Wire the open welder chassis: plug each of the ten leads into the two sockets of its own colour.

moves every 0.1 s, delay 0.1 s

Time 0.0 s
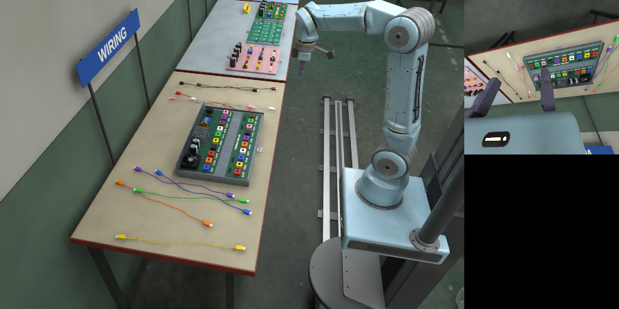C543 R564664536500600501481501402072e616597475

hold
R500497500
R500490500e500491500
R500483500e500482500
R500480500e500478500
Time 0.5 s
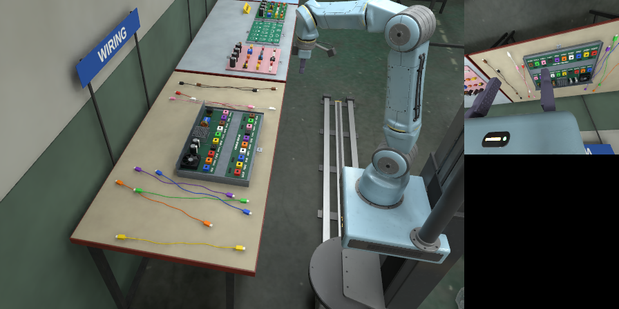C543 R563661536500600501481501402072e616595475

R500482500e500480500
R500489500e500487500
hold
hold
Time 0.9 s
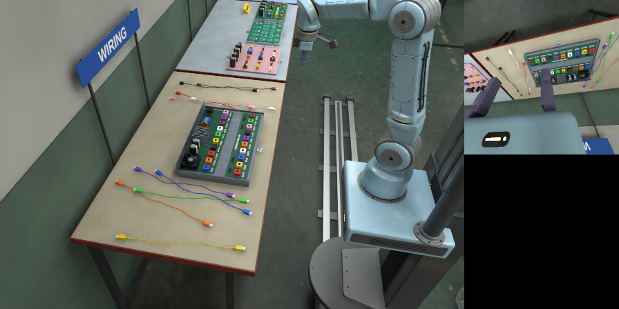C543 R564654536500600501481501402072e616587475

hold
hold
R488506495502490497460
R474514489504479493460
R463519485506474491460
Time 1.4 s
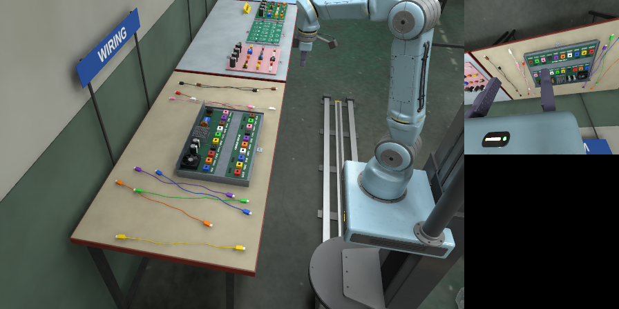C543 R562655535501600502486502401072e614587475

R460520484508472491463
R456522482509471492500
R452524480510471493500
R451525480510472493500
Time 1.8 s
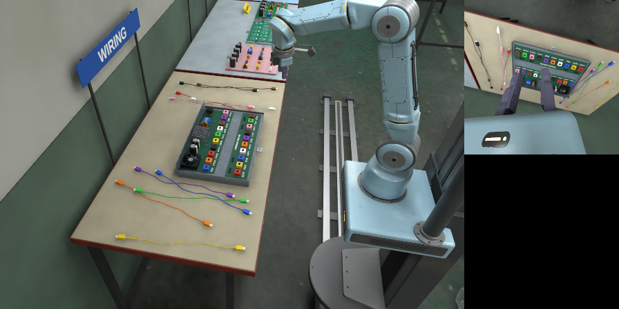C543 R544664528511598516528512405029e603591477

R450525480510472493500
R449525481510471494500
R449525480510470494500
R450524480510471495500
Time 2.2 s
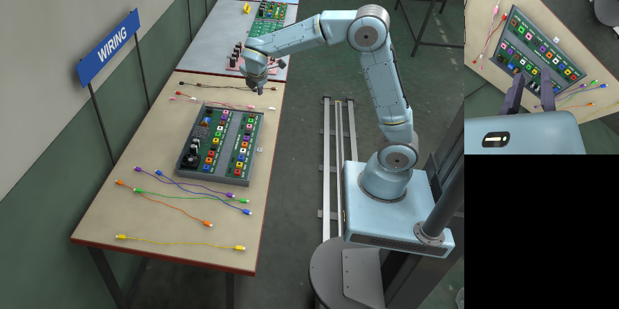C543 R522675520511593536567520429029e587597476

R449525480510472496500
R448525480510474496500
R448525480510475496500
R448524480509475497500
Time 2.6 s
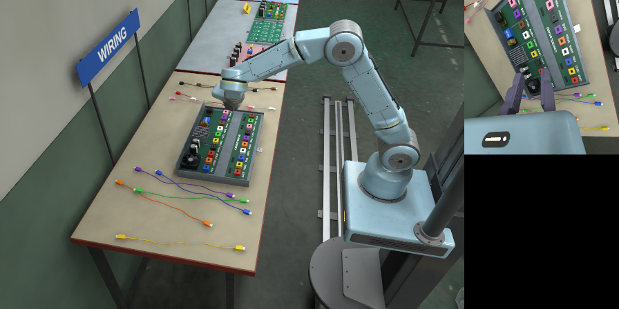C543 R499686511499586551592521466029e571606472

R448523480509475499500
R448524480510476500500
R447525479510476500500
R447524480510476500500
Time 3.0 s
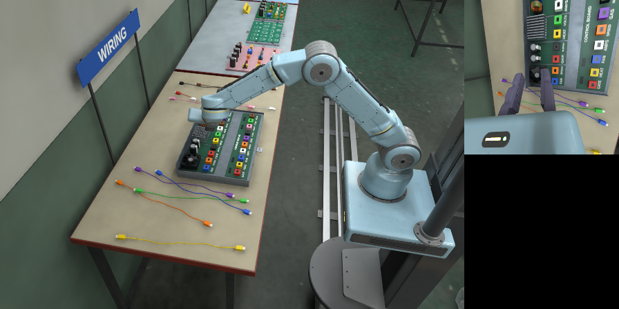C543 R476697502481578560598519505029e557618466

R448524481510478500500
R449526481510479499500
R452529482509481499500
R460534486508483498500
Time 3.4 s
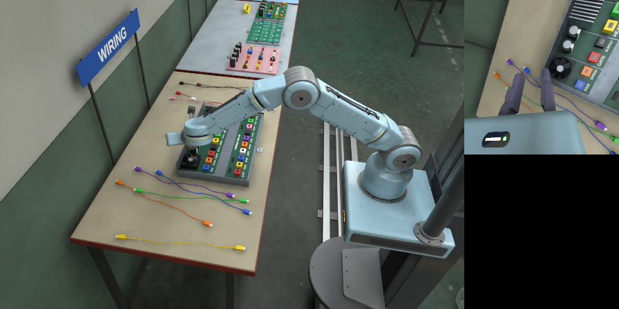C543 R453708492462569561590514541029e545634461

R468540491507486497500
R478544497506489497500
R486545501504491497500
R492539504503494498500
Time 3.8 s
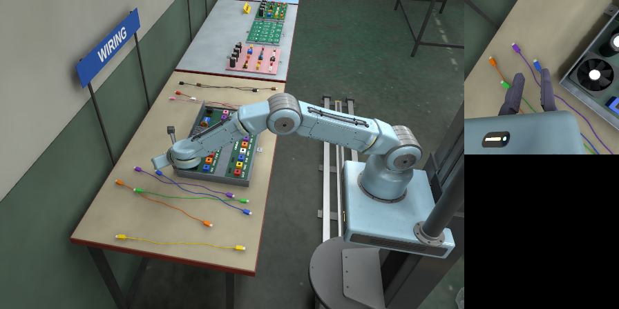C543 R439725487452565559580504560029e536654458

R496529505502497499500
R499515502501498499500
hold
hold
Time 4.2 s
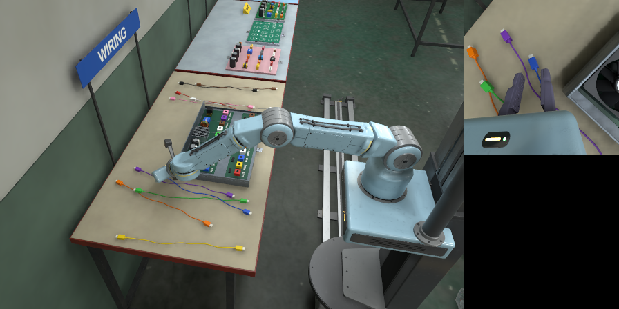C543 R437738488450564558576500565029e533664458

hold
R492505506
R486511511499501501500
R487516512
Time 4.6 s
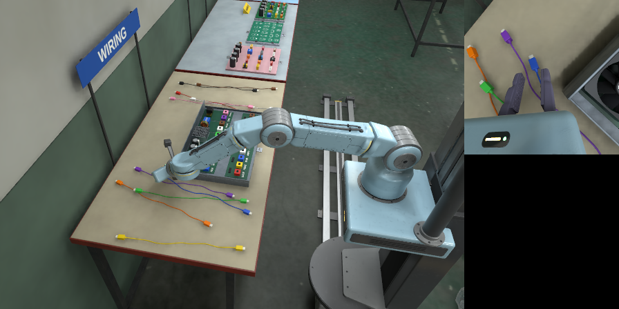C543 R435738489450564558575500566029e533666459

R491513509
R495508504
R498503502
hold
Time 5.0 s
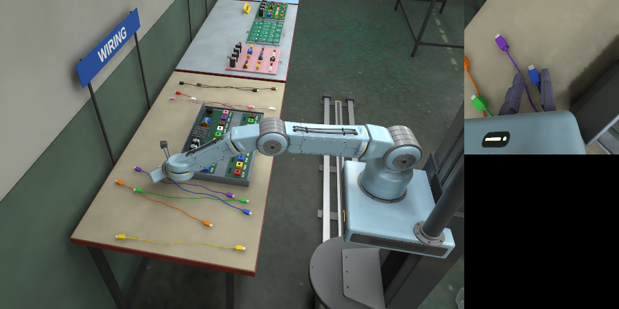C543 R431744493450565558576501565029e531677462

hold
hold
R500501500
R500502500
R500502500
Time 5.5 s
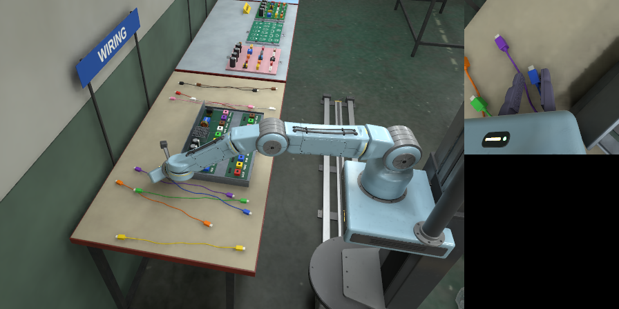C543 R431744493450564558576501565029e531677462

R500502500
R500503500
R500503500
R500500500
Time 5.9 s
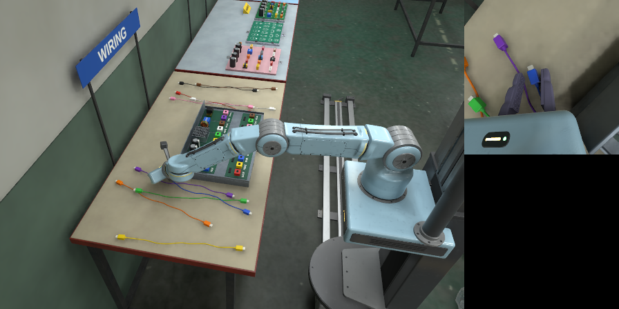C543 R431745493450564558576501565029e531678462

hold
hold
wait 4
R500501500500500500471
hold
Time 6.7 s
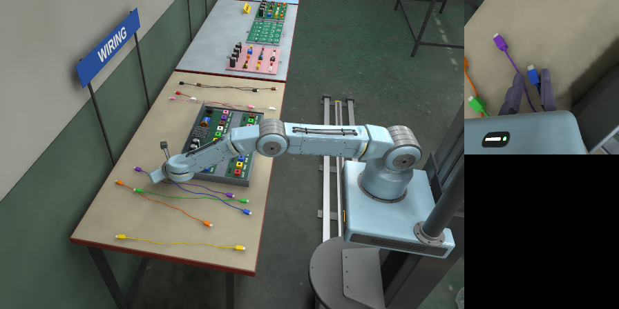C543 R431745493450564558576501565029e531678462

hold
hold
hold
hold
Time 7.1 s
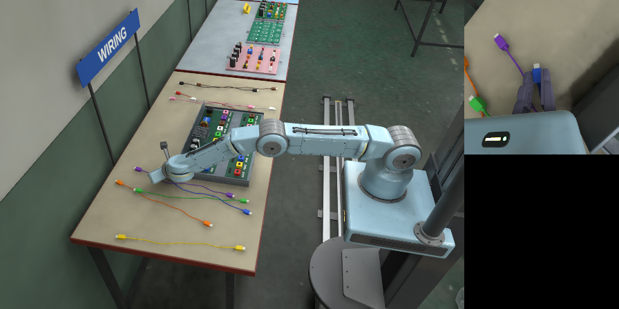C543 R431745493450564558576501565013e531678462

hold
hold
R503487500499501500500
R507472500496502501500
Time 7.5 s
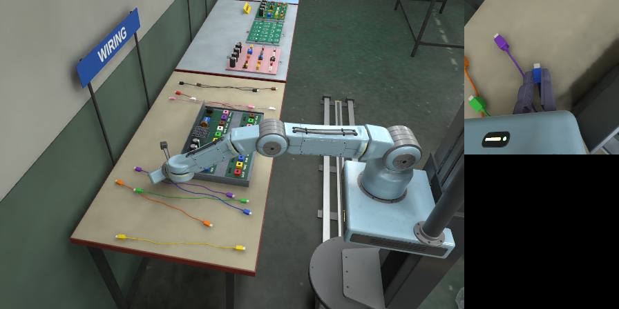C543 R431745493450565558576501565013e531678462

R512456498490505504500
R518451498484509506500
R524455497475515509500
R527470495468520512500
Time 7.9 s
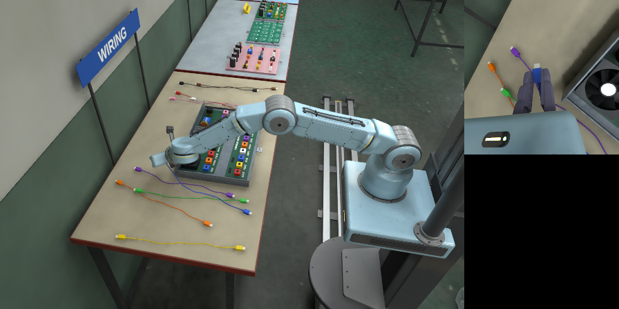C543 R438726492450571550581518555013e535657464

R527481495465523513500
R527486494464526513500
R526491494464528512500
R525494495465529512500
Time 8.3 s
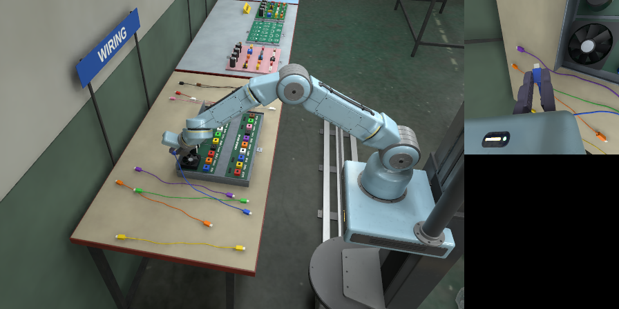C543 R449718490449581528585552505013e545637474

R526494496466532512500
R526494496467533511500
R526494497468534510500
R527495498468536510500
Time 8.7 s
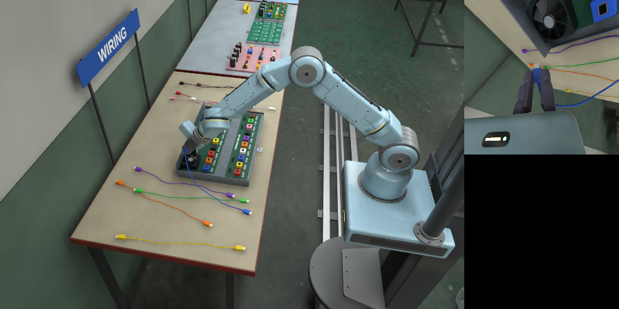C543 R461715488443581512561552441013e553625479

R527496497469537510500
R526499498470538509500
R524509499473538507500
R520520500477534504500
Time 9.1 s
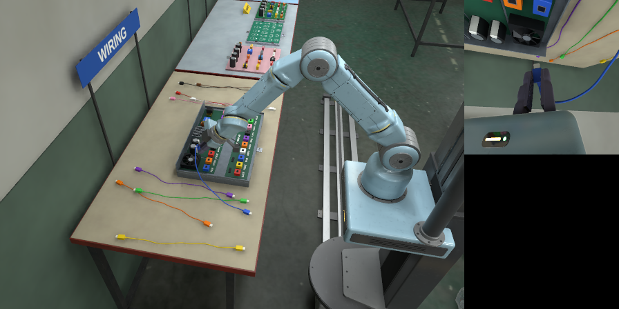C543 R472715487436577509509519402013e560617474

R511526500485522502500
R503526501493510500500
R500517501
R500505500500501500500
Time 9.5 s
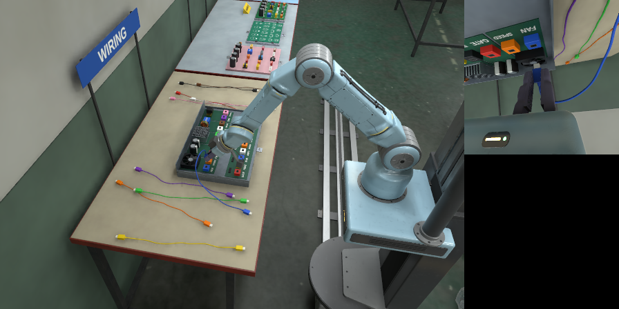C543 R476725487437577512481500402013e556620470

hold
hold
hold
R498507501
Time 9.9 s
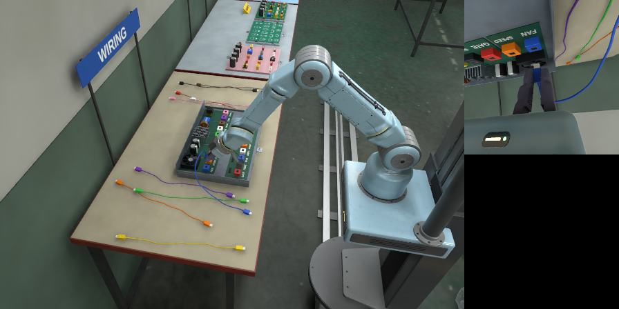C543 R476725487437577513480500402013e555621469

R496513501
R497515501
R499512500
R500509500
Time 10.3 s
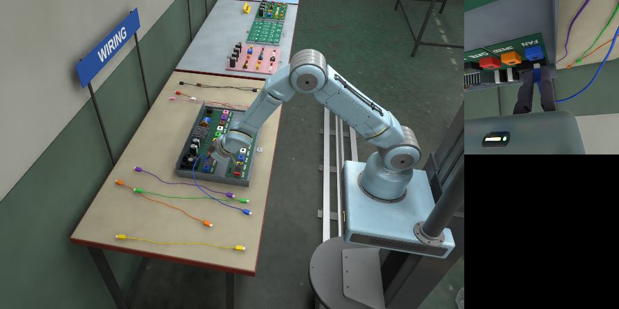C543 R475730488437577513480500402013e553624470

R500507500
R501507500
R500509500
R500512500
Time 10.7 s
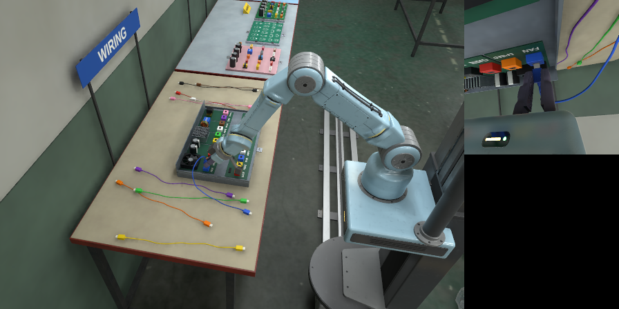C543 R475732488436576513481500402013e551626469

R500515500
hold
hold
R500513500
R500511500
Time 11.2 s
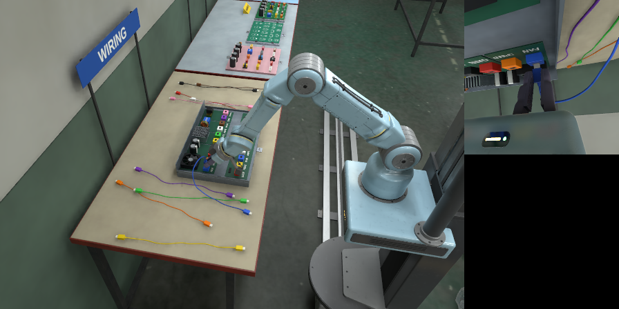C543 R475732488435575514481501402013e551626468

R500510500
hold
hold
R500505500
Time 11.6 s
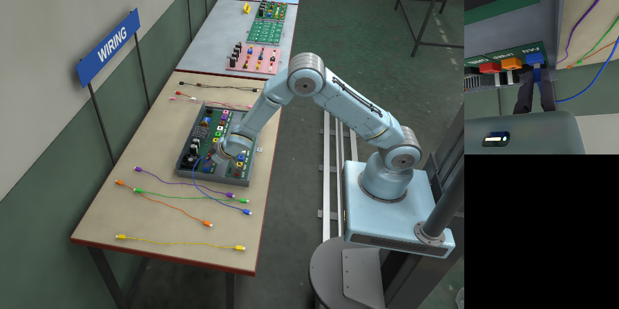C543 R475732488436575513481501402013e551626469

R500500500
R500498499
R500498498
R500501498
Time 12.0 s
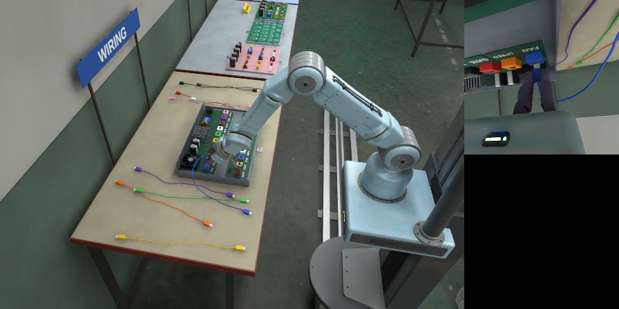C543 R475732488437577513480500402013e552625469

R500505500
R500507500
R500509500
R500512500
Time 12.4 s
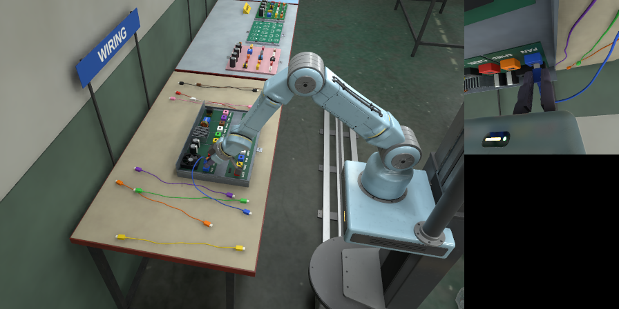C543 R475732487436576513481500402013e551626469

R500514500
R500515501
hold
R499513501
R499511500
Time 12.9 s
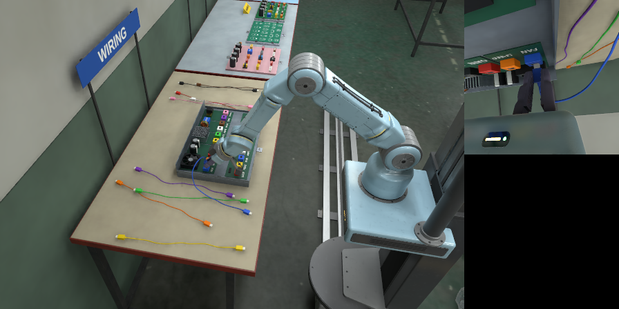C543 R475732487435575513481500402013e551626468

R499510500
hold
hold
R500505501
R499500501
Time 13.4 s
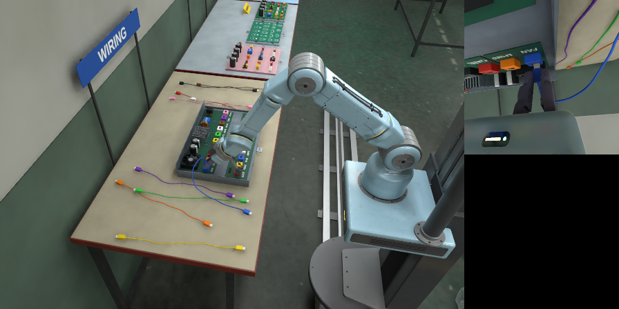C543 R475732487436576513481500402013e551626468

R499498501
R498498501
R498501500
R499505500
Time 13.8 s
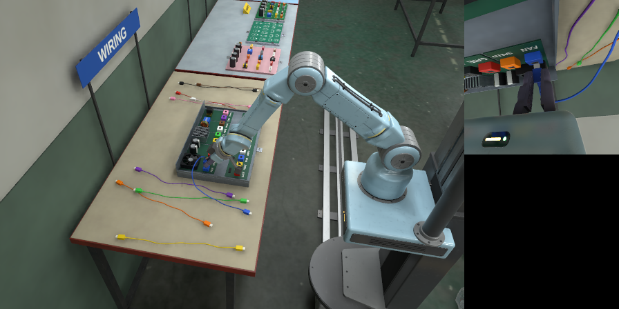C543 R475732488437577513480500402013e552625469

R500507500
R500509500
R500512500
R500515500
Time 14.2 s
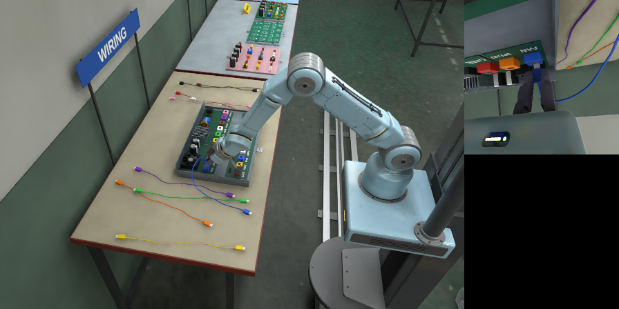C543 R475732487436576513481501402013e551626469

hold
hold
R500513500
R500511500499500497500
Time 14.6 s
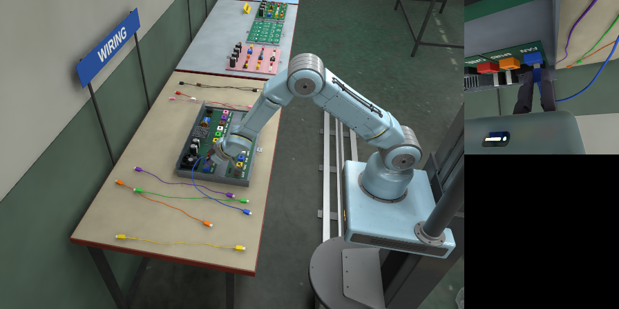C543 R475732487435575513481501402013e551626468

R500510500
hold
hold
R500505500
R500500500
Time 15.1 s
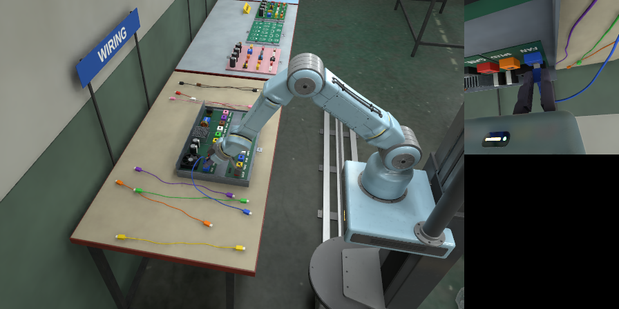C543 R475732487436576513481501402013e551626468

R501498500
R501498501
R501501501
R500505500
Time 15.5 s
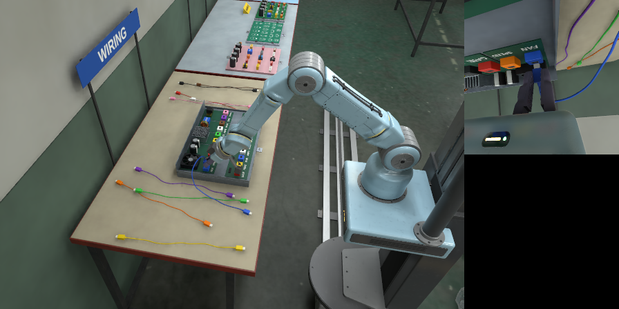C543 R475732488437577513481500402013e552625469

R500507500
R500509500
R500512500
R500514500
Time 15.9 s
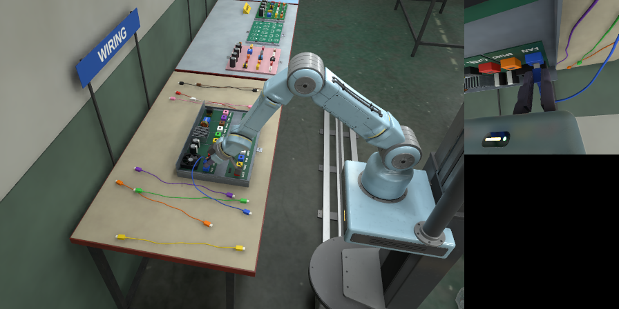C543 R475732488436576513481501402013e551626469

R500515500
hold
R500513500
R500511500
R500510500
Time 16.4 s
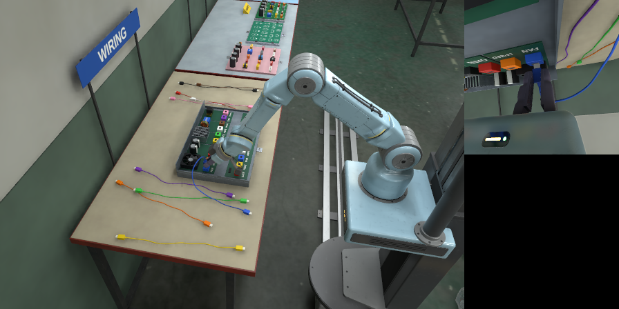C543 R475732488435575513481501402013e551626468

hold
hold
R500504500
R500498500
R500494500
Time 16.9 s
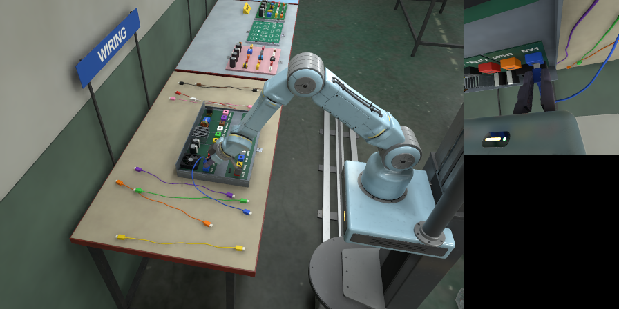C543 R475732488436576513481501402013e551626469

R499491500
hold
hold
hold
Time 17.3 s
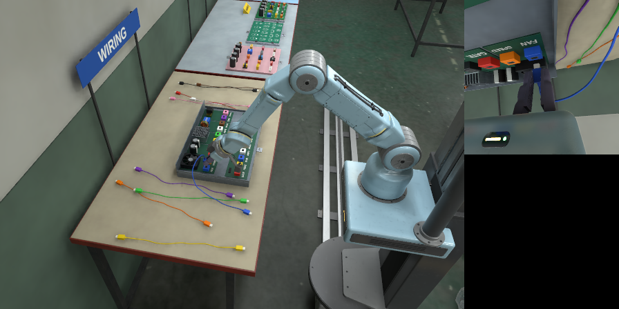C543 R475730488437577513481500402013e552624469

R502503500
R503506500
R502507500
R501507500
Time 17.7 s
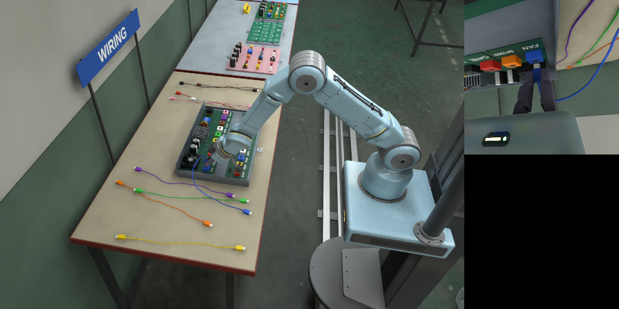C543 R476731488437577513481500402013e552625469

R500508500
R500508500
R500510500
R500512500
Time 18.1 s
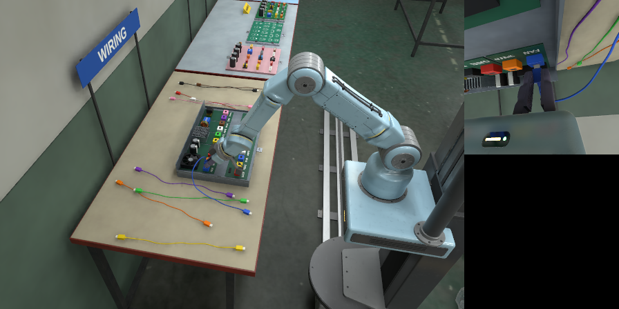C543 R476733488436576513480501402013e551626469

R500512500
hold
R500508500
R500506500
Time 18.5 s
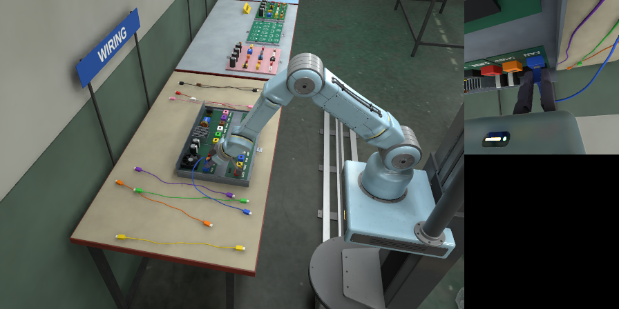C543 R476733488436576513481501402013e551626469

R500505500
hold
hold
R500507500
R500509500
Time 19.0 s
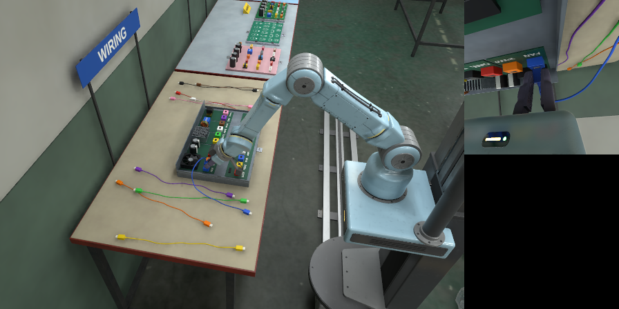C543 R476734488437576513481501402013e551627469

R500512500
R500514500
hold
R500512500
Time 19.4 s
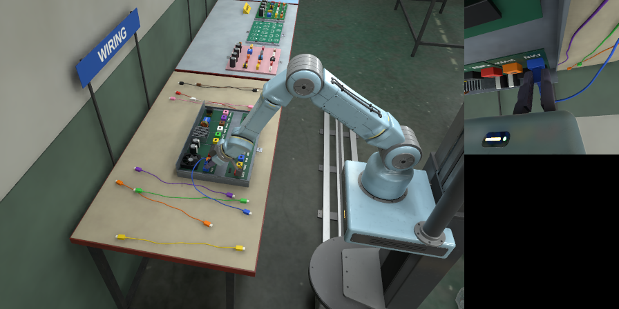C543 R476734488436575513481501402013e550627469

R500507500
R500503500
R500502500
hold
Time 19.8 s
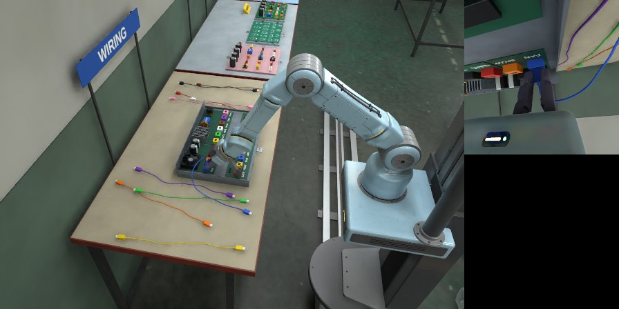C543 R476734488436576513481501402013e550627469

hold
R500502500499500499510
R500502500499500499509
R500501501500500499500
hold
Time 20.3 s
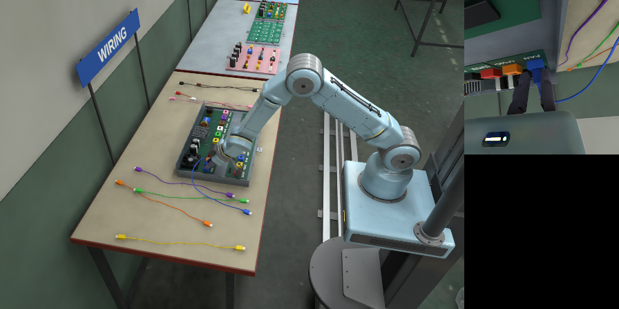C543 R476735488437577512481500402022e550627470

hold
hold
R500500499
R500499497500500499500
R506490496499500494500
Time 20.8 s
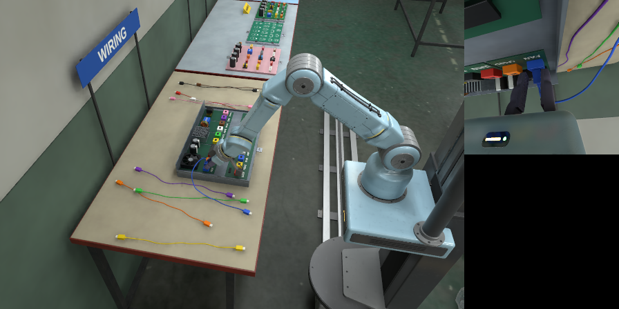C543 R476735487438577513481501402022e550627469

R512480496498500489503
R518468495497500484500
R519461492496500481500
R519462484496501480500
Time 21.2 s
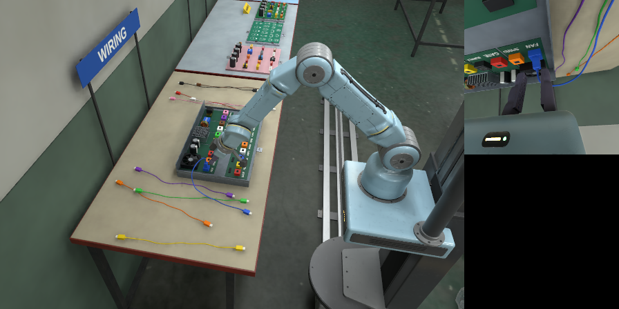C543 R481724485453588510481501402025e557619471

R518468474495503479500
R516481468494505476500
R516493469494505474500
R516501469493505473500
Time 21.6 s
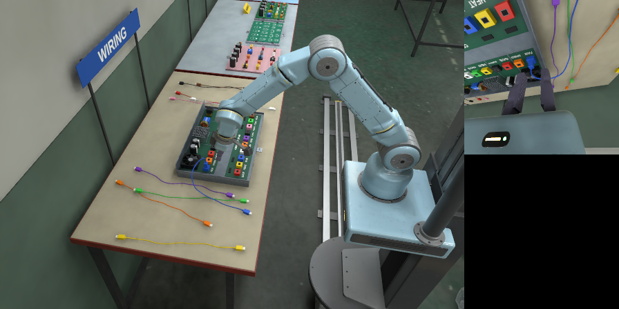C543 R489713474484599504475500403025e563613468

R516504468492506473500
R515504469491506473500
R515505470491506473500
R515507470490506474500e476531502
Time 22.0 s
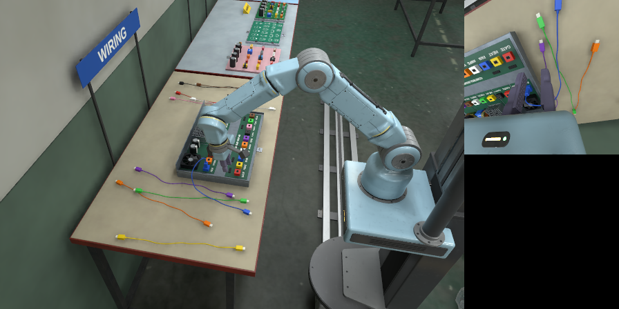C543 R496714461523597492467500406025e555621465

R515510469490506474500
R515517471489506474500
R515525471489505476500
R513534478491504481500
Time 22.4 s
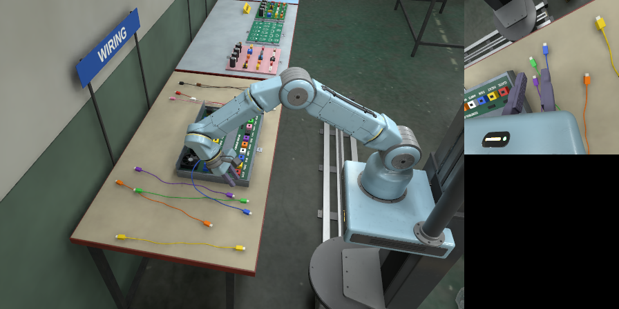C543 R502719448556579474458500409025e545635466

R510540485493503487500
R507537492496502492500
R505529497498501496500
R502517499
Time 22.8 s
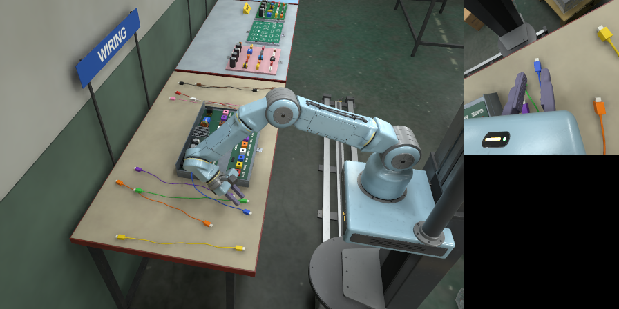C543 R506735442568565466455500411025e537652466

hold
R500500500
hold
R500500500
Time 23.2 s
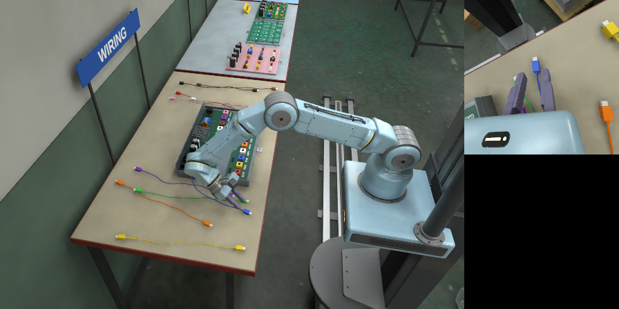C543 R507738442568564465455500411025e536655466

R505506499500501500500
R511513497500503499500
R512516497
R509515497
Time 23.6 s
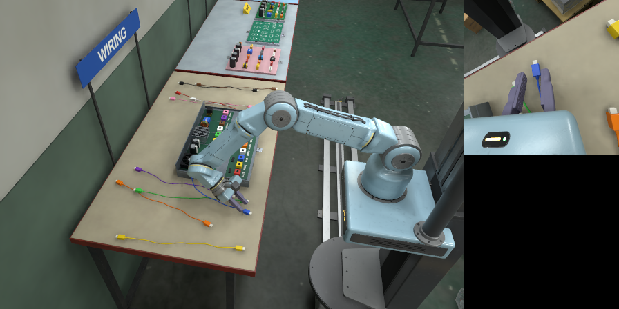C543 R510742441568564463452500412025e536655466

R505511498
R502507499
R501504500
R500502500
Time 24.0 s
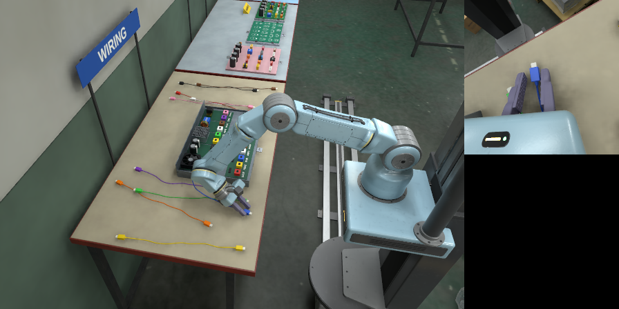C543 R512746440568564463452500412025e535657466

hold
R500501500500500500475
hold
hold
hold
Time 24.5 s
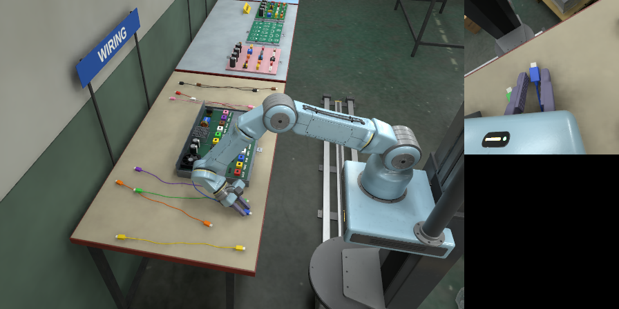C543 R512746440568564463452500412018e535657466

hold
hold
hold
hold
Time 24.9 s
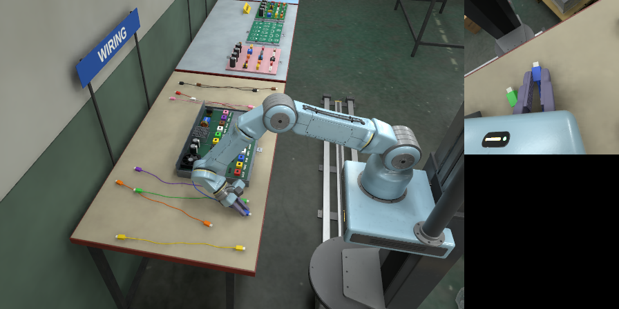C543 R512746440568564463452500412013e535657466

R500488503501500501500
R500473506502500503500
R501458512503499506500
R501452518504498508500
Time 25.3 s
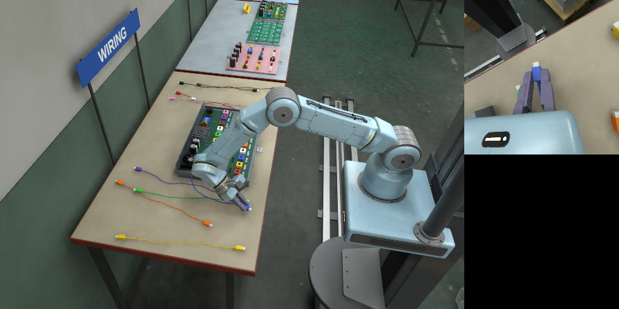C543 R512738442566567465452500412013e537651466

R501457528507496515500
R501468536511495521500
R501480538512495524500
R499488538511495525500
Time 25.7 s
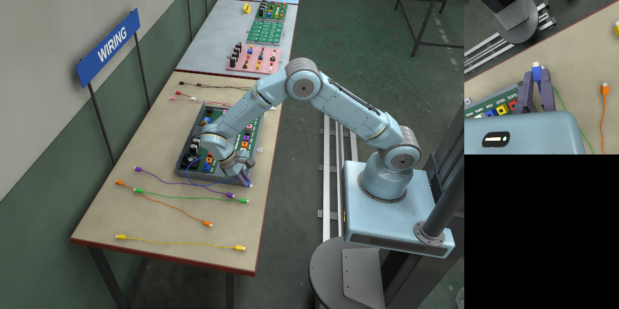C543 R512722455548585477457500410013e549629468

R499493537511495526500
R499494537511494527500
R499494537510494527500
R498493537509495527500
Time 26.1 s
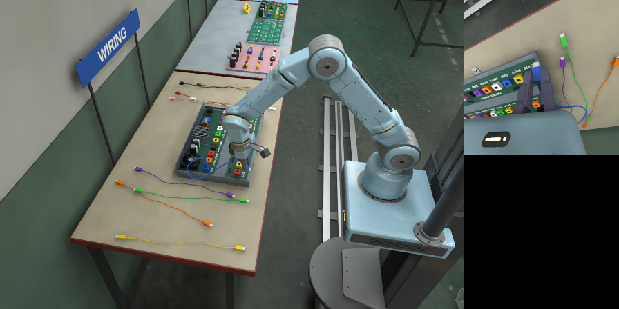C543 R512718472512599495465499406013e563613468

R498493536509495527500
R498492535509495526500
R498493534508495526500
R498495532506495525500
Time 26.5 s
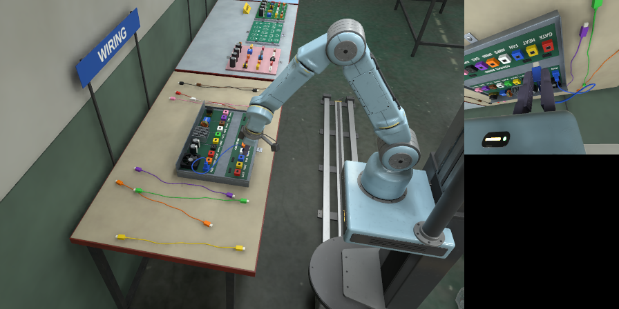C543 R512715488473596507473500404013e575604472

R497503530505495524500
R496514526505496522500
R496522518504497517500
R496525509502498509500
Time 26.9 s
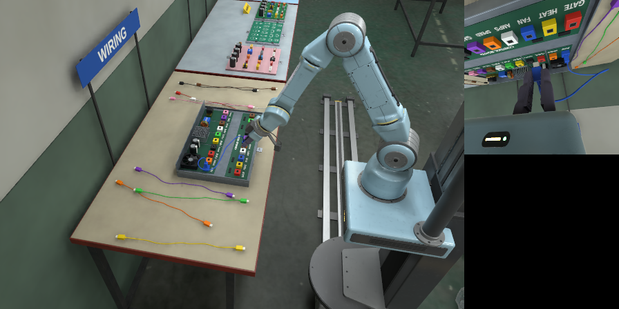C543 R511718500442581512479500402013e578604484

R497520503501499504500
R499510501
hold
R500500500
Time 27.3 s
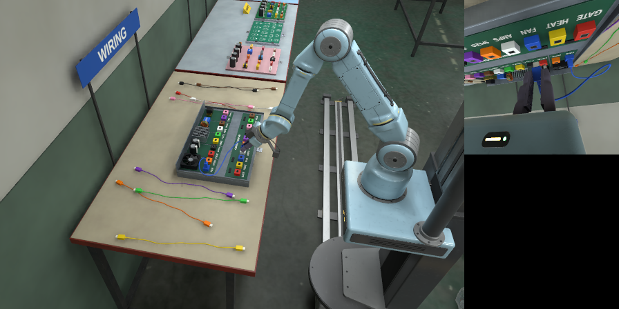C543 R510725501437577512481500402013e572610489

hold
hold
R498507501
R496514501501501500500
R496515501
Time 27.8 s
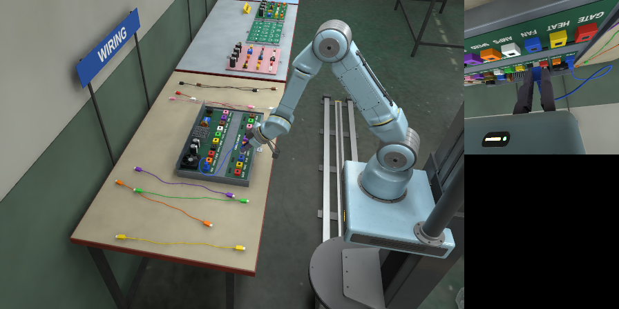C543 R509727502437577512481500402013e571611489

R499512500
R501509500
R500508500
R500506500
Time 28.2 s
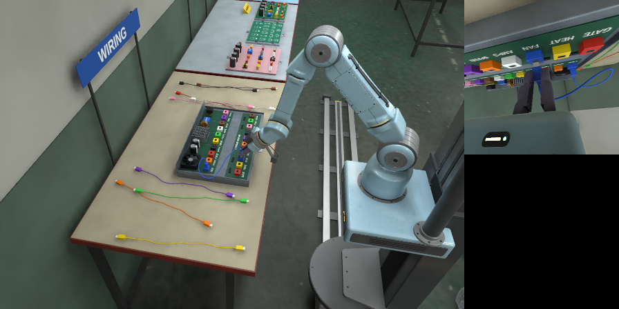C543 R509732502438577513480501402013e566615490

R499506500
R499508500
R499508500
hold
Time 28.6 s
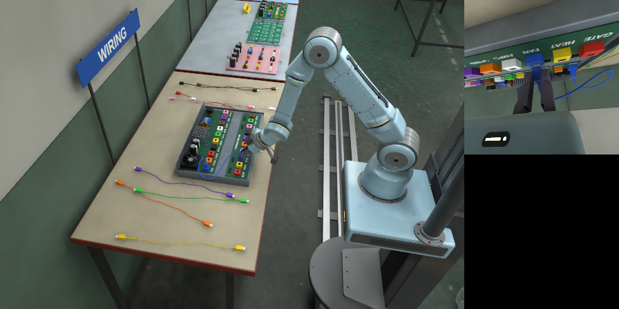C543 R509733501437576514480501402013e565616490

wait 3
R499505500
hold
R499505500
R499507500
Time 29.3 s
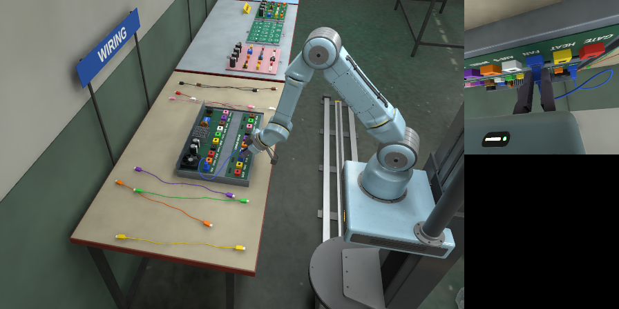C543 R509733502437576514480501402013e565617490

R499509500
R499512500
R499513500
hold
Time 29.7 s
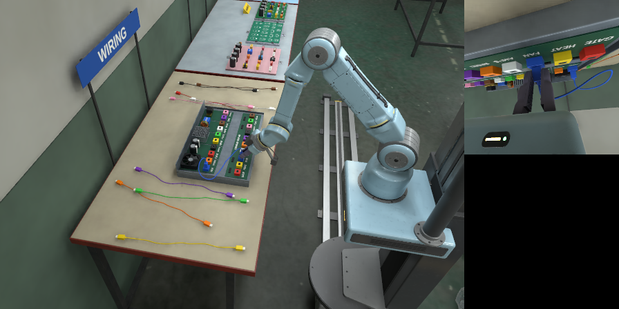C543 R509734502436576514480501402013e564617490

R499512500
R499508500
R499503500
R499502500
hold
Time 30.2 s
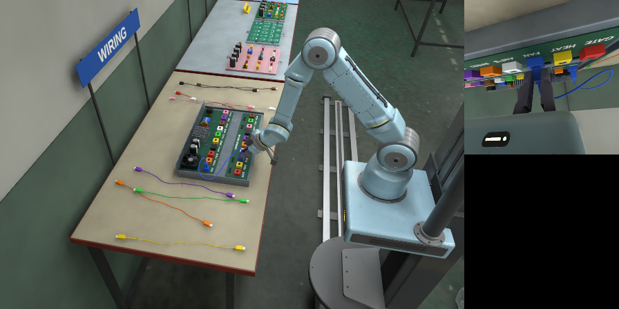C543 R509734502437576514480501402013e565617490

hold
R500500500500500500500
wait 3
R500500500500500500510
R500500500500500500509
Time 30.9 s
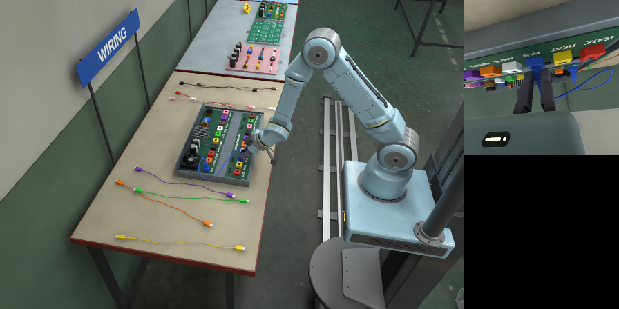C543 R509734502437577514480501402013e565617490

hold
hold
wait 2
R499501499
R500500497499500499500
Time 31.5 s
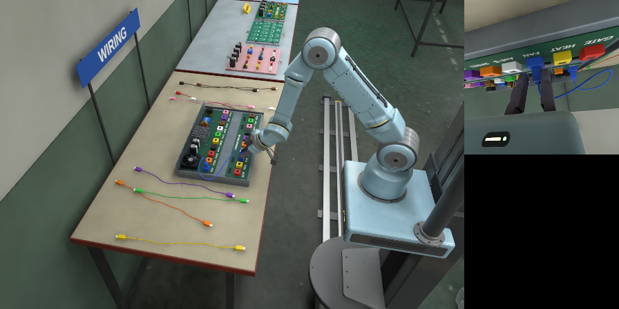C543 R509734501437577514480501402022e565617490

R506491496498500493500
R513479496497500488500
R517467496497500485500
R516461497497500483500
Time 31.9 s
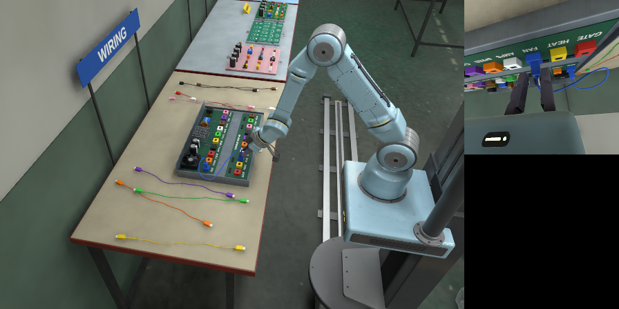C543 R512730500445583512480500402022e569612488

R512455497498499487500
R506448499499499493500
R501451500
R499461500
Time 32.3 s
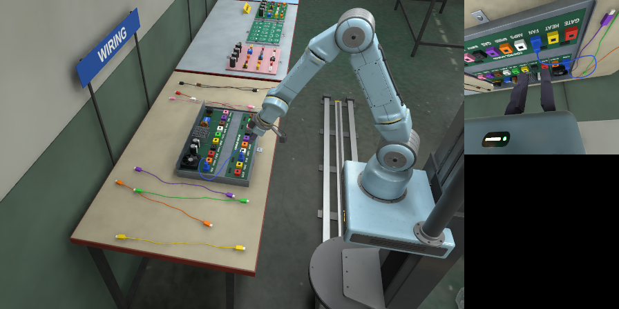C543 R517710499460591509480501402022e586599483

R499476500
R500490500
hold
hold
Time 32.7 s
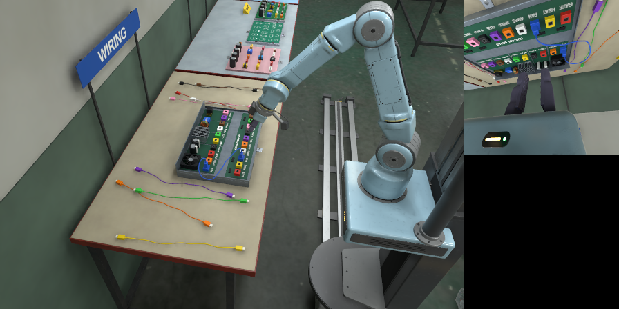C543 R517698499461592509480501402022e593595480

hold
hold
B500498500
B500492500
R500500500 B500482500
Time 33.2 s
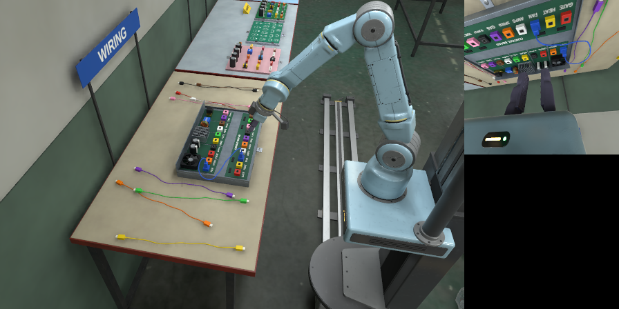C543 R517698499461592509480501402022e593595481

B500472500
B500463500
B500456500
B500449499
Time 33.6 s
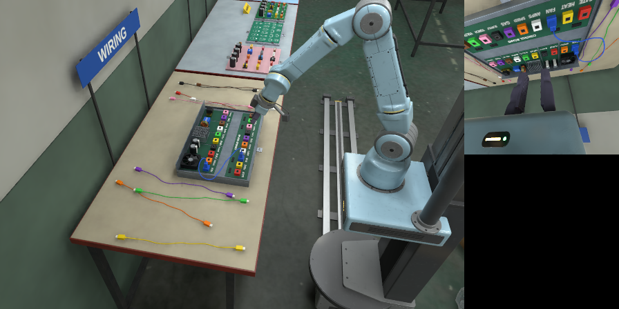C543 R519698512461592509480501402022e596595491

B500444499
B500440500
B500437500
B500434500
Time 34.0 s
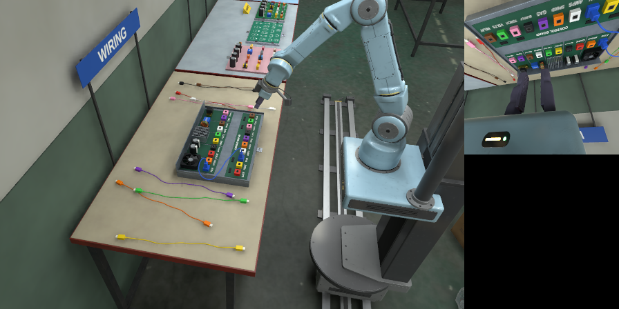C543 R524698537461592509480501402022e600595515

B500433499
B500434499
B500437500
B500441500
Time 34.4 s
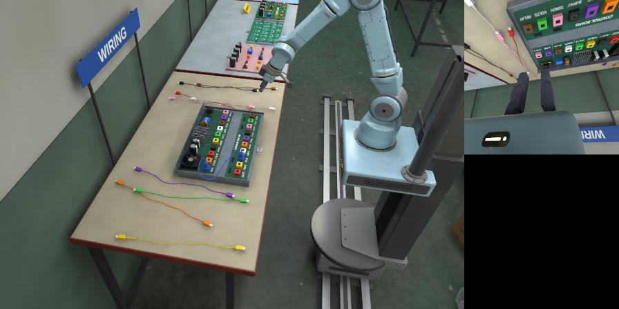C543 R530698566461592509480501402022e606595544

B500446500
B500451499
B501459499
B501466500
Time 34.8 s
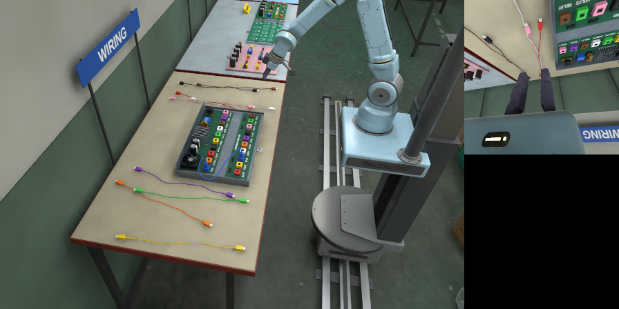C543 R535698589461592509480501402022e611595568

B499475500
B499484500
hold
hold
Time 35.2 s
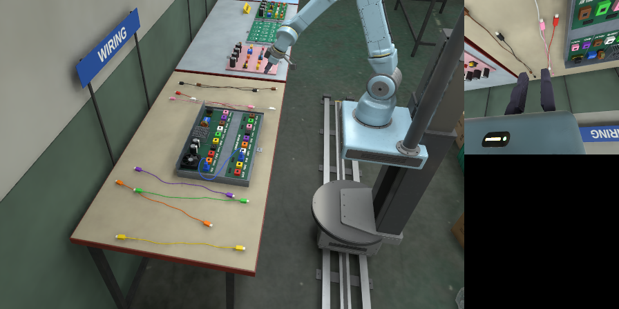C543 R537698599461592509480501402022e614595579

hold
hold
hold
hold
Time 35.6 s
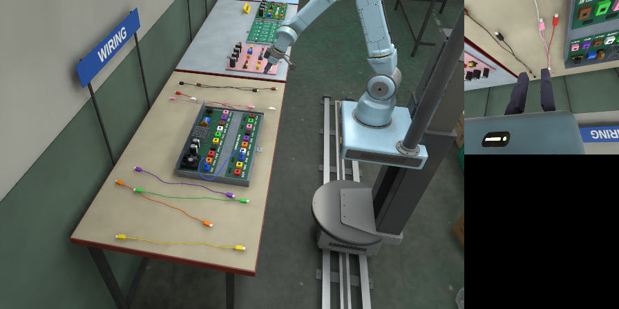C543 R537698598461592509480501402022e614595579

R497503499499501495503
R493507498497503489500
R489510496496504483500
R488512496495505478500
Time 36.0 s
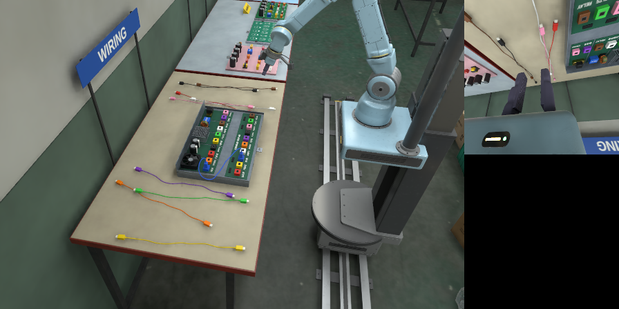C543 R535700598472596507477500403025e610596579

R486513495494506476500
R485513494493506475500
R486513494492506475500
R486513494491506476500
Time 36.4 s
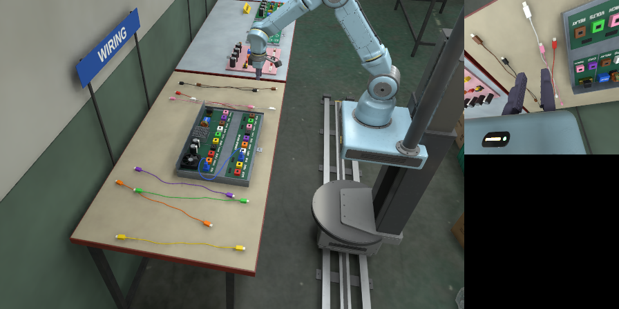C543 R529706595508600498469501405025e593607581

R486513494491506476500
R486514493491506477500
R486515494491506479500
R488515495491506480500
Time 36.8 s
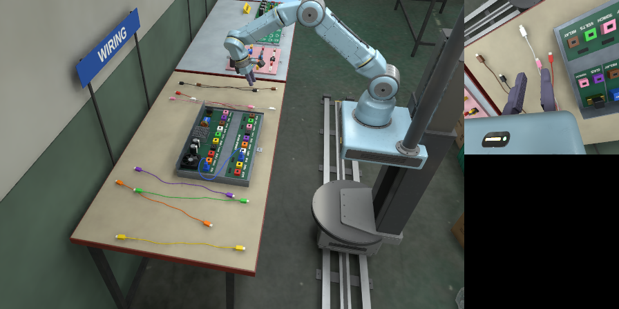C543 R522712593540590483461500408025e575626584

R489516495491505482500
R490517495492504484500
R492518497493503486500
R493519497493503488500
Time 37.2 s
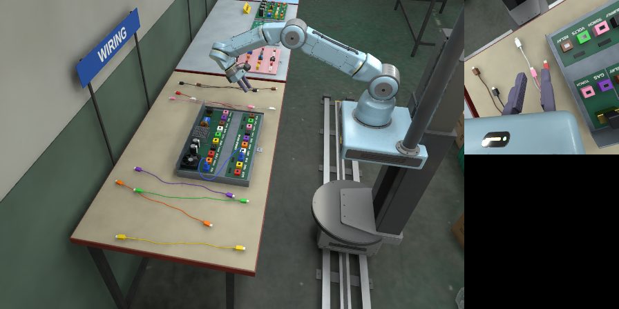C543 R518719591560574470454501411025e562650587

R494521497495503492500
R496519498497503495500
R499510499
hold
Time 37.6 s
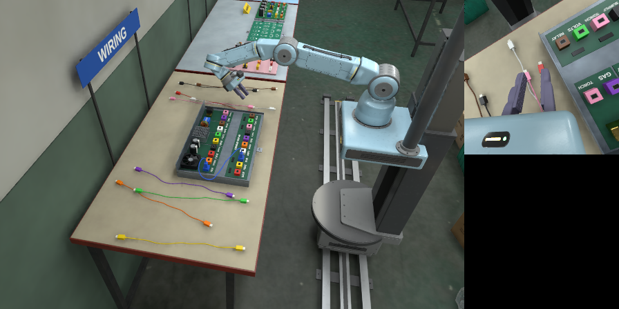C543 R515727589566565463451500413025e557669588

hold
hold
R503512499500498499500
R506525497500496499500
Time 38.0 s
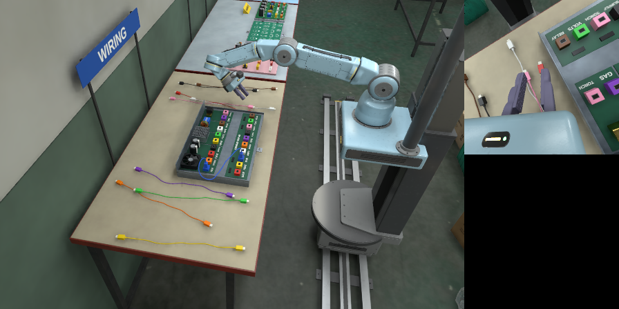C543 R516728590566565463451500413025e557670588

R508533495500495499500
R509533495500495500500
R509528495
R507520496500499500500
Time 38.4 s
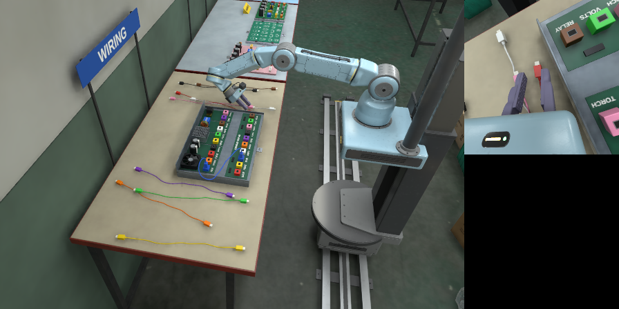C543 R519742588570564467457500410025e556674587

R504512498
R501507499
R500503500
hold
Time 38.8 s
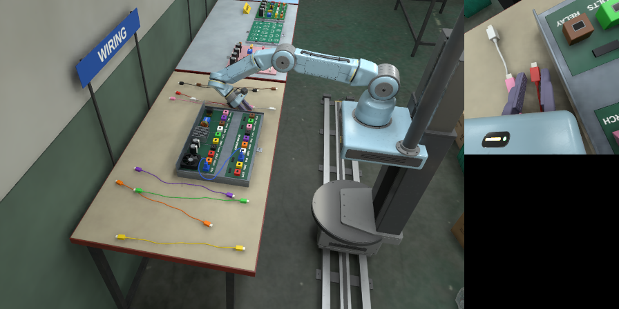C543 R521746587570564468458500409025e555676587

hold
R500502500500500500475
hold
hold
hold
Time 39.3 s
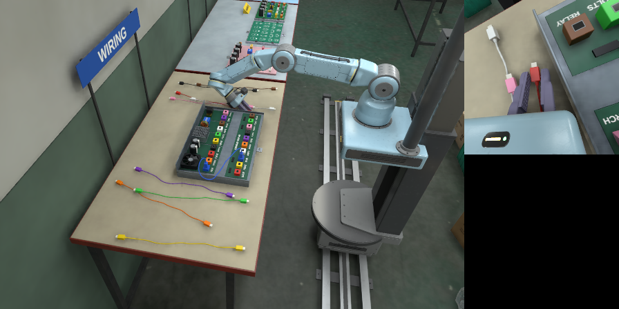C543 R521746587570564467458500409014e555676587

hold
hold
hold
hold
R501500500
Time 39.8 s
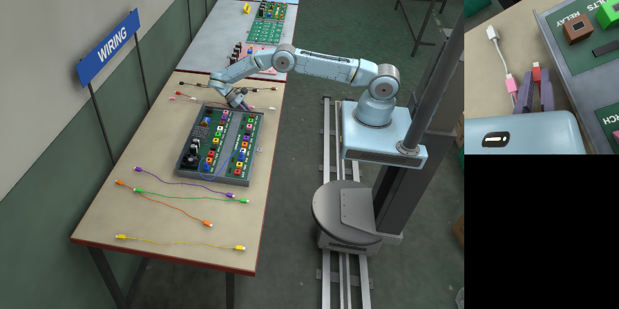C543 R521746587570564467458500409013e555676587

R501498500500499501500
R502492501
R502486502500499501500
R503481503501498501500
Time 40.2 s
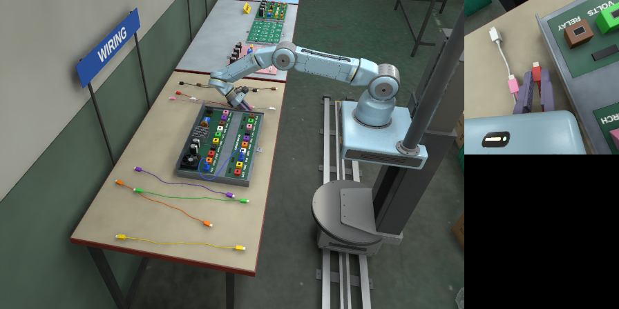C543 R521744587570564468458500409013e556674587

R505477503501497501500
R505471504501495502500
R506467505501492504500
R507461506502488507500
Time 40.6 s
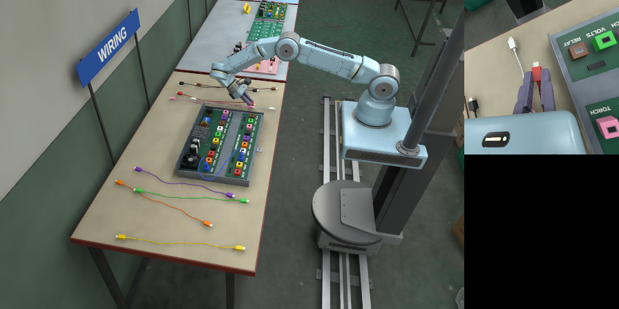C543 R523733589569567473464500407013e558663587

R507458507502484510500
R507454509502479513500
R508451509501475515500
R508448509500472517500e538439494
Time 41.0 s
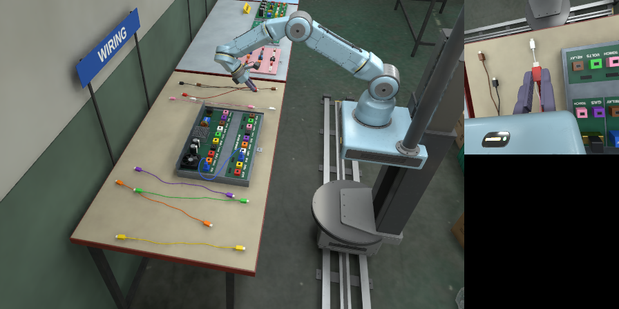C543 R526714592562578493491499400013e565641583

R507448510499470518500e544442498
R506447510496469519500e548446499
R506447508493468519500
R507448507491467518500
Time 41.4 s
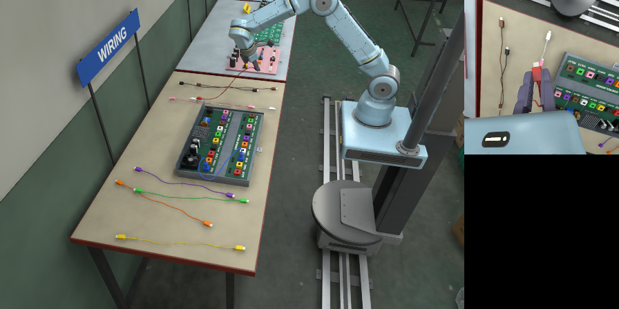C543 R530690596535593513537499407013e584615582

R507448506489467517500
R507447505486467516500
R507449504484467514500
R506452504482467511500
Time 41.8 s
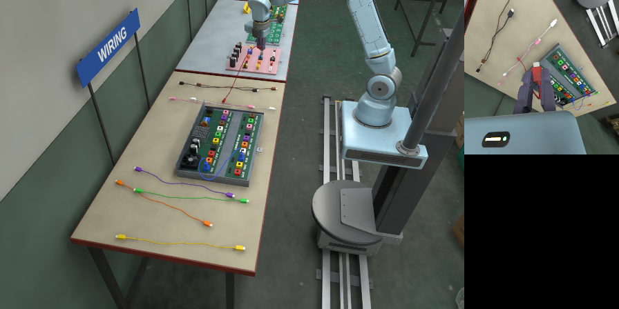C543 R533667598506600506578499437013e606599583

R507455503482468508500
R507457502482470506500
R508459502482472504500
R507463502484475502500
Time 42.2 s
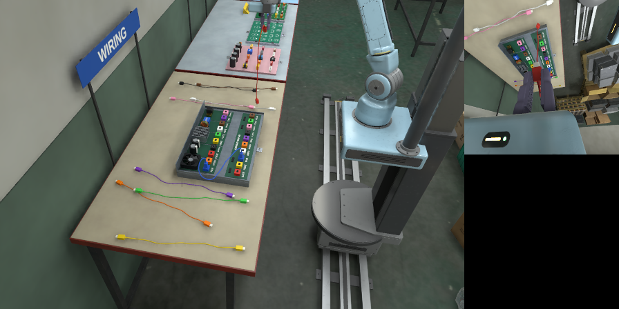C543 R536647599497598480598499480013e616596588

R507468503486479501500
R506474502489485500500
R505478502493489499500
R504482501495491499500
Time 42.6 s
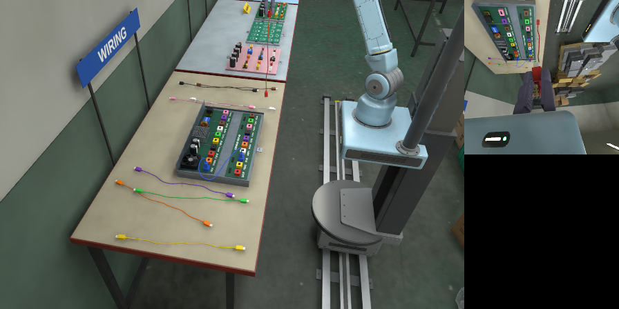C543 R539634600503593463600500508013e615599594

R503485501495493499500
R502491501497496499500
hold
hold
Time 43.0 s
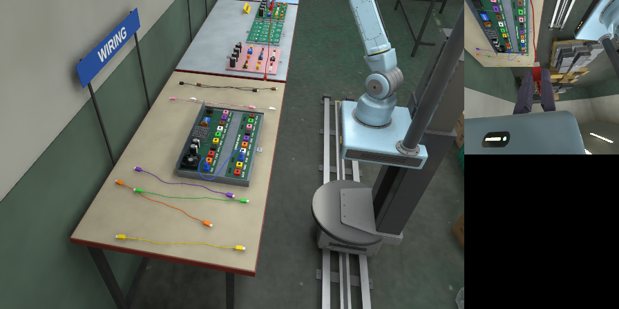C543 R540628601507591458598500517013e612601597

R500500500
hold
hold
B500501500
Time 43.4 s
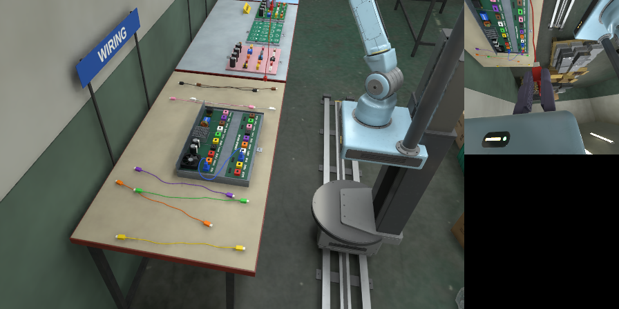C543 R541628601507591459598500517013e612602597

B500506500
B500514500
B500523500
R500500499500499500500 B500531500
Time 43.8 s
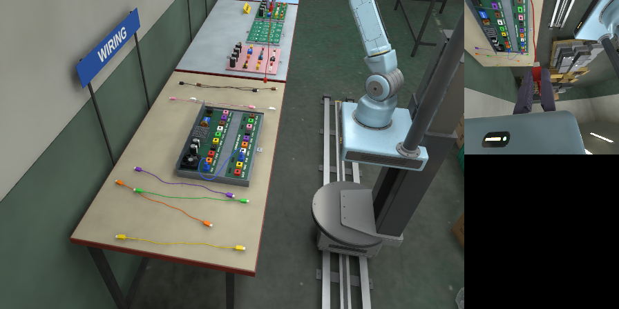C543 R540628597507591458599500517013e611602594

B500538500
B500545500
B500551500
B500556500
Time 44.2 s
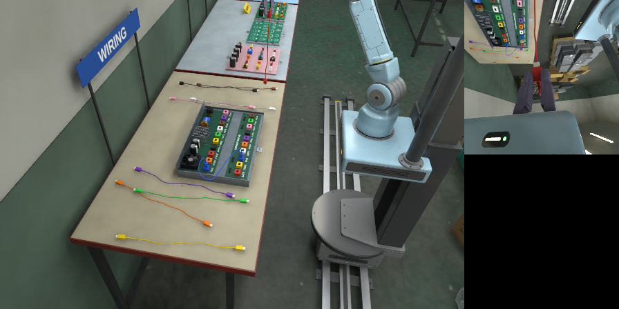C543 R536629580508591458598500518013e608602579

B500560500
B500564500
B499566500
B499567499
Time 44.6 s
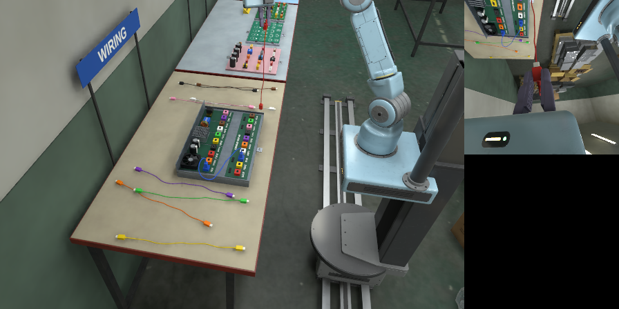C543 R531629553508591458598500518013e603602553

B500567499
B500566500
B500563500
B500561500
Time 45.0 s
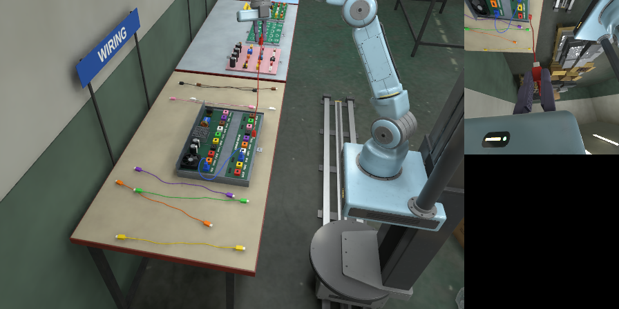C543 R525628524508591458598500518013e597602524

B499557500
B499552500
B500546500
B500539500
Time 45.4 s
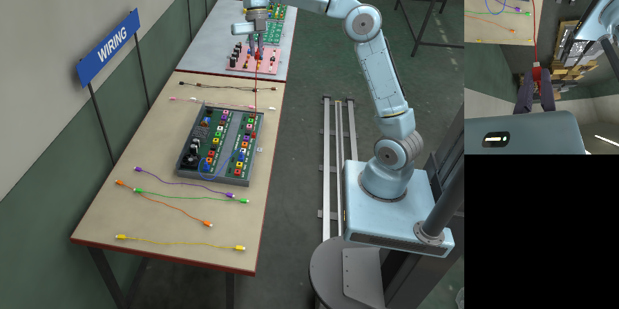C543 R520628500508591459598500518013e592602499

B500531500
B500523500
B500515500
B500507500
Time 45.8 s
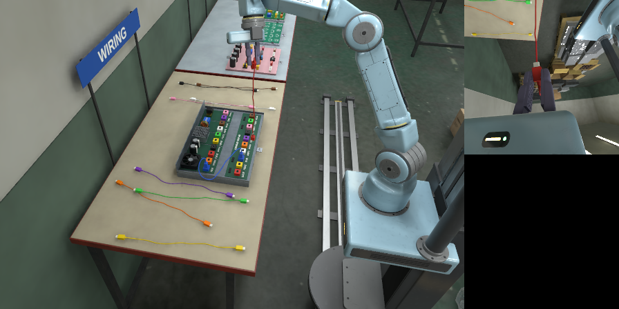C543 R518629488508591459598500518013e589602485

hold
hold
hold
hold
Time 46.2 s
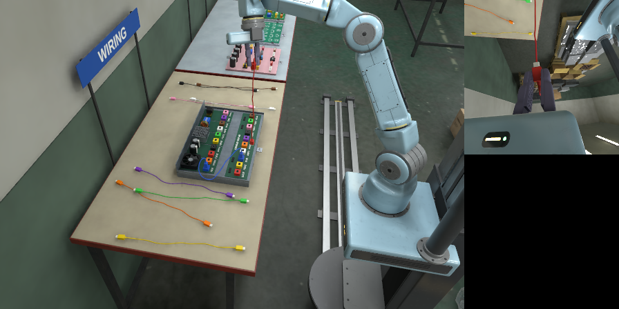C543 R518629487508591458598500518013e589602484

hold
R499500498
R499500496
R498500492
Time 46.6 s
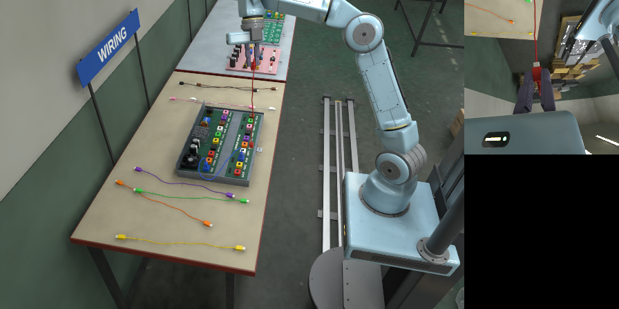C543 R517629487508591458598500518013e589602484

R497500487
R495501482
R493502477
R492502472500501500500
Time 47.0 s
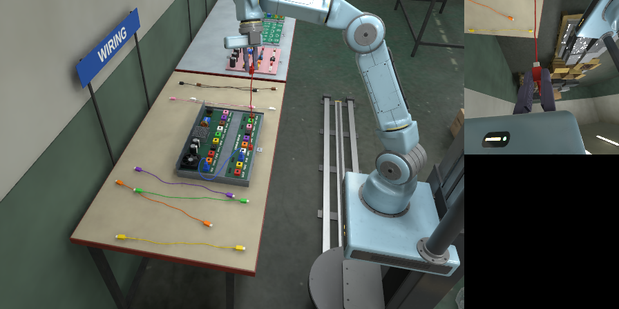C543 R516629480508591458598500518013e588601481

R490503467
R489505462
R487506457
R486507453500501500500
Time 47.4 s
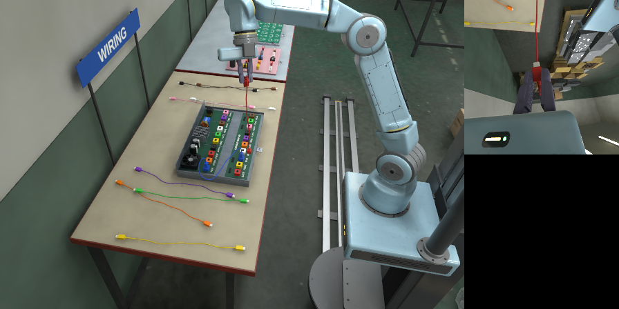C543 R511631465508591458599500517013e587599476

R486510450
R485514449
R485518450500501501500
R486523454
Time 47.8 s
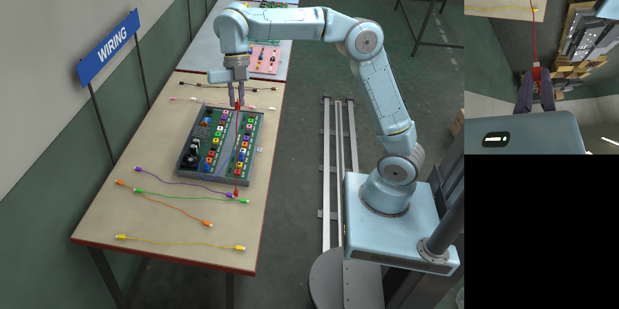C543 R504636443507591458599500516013e582600469

R488528459500501500500
R489533466
R491536473
R493539482500501501500
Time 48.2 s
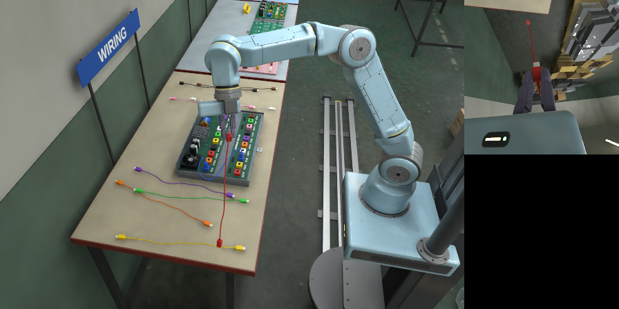C543 R499649426507591458599499515013e576602463

R493542490
R494543501
R495544510
R495543519499501500500
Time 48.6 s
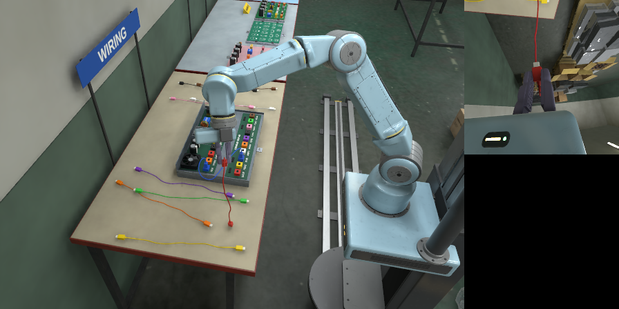C543 R496668423506591458599500515013e571605464

R495542527499502500500
R495539535500502500500
R496536540500502500500
R495533544500503500500
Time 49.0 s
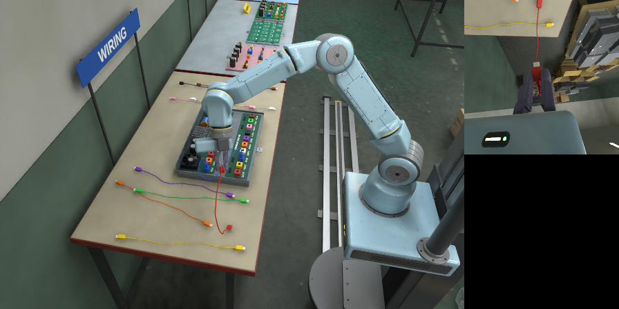C543 R494686436505590458599500512013e567611471

R494530548500503500500
R493525549499504500500
R493521548499507500500
R492518546499514500500
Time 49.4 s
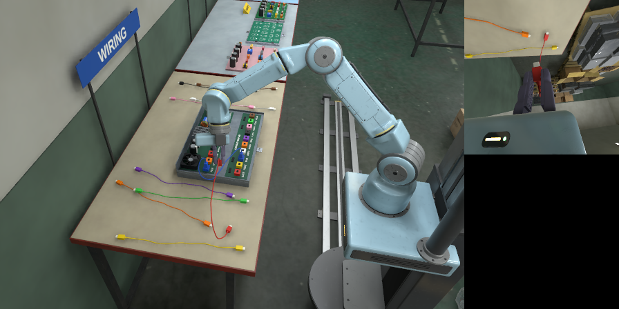C543 R491698457503590456600500506013e564618482

R492516544498522501500
R491514543496531501500
R491512540495537501500
R491511537496539502500
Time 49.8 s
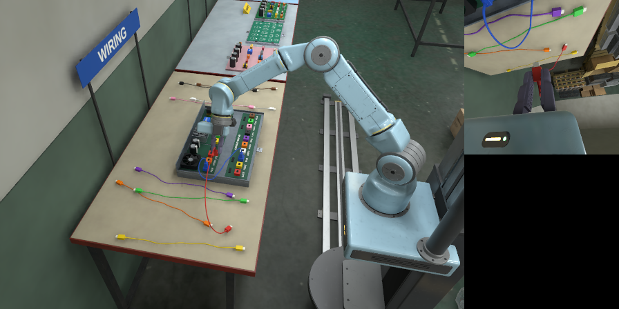C543 R488705476485588454595500469013e566622492

R492510536496539503500
R492510532497539504500
R492511530497539504500
R493511525498538504500
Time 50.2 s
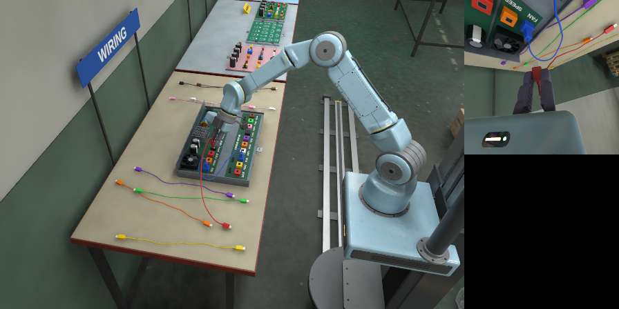C543 R484710491457584467561500421013e572620496

R494513523498537504500
R495514520499534504500
R496514517500530504500
R497513514501525503500
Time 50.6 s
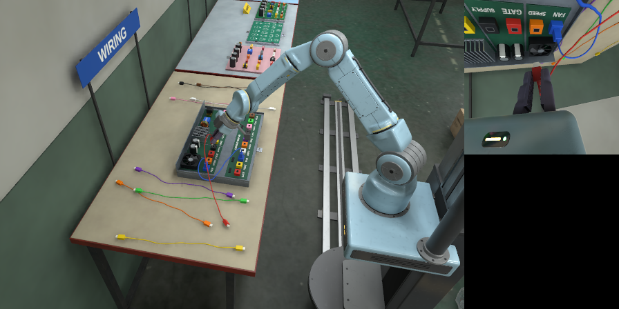C543 R482715501440580492512499401013e572619495

R497513512501520502500
R497513509500513502500
R498513506500507501500
R499512505501505501500
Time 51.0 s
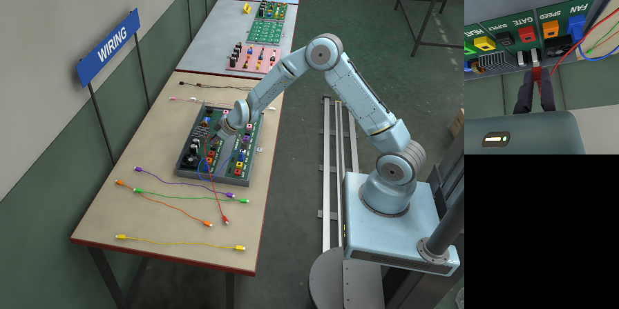C543 R481721506437578509485500401013e568622494

R499511502501505500500
R500507501500503500500
hold
hold
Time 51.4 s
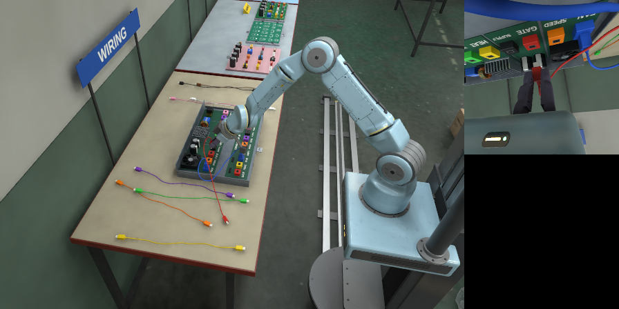C543 R480725507438577513480500402013e566625495

hold
hold
hold
hold
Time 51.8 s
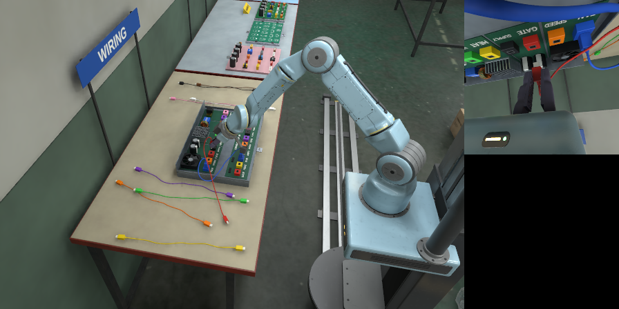C543 R480725507438577513480500402013e566625496

hold
hold
hold
hold
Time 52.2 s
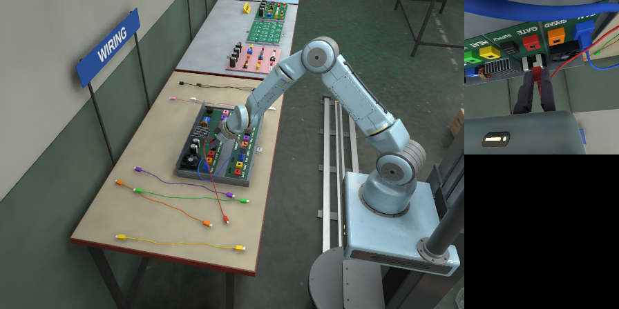C543 R480725507438577513480500402013e566625496

hold
hold
hold
R498507502
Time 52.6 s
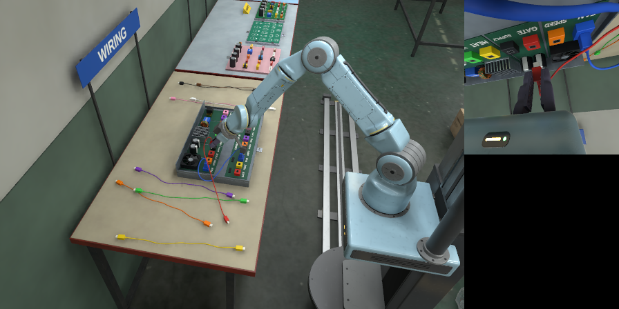C543 R480725507438577513480500402013e566625496

R497514503
R498516503
R499512501501500501500
R500509500
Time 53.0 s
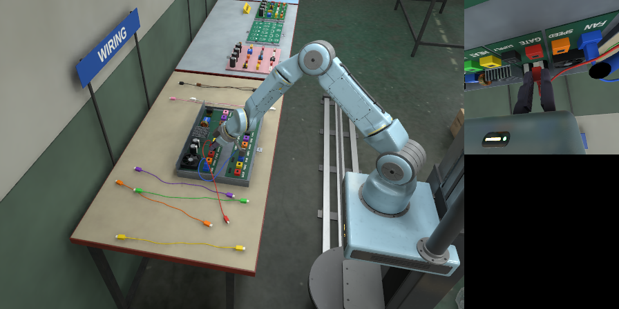C543 R480730508438577513480500402013e565629498

R500508499500500500500
R500508500
R500508500
R500510500
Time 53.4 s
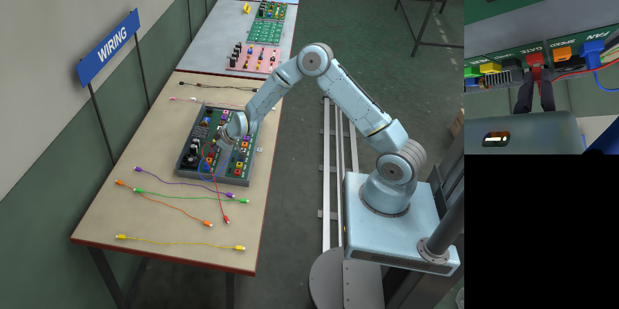C543 R480733508437577513480501402013e564631501

R499513500
R499515500e497512507
R499515500
hold
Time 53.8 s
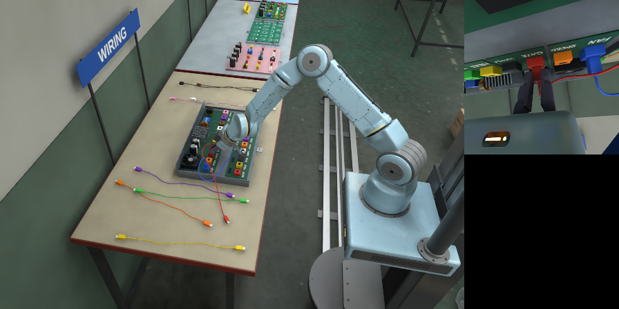C543 R480734508436576514480501402013e565633502

hold
R499508500
R499503500
R499502500
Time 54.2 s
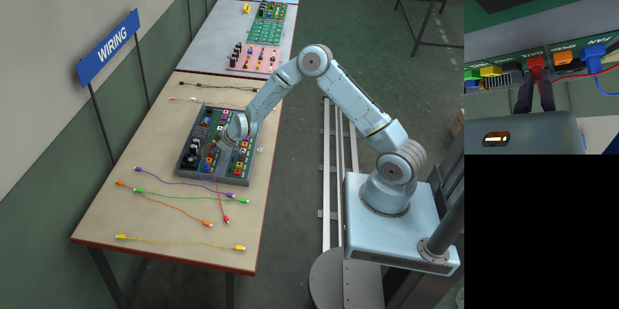C543 R480734508437576514480501402013e565633503

hold
hold
R500500500500500500500
hold
hold
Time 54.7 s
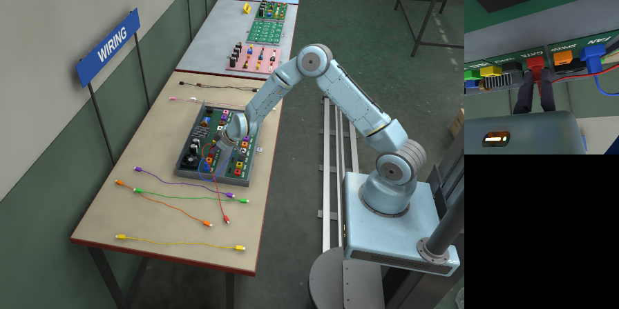C543 R480734508437577513480501402013e565633502

hold
R500500500500500500510
R500500500500500500509
hold
hold
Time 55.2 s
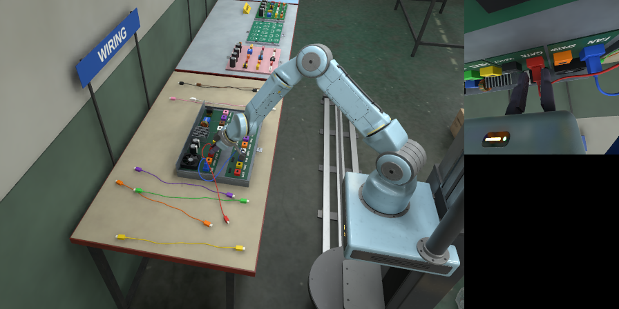C543 R480734508437577513480501402022e565633502

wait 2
R499501499
R500501498500500499500
R505495497499500495500
R510487497498500491500
R511482497498500489503
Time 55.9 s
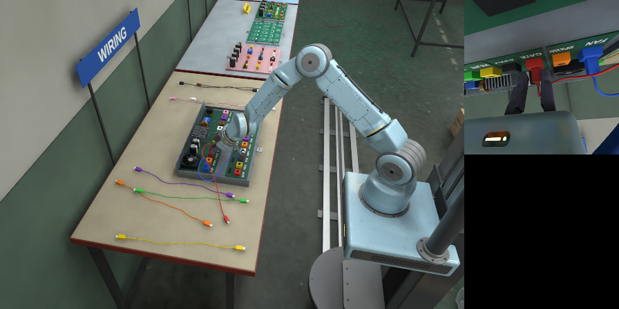C543 R480734507440579513480501402022e563631499

R510479496498500490500
R509476495498500490500
R509476496498500490500e494485455
R508476492497501490500e499488466
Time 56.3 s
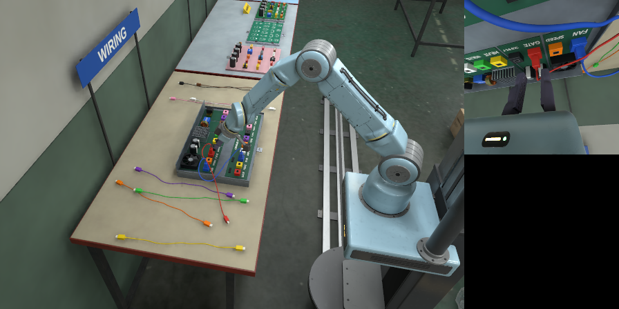C543 R485724505452587510480500402025e559620476

R506475478489505492500
R503475461481509493500
R500485452476511491500
R500496448473513487500
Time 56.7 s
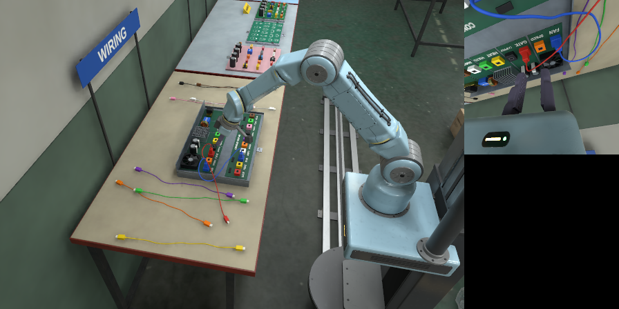C543 R487713496463593498473487405025e560614464

R500503449474514483500
R501504449475514481500
R501505449477513478500
R501505450479513476500
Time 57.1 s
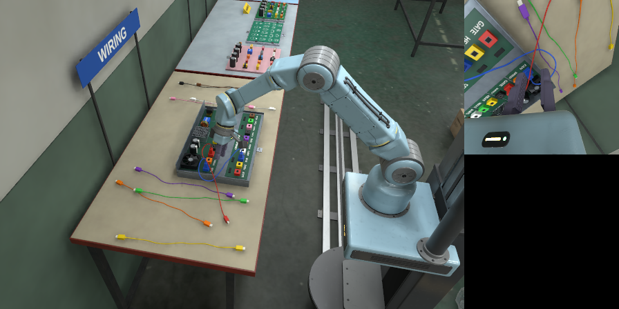C543 R488713473481593468448462423025e556618460

R501507451481512473500
R502510454484510472500
R502519458487509471500
R503528462489509470500
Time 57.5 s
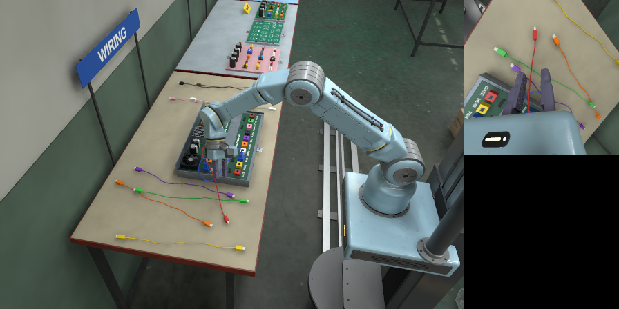C543 R488715452507582444422470445025e547628456

R504537472491507475500
R504541482494505481500
R503536491497503488500e484536498
R502528495498501494500
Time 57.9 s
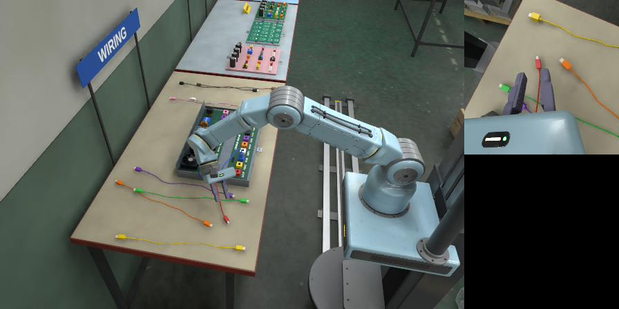C543 R490730440529567432410496457025e536646455

R502515498
hold
R500500500500501500500
hold
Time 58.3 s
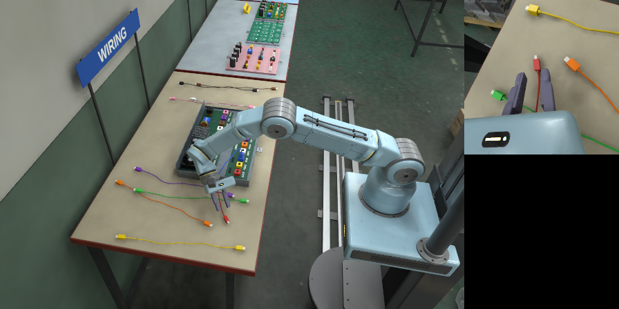C543 R490738439532564431409500458025e534653455

R500500500
R501501499
R503507494500499500500
R506514489500498499500
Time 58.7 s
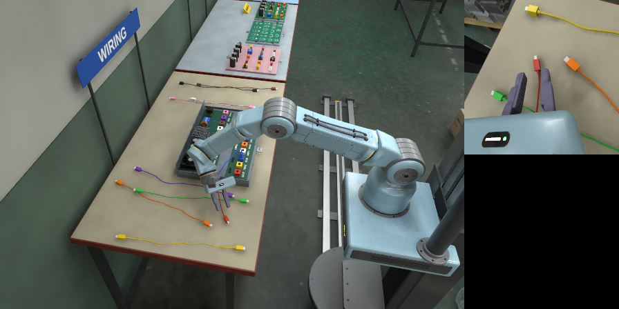C543 R490738438532564430409500458025e534653455

R506516488
R505515491
R503511496
R501506498
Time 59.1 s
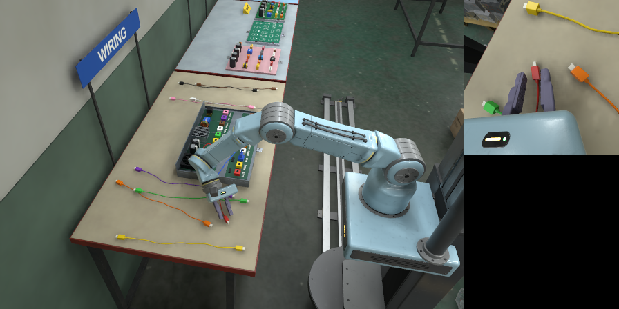C543 R493744434534564431410501457025e533656452

R500502500
hold
R500501500500500500475
hold
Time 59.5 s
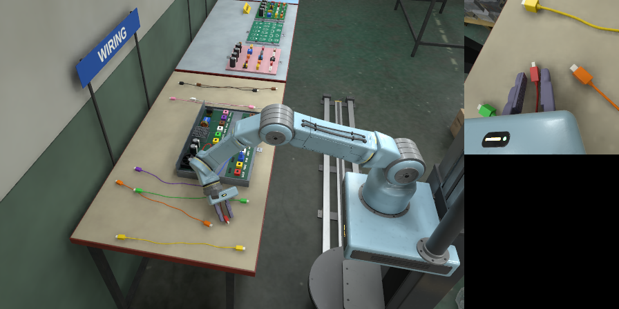C543 R493746433534564431410501457025e532657452

hold
hold
hold
hold
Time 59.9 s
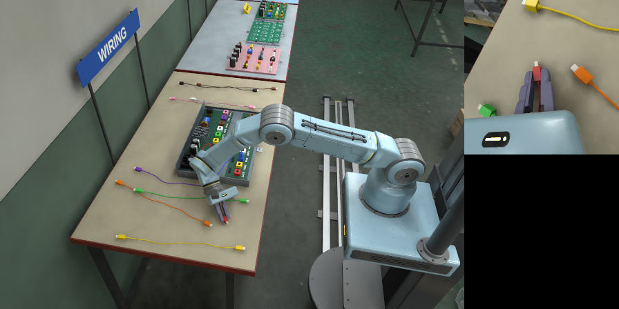C543 R493746434534564431410501457011e532657452

hold
hold
R500488502501500501500
R501473506503501500500
R503459512508502500500
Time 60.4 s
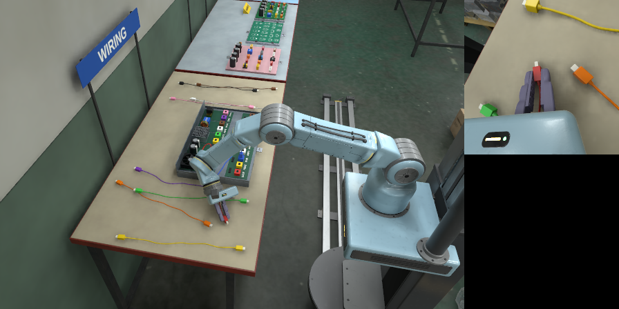C543 R493744434533564431410501457011e533655452

R504454517513502499500
R506460522521503497500
R507471526527505495500
R507480527530506495500
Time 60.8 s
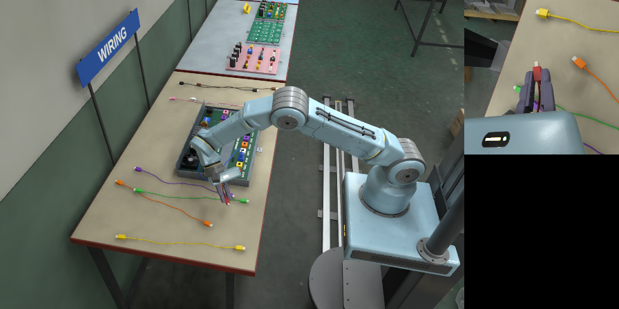C543 R495726441532576444408510462011e540638447

R506487527531506495500e510488464
R506491527532506497500
R506494526532506498500
R507494528531506500500
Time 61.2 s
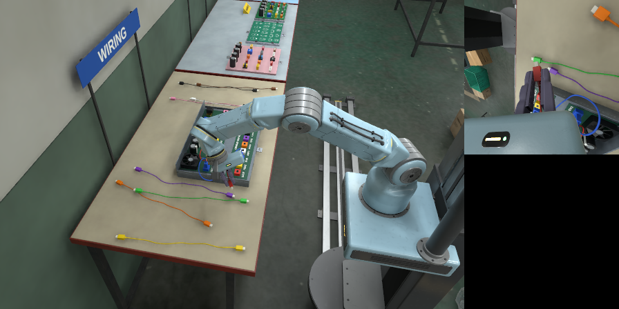C543 R498719453534592480407530480011e545632433

R506495528531506503500
R506494529531507506500
R506493529530506508500
R506494531529505511500
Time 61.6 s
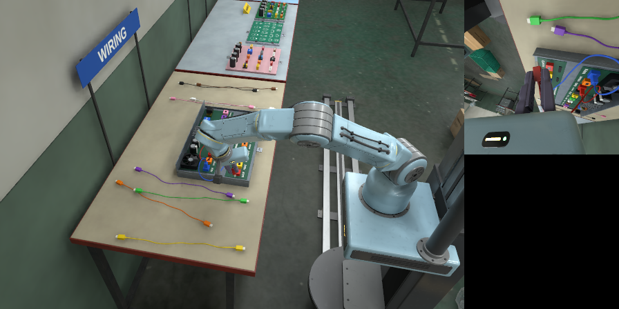C543 R501716465530593520405529505011e548632418

R506497532528504513500
R506507531525503513500
R506518528520502510500
R504525519512501506500
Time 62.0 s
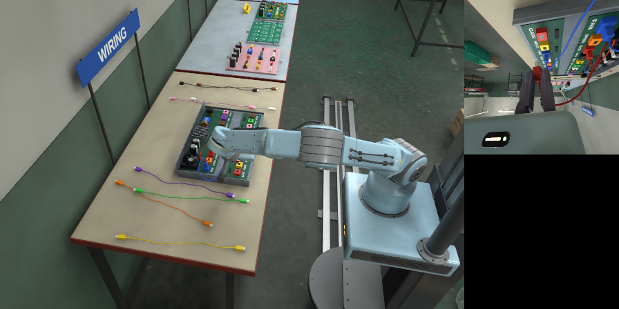C543 R504716478516583554402507519011e551637403

R502525510506500502500
R501516503
hold
hold
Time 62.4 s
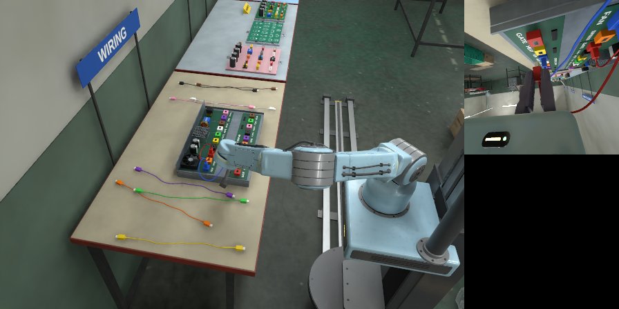C543 R505724483513577563402500520011e547647399

hold
R498508500
R497514500499500501500
R497515500
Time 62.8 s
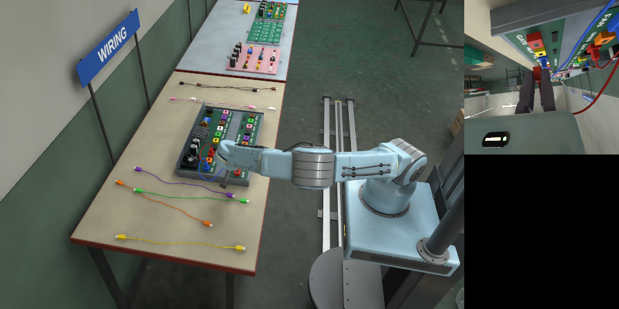C543 R504726483513577563402500520011e547648399

R499512500
R500510500
R500508500
R500507500
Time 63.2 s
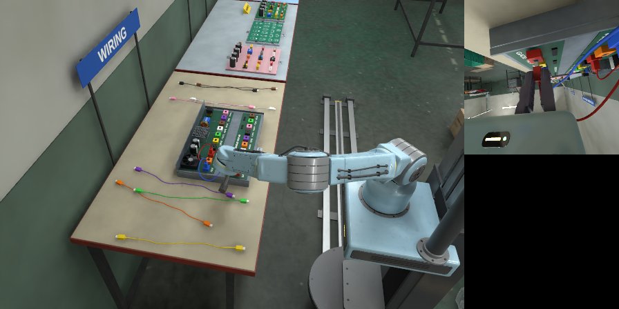C543 R504732483512577562402500520011e545651400

R500509500
R500511500
R500513500
R500515500
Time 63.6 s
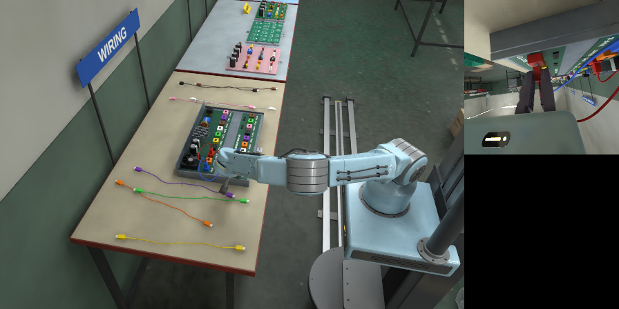C543 R504733483512577563402499520011e545653399

R500514500
R500515500
R500514500
R500509500
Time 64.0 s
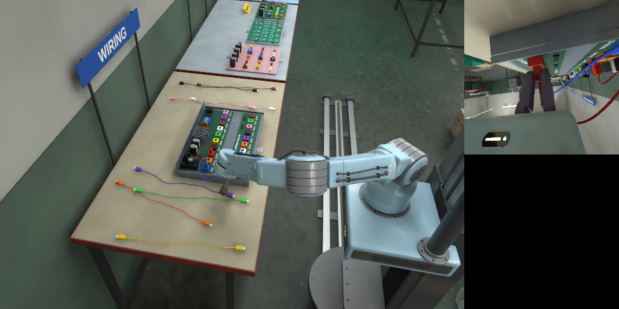C543 R504734483512576563402500520011e544654399

R500504500
R500502500
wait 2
R500500500500500500500
hold
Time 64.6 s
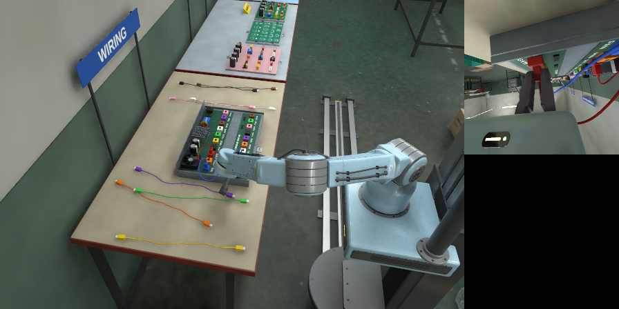C543 R504734483512577563402500520011e545653399

hold
hold
R500500500500500500511
hold
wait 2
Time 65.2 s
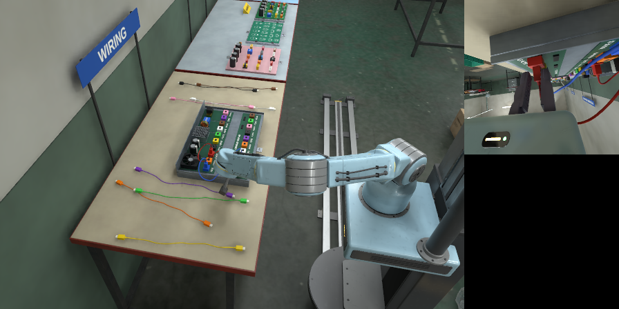C543 R504734483512577563402500520022e545653399

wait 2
R498501500
R497500499498500500500
R496492493493500501500
R496479486488500503500
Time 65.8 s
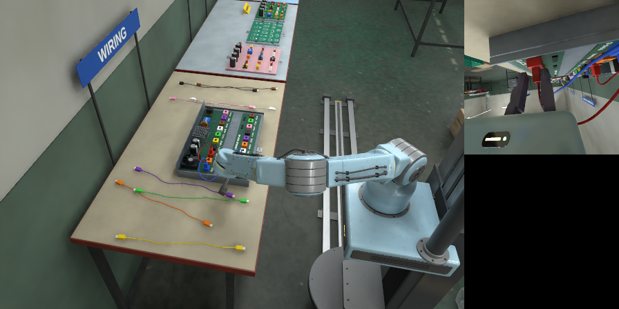C543 R503734483512578562402500520022e544653400

R496465479483500504503
R496458474480498502500
R496462466479490496500
R496471457480482489500
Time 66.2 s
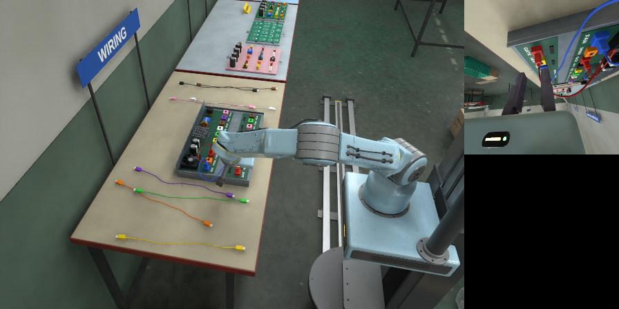C543 R501720475508590542402500519025e551633408

R496486452481475483500
R497498450482470480500
R497505449481468479500
R498506449481468479500
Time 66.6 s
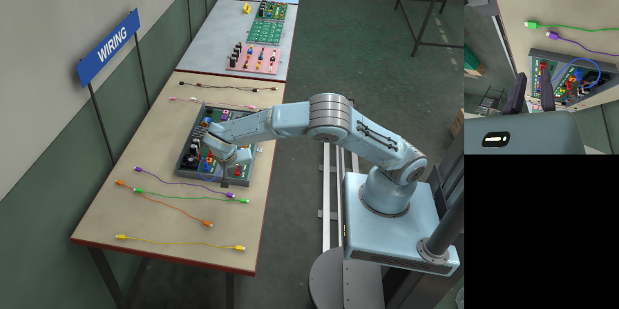C543 R500713455519596520405523481025e555623416

R498507449480468479500
R497507447479468480500
R497507447478469482500
R497509447476470483500
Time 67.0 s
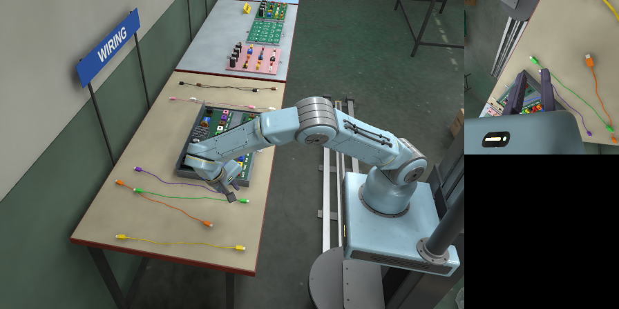C543 R499715432542590507436535431025e548631420

R499515449474473483500
R501523453474478482500
R503532465479485483500
R505539477484491485500
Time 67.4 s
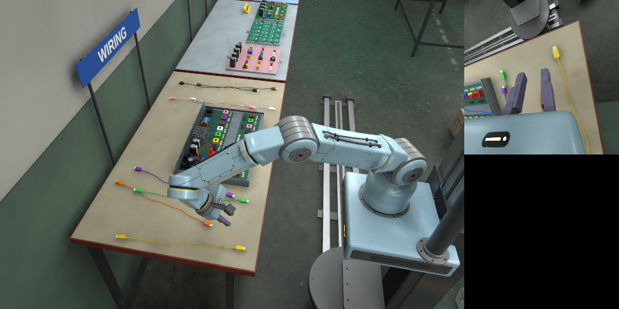C543 R498722410564577497478515404025e538648421

R506537488489495490500
R505528495494497495500
R503515499498499498500
R501505500
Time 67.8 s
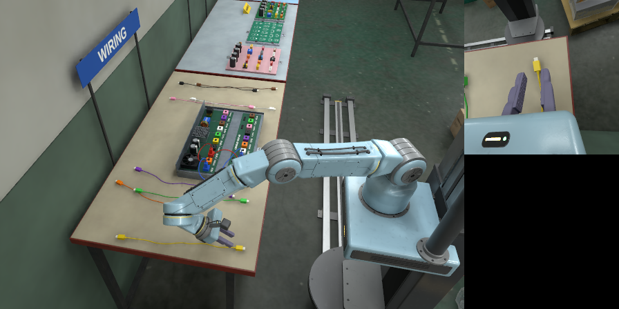C543 R500737403576565492489500401025e532666422

R500501500500500500500
R500500500
hold
R501501500
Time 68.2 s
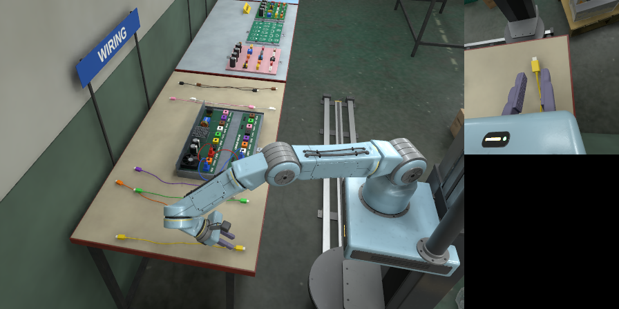C543 R500738403576564492490500401025e532667422

R506507501
R511514502
R512516501e502498494
R510515500
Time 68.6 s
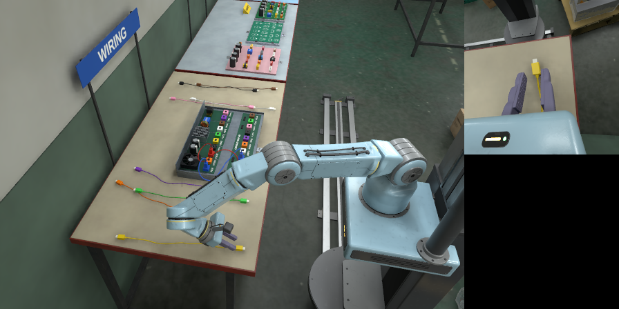C543 R503741404576564492490500401025e532666422

R505511500
R501506501
hold
hold
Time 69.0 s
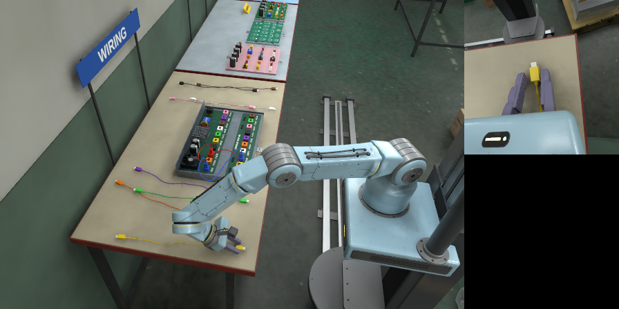C543 R505746404576564492489500401025e532667420

R500501500500500500475
hold
hold
hold
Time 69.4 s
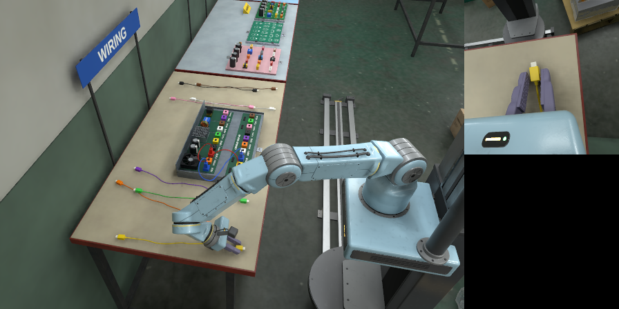C543 R505746404576564492490500401016e532667420

hold
hold
hold
hold
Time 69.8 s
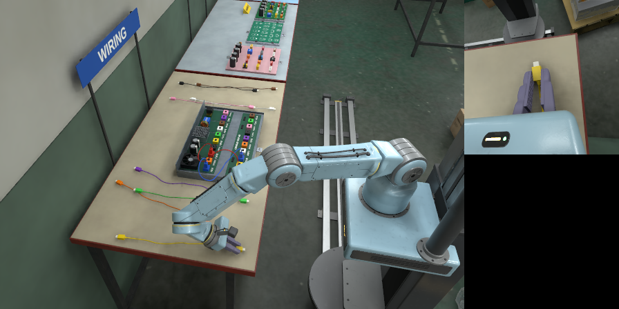C543 R505746404576564492489500401013e532667420

R500487502500500501500
R501472506500500503500
R501457513501500505500
R501451520501500508500
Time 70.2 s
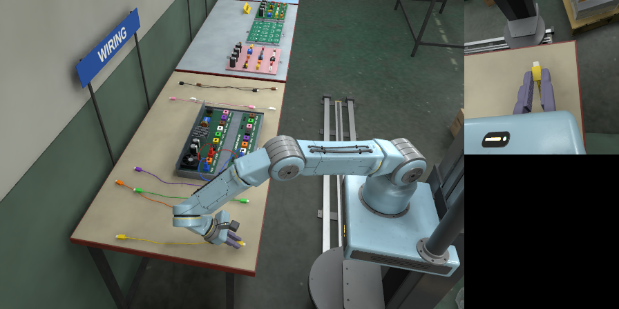C543 R506738406574567492489500401013e534661421

R502457532501501515500
R503469542502501521500
R502482547503501524500e531446509
R502490549504502525500e531453508
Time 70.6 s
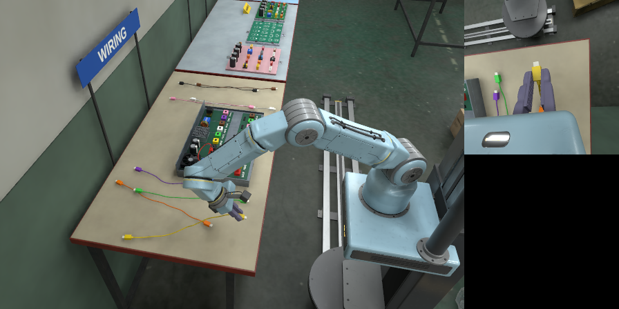C543 R506721421555583493488499401013e543635427

R502494549504502526500
R501495550504501526500
R501494552504501527500
R501493553504502528500
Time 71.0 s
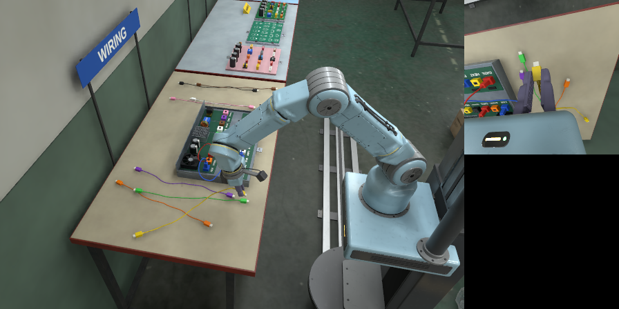C543 R508719443519598497486500401013e557617432

R501493553505502527500
R500493551505501526500
R499493546504501524500
R500494537503501520500
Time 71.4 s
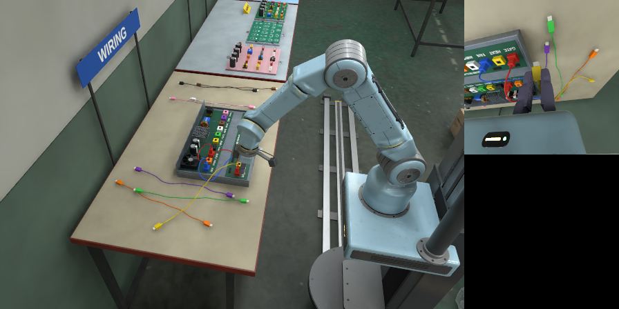C543 R508715466480598503483500401013e568605445

R501496528503501515500
R500497523503501512500
R500497522502500511500
R501497522502500511500
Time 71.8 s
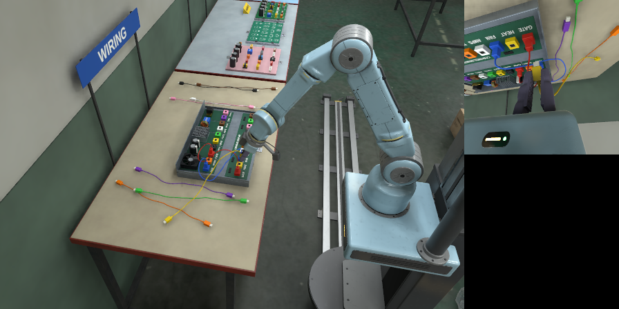C543 R509714478459591508482500402013e575602459

R500503522502501512500
R499511521502501512500e505512544
R498515522502501512500e501516540
R498518516502500510500e495518533
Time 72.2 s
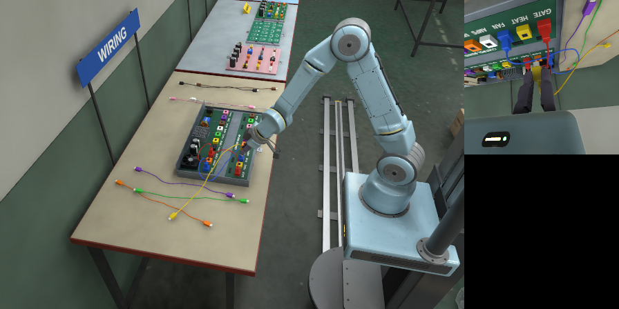C543 R509716488444582511481500402013e580604477

R498522509501500507500
R498520502
R499510500
R500502500
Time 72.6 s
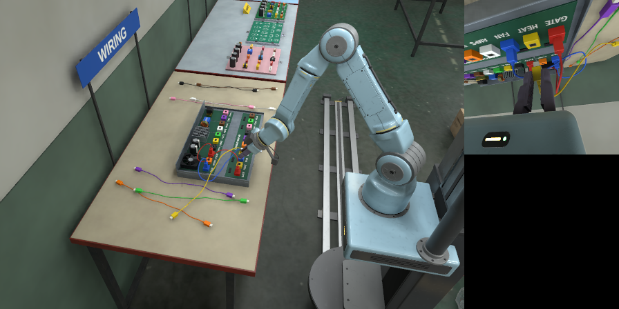C543 R508725491437577512481500402013e576612488

hold
hold
R499507501
R498514503501501501500
R498516502
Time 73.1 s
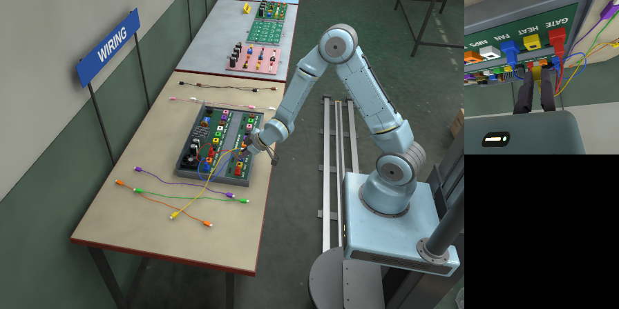C543 R508726491437577513481500402013e575613489

R499513500
R500510500
R500508500
R500507500
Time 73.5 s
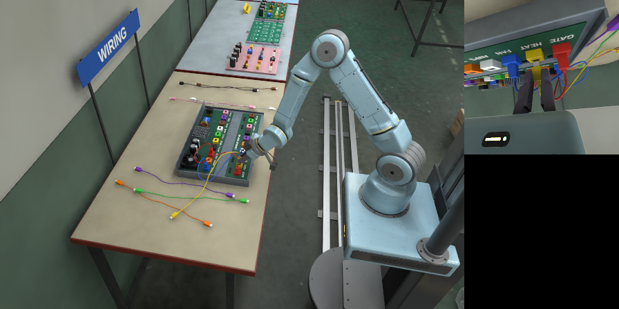C543 R507732492437576514480501402013e571618492

R500508500
R500511500
R500512500
R500514500
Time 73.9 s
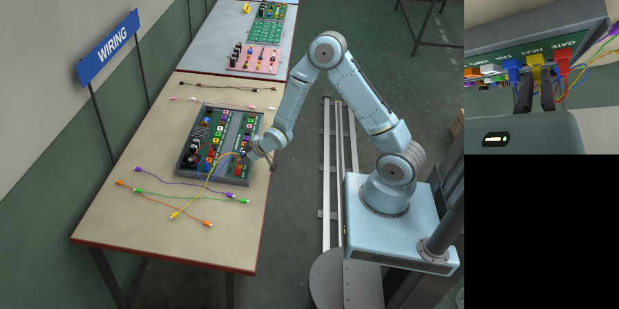C543 R507733492436575514480501402013e570620492

R500514500
hold
hold
R500508500
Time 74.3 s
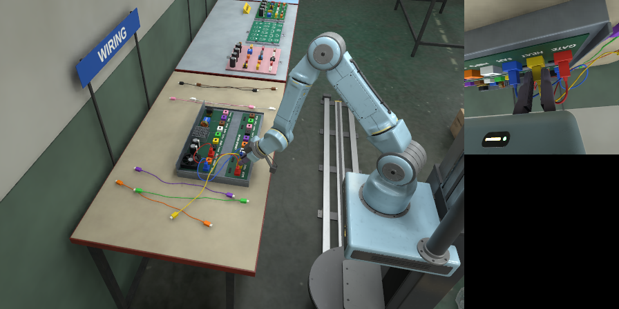C543 R507734492435575514480502402013e569620493

R500503500
R500502500
hold
hold
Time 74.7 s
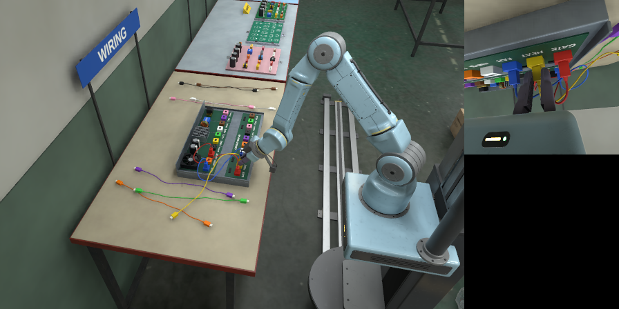C543 R507734492436576514480501402013e570620492

R500500500500500500500
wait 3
R500500500500500500510
R500500500500500500509
hold
hold
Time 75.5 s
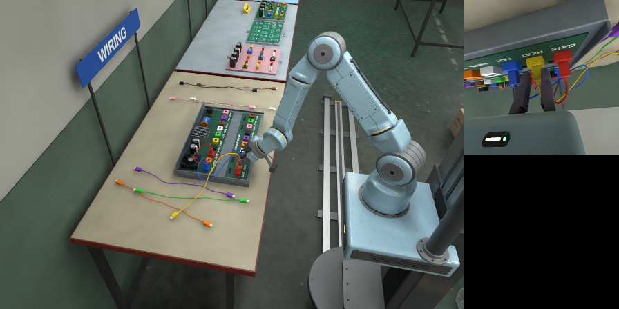C543 R507734492436576514480501402022e570620492

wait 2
R500501499
R501500498499500498500
R506492497498500493500
R512481496498500488503
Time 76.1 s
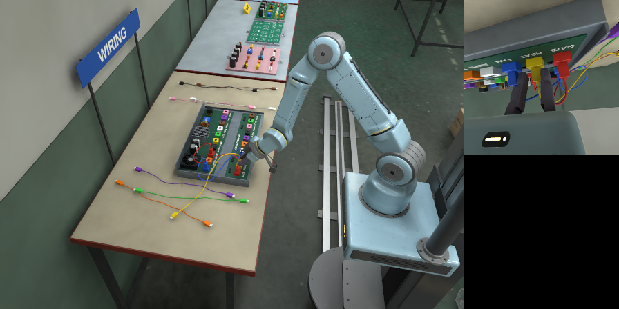C543 R507734491437577513480500402022e570620492

R514471495498500485503
R513465494497500483500
R504463491502492488500
R489466488511478496500
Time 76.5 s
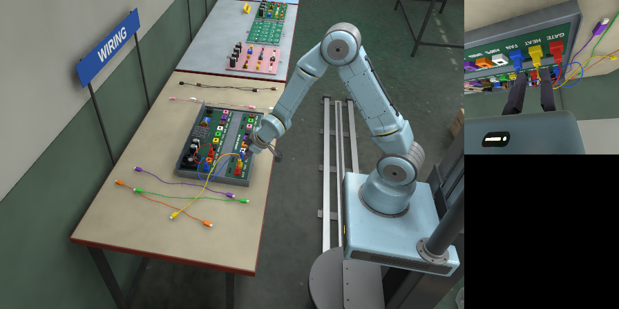C543 R513723490454588510480501402025e576607477

R479476487519467502500
R475488485522463504500
R474495484522462505500
R474499484522461504500
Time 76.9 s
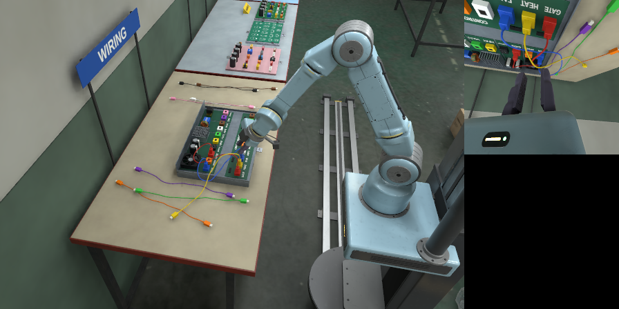C543 R505712484450586512522526406025e577602466

R475500484522461504500
R475500483523461505500
R475501483522461506500
R474501483522461507500
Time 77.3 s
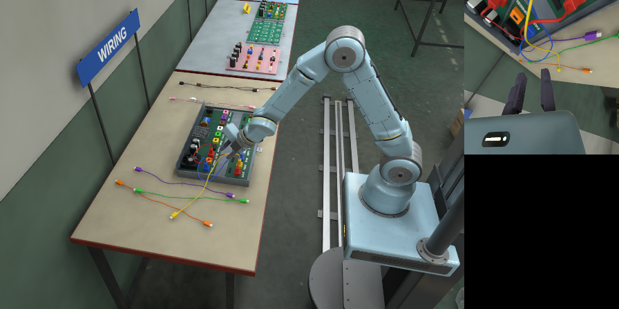C543 R494711477439579507565555448025e572605464

R474502483522462507500
R475502482522463508500
R476501483522464510500
R475501483522463510500e486513503
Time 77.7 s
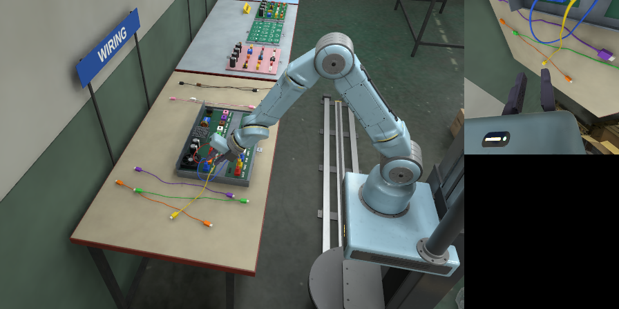C543 R483712469431572495571569512025e566610464

R475501482522463511500e486514504
R476502483522464512500e485515502
R476502482522465513500e484516500
R476502483522465513500
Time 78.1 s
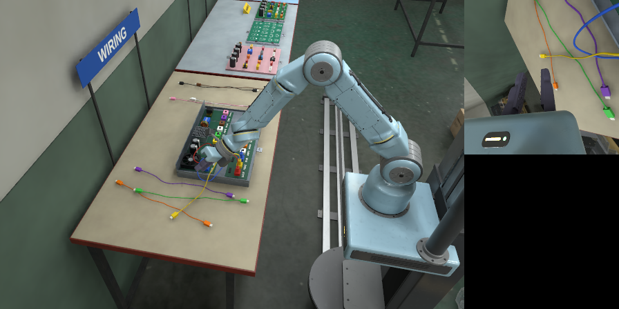C543 R472713461427565479537564568025e559616465

R476505483522465514500
R477508482522465514500
R478515482522465514500
R479522484520466513500
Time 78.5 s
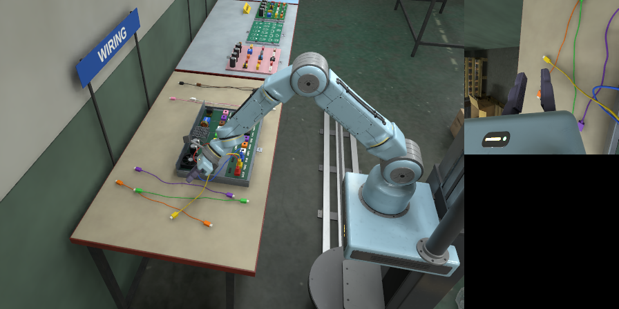C543 R461715453430561461481537591025e552624464

R482531485517469510500
R487540488514475508500
R493539492510482505500
R496533496506489503500
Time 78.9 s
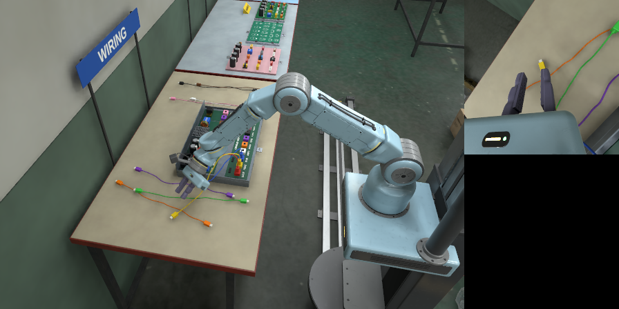C543 R454728447442563448437506578025e541639462

R498520498503495502500
R500509499
hold
hold
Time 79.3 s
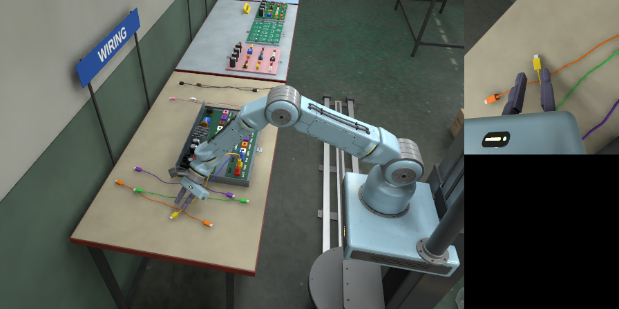C543 R453738445446564446429499571025e537648462

hold
R495506495499500499500
R490513490
R489518489
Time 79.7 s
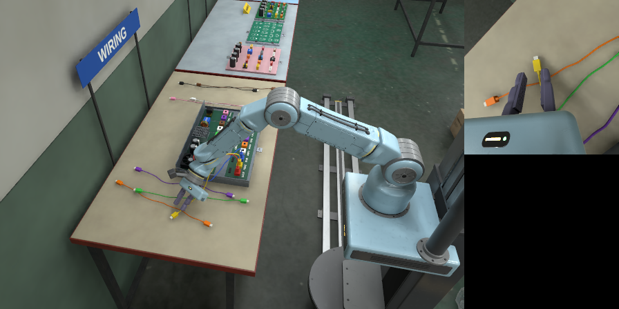C543 R451740444446564446429501571025e536649461

R493515493
R497510497500500500500
R499506499
hold
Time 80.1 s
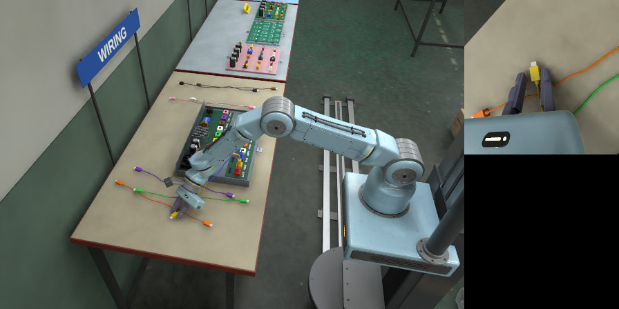C543 R449746441446564445429501571025e534656460

R500501500
R500501500500500500475
hold
hold
hold
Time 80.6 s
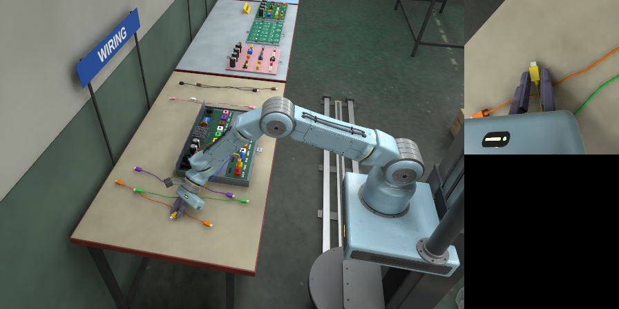C543 R449746441446564445429501570014e534656460

hold
hold
hold
hold
R500488503499502500500
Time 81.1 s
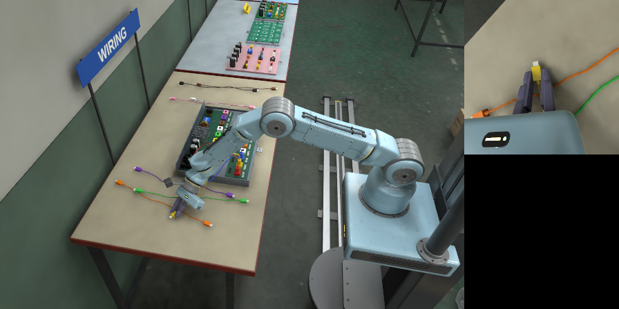C543 R449746441446564445429501570013e534656460

R501473506497505499500
R503456511494510499500
R506451516491516500500
R508456523486524499500
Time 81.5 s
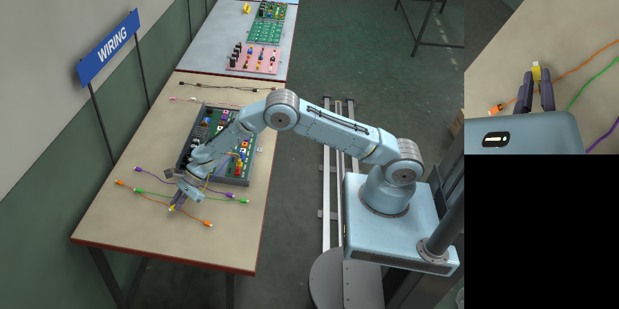C543 R449735444442562447435505576013e537647461

R510467529482530497500
R511479532479533495500
R512487533479534494500
R512493534479535493500
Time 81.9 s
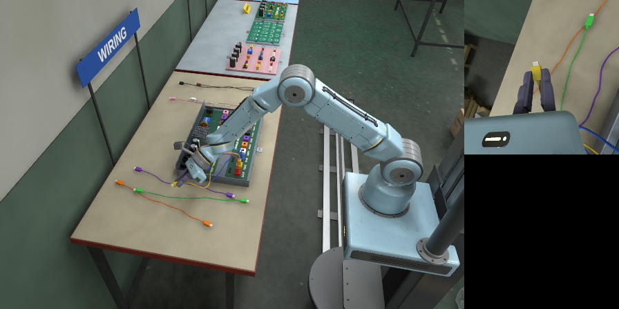C543 R454720456425553461473529592013e547633468

R512495534478535493500
R513496535478535493500
R514496536478534493500
R515496536477534494500
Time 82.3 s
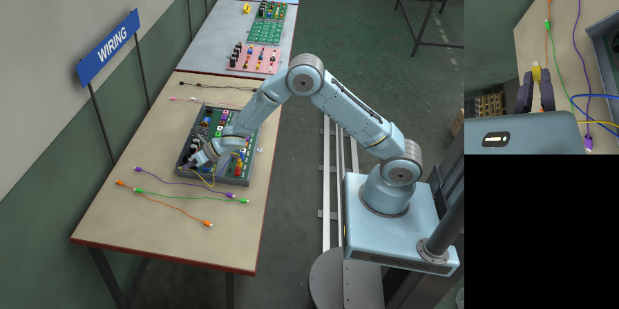C543 R459717471416552486524559577013e552626470

R516497537475535494500
R516496537474535495500
R516496537474535497500
R516496535473535498500
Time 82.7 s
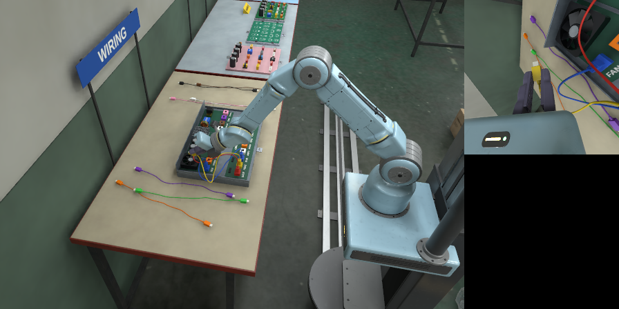C543 R466715487419558509558576528013e557621472

R516497535472535499500
R516496535471535500500
R517496535470535502500
R516496534469535504500
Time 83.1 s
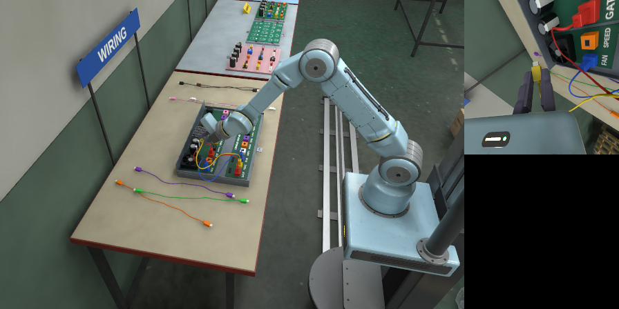C543 R474714503429567523556573462013e561618476

R516496535468534505500
R515498533467532506500
R514502531466530506500
R511512526467527505500
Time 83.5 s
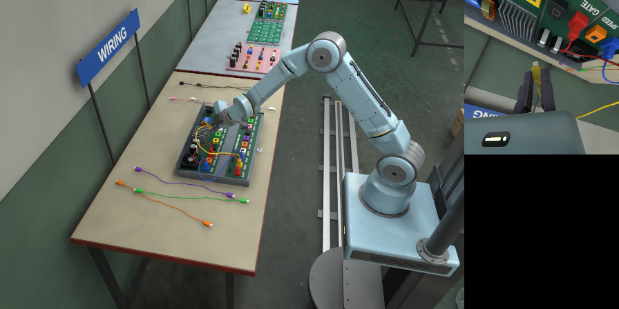C543 R481712518436573523517543411013e569618488

R508523520471523504500
R503527512481515503500
R499525505491508501500
R499514501497503500500
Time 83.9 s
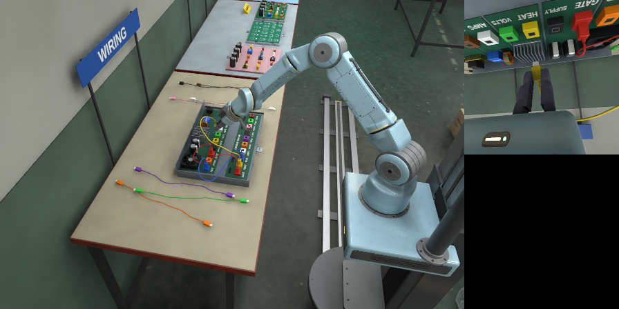C543 R484721527437576513483503402013e573626503

R500505499
hold
hold
hold
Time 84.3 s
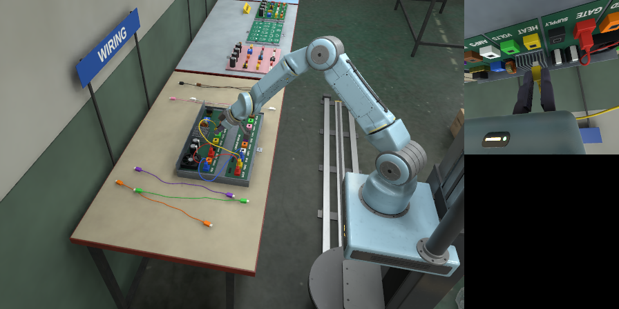C543 R484725527437577513480500402013e572628505

hold
R498507501
R497514502
R498515502501500500500
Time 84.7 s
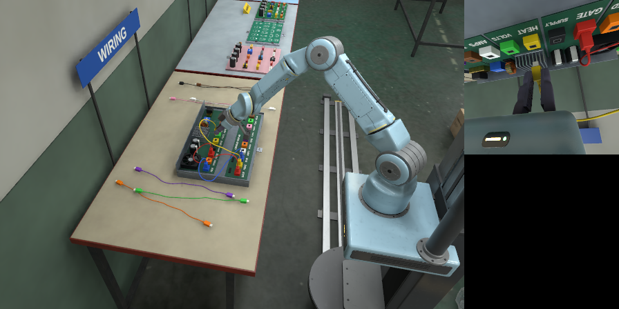C543 R484726527437577513480500402013e572629506

R500512501
R500509499
R500508500
R500508500
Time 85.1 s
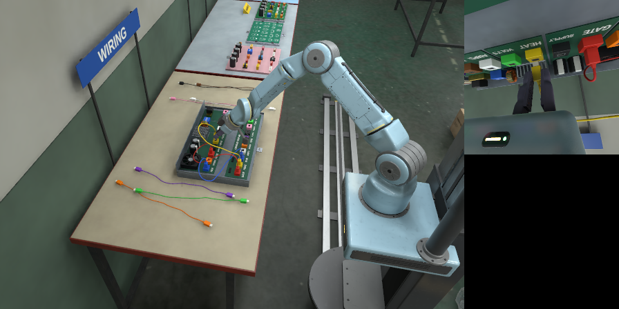C543 R483731527437577513480501402013e570633508

R499509500
R499511500
R499514500
R499515500
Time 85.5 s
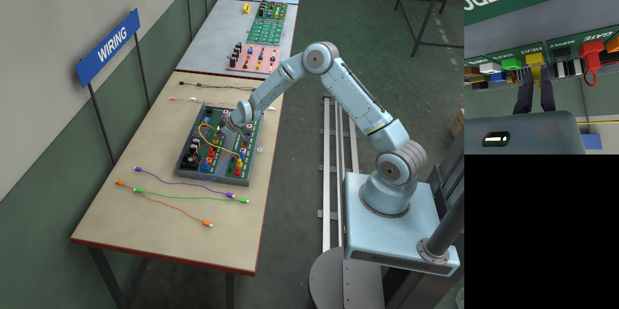C543 R484733527437576514480502402013e570635509

R499514500
hold
hold
R499509500
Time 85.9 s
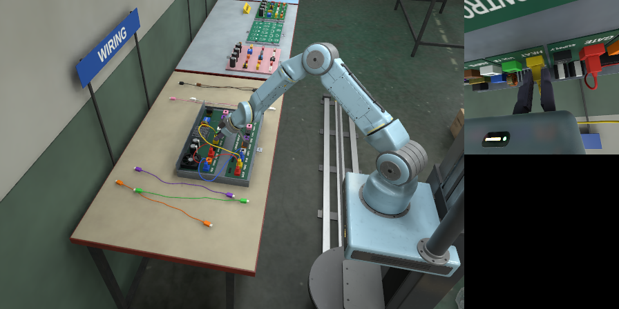C543 R484734527436576514480502402013e571636510

R499503500
R499502500
hold
hold
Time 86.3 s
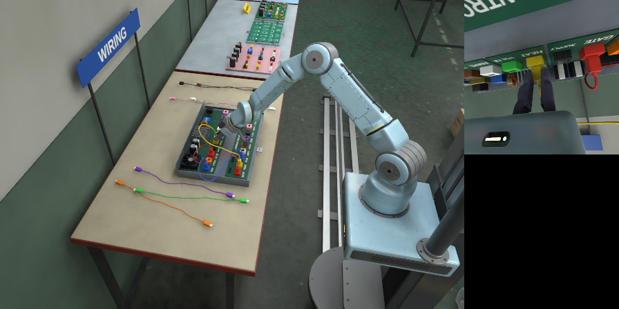C543 R484734527437576514480501402013e570635509

R499505500
R499508500
R499511500
R499513500
R499516500
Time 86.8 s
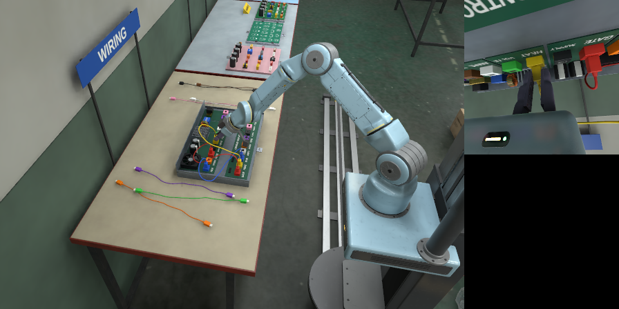C543 R484734527437576514480501402013e570636510

R499518500
R499519500
hold
hold
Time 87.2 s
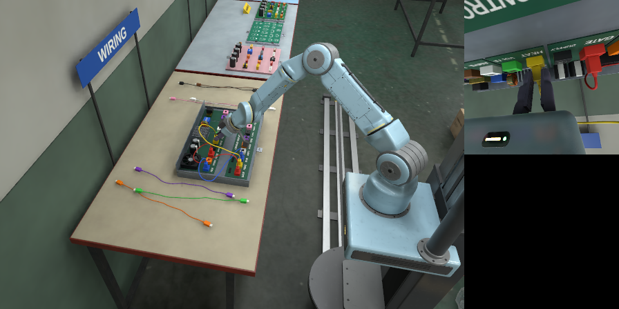C543 R484734527436575515480502402013e571636511

R499518500
R499511500
R499504500
R499502500
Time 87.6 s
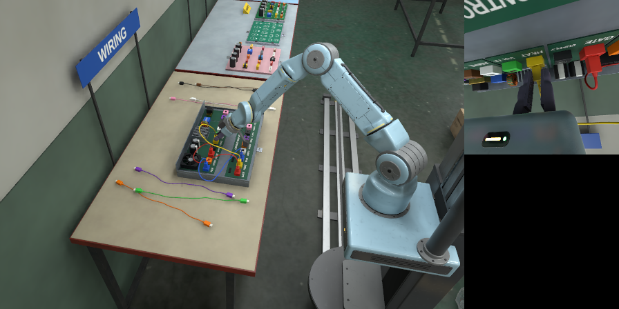C543 R484734527436576514480502402013e571636510

hold
hold
R500500500500500500500
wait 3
R500500500500500500510
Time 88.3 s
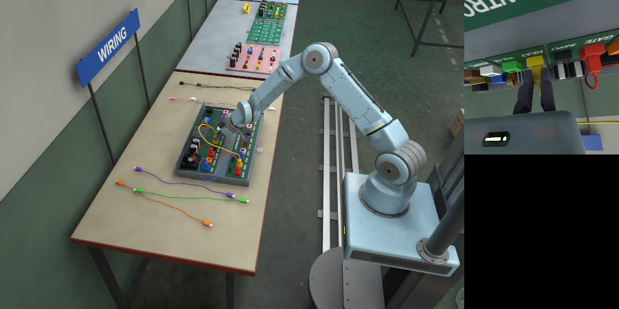C543 R484734527437576514480501402013e570635509

R500500500500500500509
hold
hold
hold
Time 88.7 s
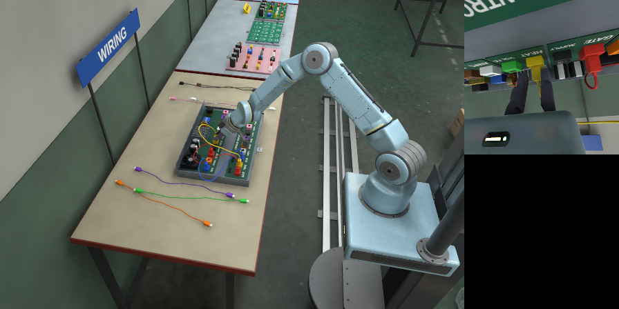C543 R484734527437577513480501402022e570635509

hold
R499501499
R500500497500500499500
R506492496498499493500
R514480496497499487500
R517464495497500484500e490464449
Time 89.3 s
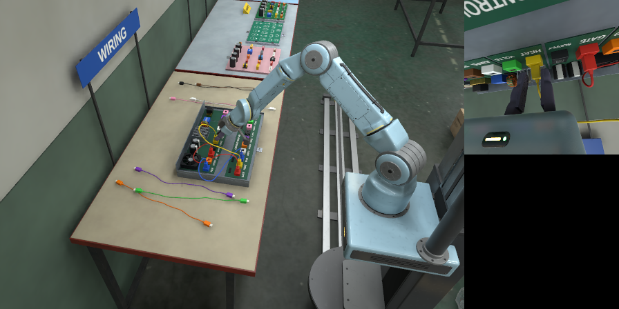C543 R485731526442581511481500402022e569632506

R517453496497500482500e498466453
R513446498498500487500e507470466
R506444501e513474477
R501453501e512481485
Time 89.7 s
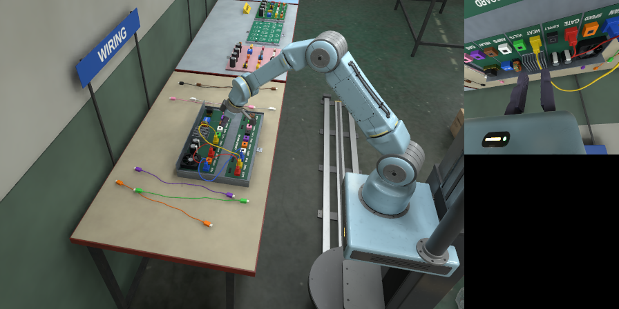C543 R491711525459591508481501402022e568618488

R500467500500500499500e509488491
R500483500
hold
hold
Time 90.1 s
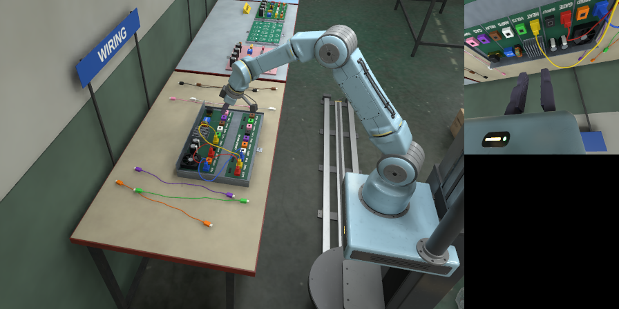C543 R492698525460591509481501402022e572612483

R499501500
hold
B500495500
B500487500
B500476500
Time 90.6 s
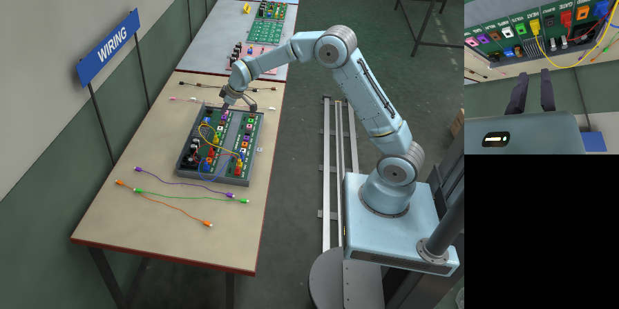C543 R491698525460591509481501402022e572612483

B500466500
B500458500
B501451500
B501444501
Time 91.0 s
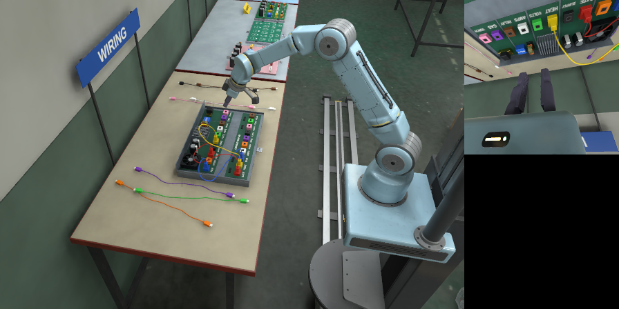C543 R494698539460591509481501402022e575612497

B500439501
B500436500
B500436500
B500436501
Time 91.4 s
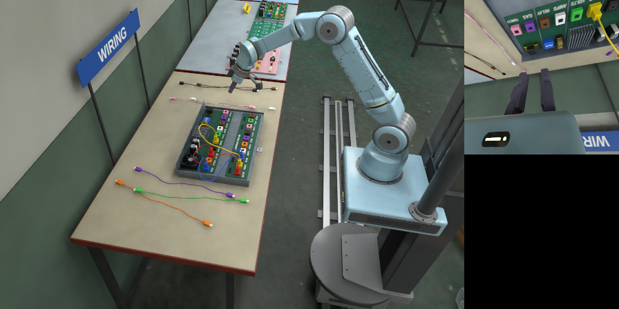C543 R499698564460591508481501402022e580612522

B501438501
R500500500 B501441500
B500447500
B499453500
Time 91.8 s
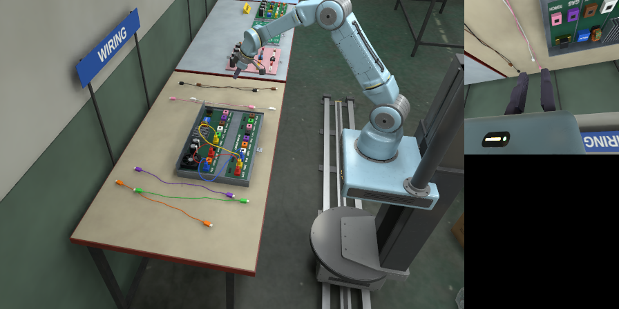C543 R504698591460591508481501402022e586612549

B500461500
B501470500
B500480500
B500490500
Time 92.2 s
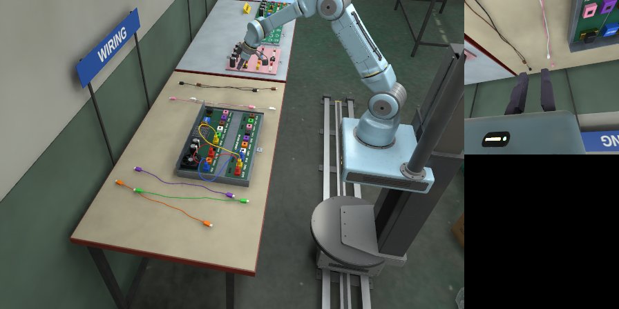C543 R508698609460591508481501402022e589612567

hold
hold
hold
hold
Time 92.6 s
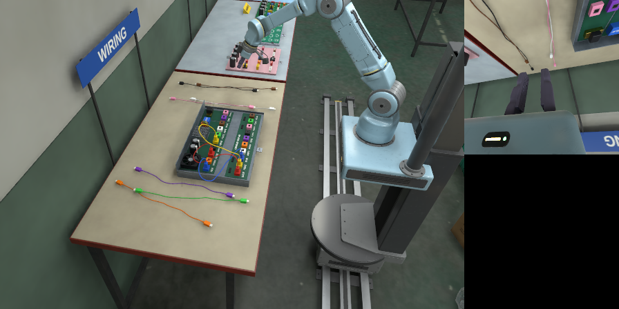C543 R509698611460591508481501402022e590612569

R500501500500500499500
R503503497499500494500
R505507494498500488500
R507512490496499481500
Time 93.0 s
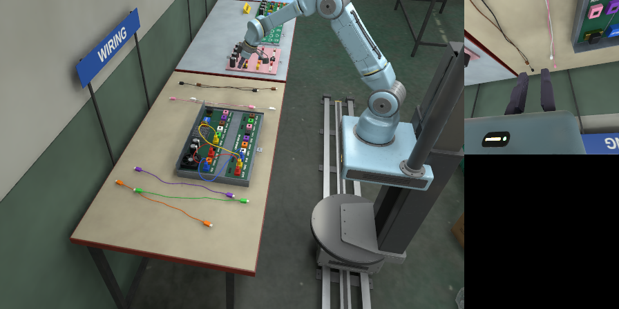C543 R509699610463593508481501402022e588613568

R509514489495499475500
R511515488495500473500
R512515487495500472500
R512516488495499472500
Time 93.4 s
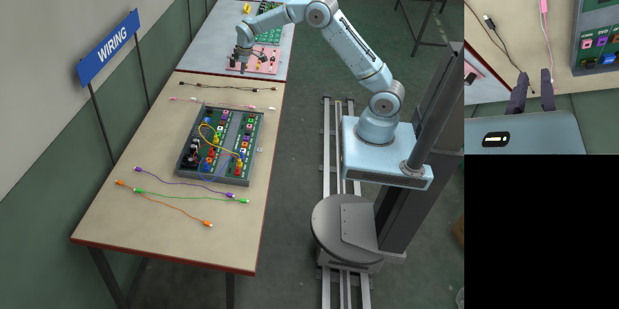C543 R513704606496600501482500402022e578620566

R510518488495499472500
R510519488495499472500
R510521488495499472500
R510525489495500474500
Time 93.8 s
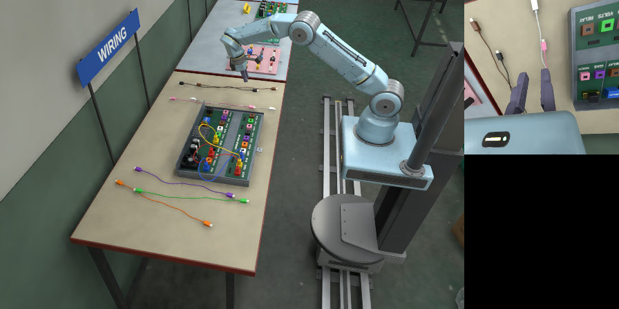C543 R518712600537593494483500401022e565637565

R508528490496500476500
R507533493496500479500
R504541496497500483500
R503540498498500488500
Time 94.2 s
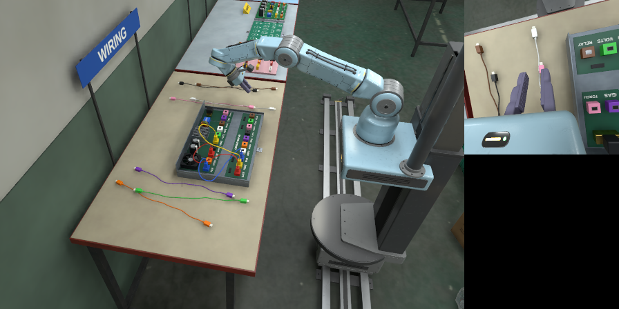C543 R521724596567573489483500401022e555661565

R501533499498500494500
R500520501499500498500
R500508501
hold
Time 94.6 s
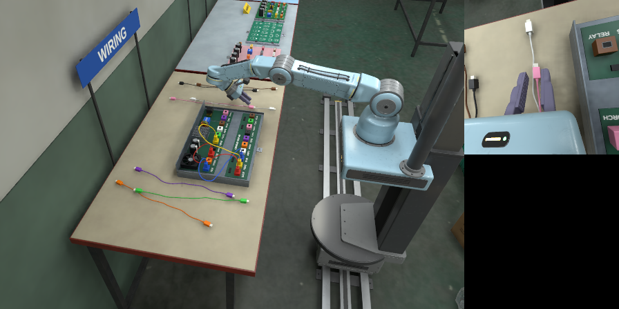C543 R522738596575564487483500401022e552679567

hold
R500501500
R501507501500503500500
R502514502501505500500
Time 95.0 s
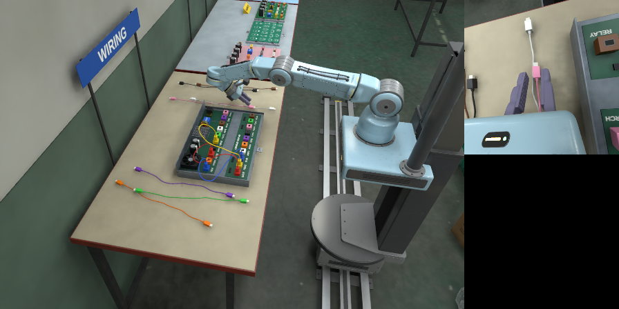C543 R522739596575564487483500401022e552680567

R504515502501504500500
R505513499500502500500
R504509499
R502506500
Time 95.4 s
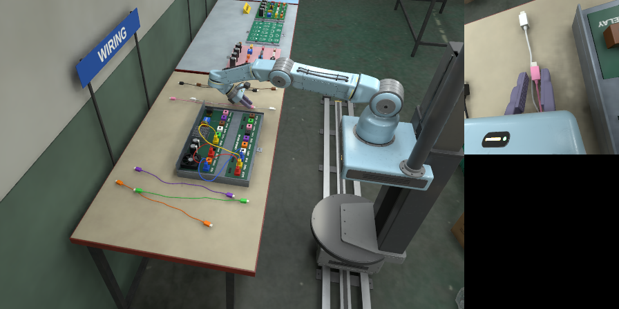C543 R523744596575564484478500402022e552683569

hold
hold
R500501500500500500478
hold
hold
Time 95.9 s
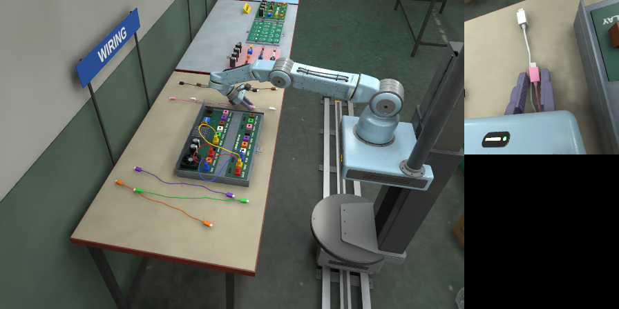C543 R524746596575564483478500402022e552683569

hold
hold
hold
hold
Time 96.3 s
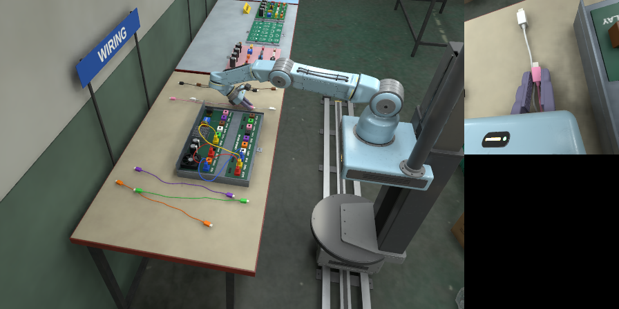C543 R524746596575564483478500402015e552683569

hold
R500492500
R500483500
R499479500
R499482500
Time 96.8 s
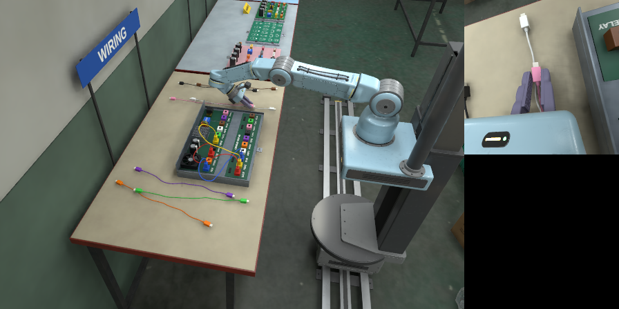C543 R524742596575564483478500402015e552680569

R500489500
hold
hold
hold
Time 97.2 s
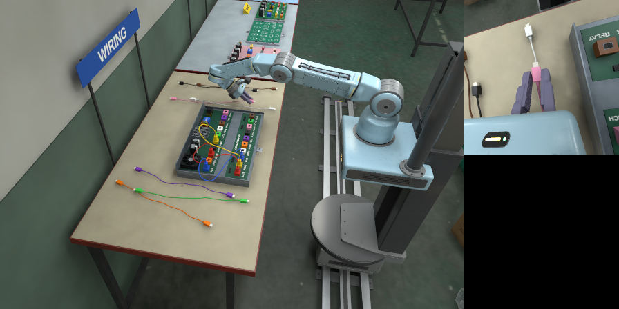C543 R523737596575564483478500402015e553676568

R500498500
R501496501
R501492502501500500500
R501487504501501501500
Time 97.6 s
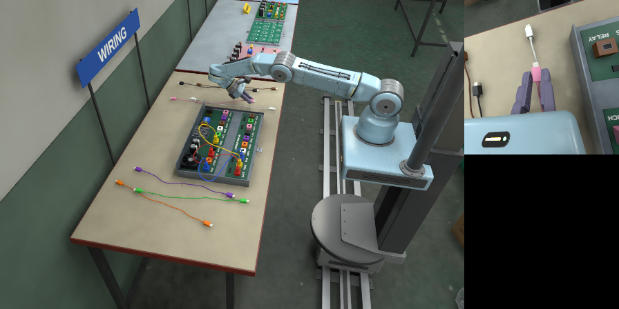C543 R524736596575564483478500402015e553675568

R501482505501501501500
R502477507502502501500
R502473510505503502500
R503469513508505503500
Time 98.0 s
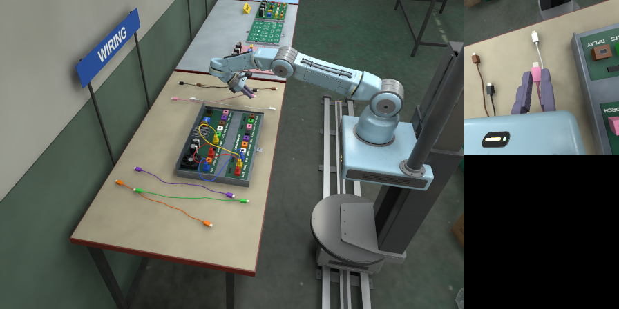C543 R524729598574566483476502403015e554669569

R503465515512508505500
R503461518516510507500
R504457522521513509500
R503455524525517510500
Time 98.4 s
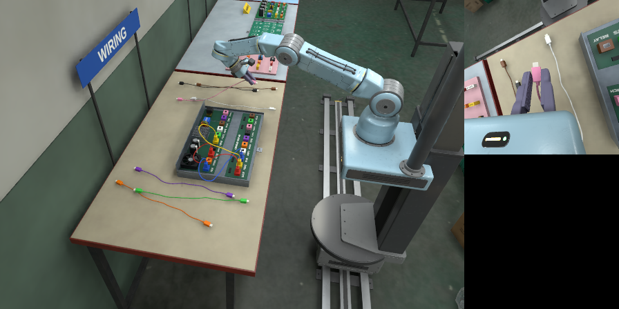C543 R526714605567574488465517408015e558655568

R503453527528520512500
R503453529529522514500
R503454531529524516500
R503457532528525517500
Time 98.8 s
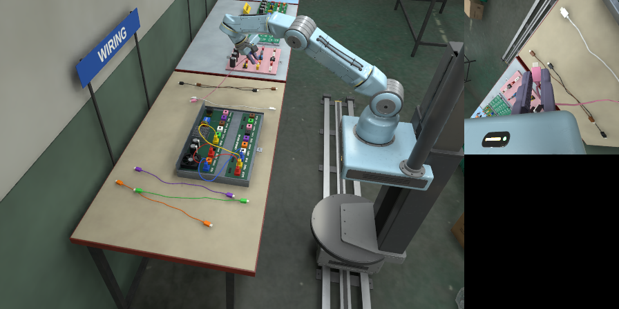C543 R527693617550586504436540435015e565637565

R503460533527526518500
R502465532525527520500
R501475528523527522500
R500483525521527523500
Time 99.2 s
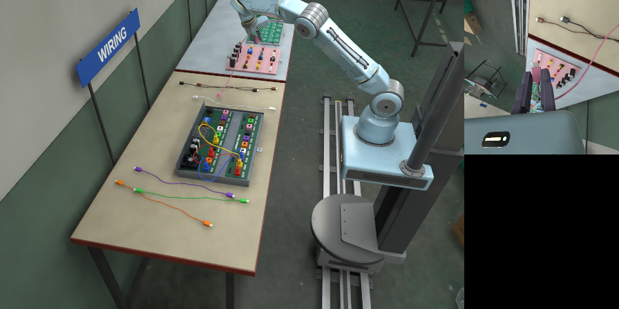C543 R529676631531592524408535483015e572626563

R499491519518527521500
R498499513513526517500
R496507505508520511500
R496513499503514505500
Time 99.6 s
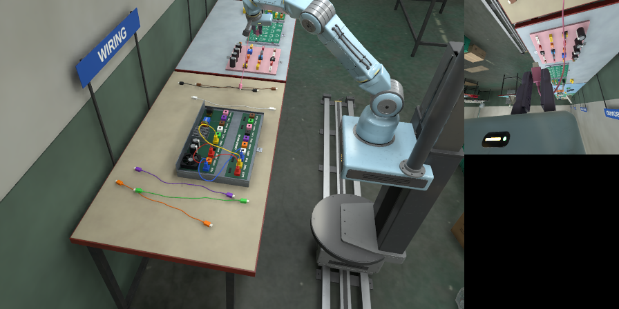C543 R528671639515591540404504527015e575621558

R493520491500508501500
R490526484499502499500
R489531477499498497500
R487534472499495496500
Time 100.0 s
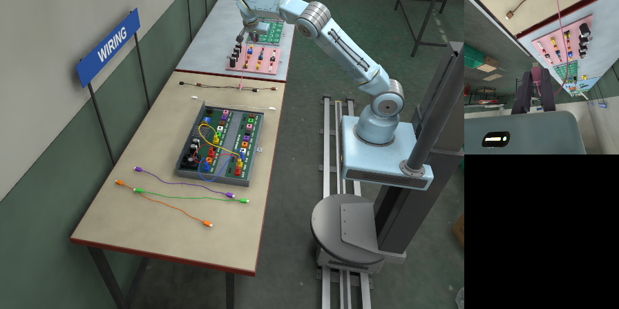C543 R525679636517590540408500540015e571624556

R485534467499494496500
R484532463500492496500
R484528462501486493500
R483525461501479490500
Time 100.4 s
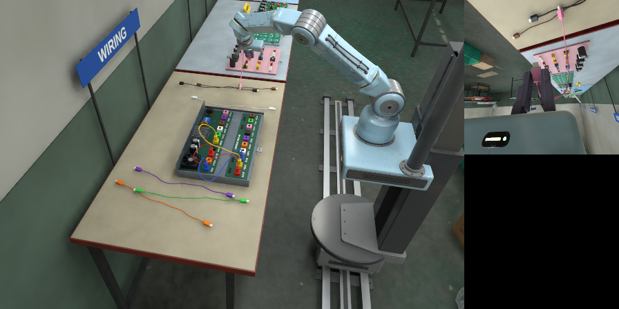C543 R519694622518590540405505531015e566627547

R483519464502471489500
R483516465504465490500
R483513467505462494500
R483512469504460497500
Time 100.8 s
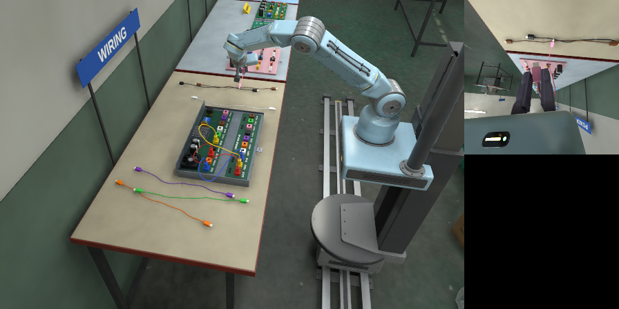C543 R511703606513585551402520491015e564628535

R484510472503461500500
R484509474502463502500
R485509474500463503500
R486510477498463504500
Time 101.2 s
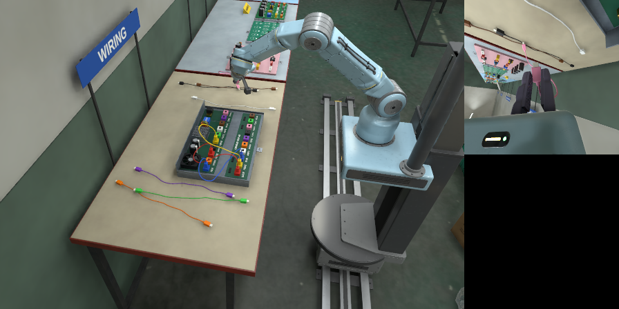C543 R504708594483582554424524440015e569621529

R488511480496466505500
R489512482495468506500
R491512484494473505500
R493511487493477505500
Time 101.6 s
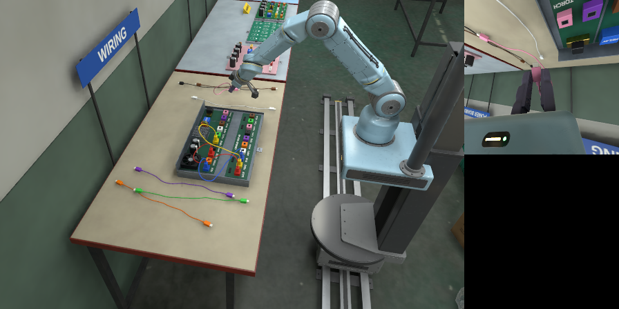C543 R498713584454582534464517408015e575616540

R493511489493481504500
R494511490493483504500
R495511492493487503500
R496511495495492502500
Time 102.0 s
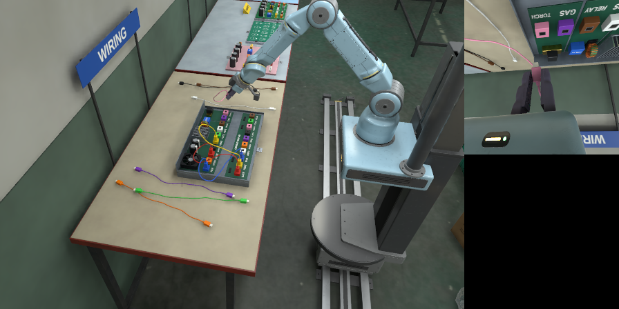C543 R495719578442581510493507400015e579618562

R497512497496495501500
R498513497497496500500
R499510500498498500500
hold
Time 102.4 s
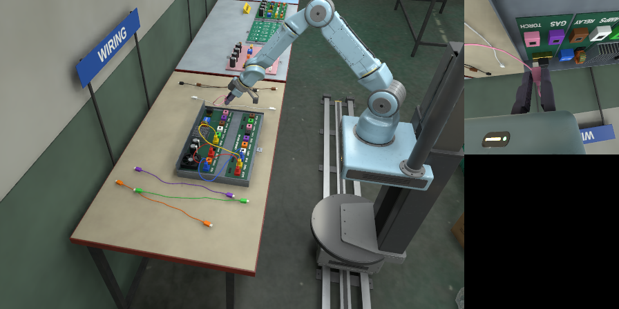C543 R494724576440580499503501400015e580623573

hold
R500500501500500500500
hold
R500500500
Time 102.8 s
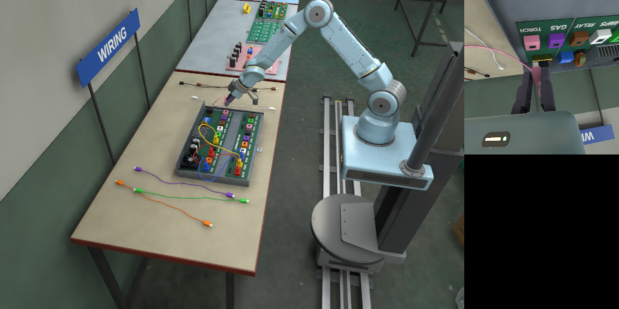C543 R494725576440580498504500400015e580624575

R500500500
R499506500
R498513501
R498515501
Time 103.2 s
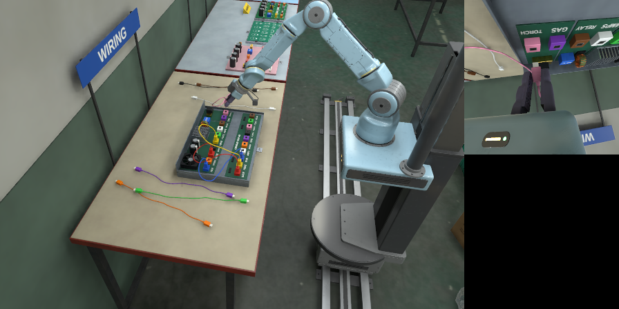C543 R493727576440580498504500400015e579625575

R500513501
R500510500
R500508500
R500507500
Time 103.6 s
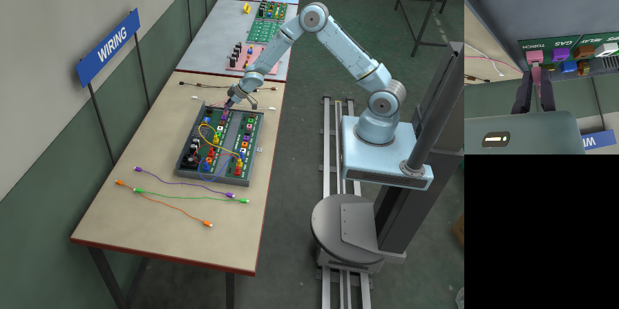C543 R493732576440580498504500400015e576628574

R500506500
R500508500
R500510500
hold
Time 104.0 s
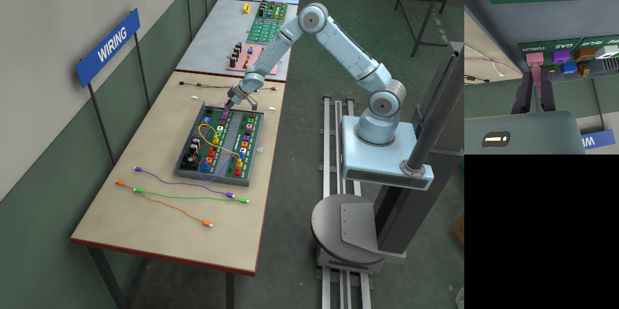C543 R493733576439579498504501400015e575629573

R500508500
R500507500
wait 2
R500509500
R500512500
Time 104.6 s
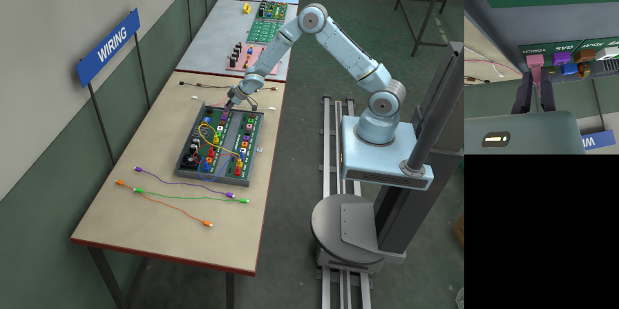C543 R493733576439579498504501400015e575629573

R500515500
R500517500
hold
R500514500
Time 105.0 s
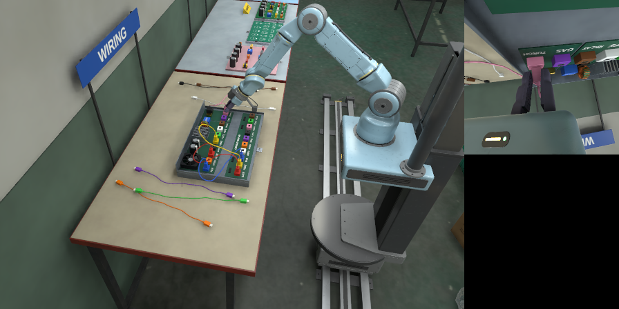C543 R493734576438578498504501400015e574630573

R500509500
R500504500
R500503500
hold
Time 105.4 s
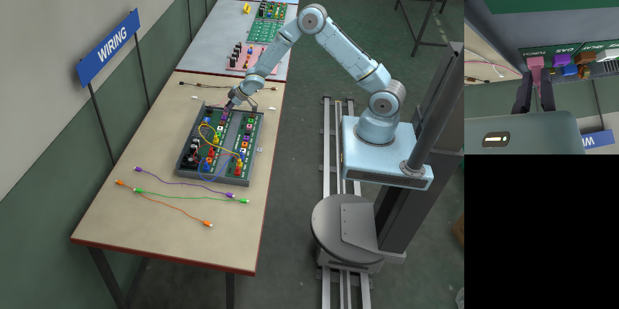C543 R493734576439579498504501400015e574629573

hold
R500506500
R500508500
R500511500
R500514500
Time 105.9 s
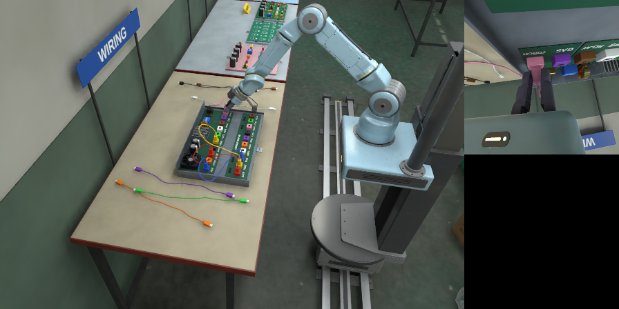C543 R493734576439579498504500400015e574630573

R500517500
R500519500
hold
R500520500
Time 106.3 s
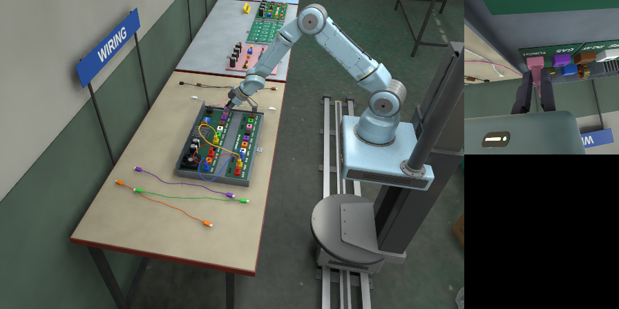C543 R493734576437578498504501400015e574630573

hold
R500518500499500496500
R500511500
R500504500
R500503500
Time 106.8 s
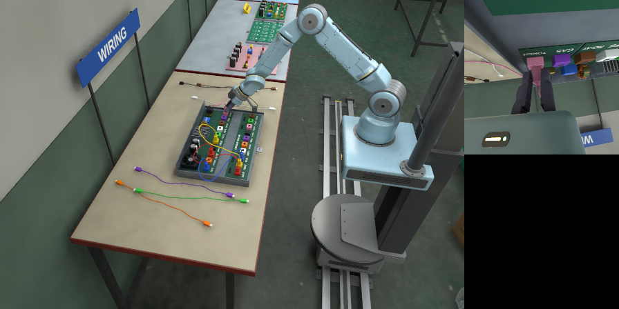C543 R493734576438578498504501400015e574630573

hold
hold
R500500500500500500500
hold
hold
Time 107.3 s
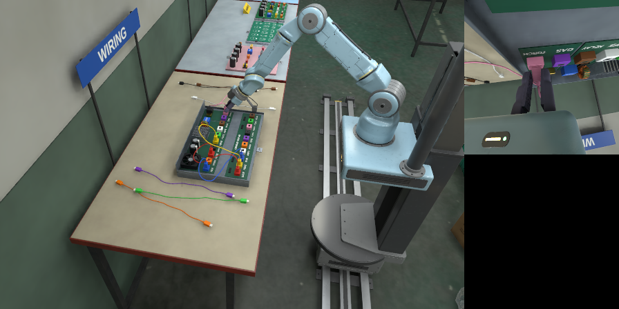C543 R493734576439579498504500400015e575629574

hold
R500500500500500500510
R500500500500500500507
hold
hold
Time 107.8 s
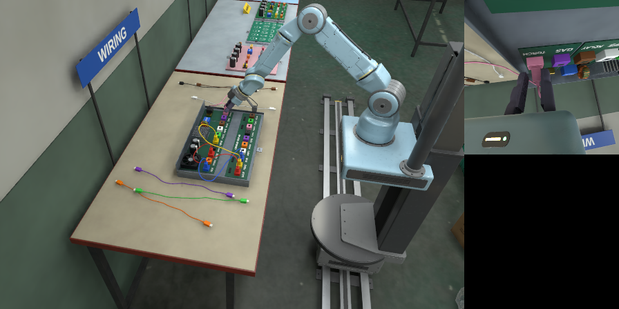C543 R493734576439579498504500400022e574629574

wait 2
R500502499500500499500
R501501497500500498500
R507491497500500493500
R513479500501500487500
R516468505501500484500e521482508
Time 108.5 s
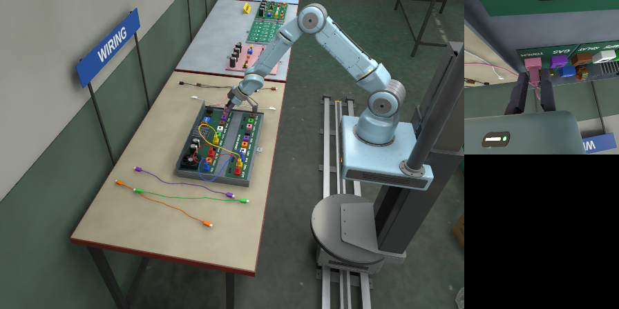C543 R494733575443582498504500400022e576628574

R516462506501500483500e520480500
R513463513507494484500e514482491
R508470524518485488500e506486486
R504482533524478489500e498493486
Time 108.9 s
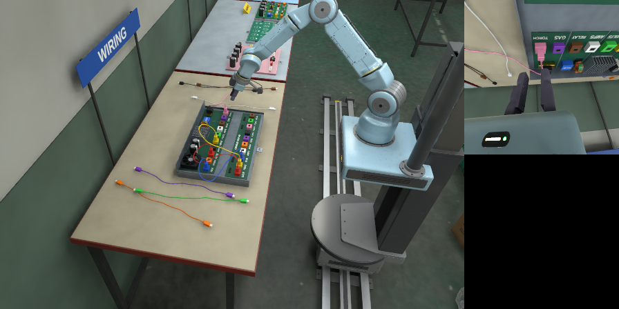C543 R501718579464593502507504400022e584620574

R504492534525475486500e491501487
R504500533525475482500e486507488
R504503533525476480500
R504503532523477479500
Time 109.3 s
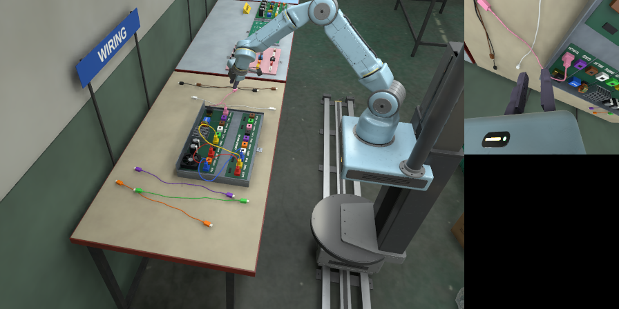C543 R503713593479594526544533416022e581620568

R504504531522478477500
R504507530521479475500
R504509529519481474500
R504513529518483473500
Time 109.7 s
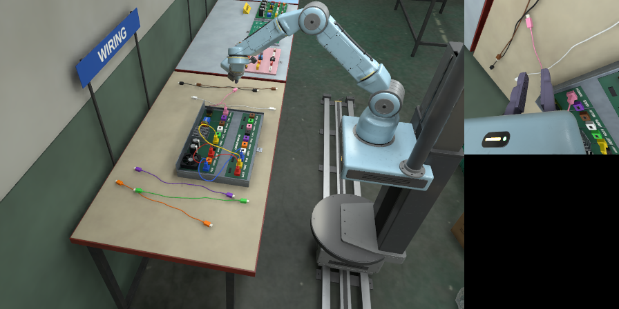C543 R505714606498585552579533449022e572626564

R505518528516485472500
R504522521512489477500
R503524514508493484500
R502518507504496491500
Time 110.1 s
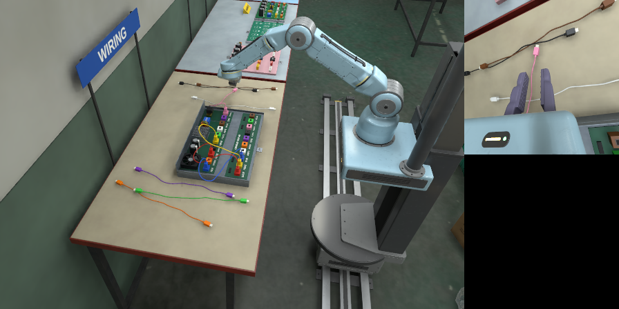C543 R507722618515568571596507473022e562639560

R501508503
hold
hold
R499502501500501500500
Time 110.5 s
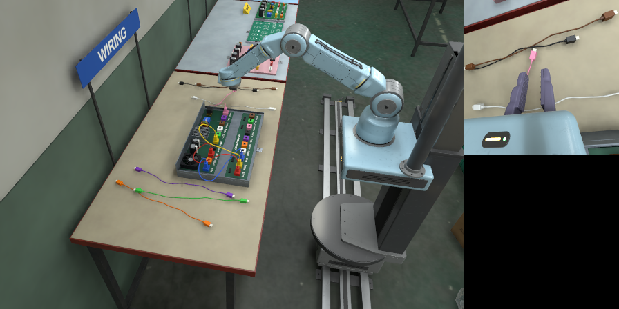C543 R508726620518565574597500477022e559644560

R498508507500506501500
R497515514499512501500
R497520519497517501500
R497521521497519501500
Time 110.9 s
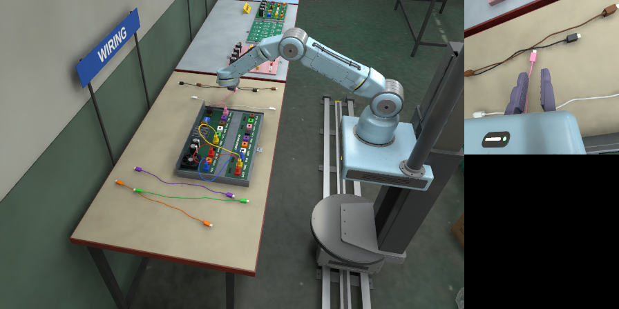C543 R507729623524565572595500468022e557650562

R497522520498517502500
R498521517498514502500
R499519515498512501500
R501518512499508500500
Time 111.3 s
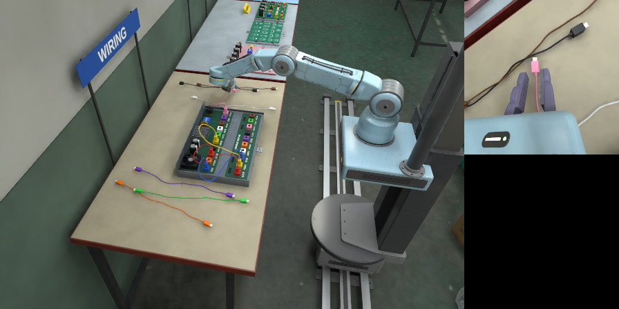C543 R506739631540569561583501445022e554671569

R502516508
R502510504
R501506502500500501478
R500503501
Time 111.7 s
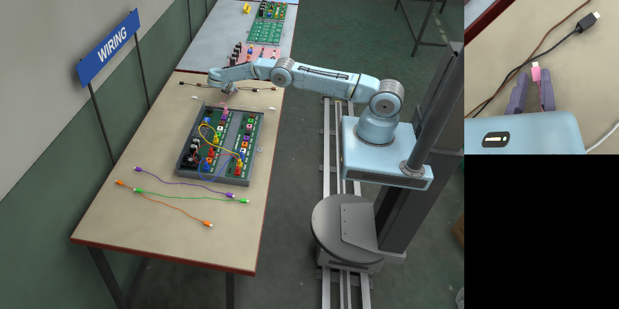C543 R506745635544569557579500439022e554684572

R500502500500500500500
hold
hold
hold
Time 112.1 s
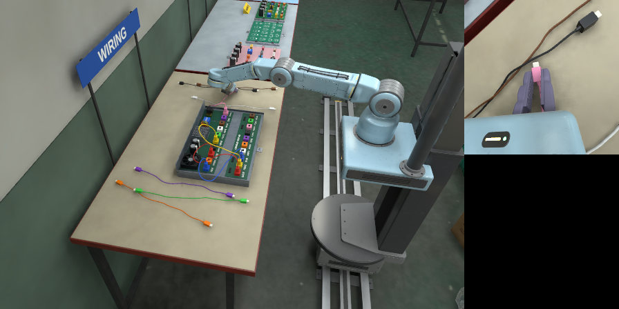C543 R506745635544569557579501439013e554684572

hold
hold
R501490498
R501476494499499502500
R502459489498499504500
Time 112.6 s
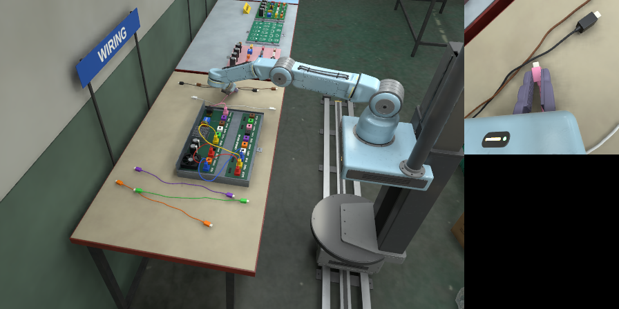C543 R507744635544569557579500439013e554682572

R503453484497499506500
R504459476495499510500e517433496
R505469468493499513500e523435498
R506478463492500517500
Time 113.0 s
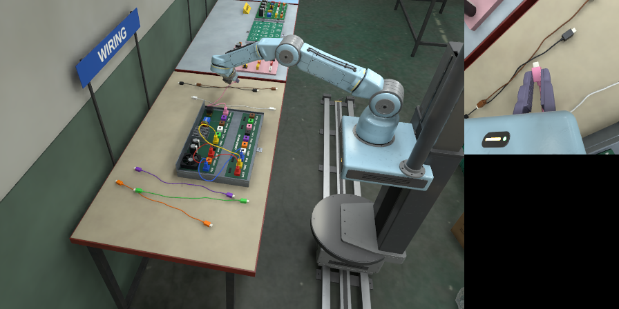C543 R508726628535576555580506440013e558655570

R507486456489503523500
R509493452487506526500
R508495452487508526500
R507495452487511527500
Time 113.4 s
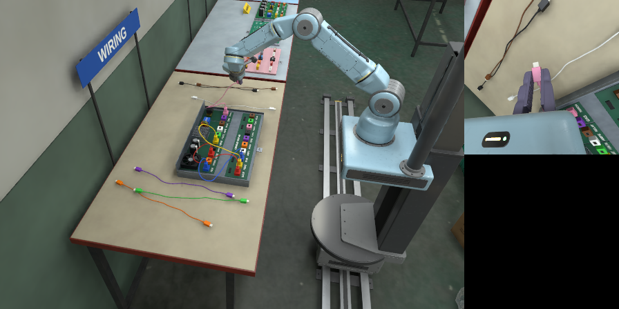C543 R511720610509590542573522436013e572630569

R507495454486515527500
R508495455486517526500
R508495455485518526500
R507494456486517524500
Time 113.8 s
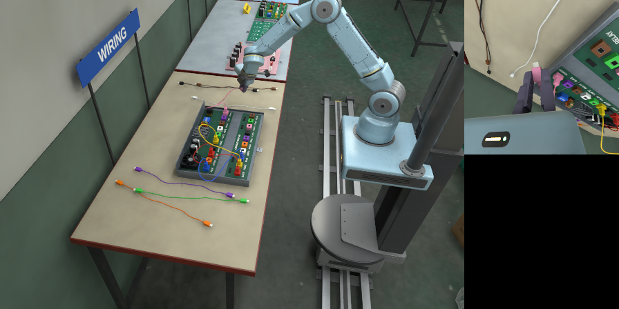C543 R514717589478594525547533418013e584614565

R506495462487514520500
R505495464488513518500
R506495465488513517500
R506495465489514517500e501493456
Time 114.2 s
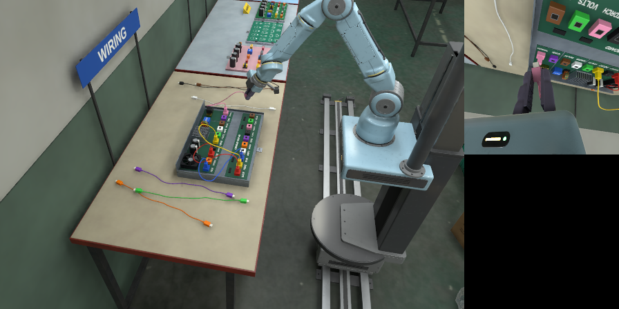C543 R517715571452587514517525405013e589606550

R506495466489515517500e501496460
R505503468489515515500e495502466
R504517470489514510500
R502527479492510506500
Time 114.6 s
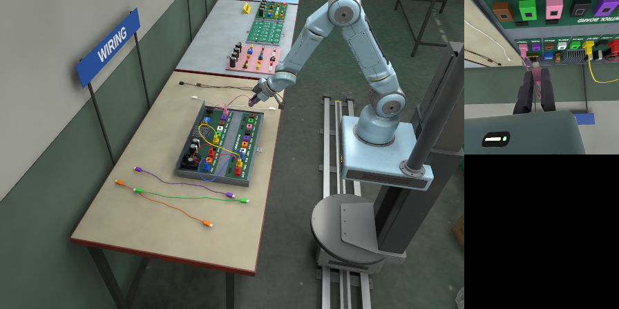C543 R519714556435575513491509401013e588604533

R500527490496505503500
R499520497498502501500
R499509500
hold
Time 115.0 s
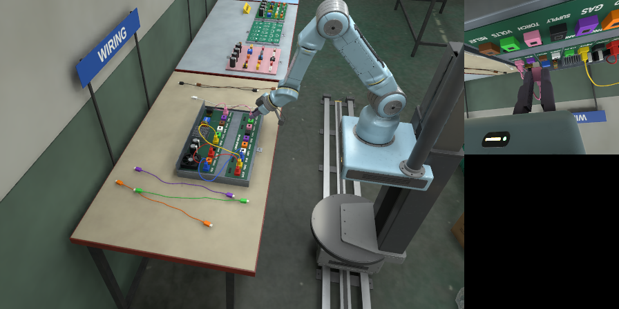C543 R520724550432572513481500402013e579611528

R500500500
hold
hold
R499507500
R497514500501501500500
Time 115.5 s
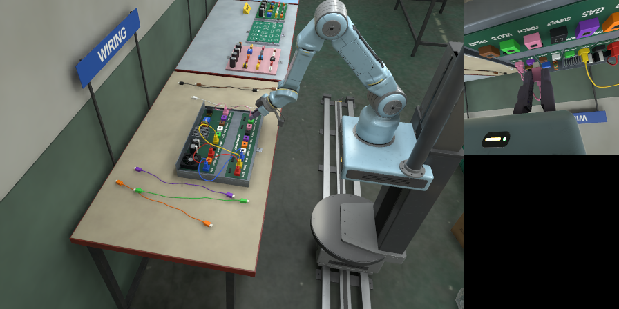C543 R520725550432572513481500402013e579612529

R497515500
R499512500
R500509500
R500508500
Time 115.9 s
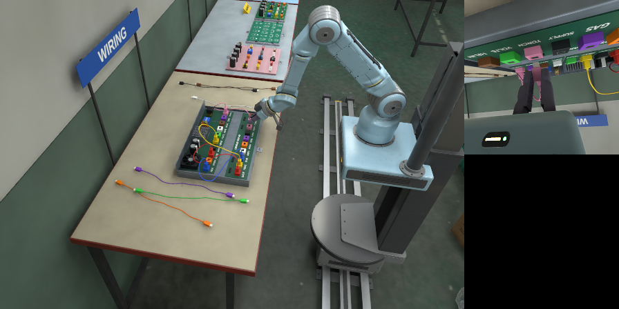C543 R519731550432572514480501402013e574616528

R500506500
R501506500
R500508500
R500508500
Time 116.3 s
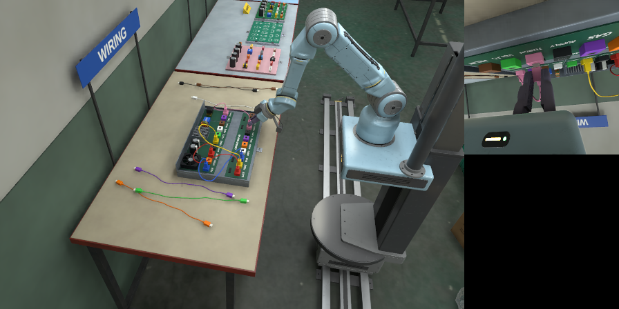C543 R519733550432571515480501402013e572618528

R500507500499500499500
R500506500
hold
hold
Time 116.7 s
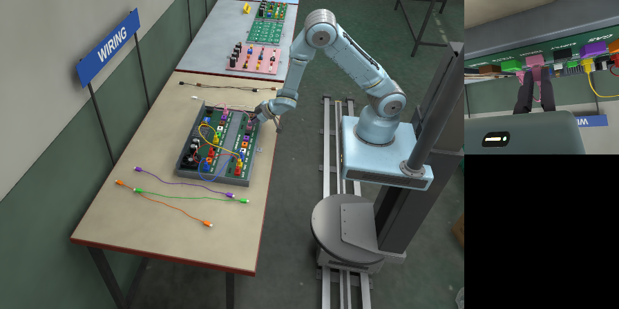C543 R519733550431571514480500402013e571619528

hold
R500507500
R500510500
R500512500
R500513500
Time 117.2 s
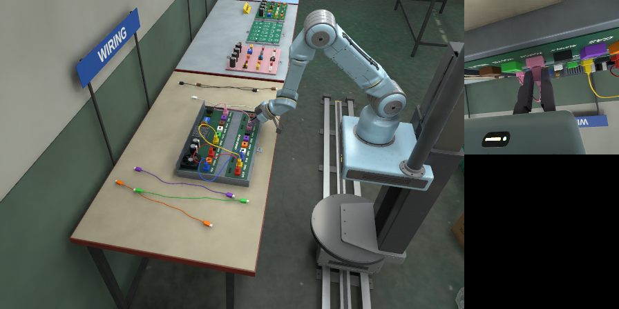C543 R519734550431571514480500402013e571620528

R500516500
R500518500
R500519500
hold
hold
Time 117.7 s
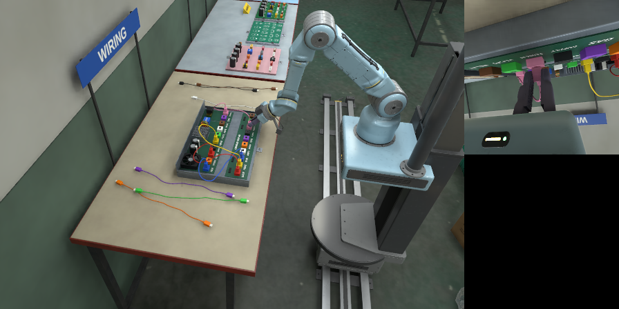C543 R519734550429569515480500402013e570620528

R500518500
R500511500
R500504500
R500502500
hold
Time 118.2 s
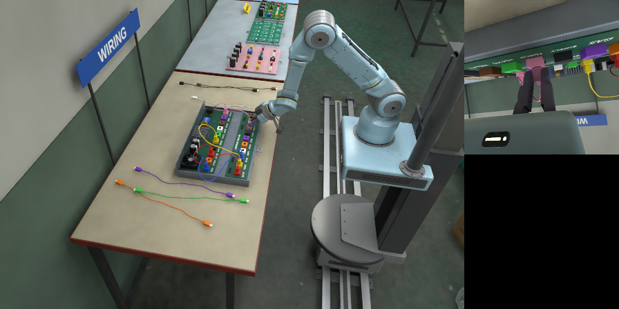C543 R519734550431571514480500402013e571620528

hold
R500502500500500499510
R500502500500500499509
hold
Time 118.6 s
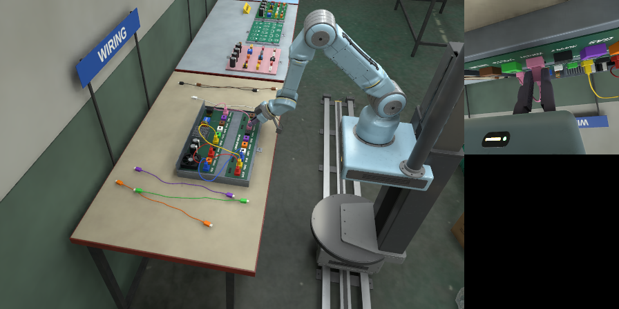C543 R519734550431571514480500402013e571619528

hold
hold
hold
R500501498
R501499497500500499500
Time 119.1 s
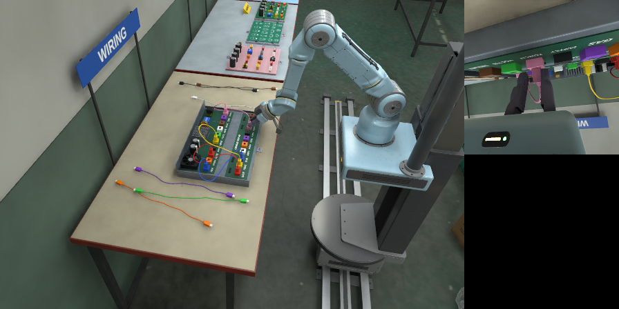C543 R519734550432572514480500402022e571620528

R507490496499500494500
R515479496497500488500
R518469496496500485500
R516463497497500484500
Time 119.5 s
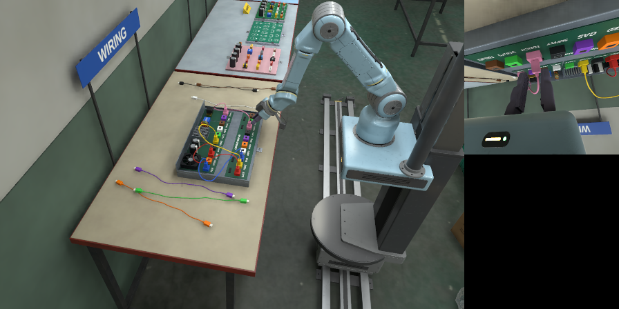C543 R523728548441580512480500402022e577613528

R512456497498500487500
R506447498499499493500
R502448500
R500459501
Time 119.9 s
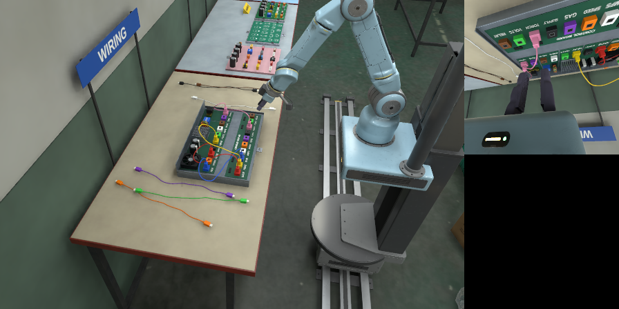C543 R527708548453588510480501402022e597599533

R499474500
R499488500
hold
hold
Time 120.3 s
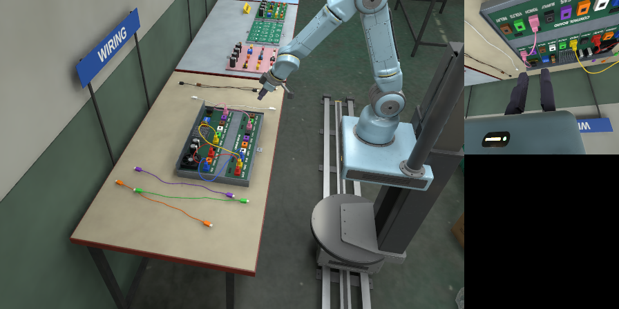C543 R527698548454588510480501402022e607594535

hold
B500497500
B500486500
B500471500
B500457500
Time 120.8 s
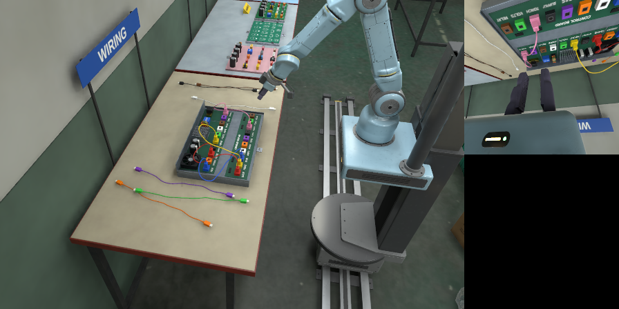C543 R528698549454588510481501402022e607594538

B500451500
B500452500
B500459500
R500500499 B500471500
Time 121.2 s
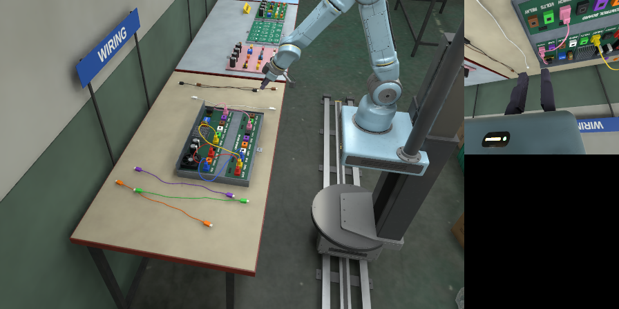C543 R532698569454588510480500402022e611594557

B500487500
hold
hold
hold
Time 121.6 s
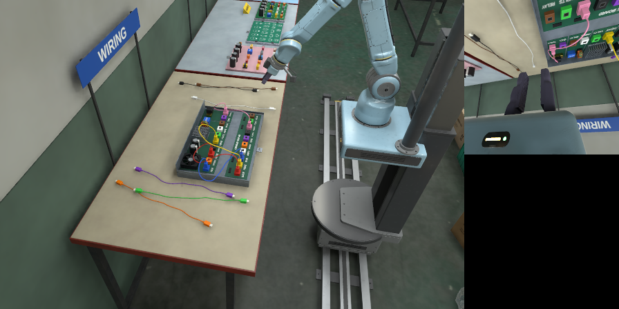C543 R533698577453588510481500402022e613594565

hold
hold
R492503509495510501503
R483506519489521503500
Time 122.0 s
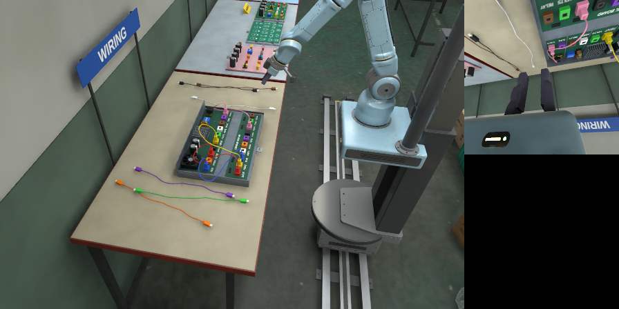C543 R533698577453588510479499402022e613594564

R476509527484529504500
R472510531481535505500
R469511535479537506500
R466512537477539508500
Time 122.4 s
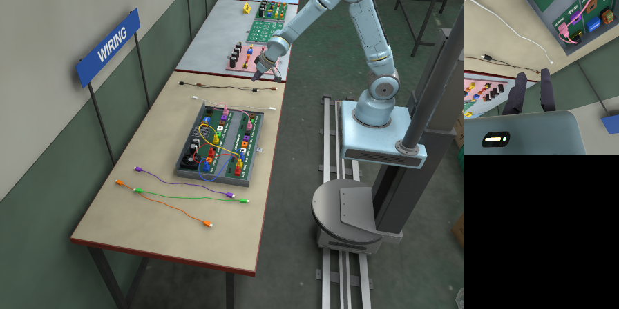C543 R522702589452587509438474426025e604599571

R465511539475539509500
R464511539475539510500
R465511539475538511500
R465511537475536512500
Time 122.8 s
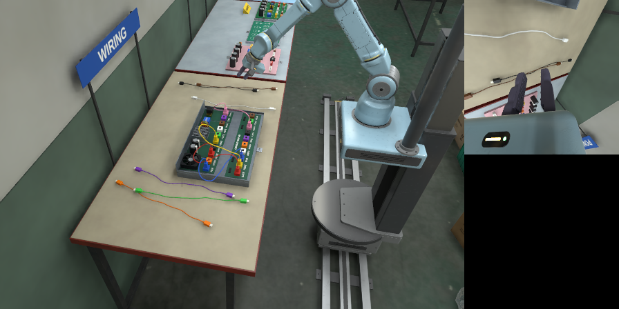C543 R507707606445583508417446486025e594608585

R464511540473535512500
R464511540472534513500
R463511540472534513500
R463511541471533514500
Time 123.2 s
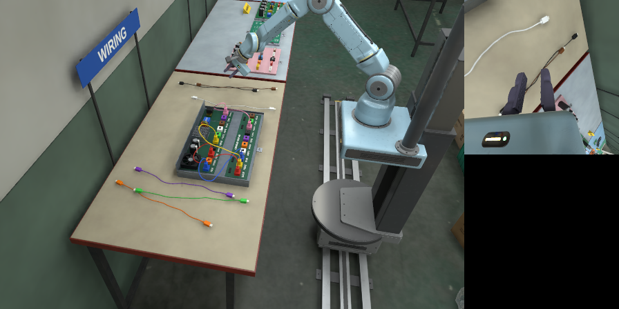C543 R491712624434575507438440551025e587621601

R462512539471531515500
R464513540472530516500
R466518535473528515500
R469526532474526514500
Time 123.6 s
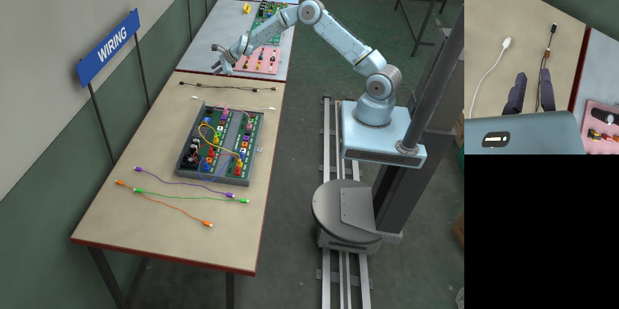C543 R475718641423562511484464592025e582640616

R474534524477521512500
R480539517481516509500
R487535509488510506500
R492527502494506504500
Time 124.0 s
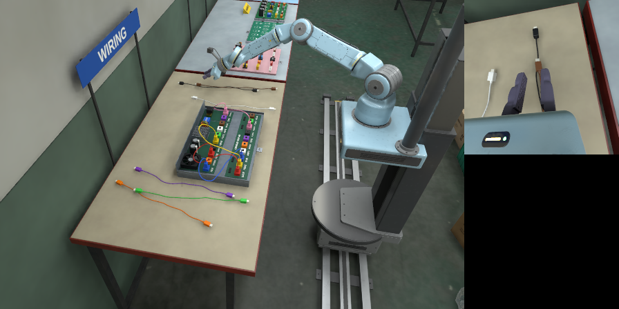C543 R466733651418554516516496599025e579666627

R497514500497503502500
R499504500
hold
hold
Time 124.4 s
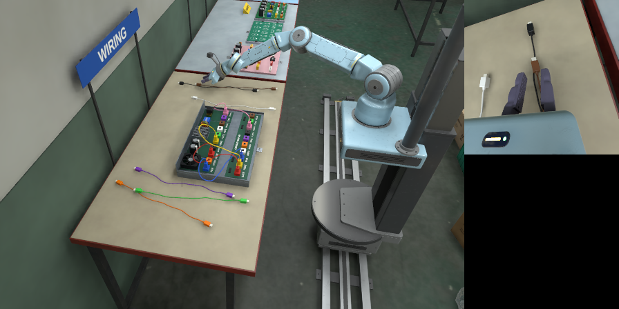C543 R465739651417553517520500598025e580676630

hold
hold
R500500499
R500500498
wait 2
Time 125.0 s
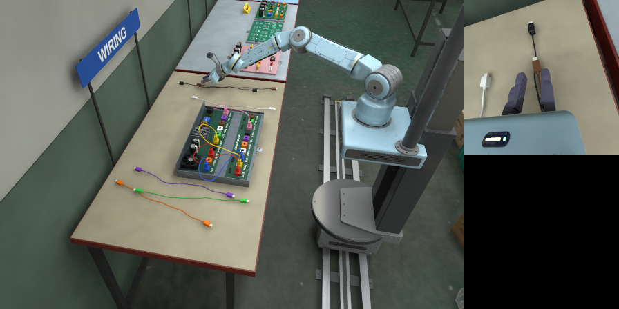C543 R464739651417553517520500598025e580676630

hold
R494506502500496500500
R489511504500493500500
R486510502500493500500e476508471
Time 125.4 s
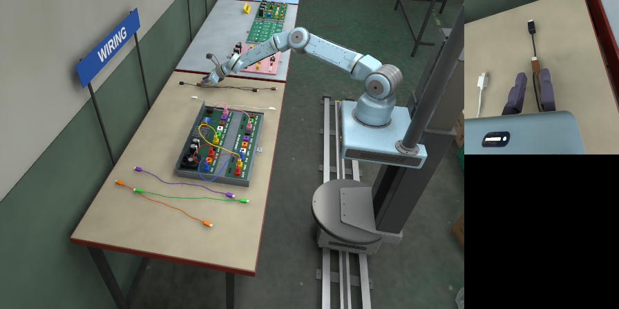C543 R463741651416553514516500599025e578676628

R488509502500496500500
R491512502500498500500
R495510500
R499505500
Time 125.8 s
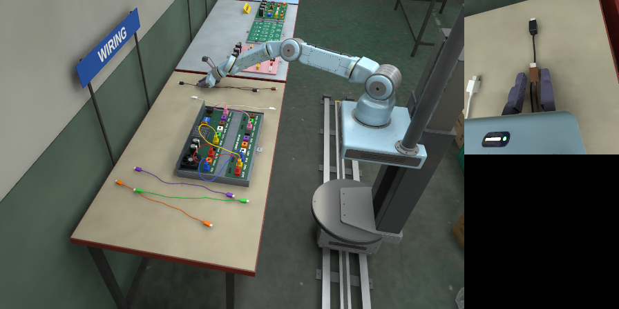C543 R458745652416553508510500599025e569682618

hold
hold
hold
R500501501500500499475
hold
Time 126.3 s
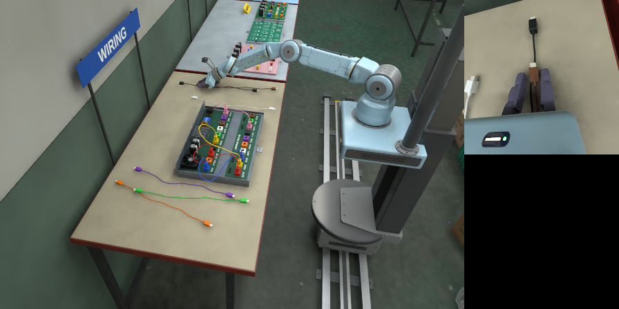C543 R458745651416553509510500599025e569684618

hold
hold
hold
hold
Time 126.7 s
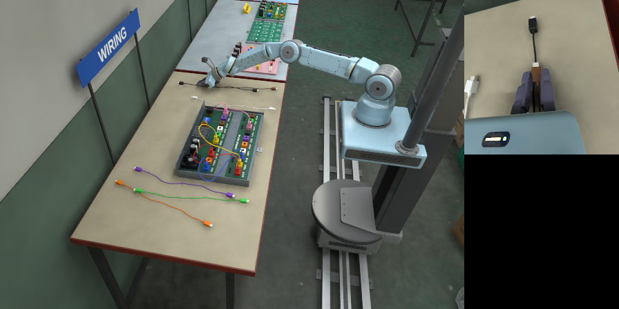C543 R458745652416553508510500599015e568684617

hold
hold
R500492500
R500483500
R500479500
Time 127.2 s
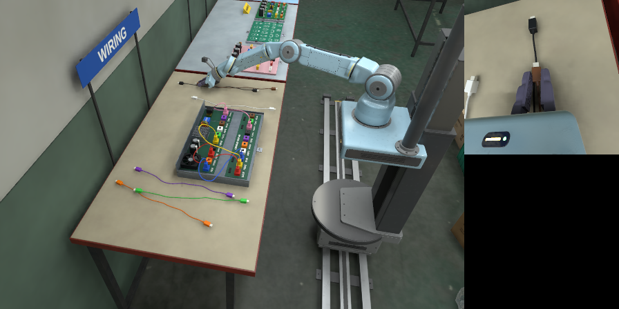C543 R458744652416554509510500599015e568682617

R500482500
R500490500
hold
hold
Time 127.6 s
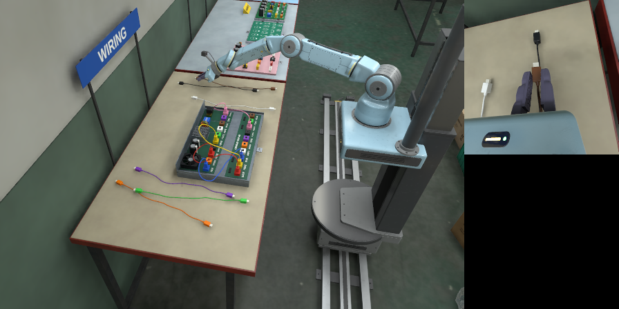C543 R458737652416554509510500599015e569676616

hold
hold
R501498500
R501496500
R502491500
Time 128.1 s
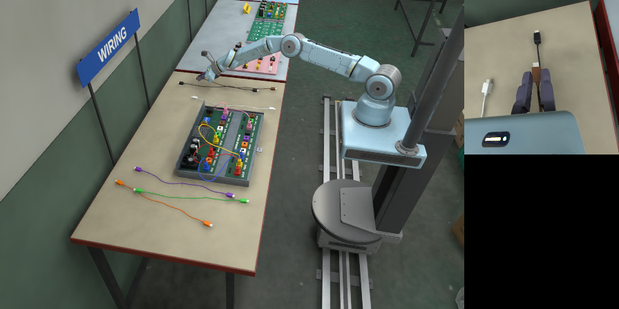C543 R458737652416554509510500599015e569676617

R503488499501499500500
R505482500502499500500
R508479500502498499500
R510473500504496498500
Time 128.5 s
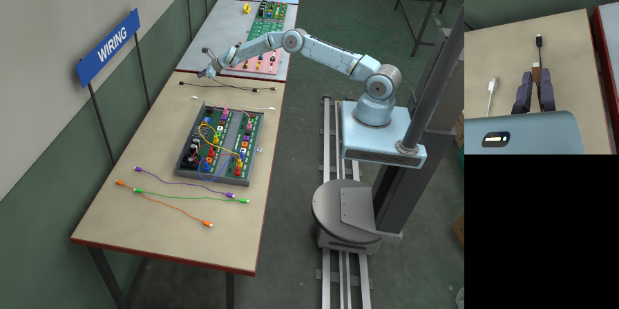C543 R460731652416553509509499600015e570670618

R513469500506494498500
R516465499509491497500
R519461499513488495500
R522457499517485493500
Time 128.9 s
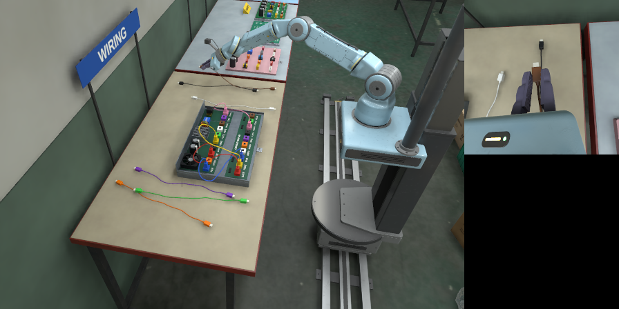C543 R465718651417555506500489599015e575656618

R525454500521482491500
R528453500525480489500
R531452500528478487500
R533453500529478484500
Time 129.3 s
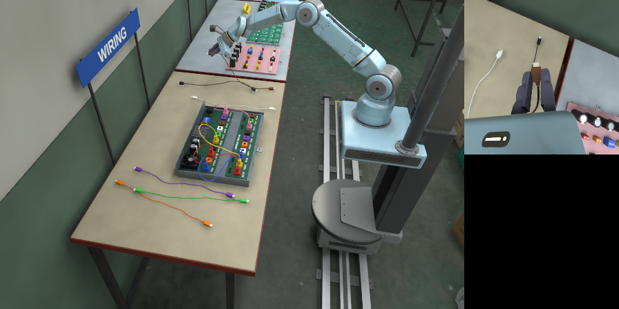C543 R476698651423564504472461588015e581636612

R534454502529478482500
R534458501529480482500
R534463501530481481500
R532470500529483479500
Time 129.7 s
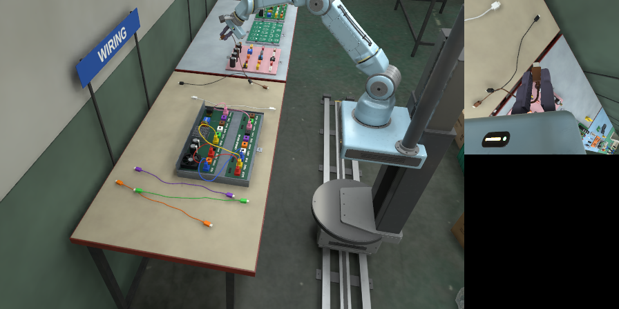C543 R491679652439578513436442550015e588620600

R530477500527484478500
R528487498523485476500
R525495495519486474500
R522504490514487474500
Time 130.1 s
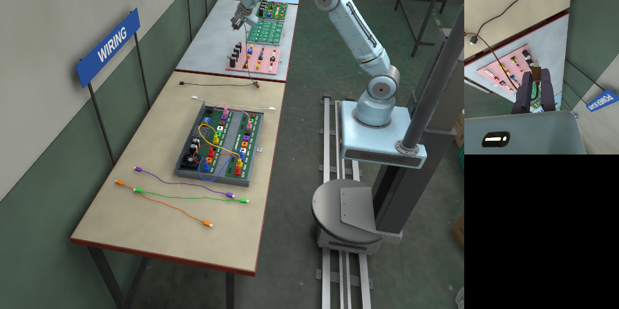C543 R505668651460586533411455509015e591612588

R519511486509489476500
R517518481505491480500
R514525476502493484500
R511530471501495489500e498498486
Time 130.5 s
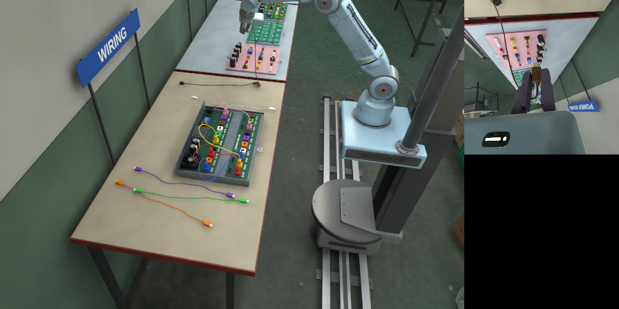C543 R514672645485590542401488489015e589611581

R509533468501496494500
R508534463501497497500
R507534459500498499500
R507532455500497499500
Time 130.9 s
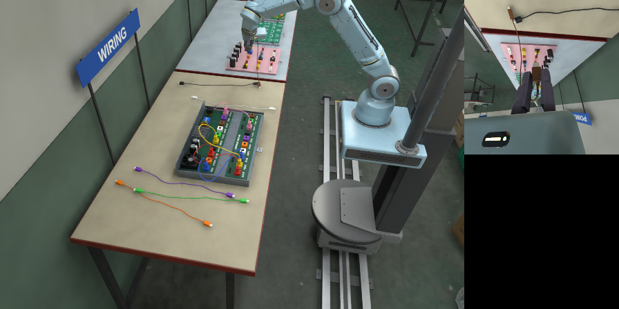C543 R518686631492590542402499482015e588610573

R507528455501496500500
R507524453501491500500
R507521454501484500500
R506518455502475501500
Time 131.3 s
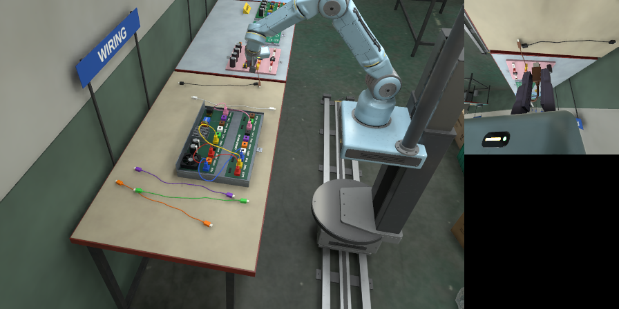C543 R521699612489590542403500474015e588609562

R505516456503468502500
R504516458503464503500
R504516460503462504500
R502516464503461504500
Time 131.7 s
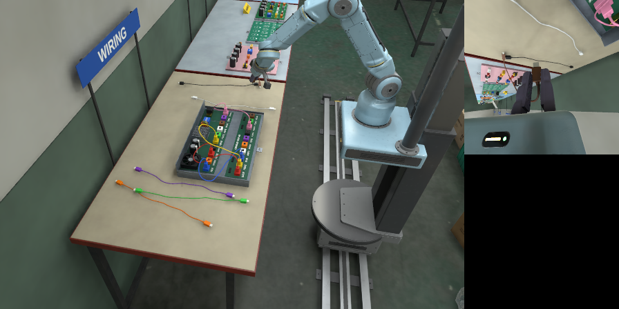C543 R523707592468588536424500435015e593605555

R502516468502461504500
R501516473501466504500
R501515477501471504500
R501514481500476503500
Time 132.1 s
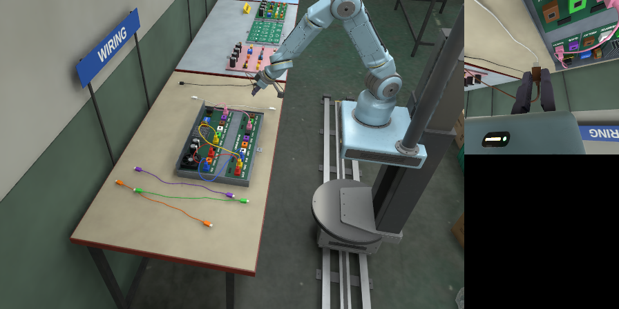C543 R524714578448584515471500404015e594605551

R501514485500482502500e489509496
R500512490500489502500e490509493
R500512492500494501500e490509493
R500512496500496500500e490509494
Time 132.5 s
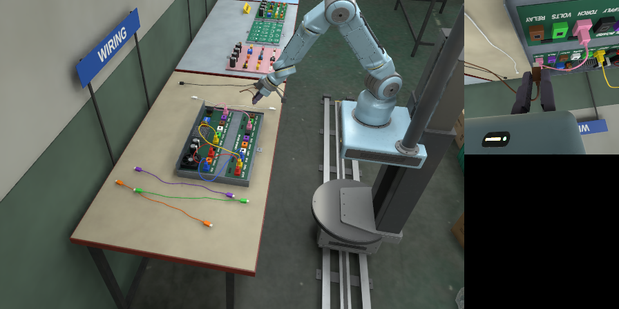C543 R524720571443582501499500400015e589609549

R499512498500497500500
R499508499
hold
hold
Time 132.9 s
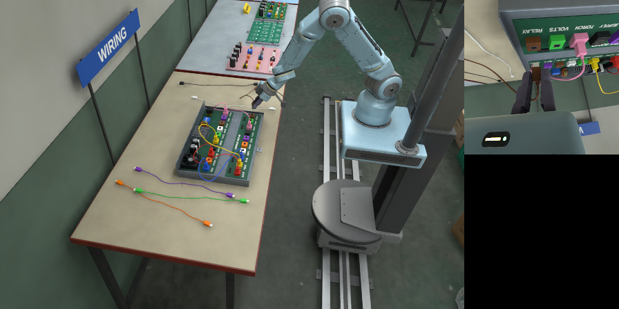C543 R524725570443582498504500400015e585612547

hold
R498507500500499501500
R497513500
R497515499
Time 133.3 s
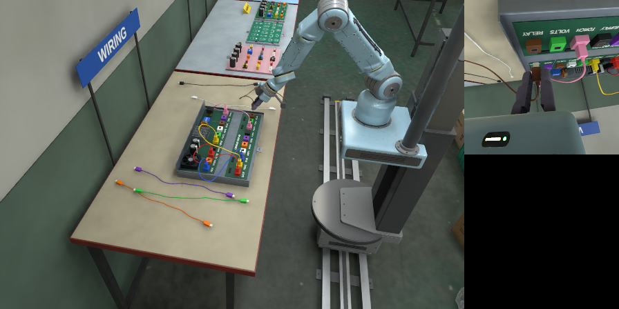C543 R523727570442581497505500400015e584613546

R500512500
R501510500
R500508500
R500506500
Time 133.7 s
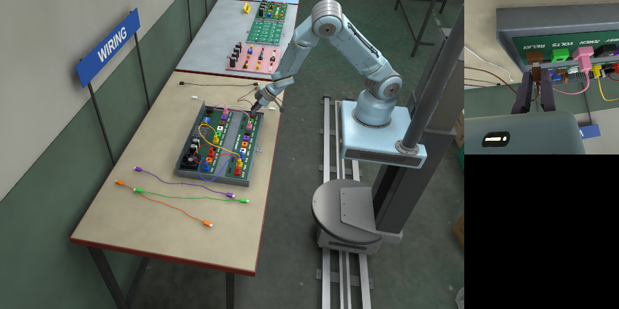C543 R523732570442581497505500400015e580618545

R500506500
R500508500
R500508499
hold
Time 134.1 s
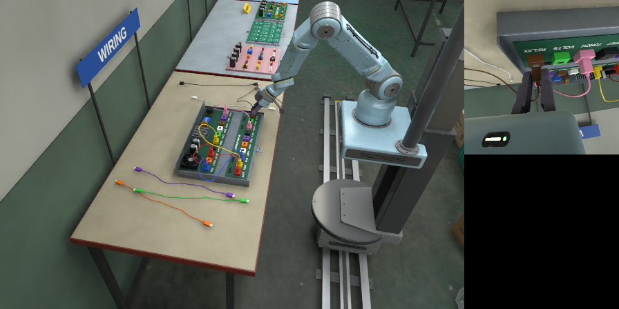C543 R523733570441581498505500400015e579619544

R500506499
R500505499
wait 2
R500507499
R500510499
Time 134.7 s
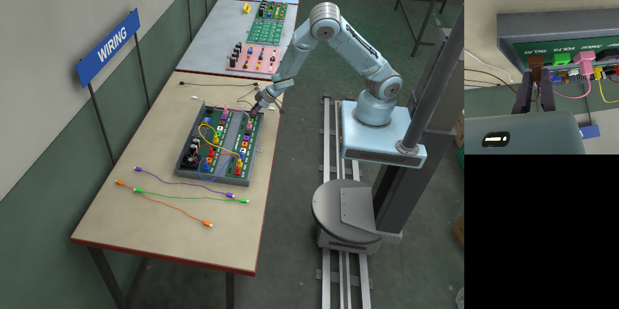C543 R523734570441581498505501400015e578620544

R500513499
R500515499
R500515499
hold
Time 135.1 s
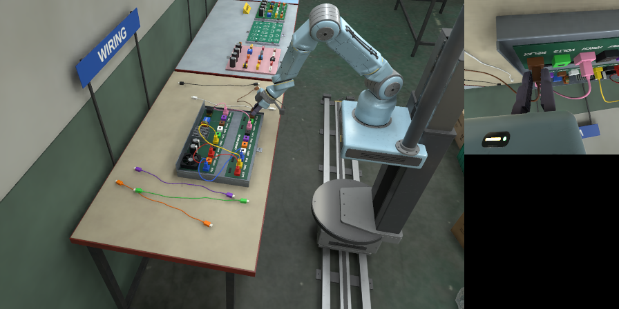C543 R523734570440580498504501400015e578621543

R500508500
R500503500
R500502500
hold
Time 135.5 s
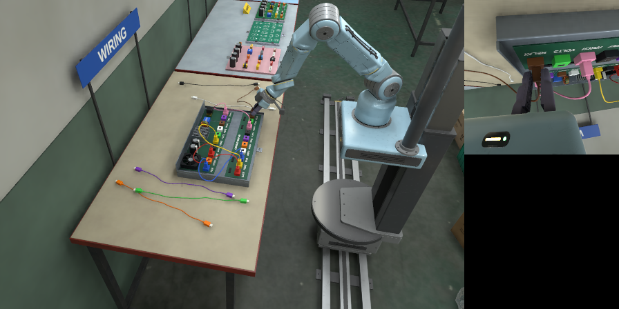C543 R523734570441581498504500400014e578620544

hold
R500500500500500500500
hold
hold
hold
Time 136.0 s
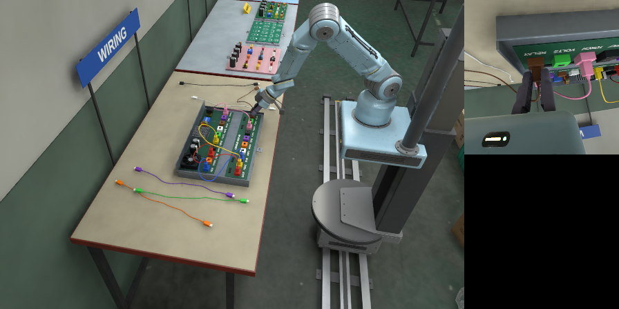C543 R523734570441581498504500400014e578620544

R500500500500500500510
R500500500500500500507
hold
hold
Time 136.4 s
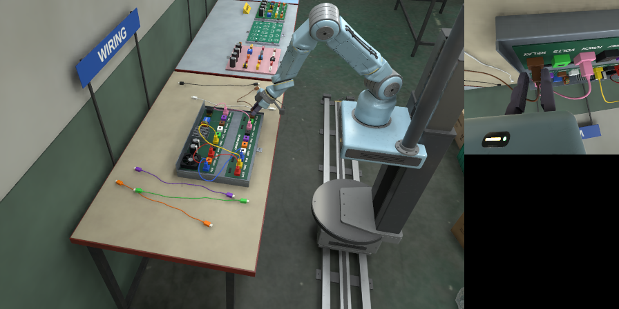C543 R523734570441581498504500400022e578620544

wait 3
R500501498500499499500
R501500496500499497500
R507491497500499493500
R512481499500500488503
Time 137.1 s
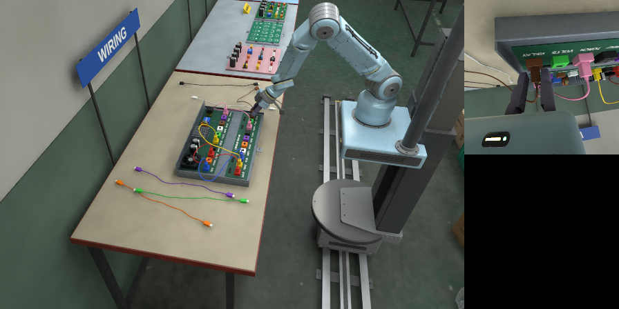C543 R523734569443582497505500400022e578620544

R511481501501500489500e522475534
R505487502501500494500
R503492501500500496500
R505494501500499495500
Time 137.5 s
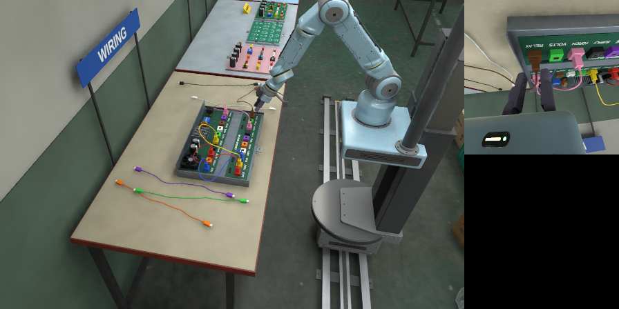C543 R527727569454589498504500400025e587610556

R504494501500499495500
R501490502500500497500
R501491502501500498500
R503492501501500497500e509502540
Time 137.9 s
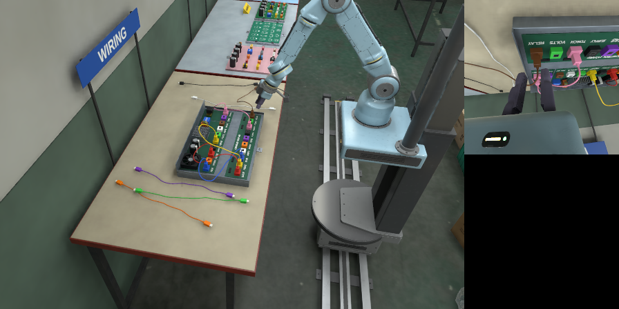C543 R528724570460591498505500400025e591608574

R503490499500499496500e511504542
R502488503499500497500e510502531
R502489501500500497500e508501519
R502490505503498496500e507500511
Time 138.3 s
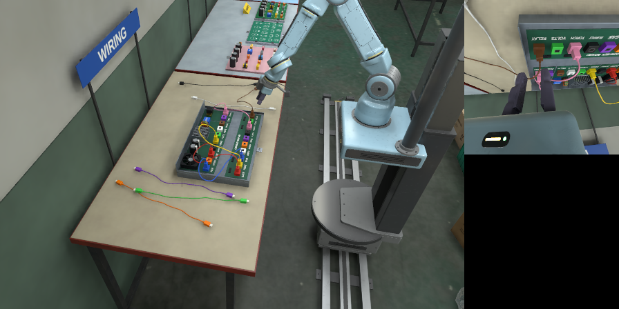C543 R529719571464593499505501400025e596608589

R500486522513494494500e506497503
R498484537522490491500
R497492543525487486500
R496502545524486481500
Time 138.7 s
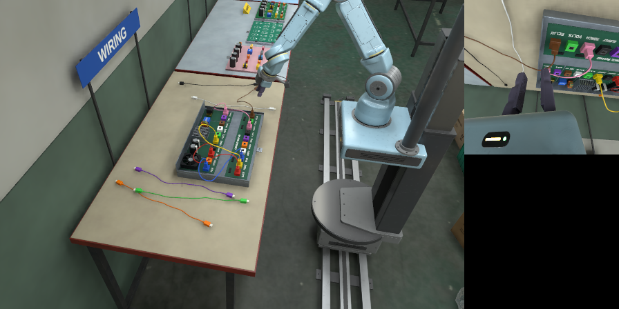C543 R530713580472595514513518403025e598607591

R496507545522487477500
R498508544520489475500
R498508544517491473500
R498507545514493471500
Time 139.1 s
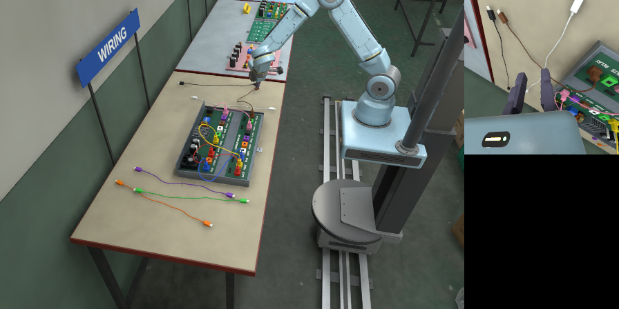C543 R529715599498591542541539417025e589614590

R498508545512496470500
R498510543509498470500e466541500
R499516543506501470500
R501525540503504471500
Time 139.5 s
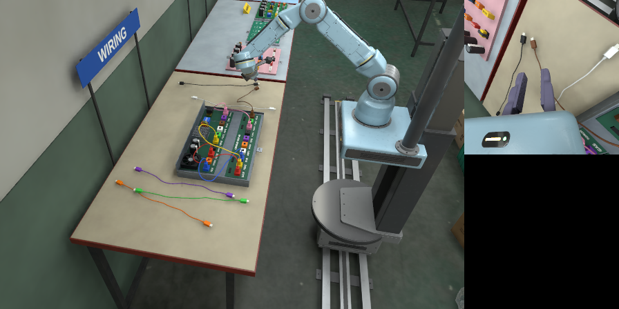C543 R528718618533576557562528427025e575629589

R504534531500504474500
R505538521499503479500
R505534512499502487500
R504526505499501493500
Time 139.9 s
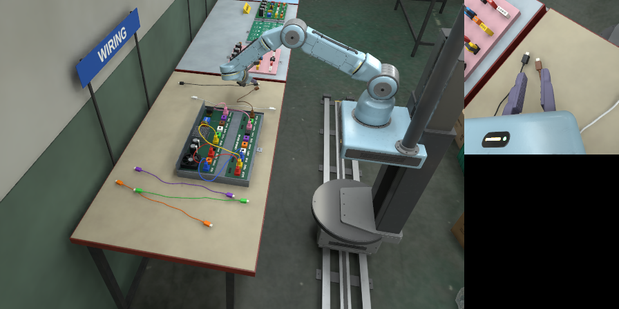C543 R529732632562557555564504423025e561654590

R503513502
R500504501
hold
hold
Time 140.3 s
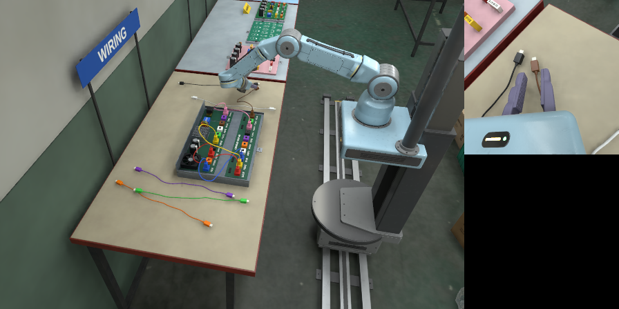C543 R530739634566553553563500423025e559661590

hold
hold
R500499501
hold
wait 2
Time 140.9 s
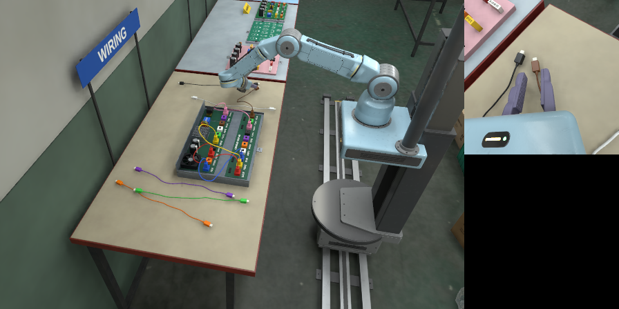C543 R530738634566553553563500423025e559661591

R505507507500499500500
R510513513501498500500
R511515512
R508513507
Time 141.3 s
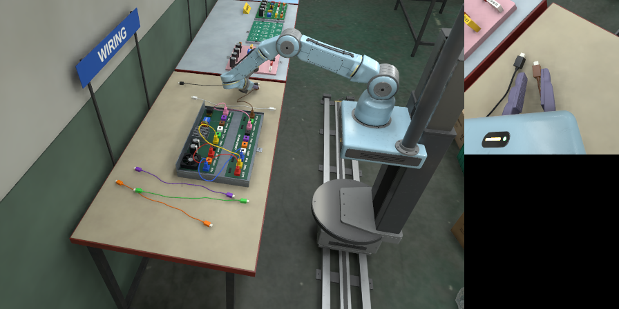C543 R533742638565553555565500424025e560662592

R504510504
R501506502
R500503500
Re502500503
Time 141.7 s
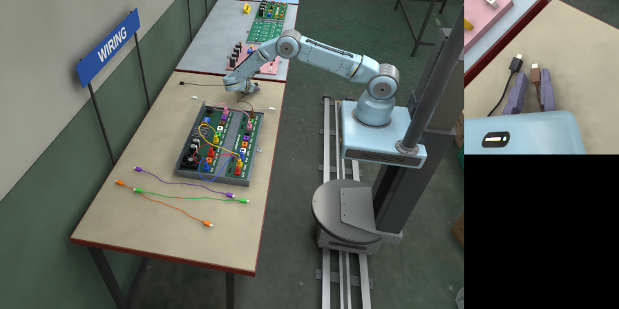C543 R535745639565553555565501424025e560664594

R500502500499500500476
hold
R500502499500500500500
hold
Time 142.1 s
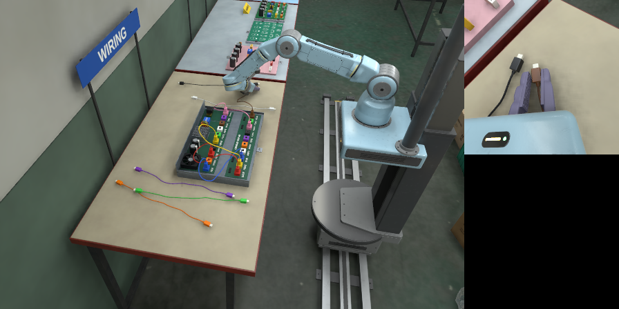C543 R535745639565553555565501424014e560664595

hold
hold
hold
hold
R500489496499501501500
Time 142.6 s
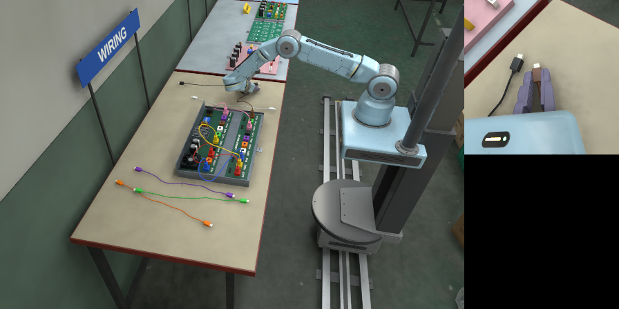C543 R535745639564553555565501424013e560664595

R498475493498501502500
R495460489497502504500
R493453483495504505500
R488457472492508510500
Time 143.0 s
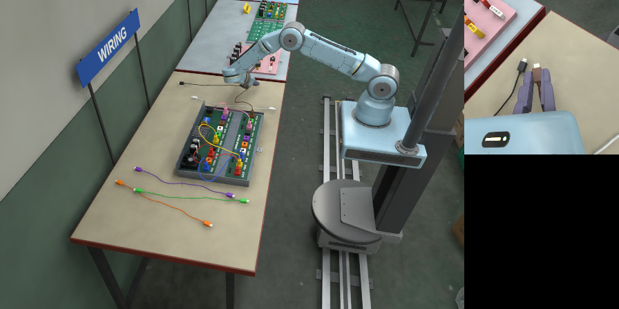C543 R533733635563557552563501422013e562655594

R482466461489512515500e515470501
R479479455488514519500
R478489453487514521500
R476494451488515522500
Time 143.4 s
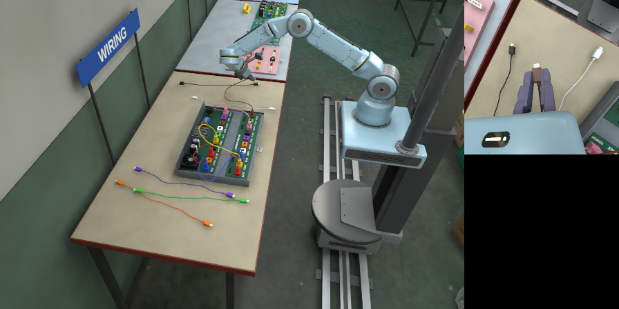C543 R525720618554579531548501412013e568642593

R476496451489515523500
R475496450490515525500
R474495450492516526500e515481505
R474495451493516526500
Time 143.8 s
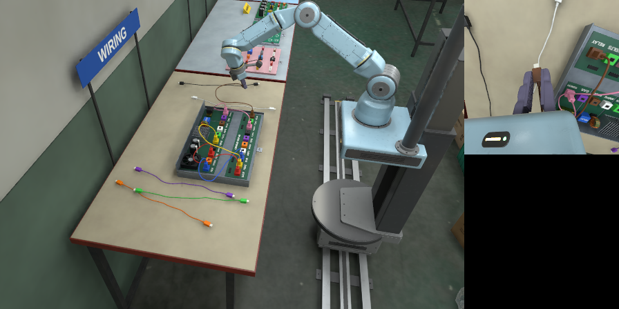C543 R515718597526596509528501404013e573634594

R473494452494516526500
R474494452496516526500
R474494453498515527500
R475495457500514525500e504481462
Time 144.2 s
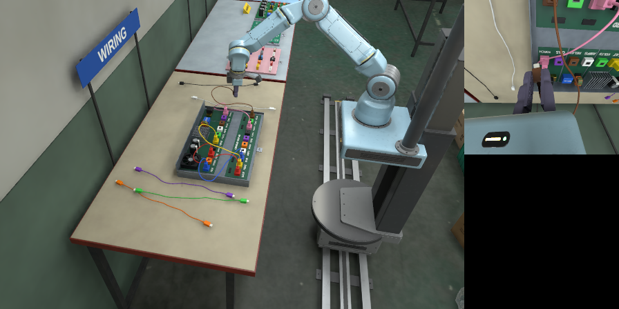C543 R503715576489599500505501400013e578626591

R477496460501513523500e501483451
R480503466501512520500
R484514476501510516500
R487522483502507513500
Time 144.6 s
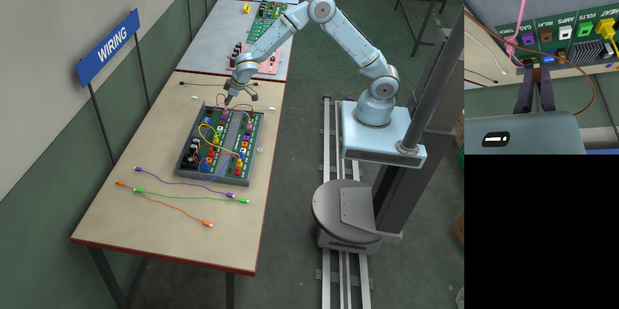C543 R494715560458590506486500401013e579619573

R491524489502504509500
R496522495501502505500
R498514501
R499505501
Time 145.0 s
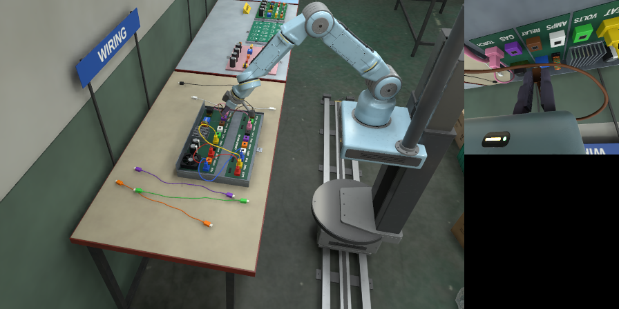C543 R490725556448585510481500402013e574623555

R500501500500501500500
hold
R500500500
hold
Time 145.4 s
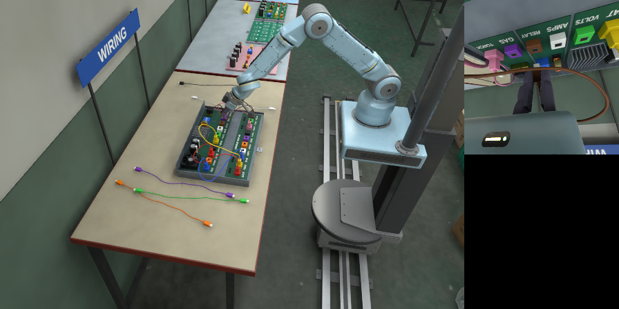C543 R490725556448585510480500402013e574624554

R500503501
R498510501
R498514500
R498514500
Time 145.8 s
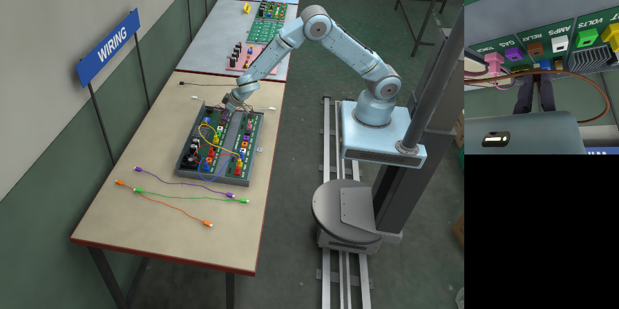C543 R490728557449585511480500402013e573625554

R500511500
R500509500
R500507500
R501506500
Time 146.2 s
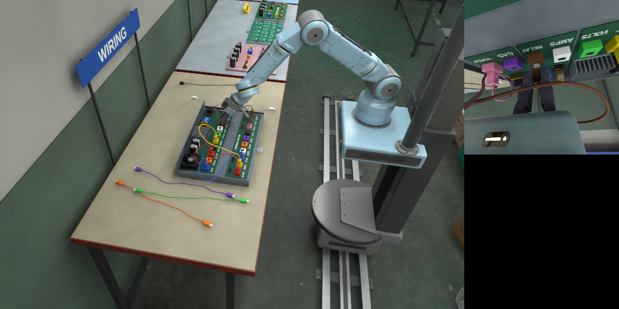C543 R489732556448585510480500402013e570628551

R501507500
R501509500
R501510500
hold
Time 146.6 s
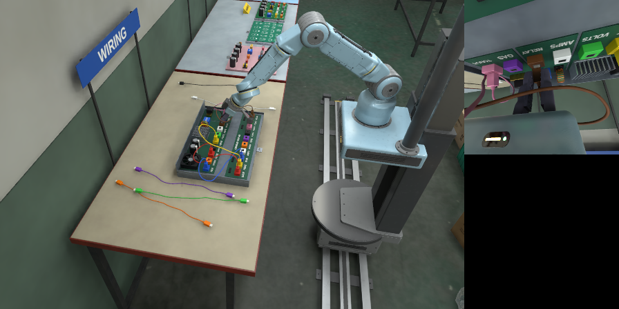C543 R489733556447584511480500402013e570629549

R501507500
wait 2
R501509501
R501512501
R501515501
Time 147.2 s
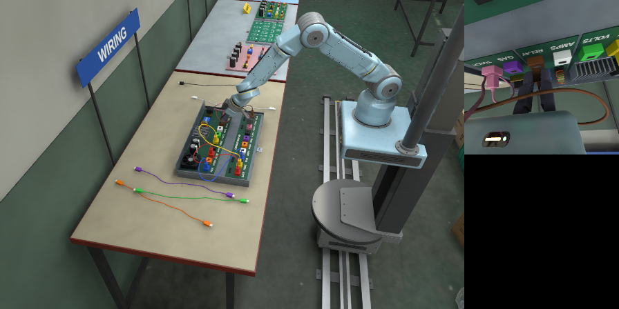C543 R489733556447584511480500402013e570629549

R501517500
hold
R500514500
R500509501
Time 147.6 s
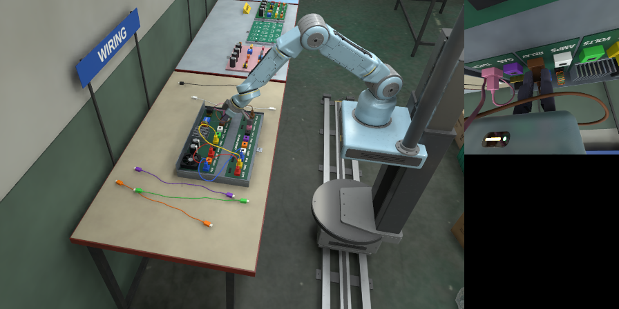C543 R489734556446584511480500402013e570630547

R500504501
R501502500
hold
hold
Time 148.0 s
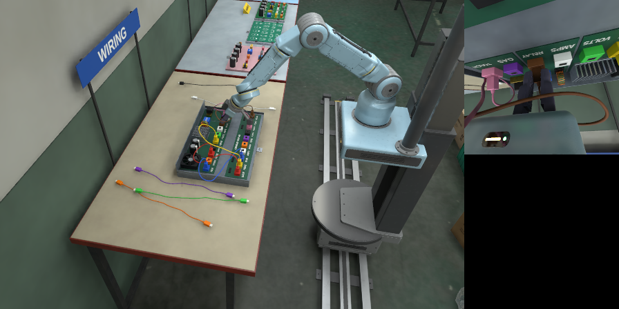C543 R489734556448584510480500402013e570630549

R501502501500500499510
R501502500500500499509
hold
R500501501
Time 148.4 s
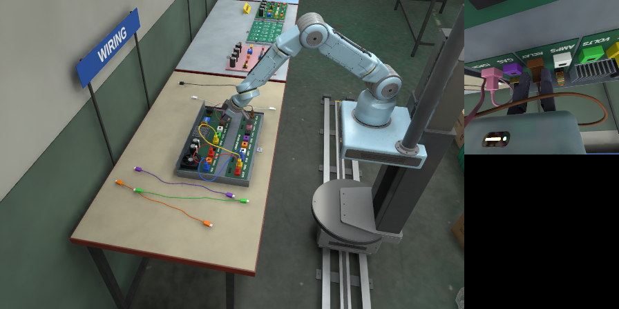C543 R489734556448585510480500402023e570630549

hold
hold
R499501499
R500500498500500499500
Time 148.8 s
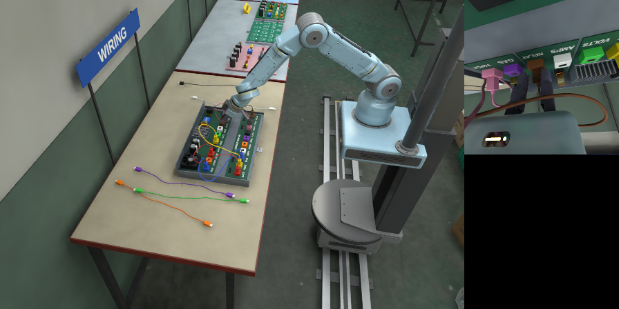C543 R489734556448585510480500402022e570630550

R504492497499500495500
R509481497498500490500
R512470498497500486500
R513460497497500484500e513485533
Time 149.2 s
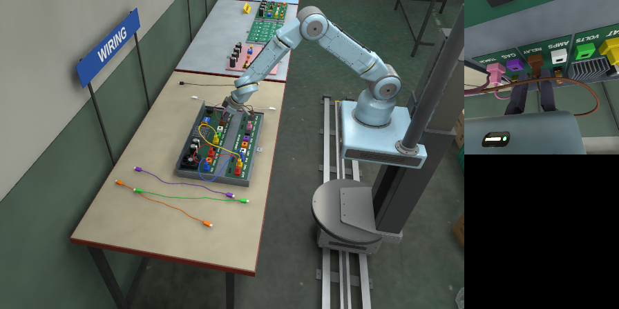C543 R492729555457590509480500402022e571627558

R512453497497499485500e515483516
R507447497498499491500
R502449499
R500459499
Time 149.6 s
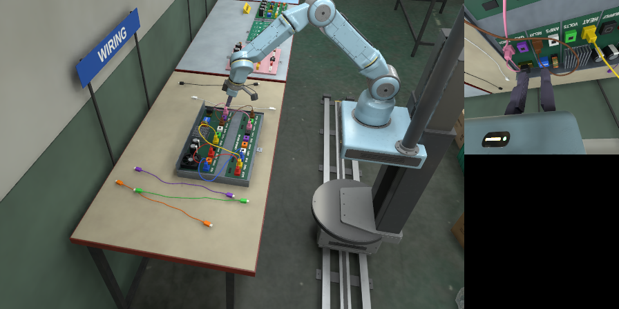C543 R496708554473596506480500402022e577619567

R499473499
R499489500
hold
hold
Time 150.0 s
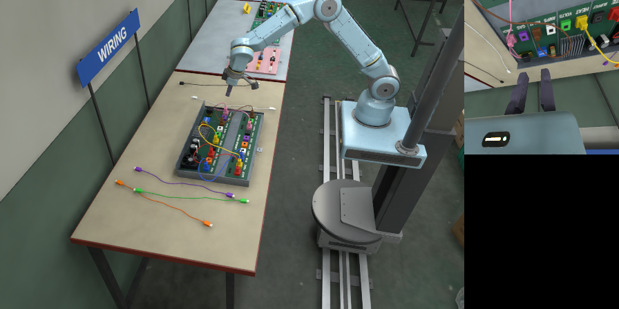C543 R496698554473596506480500402022e582615567

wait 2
B500506500
B500518500
B500532499
R500500498 B500544499
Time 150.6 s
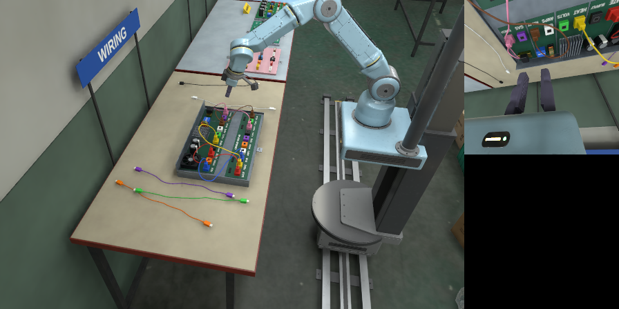C543 R495699552473596506480500402022e581615564

B500552499
B500557500
B499558499
B499553499
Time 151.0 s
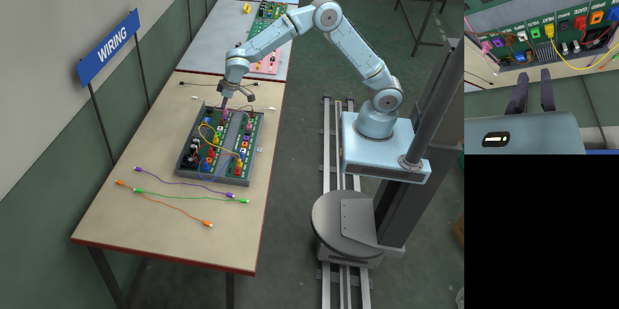C543 R491698530473596506480500402022e577615543

B500545499
B500533500
B500520500
hold
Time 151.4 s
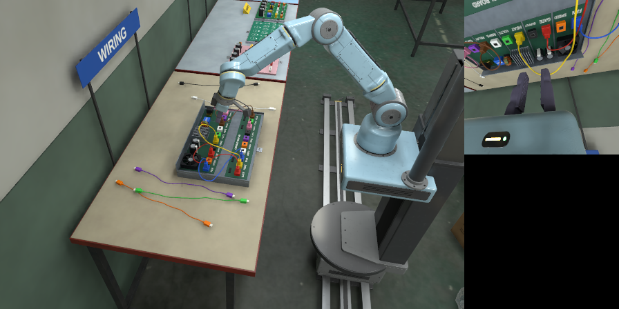C543 R487699510473596506480501402022e573615524

hold
hold
hold
hold
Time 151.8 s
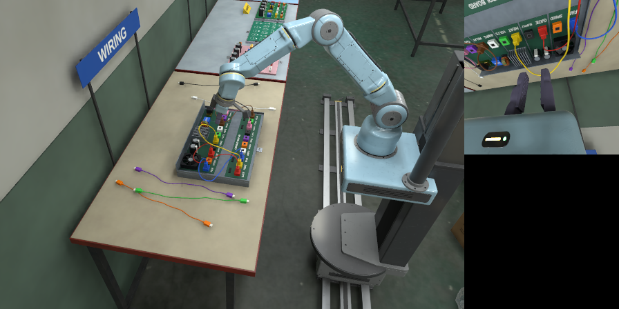C543 R487698509473596506480500402022e572615522

hold
R505504489499500495503
R510508476498499489500
R514512463497498483500
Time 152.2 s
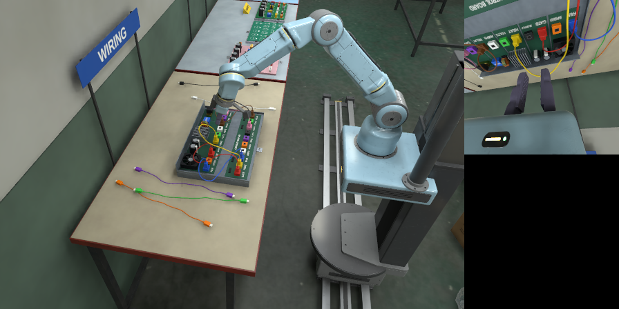C543 R488699508476597505480500402025e572616522

R518514456496498478500
R521515450495498476500
R521516449495499475500
R522516449496498475500
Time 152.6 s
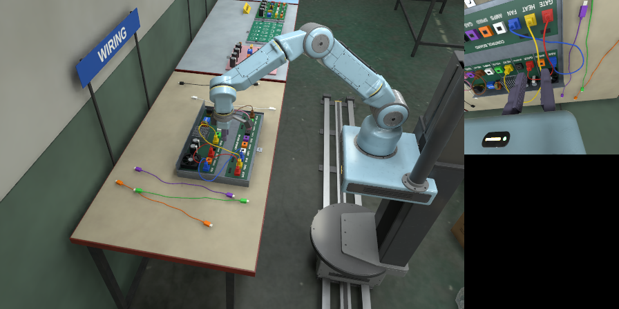C543 R495705489506600499483500402025e564624514

R521516449496498475500
R520517451496498476500
R518521455497499477500
R515529462497499480500
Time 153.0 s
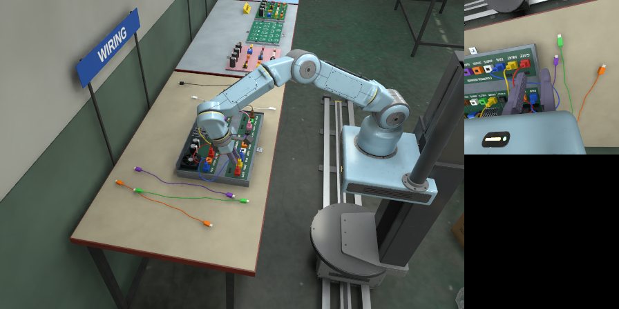C543 R504712467542591494485500401025e554641501

R511535471498499484500
R507539481498499488500
R503541488499500493500
R501534495499500496500
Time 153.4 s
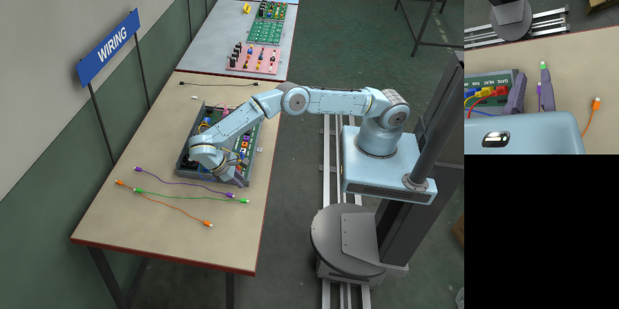C543 R509727453563577492487500401025e547664491

R500526498
R500513500500500499500
R500504500
hold
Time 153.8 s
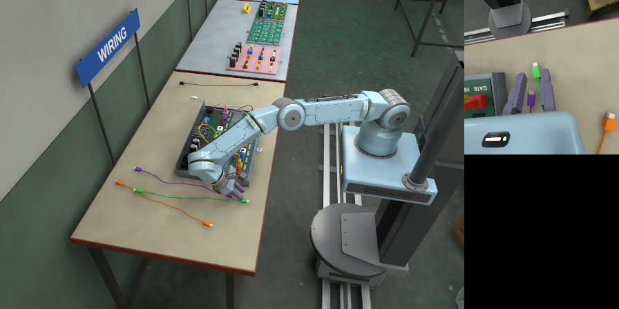C543 R509738452566574491487500401025e546675488

hold
R499508502499501497500
R499515504499502494500
R502518503499502495500
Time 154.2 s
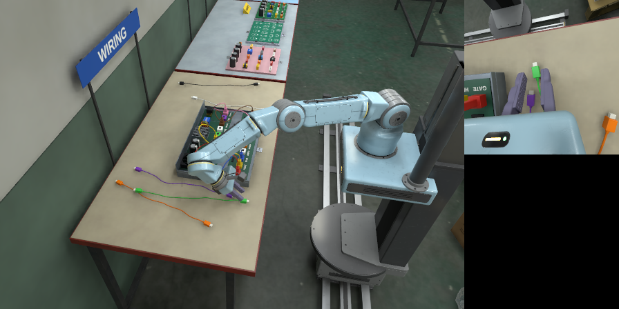C543 R509739452567573491486500401025e546678488

R505514500500501498500
R504510500500500499500
R502507500
hold
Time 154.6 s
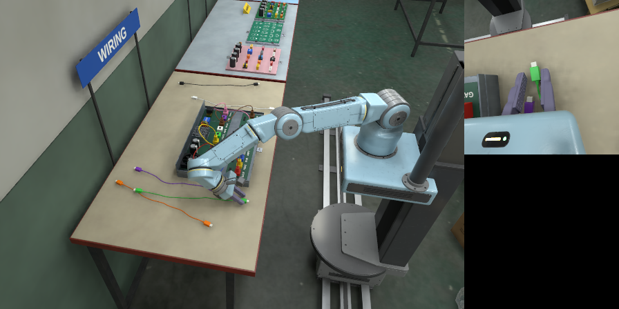C543 R510746453571570489485500401025e545684488

R500501500500500500490
R500501500500500500475
hold
hold
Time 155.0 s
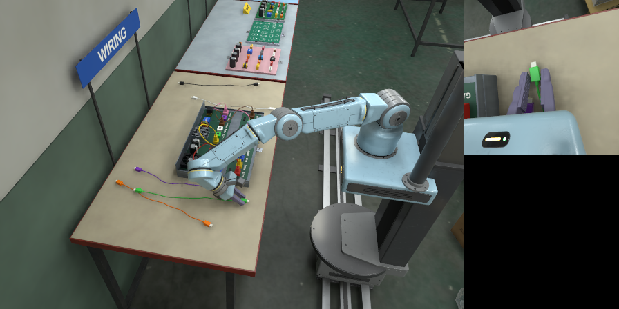C543 R510746453571570489485500401014e545684488

hold
hold
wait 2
R500499500
R500496500
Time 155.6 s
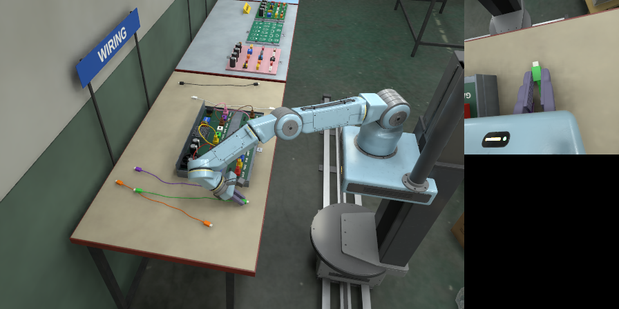C543 R510746453571570489485500401013e545684488

R500491501501500501500
R500487501501500502500
R500481502
R499476503501500502500
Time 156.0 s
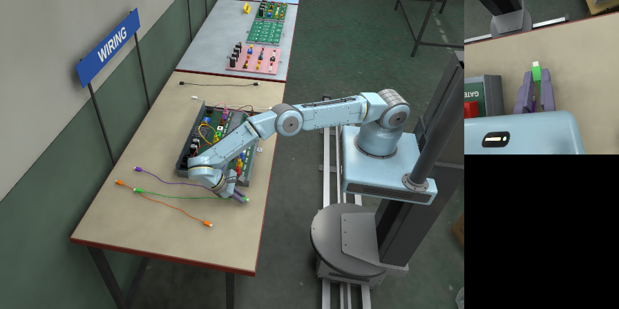C543 R510743453570571490485501401013e545680489

R499471504502500503500
R499466504503500505500e504466508
R498460504503500506500
R497456505504500508500
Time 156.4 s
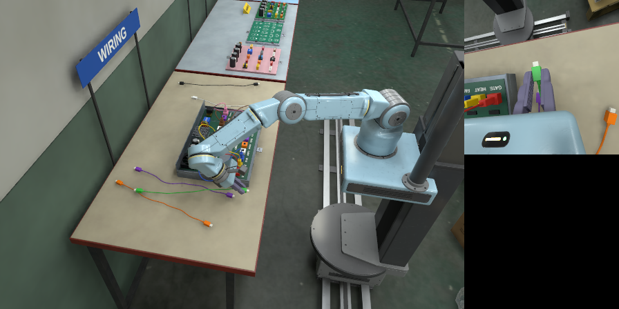C543 R510730454566574492485502401013e546667491

R496450505505501510500
R496446505505502512500
R495443505505502514500
R495442505505503515500
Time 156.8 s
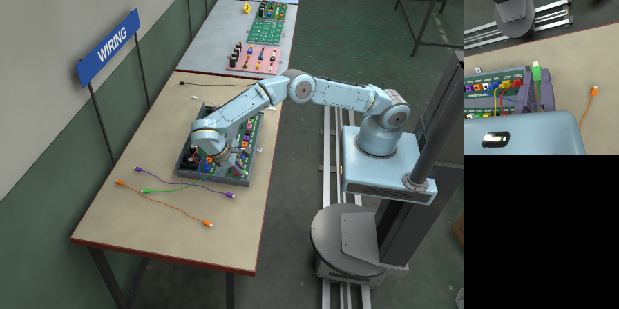C543 R508709457554584496482507402013e552648493

R495441506504505516500
R496442508504506517500
R496442509503506517500
R498442510502506517500
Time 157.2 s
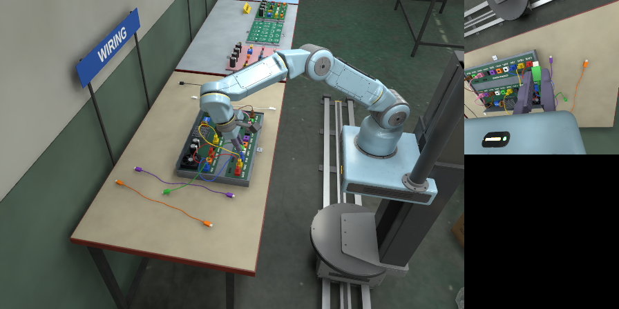C543 R506683460532595499474508404013e563628495

R500445514502508517500
R503445517502509516500
R505450521503509514500e530471514
R506453526503509513500
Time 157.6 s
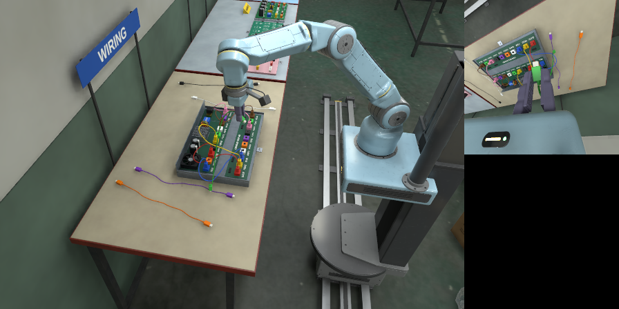C543 R506658465507600500461503408013e577612498

R508458532503511512500
R510463536504513510500
R511468542505515508500
R511473546505516507500
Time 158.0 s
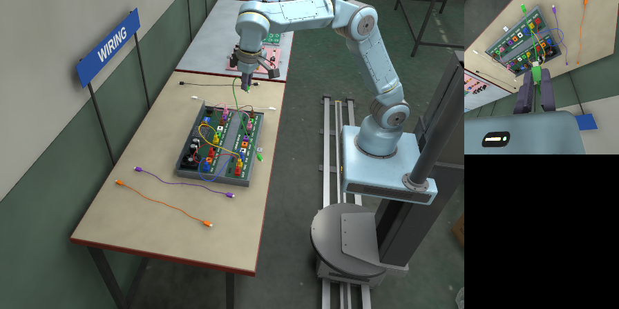C543 R510639479490599505446499416013e591601504

R512479550504518506500
R512484554504520505500
R512488557504520504500
R511491559504520503500
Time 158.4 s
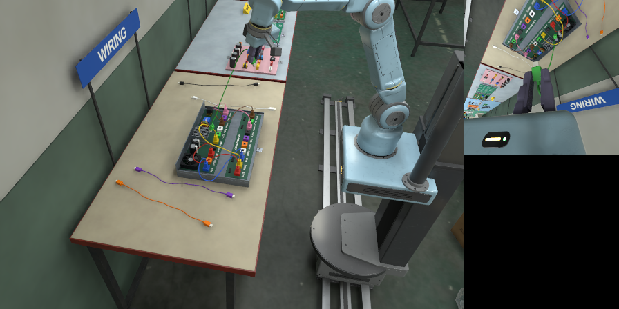C543 R515629501483597515426497433013e602595510

R510495560504519503500
R509497561503519504500
R509498562503519505500
R509500562503518505500
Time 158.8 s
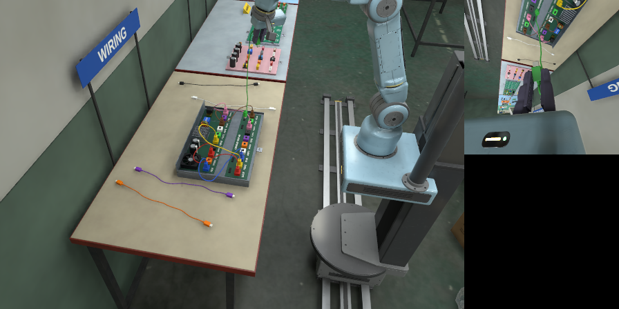C543 R520626527484595525409496458013e609592515

R508501562503517505500
R507501562504517505500
R506502562504518505500
R505504561503518505500
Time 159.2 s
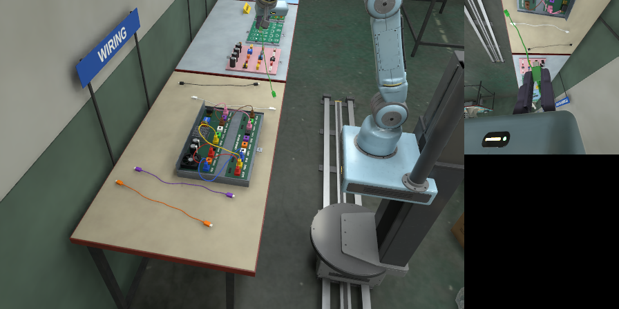C543 R524627554484593534402490483013e611591520

R505506561503518505500
R504508560503518505500
R502512557504516505500
R501517555504515504500
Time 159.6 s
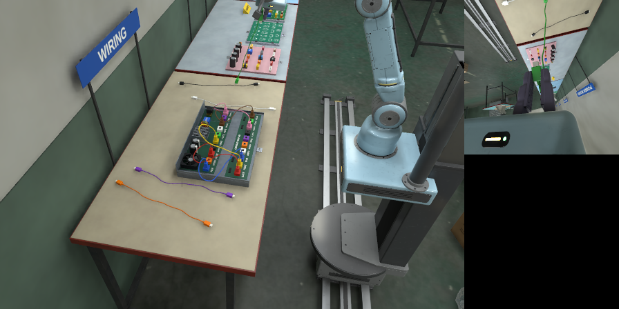C543 R526629581488590542402483510013e606594527

R500522551503514503500
R499527545502512501500
R498533538500510498500
R497537531498507495500e477519523
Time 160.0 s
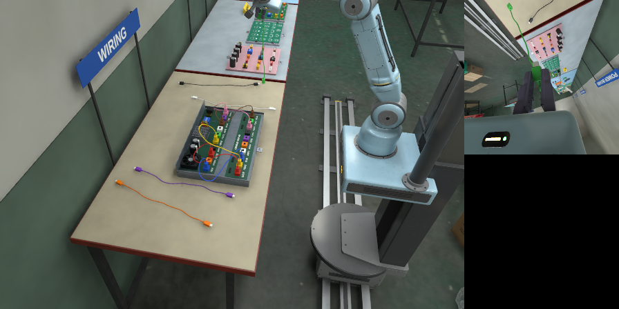C543 R527638603494588547407478529013e598599535

R496542523497504492500e478520522
R495544514496501491500e477521517
R493546504496501492500e479520510
R491546495497501494500
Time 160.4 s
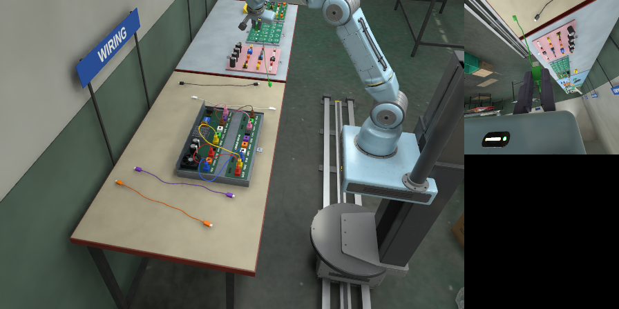C543 R525656614507590543407489536013e587608544

R490546486498499495500
R488545478498498495500
R487542470497496496500
R485539465497494497500
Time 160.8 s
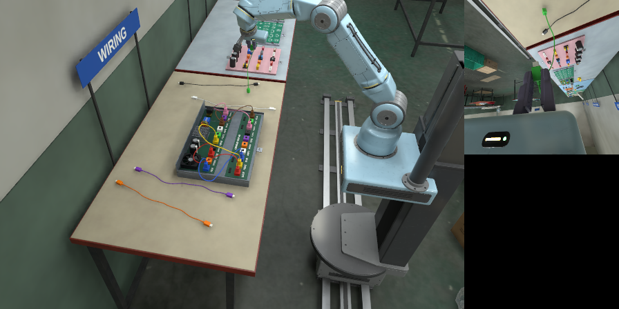C543 R520677609514590540407499536013e580614544

R484535460498493498500
R483531458498493498500
R483527456498492498500
R483524455497489498500
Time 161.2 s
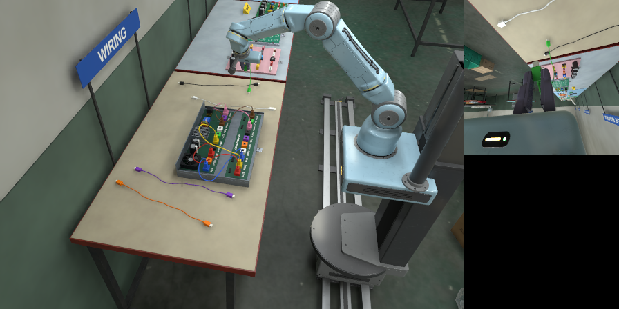C543 R513692592514591538404503527013e574617538

R483520456495482497500
R483517457494475497500e498501495
R482515459492468500500
R483513461491464503500
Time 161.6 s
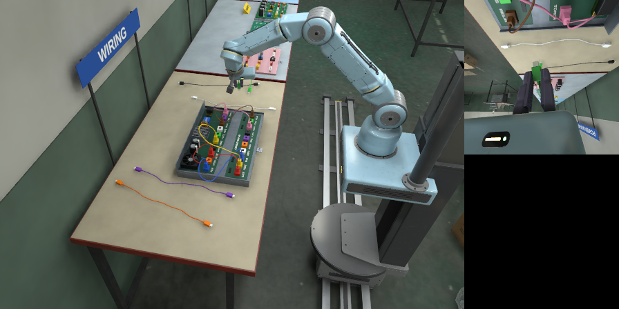C543 R505702573508593535400508500013e571619533

R484512463492464508500
R484511465494465512500
R484510468497467515500
R485510471499469517500
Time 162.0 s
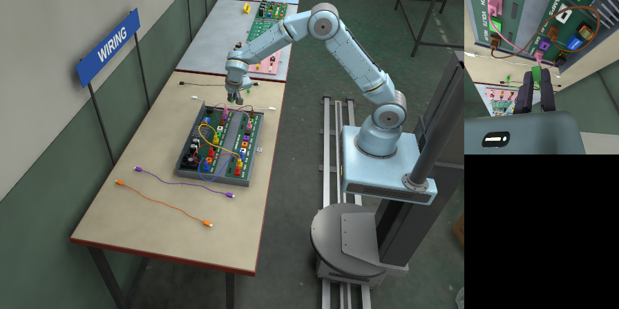C543 R498708556482596523415496448013e575615535

R486511476504470518500
R488511481508473518500
R490512483509478515500
R492511487509483511500
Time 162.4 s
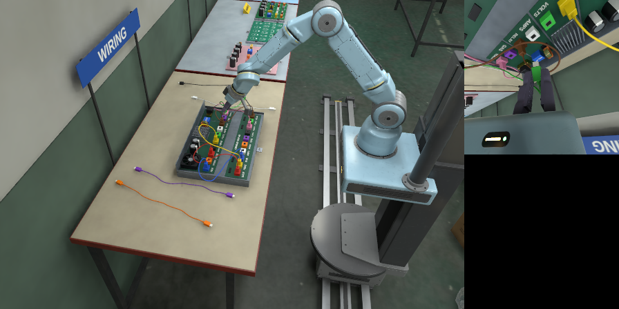C543 R491713545451586512450483415013e577614534

R493510489510486509500
R494510489511488508500
R494511490511490507500
R494511492508494505500
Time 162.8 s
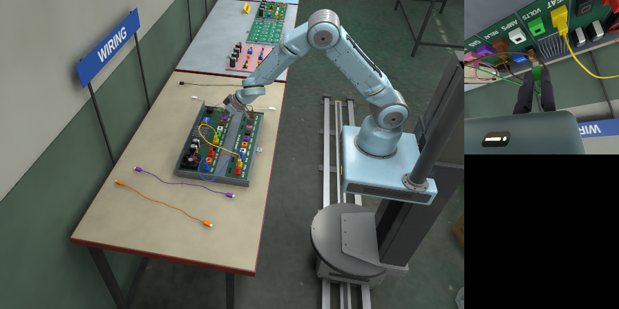C543 R488717540436576511473491404013e571617516

R496512494505497502500
R497512497503498501500
R498513498502499501500
R499508499
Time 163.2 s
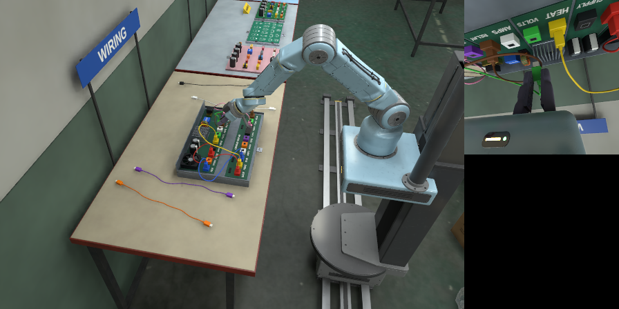C543 R486722537432572513480499402013e566623505

R500503500501500500500
hold
hold
R499499496
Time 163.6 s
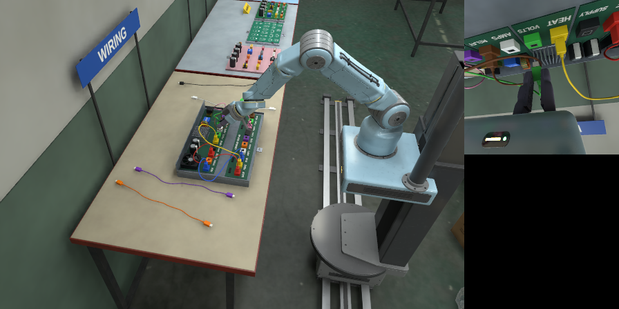C543 R486725537432572514480500402013e564625503

R497499493500499499500
R496502492
R497505494
R498509496
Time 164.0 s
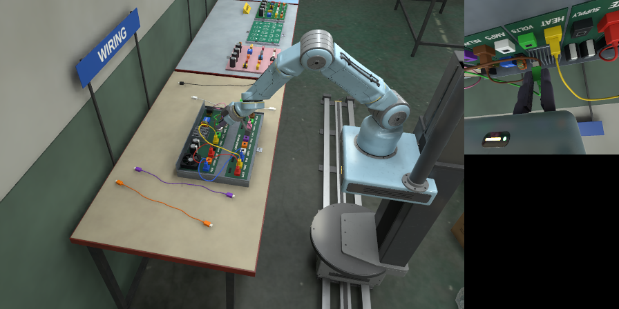C543 R485725534432572513481500402013e564625502

R499511500
R500509504
R501505506
R502502508
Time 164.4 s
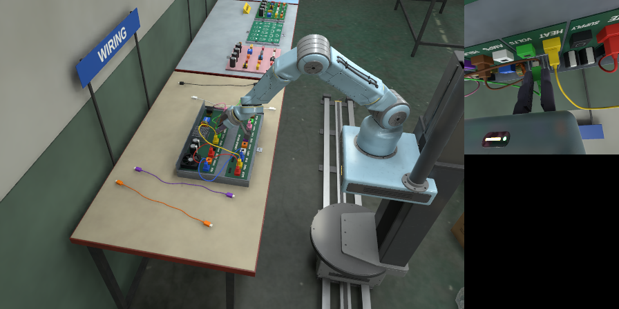C543 R484729534432572513481500402013e562628501

R502502507
R501501504
hold
hold
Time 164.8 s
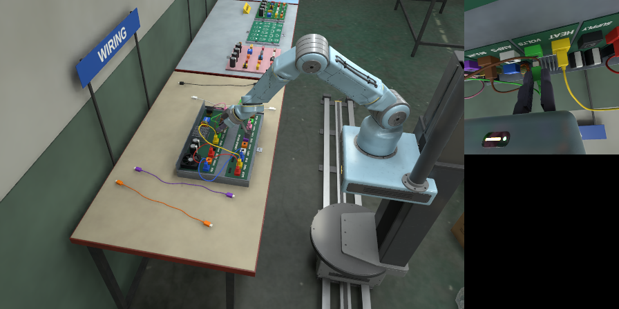C543 R485729537432572513481500402013e562628503

R500500505
R500500510
R500500511
R500501508
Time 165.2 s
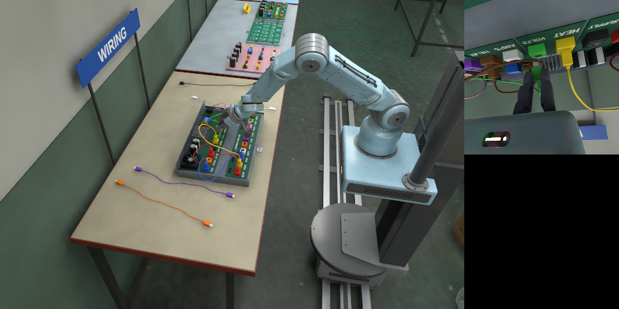C543 R485729539432572513481500402013e561628505

R500502502
R500502497
R501501492
R501501491
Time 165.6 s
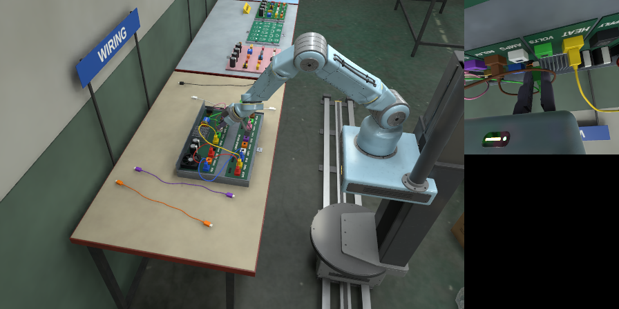C543 R485730540432572513481500402013e561629506

R500500492
R499500494
hold
hold
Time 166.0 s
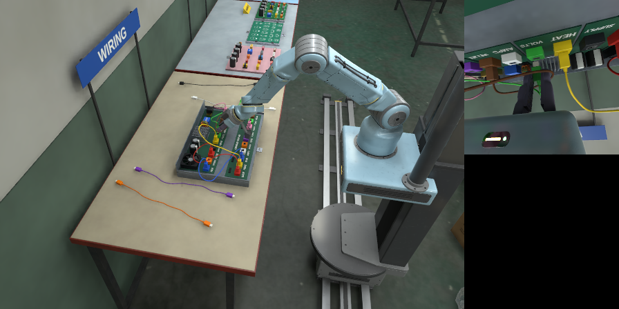C543 R485730537432572513481500402013e561629503

hold
R500504500
R500508501
R499509501
R499509500
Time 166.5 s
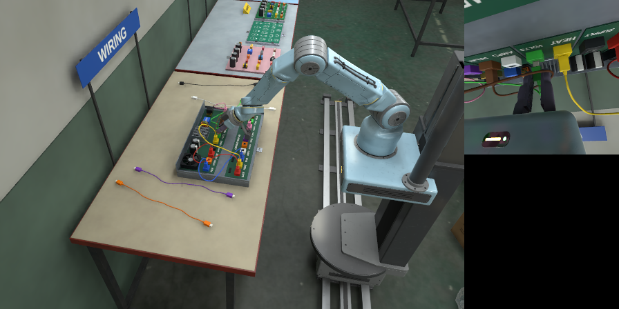C543 R485732537432572513481500402013e561630503

R499512500
R500514501
R500515501
R499517501
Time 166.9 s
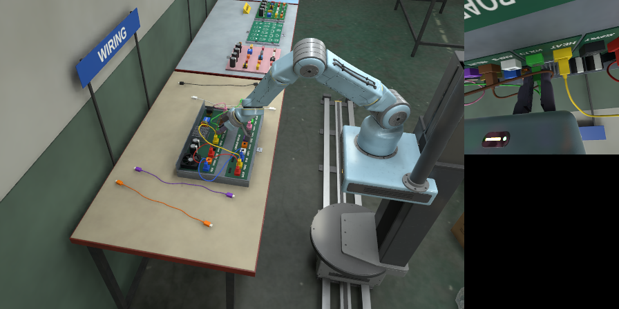C543 R485733537431571513481500402013e560631502

hold
hold
R500509501
R500504501
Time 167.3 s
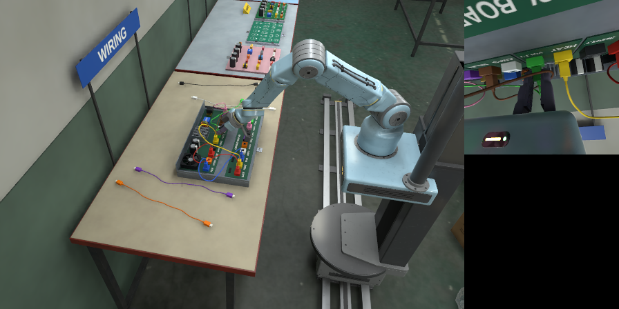C543 R485734537431571513481500402013e559632502

R500502501
hold
hold
R500500500500500500500
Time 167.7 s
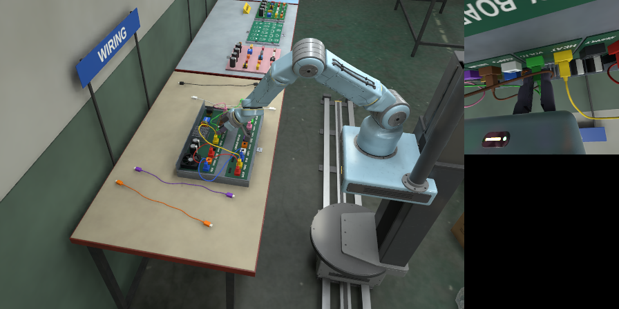C543 R485734537432572513481500402013e560631502

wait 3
R500500500500500500510
R500500500500500500509
hold
hold
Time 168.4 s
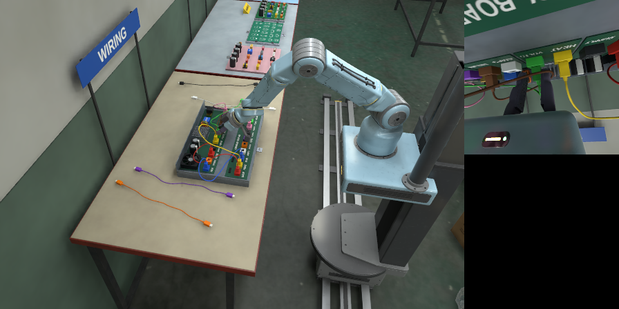C543 R485734537432572513481500402022e560631502

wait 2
R500501500
R500500498500501498500
R507493497499501493500
R514482496498500488503
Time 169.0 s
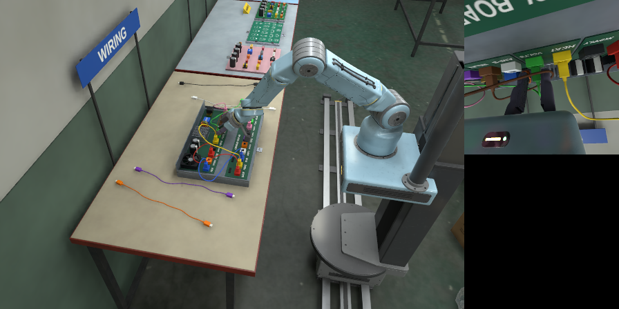C543 R485733536434574513481500402022e560631502

R515476499498499487500
R512476500498499489500
R510476501498500490500
R511475502499499491500
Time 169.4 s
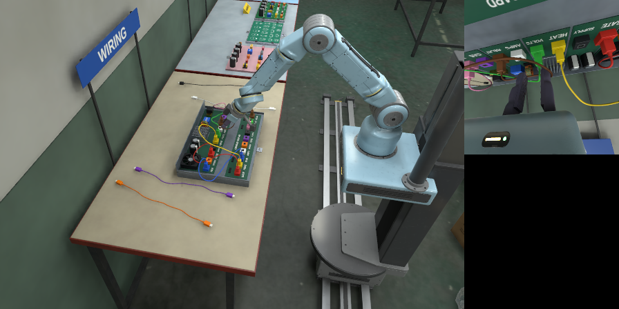C543 R491724536448584511481501402025e568619519

R511473516507493490500
R511472533518486489500
R512480546524480487500
R512492549525476483500
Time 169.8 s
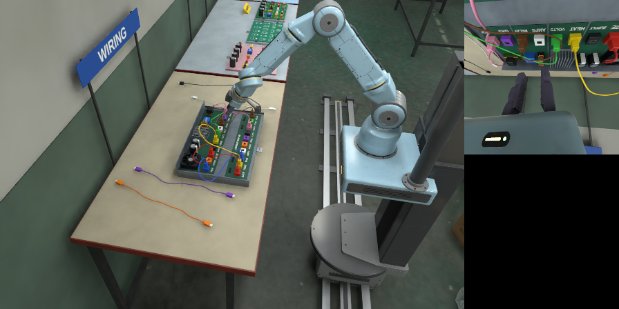C543 R497712546459589520496520402025e577613534

R513500550524475478500
R513501550524475475500
R514501549521476473500
R514502549519477471500
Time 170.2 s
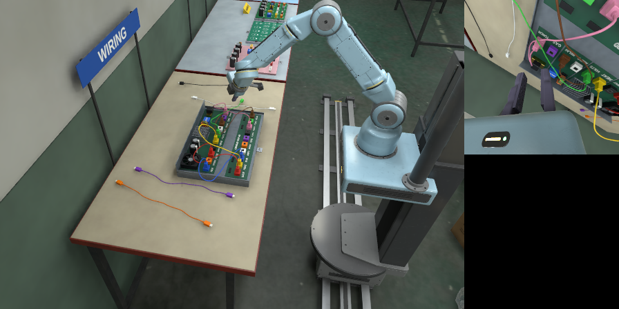C543 R502711568479589541542546422025e577615540

R514503550516478469500
R514505549513480468500
R513512545510482467500
R512520540506483467500
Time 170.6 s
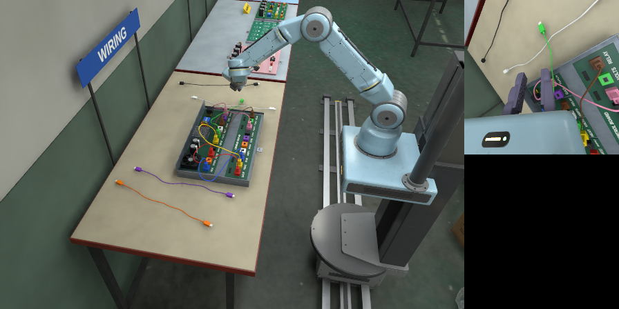C543 R509713589504582557581530450025e572622544

R509525529503486473500
R507526518502491482500
R503518507501496491500
R501507501
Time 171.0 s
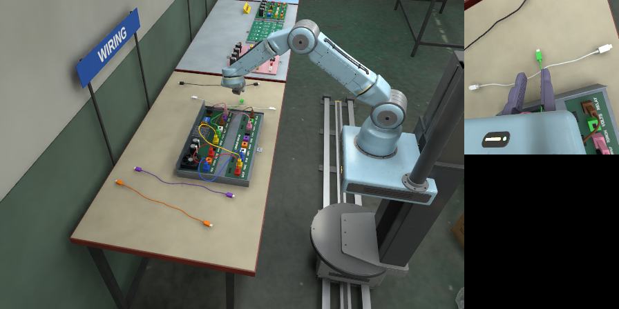C543 R513723600522574563594501466025e563635548

hold
hold
R500510505499499500500
R502519511499498501500
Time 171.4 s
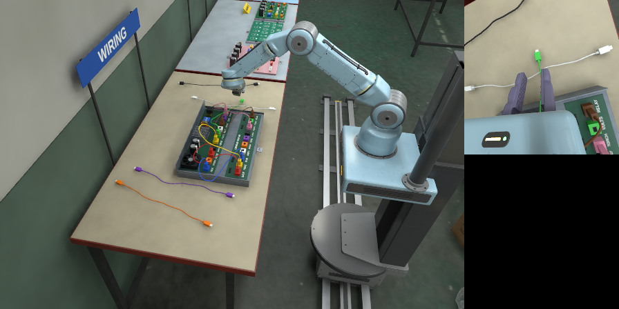C543 R513724601522574563594500467025e562636548

R504528516498498501500
R505530517498499501500
R504530516498499501500
R503526514499499501500
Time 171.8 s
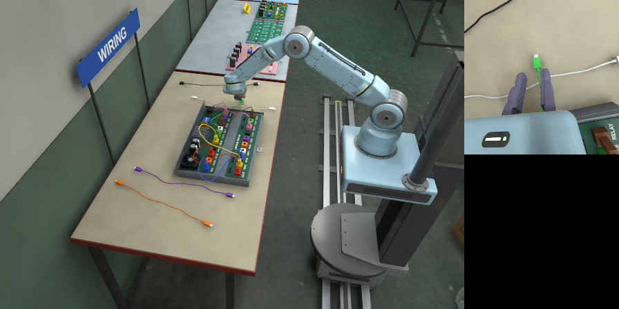C543 R514736607520576561595500469025e561642553

R503521510
R502516507
R501510504
R501506501
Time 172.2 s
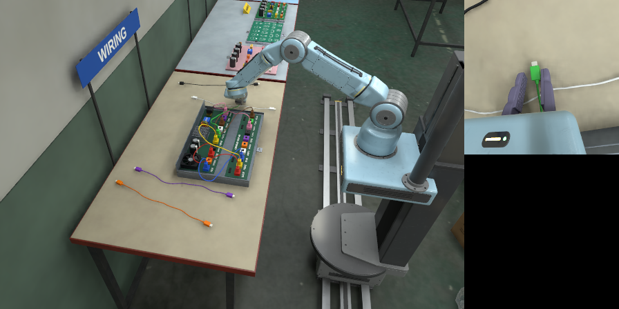C543 R515745611519577561595500470025e560649557

R500503500
R500501500500499500490
R500501500499500500475
hold
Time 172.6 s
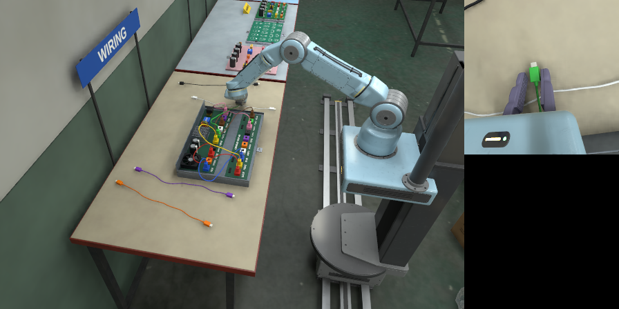C543 R515746612519577561596500470020e559650557

R500501500500500500500
hold
hold
hold
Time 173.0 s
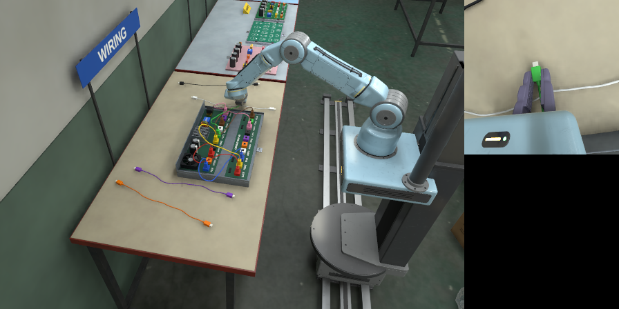C543 R515746612519577561595500470013e559650557

hold
R501487497500500501500
R501472493499501504500
R502456487498502509500e521459496
R503450482497504514500e529451495
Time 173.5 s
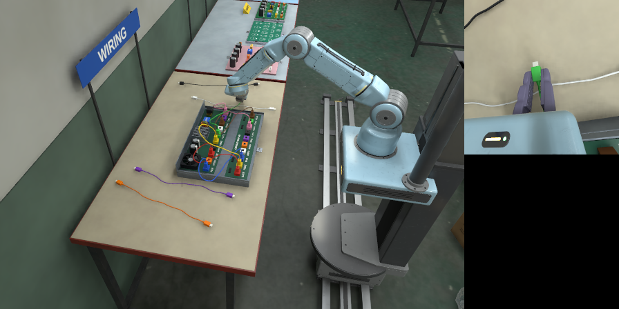C543 R516738609516578560595504469013e561644556

R503456474493508522500
R503468467489513529500
R504479465486517531500
R505486464483519530500
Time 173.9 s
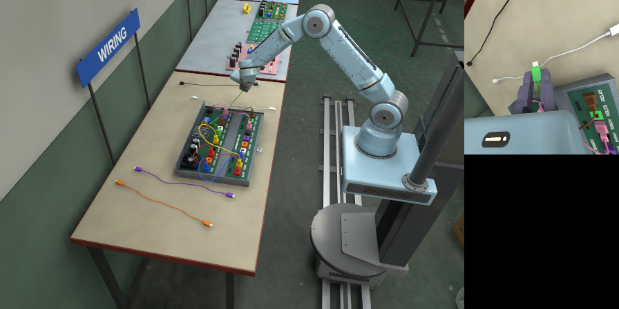C543 R517720597494586550582533454013e575623554

R504492465481520528500
R504494467481521527500
R504494469481521525500e512481480
R504494470481520523500
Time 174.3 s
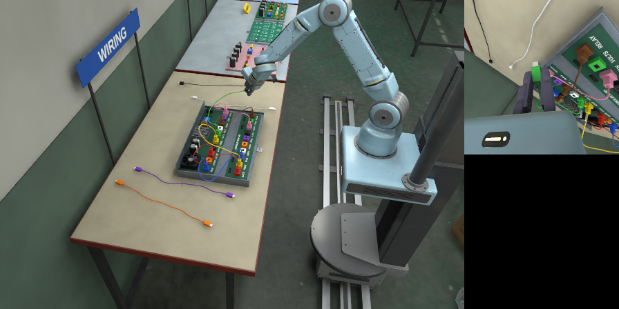C543 R519717582468589532546544423013e587612551

R504494469480521522500
R504494466477523523500
R504500466476523521500
R503513469476523516500
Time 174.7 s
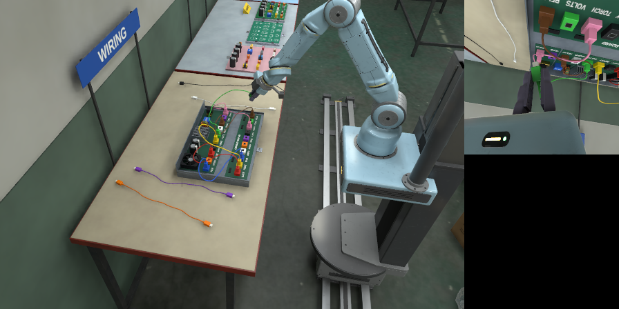C543 R521714568446582518504524403013e588605536

R501523479481518510500
R499527489489510505500
R499521497496504502500
R500510500
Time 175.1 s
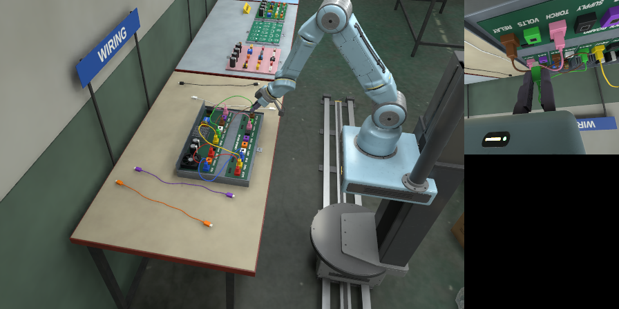C543 R521724560438578512481500402013e582609534

R500502500
hold
hold
hold
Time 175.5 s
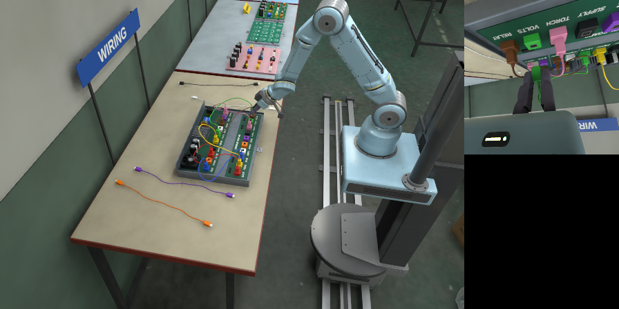C543 R521725560438577512480500402013e580611534

R498507500
R497514500
R498515500501500500500
R499513500
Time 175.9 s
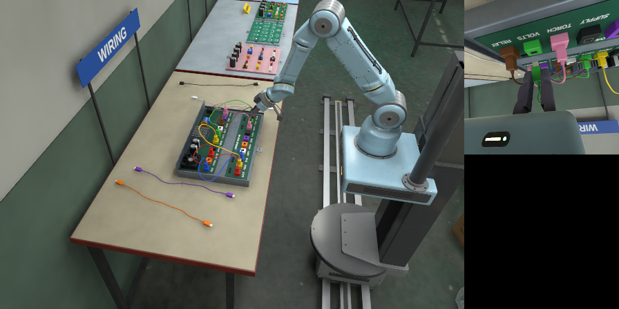C543 R520729560438577512480500402013e577613535

R500510500
R500508500
R500506500
R499507500
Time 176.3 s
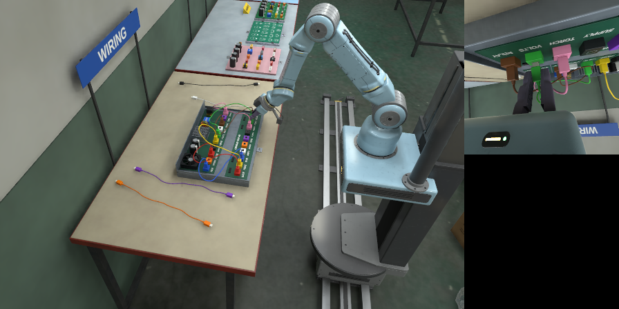C543 R520732560438577513480501402013e574617534

R499508500
R499509500
hold
hold
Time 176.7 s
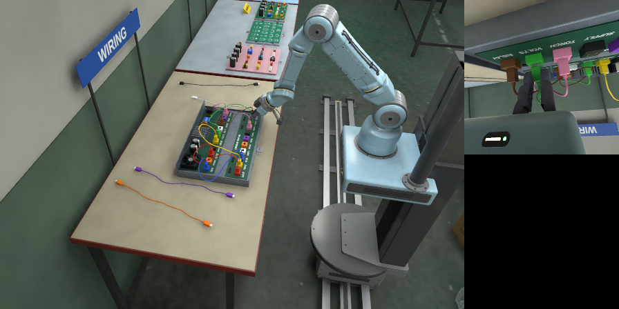C543 R520733560437577514480501402013e573617534

R499506500
hold
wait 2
R499508500
R499511500
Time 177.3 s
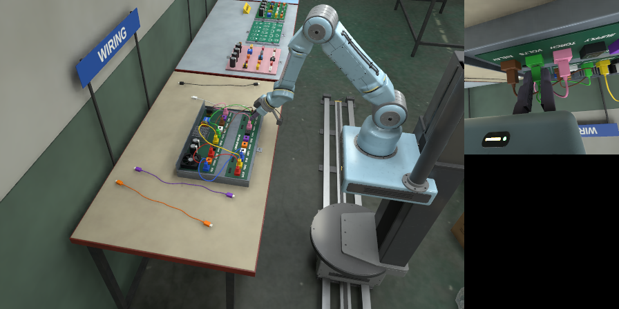C543 R520734560437577513480501402013e572618534

R499513500
R499514500
R499515500
R499514500
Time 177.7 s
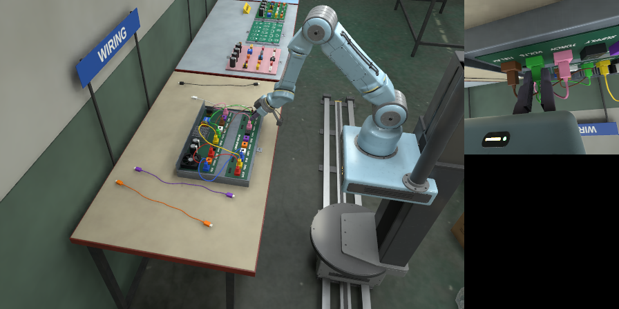C543 R520734560436576514480501402013e572619535

R499509500
R499504500
R499503500
hold
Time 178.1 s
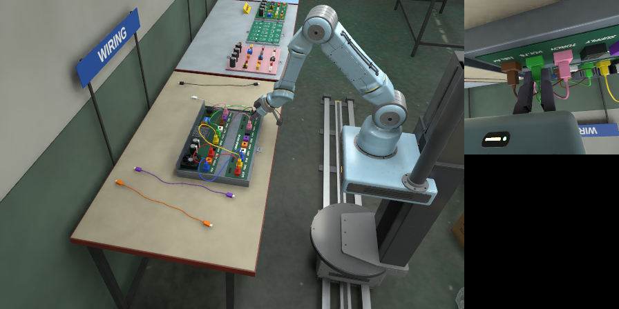C543 R520734561437577513480501402013e572618535

hold
R500500500500500500500
hold
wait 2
R500500500500500500510
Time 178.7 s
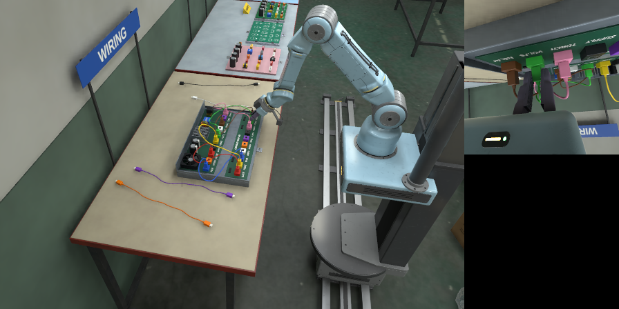C543 R520734561438577513480501402013e572618535

R500500500500500500509
hold
hold
hold
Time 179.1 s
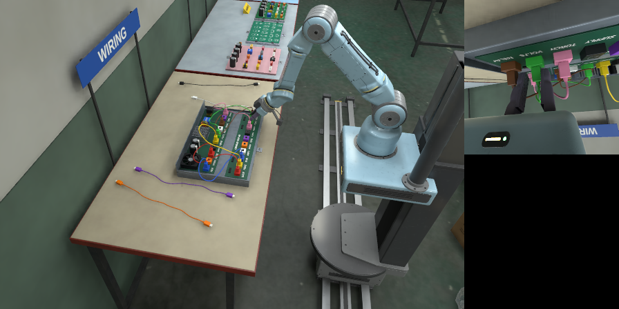C543 R520734560438577513480501402022e572618535

hold
R499501499
R500501497499500498500
R506492495498500493500
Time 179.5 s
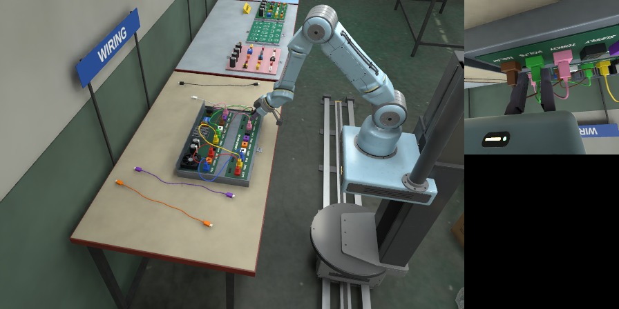C543 R520734560438577513480501402022e572618535

R512480496497500489503
R514476499498499488503
R511477501498499488500
R510477501498500489500
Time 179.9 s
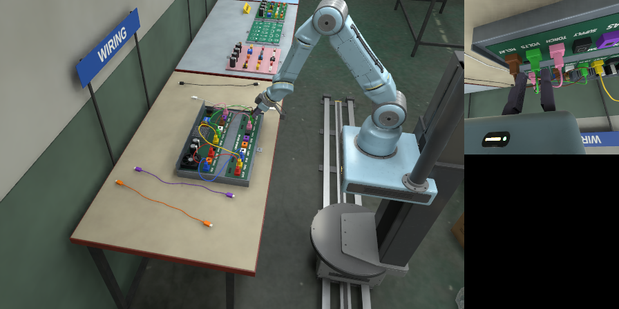C543 R524727559449585511481500402025e581611537

R510475503499500490500
R509476512504499487500
R509478525511497482500
R508485530513496478500e499501500
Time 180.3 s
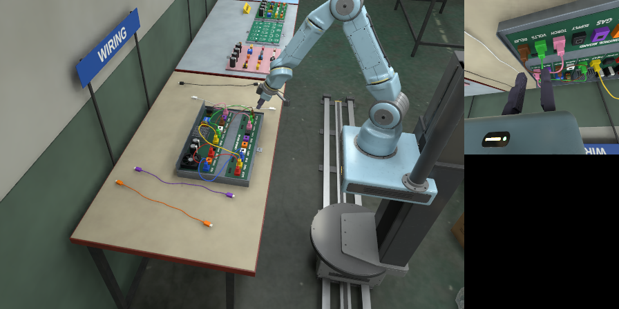C543 R529717562464593512481505402025e595605547

R508494530511496474500
R508501528507498471500
R509503528504500470500
R509505526500502471500
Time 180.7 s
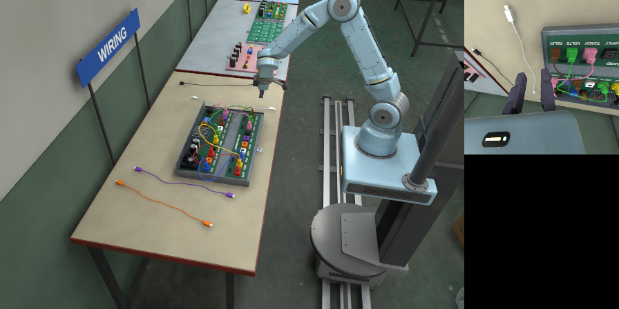C543 R532713574499597526492525404025e591608549

R508506525497504471500
R509508524494506473500
R509511522491508474500
R509516520489511476500
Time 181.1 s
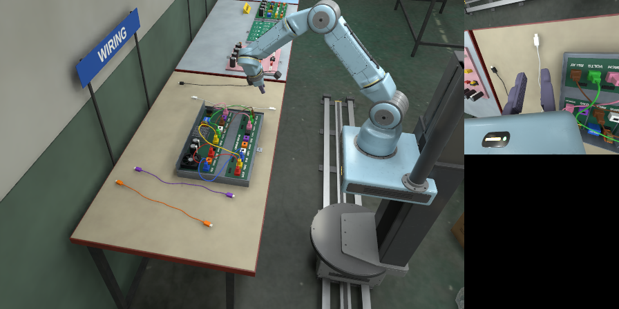C543 R536715586540589520498523403025e578621554

R509523517487513478500
R509531512486513482500
R508538507488511485500
R507538502491507489500
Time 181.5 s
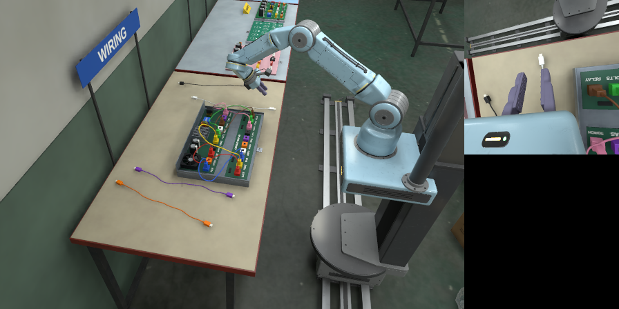C543 R540724593568573495485507401025e566644564

R505532499495503494500
R504518499
R501507500500501500500
R500501500
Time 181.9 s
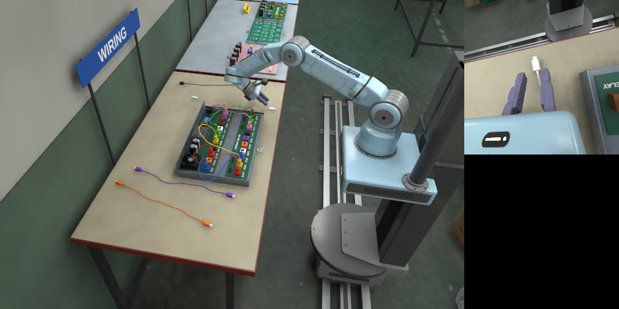C543 R542738593575564484479500402025e562659568

hold
hold
R505505499500497500500
R512512499500494500500
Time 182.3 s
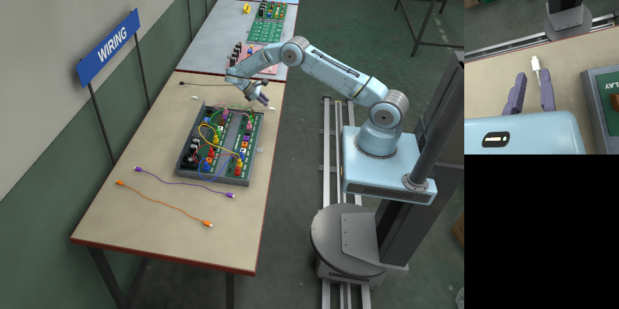C543 R542738593575564484478500402025e562659568

R514515499500495500500
R511516499500497500500e504501506
R506512499
R503507500
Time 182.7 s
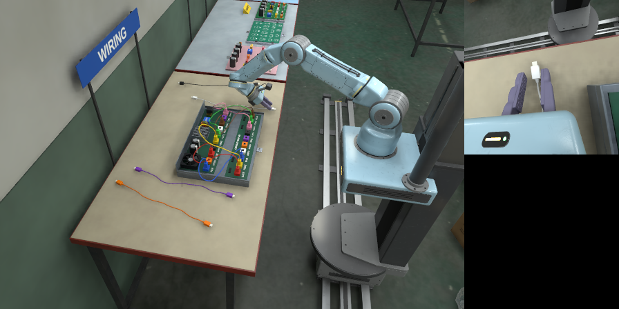C543 R547744593576564489485500401025e563658569

R501503500
R500501500
R500501500500500500475
hold
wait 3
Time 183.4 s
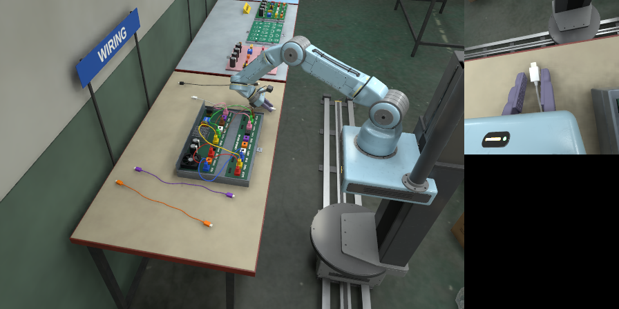C543 R548746593576564489485500401025e563659570

hold
hold
hold
hold
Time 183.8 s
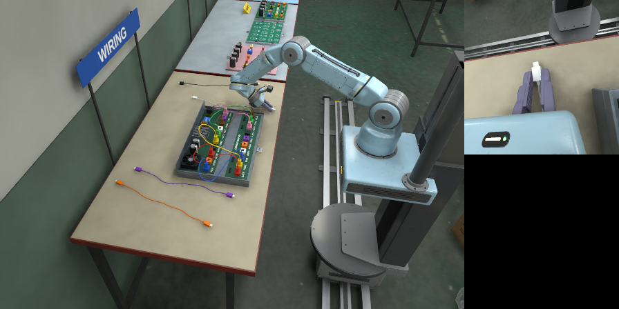C543 R548746593576564489485500401013e563659570

hold
R499499500
R499496500501501501500
R500491502
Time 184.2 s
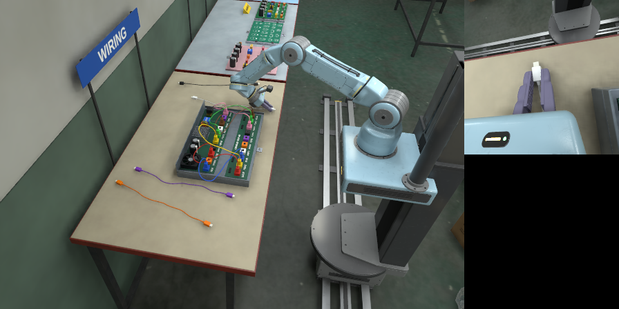C543 R548746593576564489485500401013e563659570

R500487503
R499482504502501501500
R498477506503501501500
R498471508506503503500
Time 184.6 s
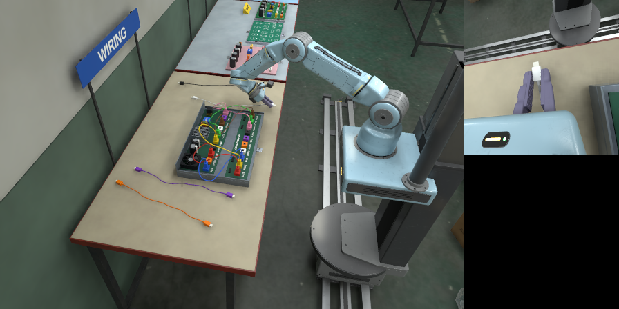C543 R548739595574566490484503401013e564655569

R497468510510506505500
R497463513514509508500
R496460515518511510500
R496455516523515511500
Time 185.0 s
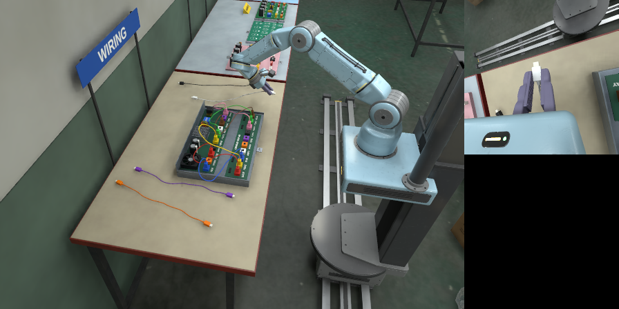C543 R546724600567574494473517405013e569643567

R495451518526519513500
R494450520528523515500
R494449521529526517500e523466487
R494449522528528518500
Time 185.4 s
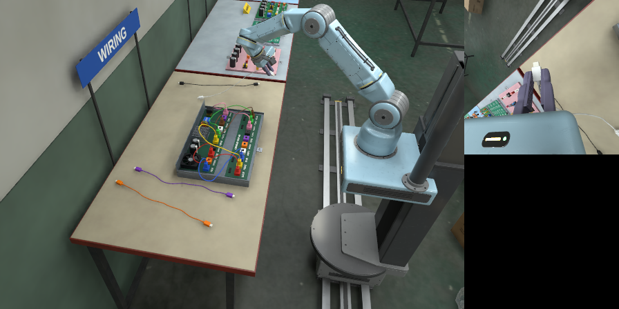C543 R544702608550586509440542432013e577626561

R495451522526529519500
R493454522524530520500
R493459521523530522500
R493469519522530523500
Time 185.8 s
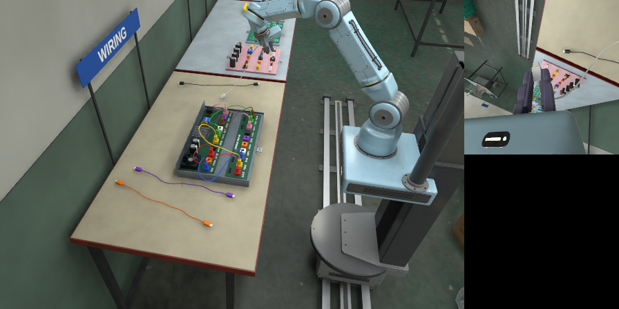C543 R541681617531592525408536483013e586615555

R493478514520530523500
R493487509516530520500
R493495504511528516500
R491503498505521509500
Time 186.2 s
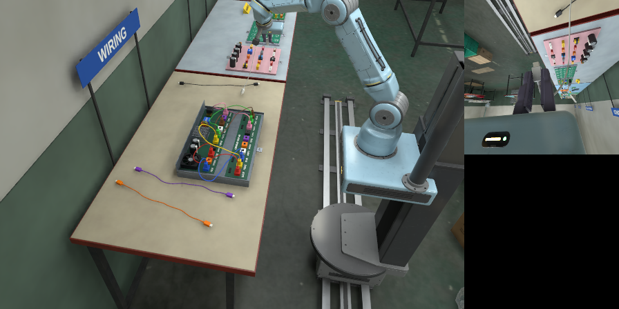C543 R539673623517590540405503532013e590609550

R490509491501514503500
R488516485499507499500
R486521479498502498500
R484527472497498498500
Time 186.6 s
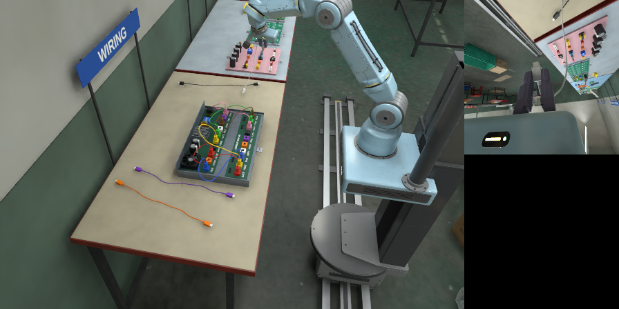C543 R534678618520590538412499548013e585612548

R482531467498495498500
R479532462498493498500
R478529459498492498500e488506488
R477527457499492498500e487506487
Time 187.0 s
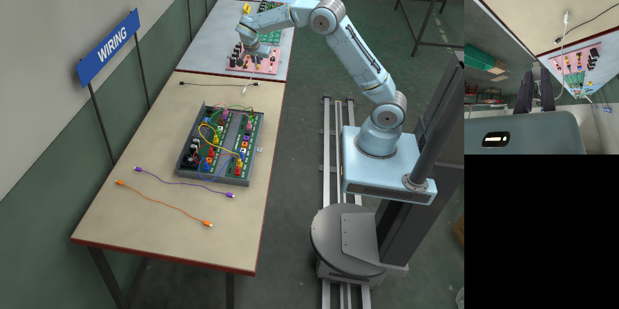C543 R525691603519591537409503541013e579615543

R476523457499491498500
R476520457497484497500
R476517459495476496500
R477515461494468498500
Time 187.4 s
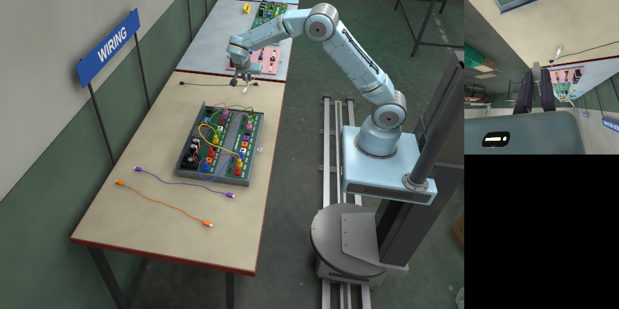C543 R514701584516591538403508521013e574617537

R477514462494462500500
R477511464495460505500
R478511466496461508500
R480511470498463511500
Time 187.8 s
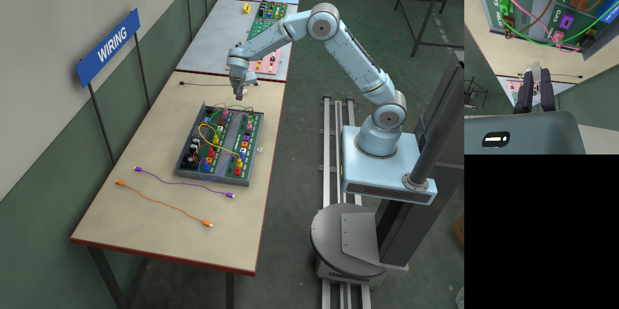C543 R504707568493594533406505465013e574616535

R480511472500464513500
R482512475503465513500
R484513478505466514500
R486513481507470513500
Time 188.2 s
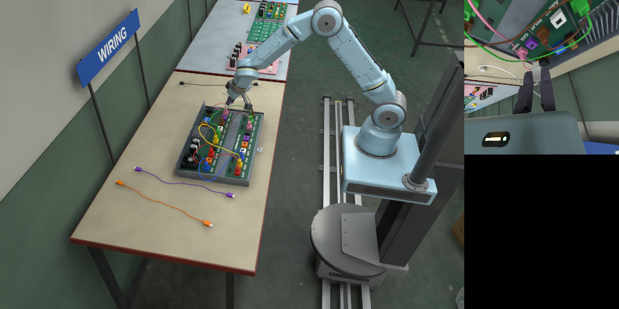C543 R496712556460589523439493421013e577614536

R488514484508475512500
R490514486507480509500
R492513489506485506500
R493511493505491504500
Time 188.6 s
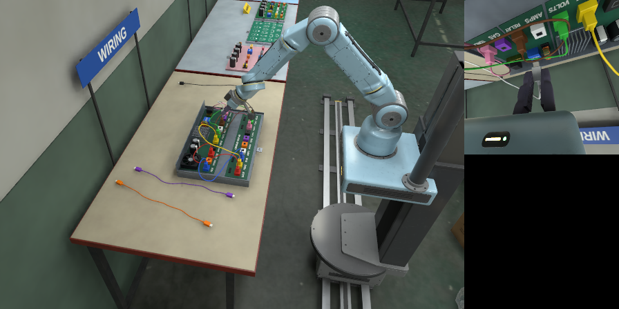C543 R490718549441579514472496404013e573616527

R495512494503495502500
R496513497502497501500e489512483
R497513499502498501500
hold
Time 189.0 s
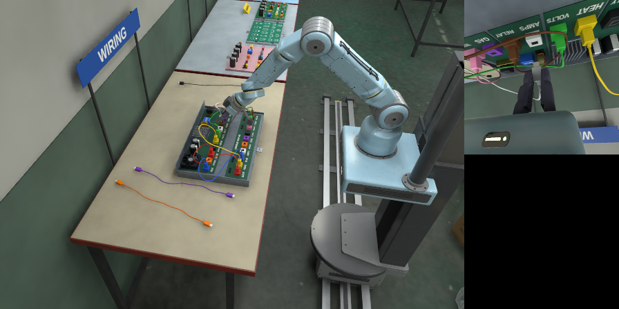C543 R488724547437577512480499402013e567621517

R500502500
hold
hold
hold
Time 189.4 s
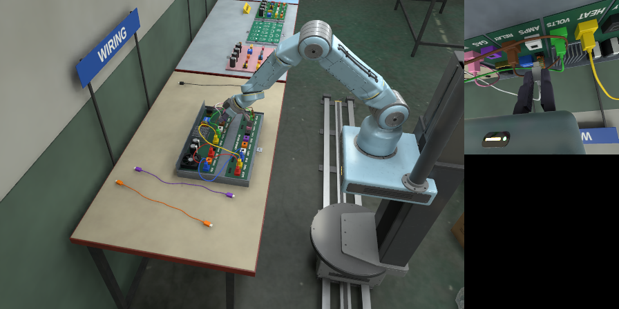C543 R488725547437577513480500402013e565623515

hold
hold
hold
hold
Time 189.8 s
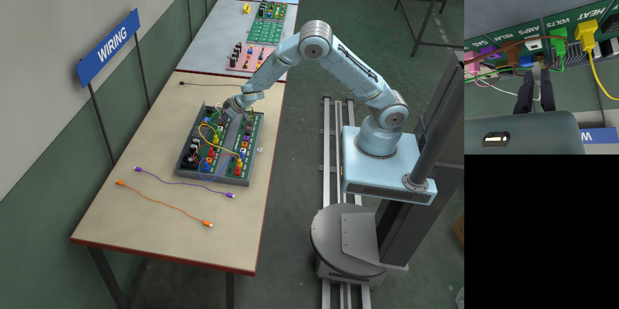C543 R488725546437577513480500402013e565623515

hold
hold
hold
hold
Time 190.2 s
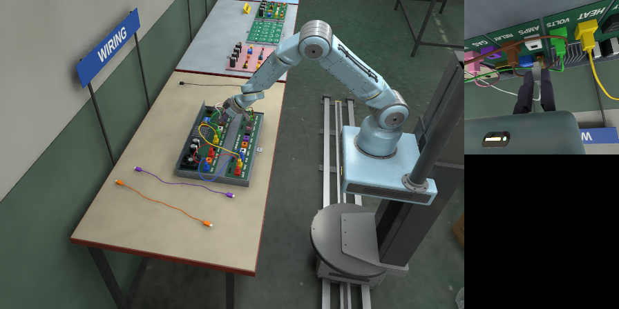C543 R488725546437577513480500402013e565623515

R499507500
R498514500
R498515500
R499512500
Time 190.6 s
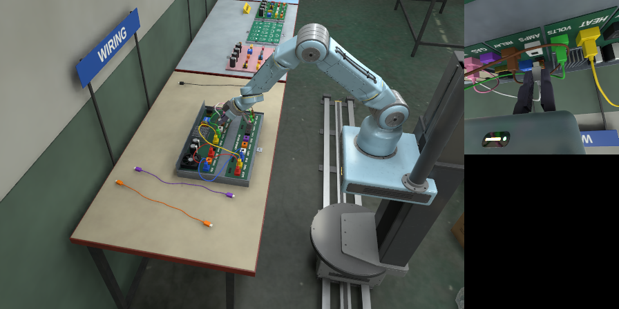C543 R487729546437577513480500402013e564625514

R500509500
R500508500
R500507500
R501509500
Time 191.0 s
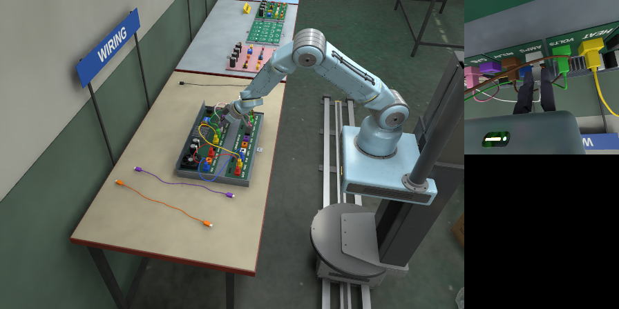C543 R487732546437576513480500402013e561628513

R500511500
R500514500
R500515500
R500517500
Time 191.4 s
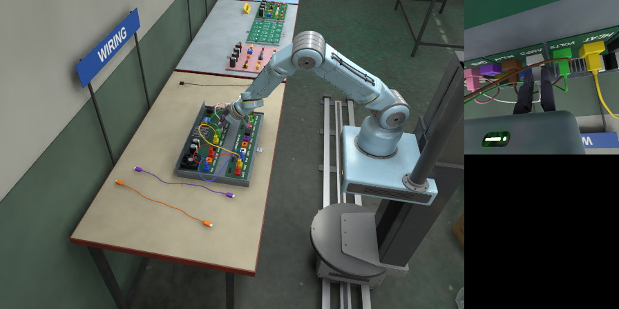C543 R487733547436576513480500402013e560630511

R500514500
hold
R500509500
R500503500
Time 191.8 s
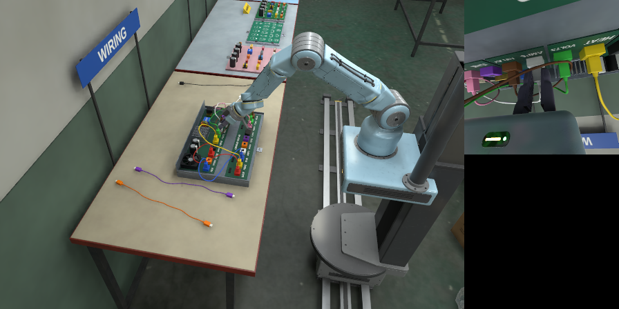C543 R487734547436575513481500402013e559631511

R500502500
hold
hold
R500500500500500500500
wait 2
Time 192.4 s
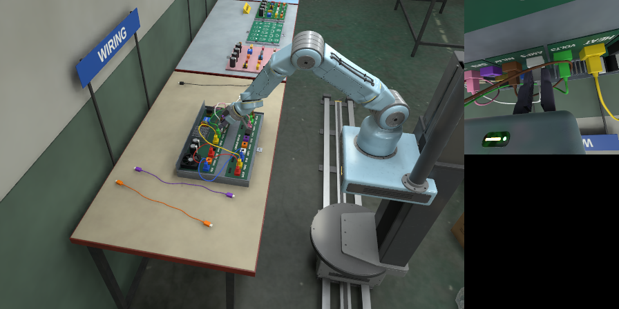C543 R487734547437576513480500402013e560630512

hold
R500500500500500500510
R500500500500500500509
hold
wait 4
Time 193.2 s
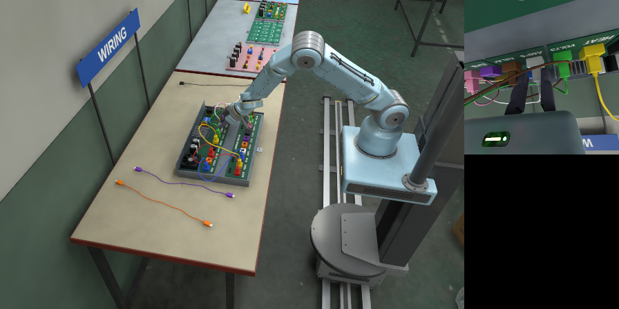C543 R487734546437576513480500402022e560630512

hold
R500501499
R501501497500500499500
R504496496499500495500
R508489497498500492500
R511485498498499491503
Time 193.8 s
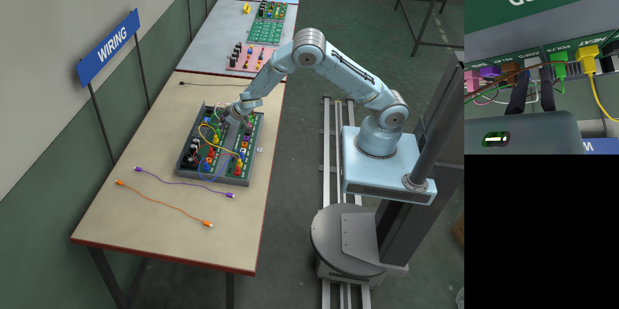C543 R488733545440579512480500402022e561628514

R509485499498499491503
R506484501499500493500
R505485502500500495500
R505486500499499495500
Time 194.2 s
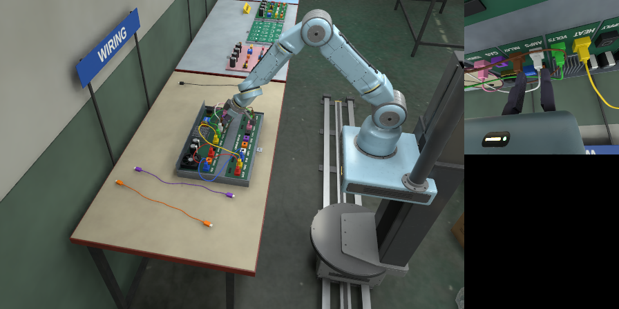C543 R492726545450586511480501402025e570621533

R505486501499499494500
R506486502499500494500
R505487500499500494500
R505486505502497494500
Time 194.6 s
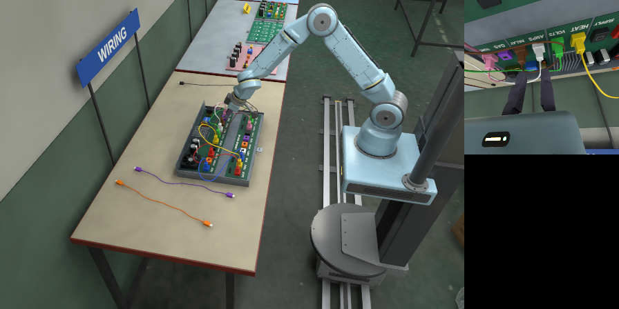C543 R495719546457590510481501402025e576619545

R506483522512490492500
R508481538521483489500
R508488546525479484500
R508498547525477479500
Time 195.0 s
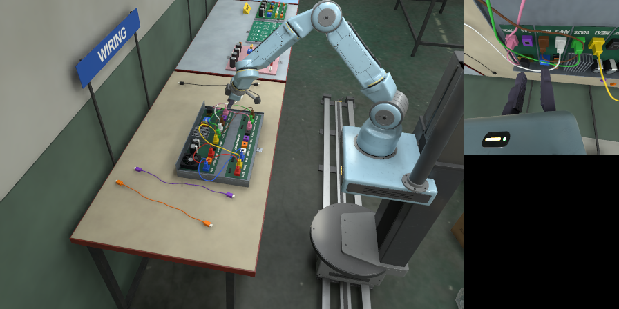C543 R498712557468592523500524403025e579617548

R508503547523477476500
R509503547520478474500
R509503546518479471500
R509504546516481469500
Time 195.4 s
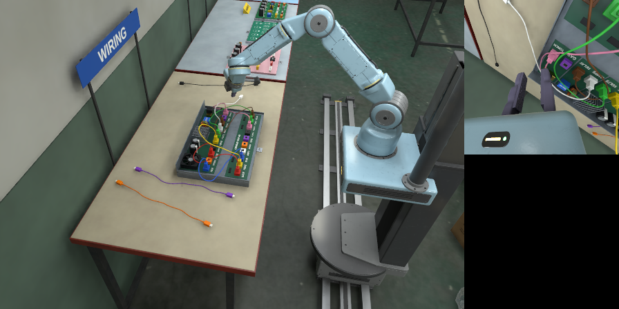C543 R502712578491589546544545422025e575621549

R510505547514483468500
R510508545511484467500
R510516542507486465500
R509523536504489468500
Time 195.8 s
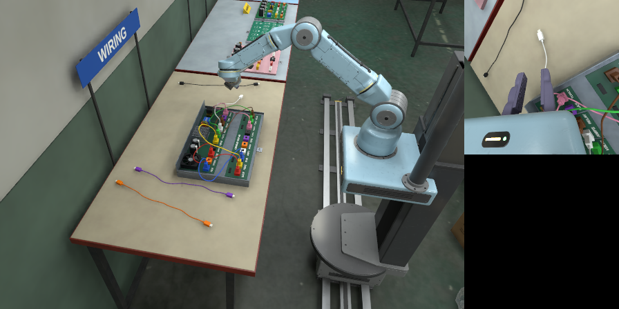C543 R506715598519576562580525445025e566632549

R507526524502492477500
R505523513501495486500
R503514505
R500505502501499498500
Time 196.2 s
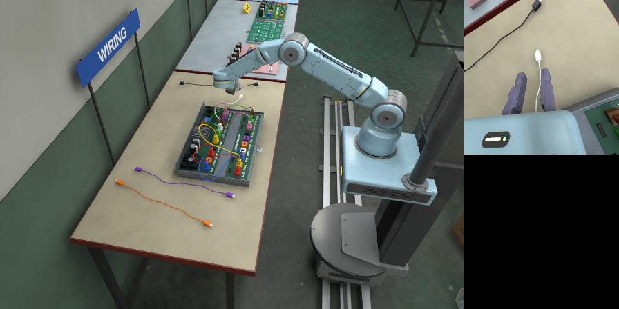C543 R509726607535566566589500454025e557648551

hold
R500500499500500500500
R501502501
R503509506
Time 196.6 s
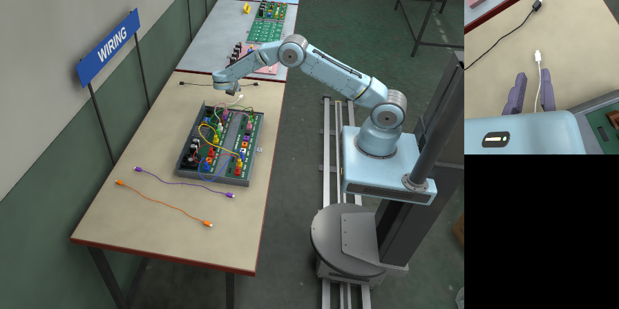C543 R509726607535565567589500454025e556649550

R504518512500501500500
R506524518501502500500
R508527520501503500500
R508527519e500521515
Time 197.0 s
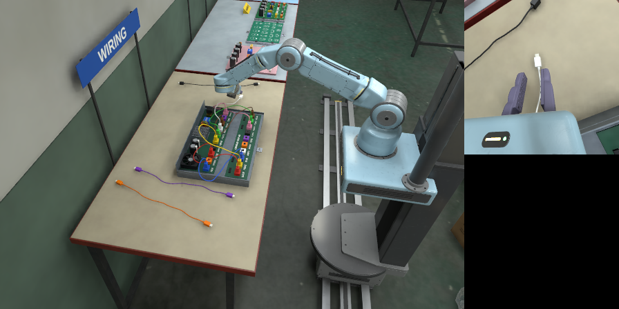C543 R511734613536565567588500452025e556654553

R507524516e501518514
R505519512500501501500e501514510
R503514507
R502509503
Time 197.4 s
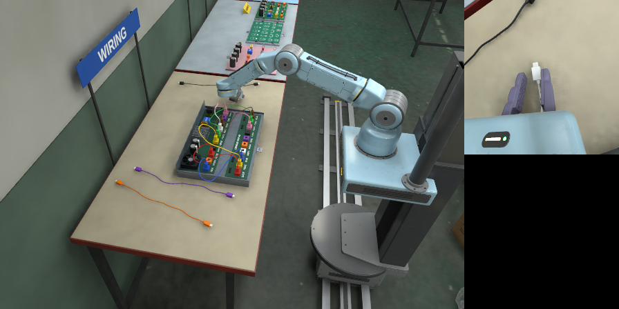C543 R514744619537565566587500450025e556663559

R501505501
hold
hold
R500501500500500500475
hold
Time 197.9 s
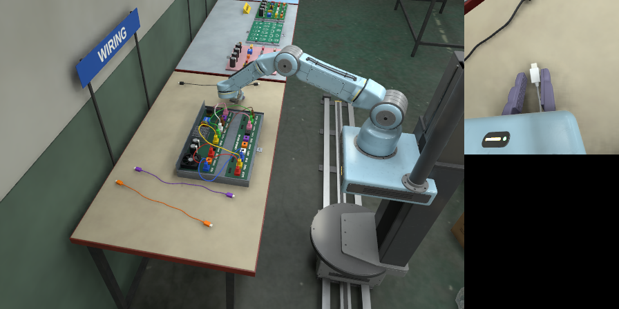C543 R514745620537565566587501450025e555664560

hold
hold
hold
hold
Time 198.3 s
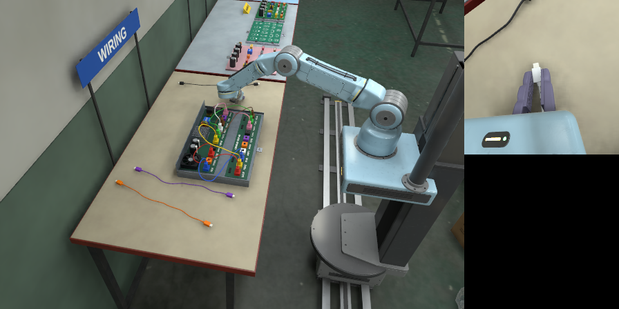C543 R514745620537565566587501450013e555664560

R500501500
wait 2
R500488497499500500500
R500472493498501501500
R500456486496504503500
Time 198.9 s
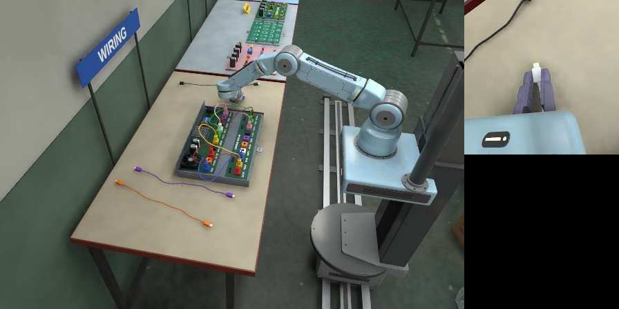C543 R514744620537565566587500450013e556663559

R501452479493507504500
R502457464489511507500
R503468450485515511500e518462498
R502481440482518514500e521466502
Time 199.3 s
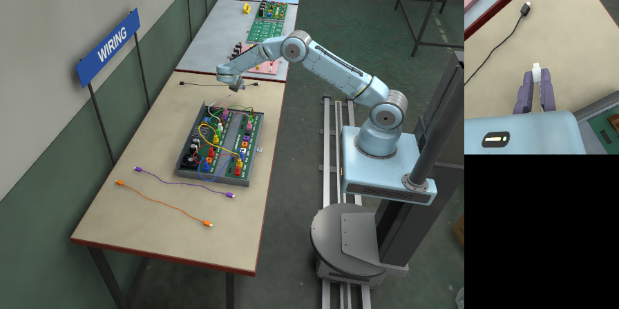C543 R515725610538574555581501442013e561646556

R502491436481520517500
R501495434482521519500
R500495433483522521500
R499495433485522522500
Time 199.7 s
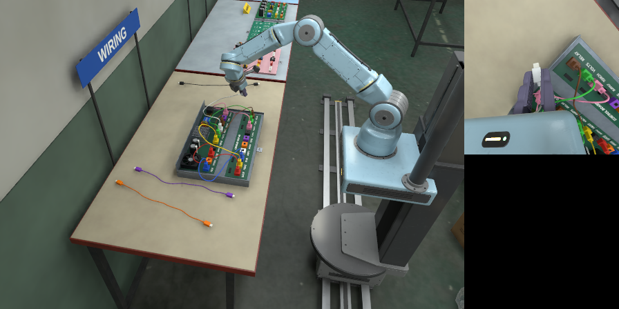C543 R515719583528593524562501421013e571631557

R499495435487521522500
R499495437489520523500
R499494440491520523500
R499494446493518521500
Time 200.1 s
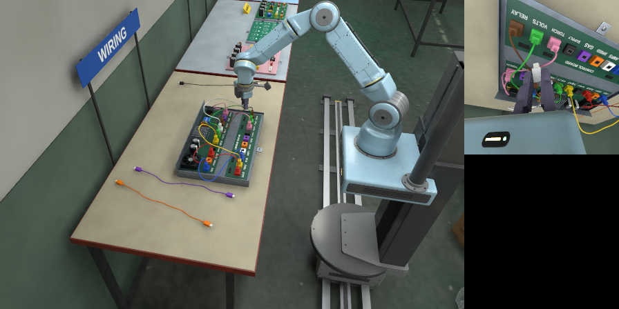C543 R515717555498600501534501406013e582618554

R498495452495516520500
R498496458497514518500
R499496468499511513500e504486465
R500497478499508509500
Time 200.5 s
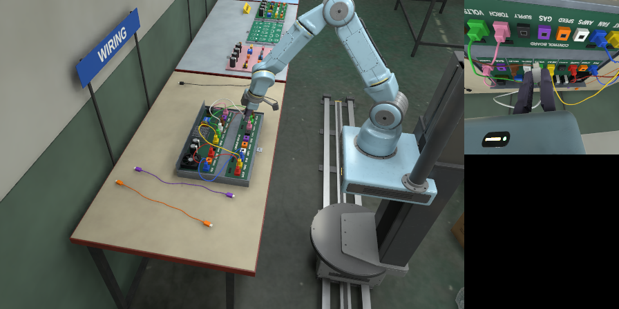C543 R514715533468595497510501401013e587608541

R500499484499506508500
R500499484500506507500
R499498483501506507500
R499498484500506507500
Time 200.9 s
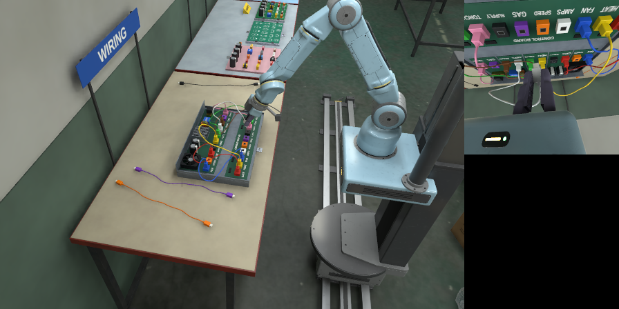C543 R514714525456590500499500400013e587604527

R500499484500505507500
R499503485501506507500
R499509486501506507500
R498512486501506507500e492511460
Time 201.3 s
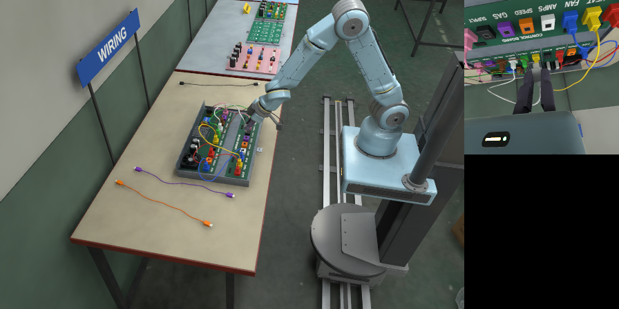C543 R513714517446584505491500400013e587604508

R498512487501506507500e492512465
R498513489502505507500e491514468
R498519493501504505500e486518475
R498522498501503503500e484518484
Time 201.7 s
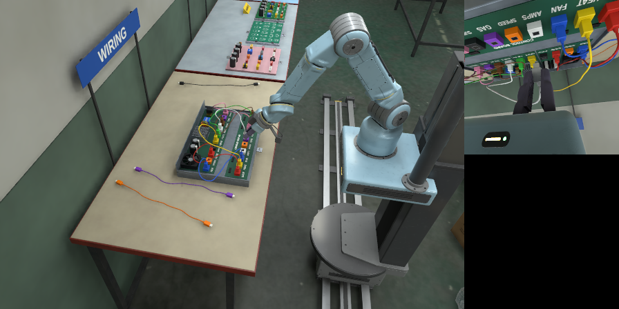C543 R512719512438578511483500402013e583609492

R499514500e490511493
Re497503498
hold
hold
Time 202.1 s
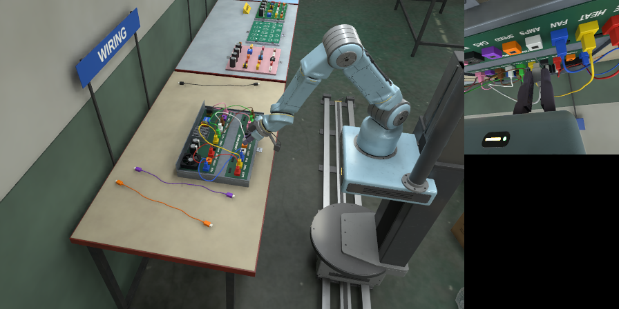C543 R512725511436576513480500402013e579614487

hold
R500501500
R498507500
R496513500499499500500
R497515500
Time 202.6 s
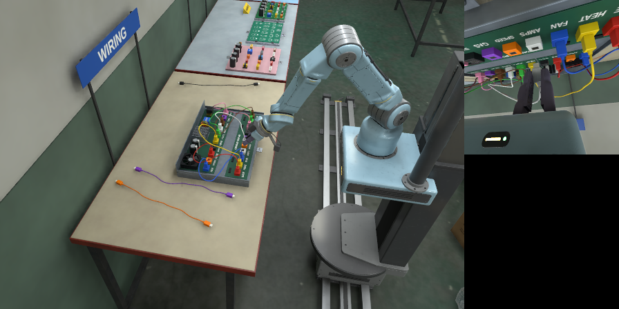C543 R512726511437576513480500402013e578615487

R499513500
R500509500
R500507500
R500507500
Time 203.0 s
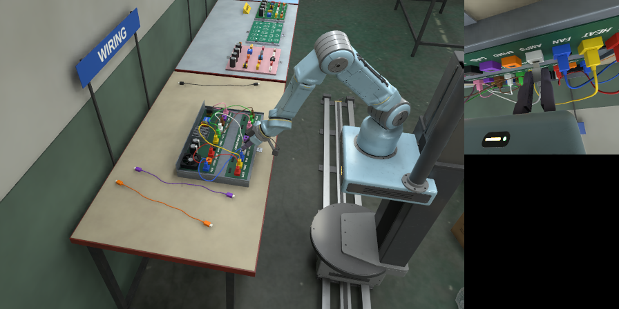C543 R511732511436576512481500402013e573619488

R500508499
R500511500500500500500
R500513500
R500515500
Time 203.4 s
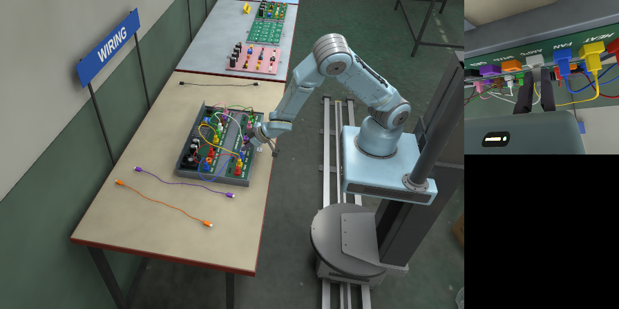C543 R511733511435575512481500402013e572621486

R500516500
hold
R500513500
R500508500
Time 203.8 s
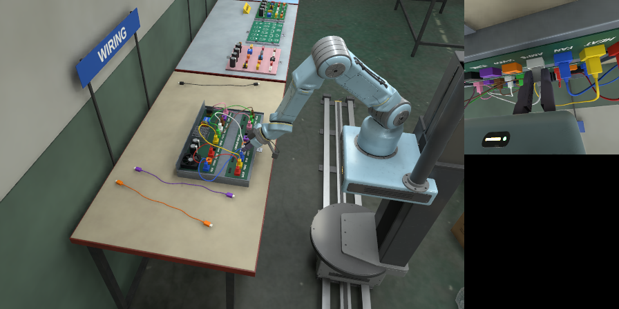C543 R511734511434574512481500402013e571622486

R500503500e501500500
R500502500
hold
hold
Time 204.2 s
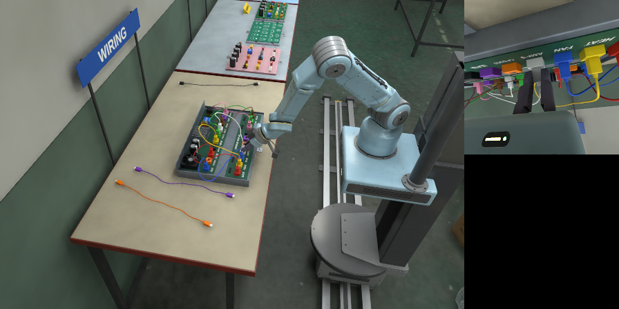C543 R511734511435575512481500402013e572622485

R500500500500500500500
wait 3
R500500500500500500510
R500500500500500500509
hold
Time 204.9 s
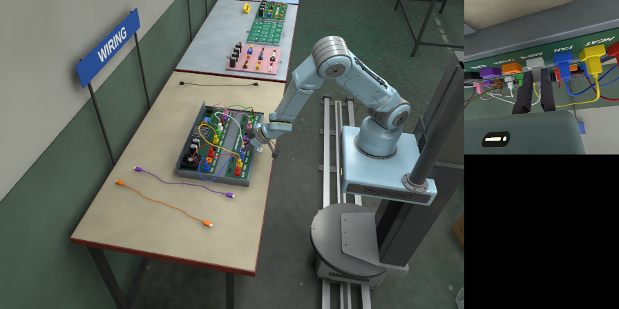C543 R511734511435575512481500402018e572622485

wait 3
R500501499
R501500497500500498500
R507491496499500492500
R514478496497500487500
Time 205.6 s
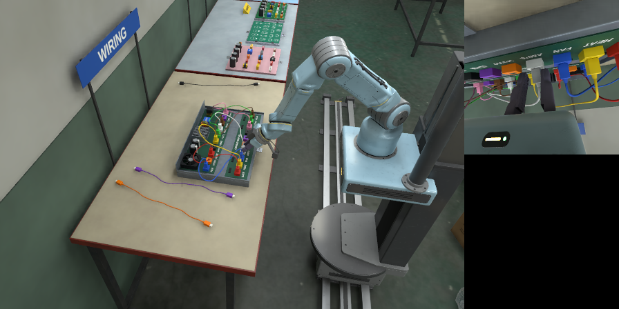C543 R511734510436576512481500402022e572622485

R517466497496500484500
R516460496497500483500
R512452498498500487500
R506445499
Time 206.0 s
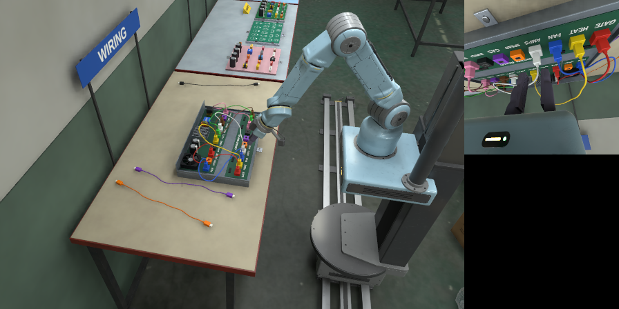C543 R517721509454589509480500402022e584607498

R501449499
R500462499
R499478500
hold
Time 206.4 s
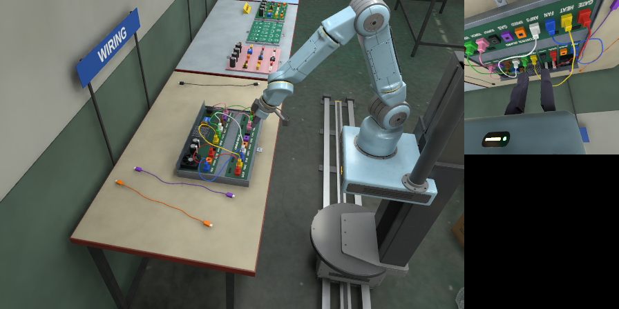C543 R519700508459591508480500402022e598597505

hold
hold
R500500500
B500501500
B500506500
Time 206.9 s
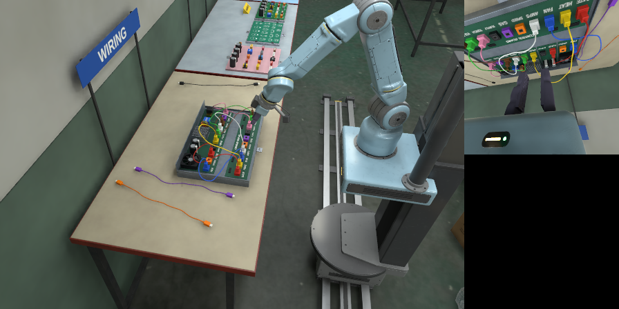C543 R519698508459591508480500402022e600597506

B500516500
B500527500
B500537500
B499545501
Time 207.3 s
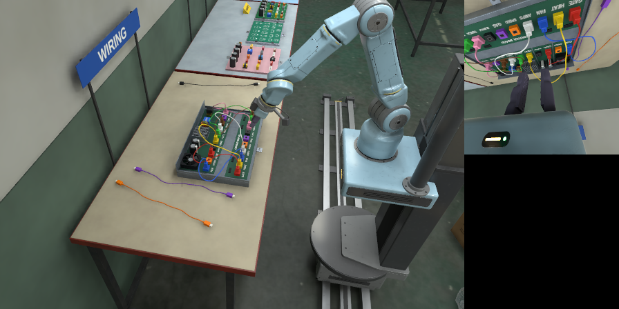C543 R518698502459591508480499402022e598597499

B499552501
B500557500
B500562500
B500564501
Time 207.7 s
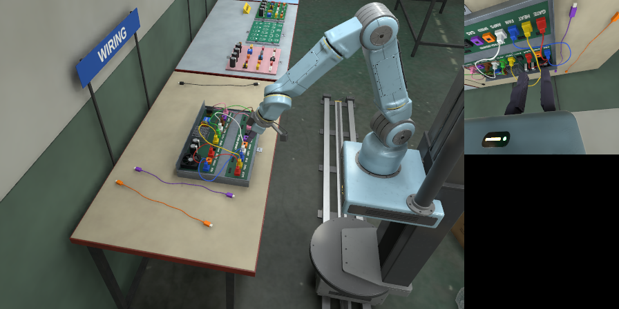C543 R513698481459591508481499402022e594597478

B500564501
B499562500
B499559500
B500554501
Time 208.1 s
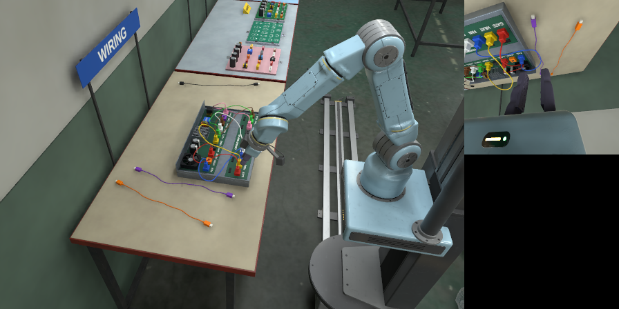C543 R508698453459591508481500402022e589597450

B500547501
B500539500
B500530500
B500520500
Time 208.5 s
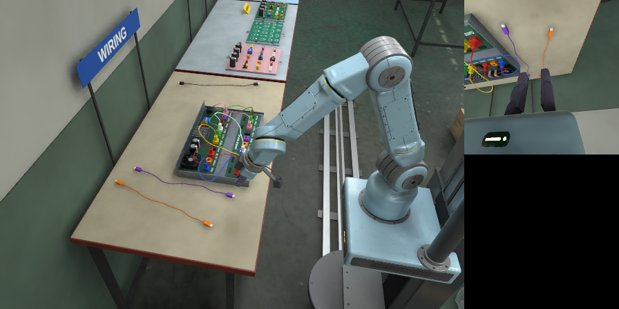C543 R504698431459591508481500402022e584597429

B500509500
hold
hold
hold
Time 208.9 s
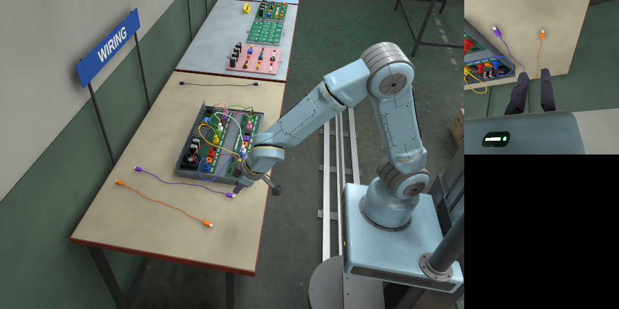C543 R502698426459591508481500402022e583597424

hold
R496504501499504495522
R491509503498509489500
R485514504497513483500
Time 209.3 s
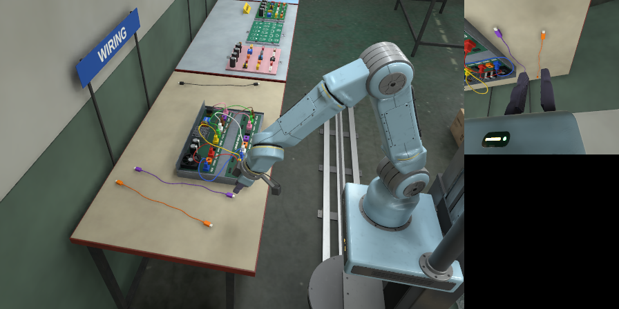C543 R502699427462592508479500402024e582597424

R482516505495516480500
R480517504492518478500
R480517504489518478500
R481516503487517479500
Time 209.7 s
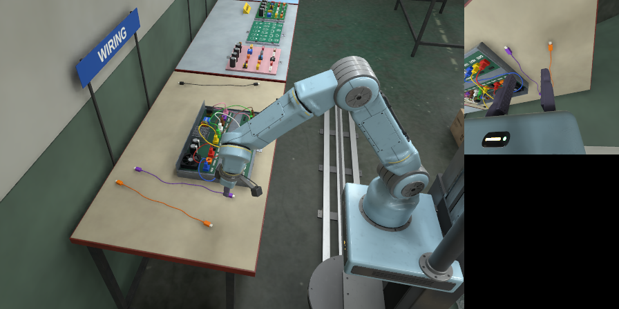C543 R494705428491599506457501410044e565608425

R482515502485517480500
R482515501483516481500
R482516501482515481500
R483517500481514482500
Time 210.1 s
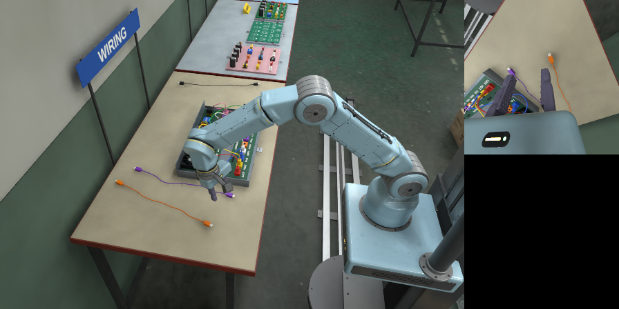C543 R486712429520596482435500424044e547625434

R483518499481513483500
R484521499480513484500
R485526498479512485500
R487532497481510486500
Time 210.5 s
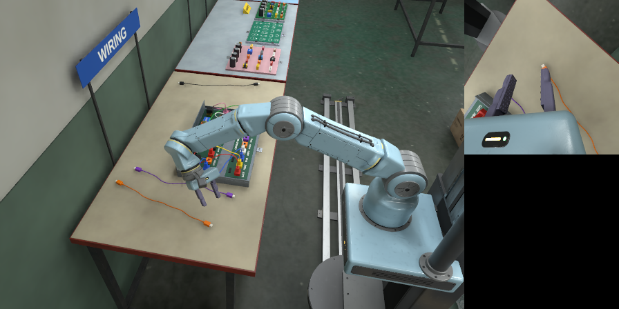C543 R479721429537579451421499439044e534648446

R489536495483508487500
R494533495488505491500
R498526496493503496500
R500513497
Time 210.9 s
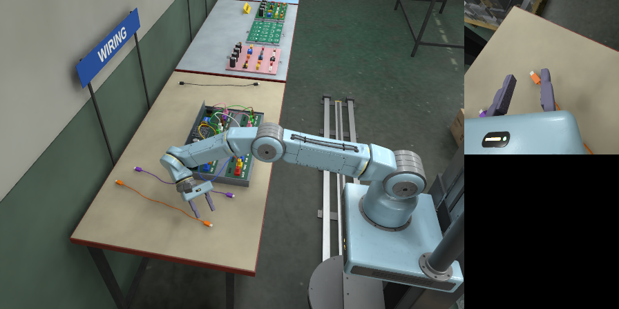C543 R474735428542557429414500449044e528677453

R500505499
hold
hold
R500508503500498499500
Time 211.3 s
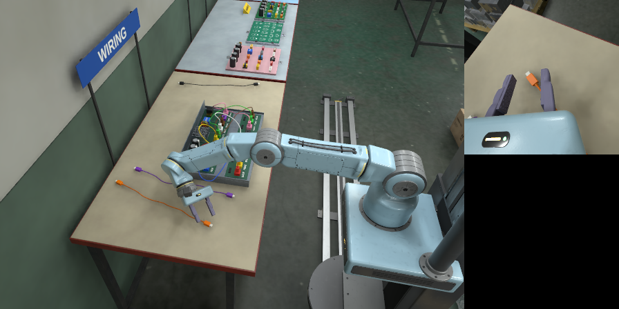C543 R474738427542554427413500450044e528680453

R500514506501497499500
R501517502
R503512496500499500500
R503510496
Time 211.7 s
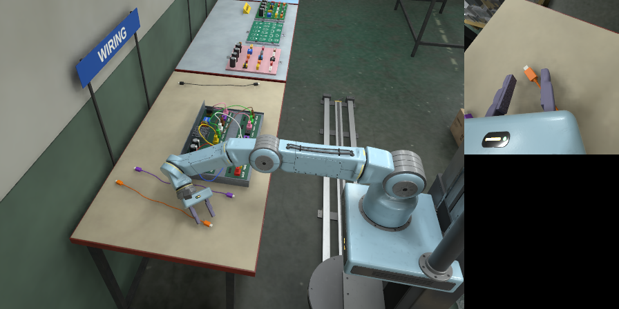C543 R474743428544555429415501448044e527687453

R501506499
R500502500
hold
hold
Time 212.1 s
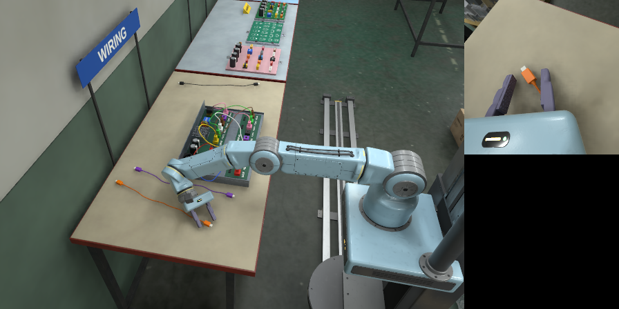C543 R475746427545554429415501447044e527688453

R500501500500500500460
R500501500500500500460
R500501500500500500460
R500501500500500500466
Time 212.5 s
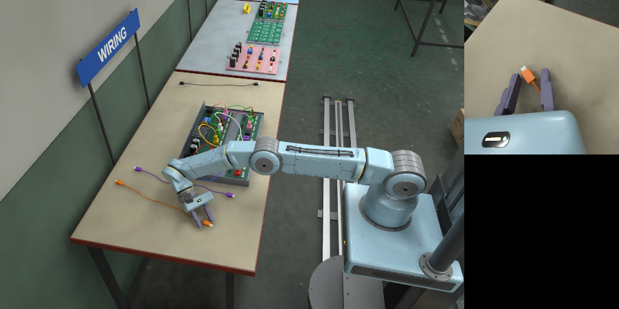C543 R475746427545554429415501447029e527688453

hold
hold
hold
hold
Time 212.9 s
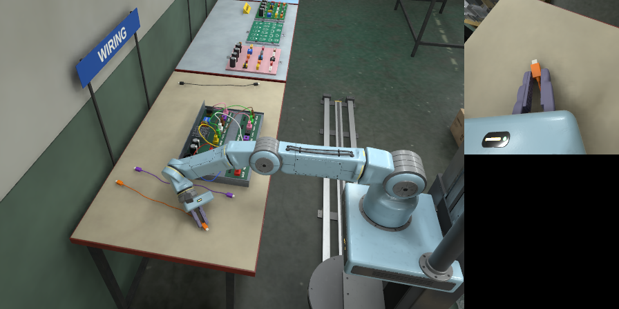C543 R475746427545554429415501447013e527688453

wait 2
R499499499
R500497499
R501492498500499501500
R501486498500499502500
R501481497500498502500
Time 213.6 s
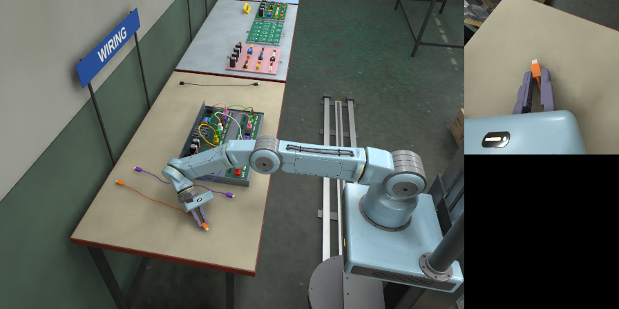C543 R475744427545554429415500447013e527686453

R502476496499498503500
R503472494498495506500
R503467493498492509500
R503463493497488514500
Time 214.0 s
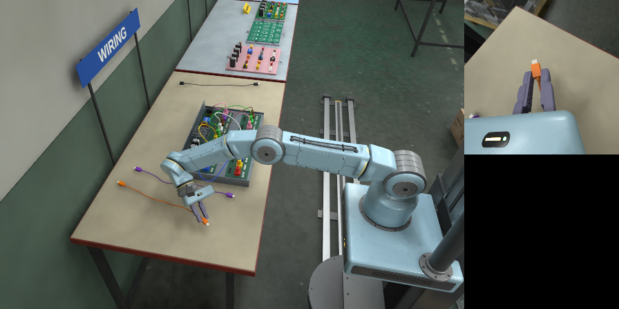C543 R476734425545556430418494443013e528675452

R503460493495485519500
R503456492493480526500
R503454491492476530500
R503452491492474533500
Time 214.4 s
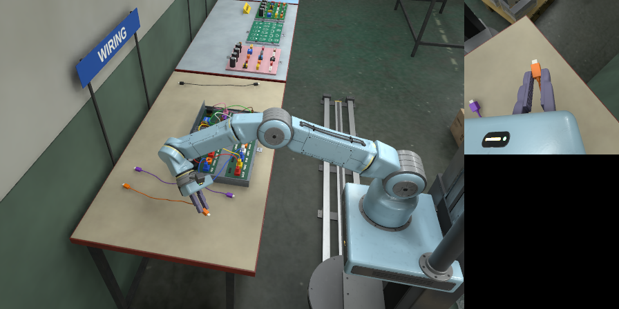C543 R477717422543564436439469428013e532656451

R503453491492473535500
R503453491493471535500
R503453490495470535500
R502457491496471534500
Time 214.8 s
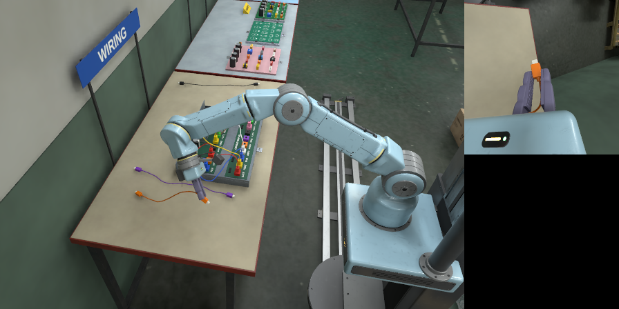C543 R478696418531577444497442419013e541636451

R502459492496470534500
R501464492498469533500
R501469493499469533500
R502478495501468533500
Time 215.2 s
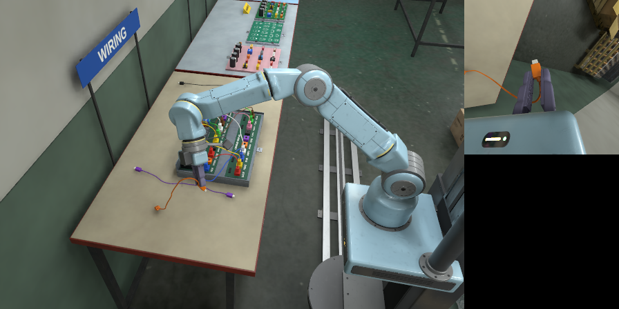C543 R479678414513586451560454435013e552622451

R502485499502468531500
R502494502502469525500
R502502507502472518500
R503508512502478510500
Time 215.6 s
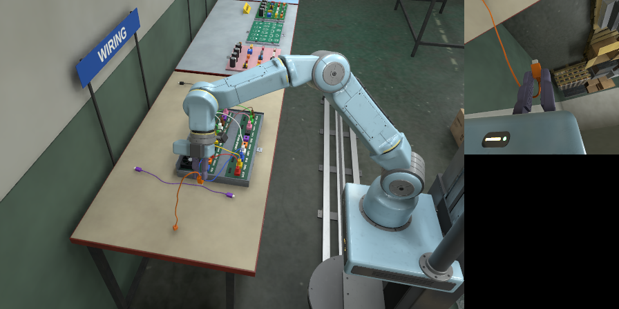C543 R480671413496589455596491474013e561614454

R504514517502484504500
R503521523501491500500
R502526529
R502530535
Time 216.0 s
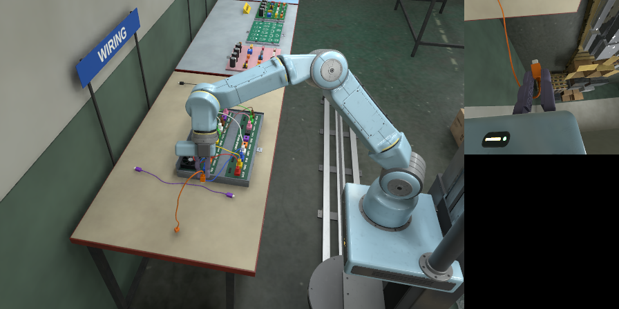C543 R482677420499590457600501499013e560616460

R501532540501502500500
R501532543500503500500
R500530547500504500500
R500526548500506500500
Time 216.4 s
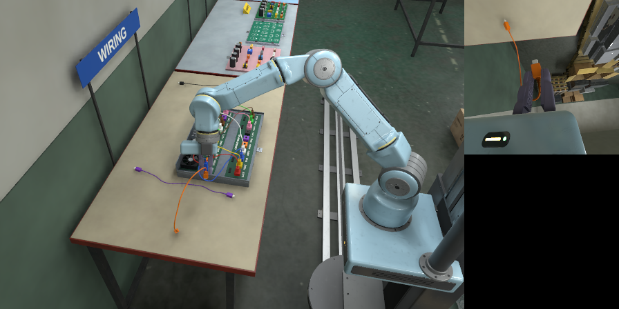C543 R482690437499590457600500497013e560621469

R499522548499511500500
R498518547498520500500
R497515546499528501500
R497514543499535501500
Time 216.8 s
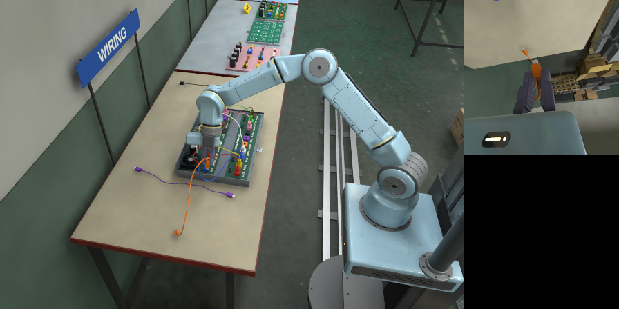C543 R482701458491590457598500479013e562625480

R496513541498539501500
R496513539497541502500
R497513535498541502500
R497514531499541502500
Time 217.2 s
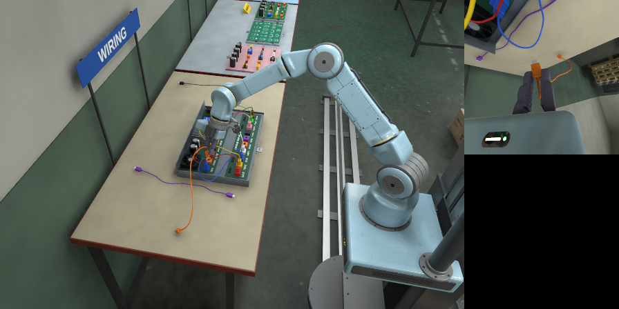C543 R480707477467588466571500430013e568623484

R497514528499540502500
R497515524500537502500
R497515520501532502500
R498514515501526502500
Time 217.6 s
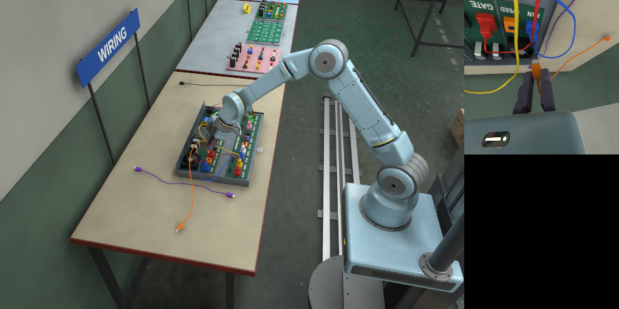C543 R479713490450586490519499402013e568620479

R499513513500521502500
R499513510500514501500
R499513507500508500500
R499513505501505500500
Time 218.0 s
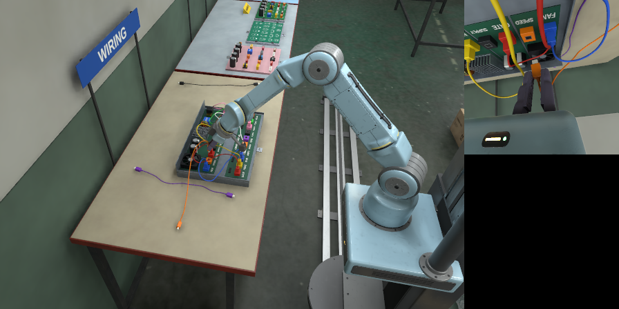C543 R479719496447584507487500401013e563620473

R499512503501504500500
R499508501500502500500
hold
hold
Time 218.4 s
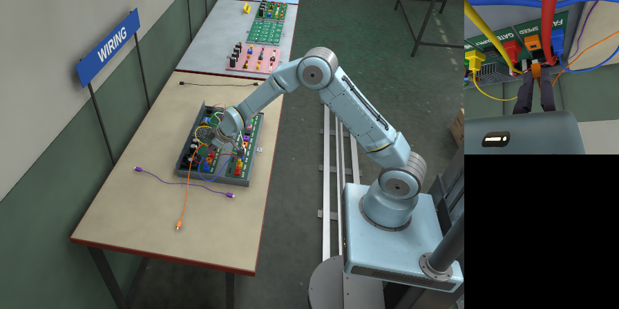C543 R478724497447584510481500402013e560623473

R500500499
hold
hold
hold
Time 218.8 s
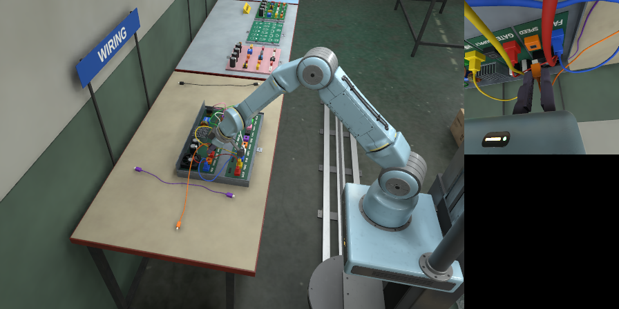C543 R478724497447584510481500402013e560623473

hold
hold
hold
hold
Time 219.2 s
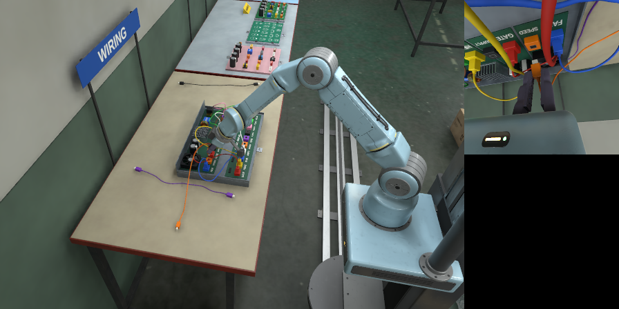C543 R478724497447584510481500402013e560623473

hold
R498506502498501501500
R497513503495501501500
R498515502
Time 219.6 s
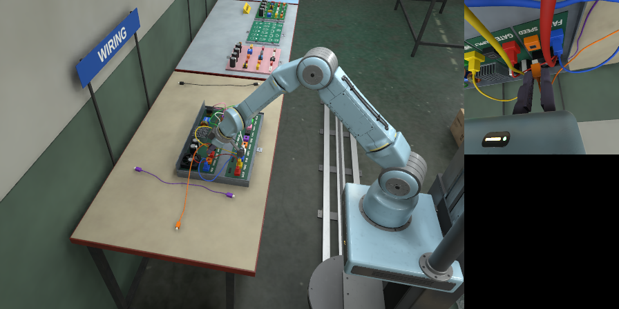C543 R478724497447584510480499402013e560624474

R500512500
R500509499
R500508500
R500507500
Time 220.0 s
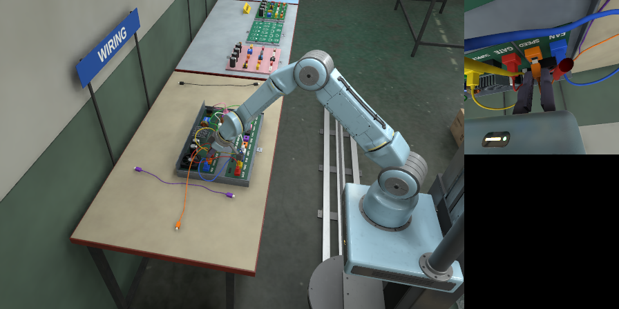C543 R478730498447584507480496402013e559628478

R500507500500500501500
R499508500
R499510500
hold
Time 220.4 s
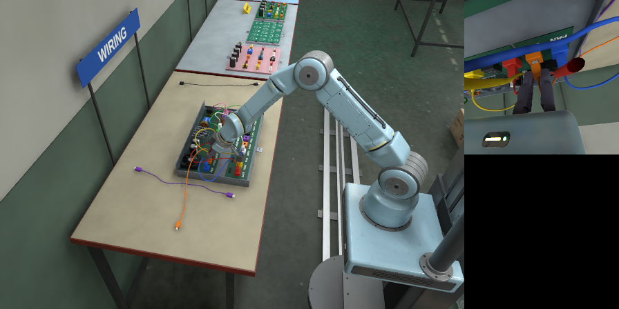C543 R478731498446584507480496402013e559629479

R499507501
R499506501
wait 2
R499508500
R499511500
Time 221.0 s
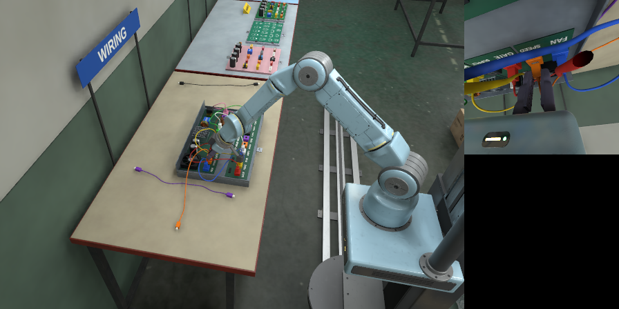C543 R478732498446584507480495402013e559629480

R499514500
R499516501
R499516501
R499513500
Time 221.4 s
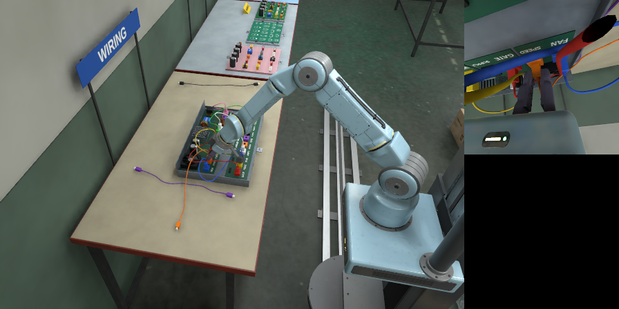C543 R478732498445583507480496402013e558630480

R499508500
R499503500
R499502500
hold
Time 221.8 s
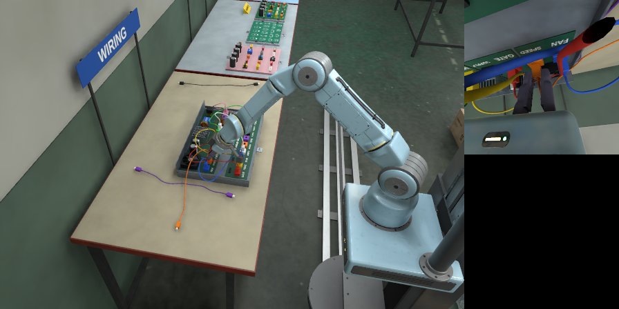C543 R478732498446584507480495402013e559630480

hold
R500500500
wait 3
R500500500500500500510
R500500500500500500509
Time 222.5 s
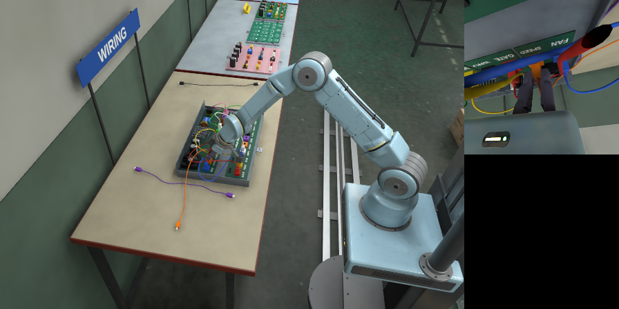C543 R478732498446584507480495402013e558630480

hold
hold
hold
hold
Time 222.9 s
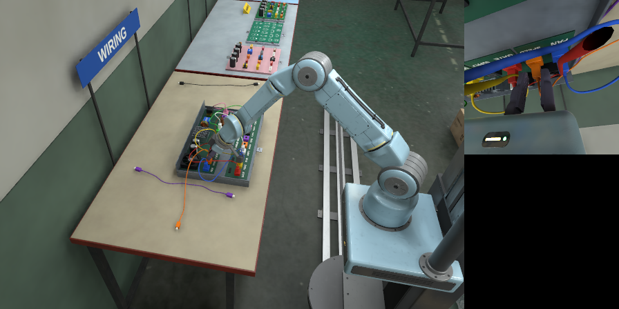C543 R478732498446584507480495402022e558630480

R499501499
R500500497500500499500
R505492497499500494500
R510480497498500489500
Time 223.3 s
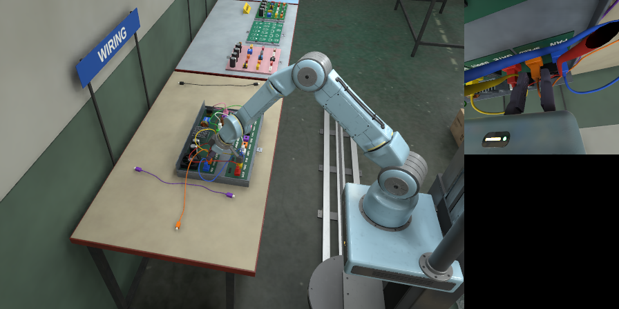C543 R478732497447584507480495402022e558629479

R512467496497500485500e500480468
R512461494496500482500e503482472
R502464482490507486500e502489482
R487474467483517492500e497497488
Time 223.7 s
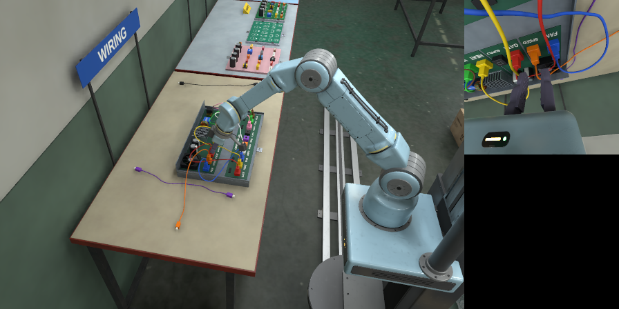C543 R482720495465594503479495402022e558622467

R478488458478524494500
R477500456475527493500
R477506457474528491500
R477506458474527490500
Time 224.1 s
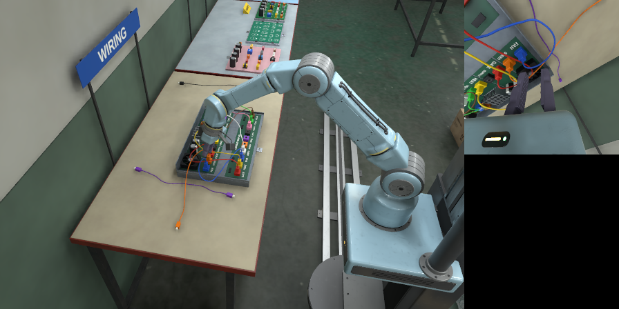C543 R475713479473595483448471420022e554624463

R477506458473525488500
R478507458473523486500
R478508459474522484500
R478508459474521483500
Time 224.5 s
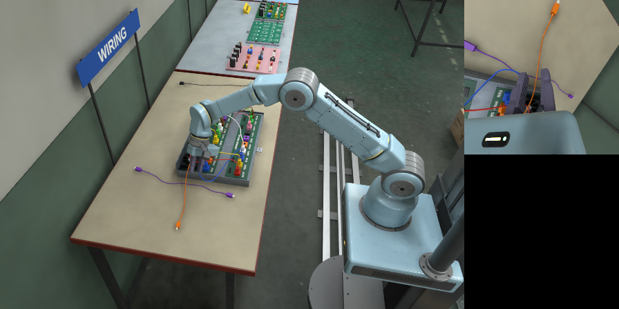C543 R465716460478587455417459462022e545635461

R480513461475519482500
R482520464476517480500
R485530468479514480500
R489537475483510483500
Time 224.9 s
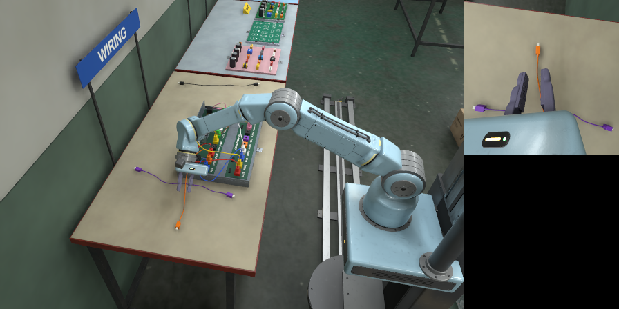C543 R456722443483570431402479502022e536652460

R494535485489507488500
R498529492494504493500
R500517496497502498500
R500507499
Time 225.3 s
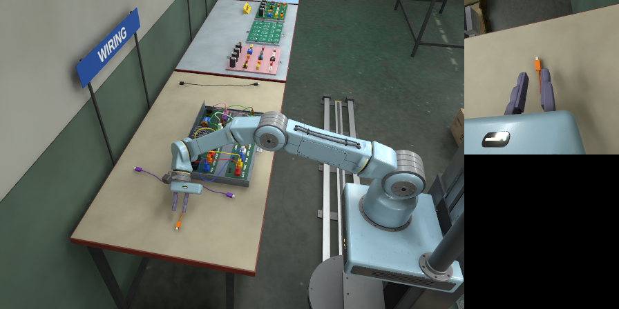C543 R453736435488560421401500515022e530670459

R500502501500500500500
hold
R500500500
hold
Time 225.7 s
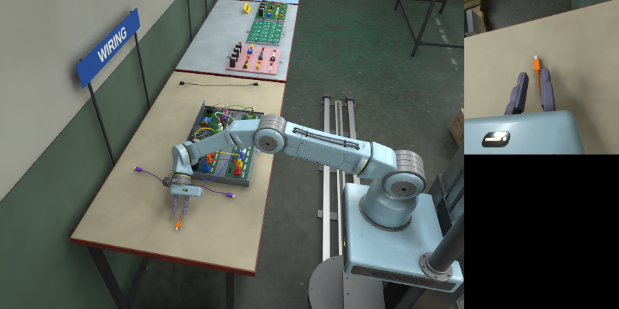C543 R453738435487559420401500516022e530672459

R500504494500501500500
R500510487
R499513485500501500500
R498514489
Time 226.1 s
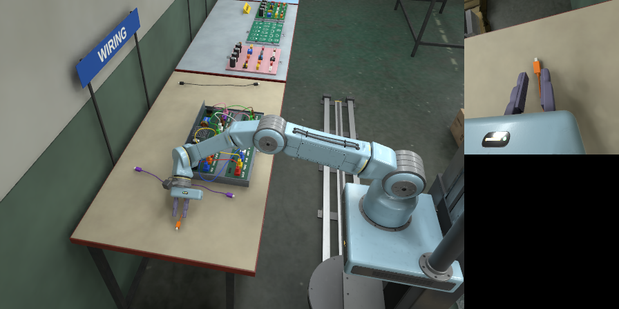C543 R453740432487559420401500517022e530672458

R499510494
hold
R500501500
R500500500500500500478
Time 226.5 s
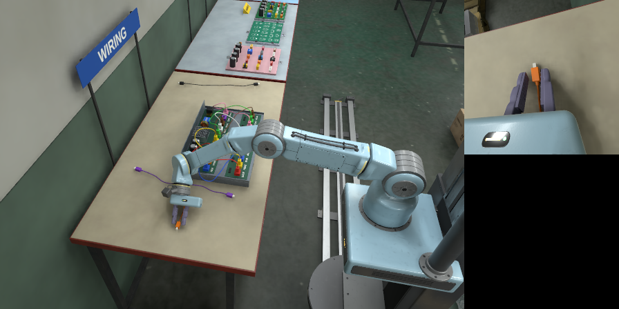C543 R452744429486559420401500517022e529674457

hold
R500500500
hold
hold
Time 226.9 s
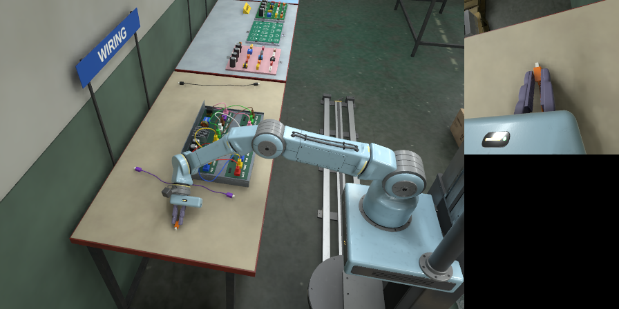C543 R452744429486559420401500517012e529674457

hold
hold
hold
R501488503501499502500
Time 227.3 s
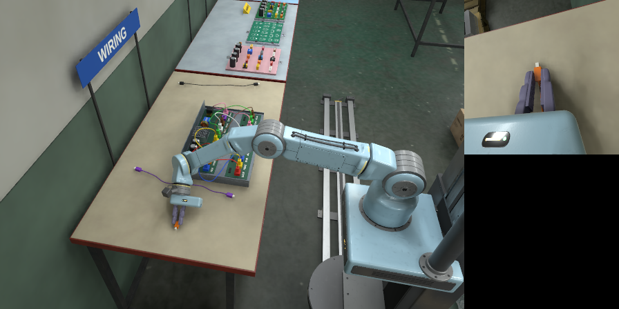C543 R452744429486559420401500517011e529674457

R503473506502498504500
R507458510503495507500
R510452515504492512500
R517456526506486520500
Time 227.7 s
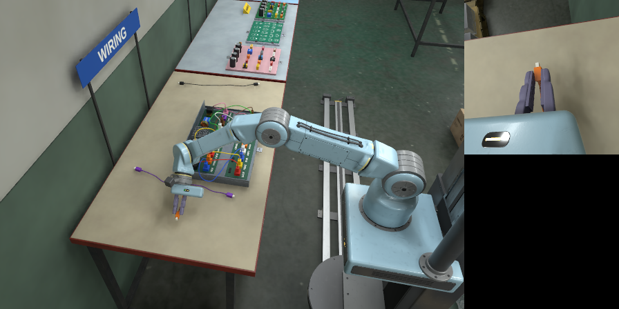C543 R454731432485560422401491512011e531664458

R524466536509480526500
R528479544510476530500
R531488548511473531500
R532494549511472531500
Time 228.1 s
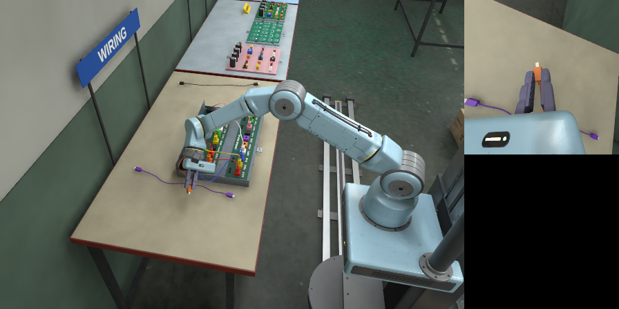C543 R465718449484564425414453479011e541647468

R532495549511470532500
R533496549512469532500
R532495550512469532500
R532495550512468532500
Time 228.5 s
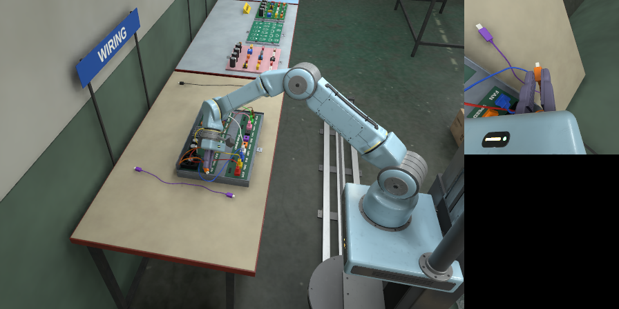C543 R480716471484570430463430438011e553640483

R532495550512467531500
R532495549512467531500
R532495549512467530500
R532496550513466529500
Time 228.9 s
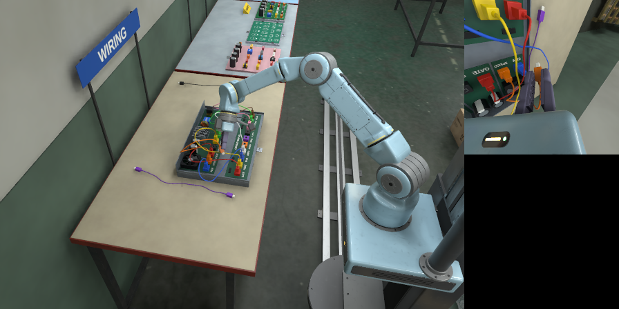C543 R494714492484575436530442424011e567637497

R532496549513465528500
R532496549512464528500
R530499546511464526500
R526512538508467521500
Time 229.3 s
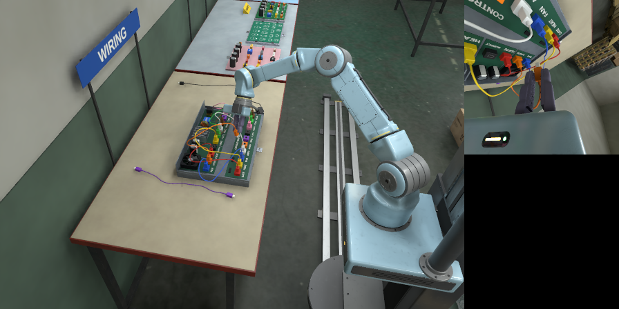C543 R508712514484580442583479448011e582638509

R520525527504472514500
R510530514502482508500
R503526503501492504500
R501514499
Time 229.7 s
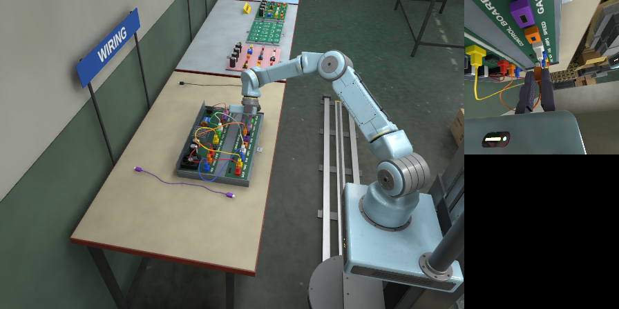C543 R515722524489581443598499479011e587647517

R500505499500499501500
hold
hold
hold
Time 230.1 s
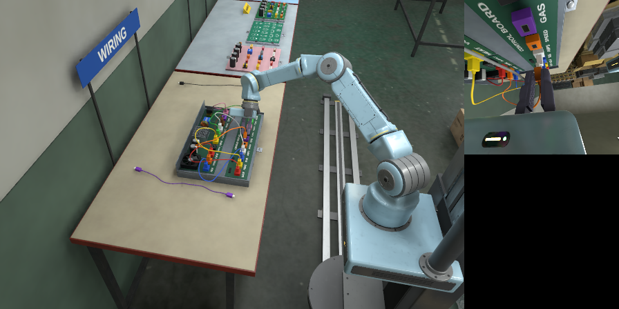C543 R515725523488581442598500481011e587650518

hold
R500507501501500499500
R500514502
R499516501501500500500
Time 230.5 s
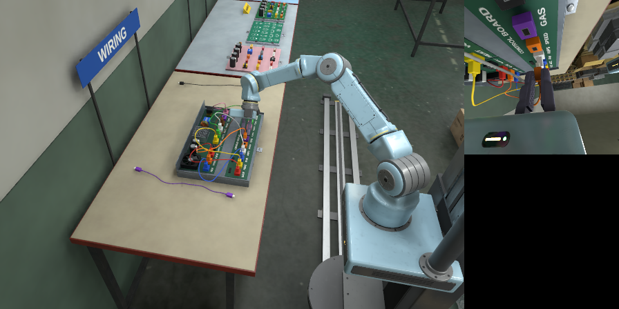C543 R516727524489582443598500481011e586650518

R499513500
R500510500
R500508500
R500507500
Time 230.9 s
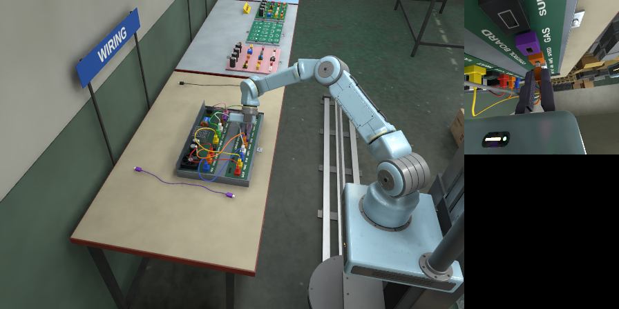C543 R515732524489582444598500481011e585653519

R500508500
R500510500
R500513500
R500515500
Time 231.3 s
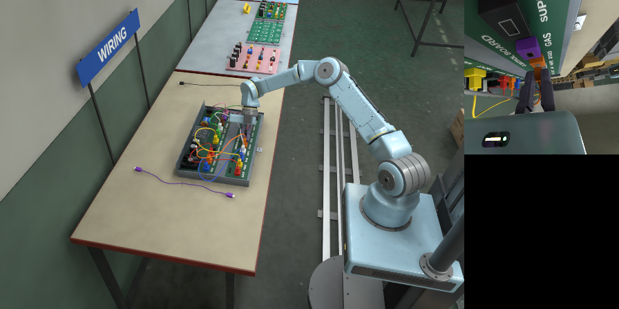C543 R515733524488581443598500480011e585655519

R500517500
R500514500
R500513500
R500508500
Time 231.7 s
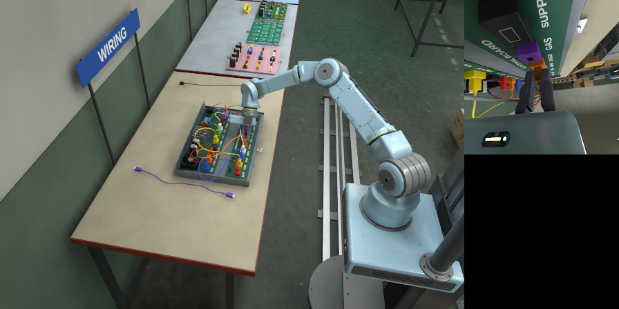C543 R515734524488581443598501481011e585656520

R500502500
R500501500
hold
hold
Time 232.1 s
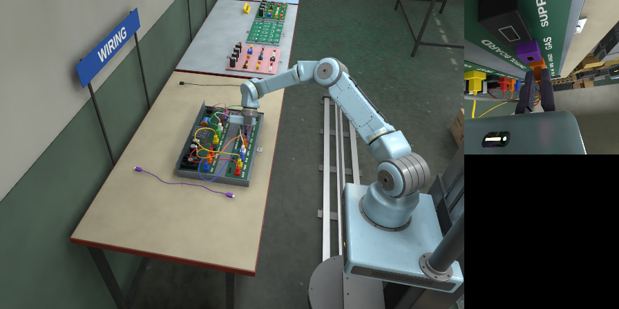C543 R515734524489582443598500481011e585655519

R500501500500500500511
hold
hold
hold
hold
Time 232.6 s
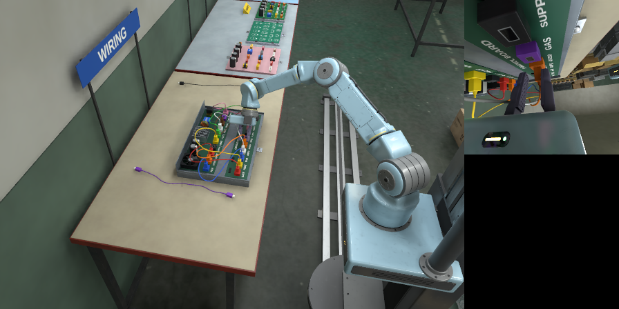C543 R515734524489582443598500481022e585655519

hold
R501501500
R503499501502500500500
R504489506507500499500
R503477512513500497511
R502463512517501496500
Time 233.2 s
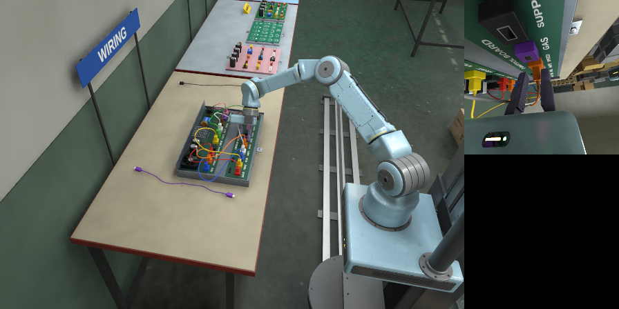C543 R516733525489584447598500481022e586652518

R499454507520502495500
R493459487522509494500
R486473466521517494500
R484489457520520492500
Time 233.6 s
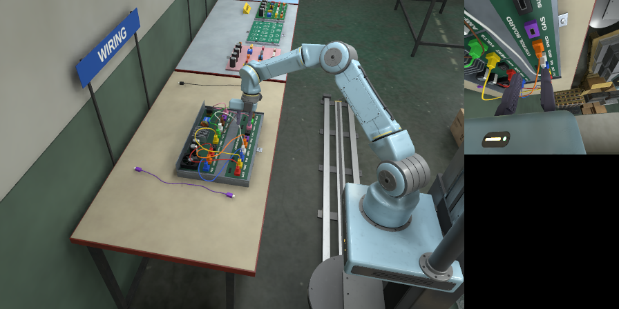C543 R516715526494596474597499474033e584632506

R485498457520521490500
R485503458519521489500
R486502458518521488500e466496456
R486503456518522486500e466507465
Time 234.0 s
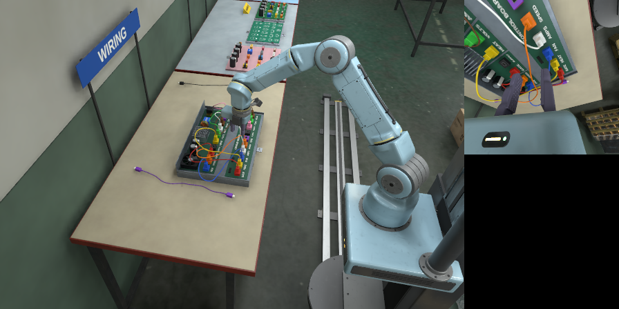C543 R509713508504600504584499445033e572619482

R486503455518523483500e460516463
R485503453516523481500
R485503451514523480500
R487503453512522480500
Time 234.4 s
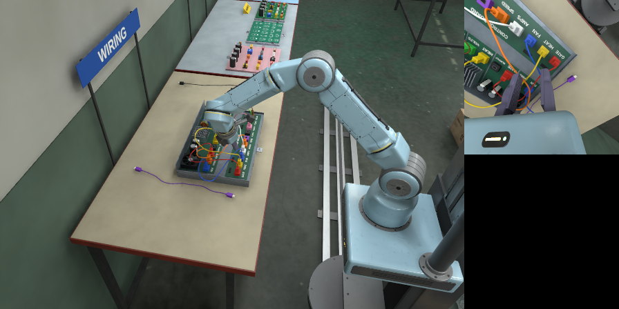C543 R502713488531592523560499420033e555624466

R489504458510520481500e460541457
R490505461507519482500e464544456
R491511465505517483500e469549463
R493518471503514485500e475551477
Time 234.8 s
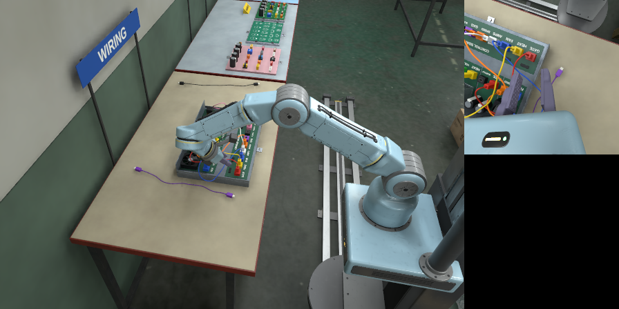C543 R497715469562575521532500405033e538641447

R494522475502513486500e478554484
R496532481502512488500e482556491
R498542487501510491500
R501541495500507494500
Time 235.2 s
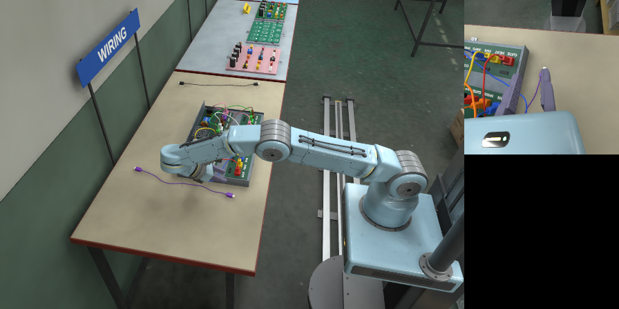C543 R494724458579560510513500401033e528664439

R502532499500504496500
R501518500500502498500
R500507500
hold
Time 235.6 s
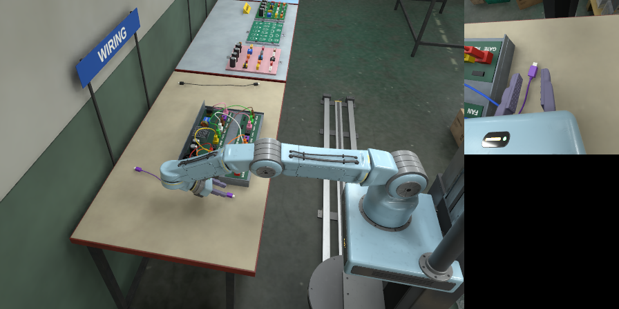C543 R495738456584554505506500400033e526679440

hold
R504507503
R509513505
R510514504
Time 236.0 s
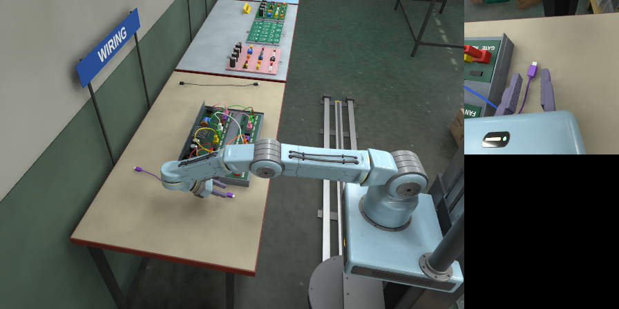C543 R495740457584555505506500400033e526679441

R508512501
R504509500
R501506500
hold
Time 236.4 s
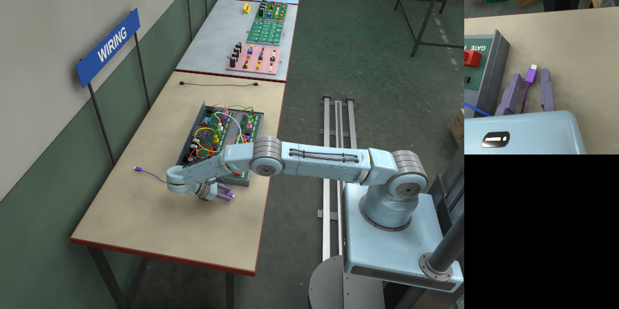C543 R499745458584554504505500400033e526678441

hold
R500501500500500500467
hold
hold
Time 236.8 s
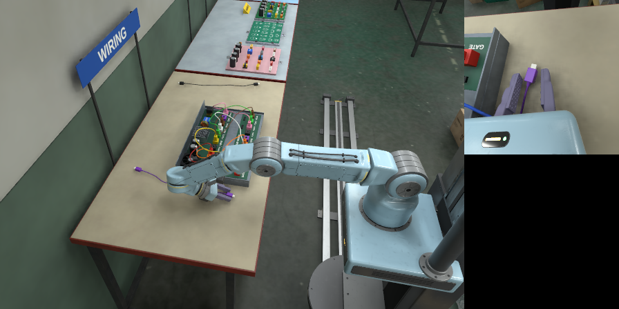C543 R499746458584555505506500400032e526679441

hold
hold
hold
hold
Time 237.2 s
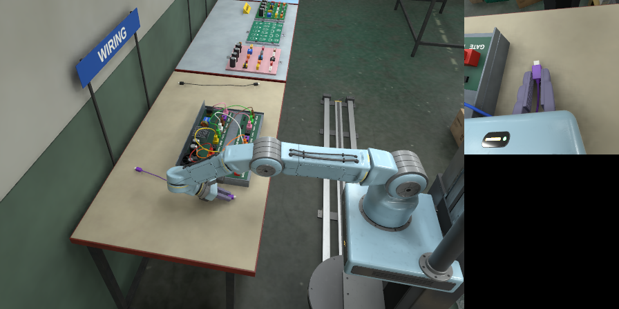C543 R499746458584555505506500400013e526679441

hold
R501499499
R501497500500501500500
R501492500501501500500
R502487501
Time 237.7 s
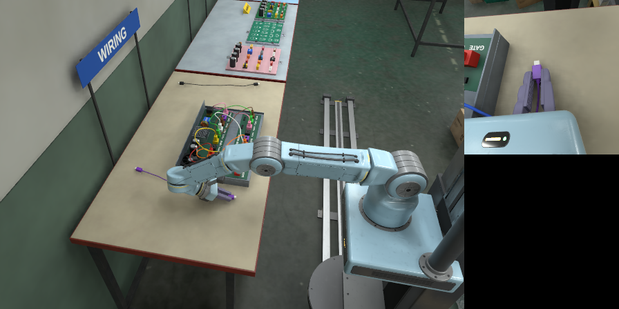C543 R499745458584555504505500400013e526678441

R503483501501501500500
R504478502502501500500
R505473502504503501500
R505468501506505502500
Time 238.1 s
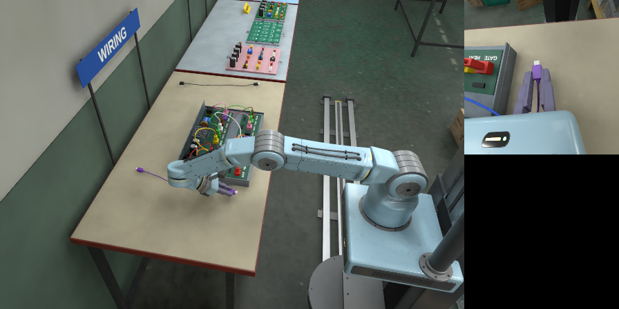C543 R500738458584555504504502400013e527671441

R506463502509506502500
R506458502512508502500
R507453502516512504500
R507451503520514507500
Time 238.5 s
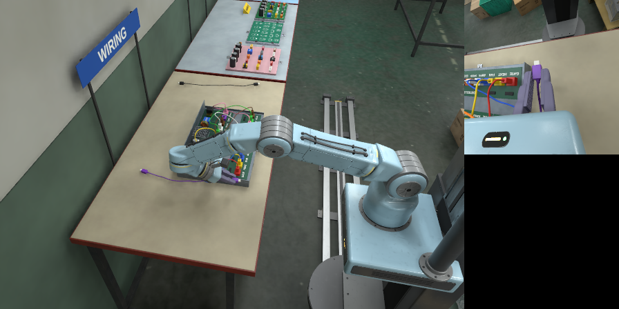C543 R503722459582557504493516401013e531655439

R508448504524516509500
R507447504527518511500
R507447504529520513500
R506446504530522514500
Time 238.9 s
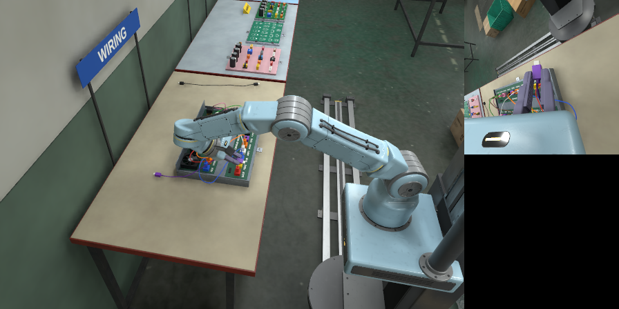C543 R506699461575566506466545417013e540636434

R506446504529523515500
R506447504528524517500e528469481
R506448504527525518500e528472481
R505449503525525519500
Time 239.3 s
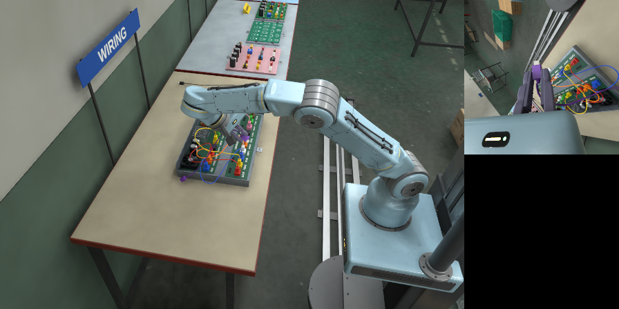C543 R509675462560578514431560460013e552620426

R504450504523526520500
R504453504522527520500
R504457503519526519500
R503461503516523518500
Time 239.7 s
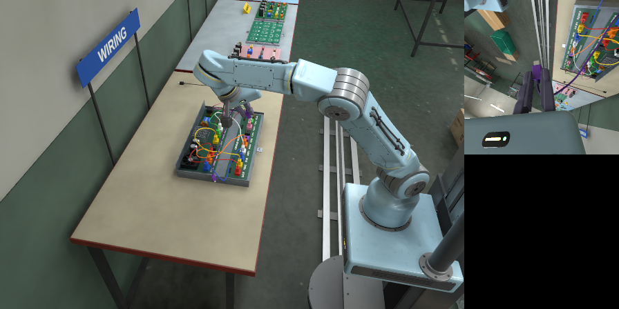C543 R511653464543587523410541512013e564609420

R503465503514521516500
R503469503512519513500
R503474502508514509500
R502479502505509507500
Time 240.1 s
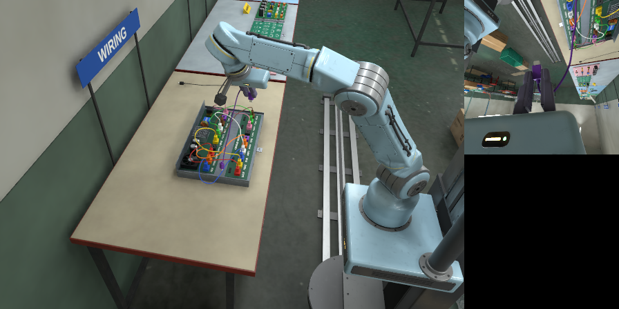C543 R513637465530590531413512548013e571605417

R502483501504507505500
R502485501504506504500
R501491501502504503500
R500497500
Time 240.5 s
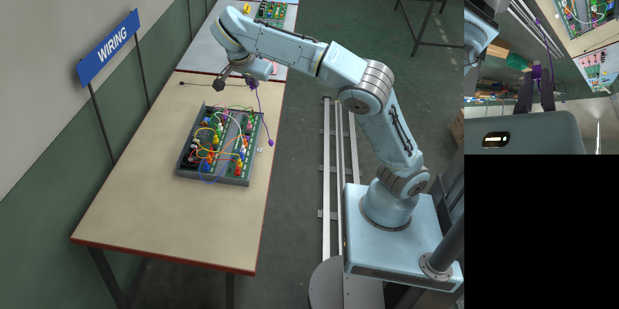C543 R514629466526591534419501559013e573604417

hold
hold
hold
hold
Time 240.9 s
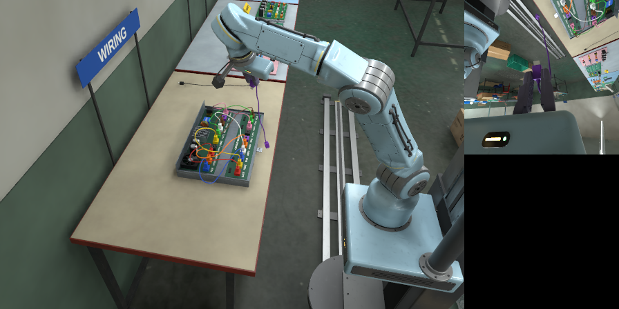C543 R514629466525591534420500560013e573603417

B500499500
B500494500
B500487500
B500478500
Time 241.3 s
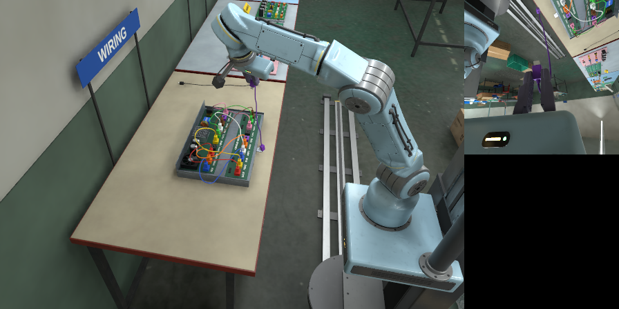C543 R514629466525591534420500560013e573603418

B500471500
B500464500
B500457500
B500451500
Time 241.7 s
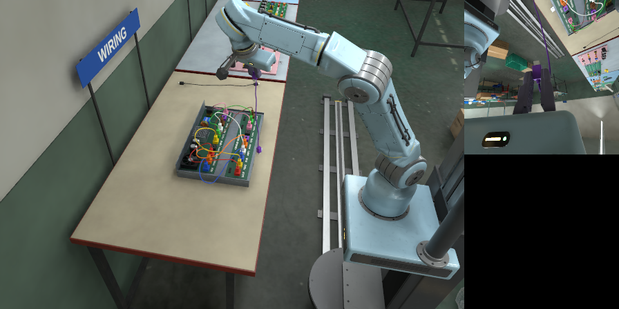C543 R516629478525591534420500560013e576603430

B500446500
B501441501
B501438501
B499436500
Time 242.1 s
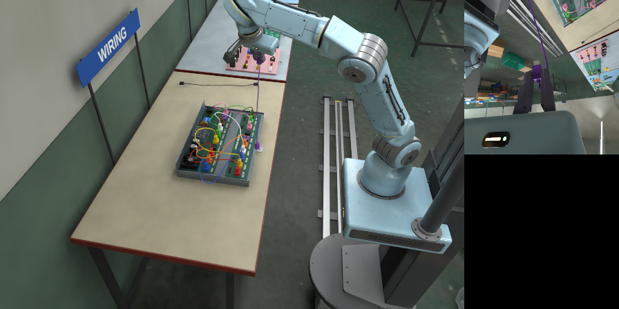C543 R521629501525591534420500559013e580603453

B500433500
B501431500
B500431500
B500433500
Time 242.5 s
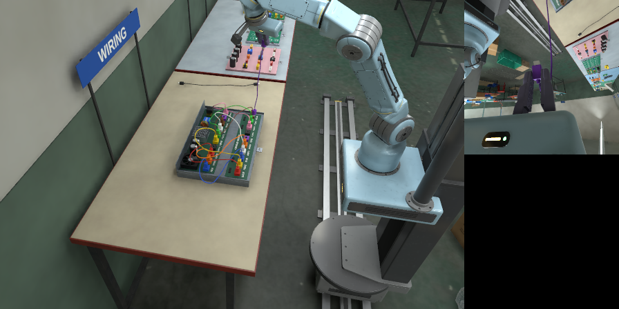C543 R526629530525591534420500559013e586603481

B500434501
B500436501
B500440500
B500445500
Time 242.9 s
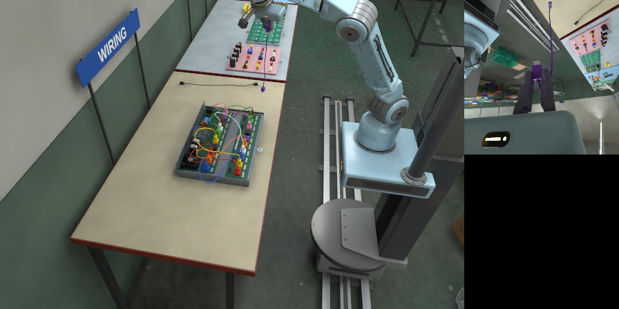C543 R532629558525591534419500559013e592603510

B500449500
B500456500
B500462500
B500469500
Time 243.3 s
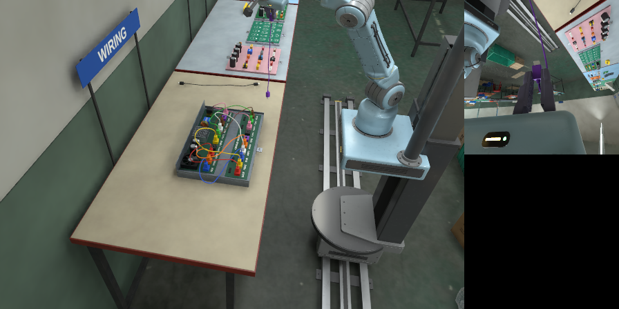C543 R537629580525591534419500559013e596603532

B500476500
B500483500
B500491500
hold
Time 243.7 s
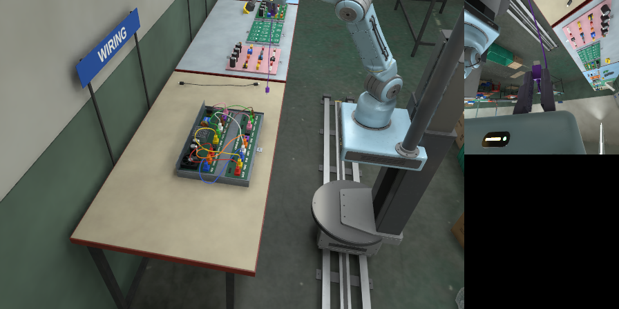C543 R539629591525591534419500559013e598603543

hold
hold
hold
hold
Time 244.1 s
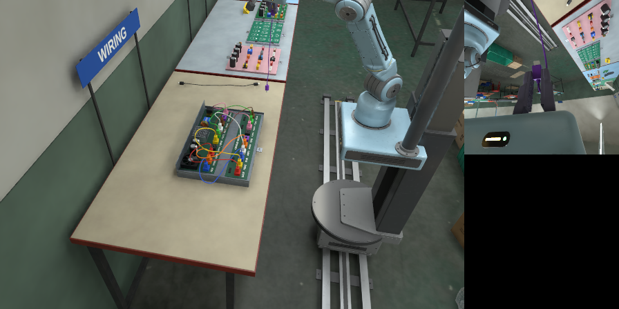C543 R539629592525591534419500559013e599603543

hold
R500500502
R500501504
R500503508
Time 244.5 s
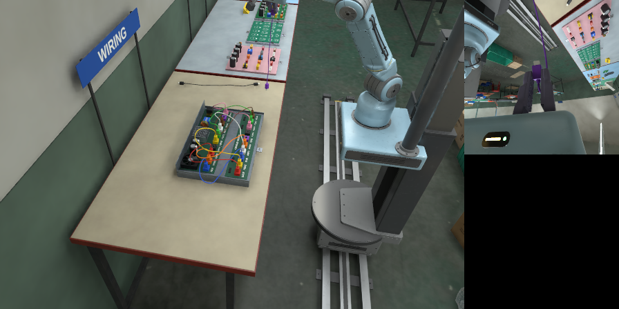C543 R539629592525591534419500559013e599603544

R501504513
R501505518
R501506523500499500500
R500509527
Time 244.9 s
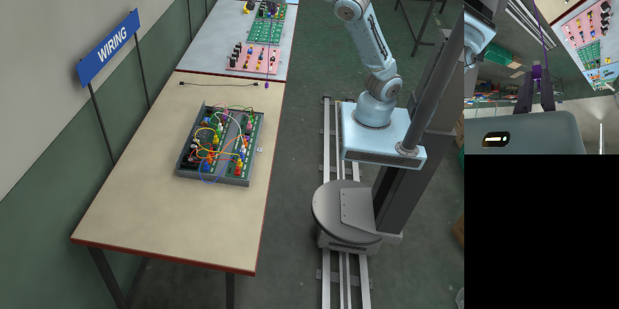C543 R539630597525591534419500559013e598604546

R501512531500499500500
R501517533
R501522535500499500500
R500527534501498500500
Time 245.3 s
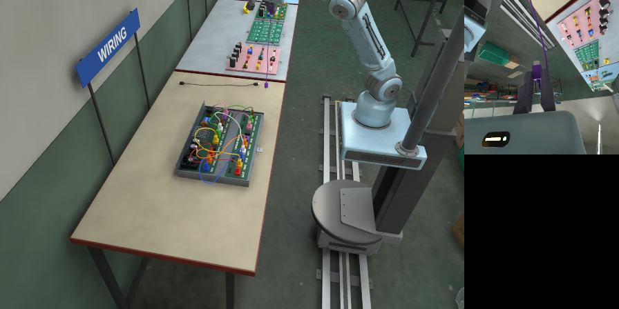C543 R540636611525591534419500558013e595605551

R500531532
R499535528500499501500
R498540524500499500500
R496543515500499500500
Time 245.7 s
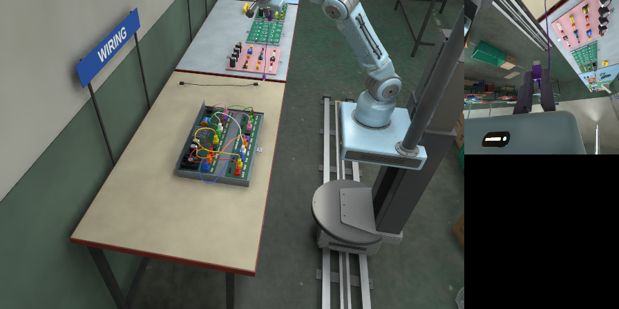C543 R540649625524591535417500556013e591607556

R494543506
R491544497500499500500
R489545488
R486544479500499500500
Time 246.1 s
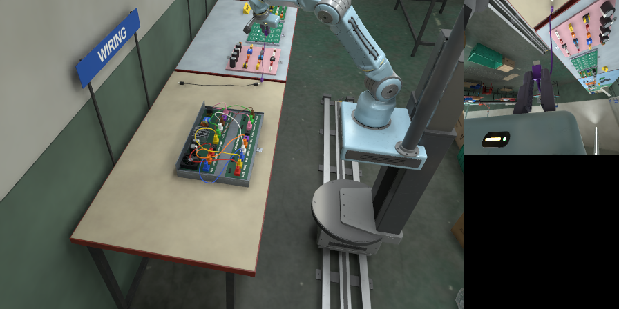C543 R537668629524591535417500555013e585612557

R484541474500498500500
R481538468500497500500
R478535465500496500500
R477530463500495500500
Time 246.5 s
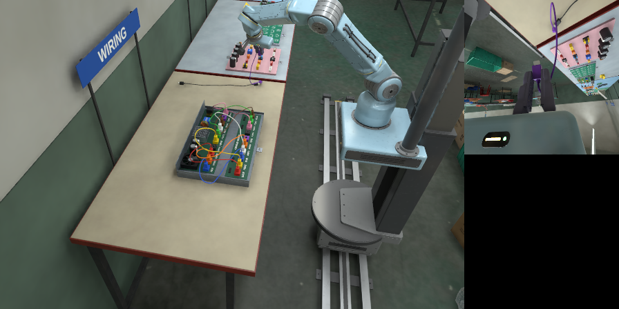C543 R530687617523590536415500553013e579618550

R476527462500493500500
R476522463501487500500
R475520463502479500500
R475516465502470500500
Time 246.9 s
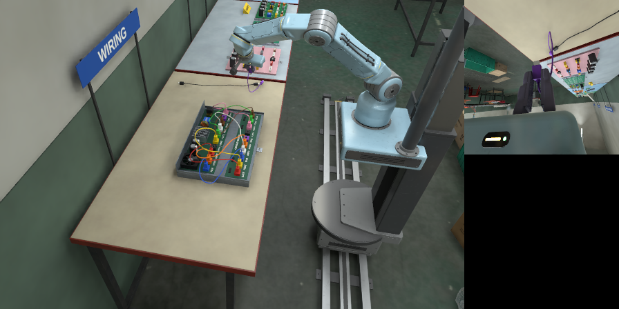C543 R519699601518590539409500542013e575625541

R476514467502463500500
R477511469502460500500
R478511471503459501500
R479511473502460501500
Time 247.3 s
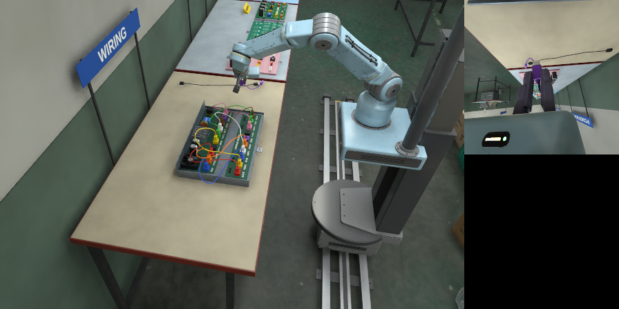C543 R508705586496589546400500490013e577624534

R481511475502460501500
R483512479502460502500
R486513481502461503500
R487513484501464503500
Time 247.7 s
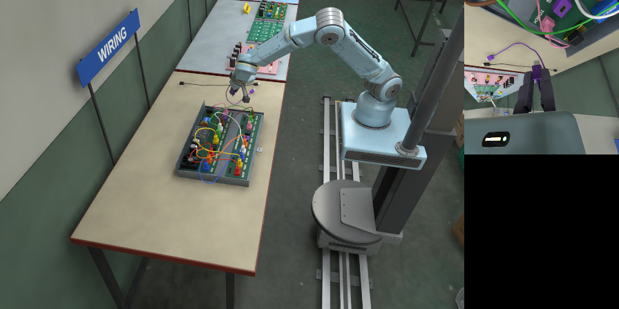C543 R500711575468586538424500435013e580620537

R489513486500469502500
R491513488500474502500
R493513490500479502500
R495513493500486501500
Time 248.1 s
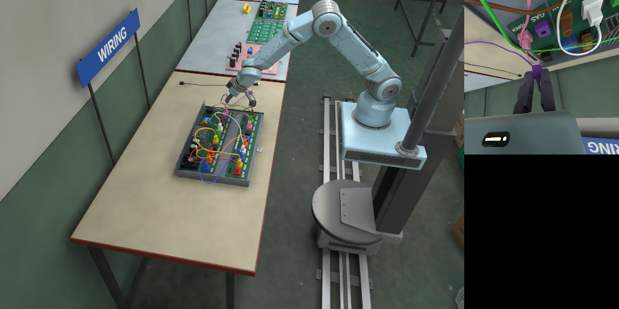C543 R494717569450585520463500407013e579619548

R496512496500492500500
R497512497500495500500
R498512498500496500500
R499508500500497500500
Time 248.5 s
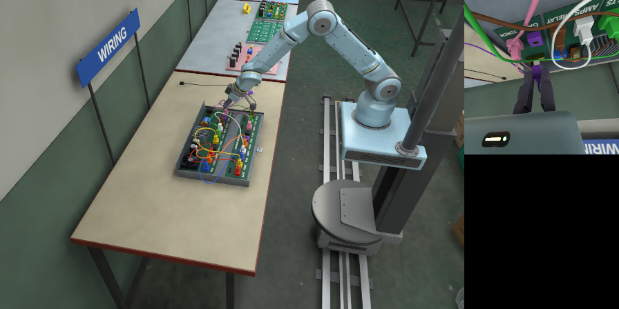C543 R493722566447584512478500402013e576621554

hold
R500500500
hold
hold
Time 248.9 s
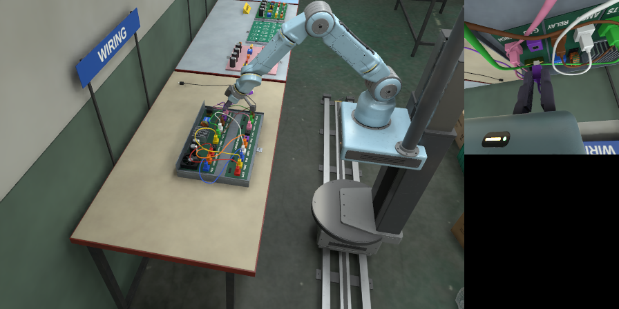C543 R492724566447584510481500402013e575622555

hold
hold
hold
hold
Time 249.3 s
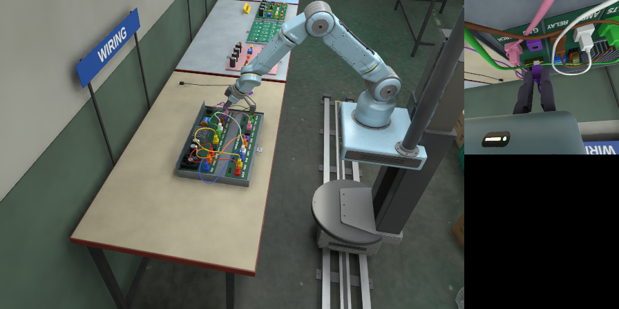C543 R492724566447584510481500402013e575622555

hold
hold
hold
hold
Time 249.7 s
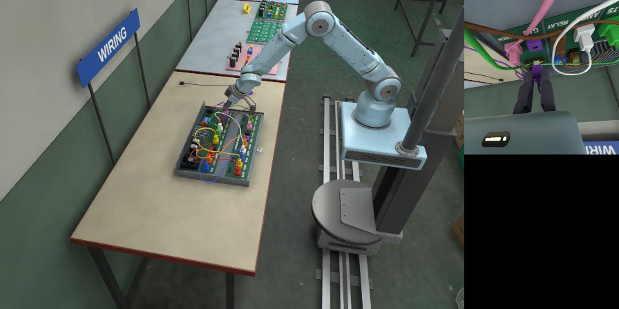C543 R492724566447584510481500402013e575622555

hold
hold
hold
hold
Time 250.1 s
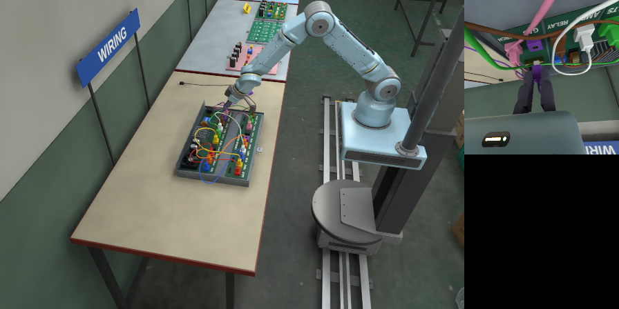C543 R492724566447584510481500402013e575622555

hold
R498507500503500500500
R497514501505500500500
R498515500
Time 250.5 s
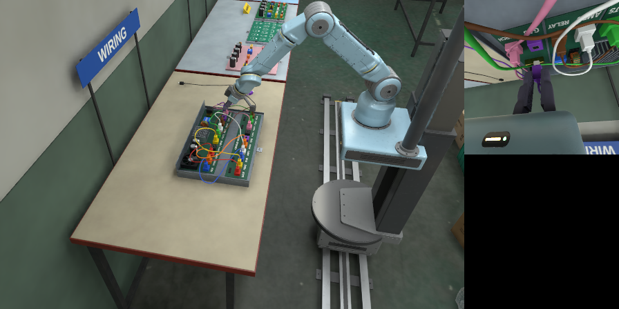C543 R492725566447584512481501402013e575623553

R500512500
R500510501
R500508500
R500507500
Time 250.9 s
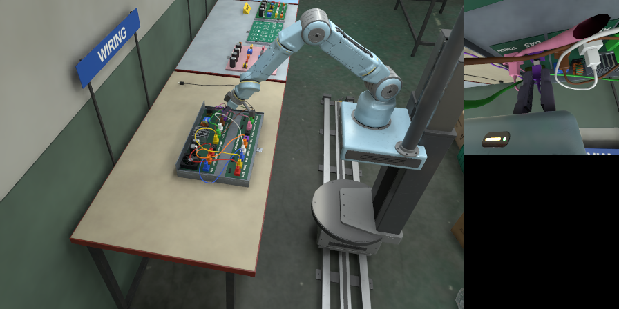C543 R491731566447584514481504402013e572627550

R501507500
R501510500
R501510500
hold
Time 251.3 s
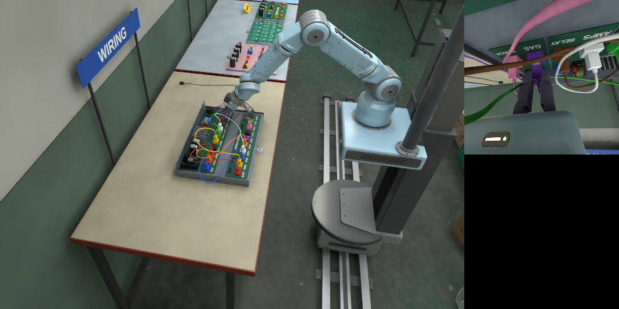C543 R491732566447583514481504402013e571628550

R501507500
hold
hold
R500505500500500496500
R500503500499500493500
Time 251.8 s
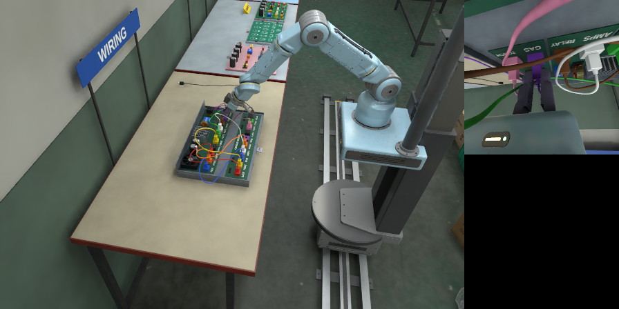C543 R491732566448584514481504402013e571628550

R500505500499500495500
R500507500
R501510500
R501513500
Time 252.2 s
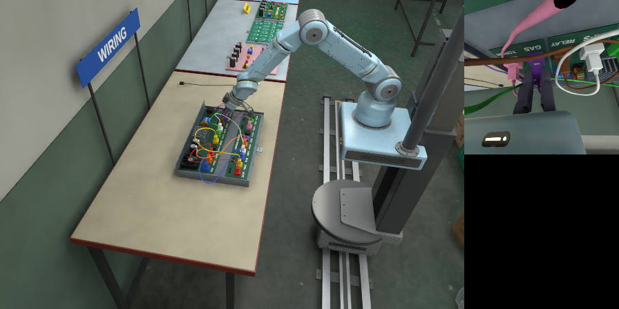C543 R491732566451586513481504402013e570629553

R501515500
R500514500
R500515500
R500514500
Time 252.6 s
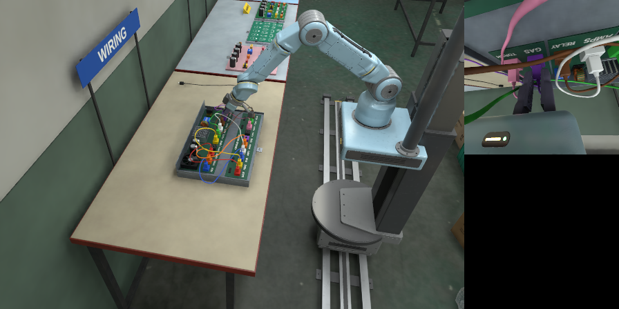C543 R491733566451586513481504402013e570629552

R500509500
R500504500
R500502500
hold
hold
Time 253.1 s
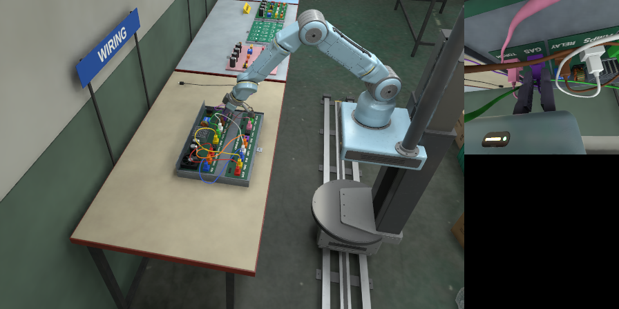C543 R491733566452587513481504402013e570629553

R500500500500500500500
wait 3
R500500500500500500510
R500500500500500500509
hold
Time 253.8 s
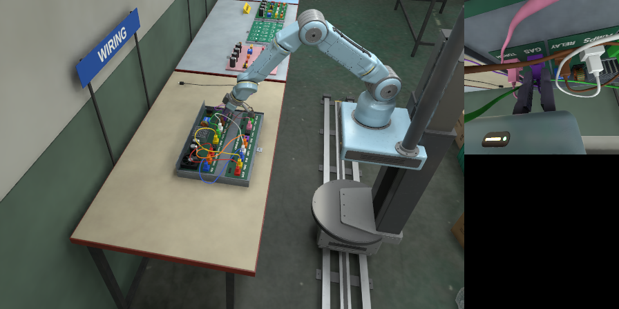C543 R491733566451586513481504402016e570629553

hold
hold
hold
R500501499500500499500
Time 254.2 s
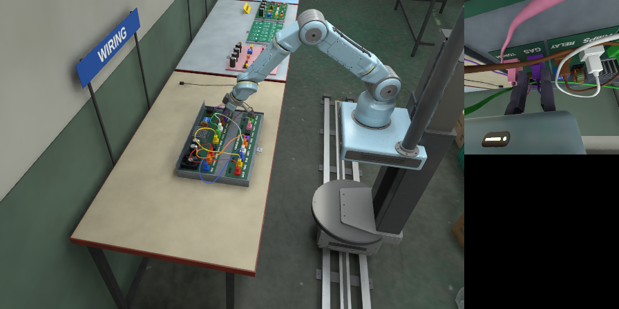C543 R491733566452587513481504402022e570629553

R501500497500500497500
R505490496499500493500
R510477496498500488500
R514464501498500484503e514483517
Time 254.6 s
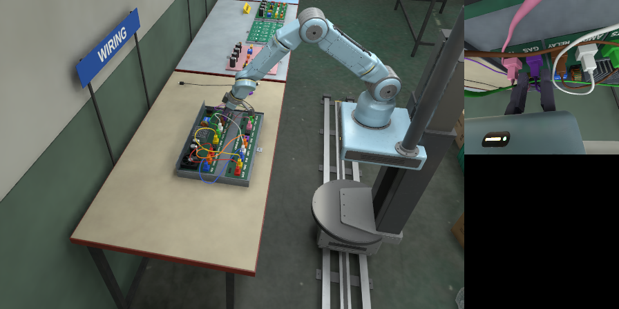C543 R492730565458590512481504402022e571628555

R515457503498499481500e515483514
R518463517503492481500e511487513
R520476539511484482500e507492512
R521490551516479481500e501500511
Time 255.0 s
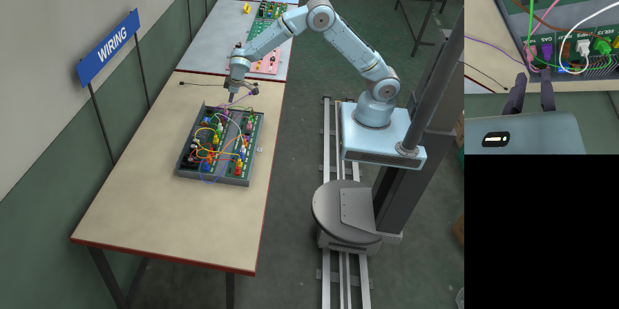C543 R500714571483598513491511401025e577621561

R521498552517476478500
R522503553516476475500
R522505554514477473500
R522506552512480472500
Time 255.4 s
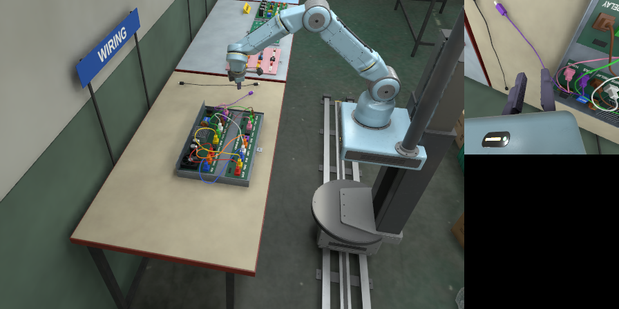C543 R509713594508594535532531410025e575623566

R522507551510483470500
R521514547508485469500
R519524542505487470500
R516534532503490474500
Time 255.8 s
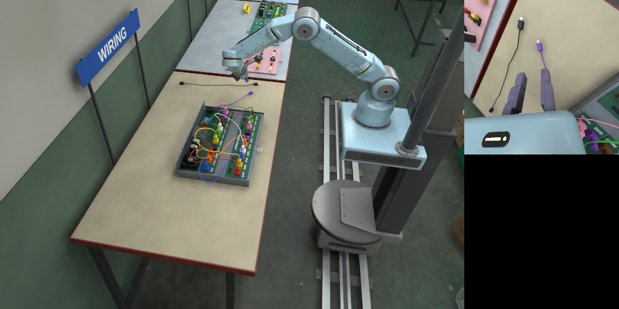C543 R519718615536578552565519426025e568633570

R512541521501494480500
R508540512500496487500
R504533506500498493500
R502519502
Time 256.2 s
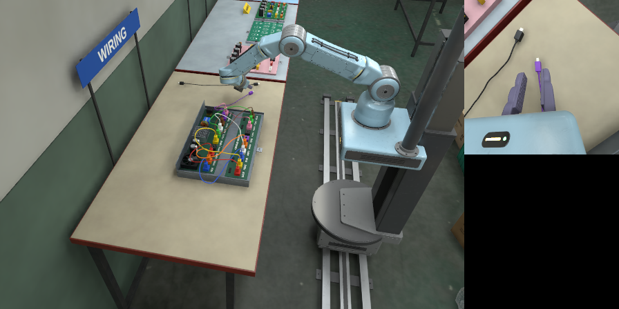C543 R524735623551565556573501432025e559650573

R500508500500500499500
hold
hold
R502507505500504501500
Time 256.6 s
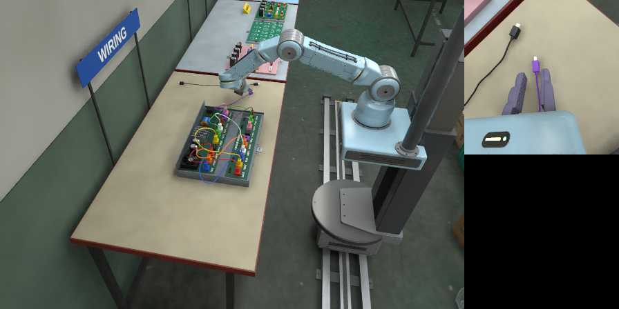C543 R524738624552564556574500432025e557655573

R505514510500507501500
R506517511500506500500
R505514507
R503510503
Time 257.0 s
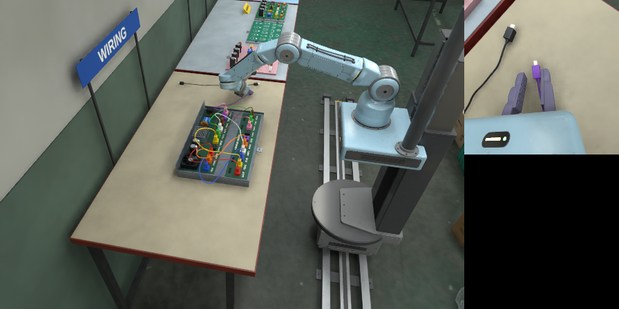C543 R526744627556565552568500427025e557659577

R501506501
hold
hold
R500501500500500500475
hold
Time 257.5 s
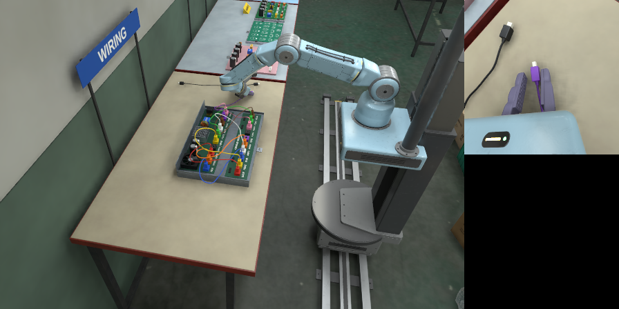C543 R526746628556565552568500427025e556661577

hold
hold
hold
hold
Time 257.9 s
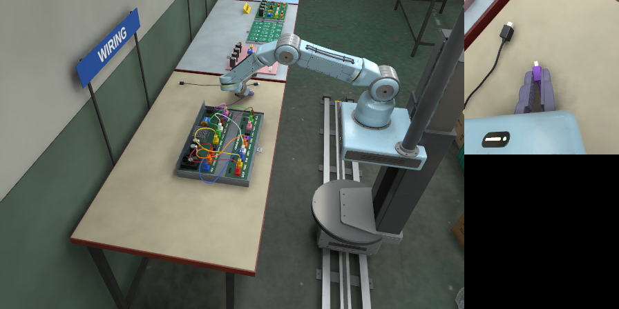C543 R526746628556564552568501427011e556661577

hold
hold
R501488497499500501500
R500474493497499502500
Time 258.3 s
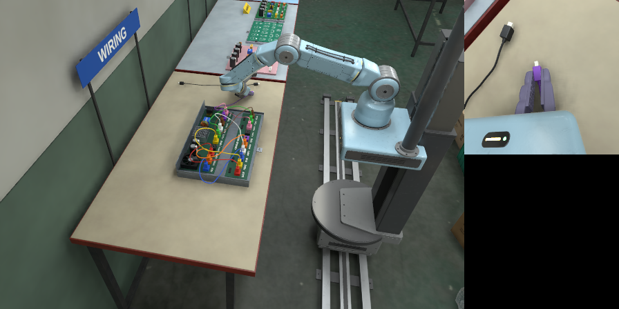C543 R526745628556565552568500427011e556661577

R498460488494499504500
R498455482490499505500
R497459472484497508500
R496467462478495510500
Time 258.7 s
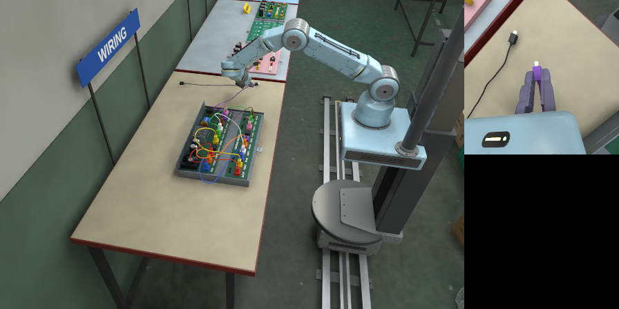C543 R526728621550574545570497429011e562646576

R496479456474494510500
R496488452471492509500
R496494450471490509500
R495495449472490510500
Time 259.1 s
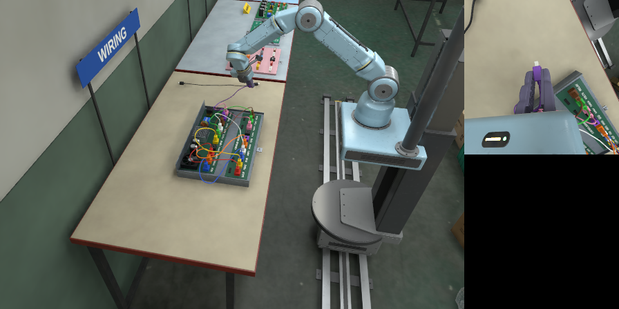C543 R524720601534593517579482442011e573629580

R495495448473492512500
R495494447473493513500
R495494444474492514500
R495493442475492516500
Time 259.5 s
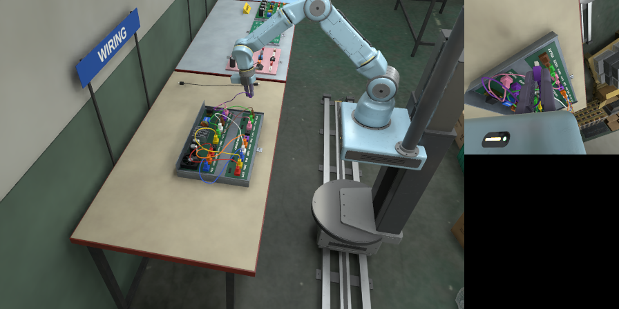C543 R522717578516597482590478462011e580623587

R495492439476492517500
R494491439478492517500
R494493439480495517500
R495497442483498515500
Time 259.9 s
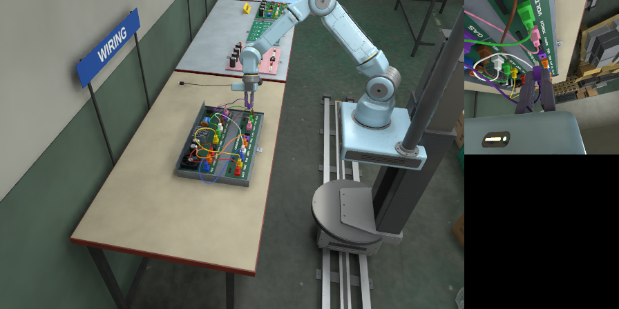C543 R519714552497588452598492479011e584621594

R496509452487500509500
R497523464491500504500
R498529479495501501500
R499526491498501500500
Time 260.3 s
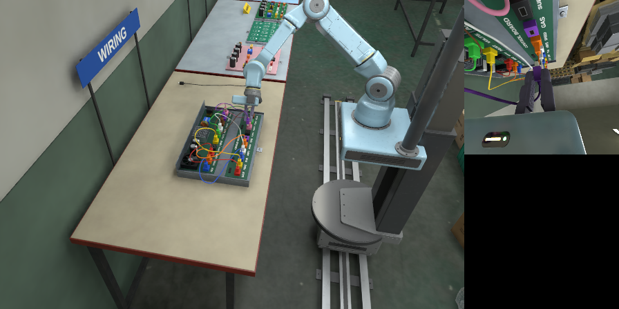C543 R517719533488577438598500481011e580629598

R500515498499500500500
R500505500
hold
hold
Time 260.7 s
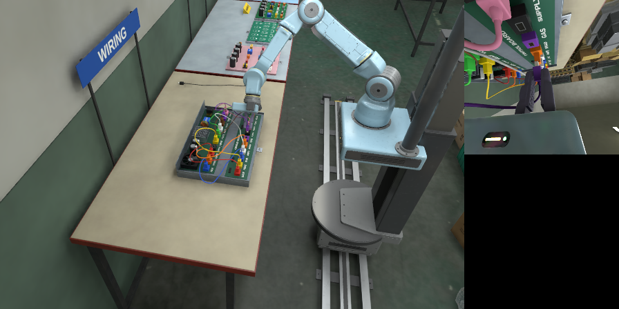C543 R517725532488576437598500481011e577634599

R498508501
R497515501501501501500
R497516500
R500513500
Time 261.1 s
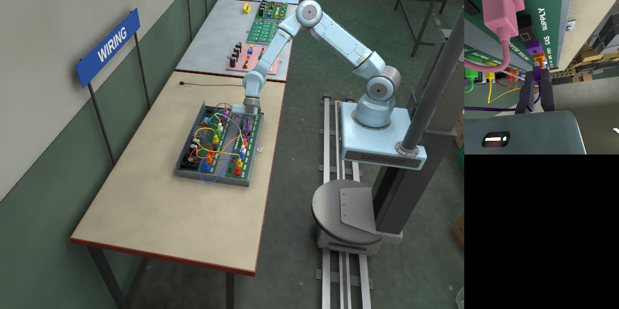C543 R516729532487577437598501480011e575636600

R500510500
R500508500
R500506500
R500506500
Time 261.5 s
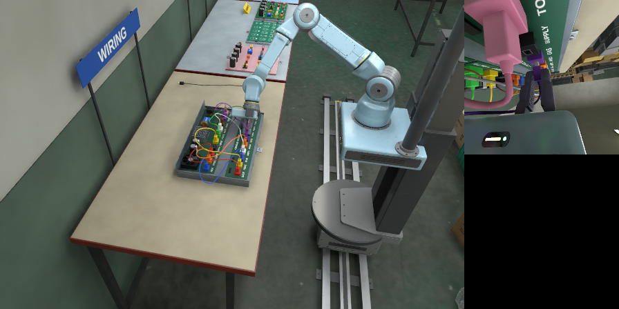C543 R516733532486577437598501480011e573640600

R500507500
R500508500
hold
hold
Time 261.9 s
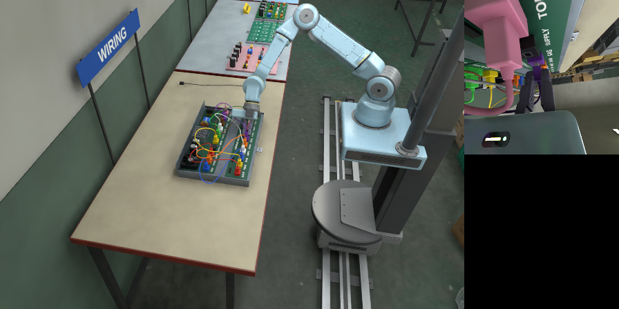C543 R516733532486576437598502480011e573641601

R500506500
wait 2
R500508500
R500511500
R500513500
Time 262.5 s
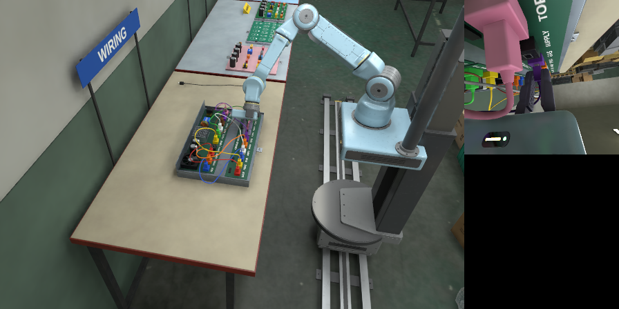C543 R516734532486576437598502480011e573641601

R500515500
R500515500
R500513500
R500507500
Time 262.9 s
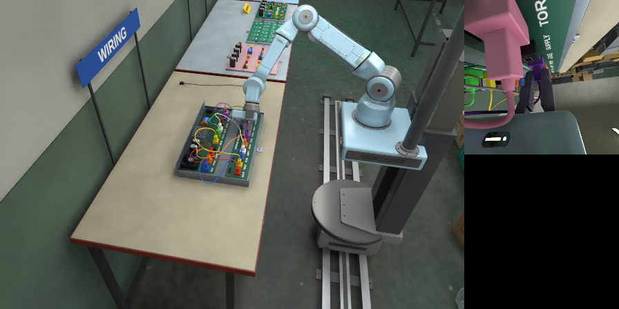C543 R516734532486576437598502480011e572642601

R500502500
R500501500
hold
hold
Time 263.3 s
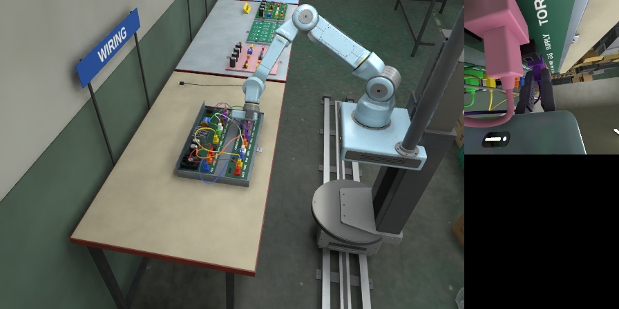C543 R516734532486577437598501480011e573641601

R500501501500500499511
hold
hold
R500501500501500500500
hold
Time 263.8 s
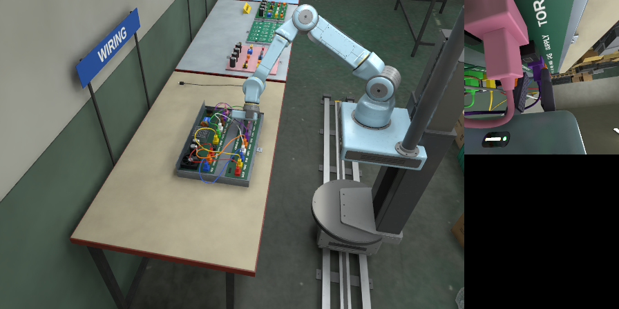C543 R517734532487577437598500480022e572641601

hold
R501500500
R503499501501500500500
R504490506506500499500
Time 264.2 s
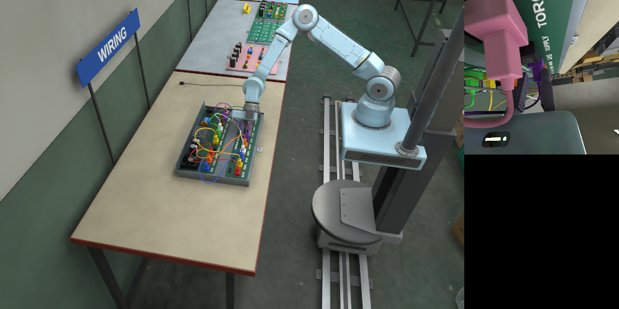C543 R517735532487577438598501480022e573641600

R504480513512500497503
R504468518517500496500
R503460525519501496500
R503460535519504496500
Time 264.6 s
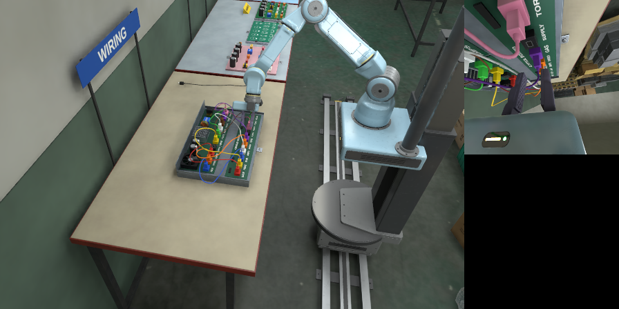C543 R519724539490588454598500480025e577627590

R503468544518509495500
R503484553519513494500
R504498559521515492500
R504505563521516491500
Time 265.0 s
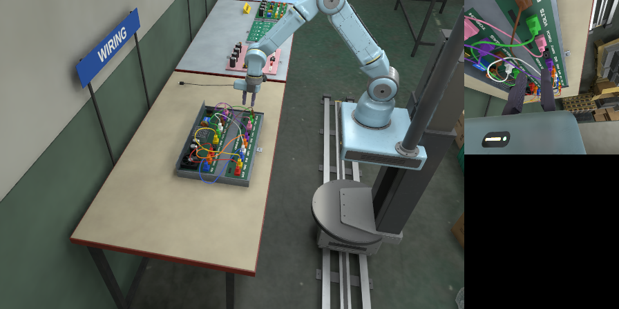C543 R520713559493598481594500465025e587613578

R505507564521516490500
R506507564521516488500
R506507563520516487500
R507507562519516486500
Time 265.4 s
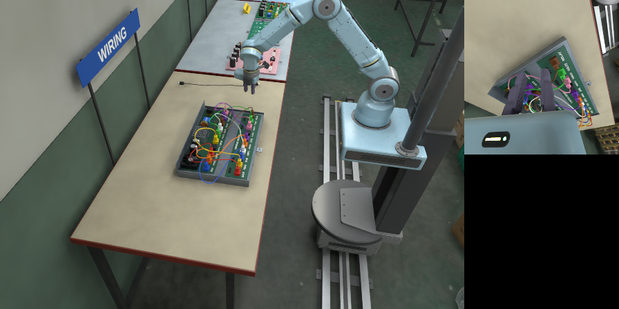C543 R523715586508599511582500443025e584615573

R507506562518516484500
R507506562517516483500
R507506561517516483500
R508506560516516482500
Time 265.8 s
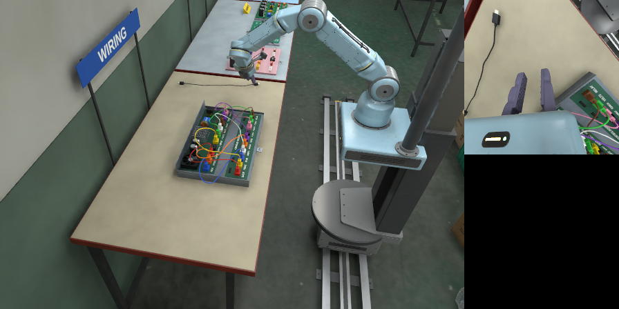C543 R526717613536588530566499425025e574626574

R507507558514516481500
R507514553511515481500
R507521547509513482500
R506531536508511485500
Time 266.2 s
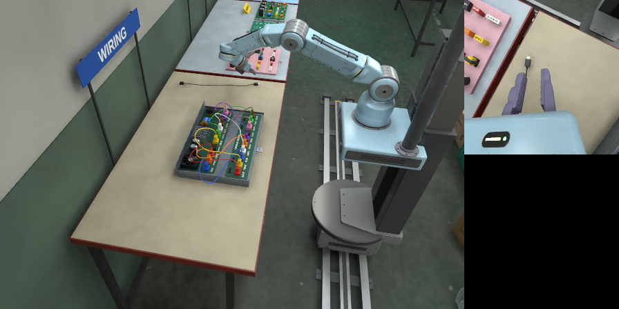C543 R529721637565568533546499411025e561649581

R505538526506509488500
R504537515504506491500
R503529508502504495500
R502516502501502498500
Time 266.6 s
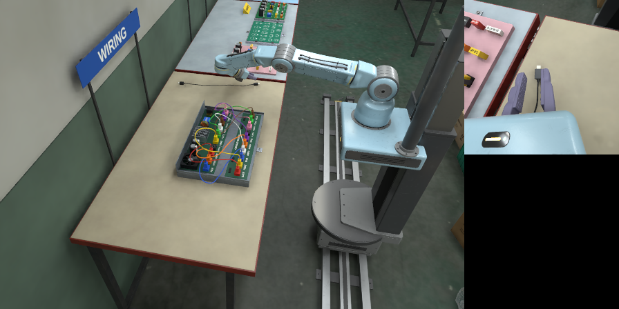C543 R531736646579554530535500406025e556678591

hold
hold
hold
R500507502500501500500
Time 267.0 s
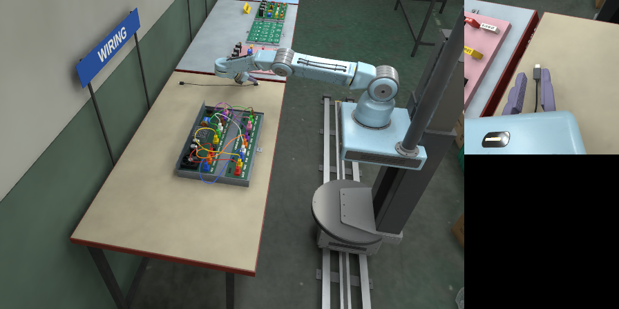C543 R531739647580553529534500406025e556684592

R502514503
R504515504
R506512502
R504509502
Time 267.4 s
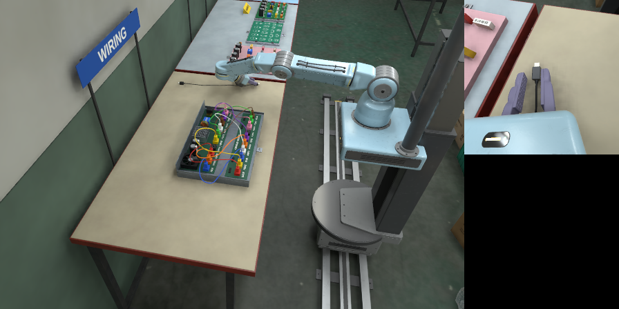C543 R532744648580553528533500406025e557687594

R501505501
R500502500
R500501500500500500475
hold
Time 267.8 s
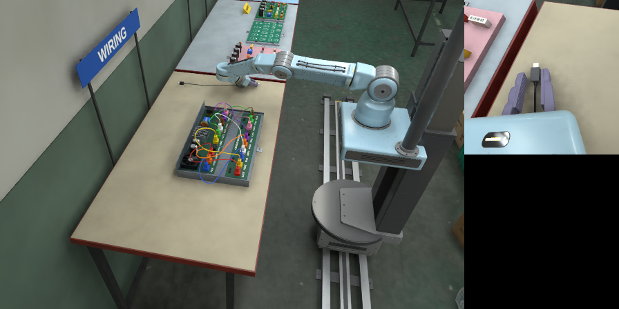C543 R533745648580553528533500406025e557688594

hold
hold
hold
hold
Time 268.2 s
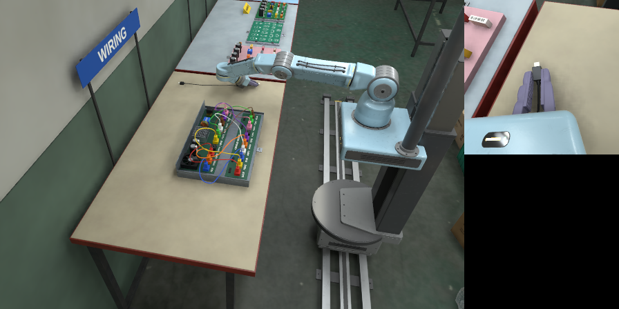C543 R533745648580553529533500406013e557688594

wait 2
R501500499
R501497498
R501492498
R501488498500500501500
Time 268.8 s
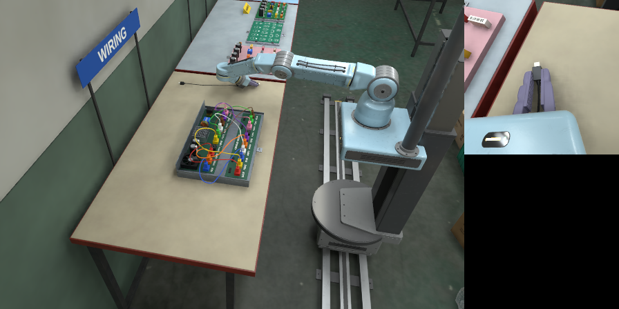C543 R533745648580553528533500406013e557687594

R502483498500499501500
R503478497
R503473495499498502500
R503469495498497503500
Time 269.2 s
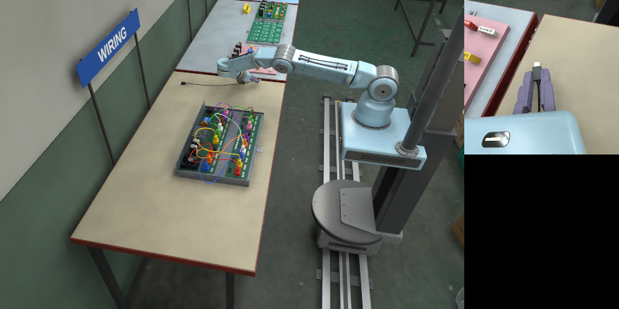C543 R534738647579554529534500406013e557678591

R503463494498495504500
R504459493498493506500
R504453492496491508500
R505450492495490509500
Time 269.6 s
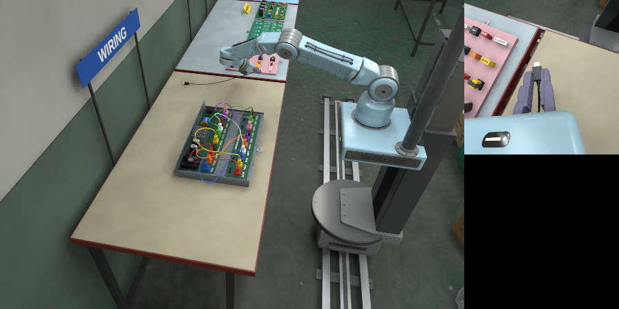C543 R536722644573560533541500409013e560657586

R504448492494488511500
R504447491492486512500
R504446491491484512500
R504445490490484512500
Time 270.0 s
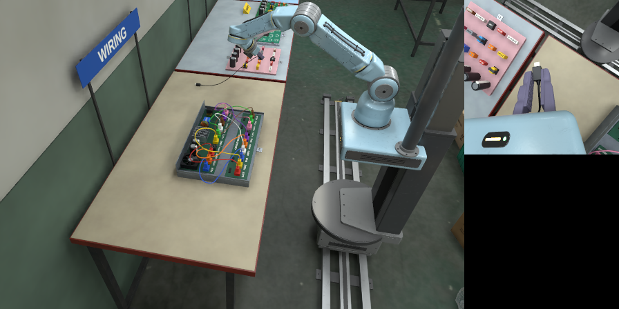C543 R538700641556574538557500418013e572630581

R504446490489484512500
R504446490488484512500
R505446490487484511500
R504446489486484509500
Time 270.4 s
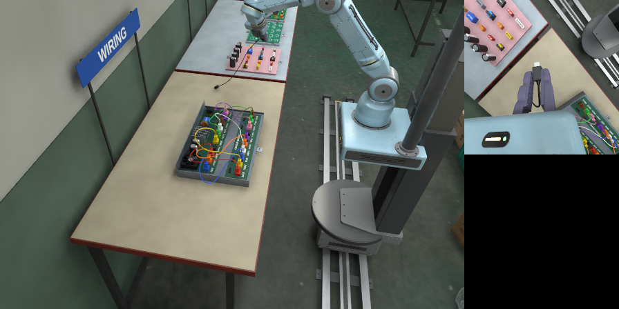C543 R540676636531588536576500435013e592609579

R504448489486484508500
R504450489485484508500
R505453490486485507500
R504459491487486505500
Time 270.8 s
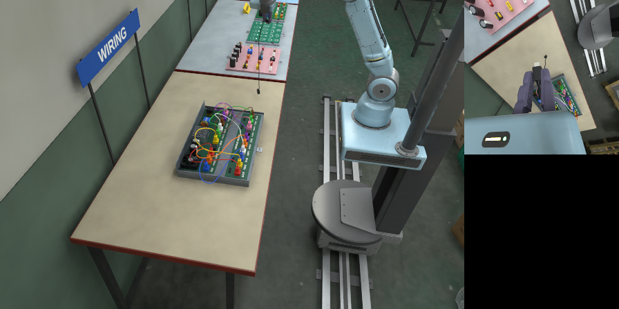C543 R542652631511597522590499456013e607600580

R502464491489488504500
R503468493491491503500
R503474494493493502500
R502478496495495501500
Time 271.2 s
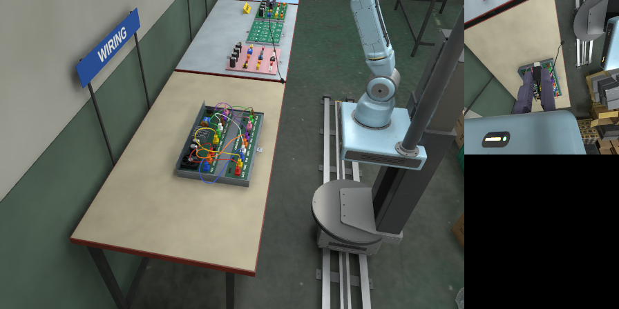C543 R544636627502600507596500473013e611599582

R502481497496496500500
R502485497496497500500
R501492498
hold
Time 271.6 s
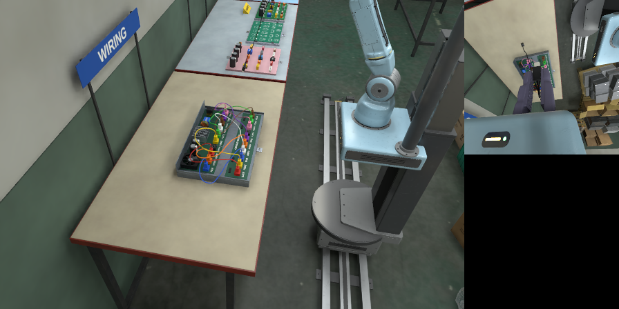C543 R544627626500600500598500480013e610599584

hold
hold
hold
hold
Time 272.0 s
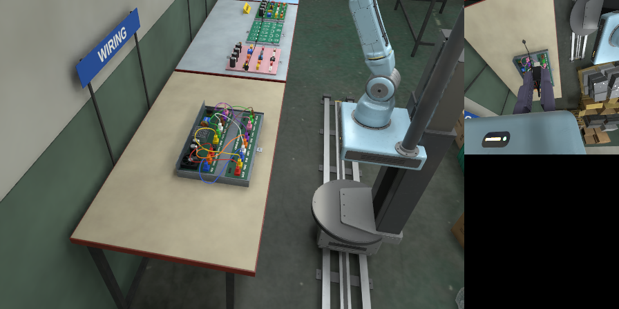C543 R545627625501600500598499480013e610599584

hold
B500504500
B500513500
B500524500
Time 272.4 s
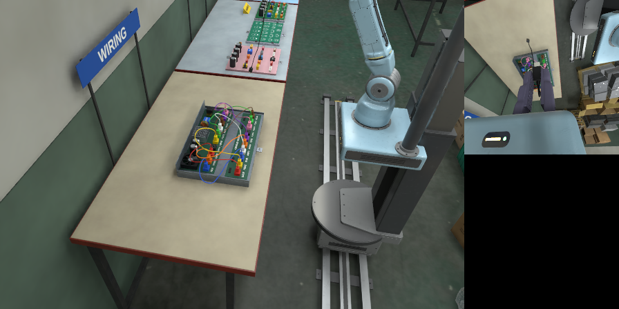C543 R545627625501600500598499480013e610599583

B500535500
B500545500
B500552500
B500557500
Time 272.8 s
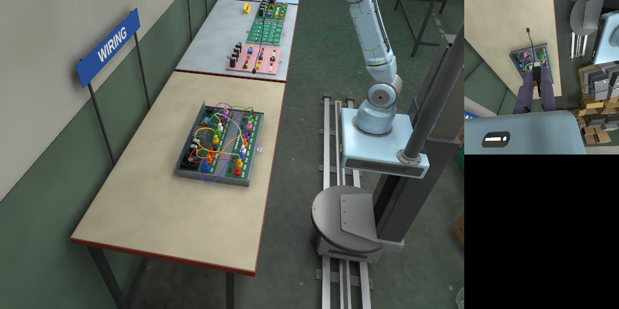C543 R542627611501600500598499480013e607599569

B500561500
B500564500
B500565500
B500562500
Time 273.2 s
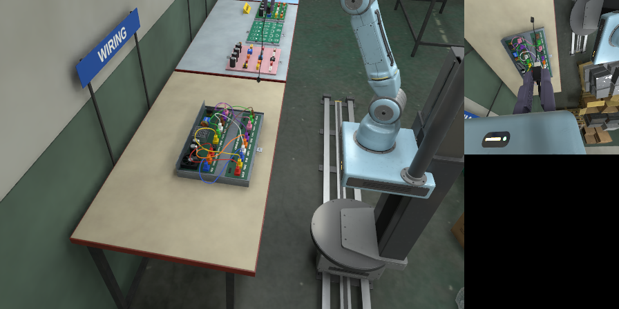C543 R536627585501600500598499480013e602599543

B500557500
B500552500
B500546500
B500538500
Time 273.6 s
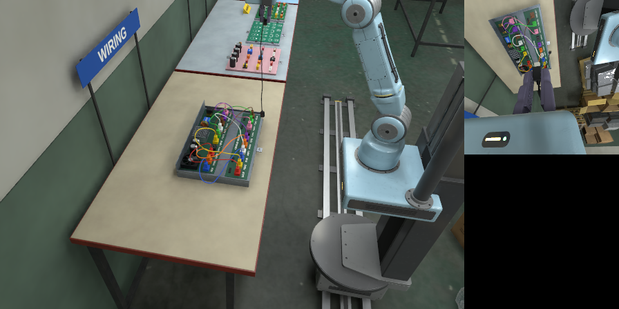C543 R531627560501600500598499480013e597599518

B500527500
B500516500
hold
hold
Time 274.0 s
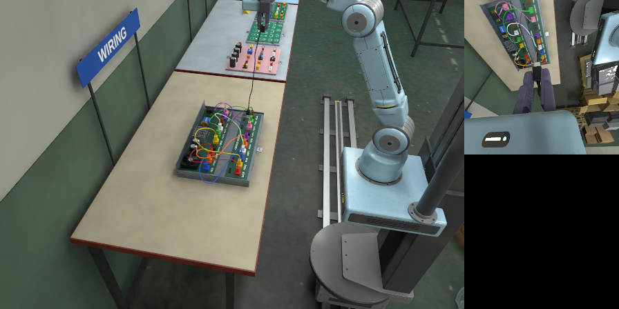C543 R529627547501600500598499480013e594599506

hold
hold
hold
hold
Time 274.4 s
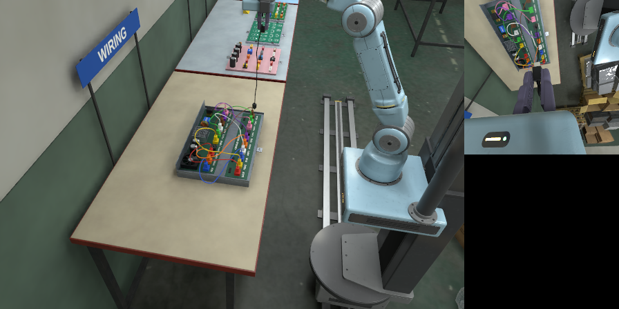C543 R529627547501600500598499480013e594599506

hold
R500500498
R499500495
R498500491499499500500
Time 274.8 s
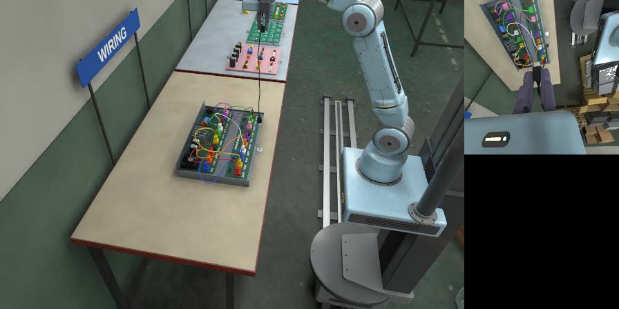C543 R529627547501600500598499480013e594599506

R497500487
R496501482499499500500
R495501476498499500500
R493501471497498501500
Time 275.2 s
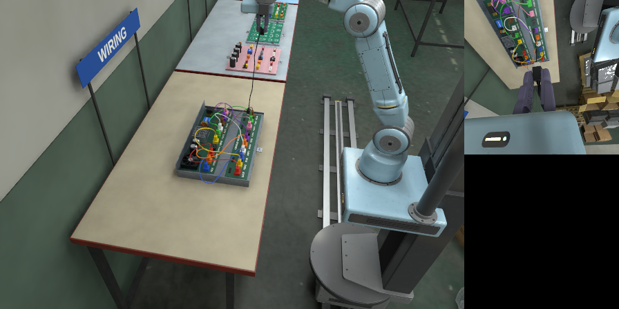C543 R527627541501600499598499481013e595598503

R492501466497497501500
R492500460496497501500
R490501454495497501500
R489501449495496501500
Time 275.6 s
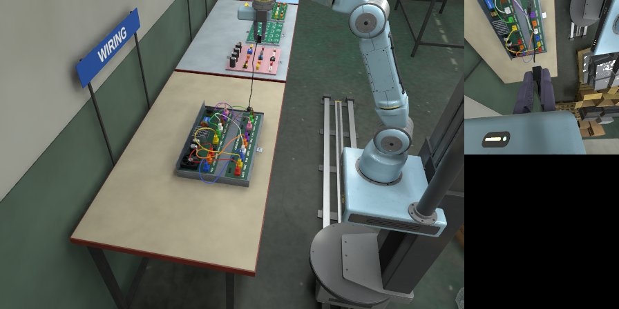C543 R524627526499600494599500485013e597597498

R488502445495495500500
R487502442494495500500
R486503440494496500500
R486504440494496501500
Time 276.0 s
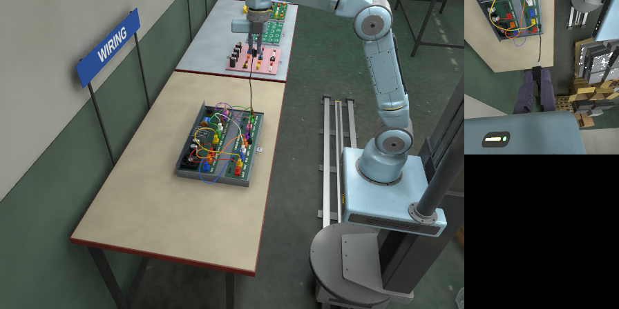C543 R519628503499599486600499492013e596596492

R486505440494495501500
R486506441494495500500
R485507441494496500500
R485510441494496500500
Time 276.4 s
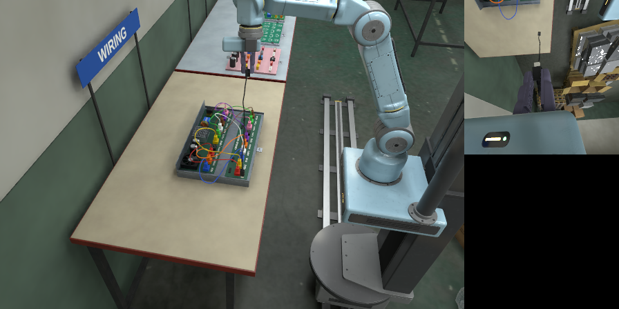C543 R512630477500597477600499499013e592597486

R485513443494496500500
R486518448494496500500
R487522452494496500500
R488527457495496500500
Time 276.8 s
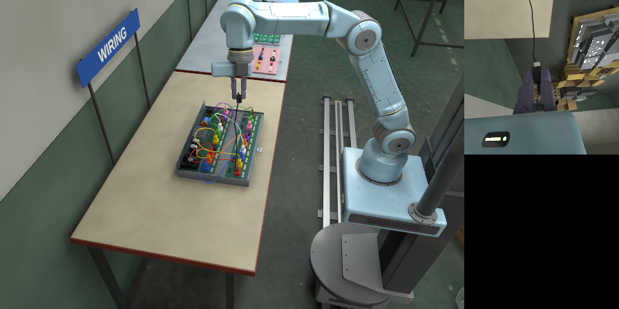C543 R506636452502595469600499505013e584602480

R489531463495496500500
R490536471495496500500e488509490
R492539480496497500500
R493543488497498500500
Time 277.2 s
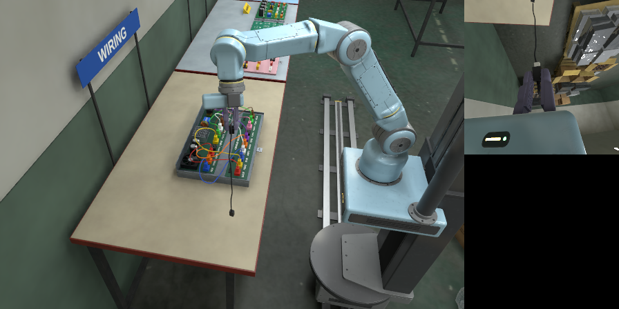C543 R501650435505592462599500512013e577606475

R493544498498499500500
R494543508498500500500
R495544517
R496542526500502500500
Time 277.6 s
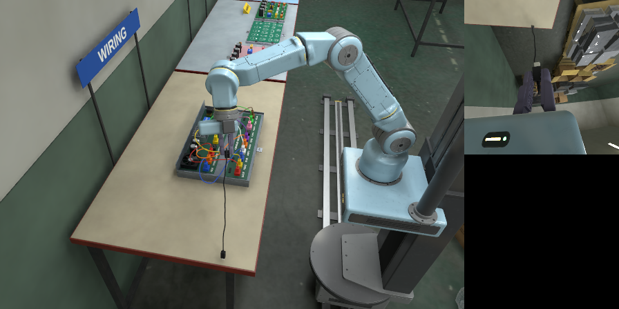C543 R498669433506591459599500514013e572610475

R496540533500504499500
R495537540500506498500
R494533544500507498500
R494529546501507498500
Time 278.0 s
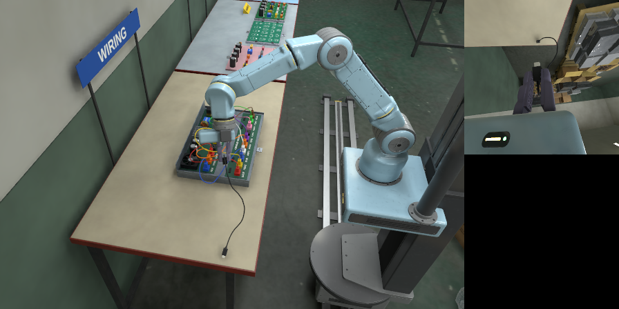C543 R495687447505591458600498508013e568613482

R494525547501508498500
R493522548502514497500
R493519549503521495500e496506511
R492516547504529496500
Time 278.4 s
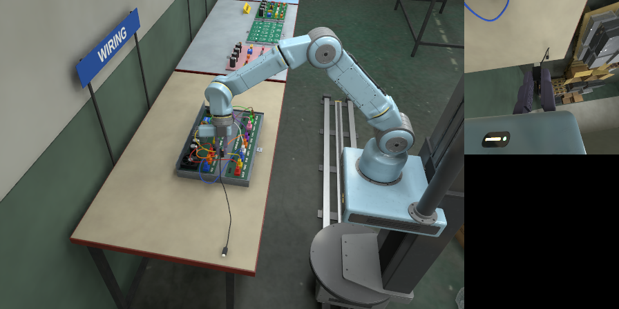C543 R493698468503591459600494493013e565617491

R492515544506535497500
R492513543508538500500
R491513540508538503500
R491512537507538506500
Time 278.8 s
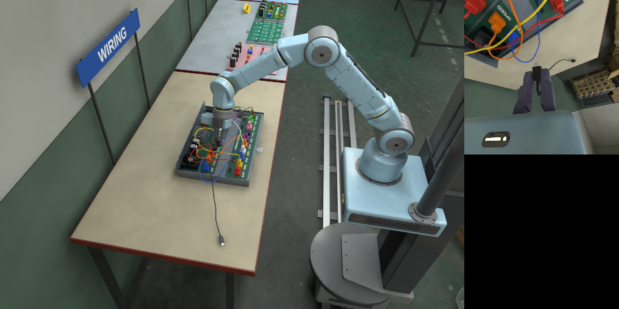C543 R489705488488594469584493446013e566617492

R492513535506538508500
R493514531504539510500
R493514528501538511500
R494514523499534511500
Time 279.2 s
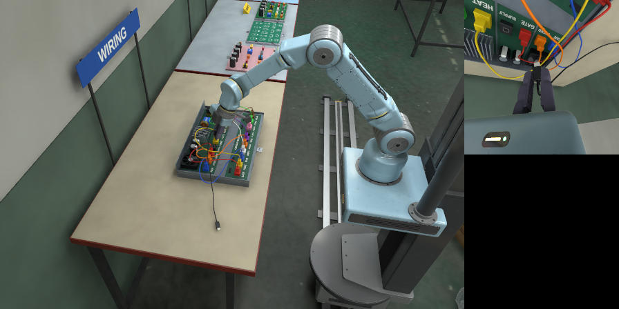C543 R486711504465593490539505408013e567615489

R495514520498530510500
R495514517497524508500
R496513513496518506500
R497513510497511503500
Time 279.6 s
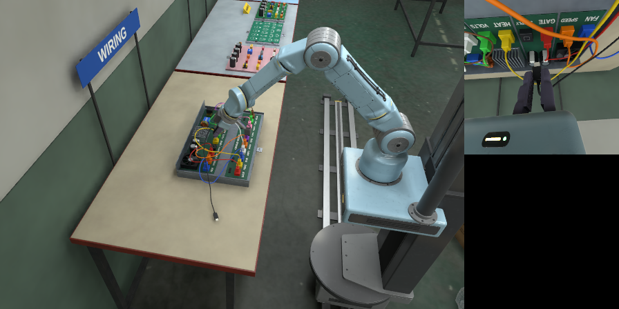C543 R483717513450587507494504400013e565617489

R498513507498506501500
R498513505499504501500
R499512503499503501500
R500507501
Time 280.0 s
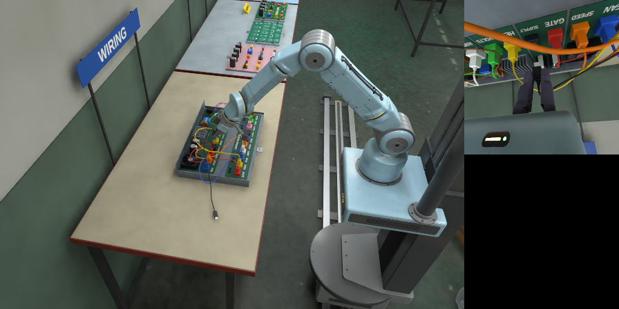C543 R482723517448585510482500402013e562620493

R500502500
R500500500
hold
R500501500
R498507501502500500500
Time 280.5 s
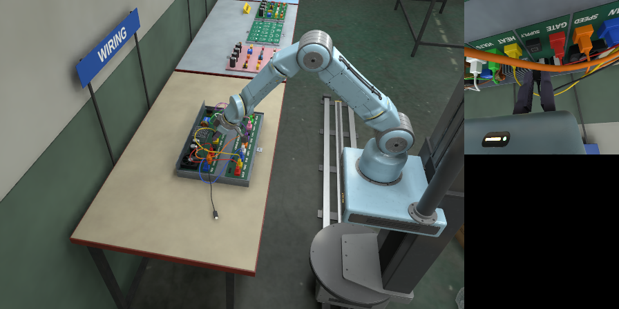C543 R482725517448585510480500402013e561621495

R497513501504500500500
R497515500
R499512500501500500500
R500510501
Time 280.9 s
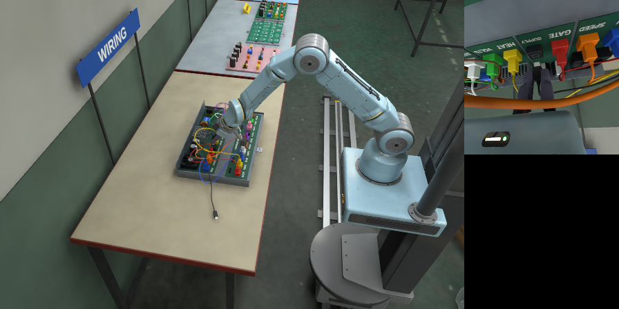C543 R481729517448585513480503402013e559624495

R500508500
R500506500
R500507500
R500509500
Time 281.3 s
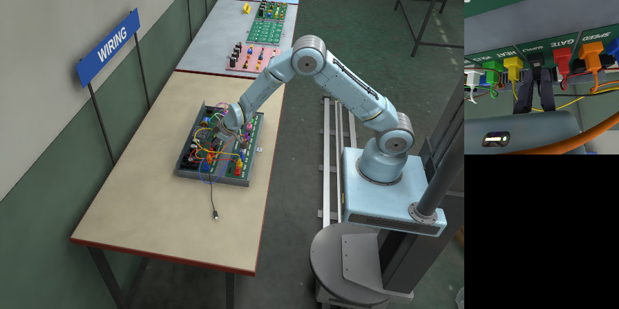C543 R481732517448584513480504402013e558626497

R500509500
R500507500500500499500
R500505500
hold
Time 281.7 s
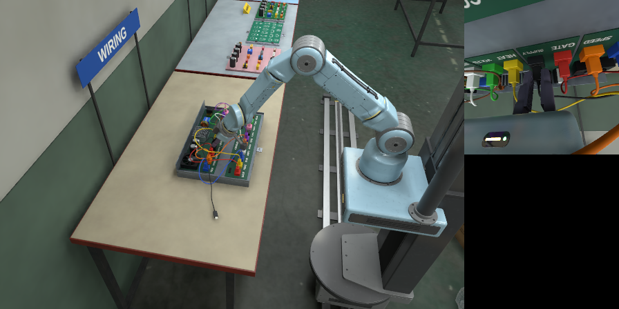C543 R481733517448584514481504402013e558627498

hold
R500507500
R500510500
R500512500
R500514500
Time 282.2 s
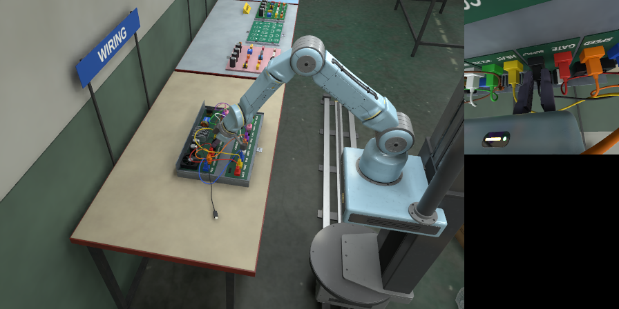C543 R481734517448584514481504402013e557627499

hold
hold
R500508500
R500503500
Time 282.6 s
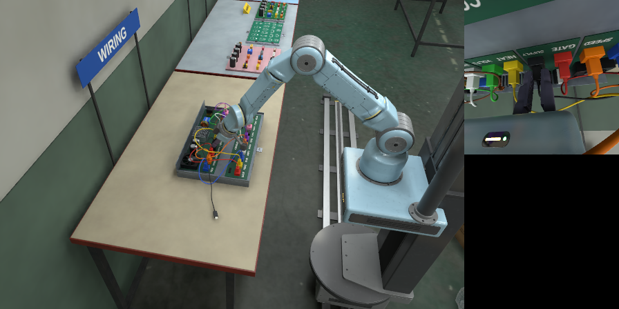C543 R481734517447584514481504402013e557627500

R500502500
hold
hold
R500502500500500499510
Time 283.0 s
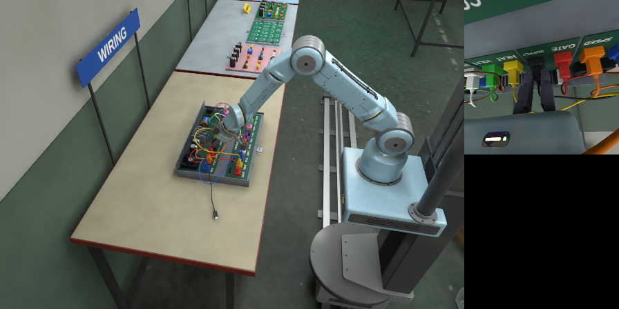C543 R481734517448584513481504402013e558627499

R500502500500500499509
hold
hold
R500501500
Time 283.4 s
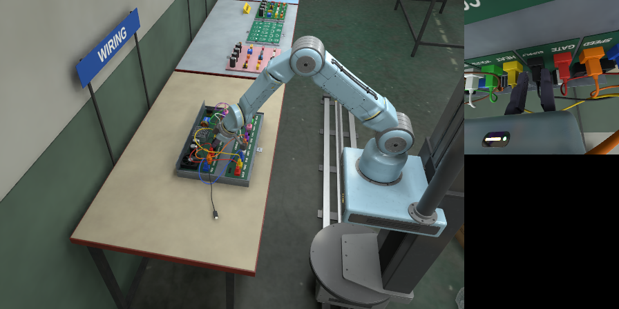C543 R481734517449585513481504402022e557627498

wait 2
R500501499
R500500497
R503494496499500496500
R507487497498500492500
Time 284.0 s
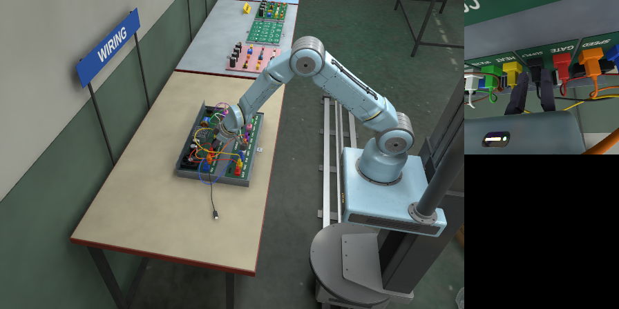C543 R482734517450585513481504402022e557627497

R508480496498501490500
R510471495498501487500e505492460
R512464492497500484500e509489472
R508464482492504487500e510488485
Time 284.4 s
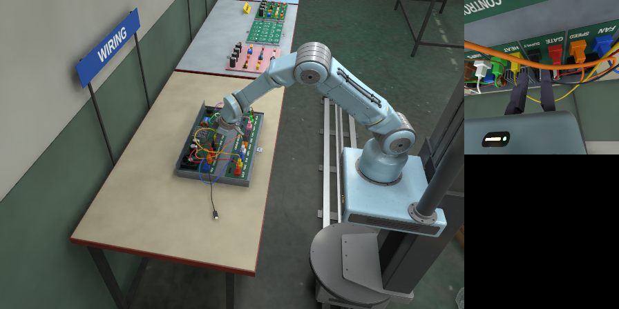C543 R486723514465593510482503402022e558624481

R500469466484511493500e510489492
R495480453478516495500
R494493447475519492500
R493501445474521488500
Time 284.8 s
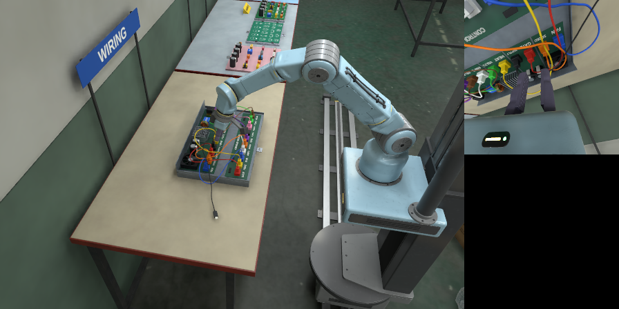C543 R486712498476597490464482409022e562620476

R493503445475521485500
R494504446476520483500
R494504446477519481500
R495505447478518479500
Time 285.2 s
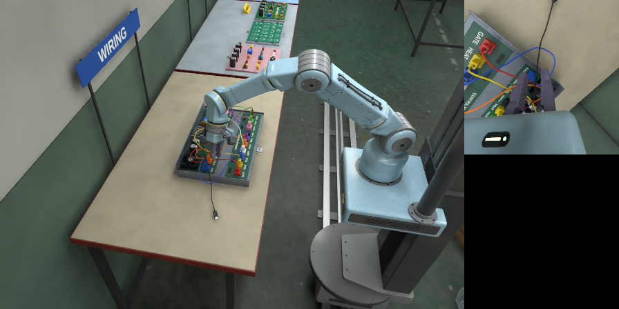C543 R483713474490591460432465435022e557626474

R495508448479517477500
R496516453482515475500
R497525459484513474500e476544495
R499534468487509477500
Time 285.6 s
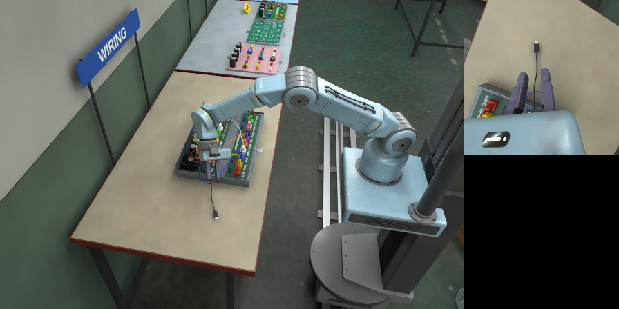C543 R481718453508577436409479464022e549638472

R500541478491506482500
R501539488495505488500
R502531494497503493500
R501519498498501497500
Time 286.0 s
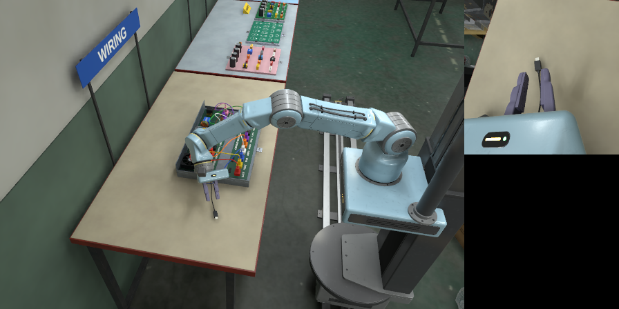C543 R481735444519565427403498474022e541657471

R500508500
R500501500500500500500
hold
hold
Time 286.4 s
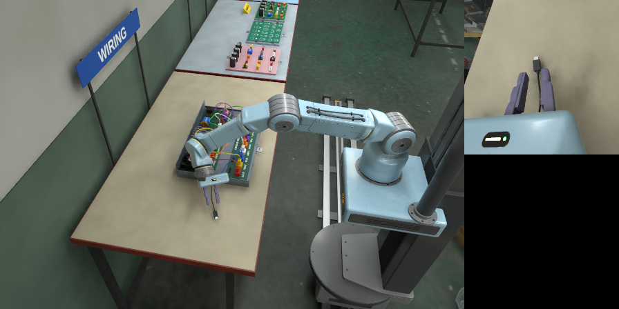C543 R482738444520564426403500474022e539661471

R502505497
R504512490501501499500
R505517487
R504517489
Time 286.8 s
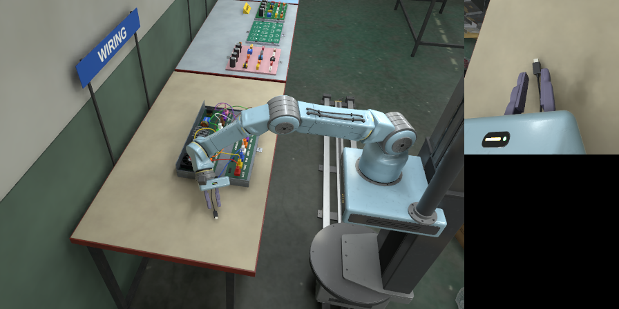C543 R483741441519565426403501475022e539662470

R502512494
R500507497
R500503499
R500502500
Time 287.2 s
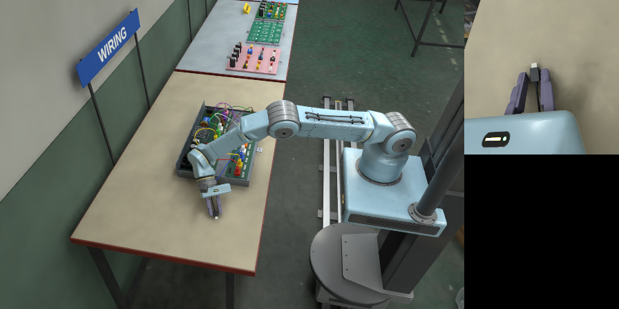C543 R483746439519565426403501475022e539665468

R500501500500501500478
hold
hold
hold
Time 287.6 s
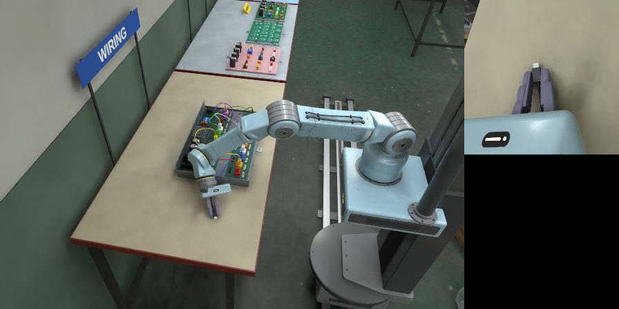C543 R483746439519564426403501476014e539664468

hold
hold
hold
hold
R501488503501499500500
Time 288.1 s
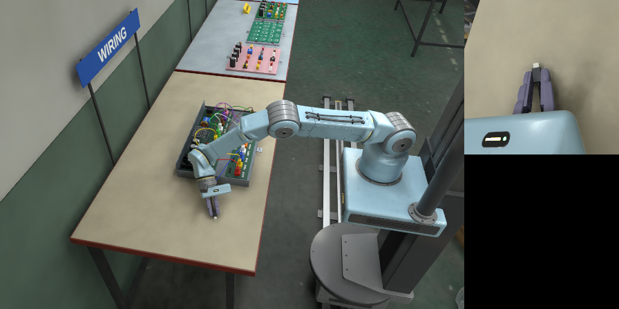C543 R483746439519564426403501476013e539664468

R503473507502498501500
R505457512504496502500
R508452519507494502500e514461498
R513457532513490504500
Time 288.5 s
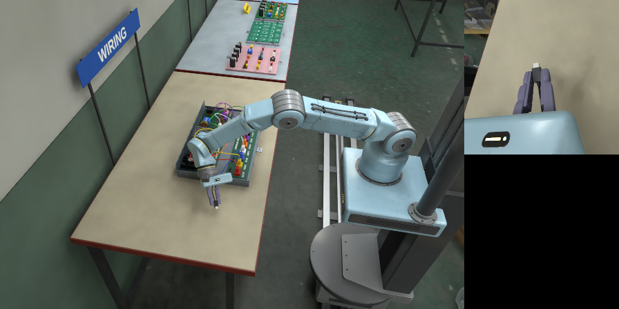C543 R485732443520568430404500472013e541655468

R518468545518486507500
R521481554521484509500
R522491559522482511500
R522495561523481513500
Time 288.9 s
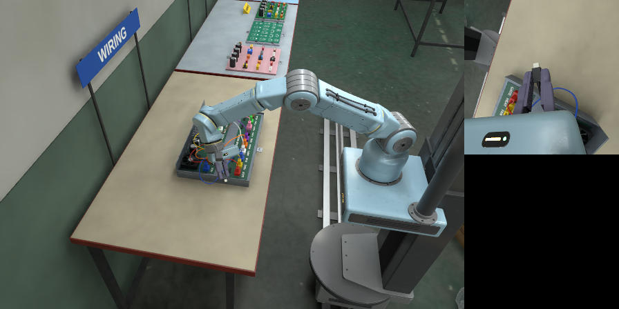C543 R493720463523587455412499453013e549638468

R522496562522481515500
R522495562521481517500
R520495561520481518500e526470498
R519494558518482519500e525472501
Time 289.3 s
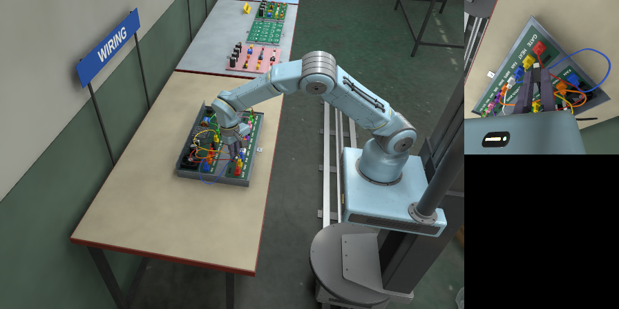C543 R503718490509599490429499430013e559624468

R518494555516483519500e524474509
R516494549513485518500e522476519
R513495542511487516500e521479529
R512495539509488515500e521480538
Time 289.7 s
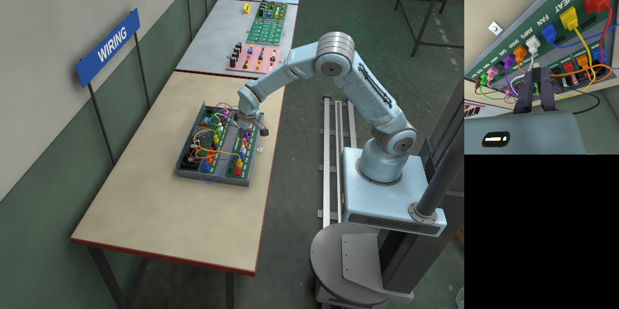C543 R510716512481598510448499414013e569613472

R509496531506490513500
R507497521504493509500
R505498514503495506500
R504499513503495506500
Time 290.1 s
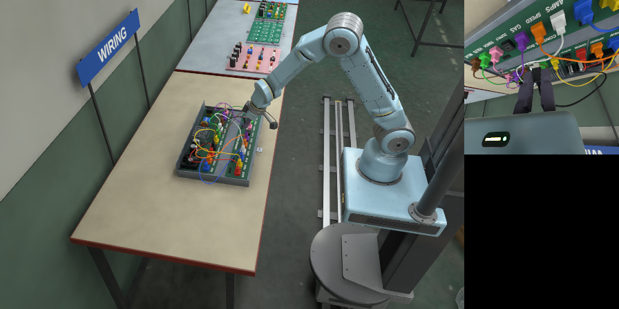C543 R514714524464592515460499408013e577606488

R504498515502495507500
R505498515502495506500
R505498514502496506500
R505499513502496506500
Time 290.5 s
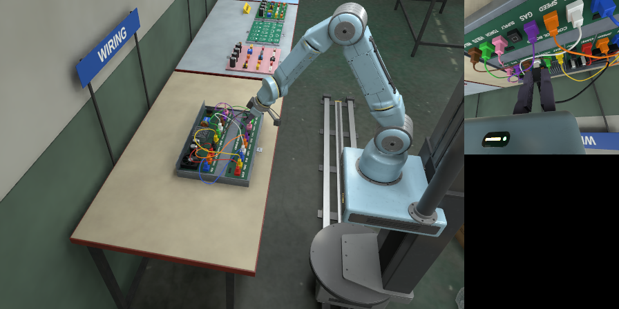C543 R516714531454588516467500405013e584604502

R504503514502495507500
R503509513502495507500
R502511513501495507500e513514543
R502511512501495507500e511515537
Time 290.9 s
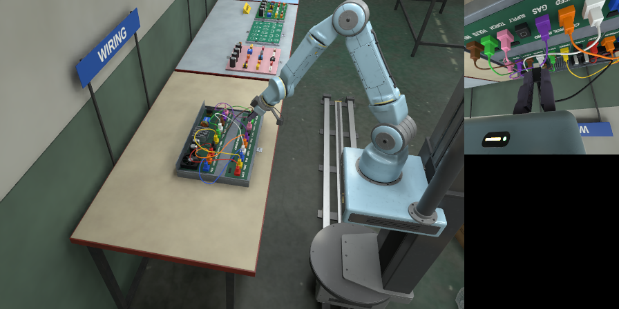C543 R518716536445582515474500403013e591606520

R502513511501495507500e509517535
R500518507501497505500e501519530
R499521503501498503500e495520524
R499514500e495512513
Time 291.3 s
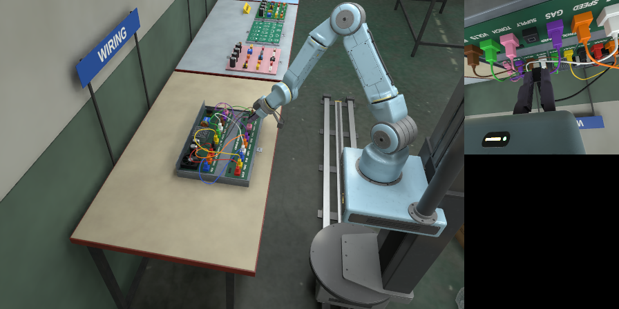C543 R518723540437577513480500402013e594614535

Re498504504
hold
hold
hold
hold
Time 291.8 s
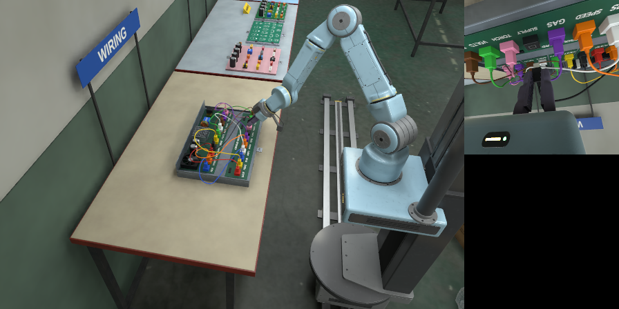C543 R518725540437577513480500402013e593617539

R500501501
hold
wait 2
R499507502
R498514503
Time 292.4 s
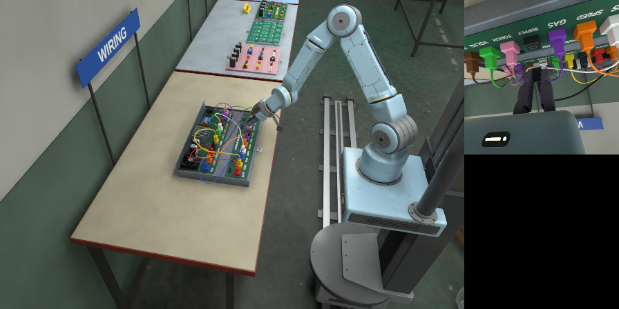C543 R518725540437577513480500402013e593617539

R498516502500500501500
R500513500
R500509500
R500507500
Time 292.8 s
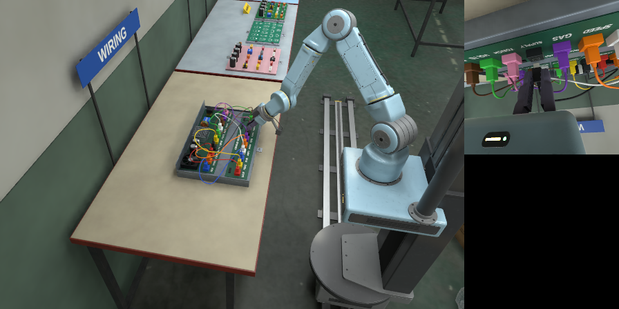C543 R517731541436576513481500402013e590622543

R500507500
R499509500
R499511500
R500512500
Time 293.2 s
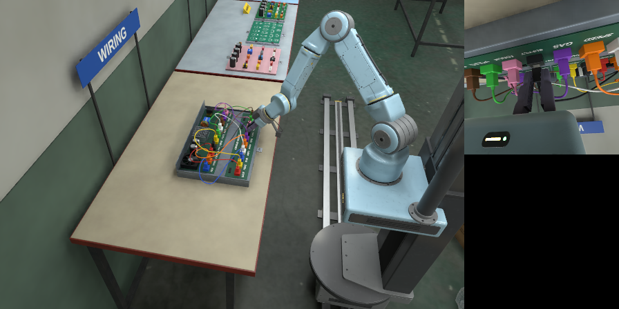C543 R517734541436576513481501402013e589624544

R500513501
R500514501
R500515501
R500514501
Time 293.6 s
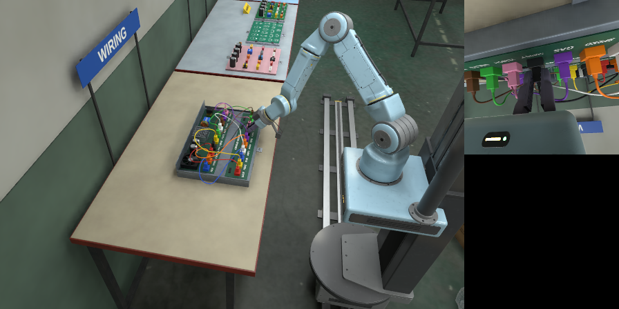C543 R517734541435575514481501402013e589625545

R500509501
R500504501
R500503501
hold
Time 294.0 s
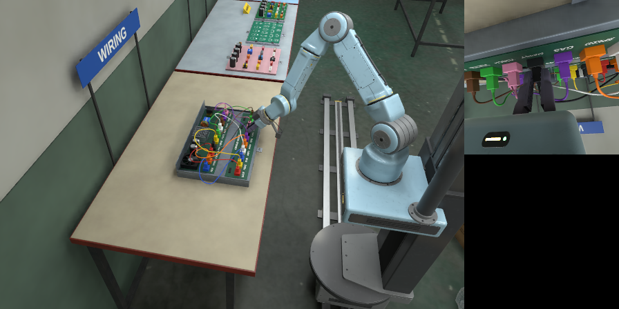C543 R517734541436575513481501402013e589625545

hold
R500505501
R500508501
R500511501
R500514501
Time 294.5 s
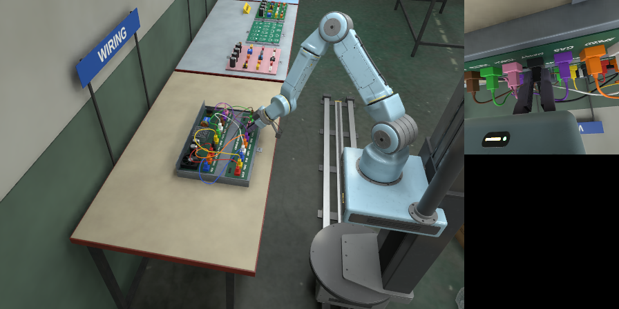C543 R517734541436575514481501402013e589625545

R500516501
R500519501
hold
hold
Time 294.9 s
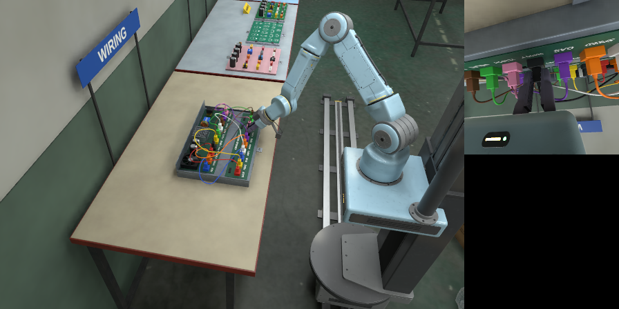C543 R517734541435574514481502402013e588626545

hold
R499518501
R499511501
R500504501
R500503501
hold
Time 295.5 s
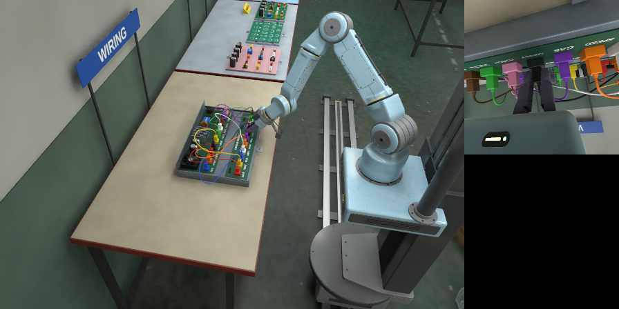C543 R517734541436575513481501402013e589625544

hold
R500500500500500500500
hold
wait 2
R500500500500500500510
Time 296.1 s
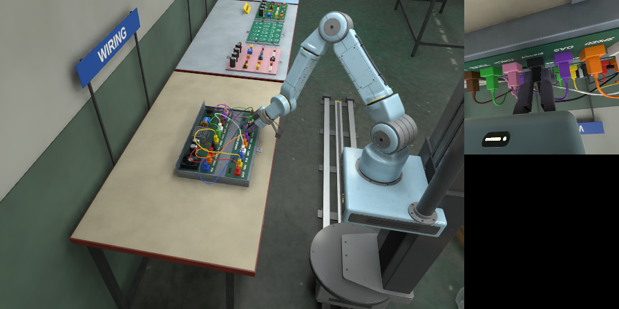C543 R517734541436576513481501402013e589625544

R500500500500500500509
hold
hold
hold
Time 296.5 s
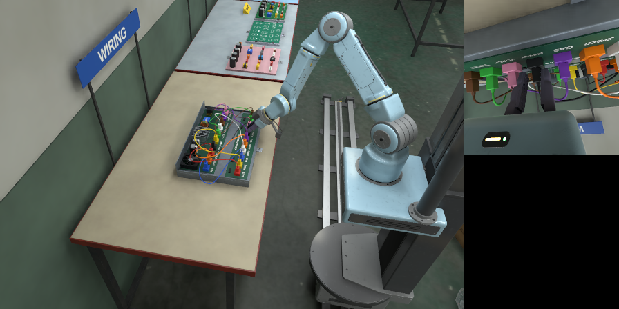C543 R517734541436576513481500402022e589625544

hold
R500501499
R500501498500501498500
R505494497499501494500
R511484497498500490500
R516475497497500485500
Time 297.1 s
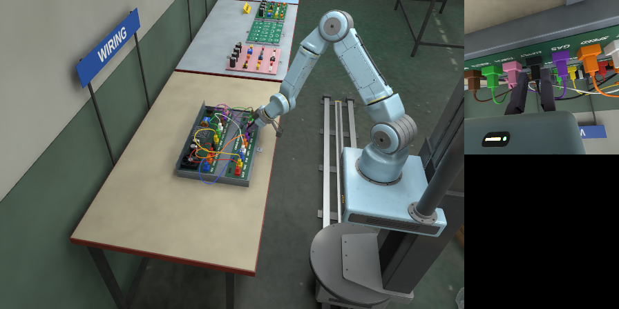C543 R519733540441580513480501402022e588622541

R517468497497500483500
R515459495497500487500
R514453495498500492500
R518453493
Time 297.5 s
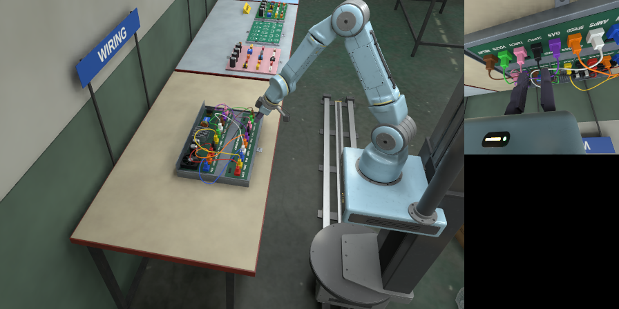C543 R526717538458590509480500402022e591606520

R524456489
R529461487
R529466486
R525473488
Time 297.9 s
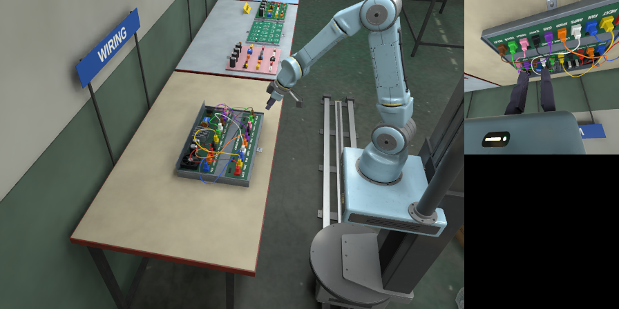C543 R536698533459591509480500402022e606594504

R519480492
R510489496
R503497498
hold
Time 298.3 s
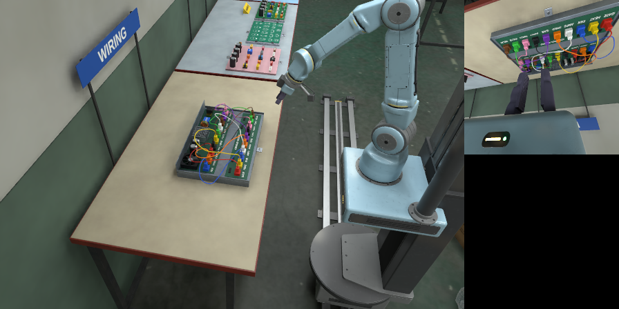C543 R543691530459591509480500402022e617590496

hold
R500500500
hold
hold
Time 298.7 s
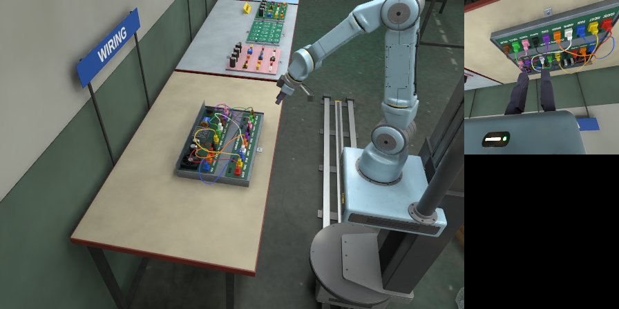C543 R543691530459591509480500402022e617590496

hold
hold
hold
hold
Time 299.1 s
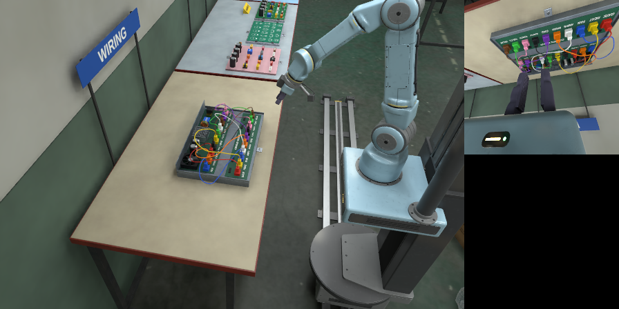C543 R543691530459591509480500402022e617590496

done
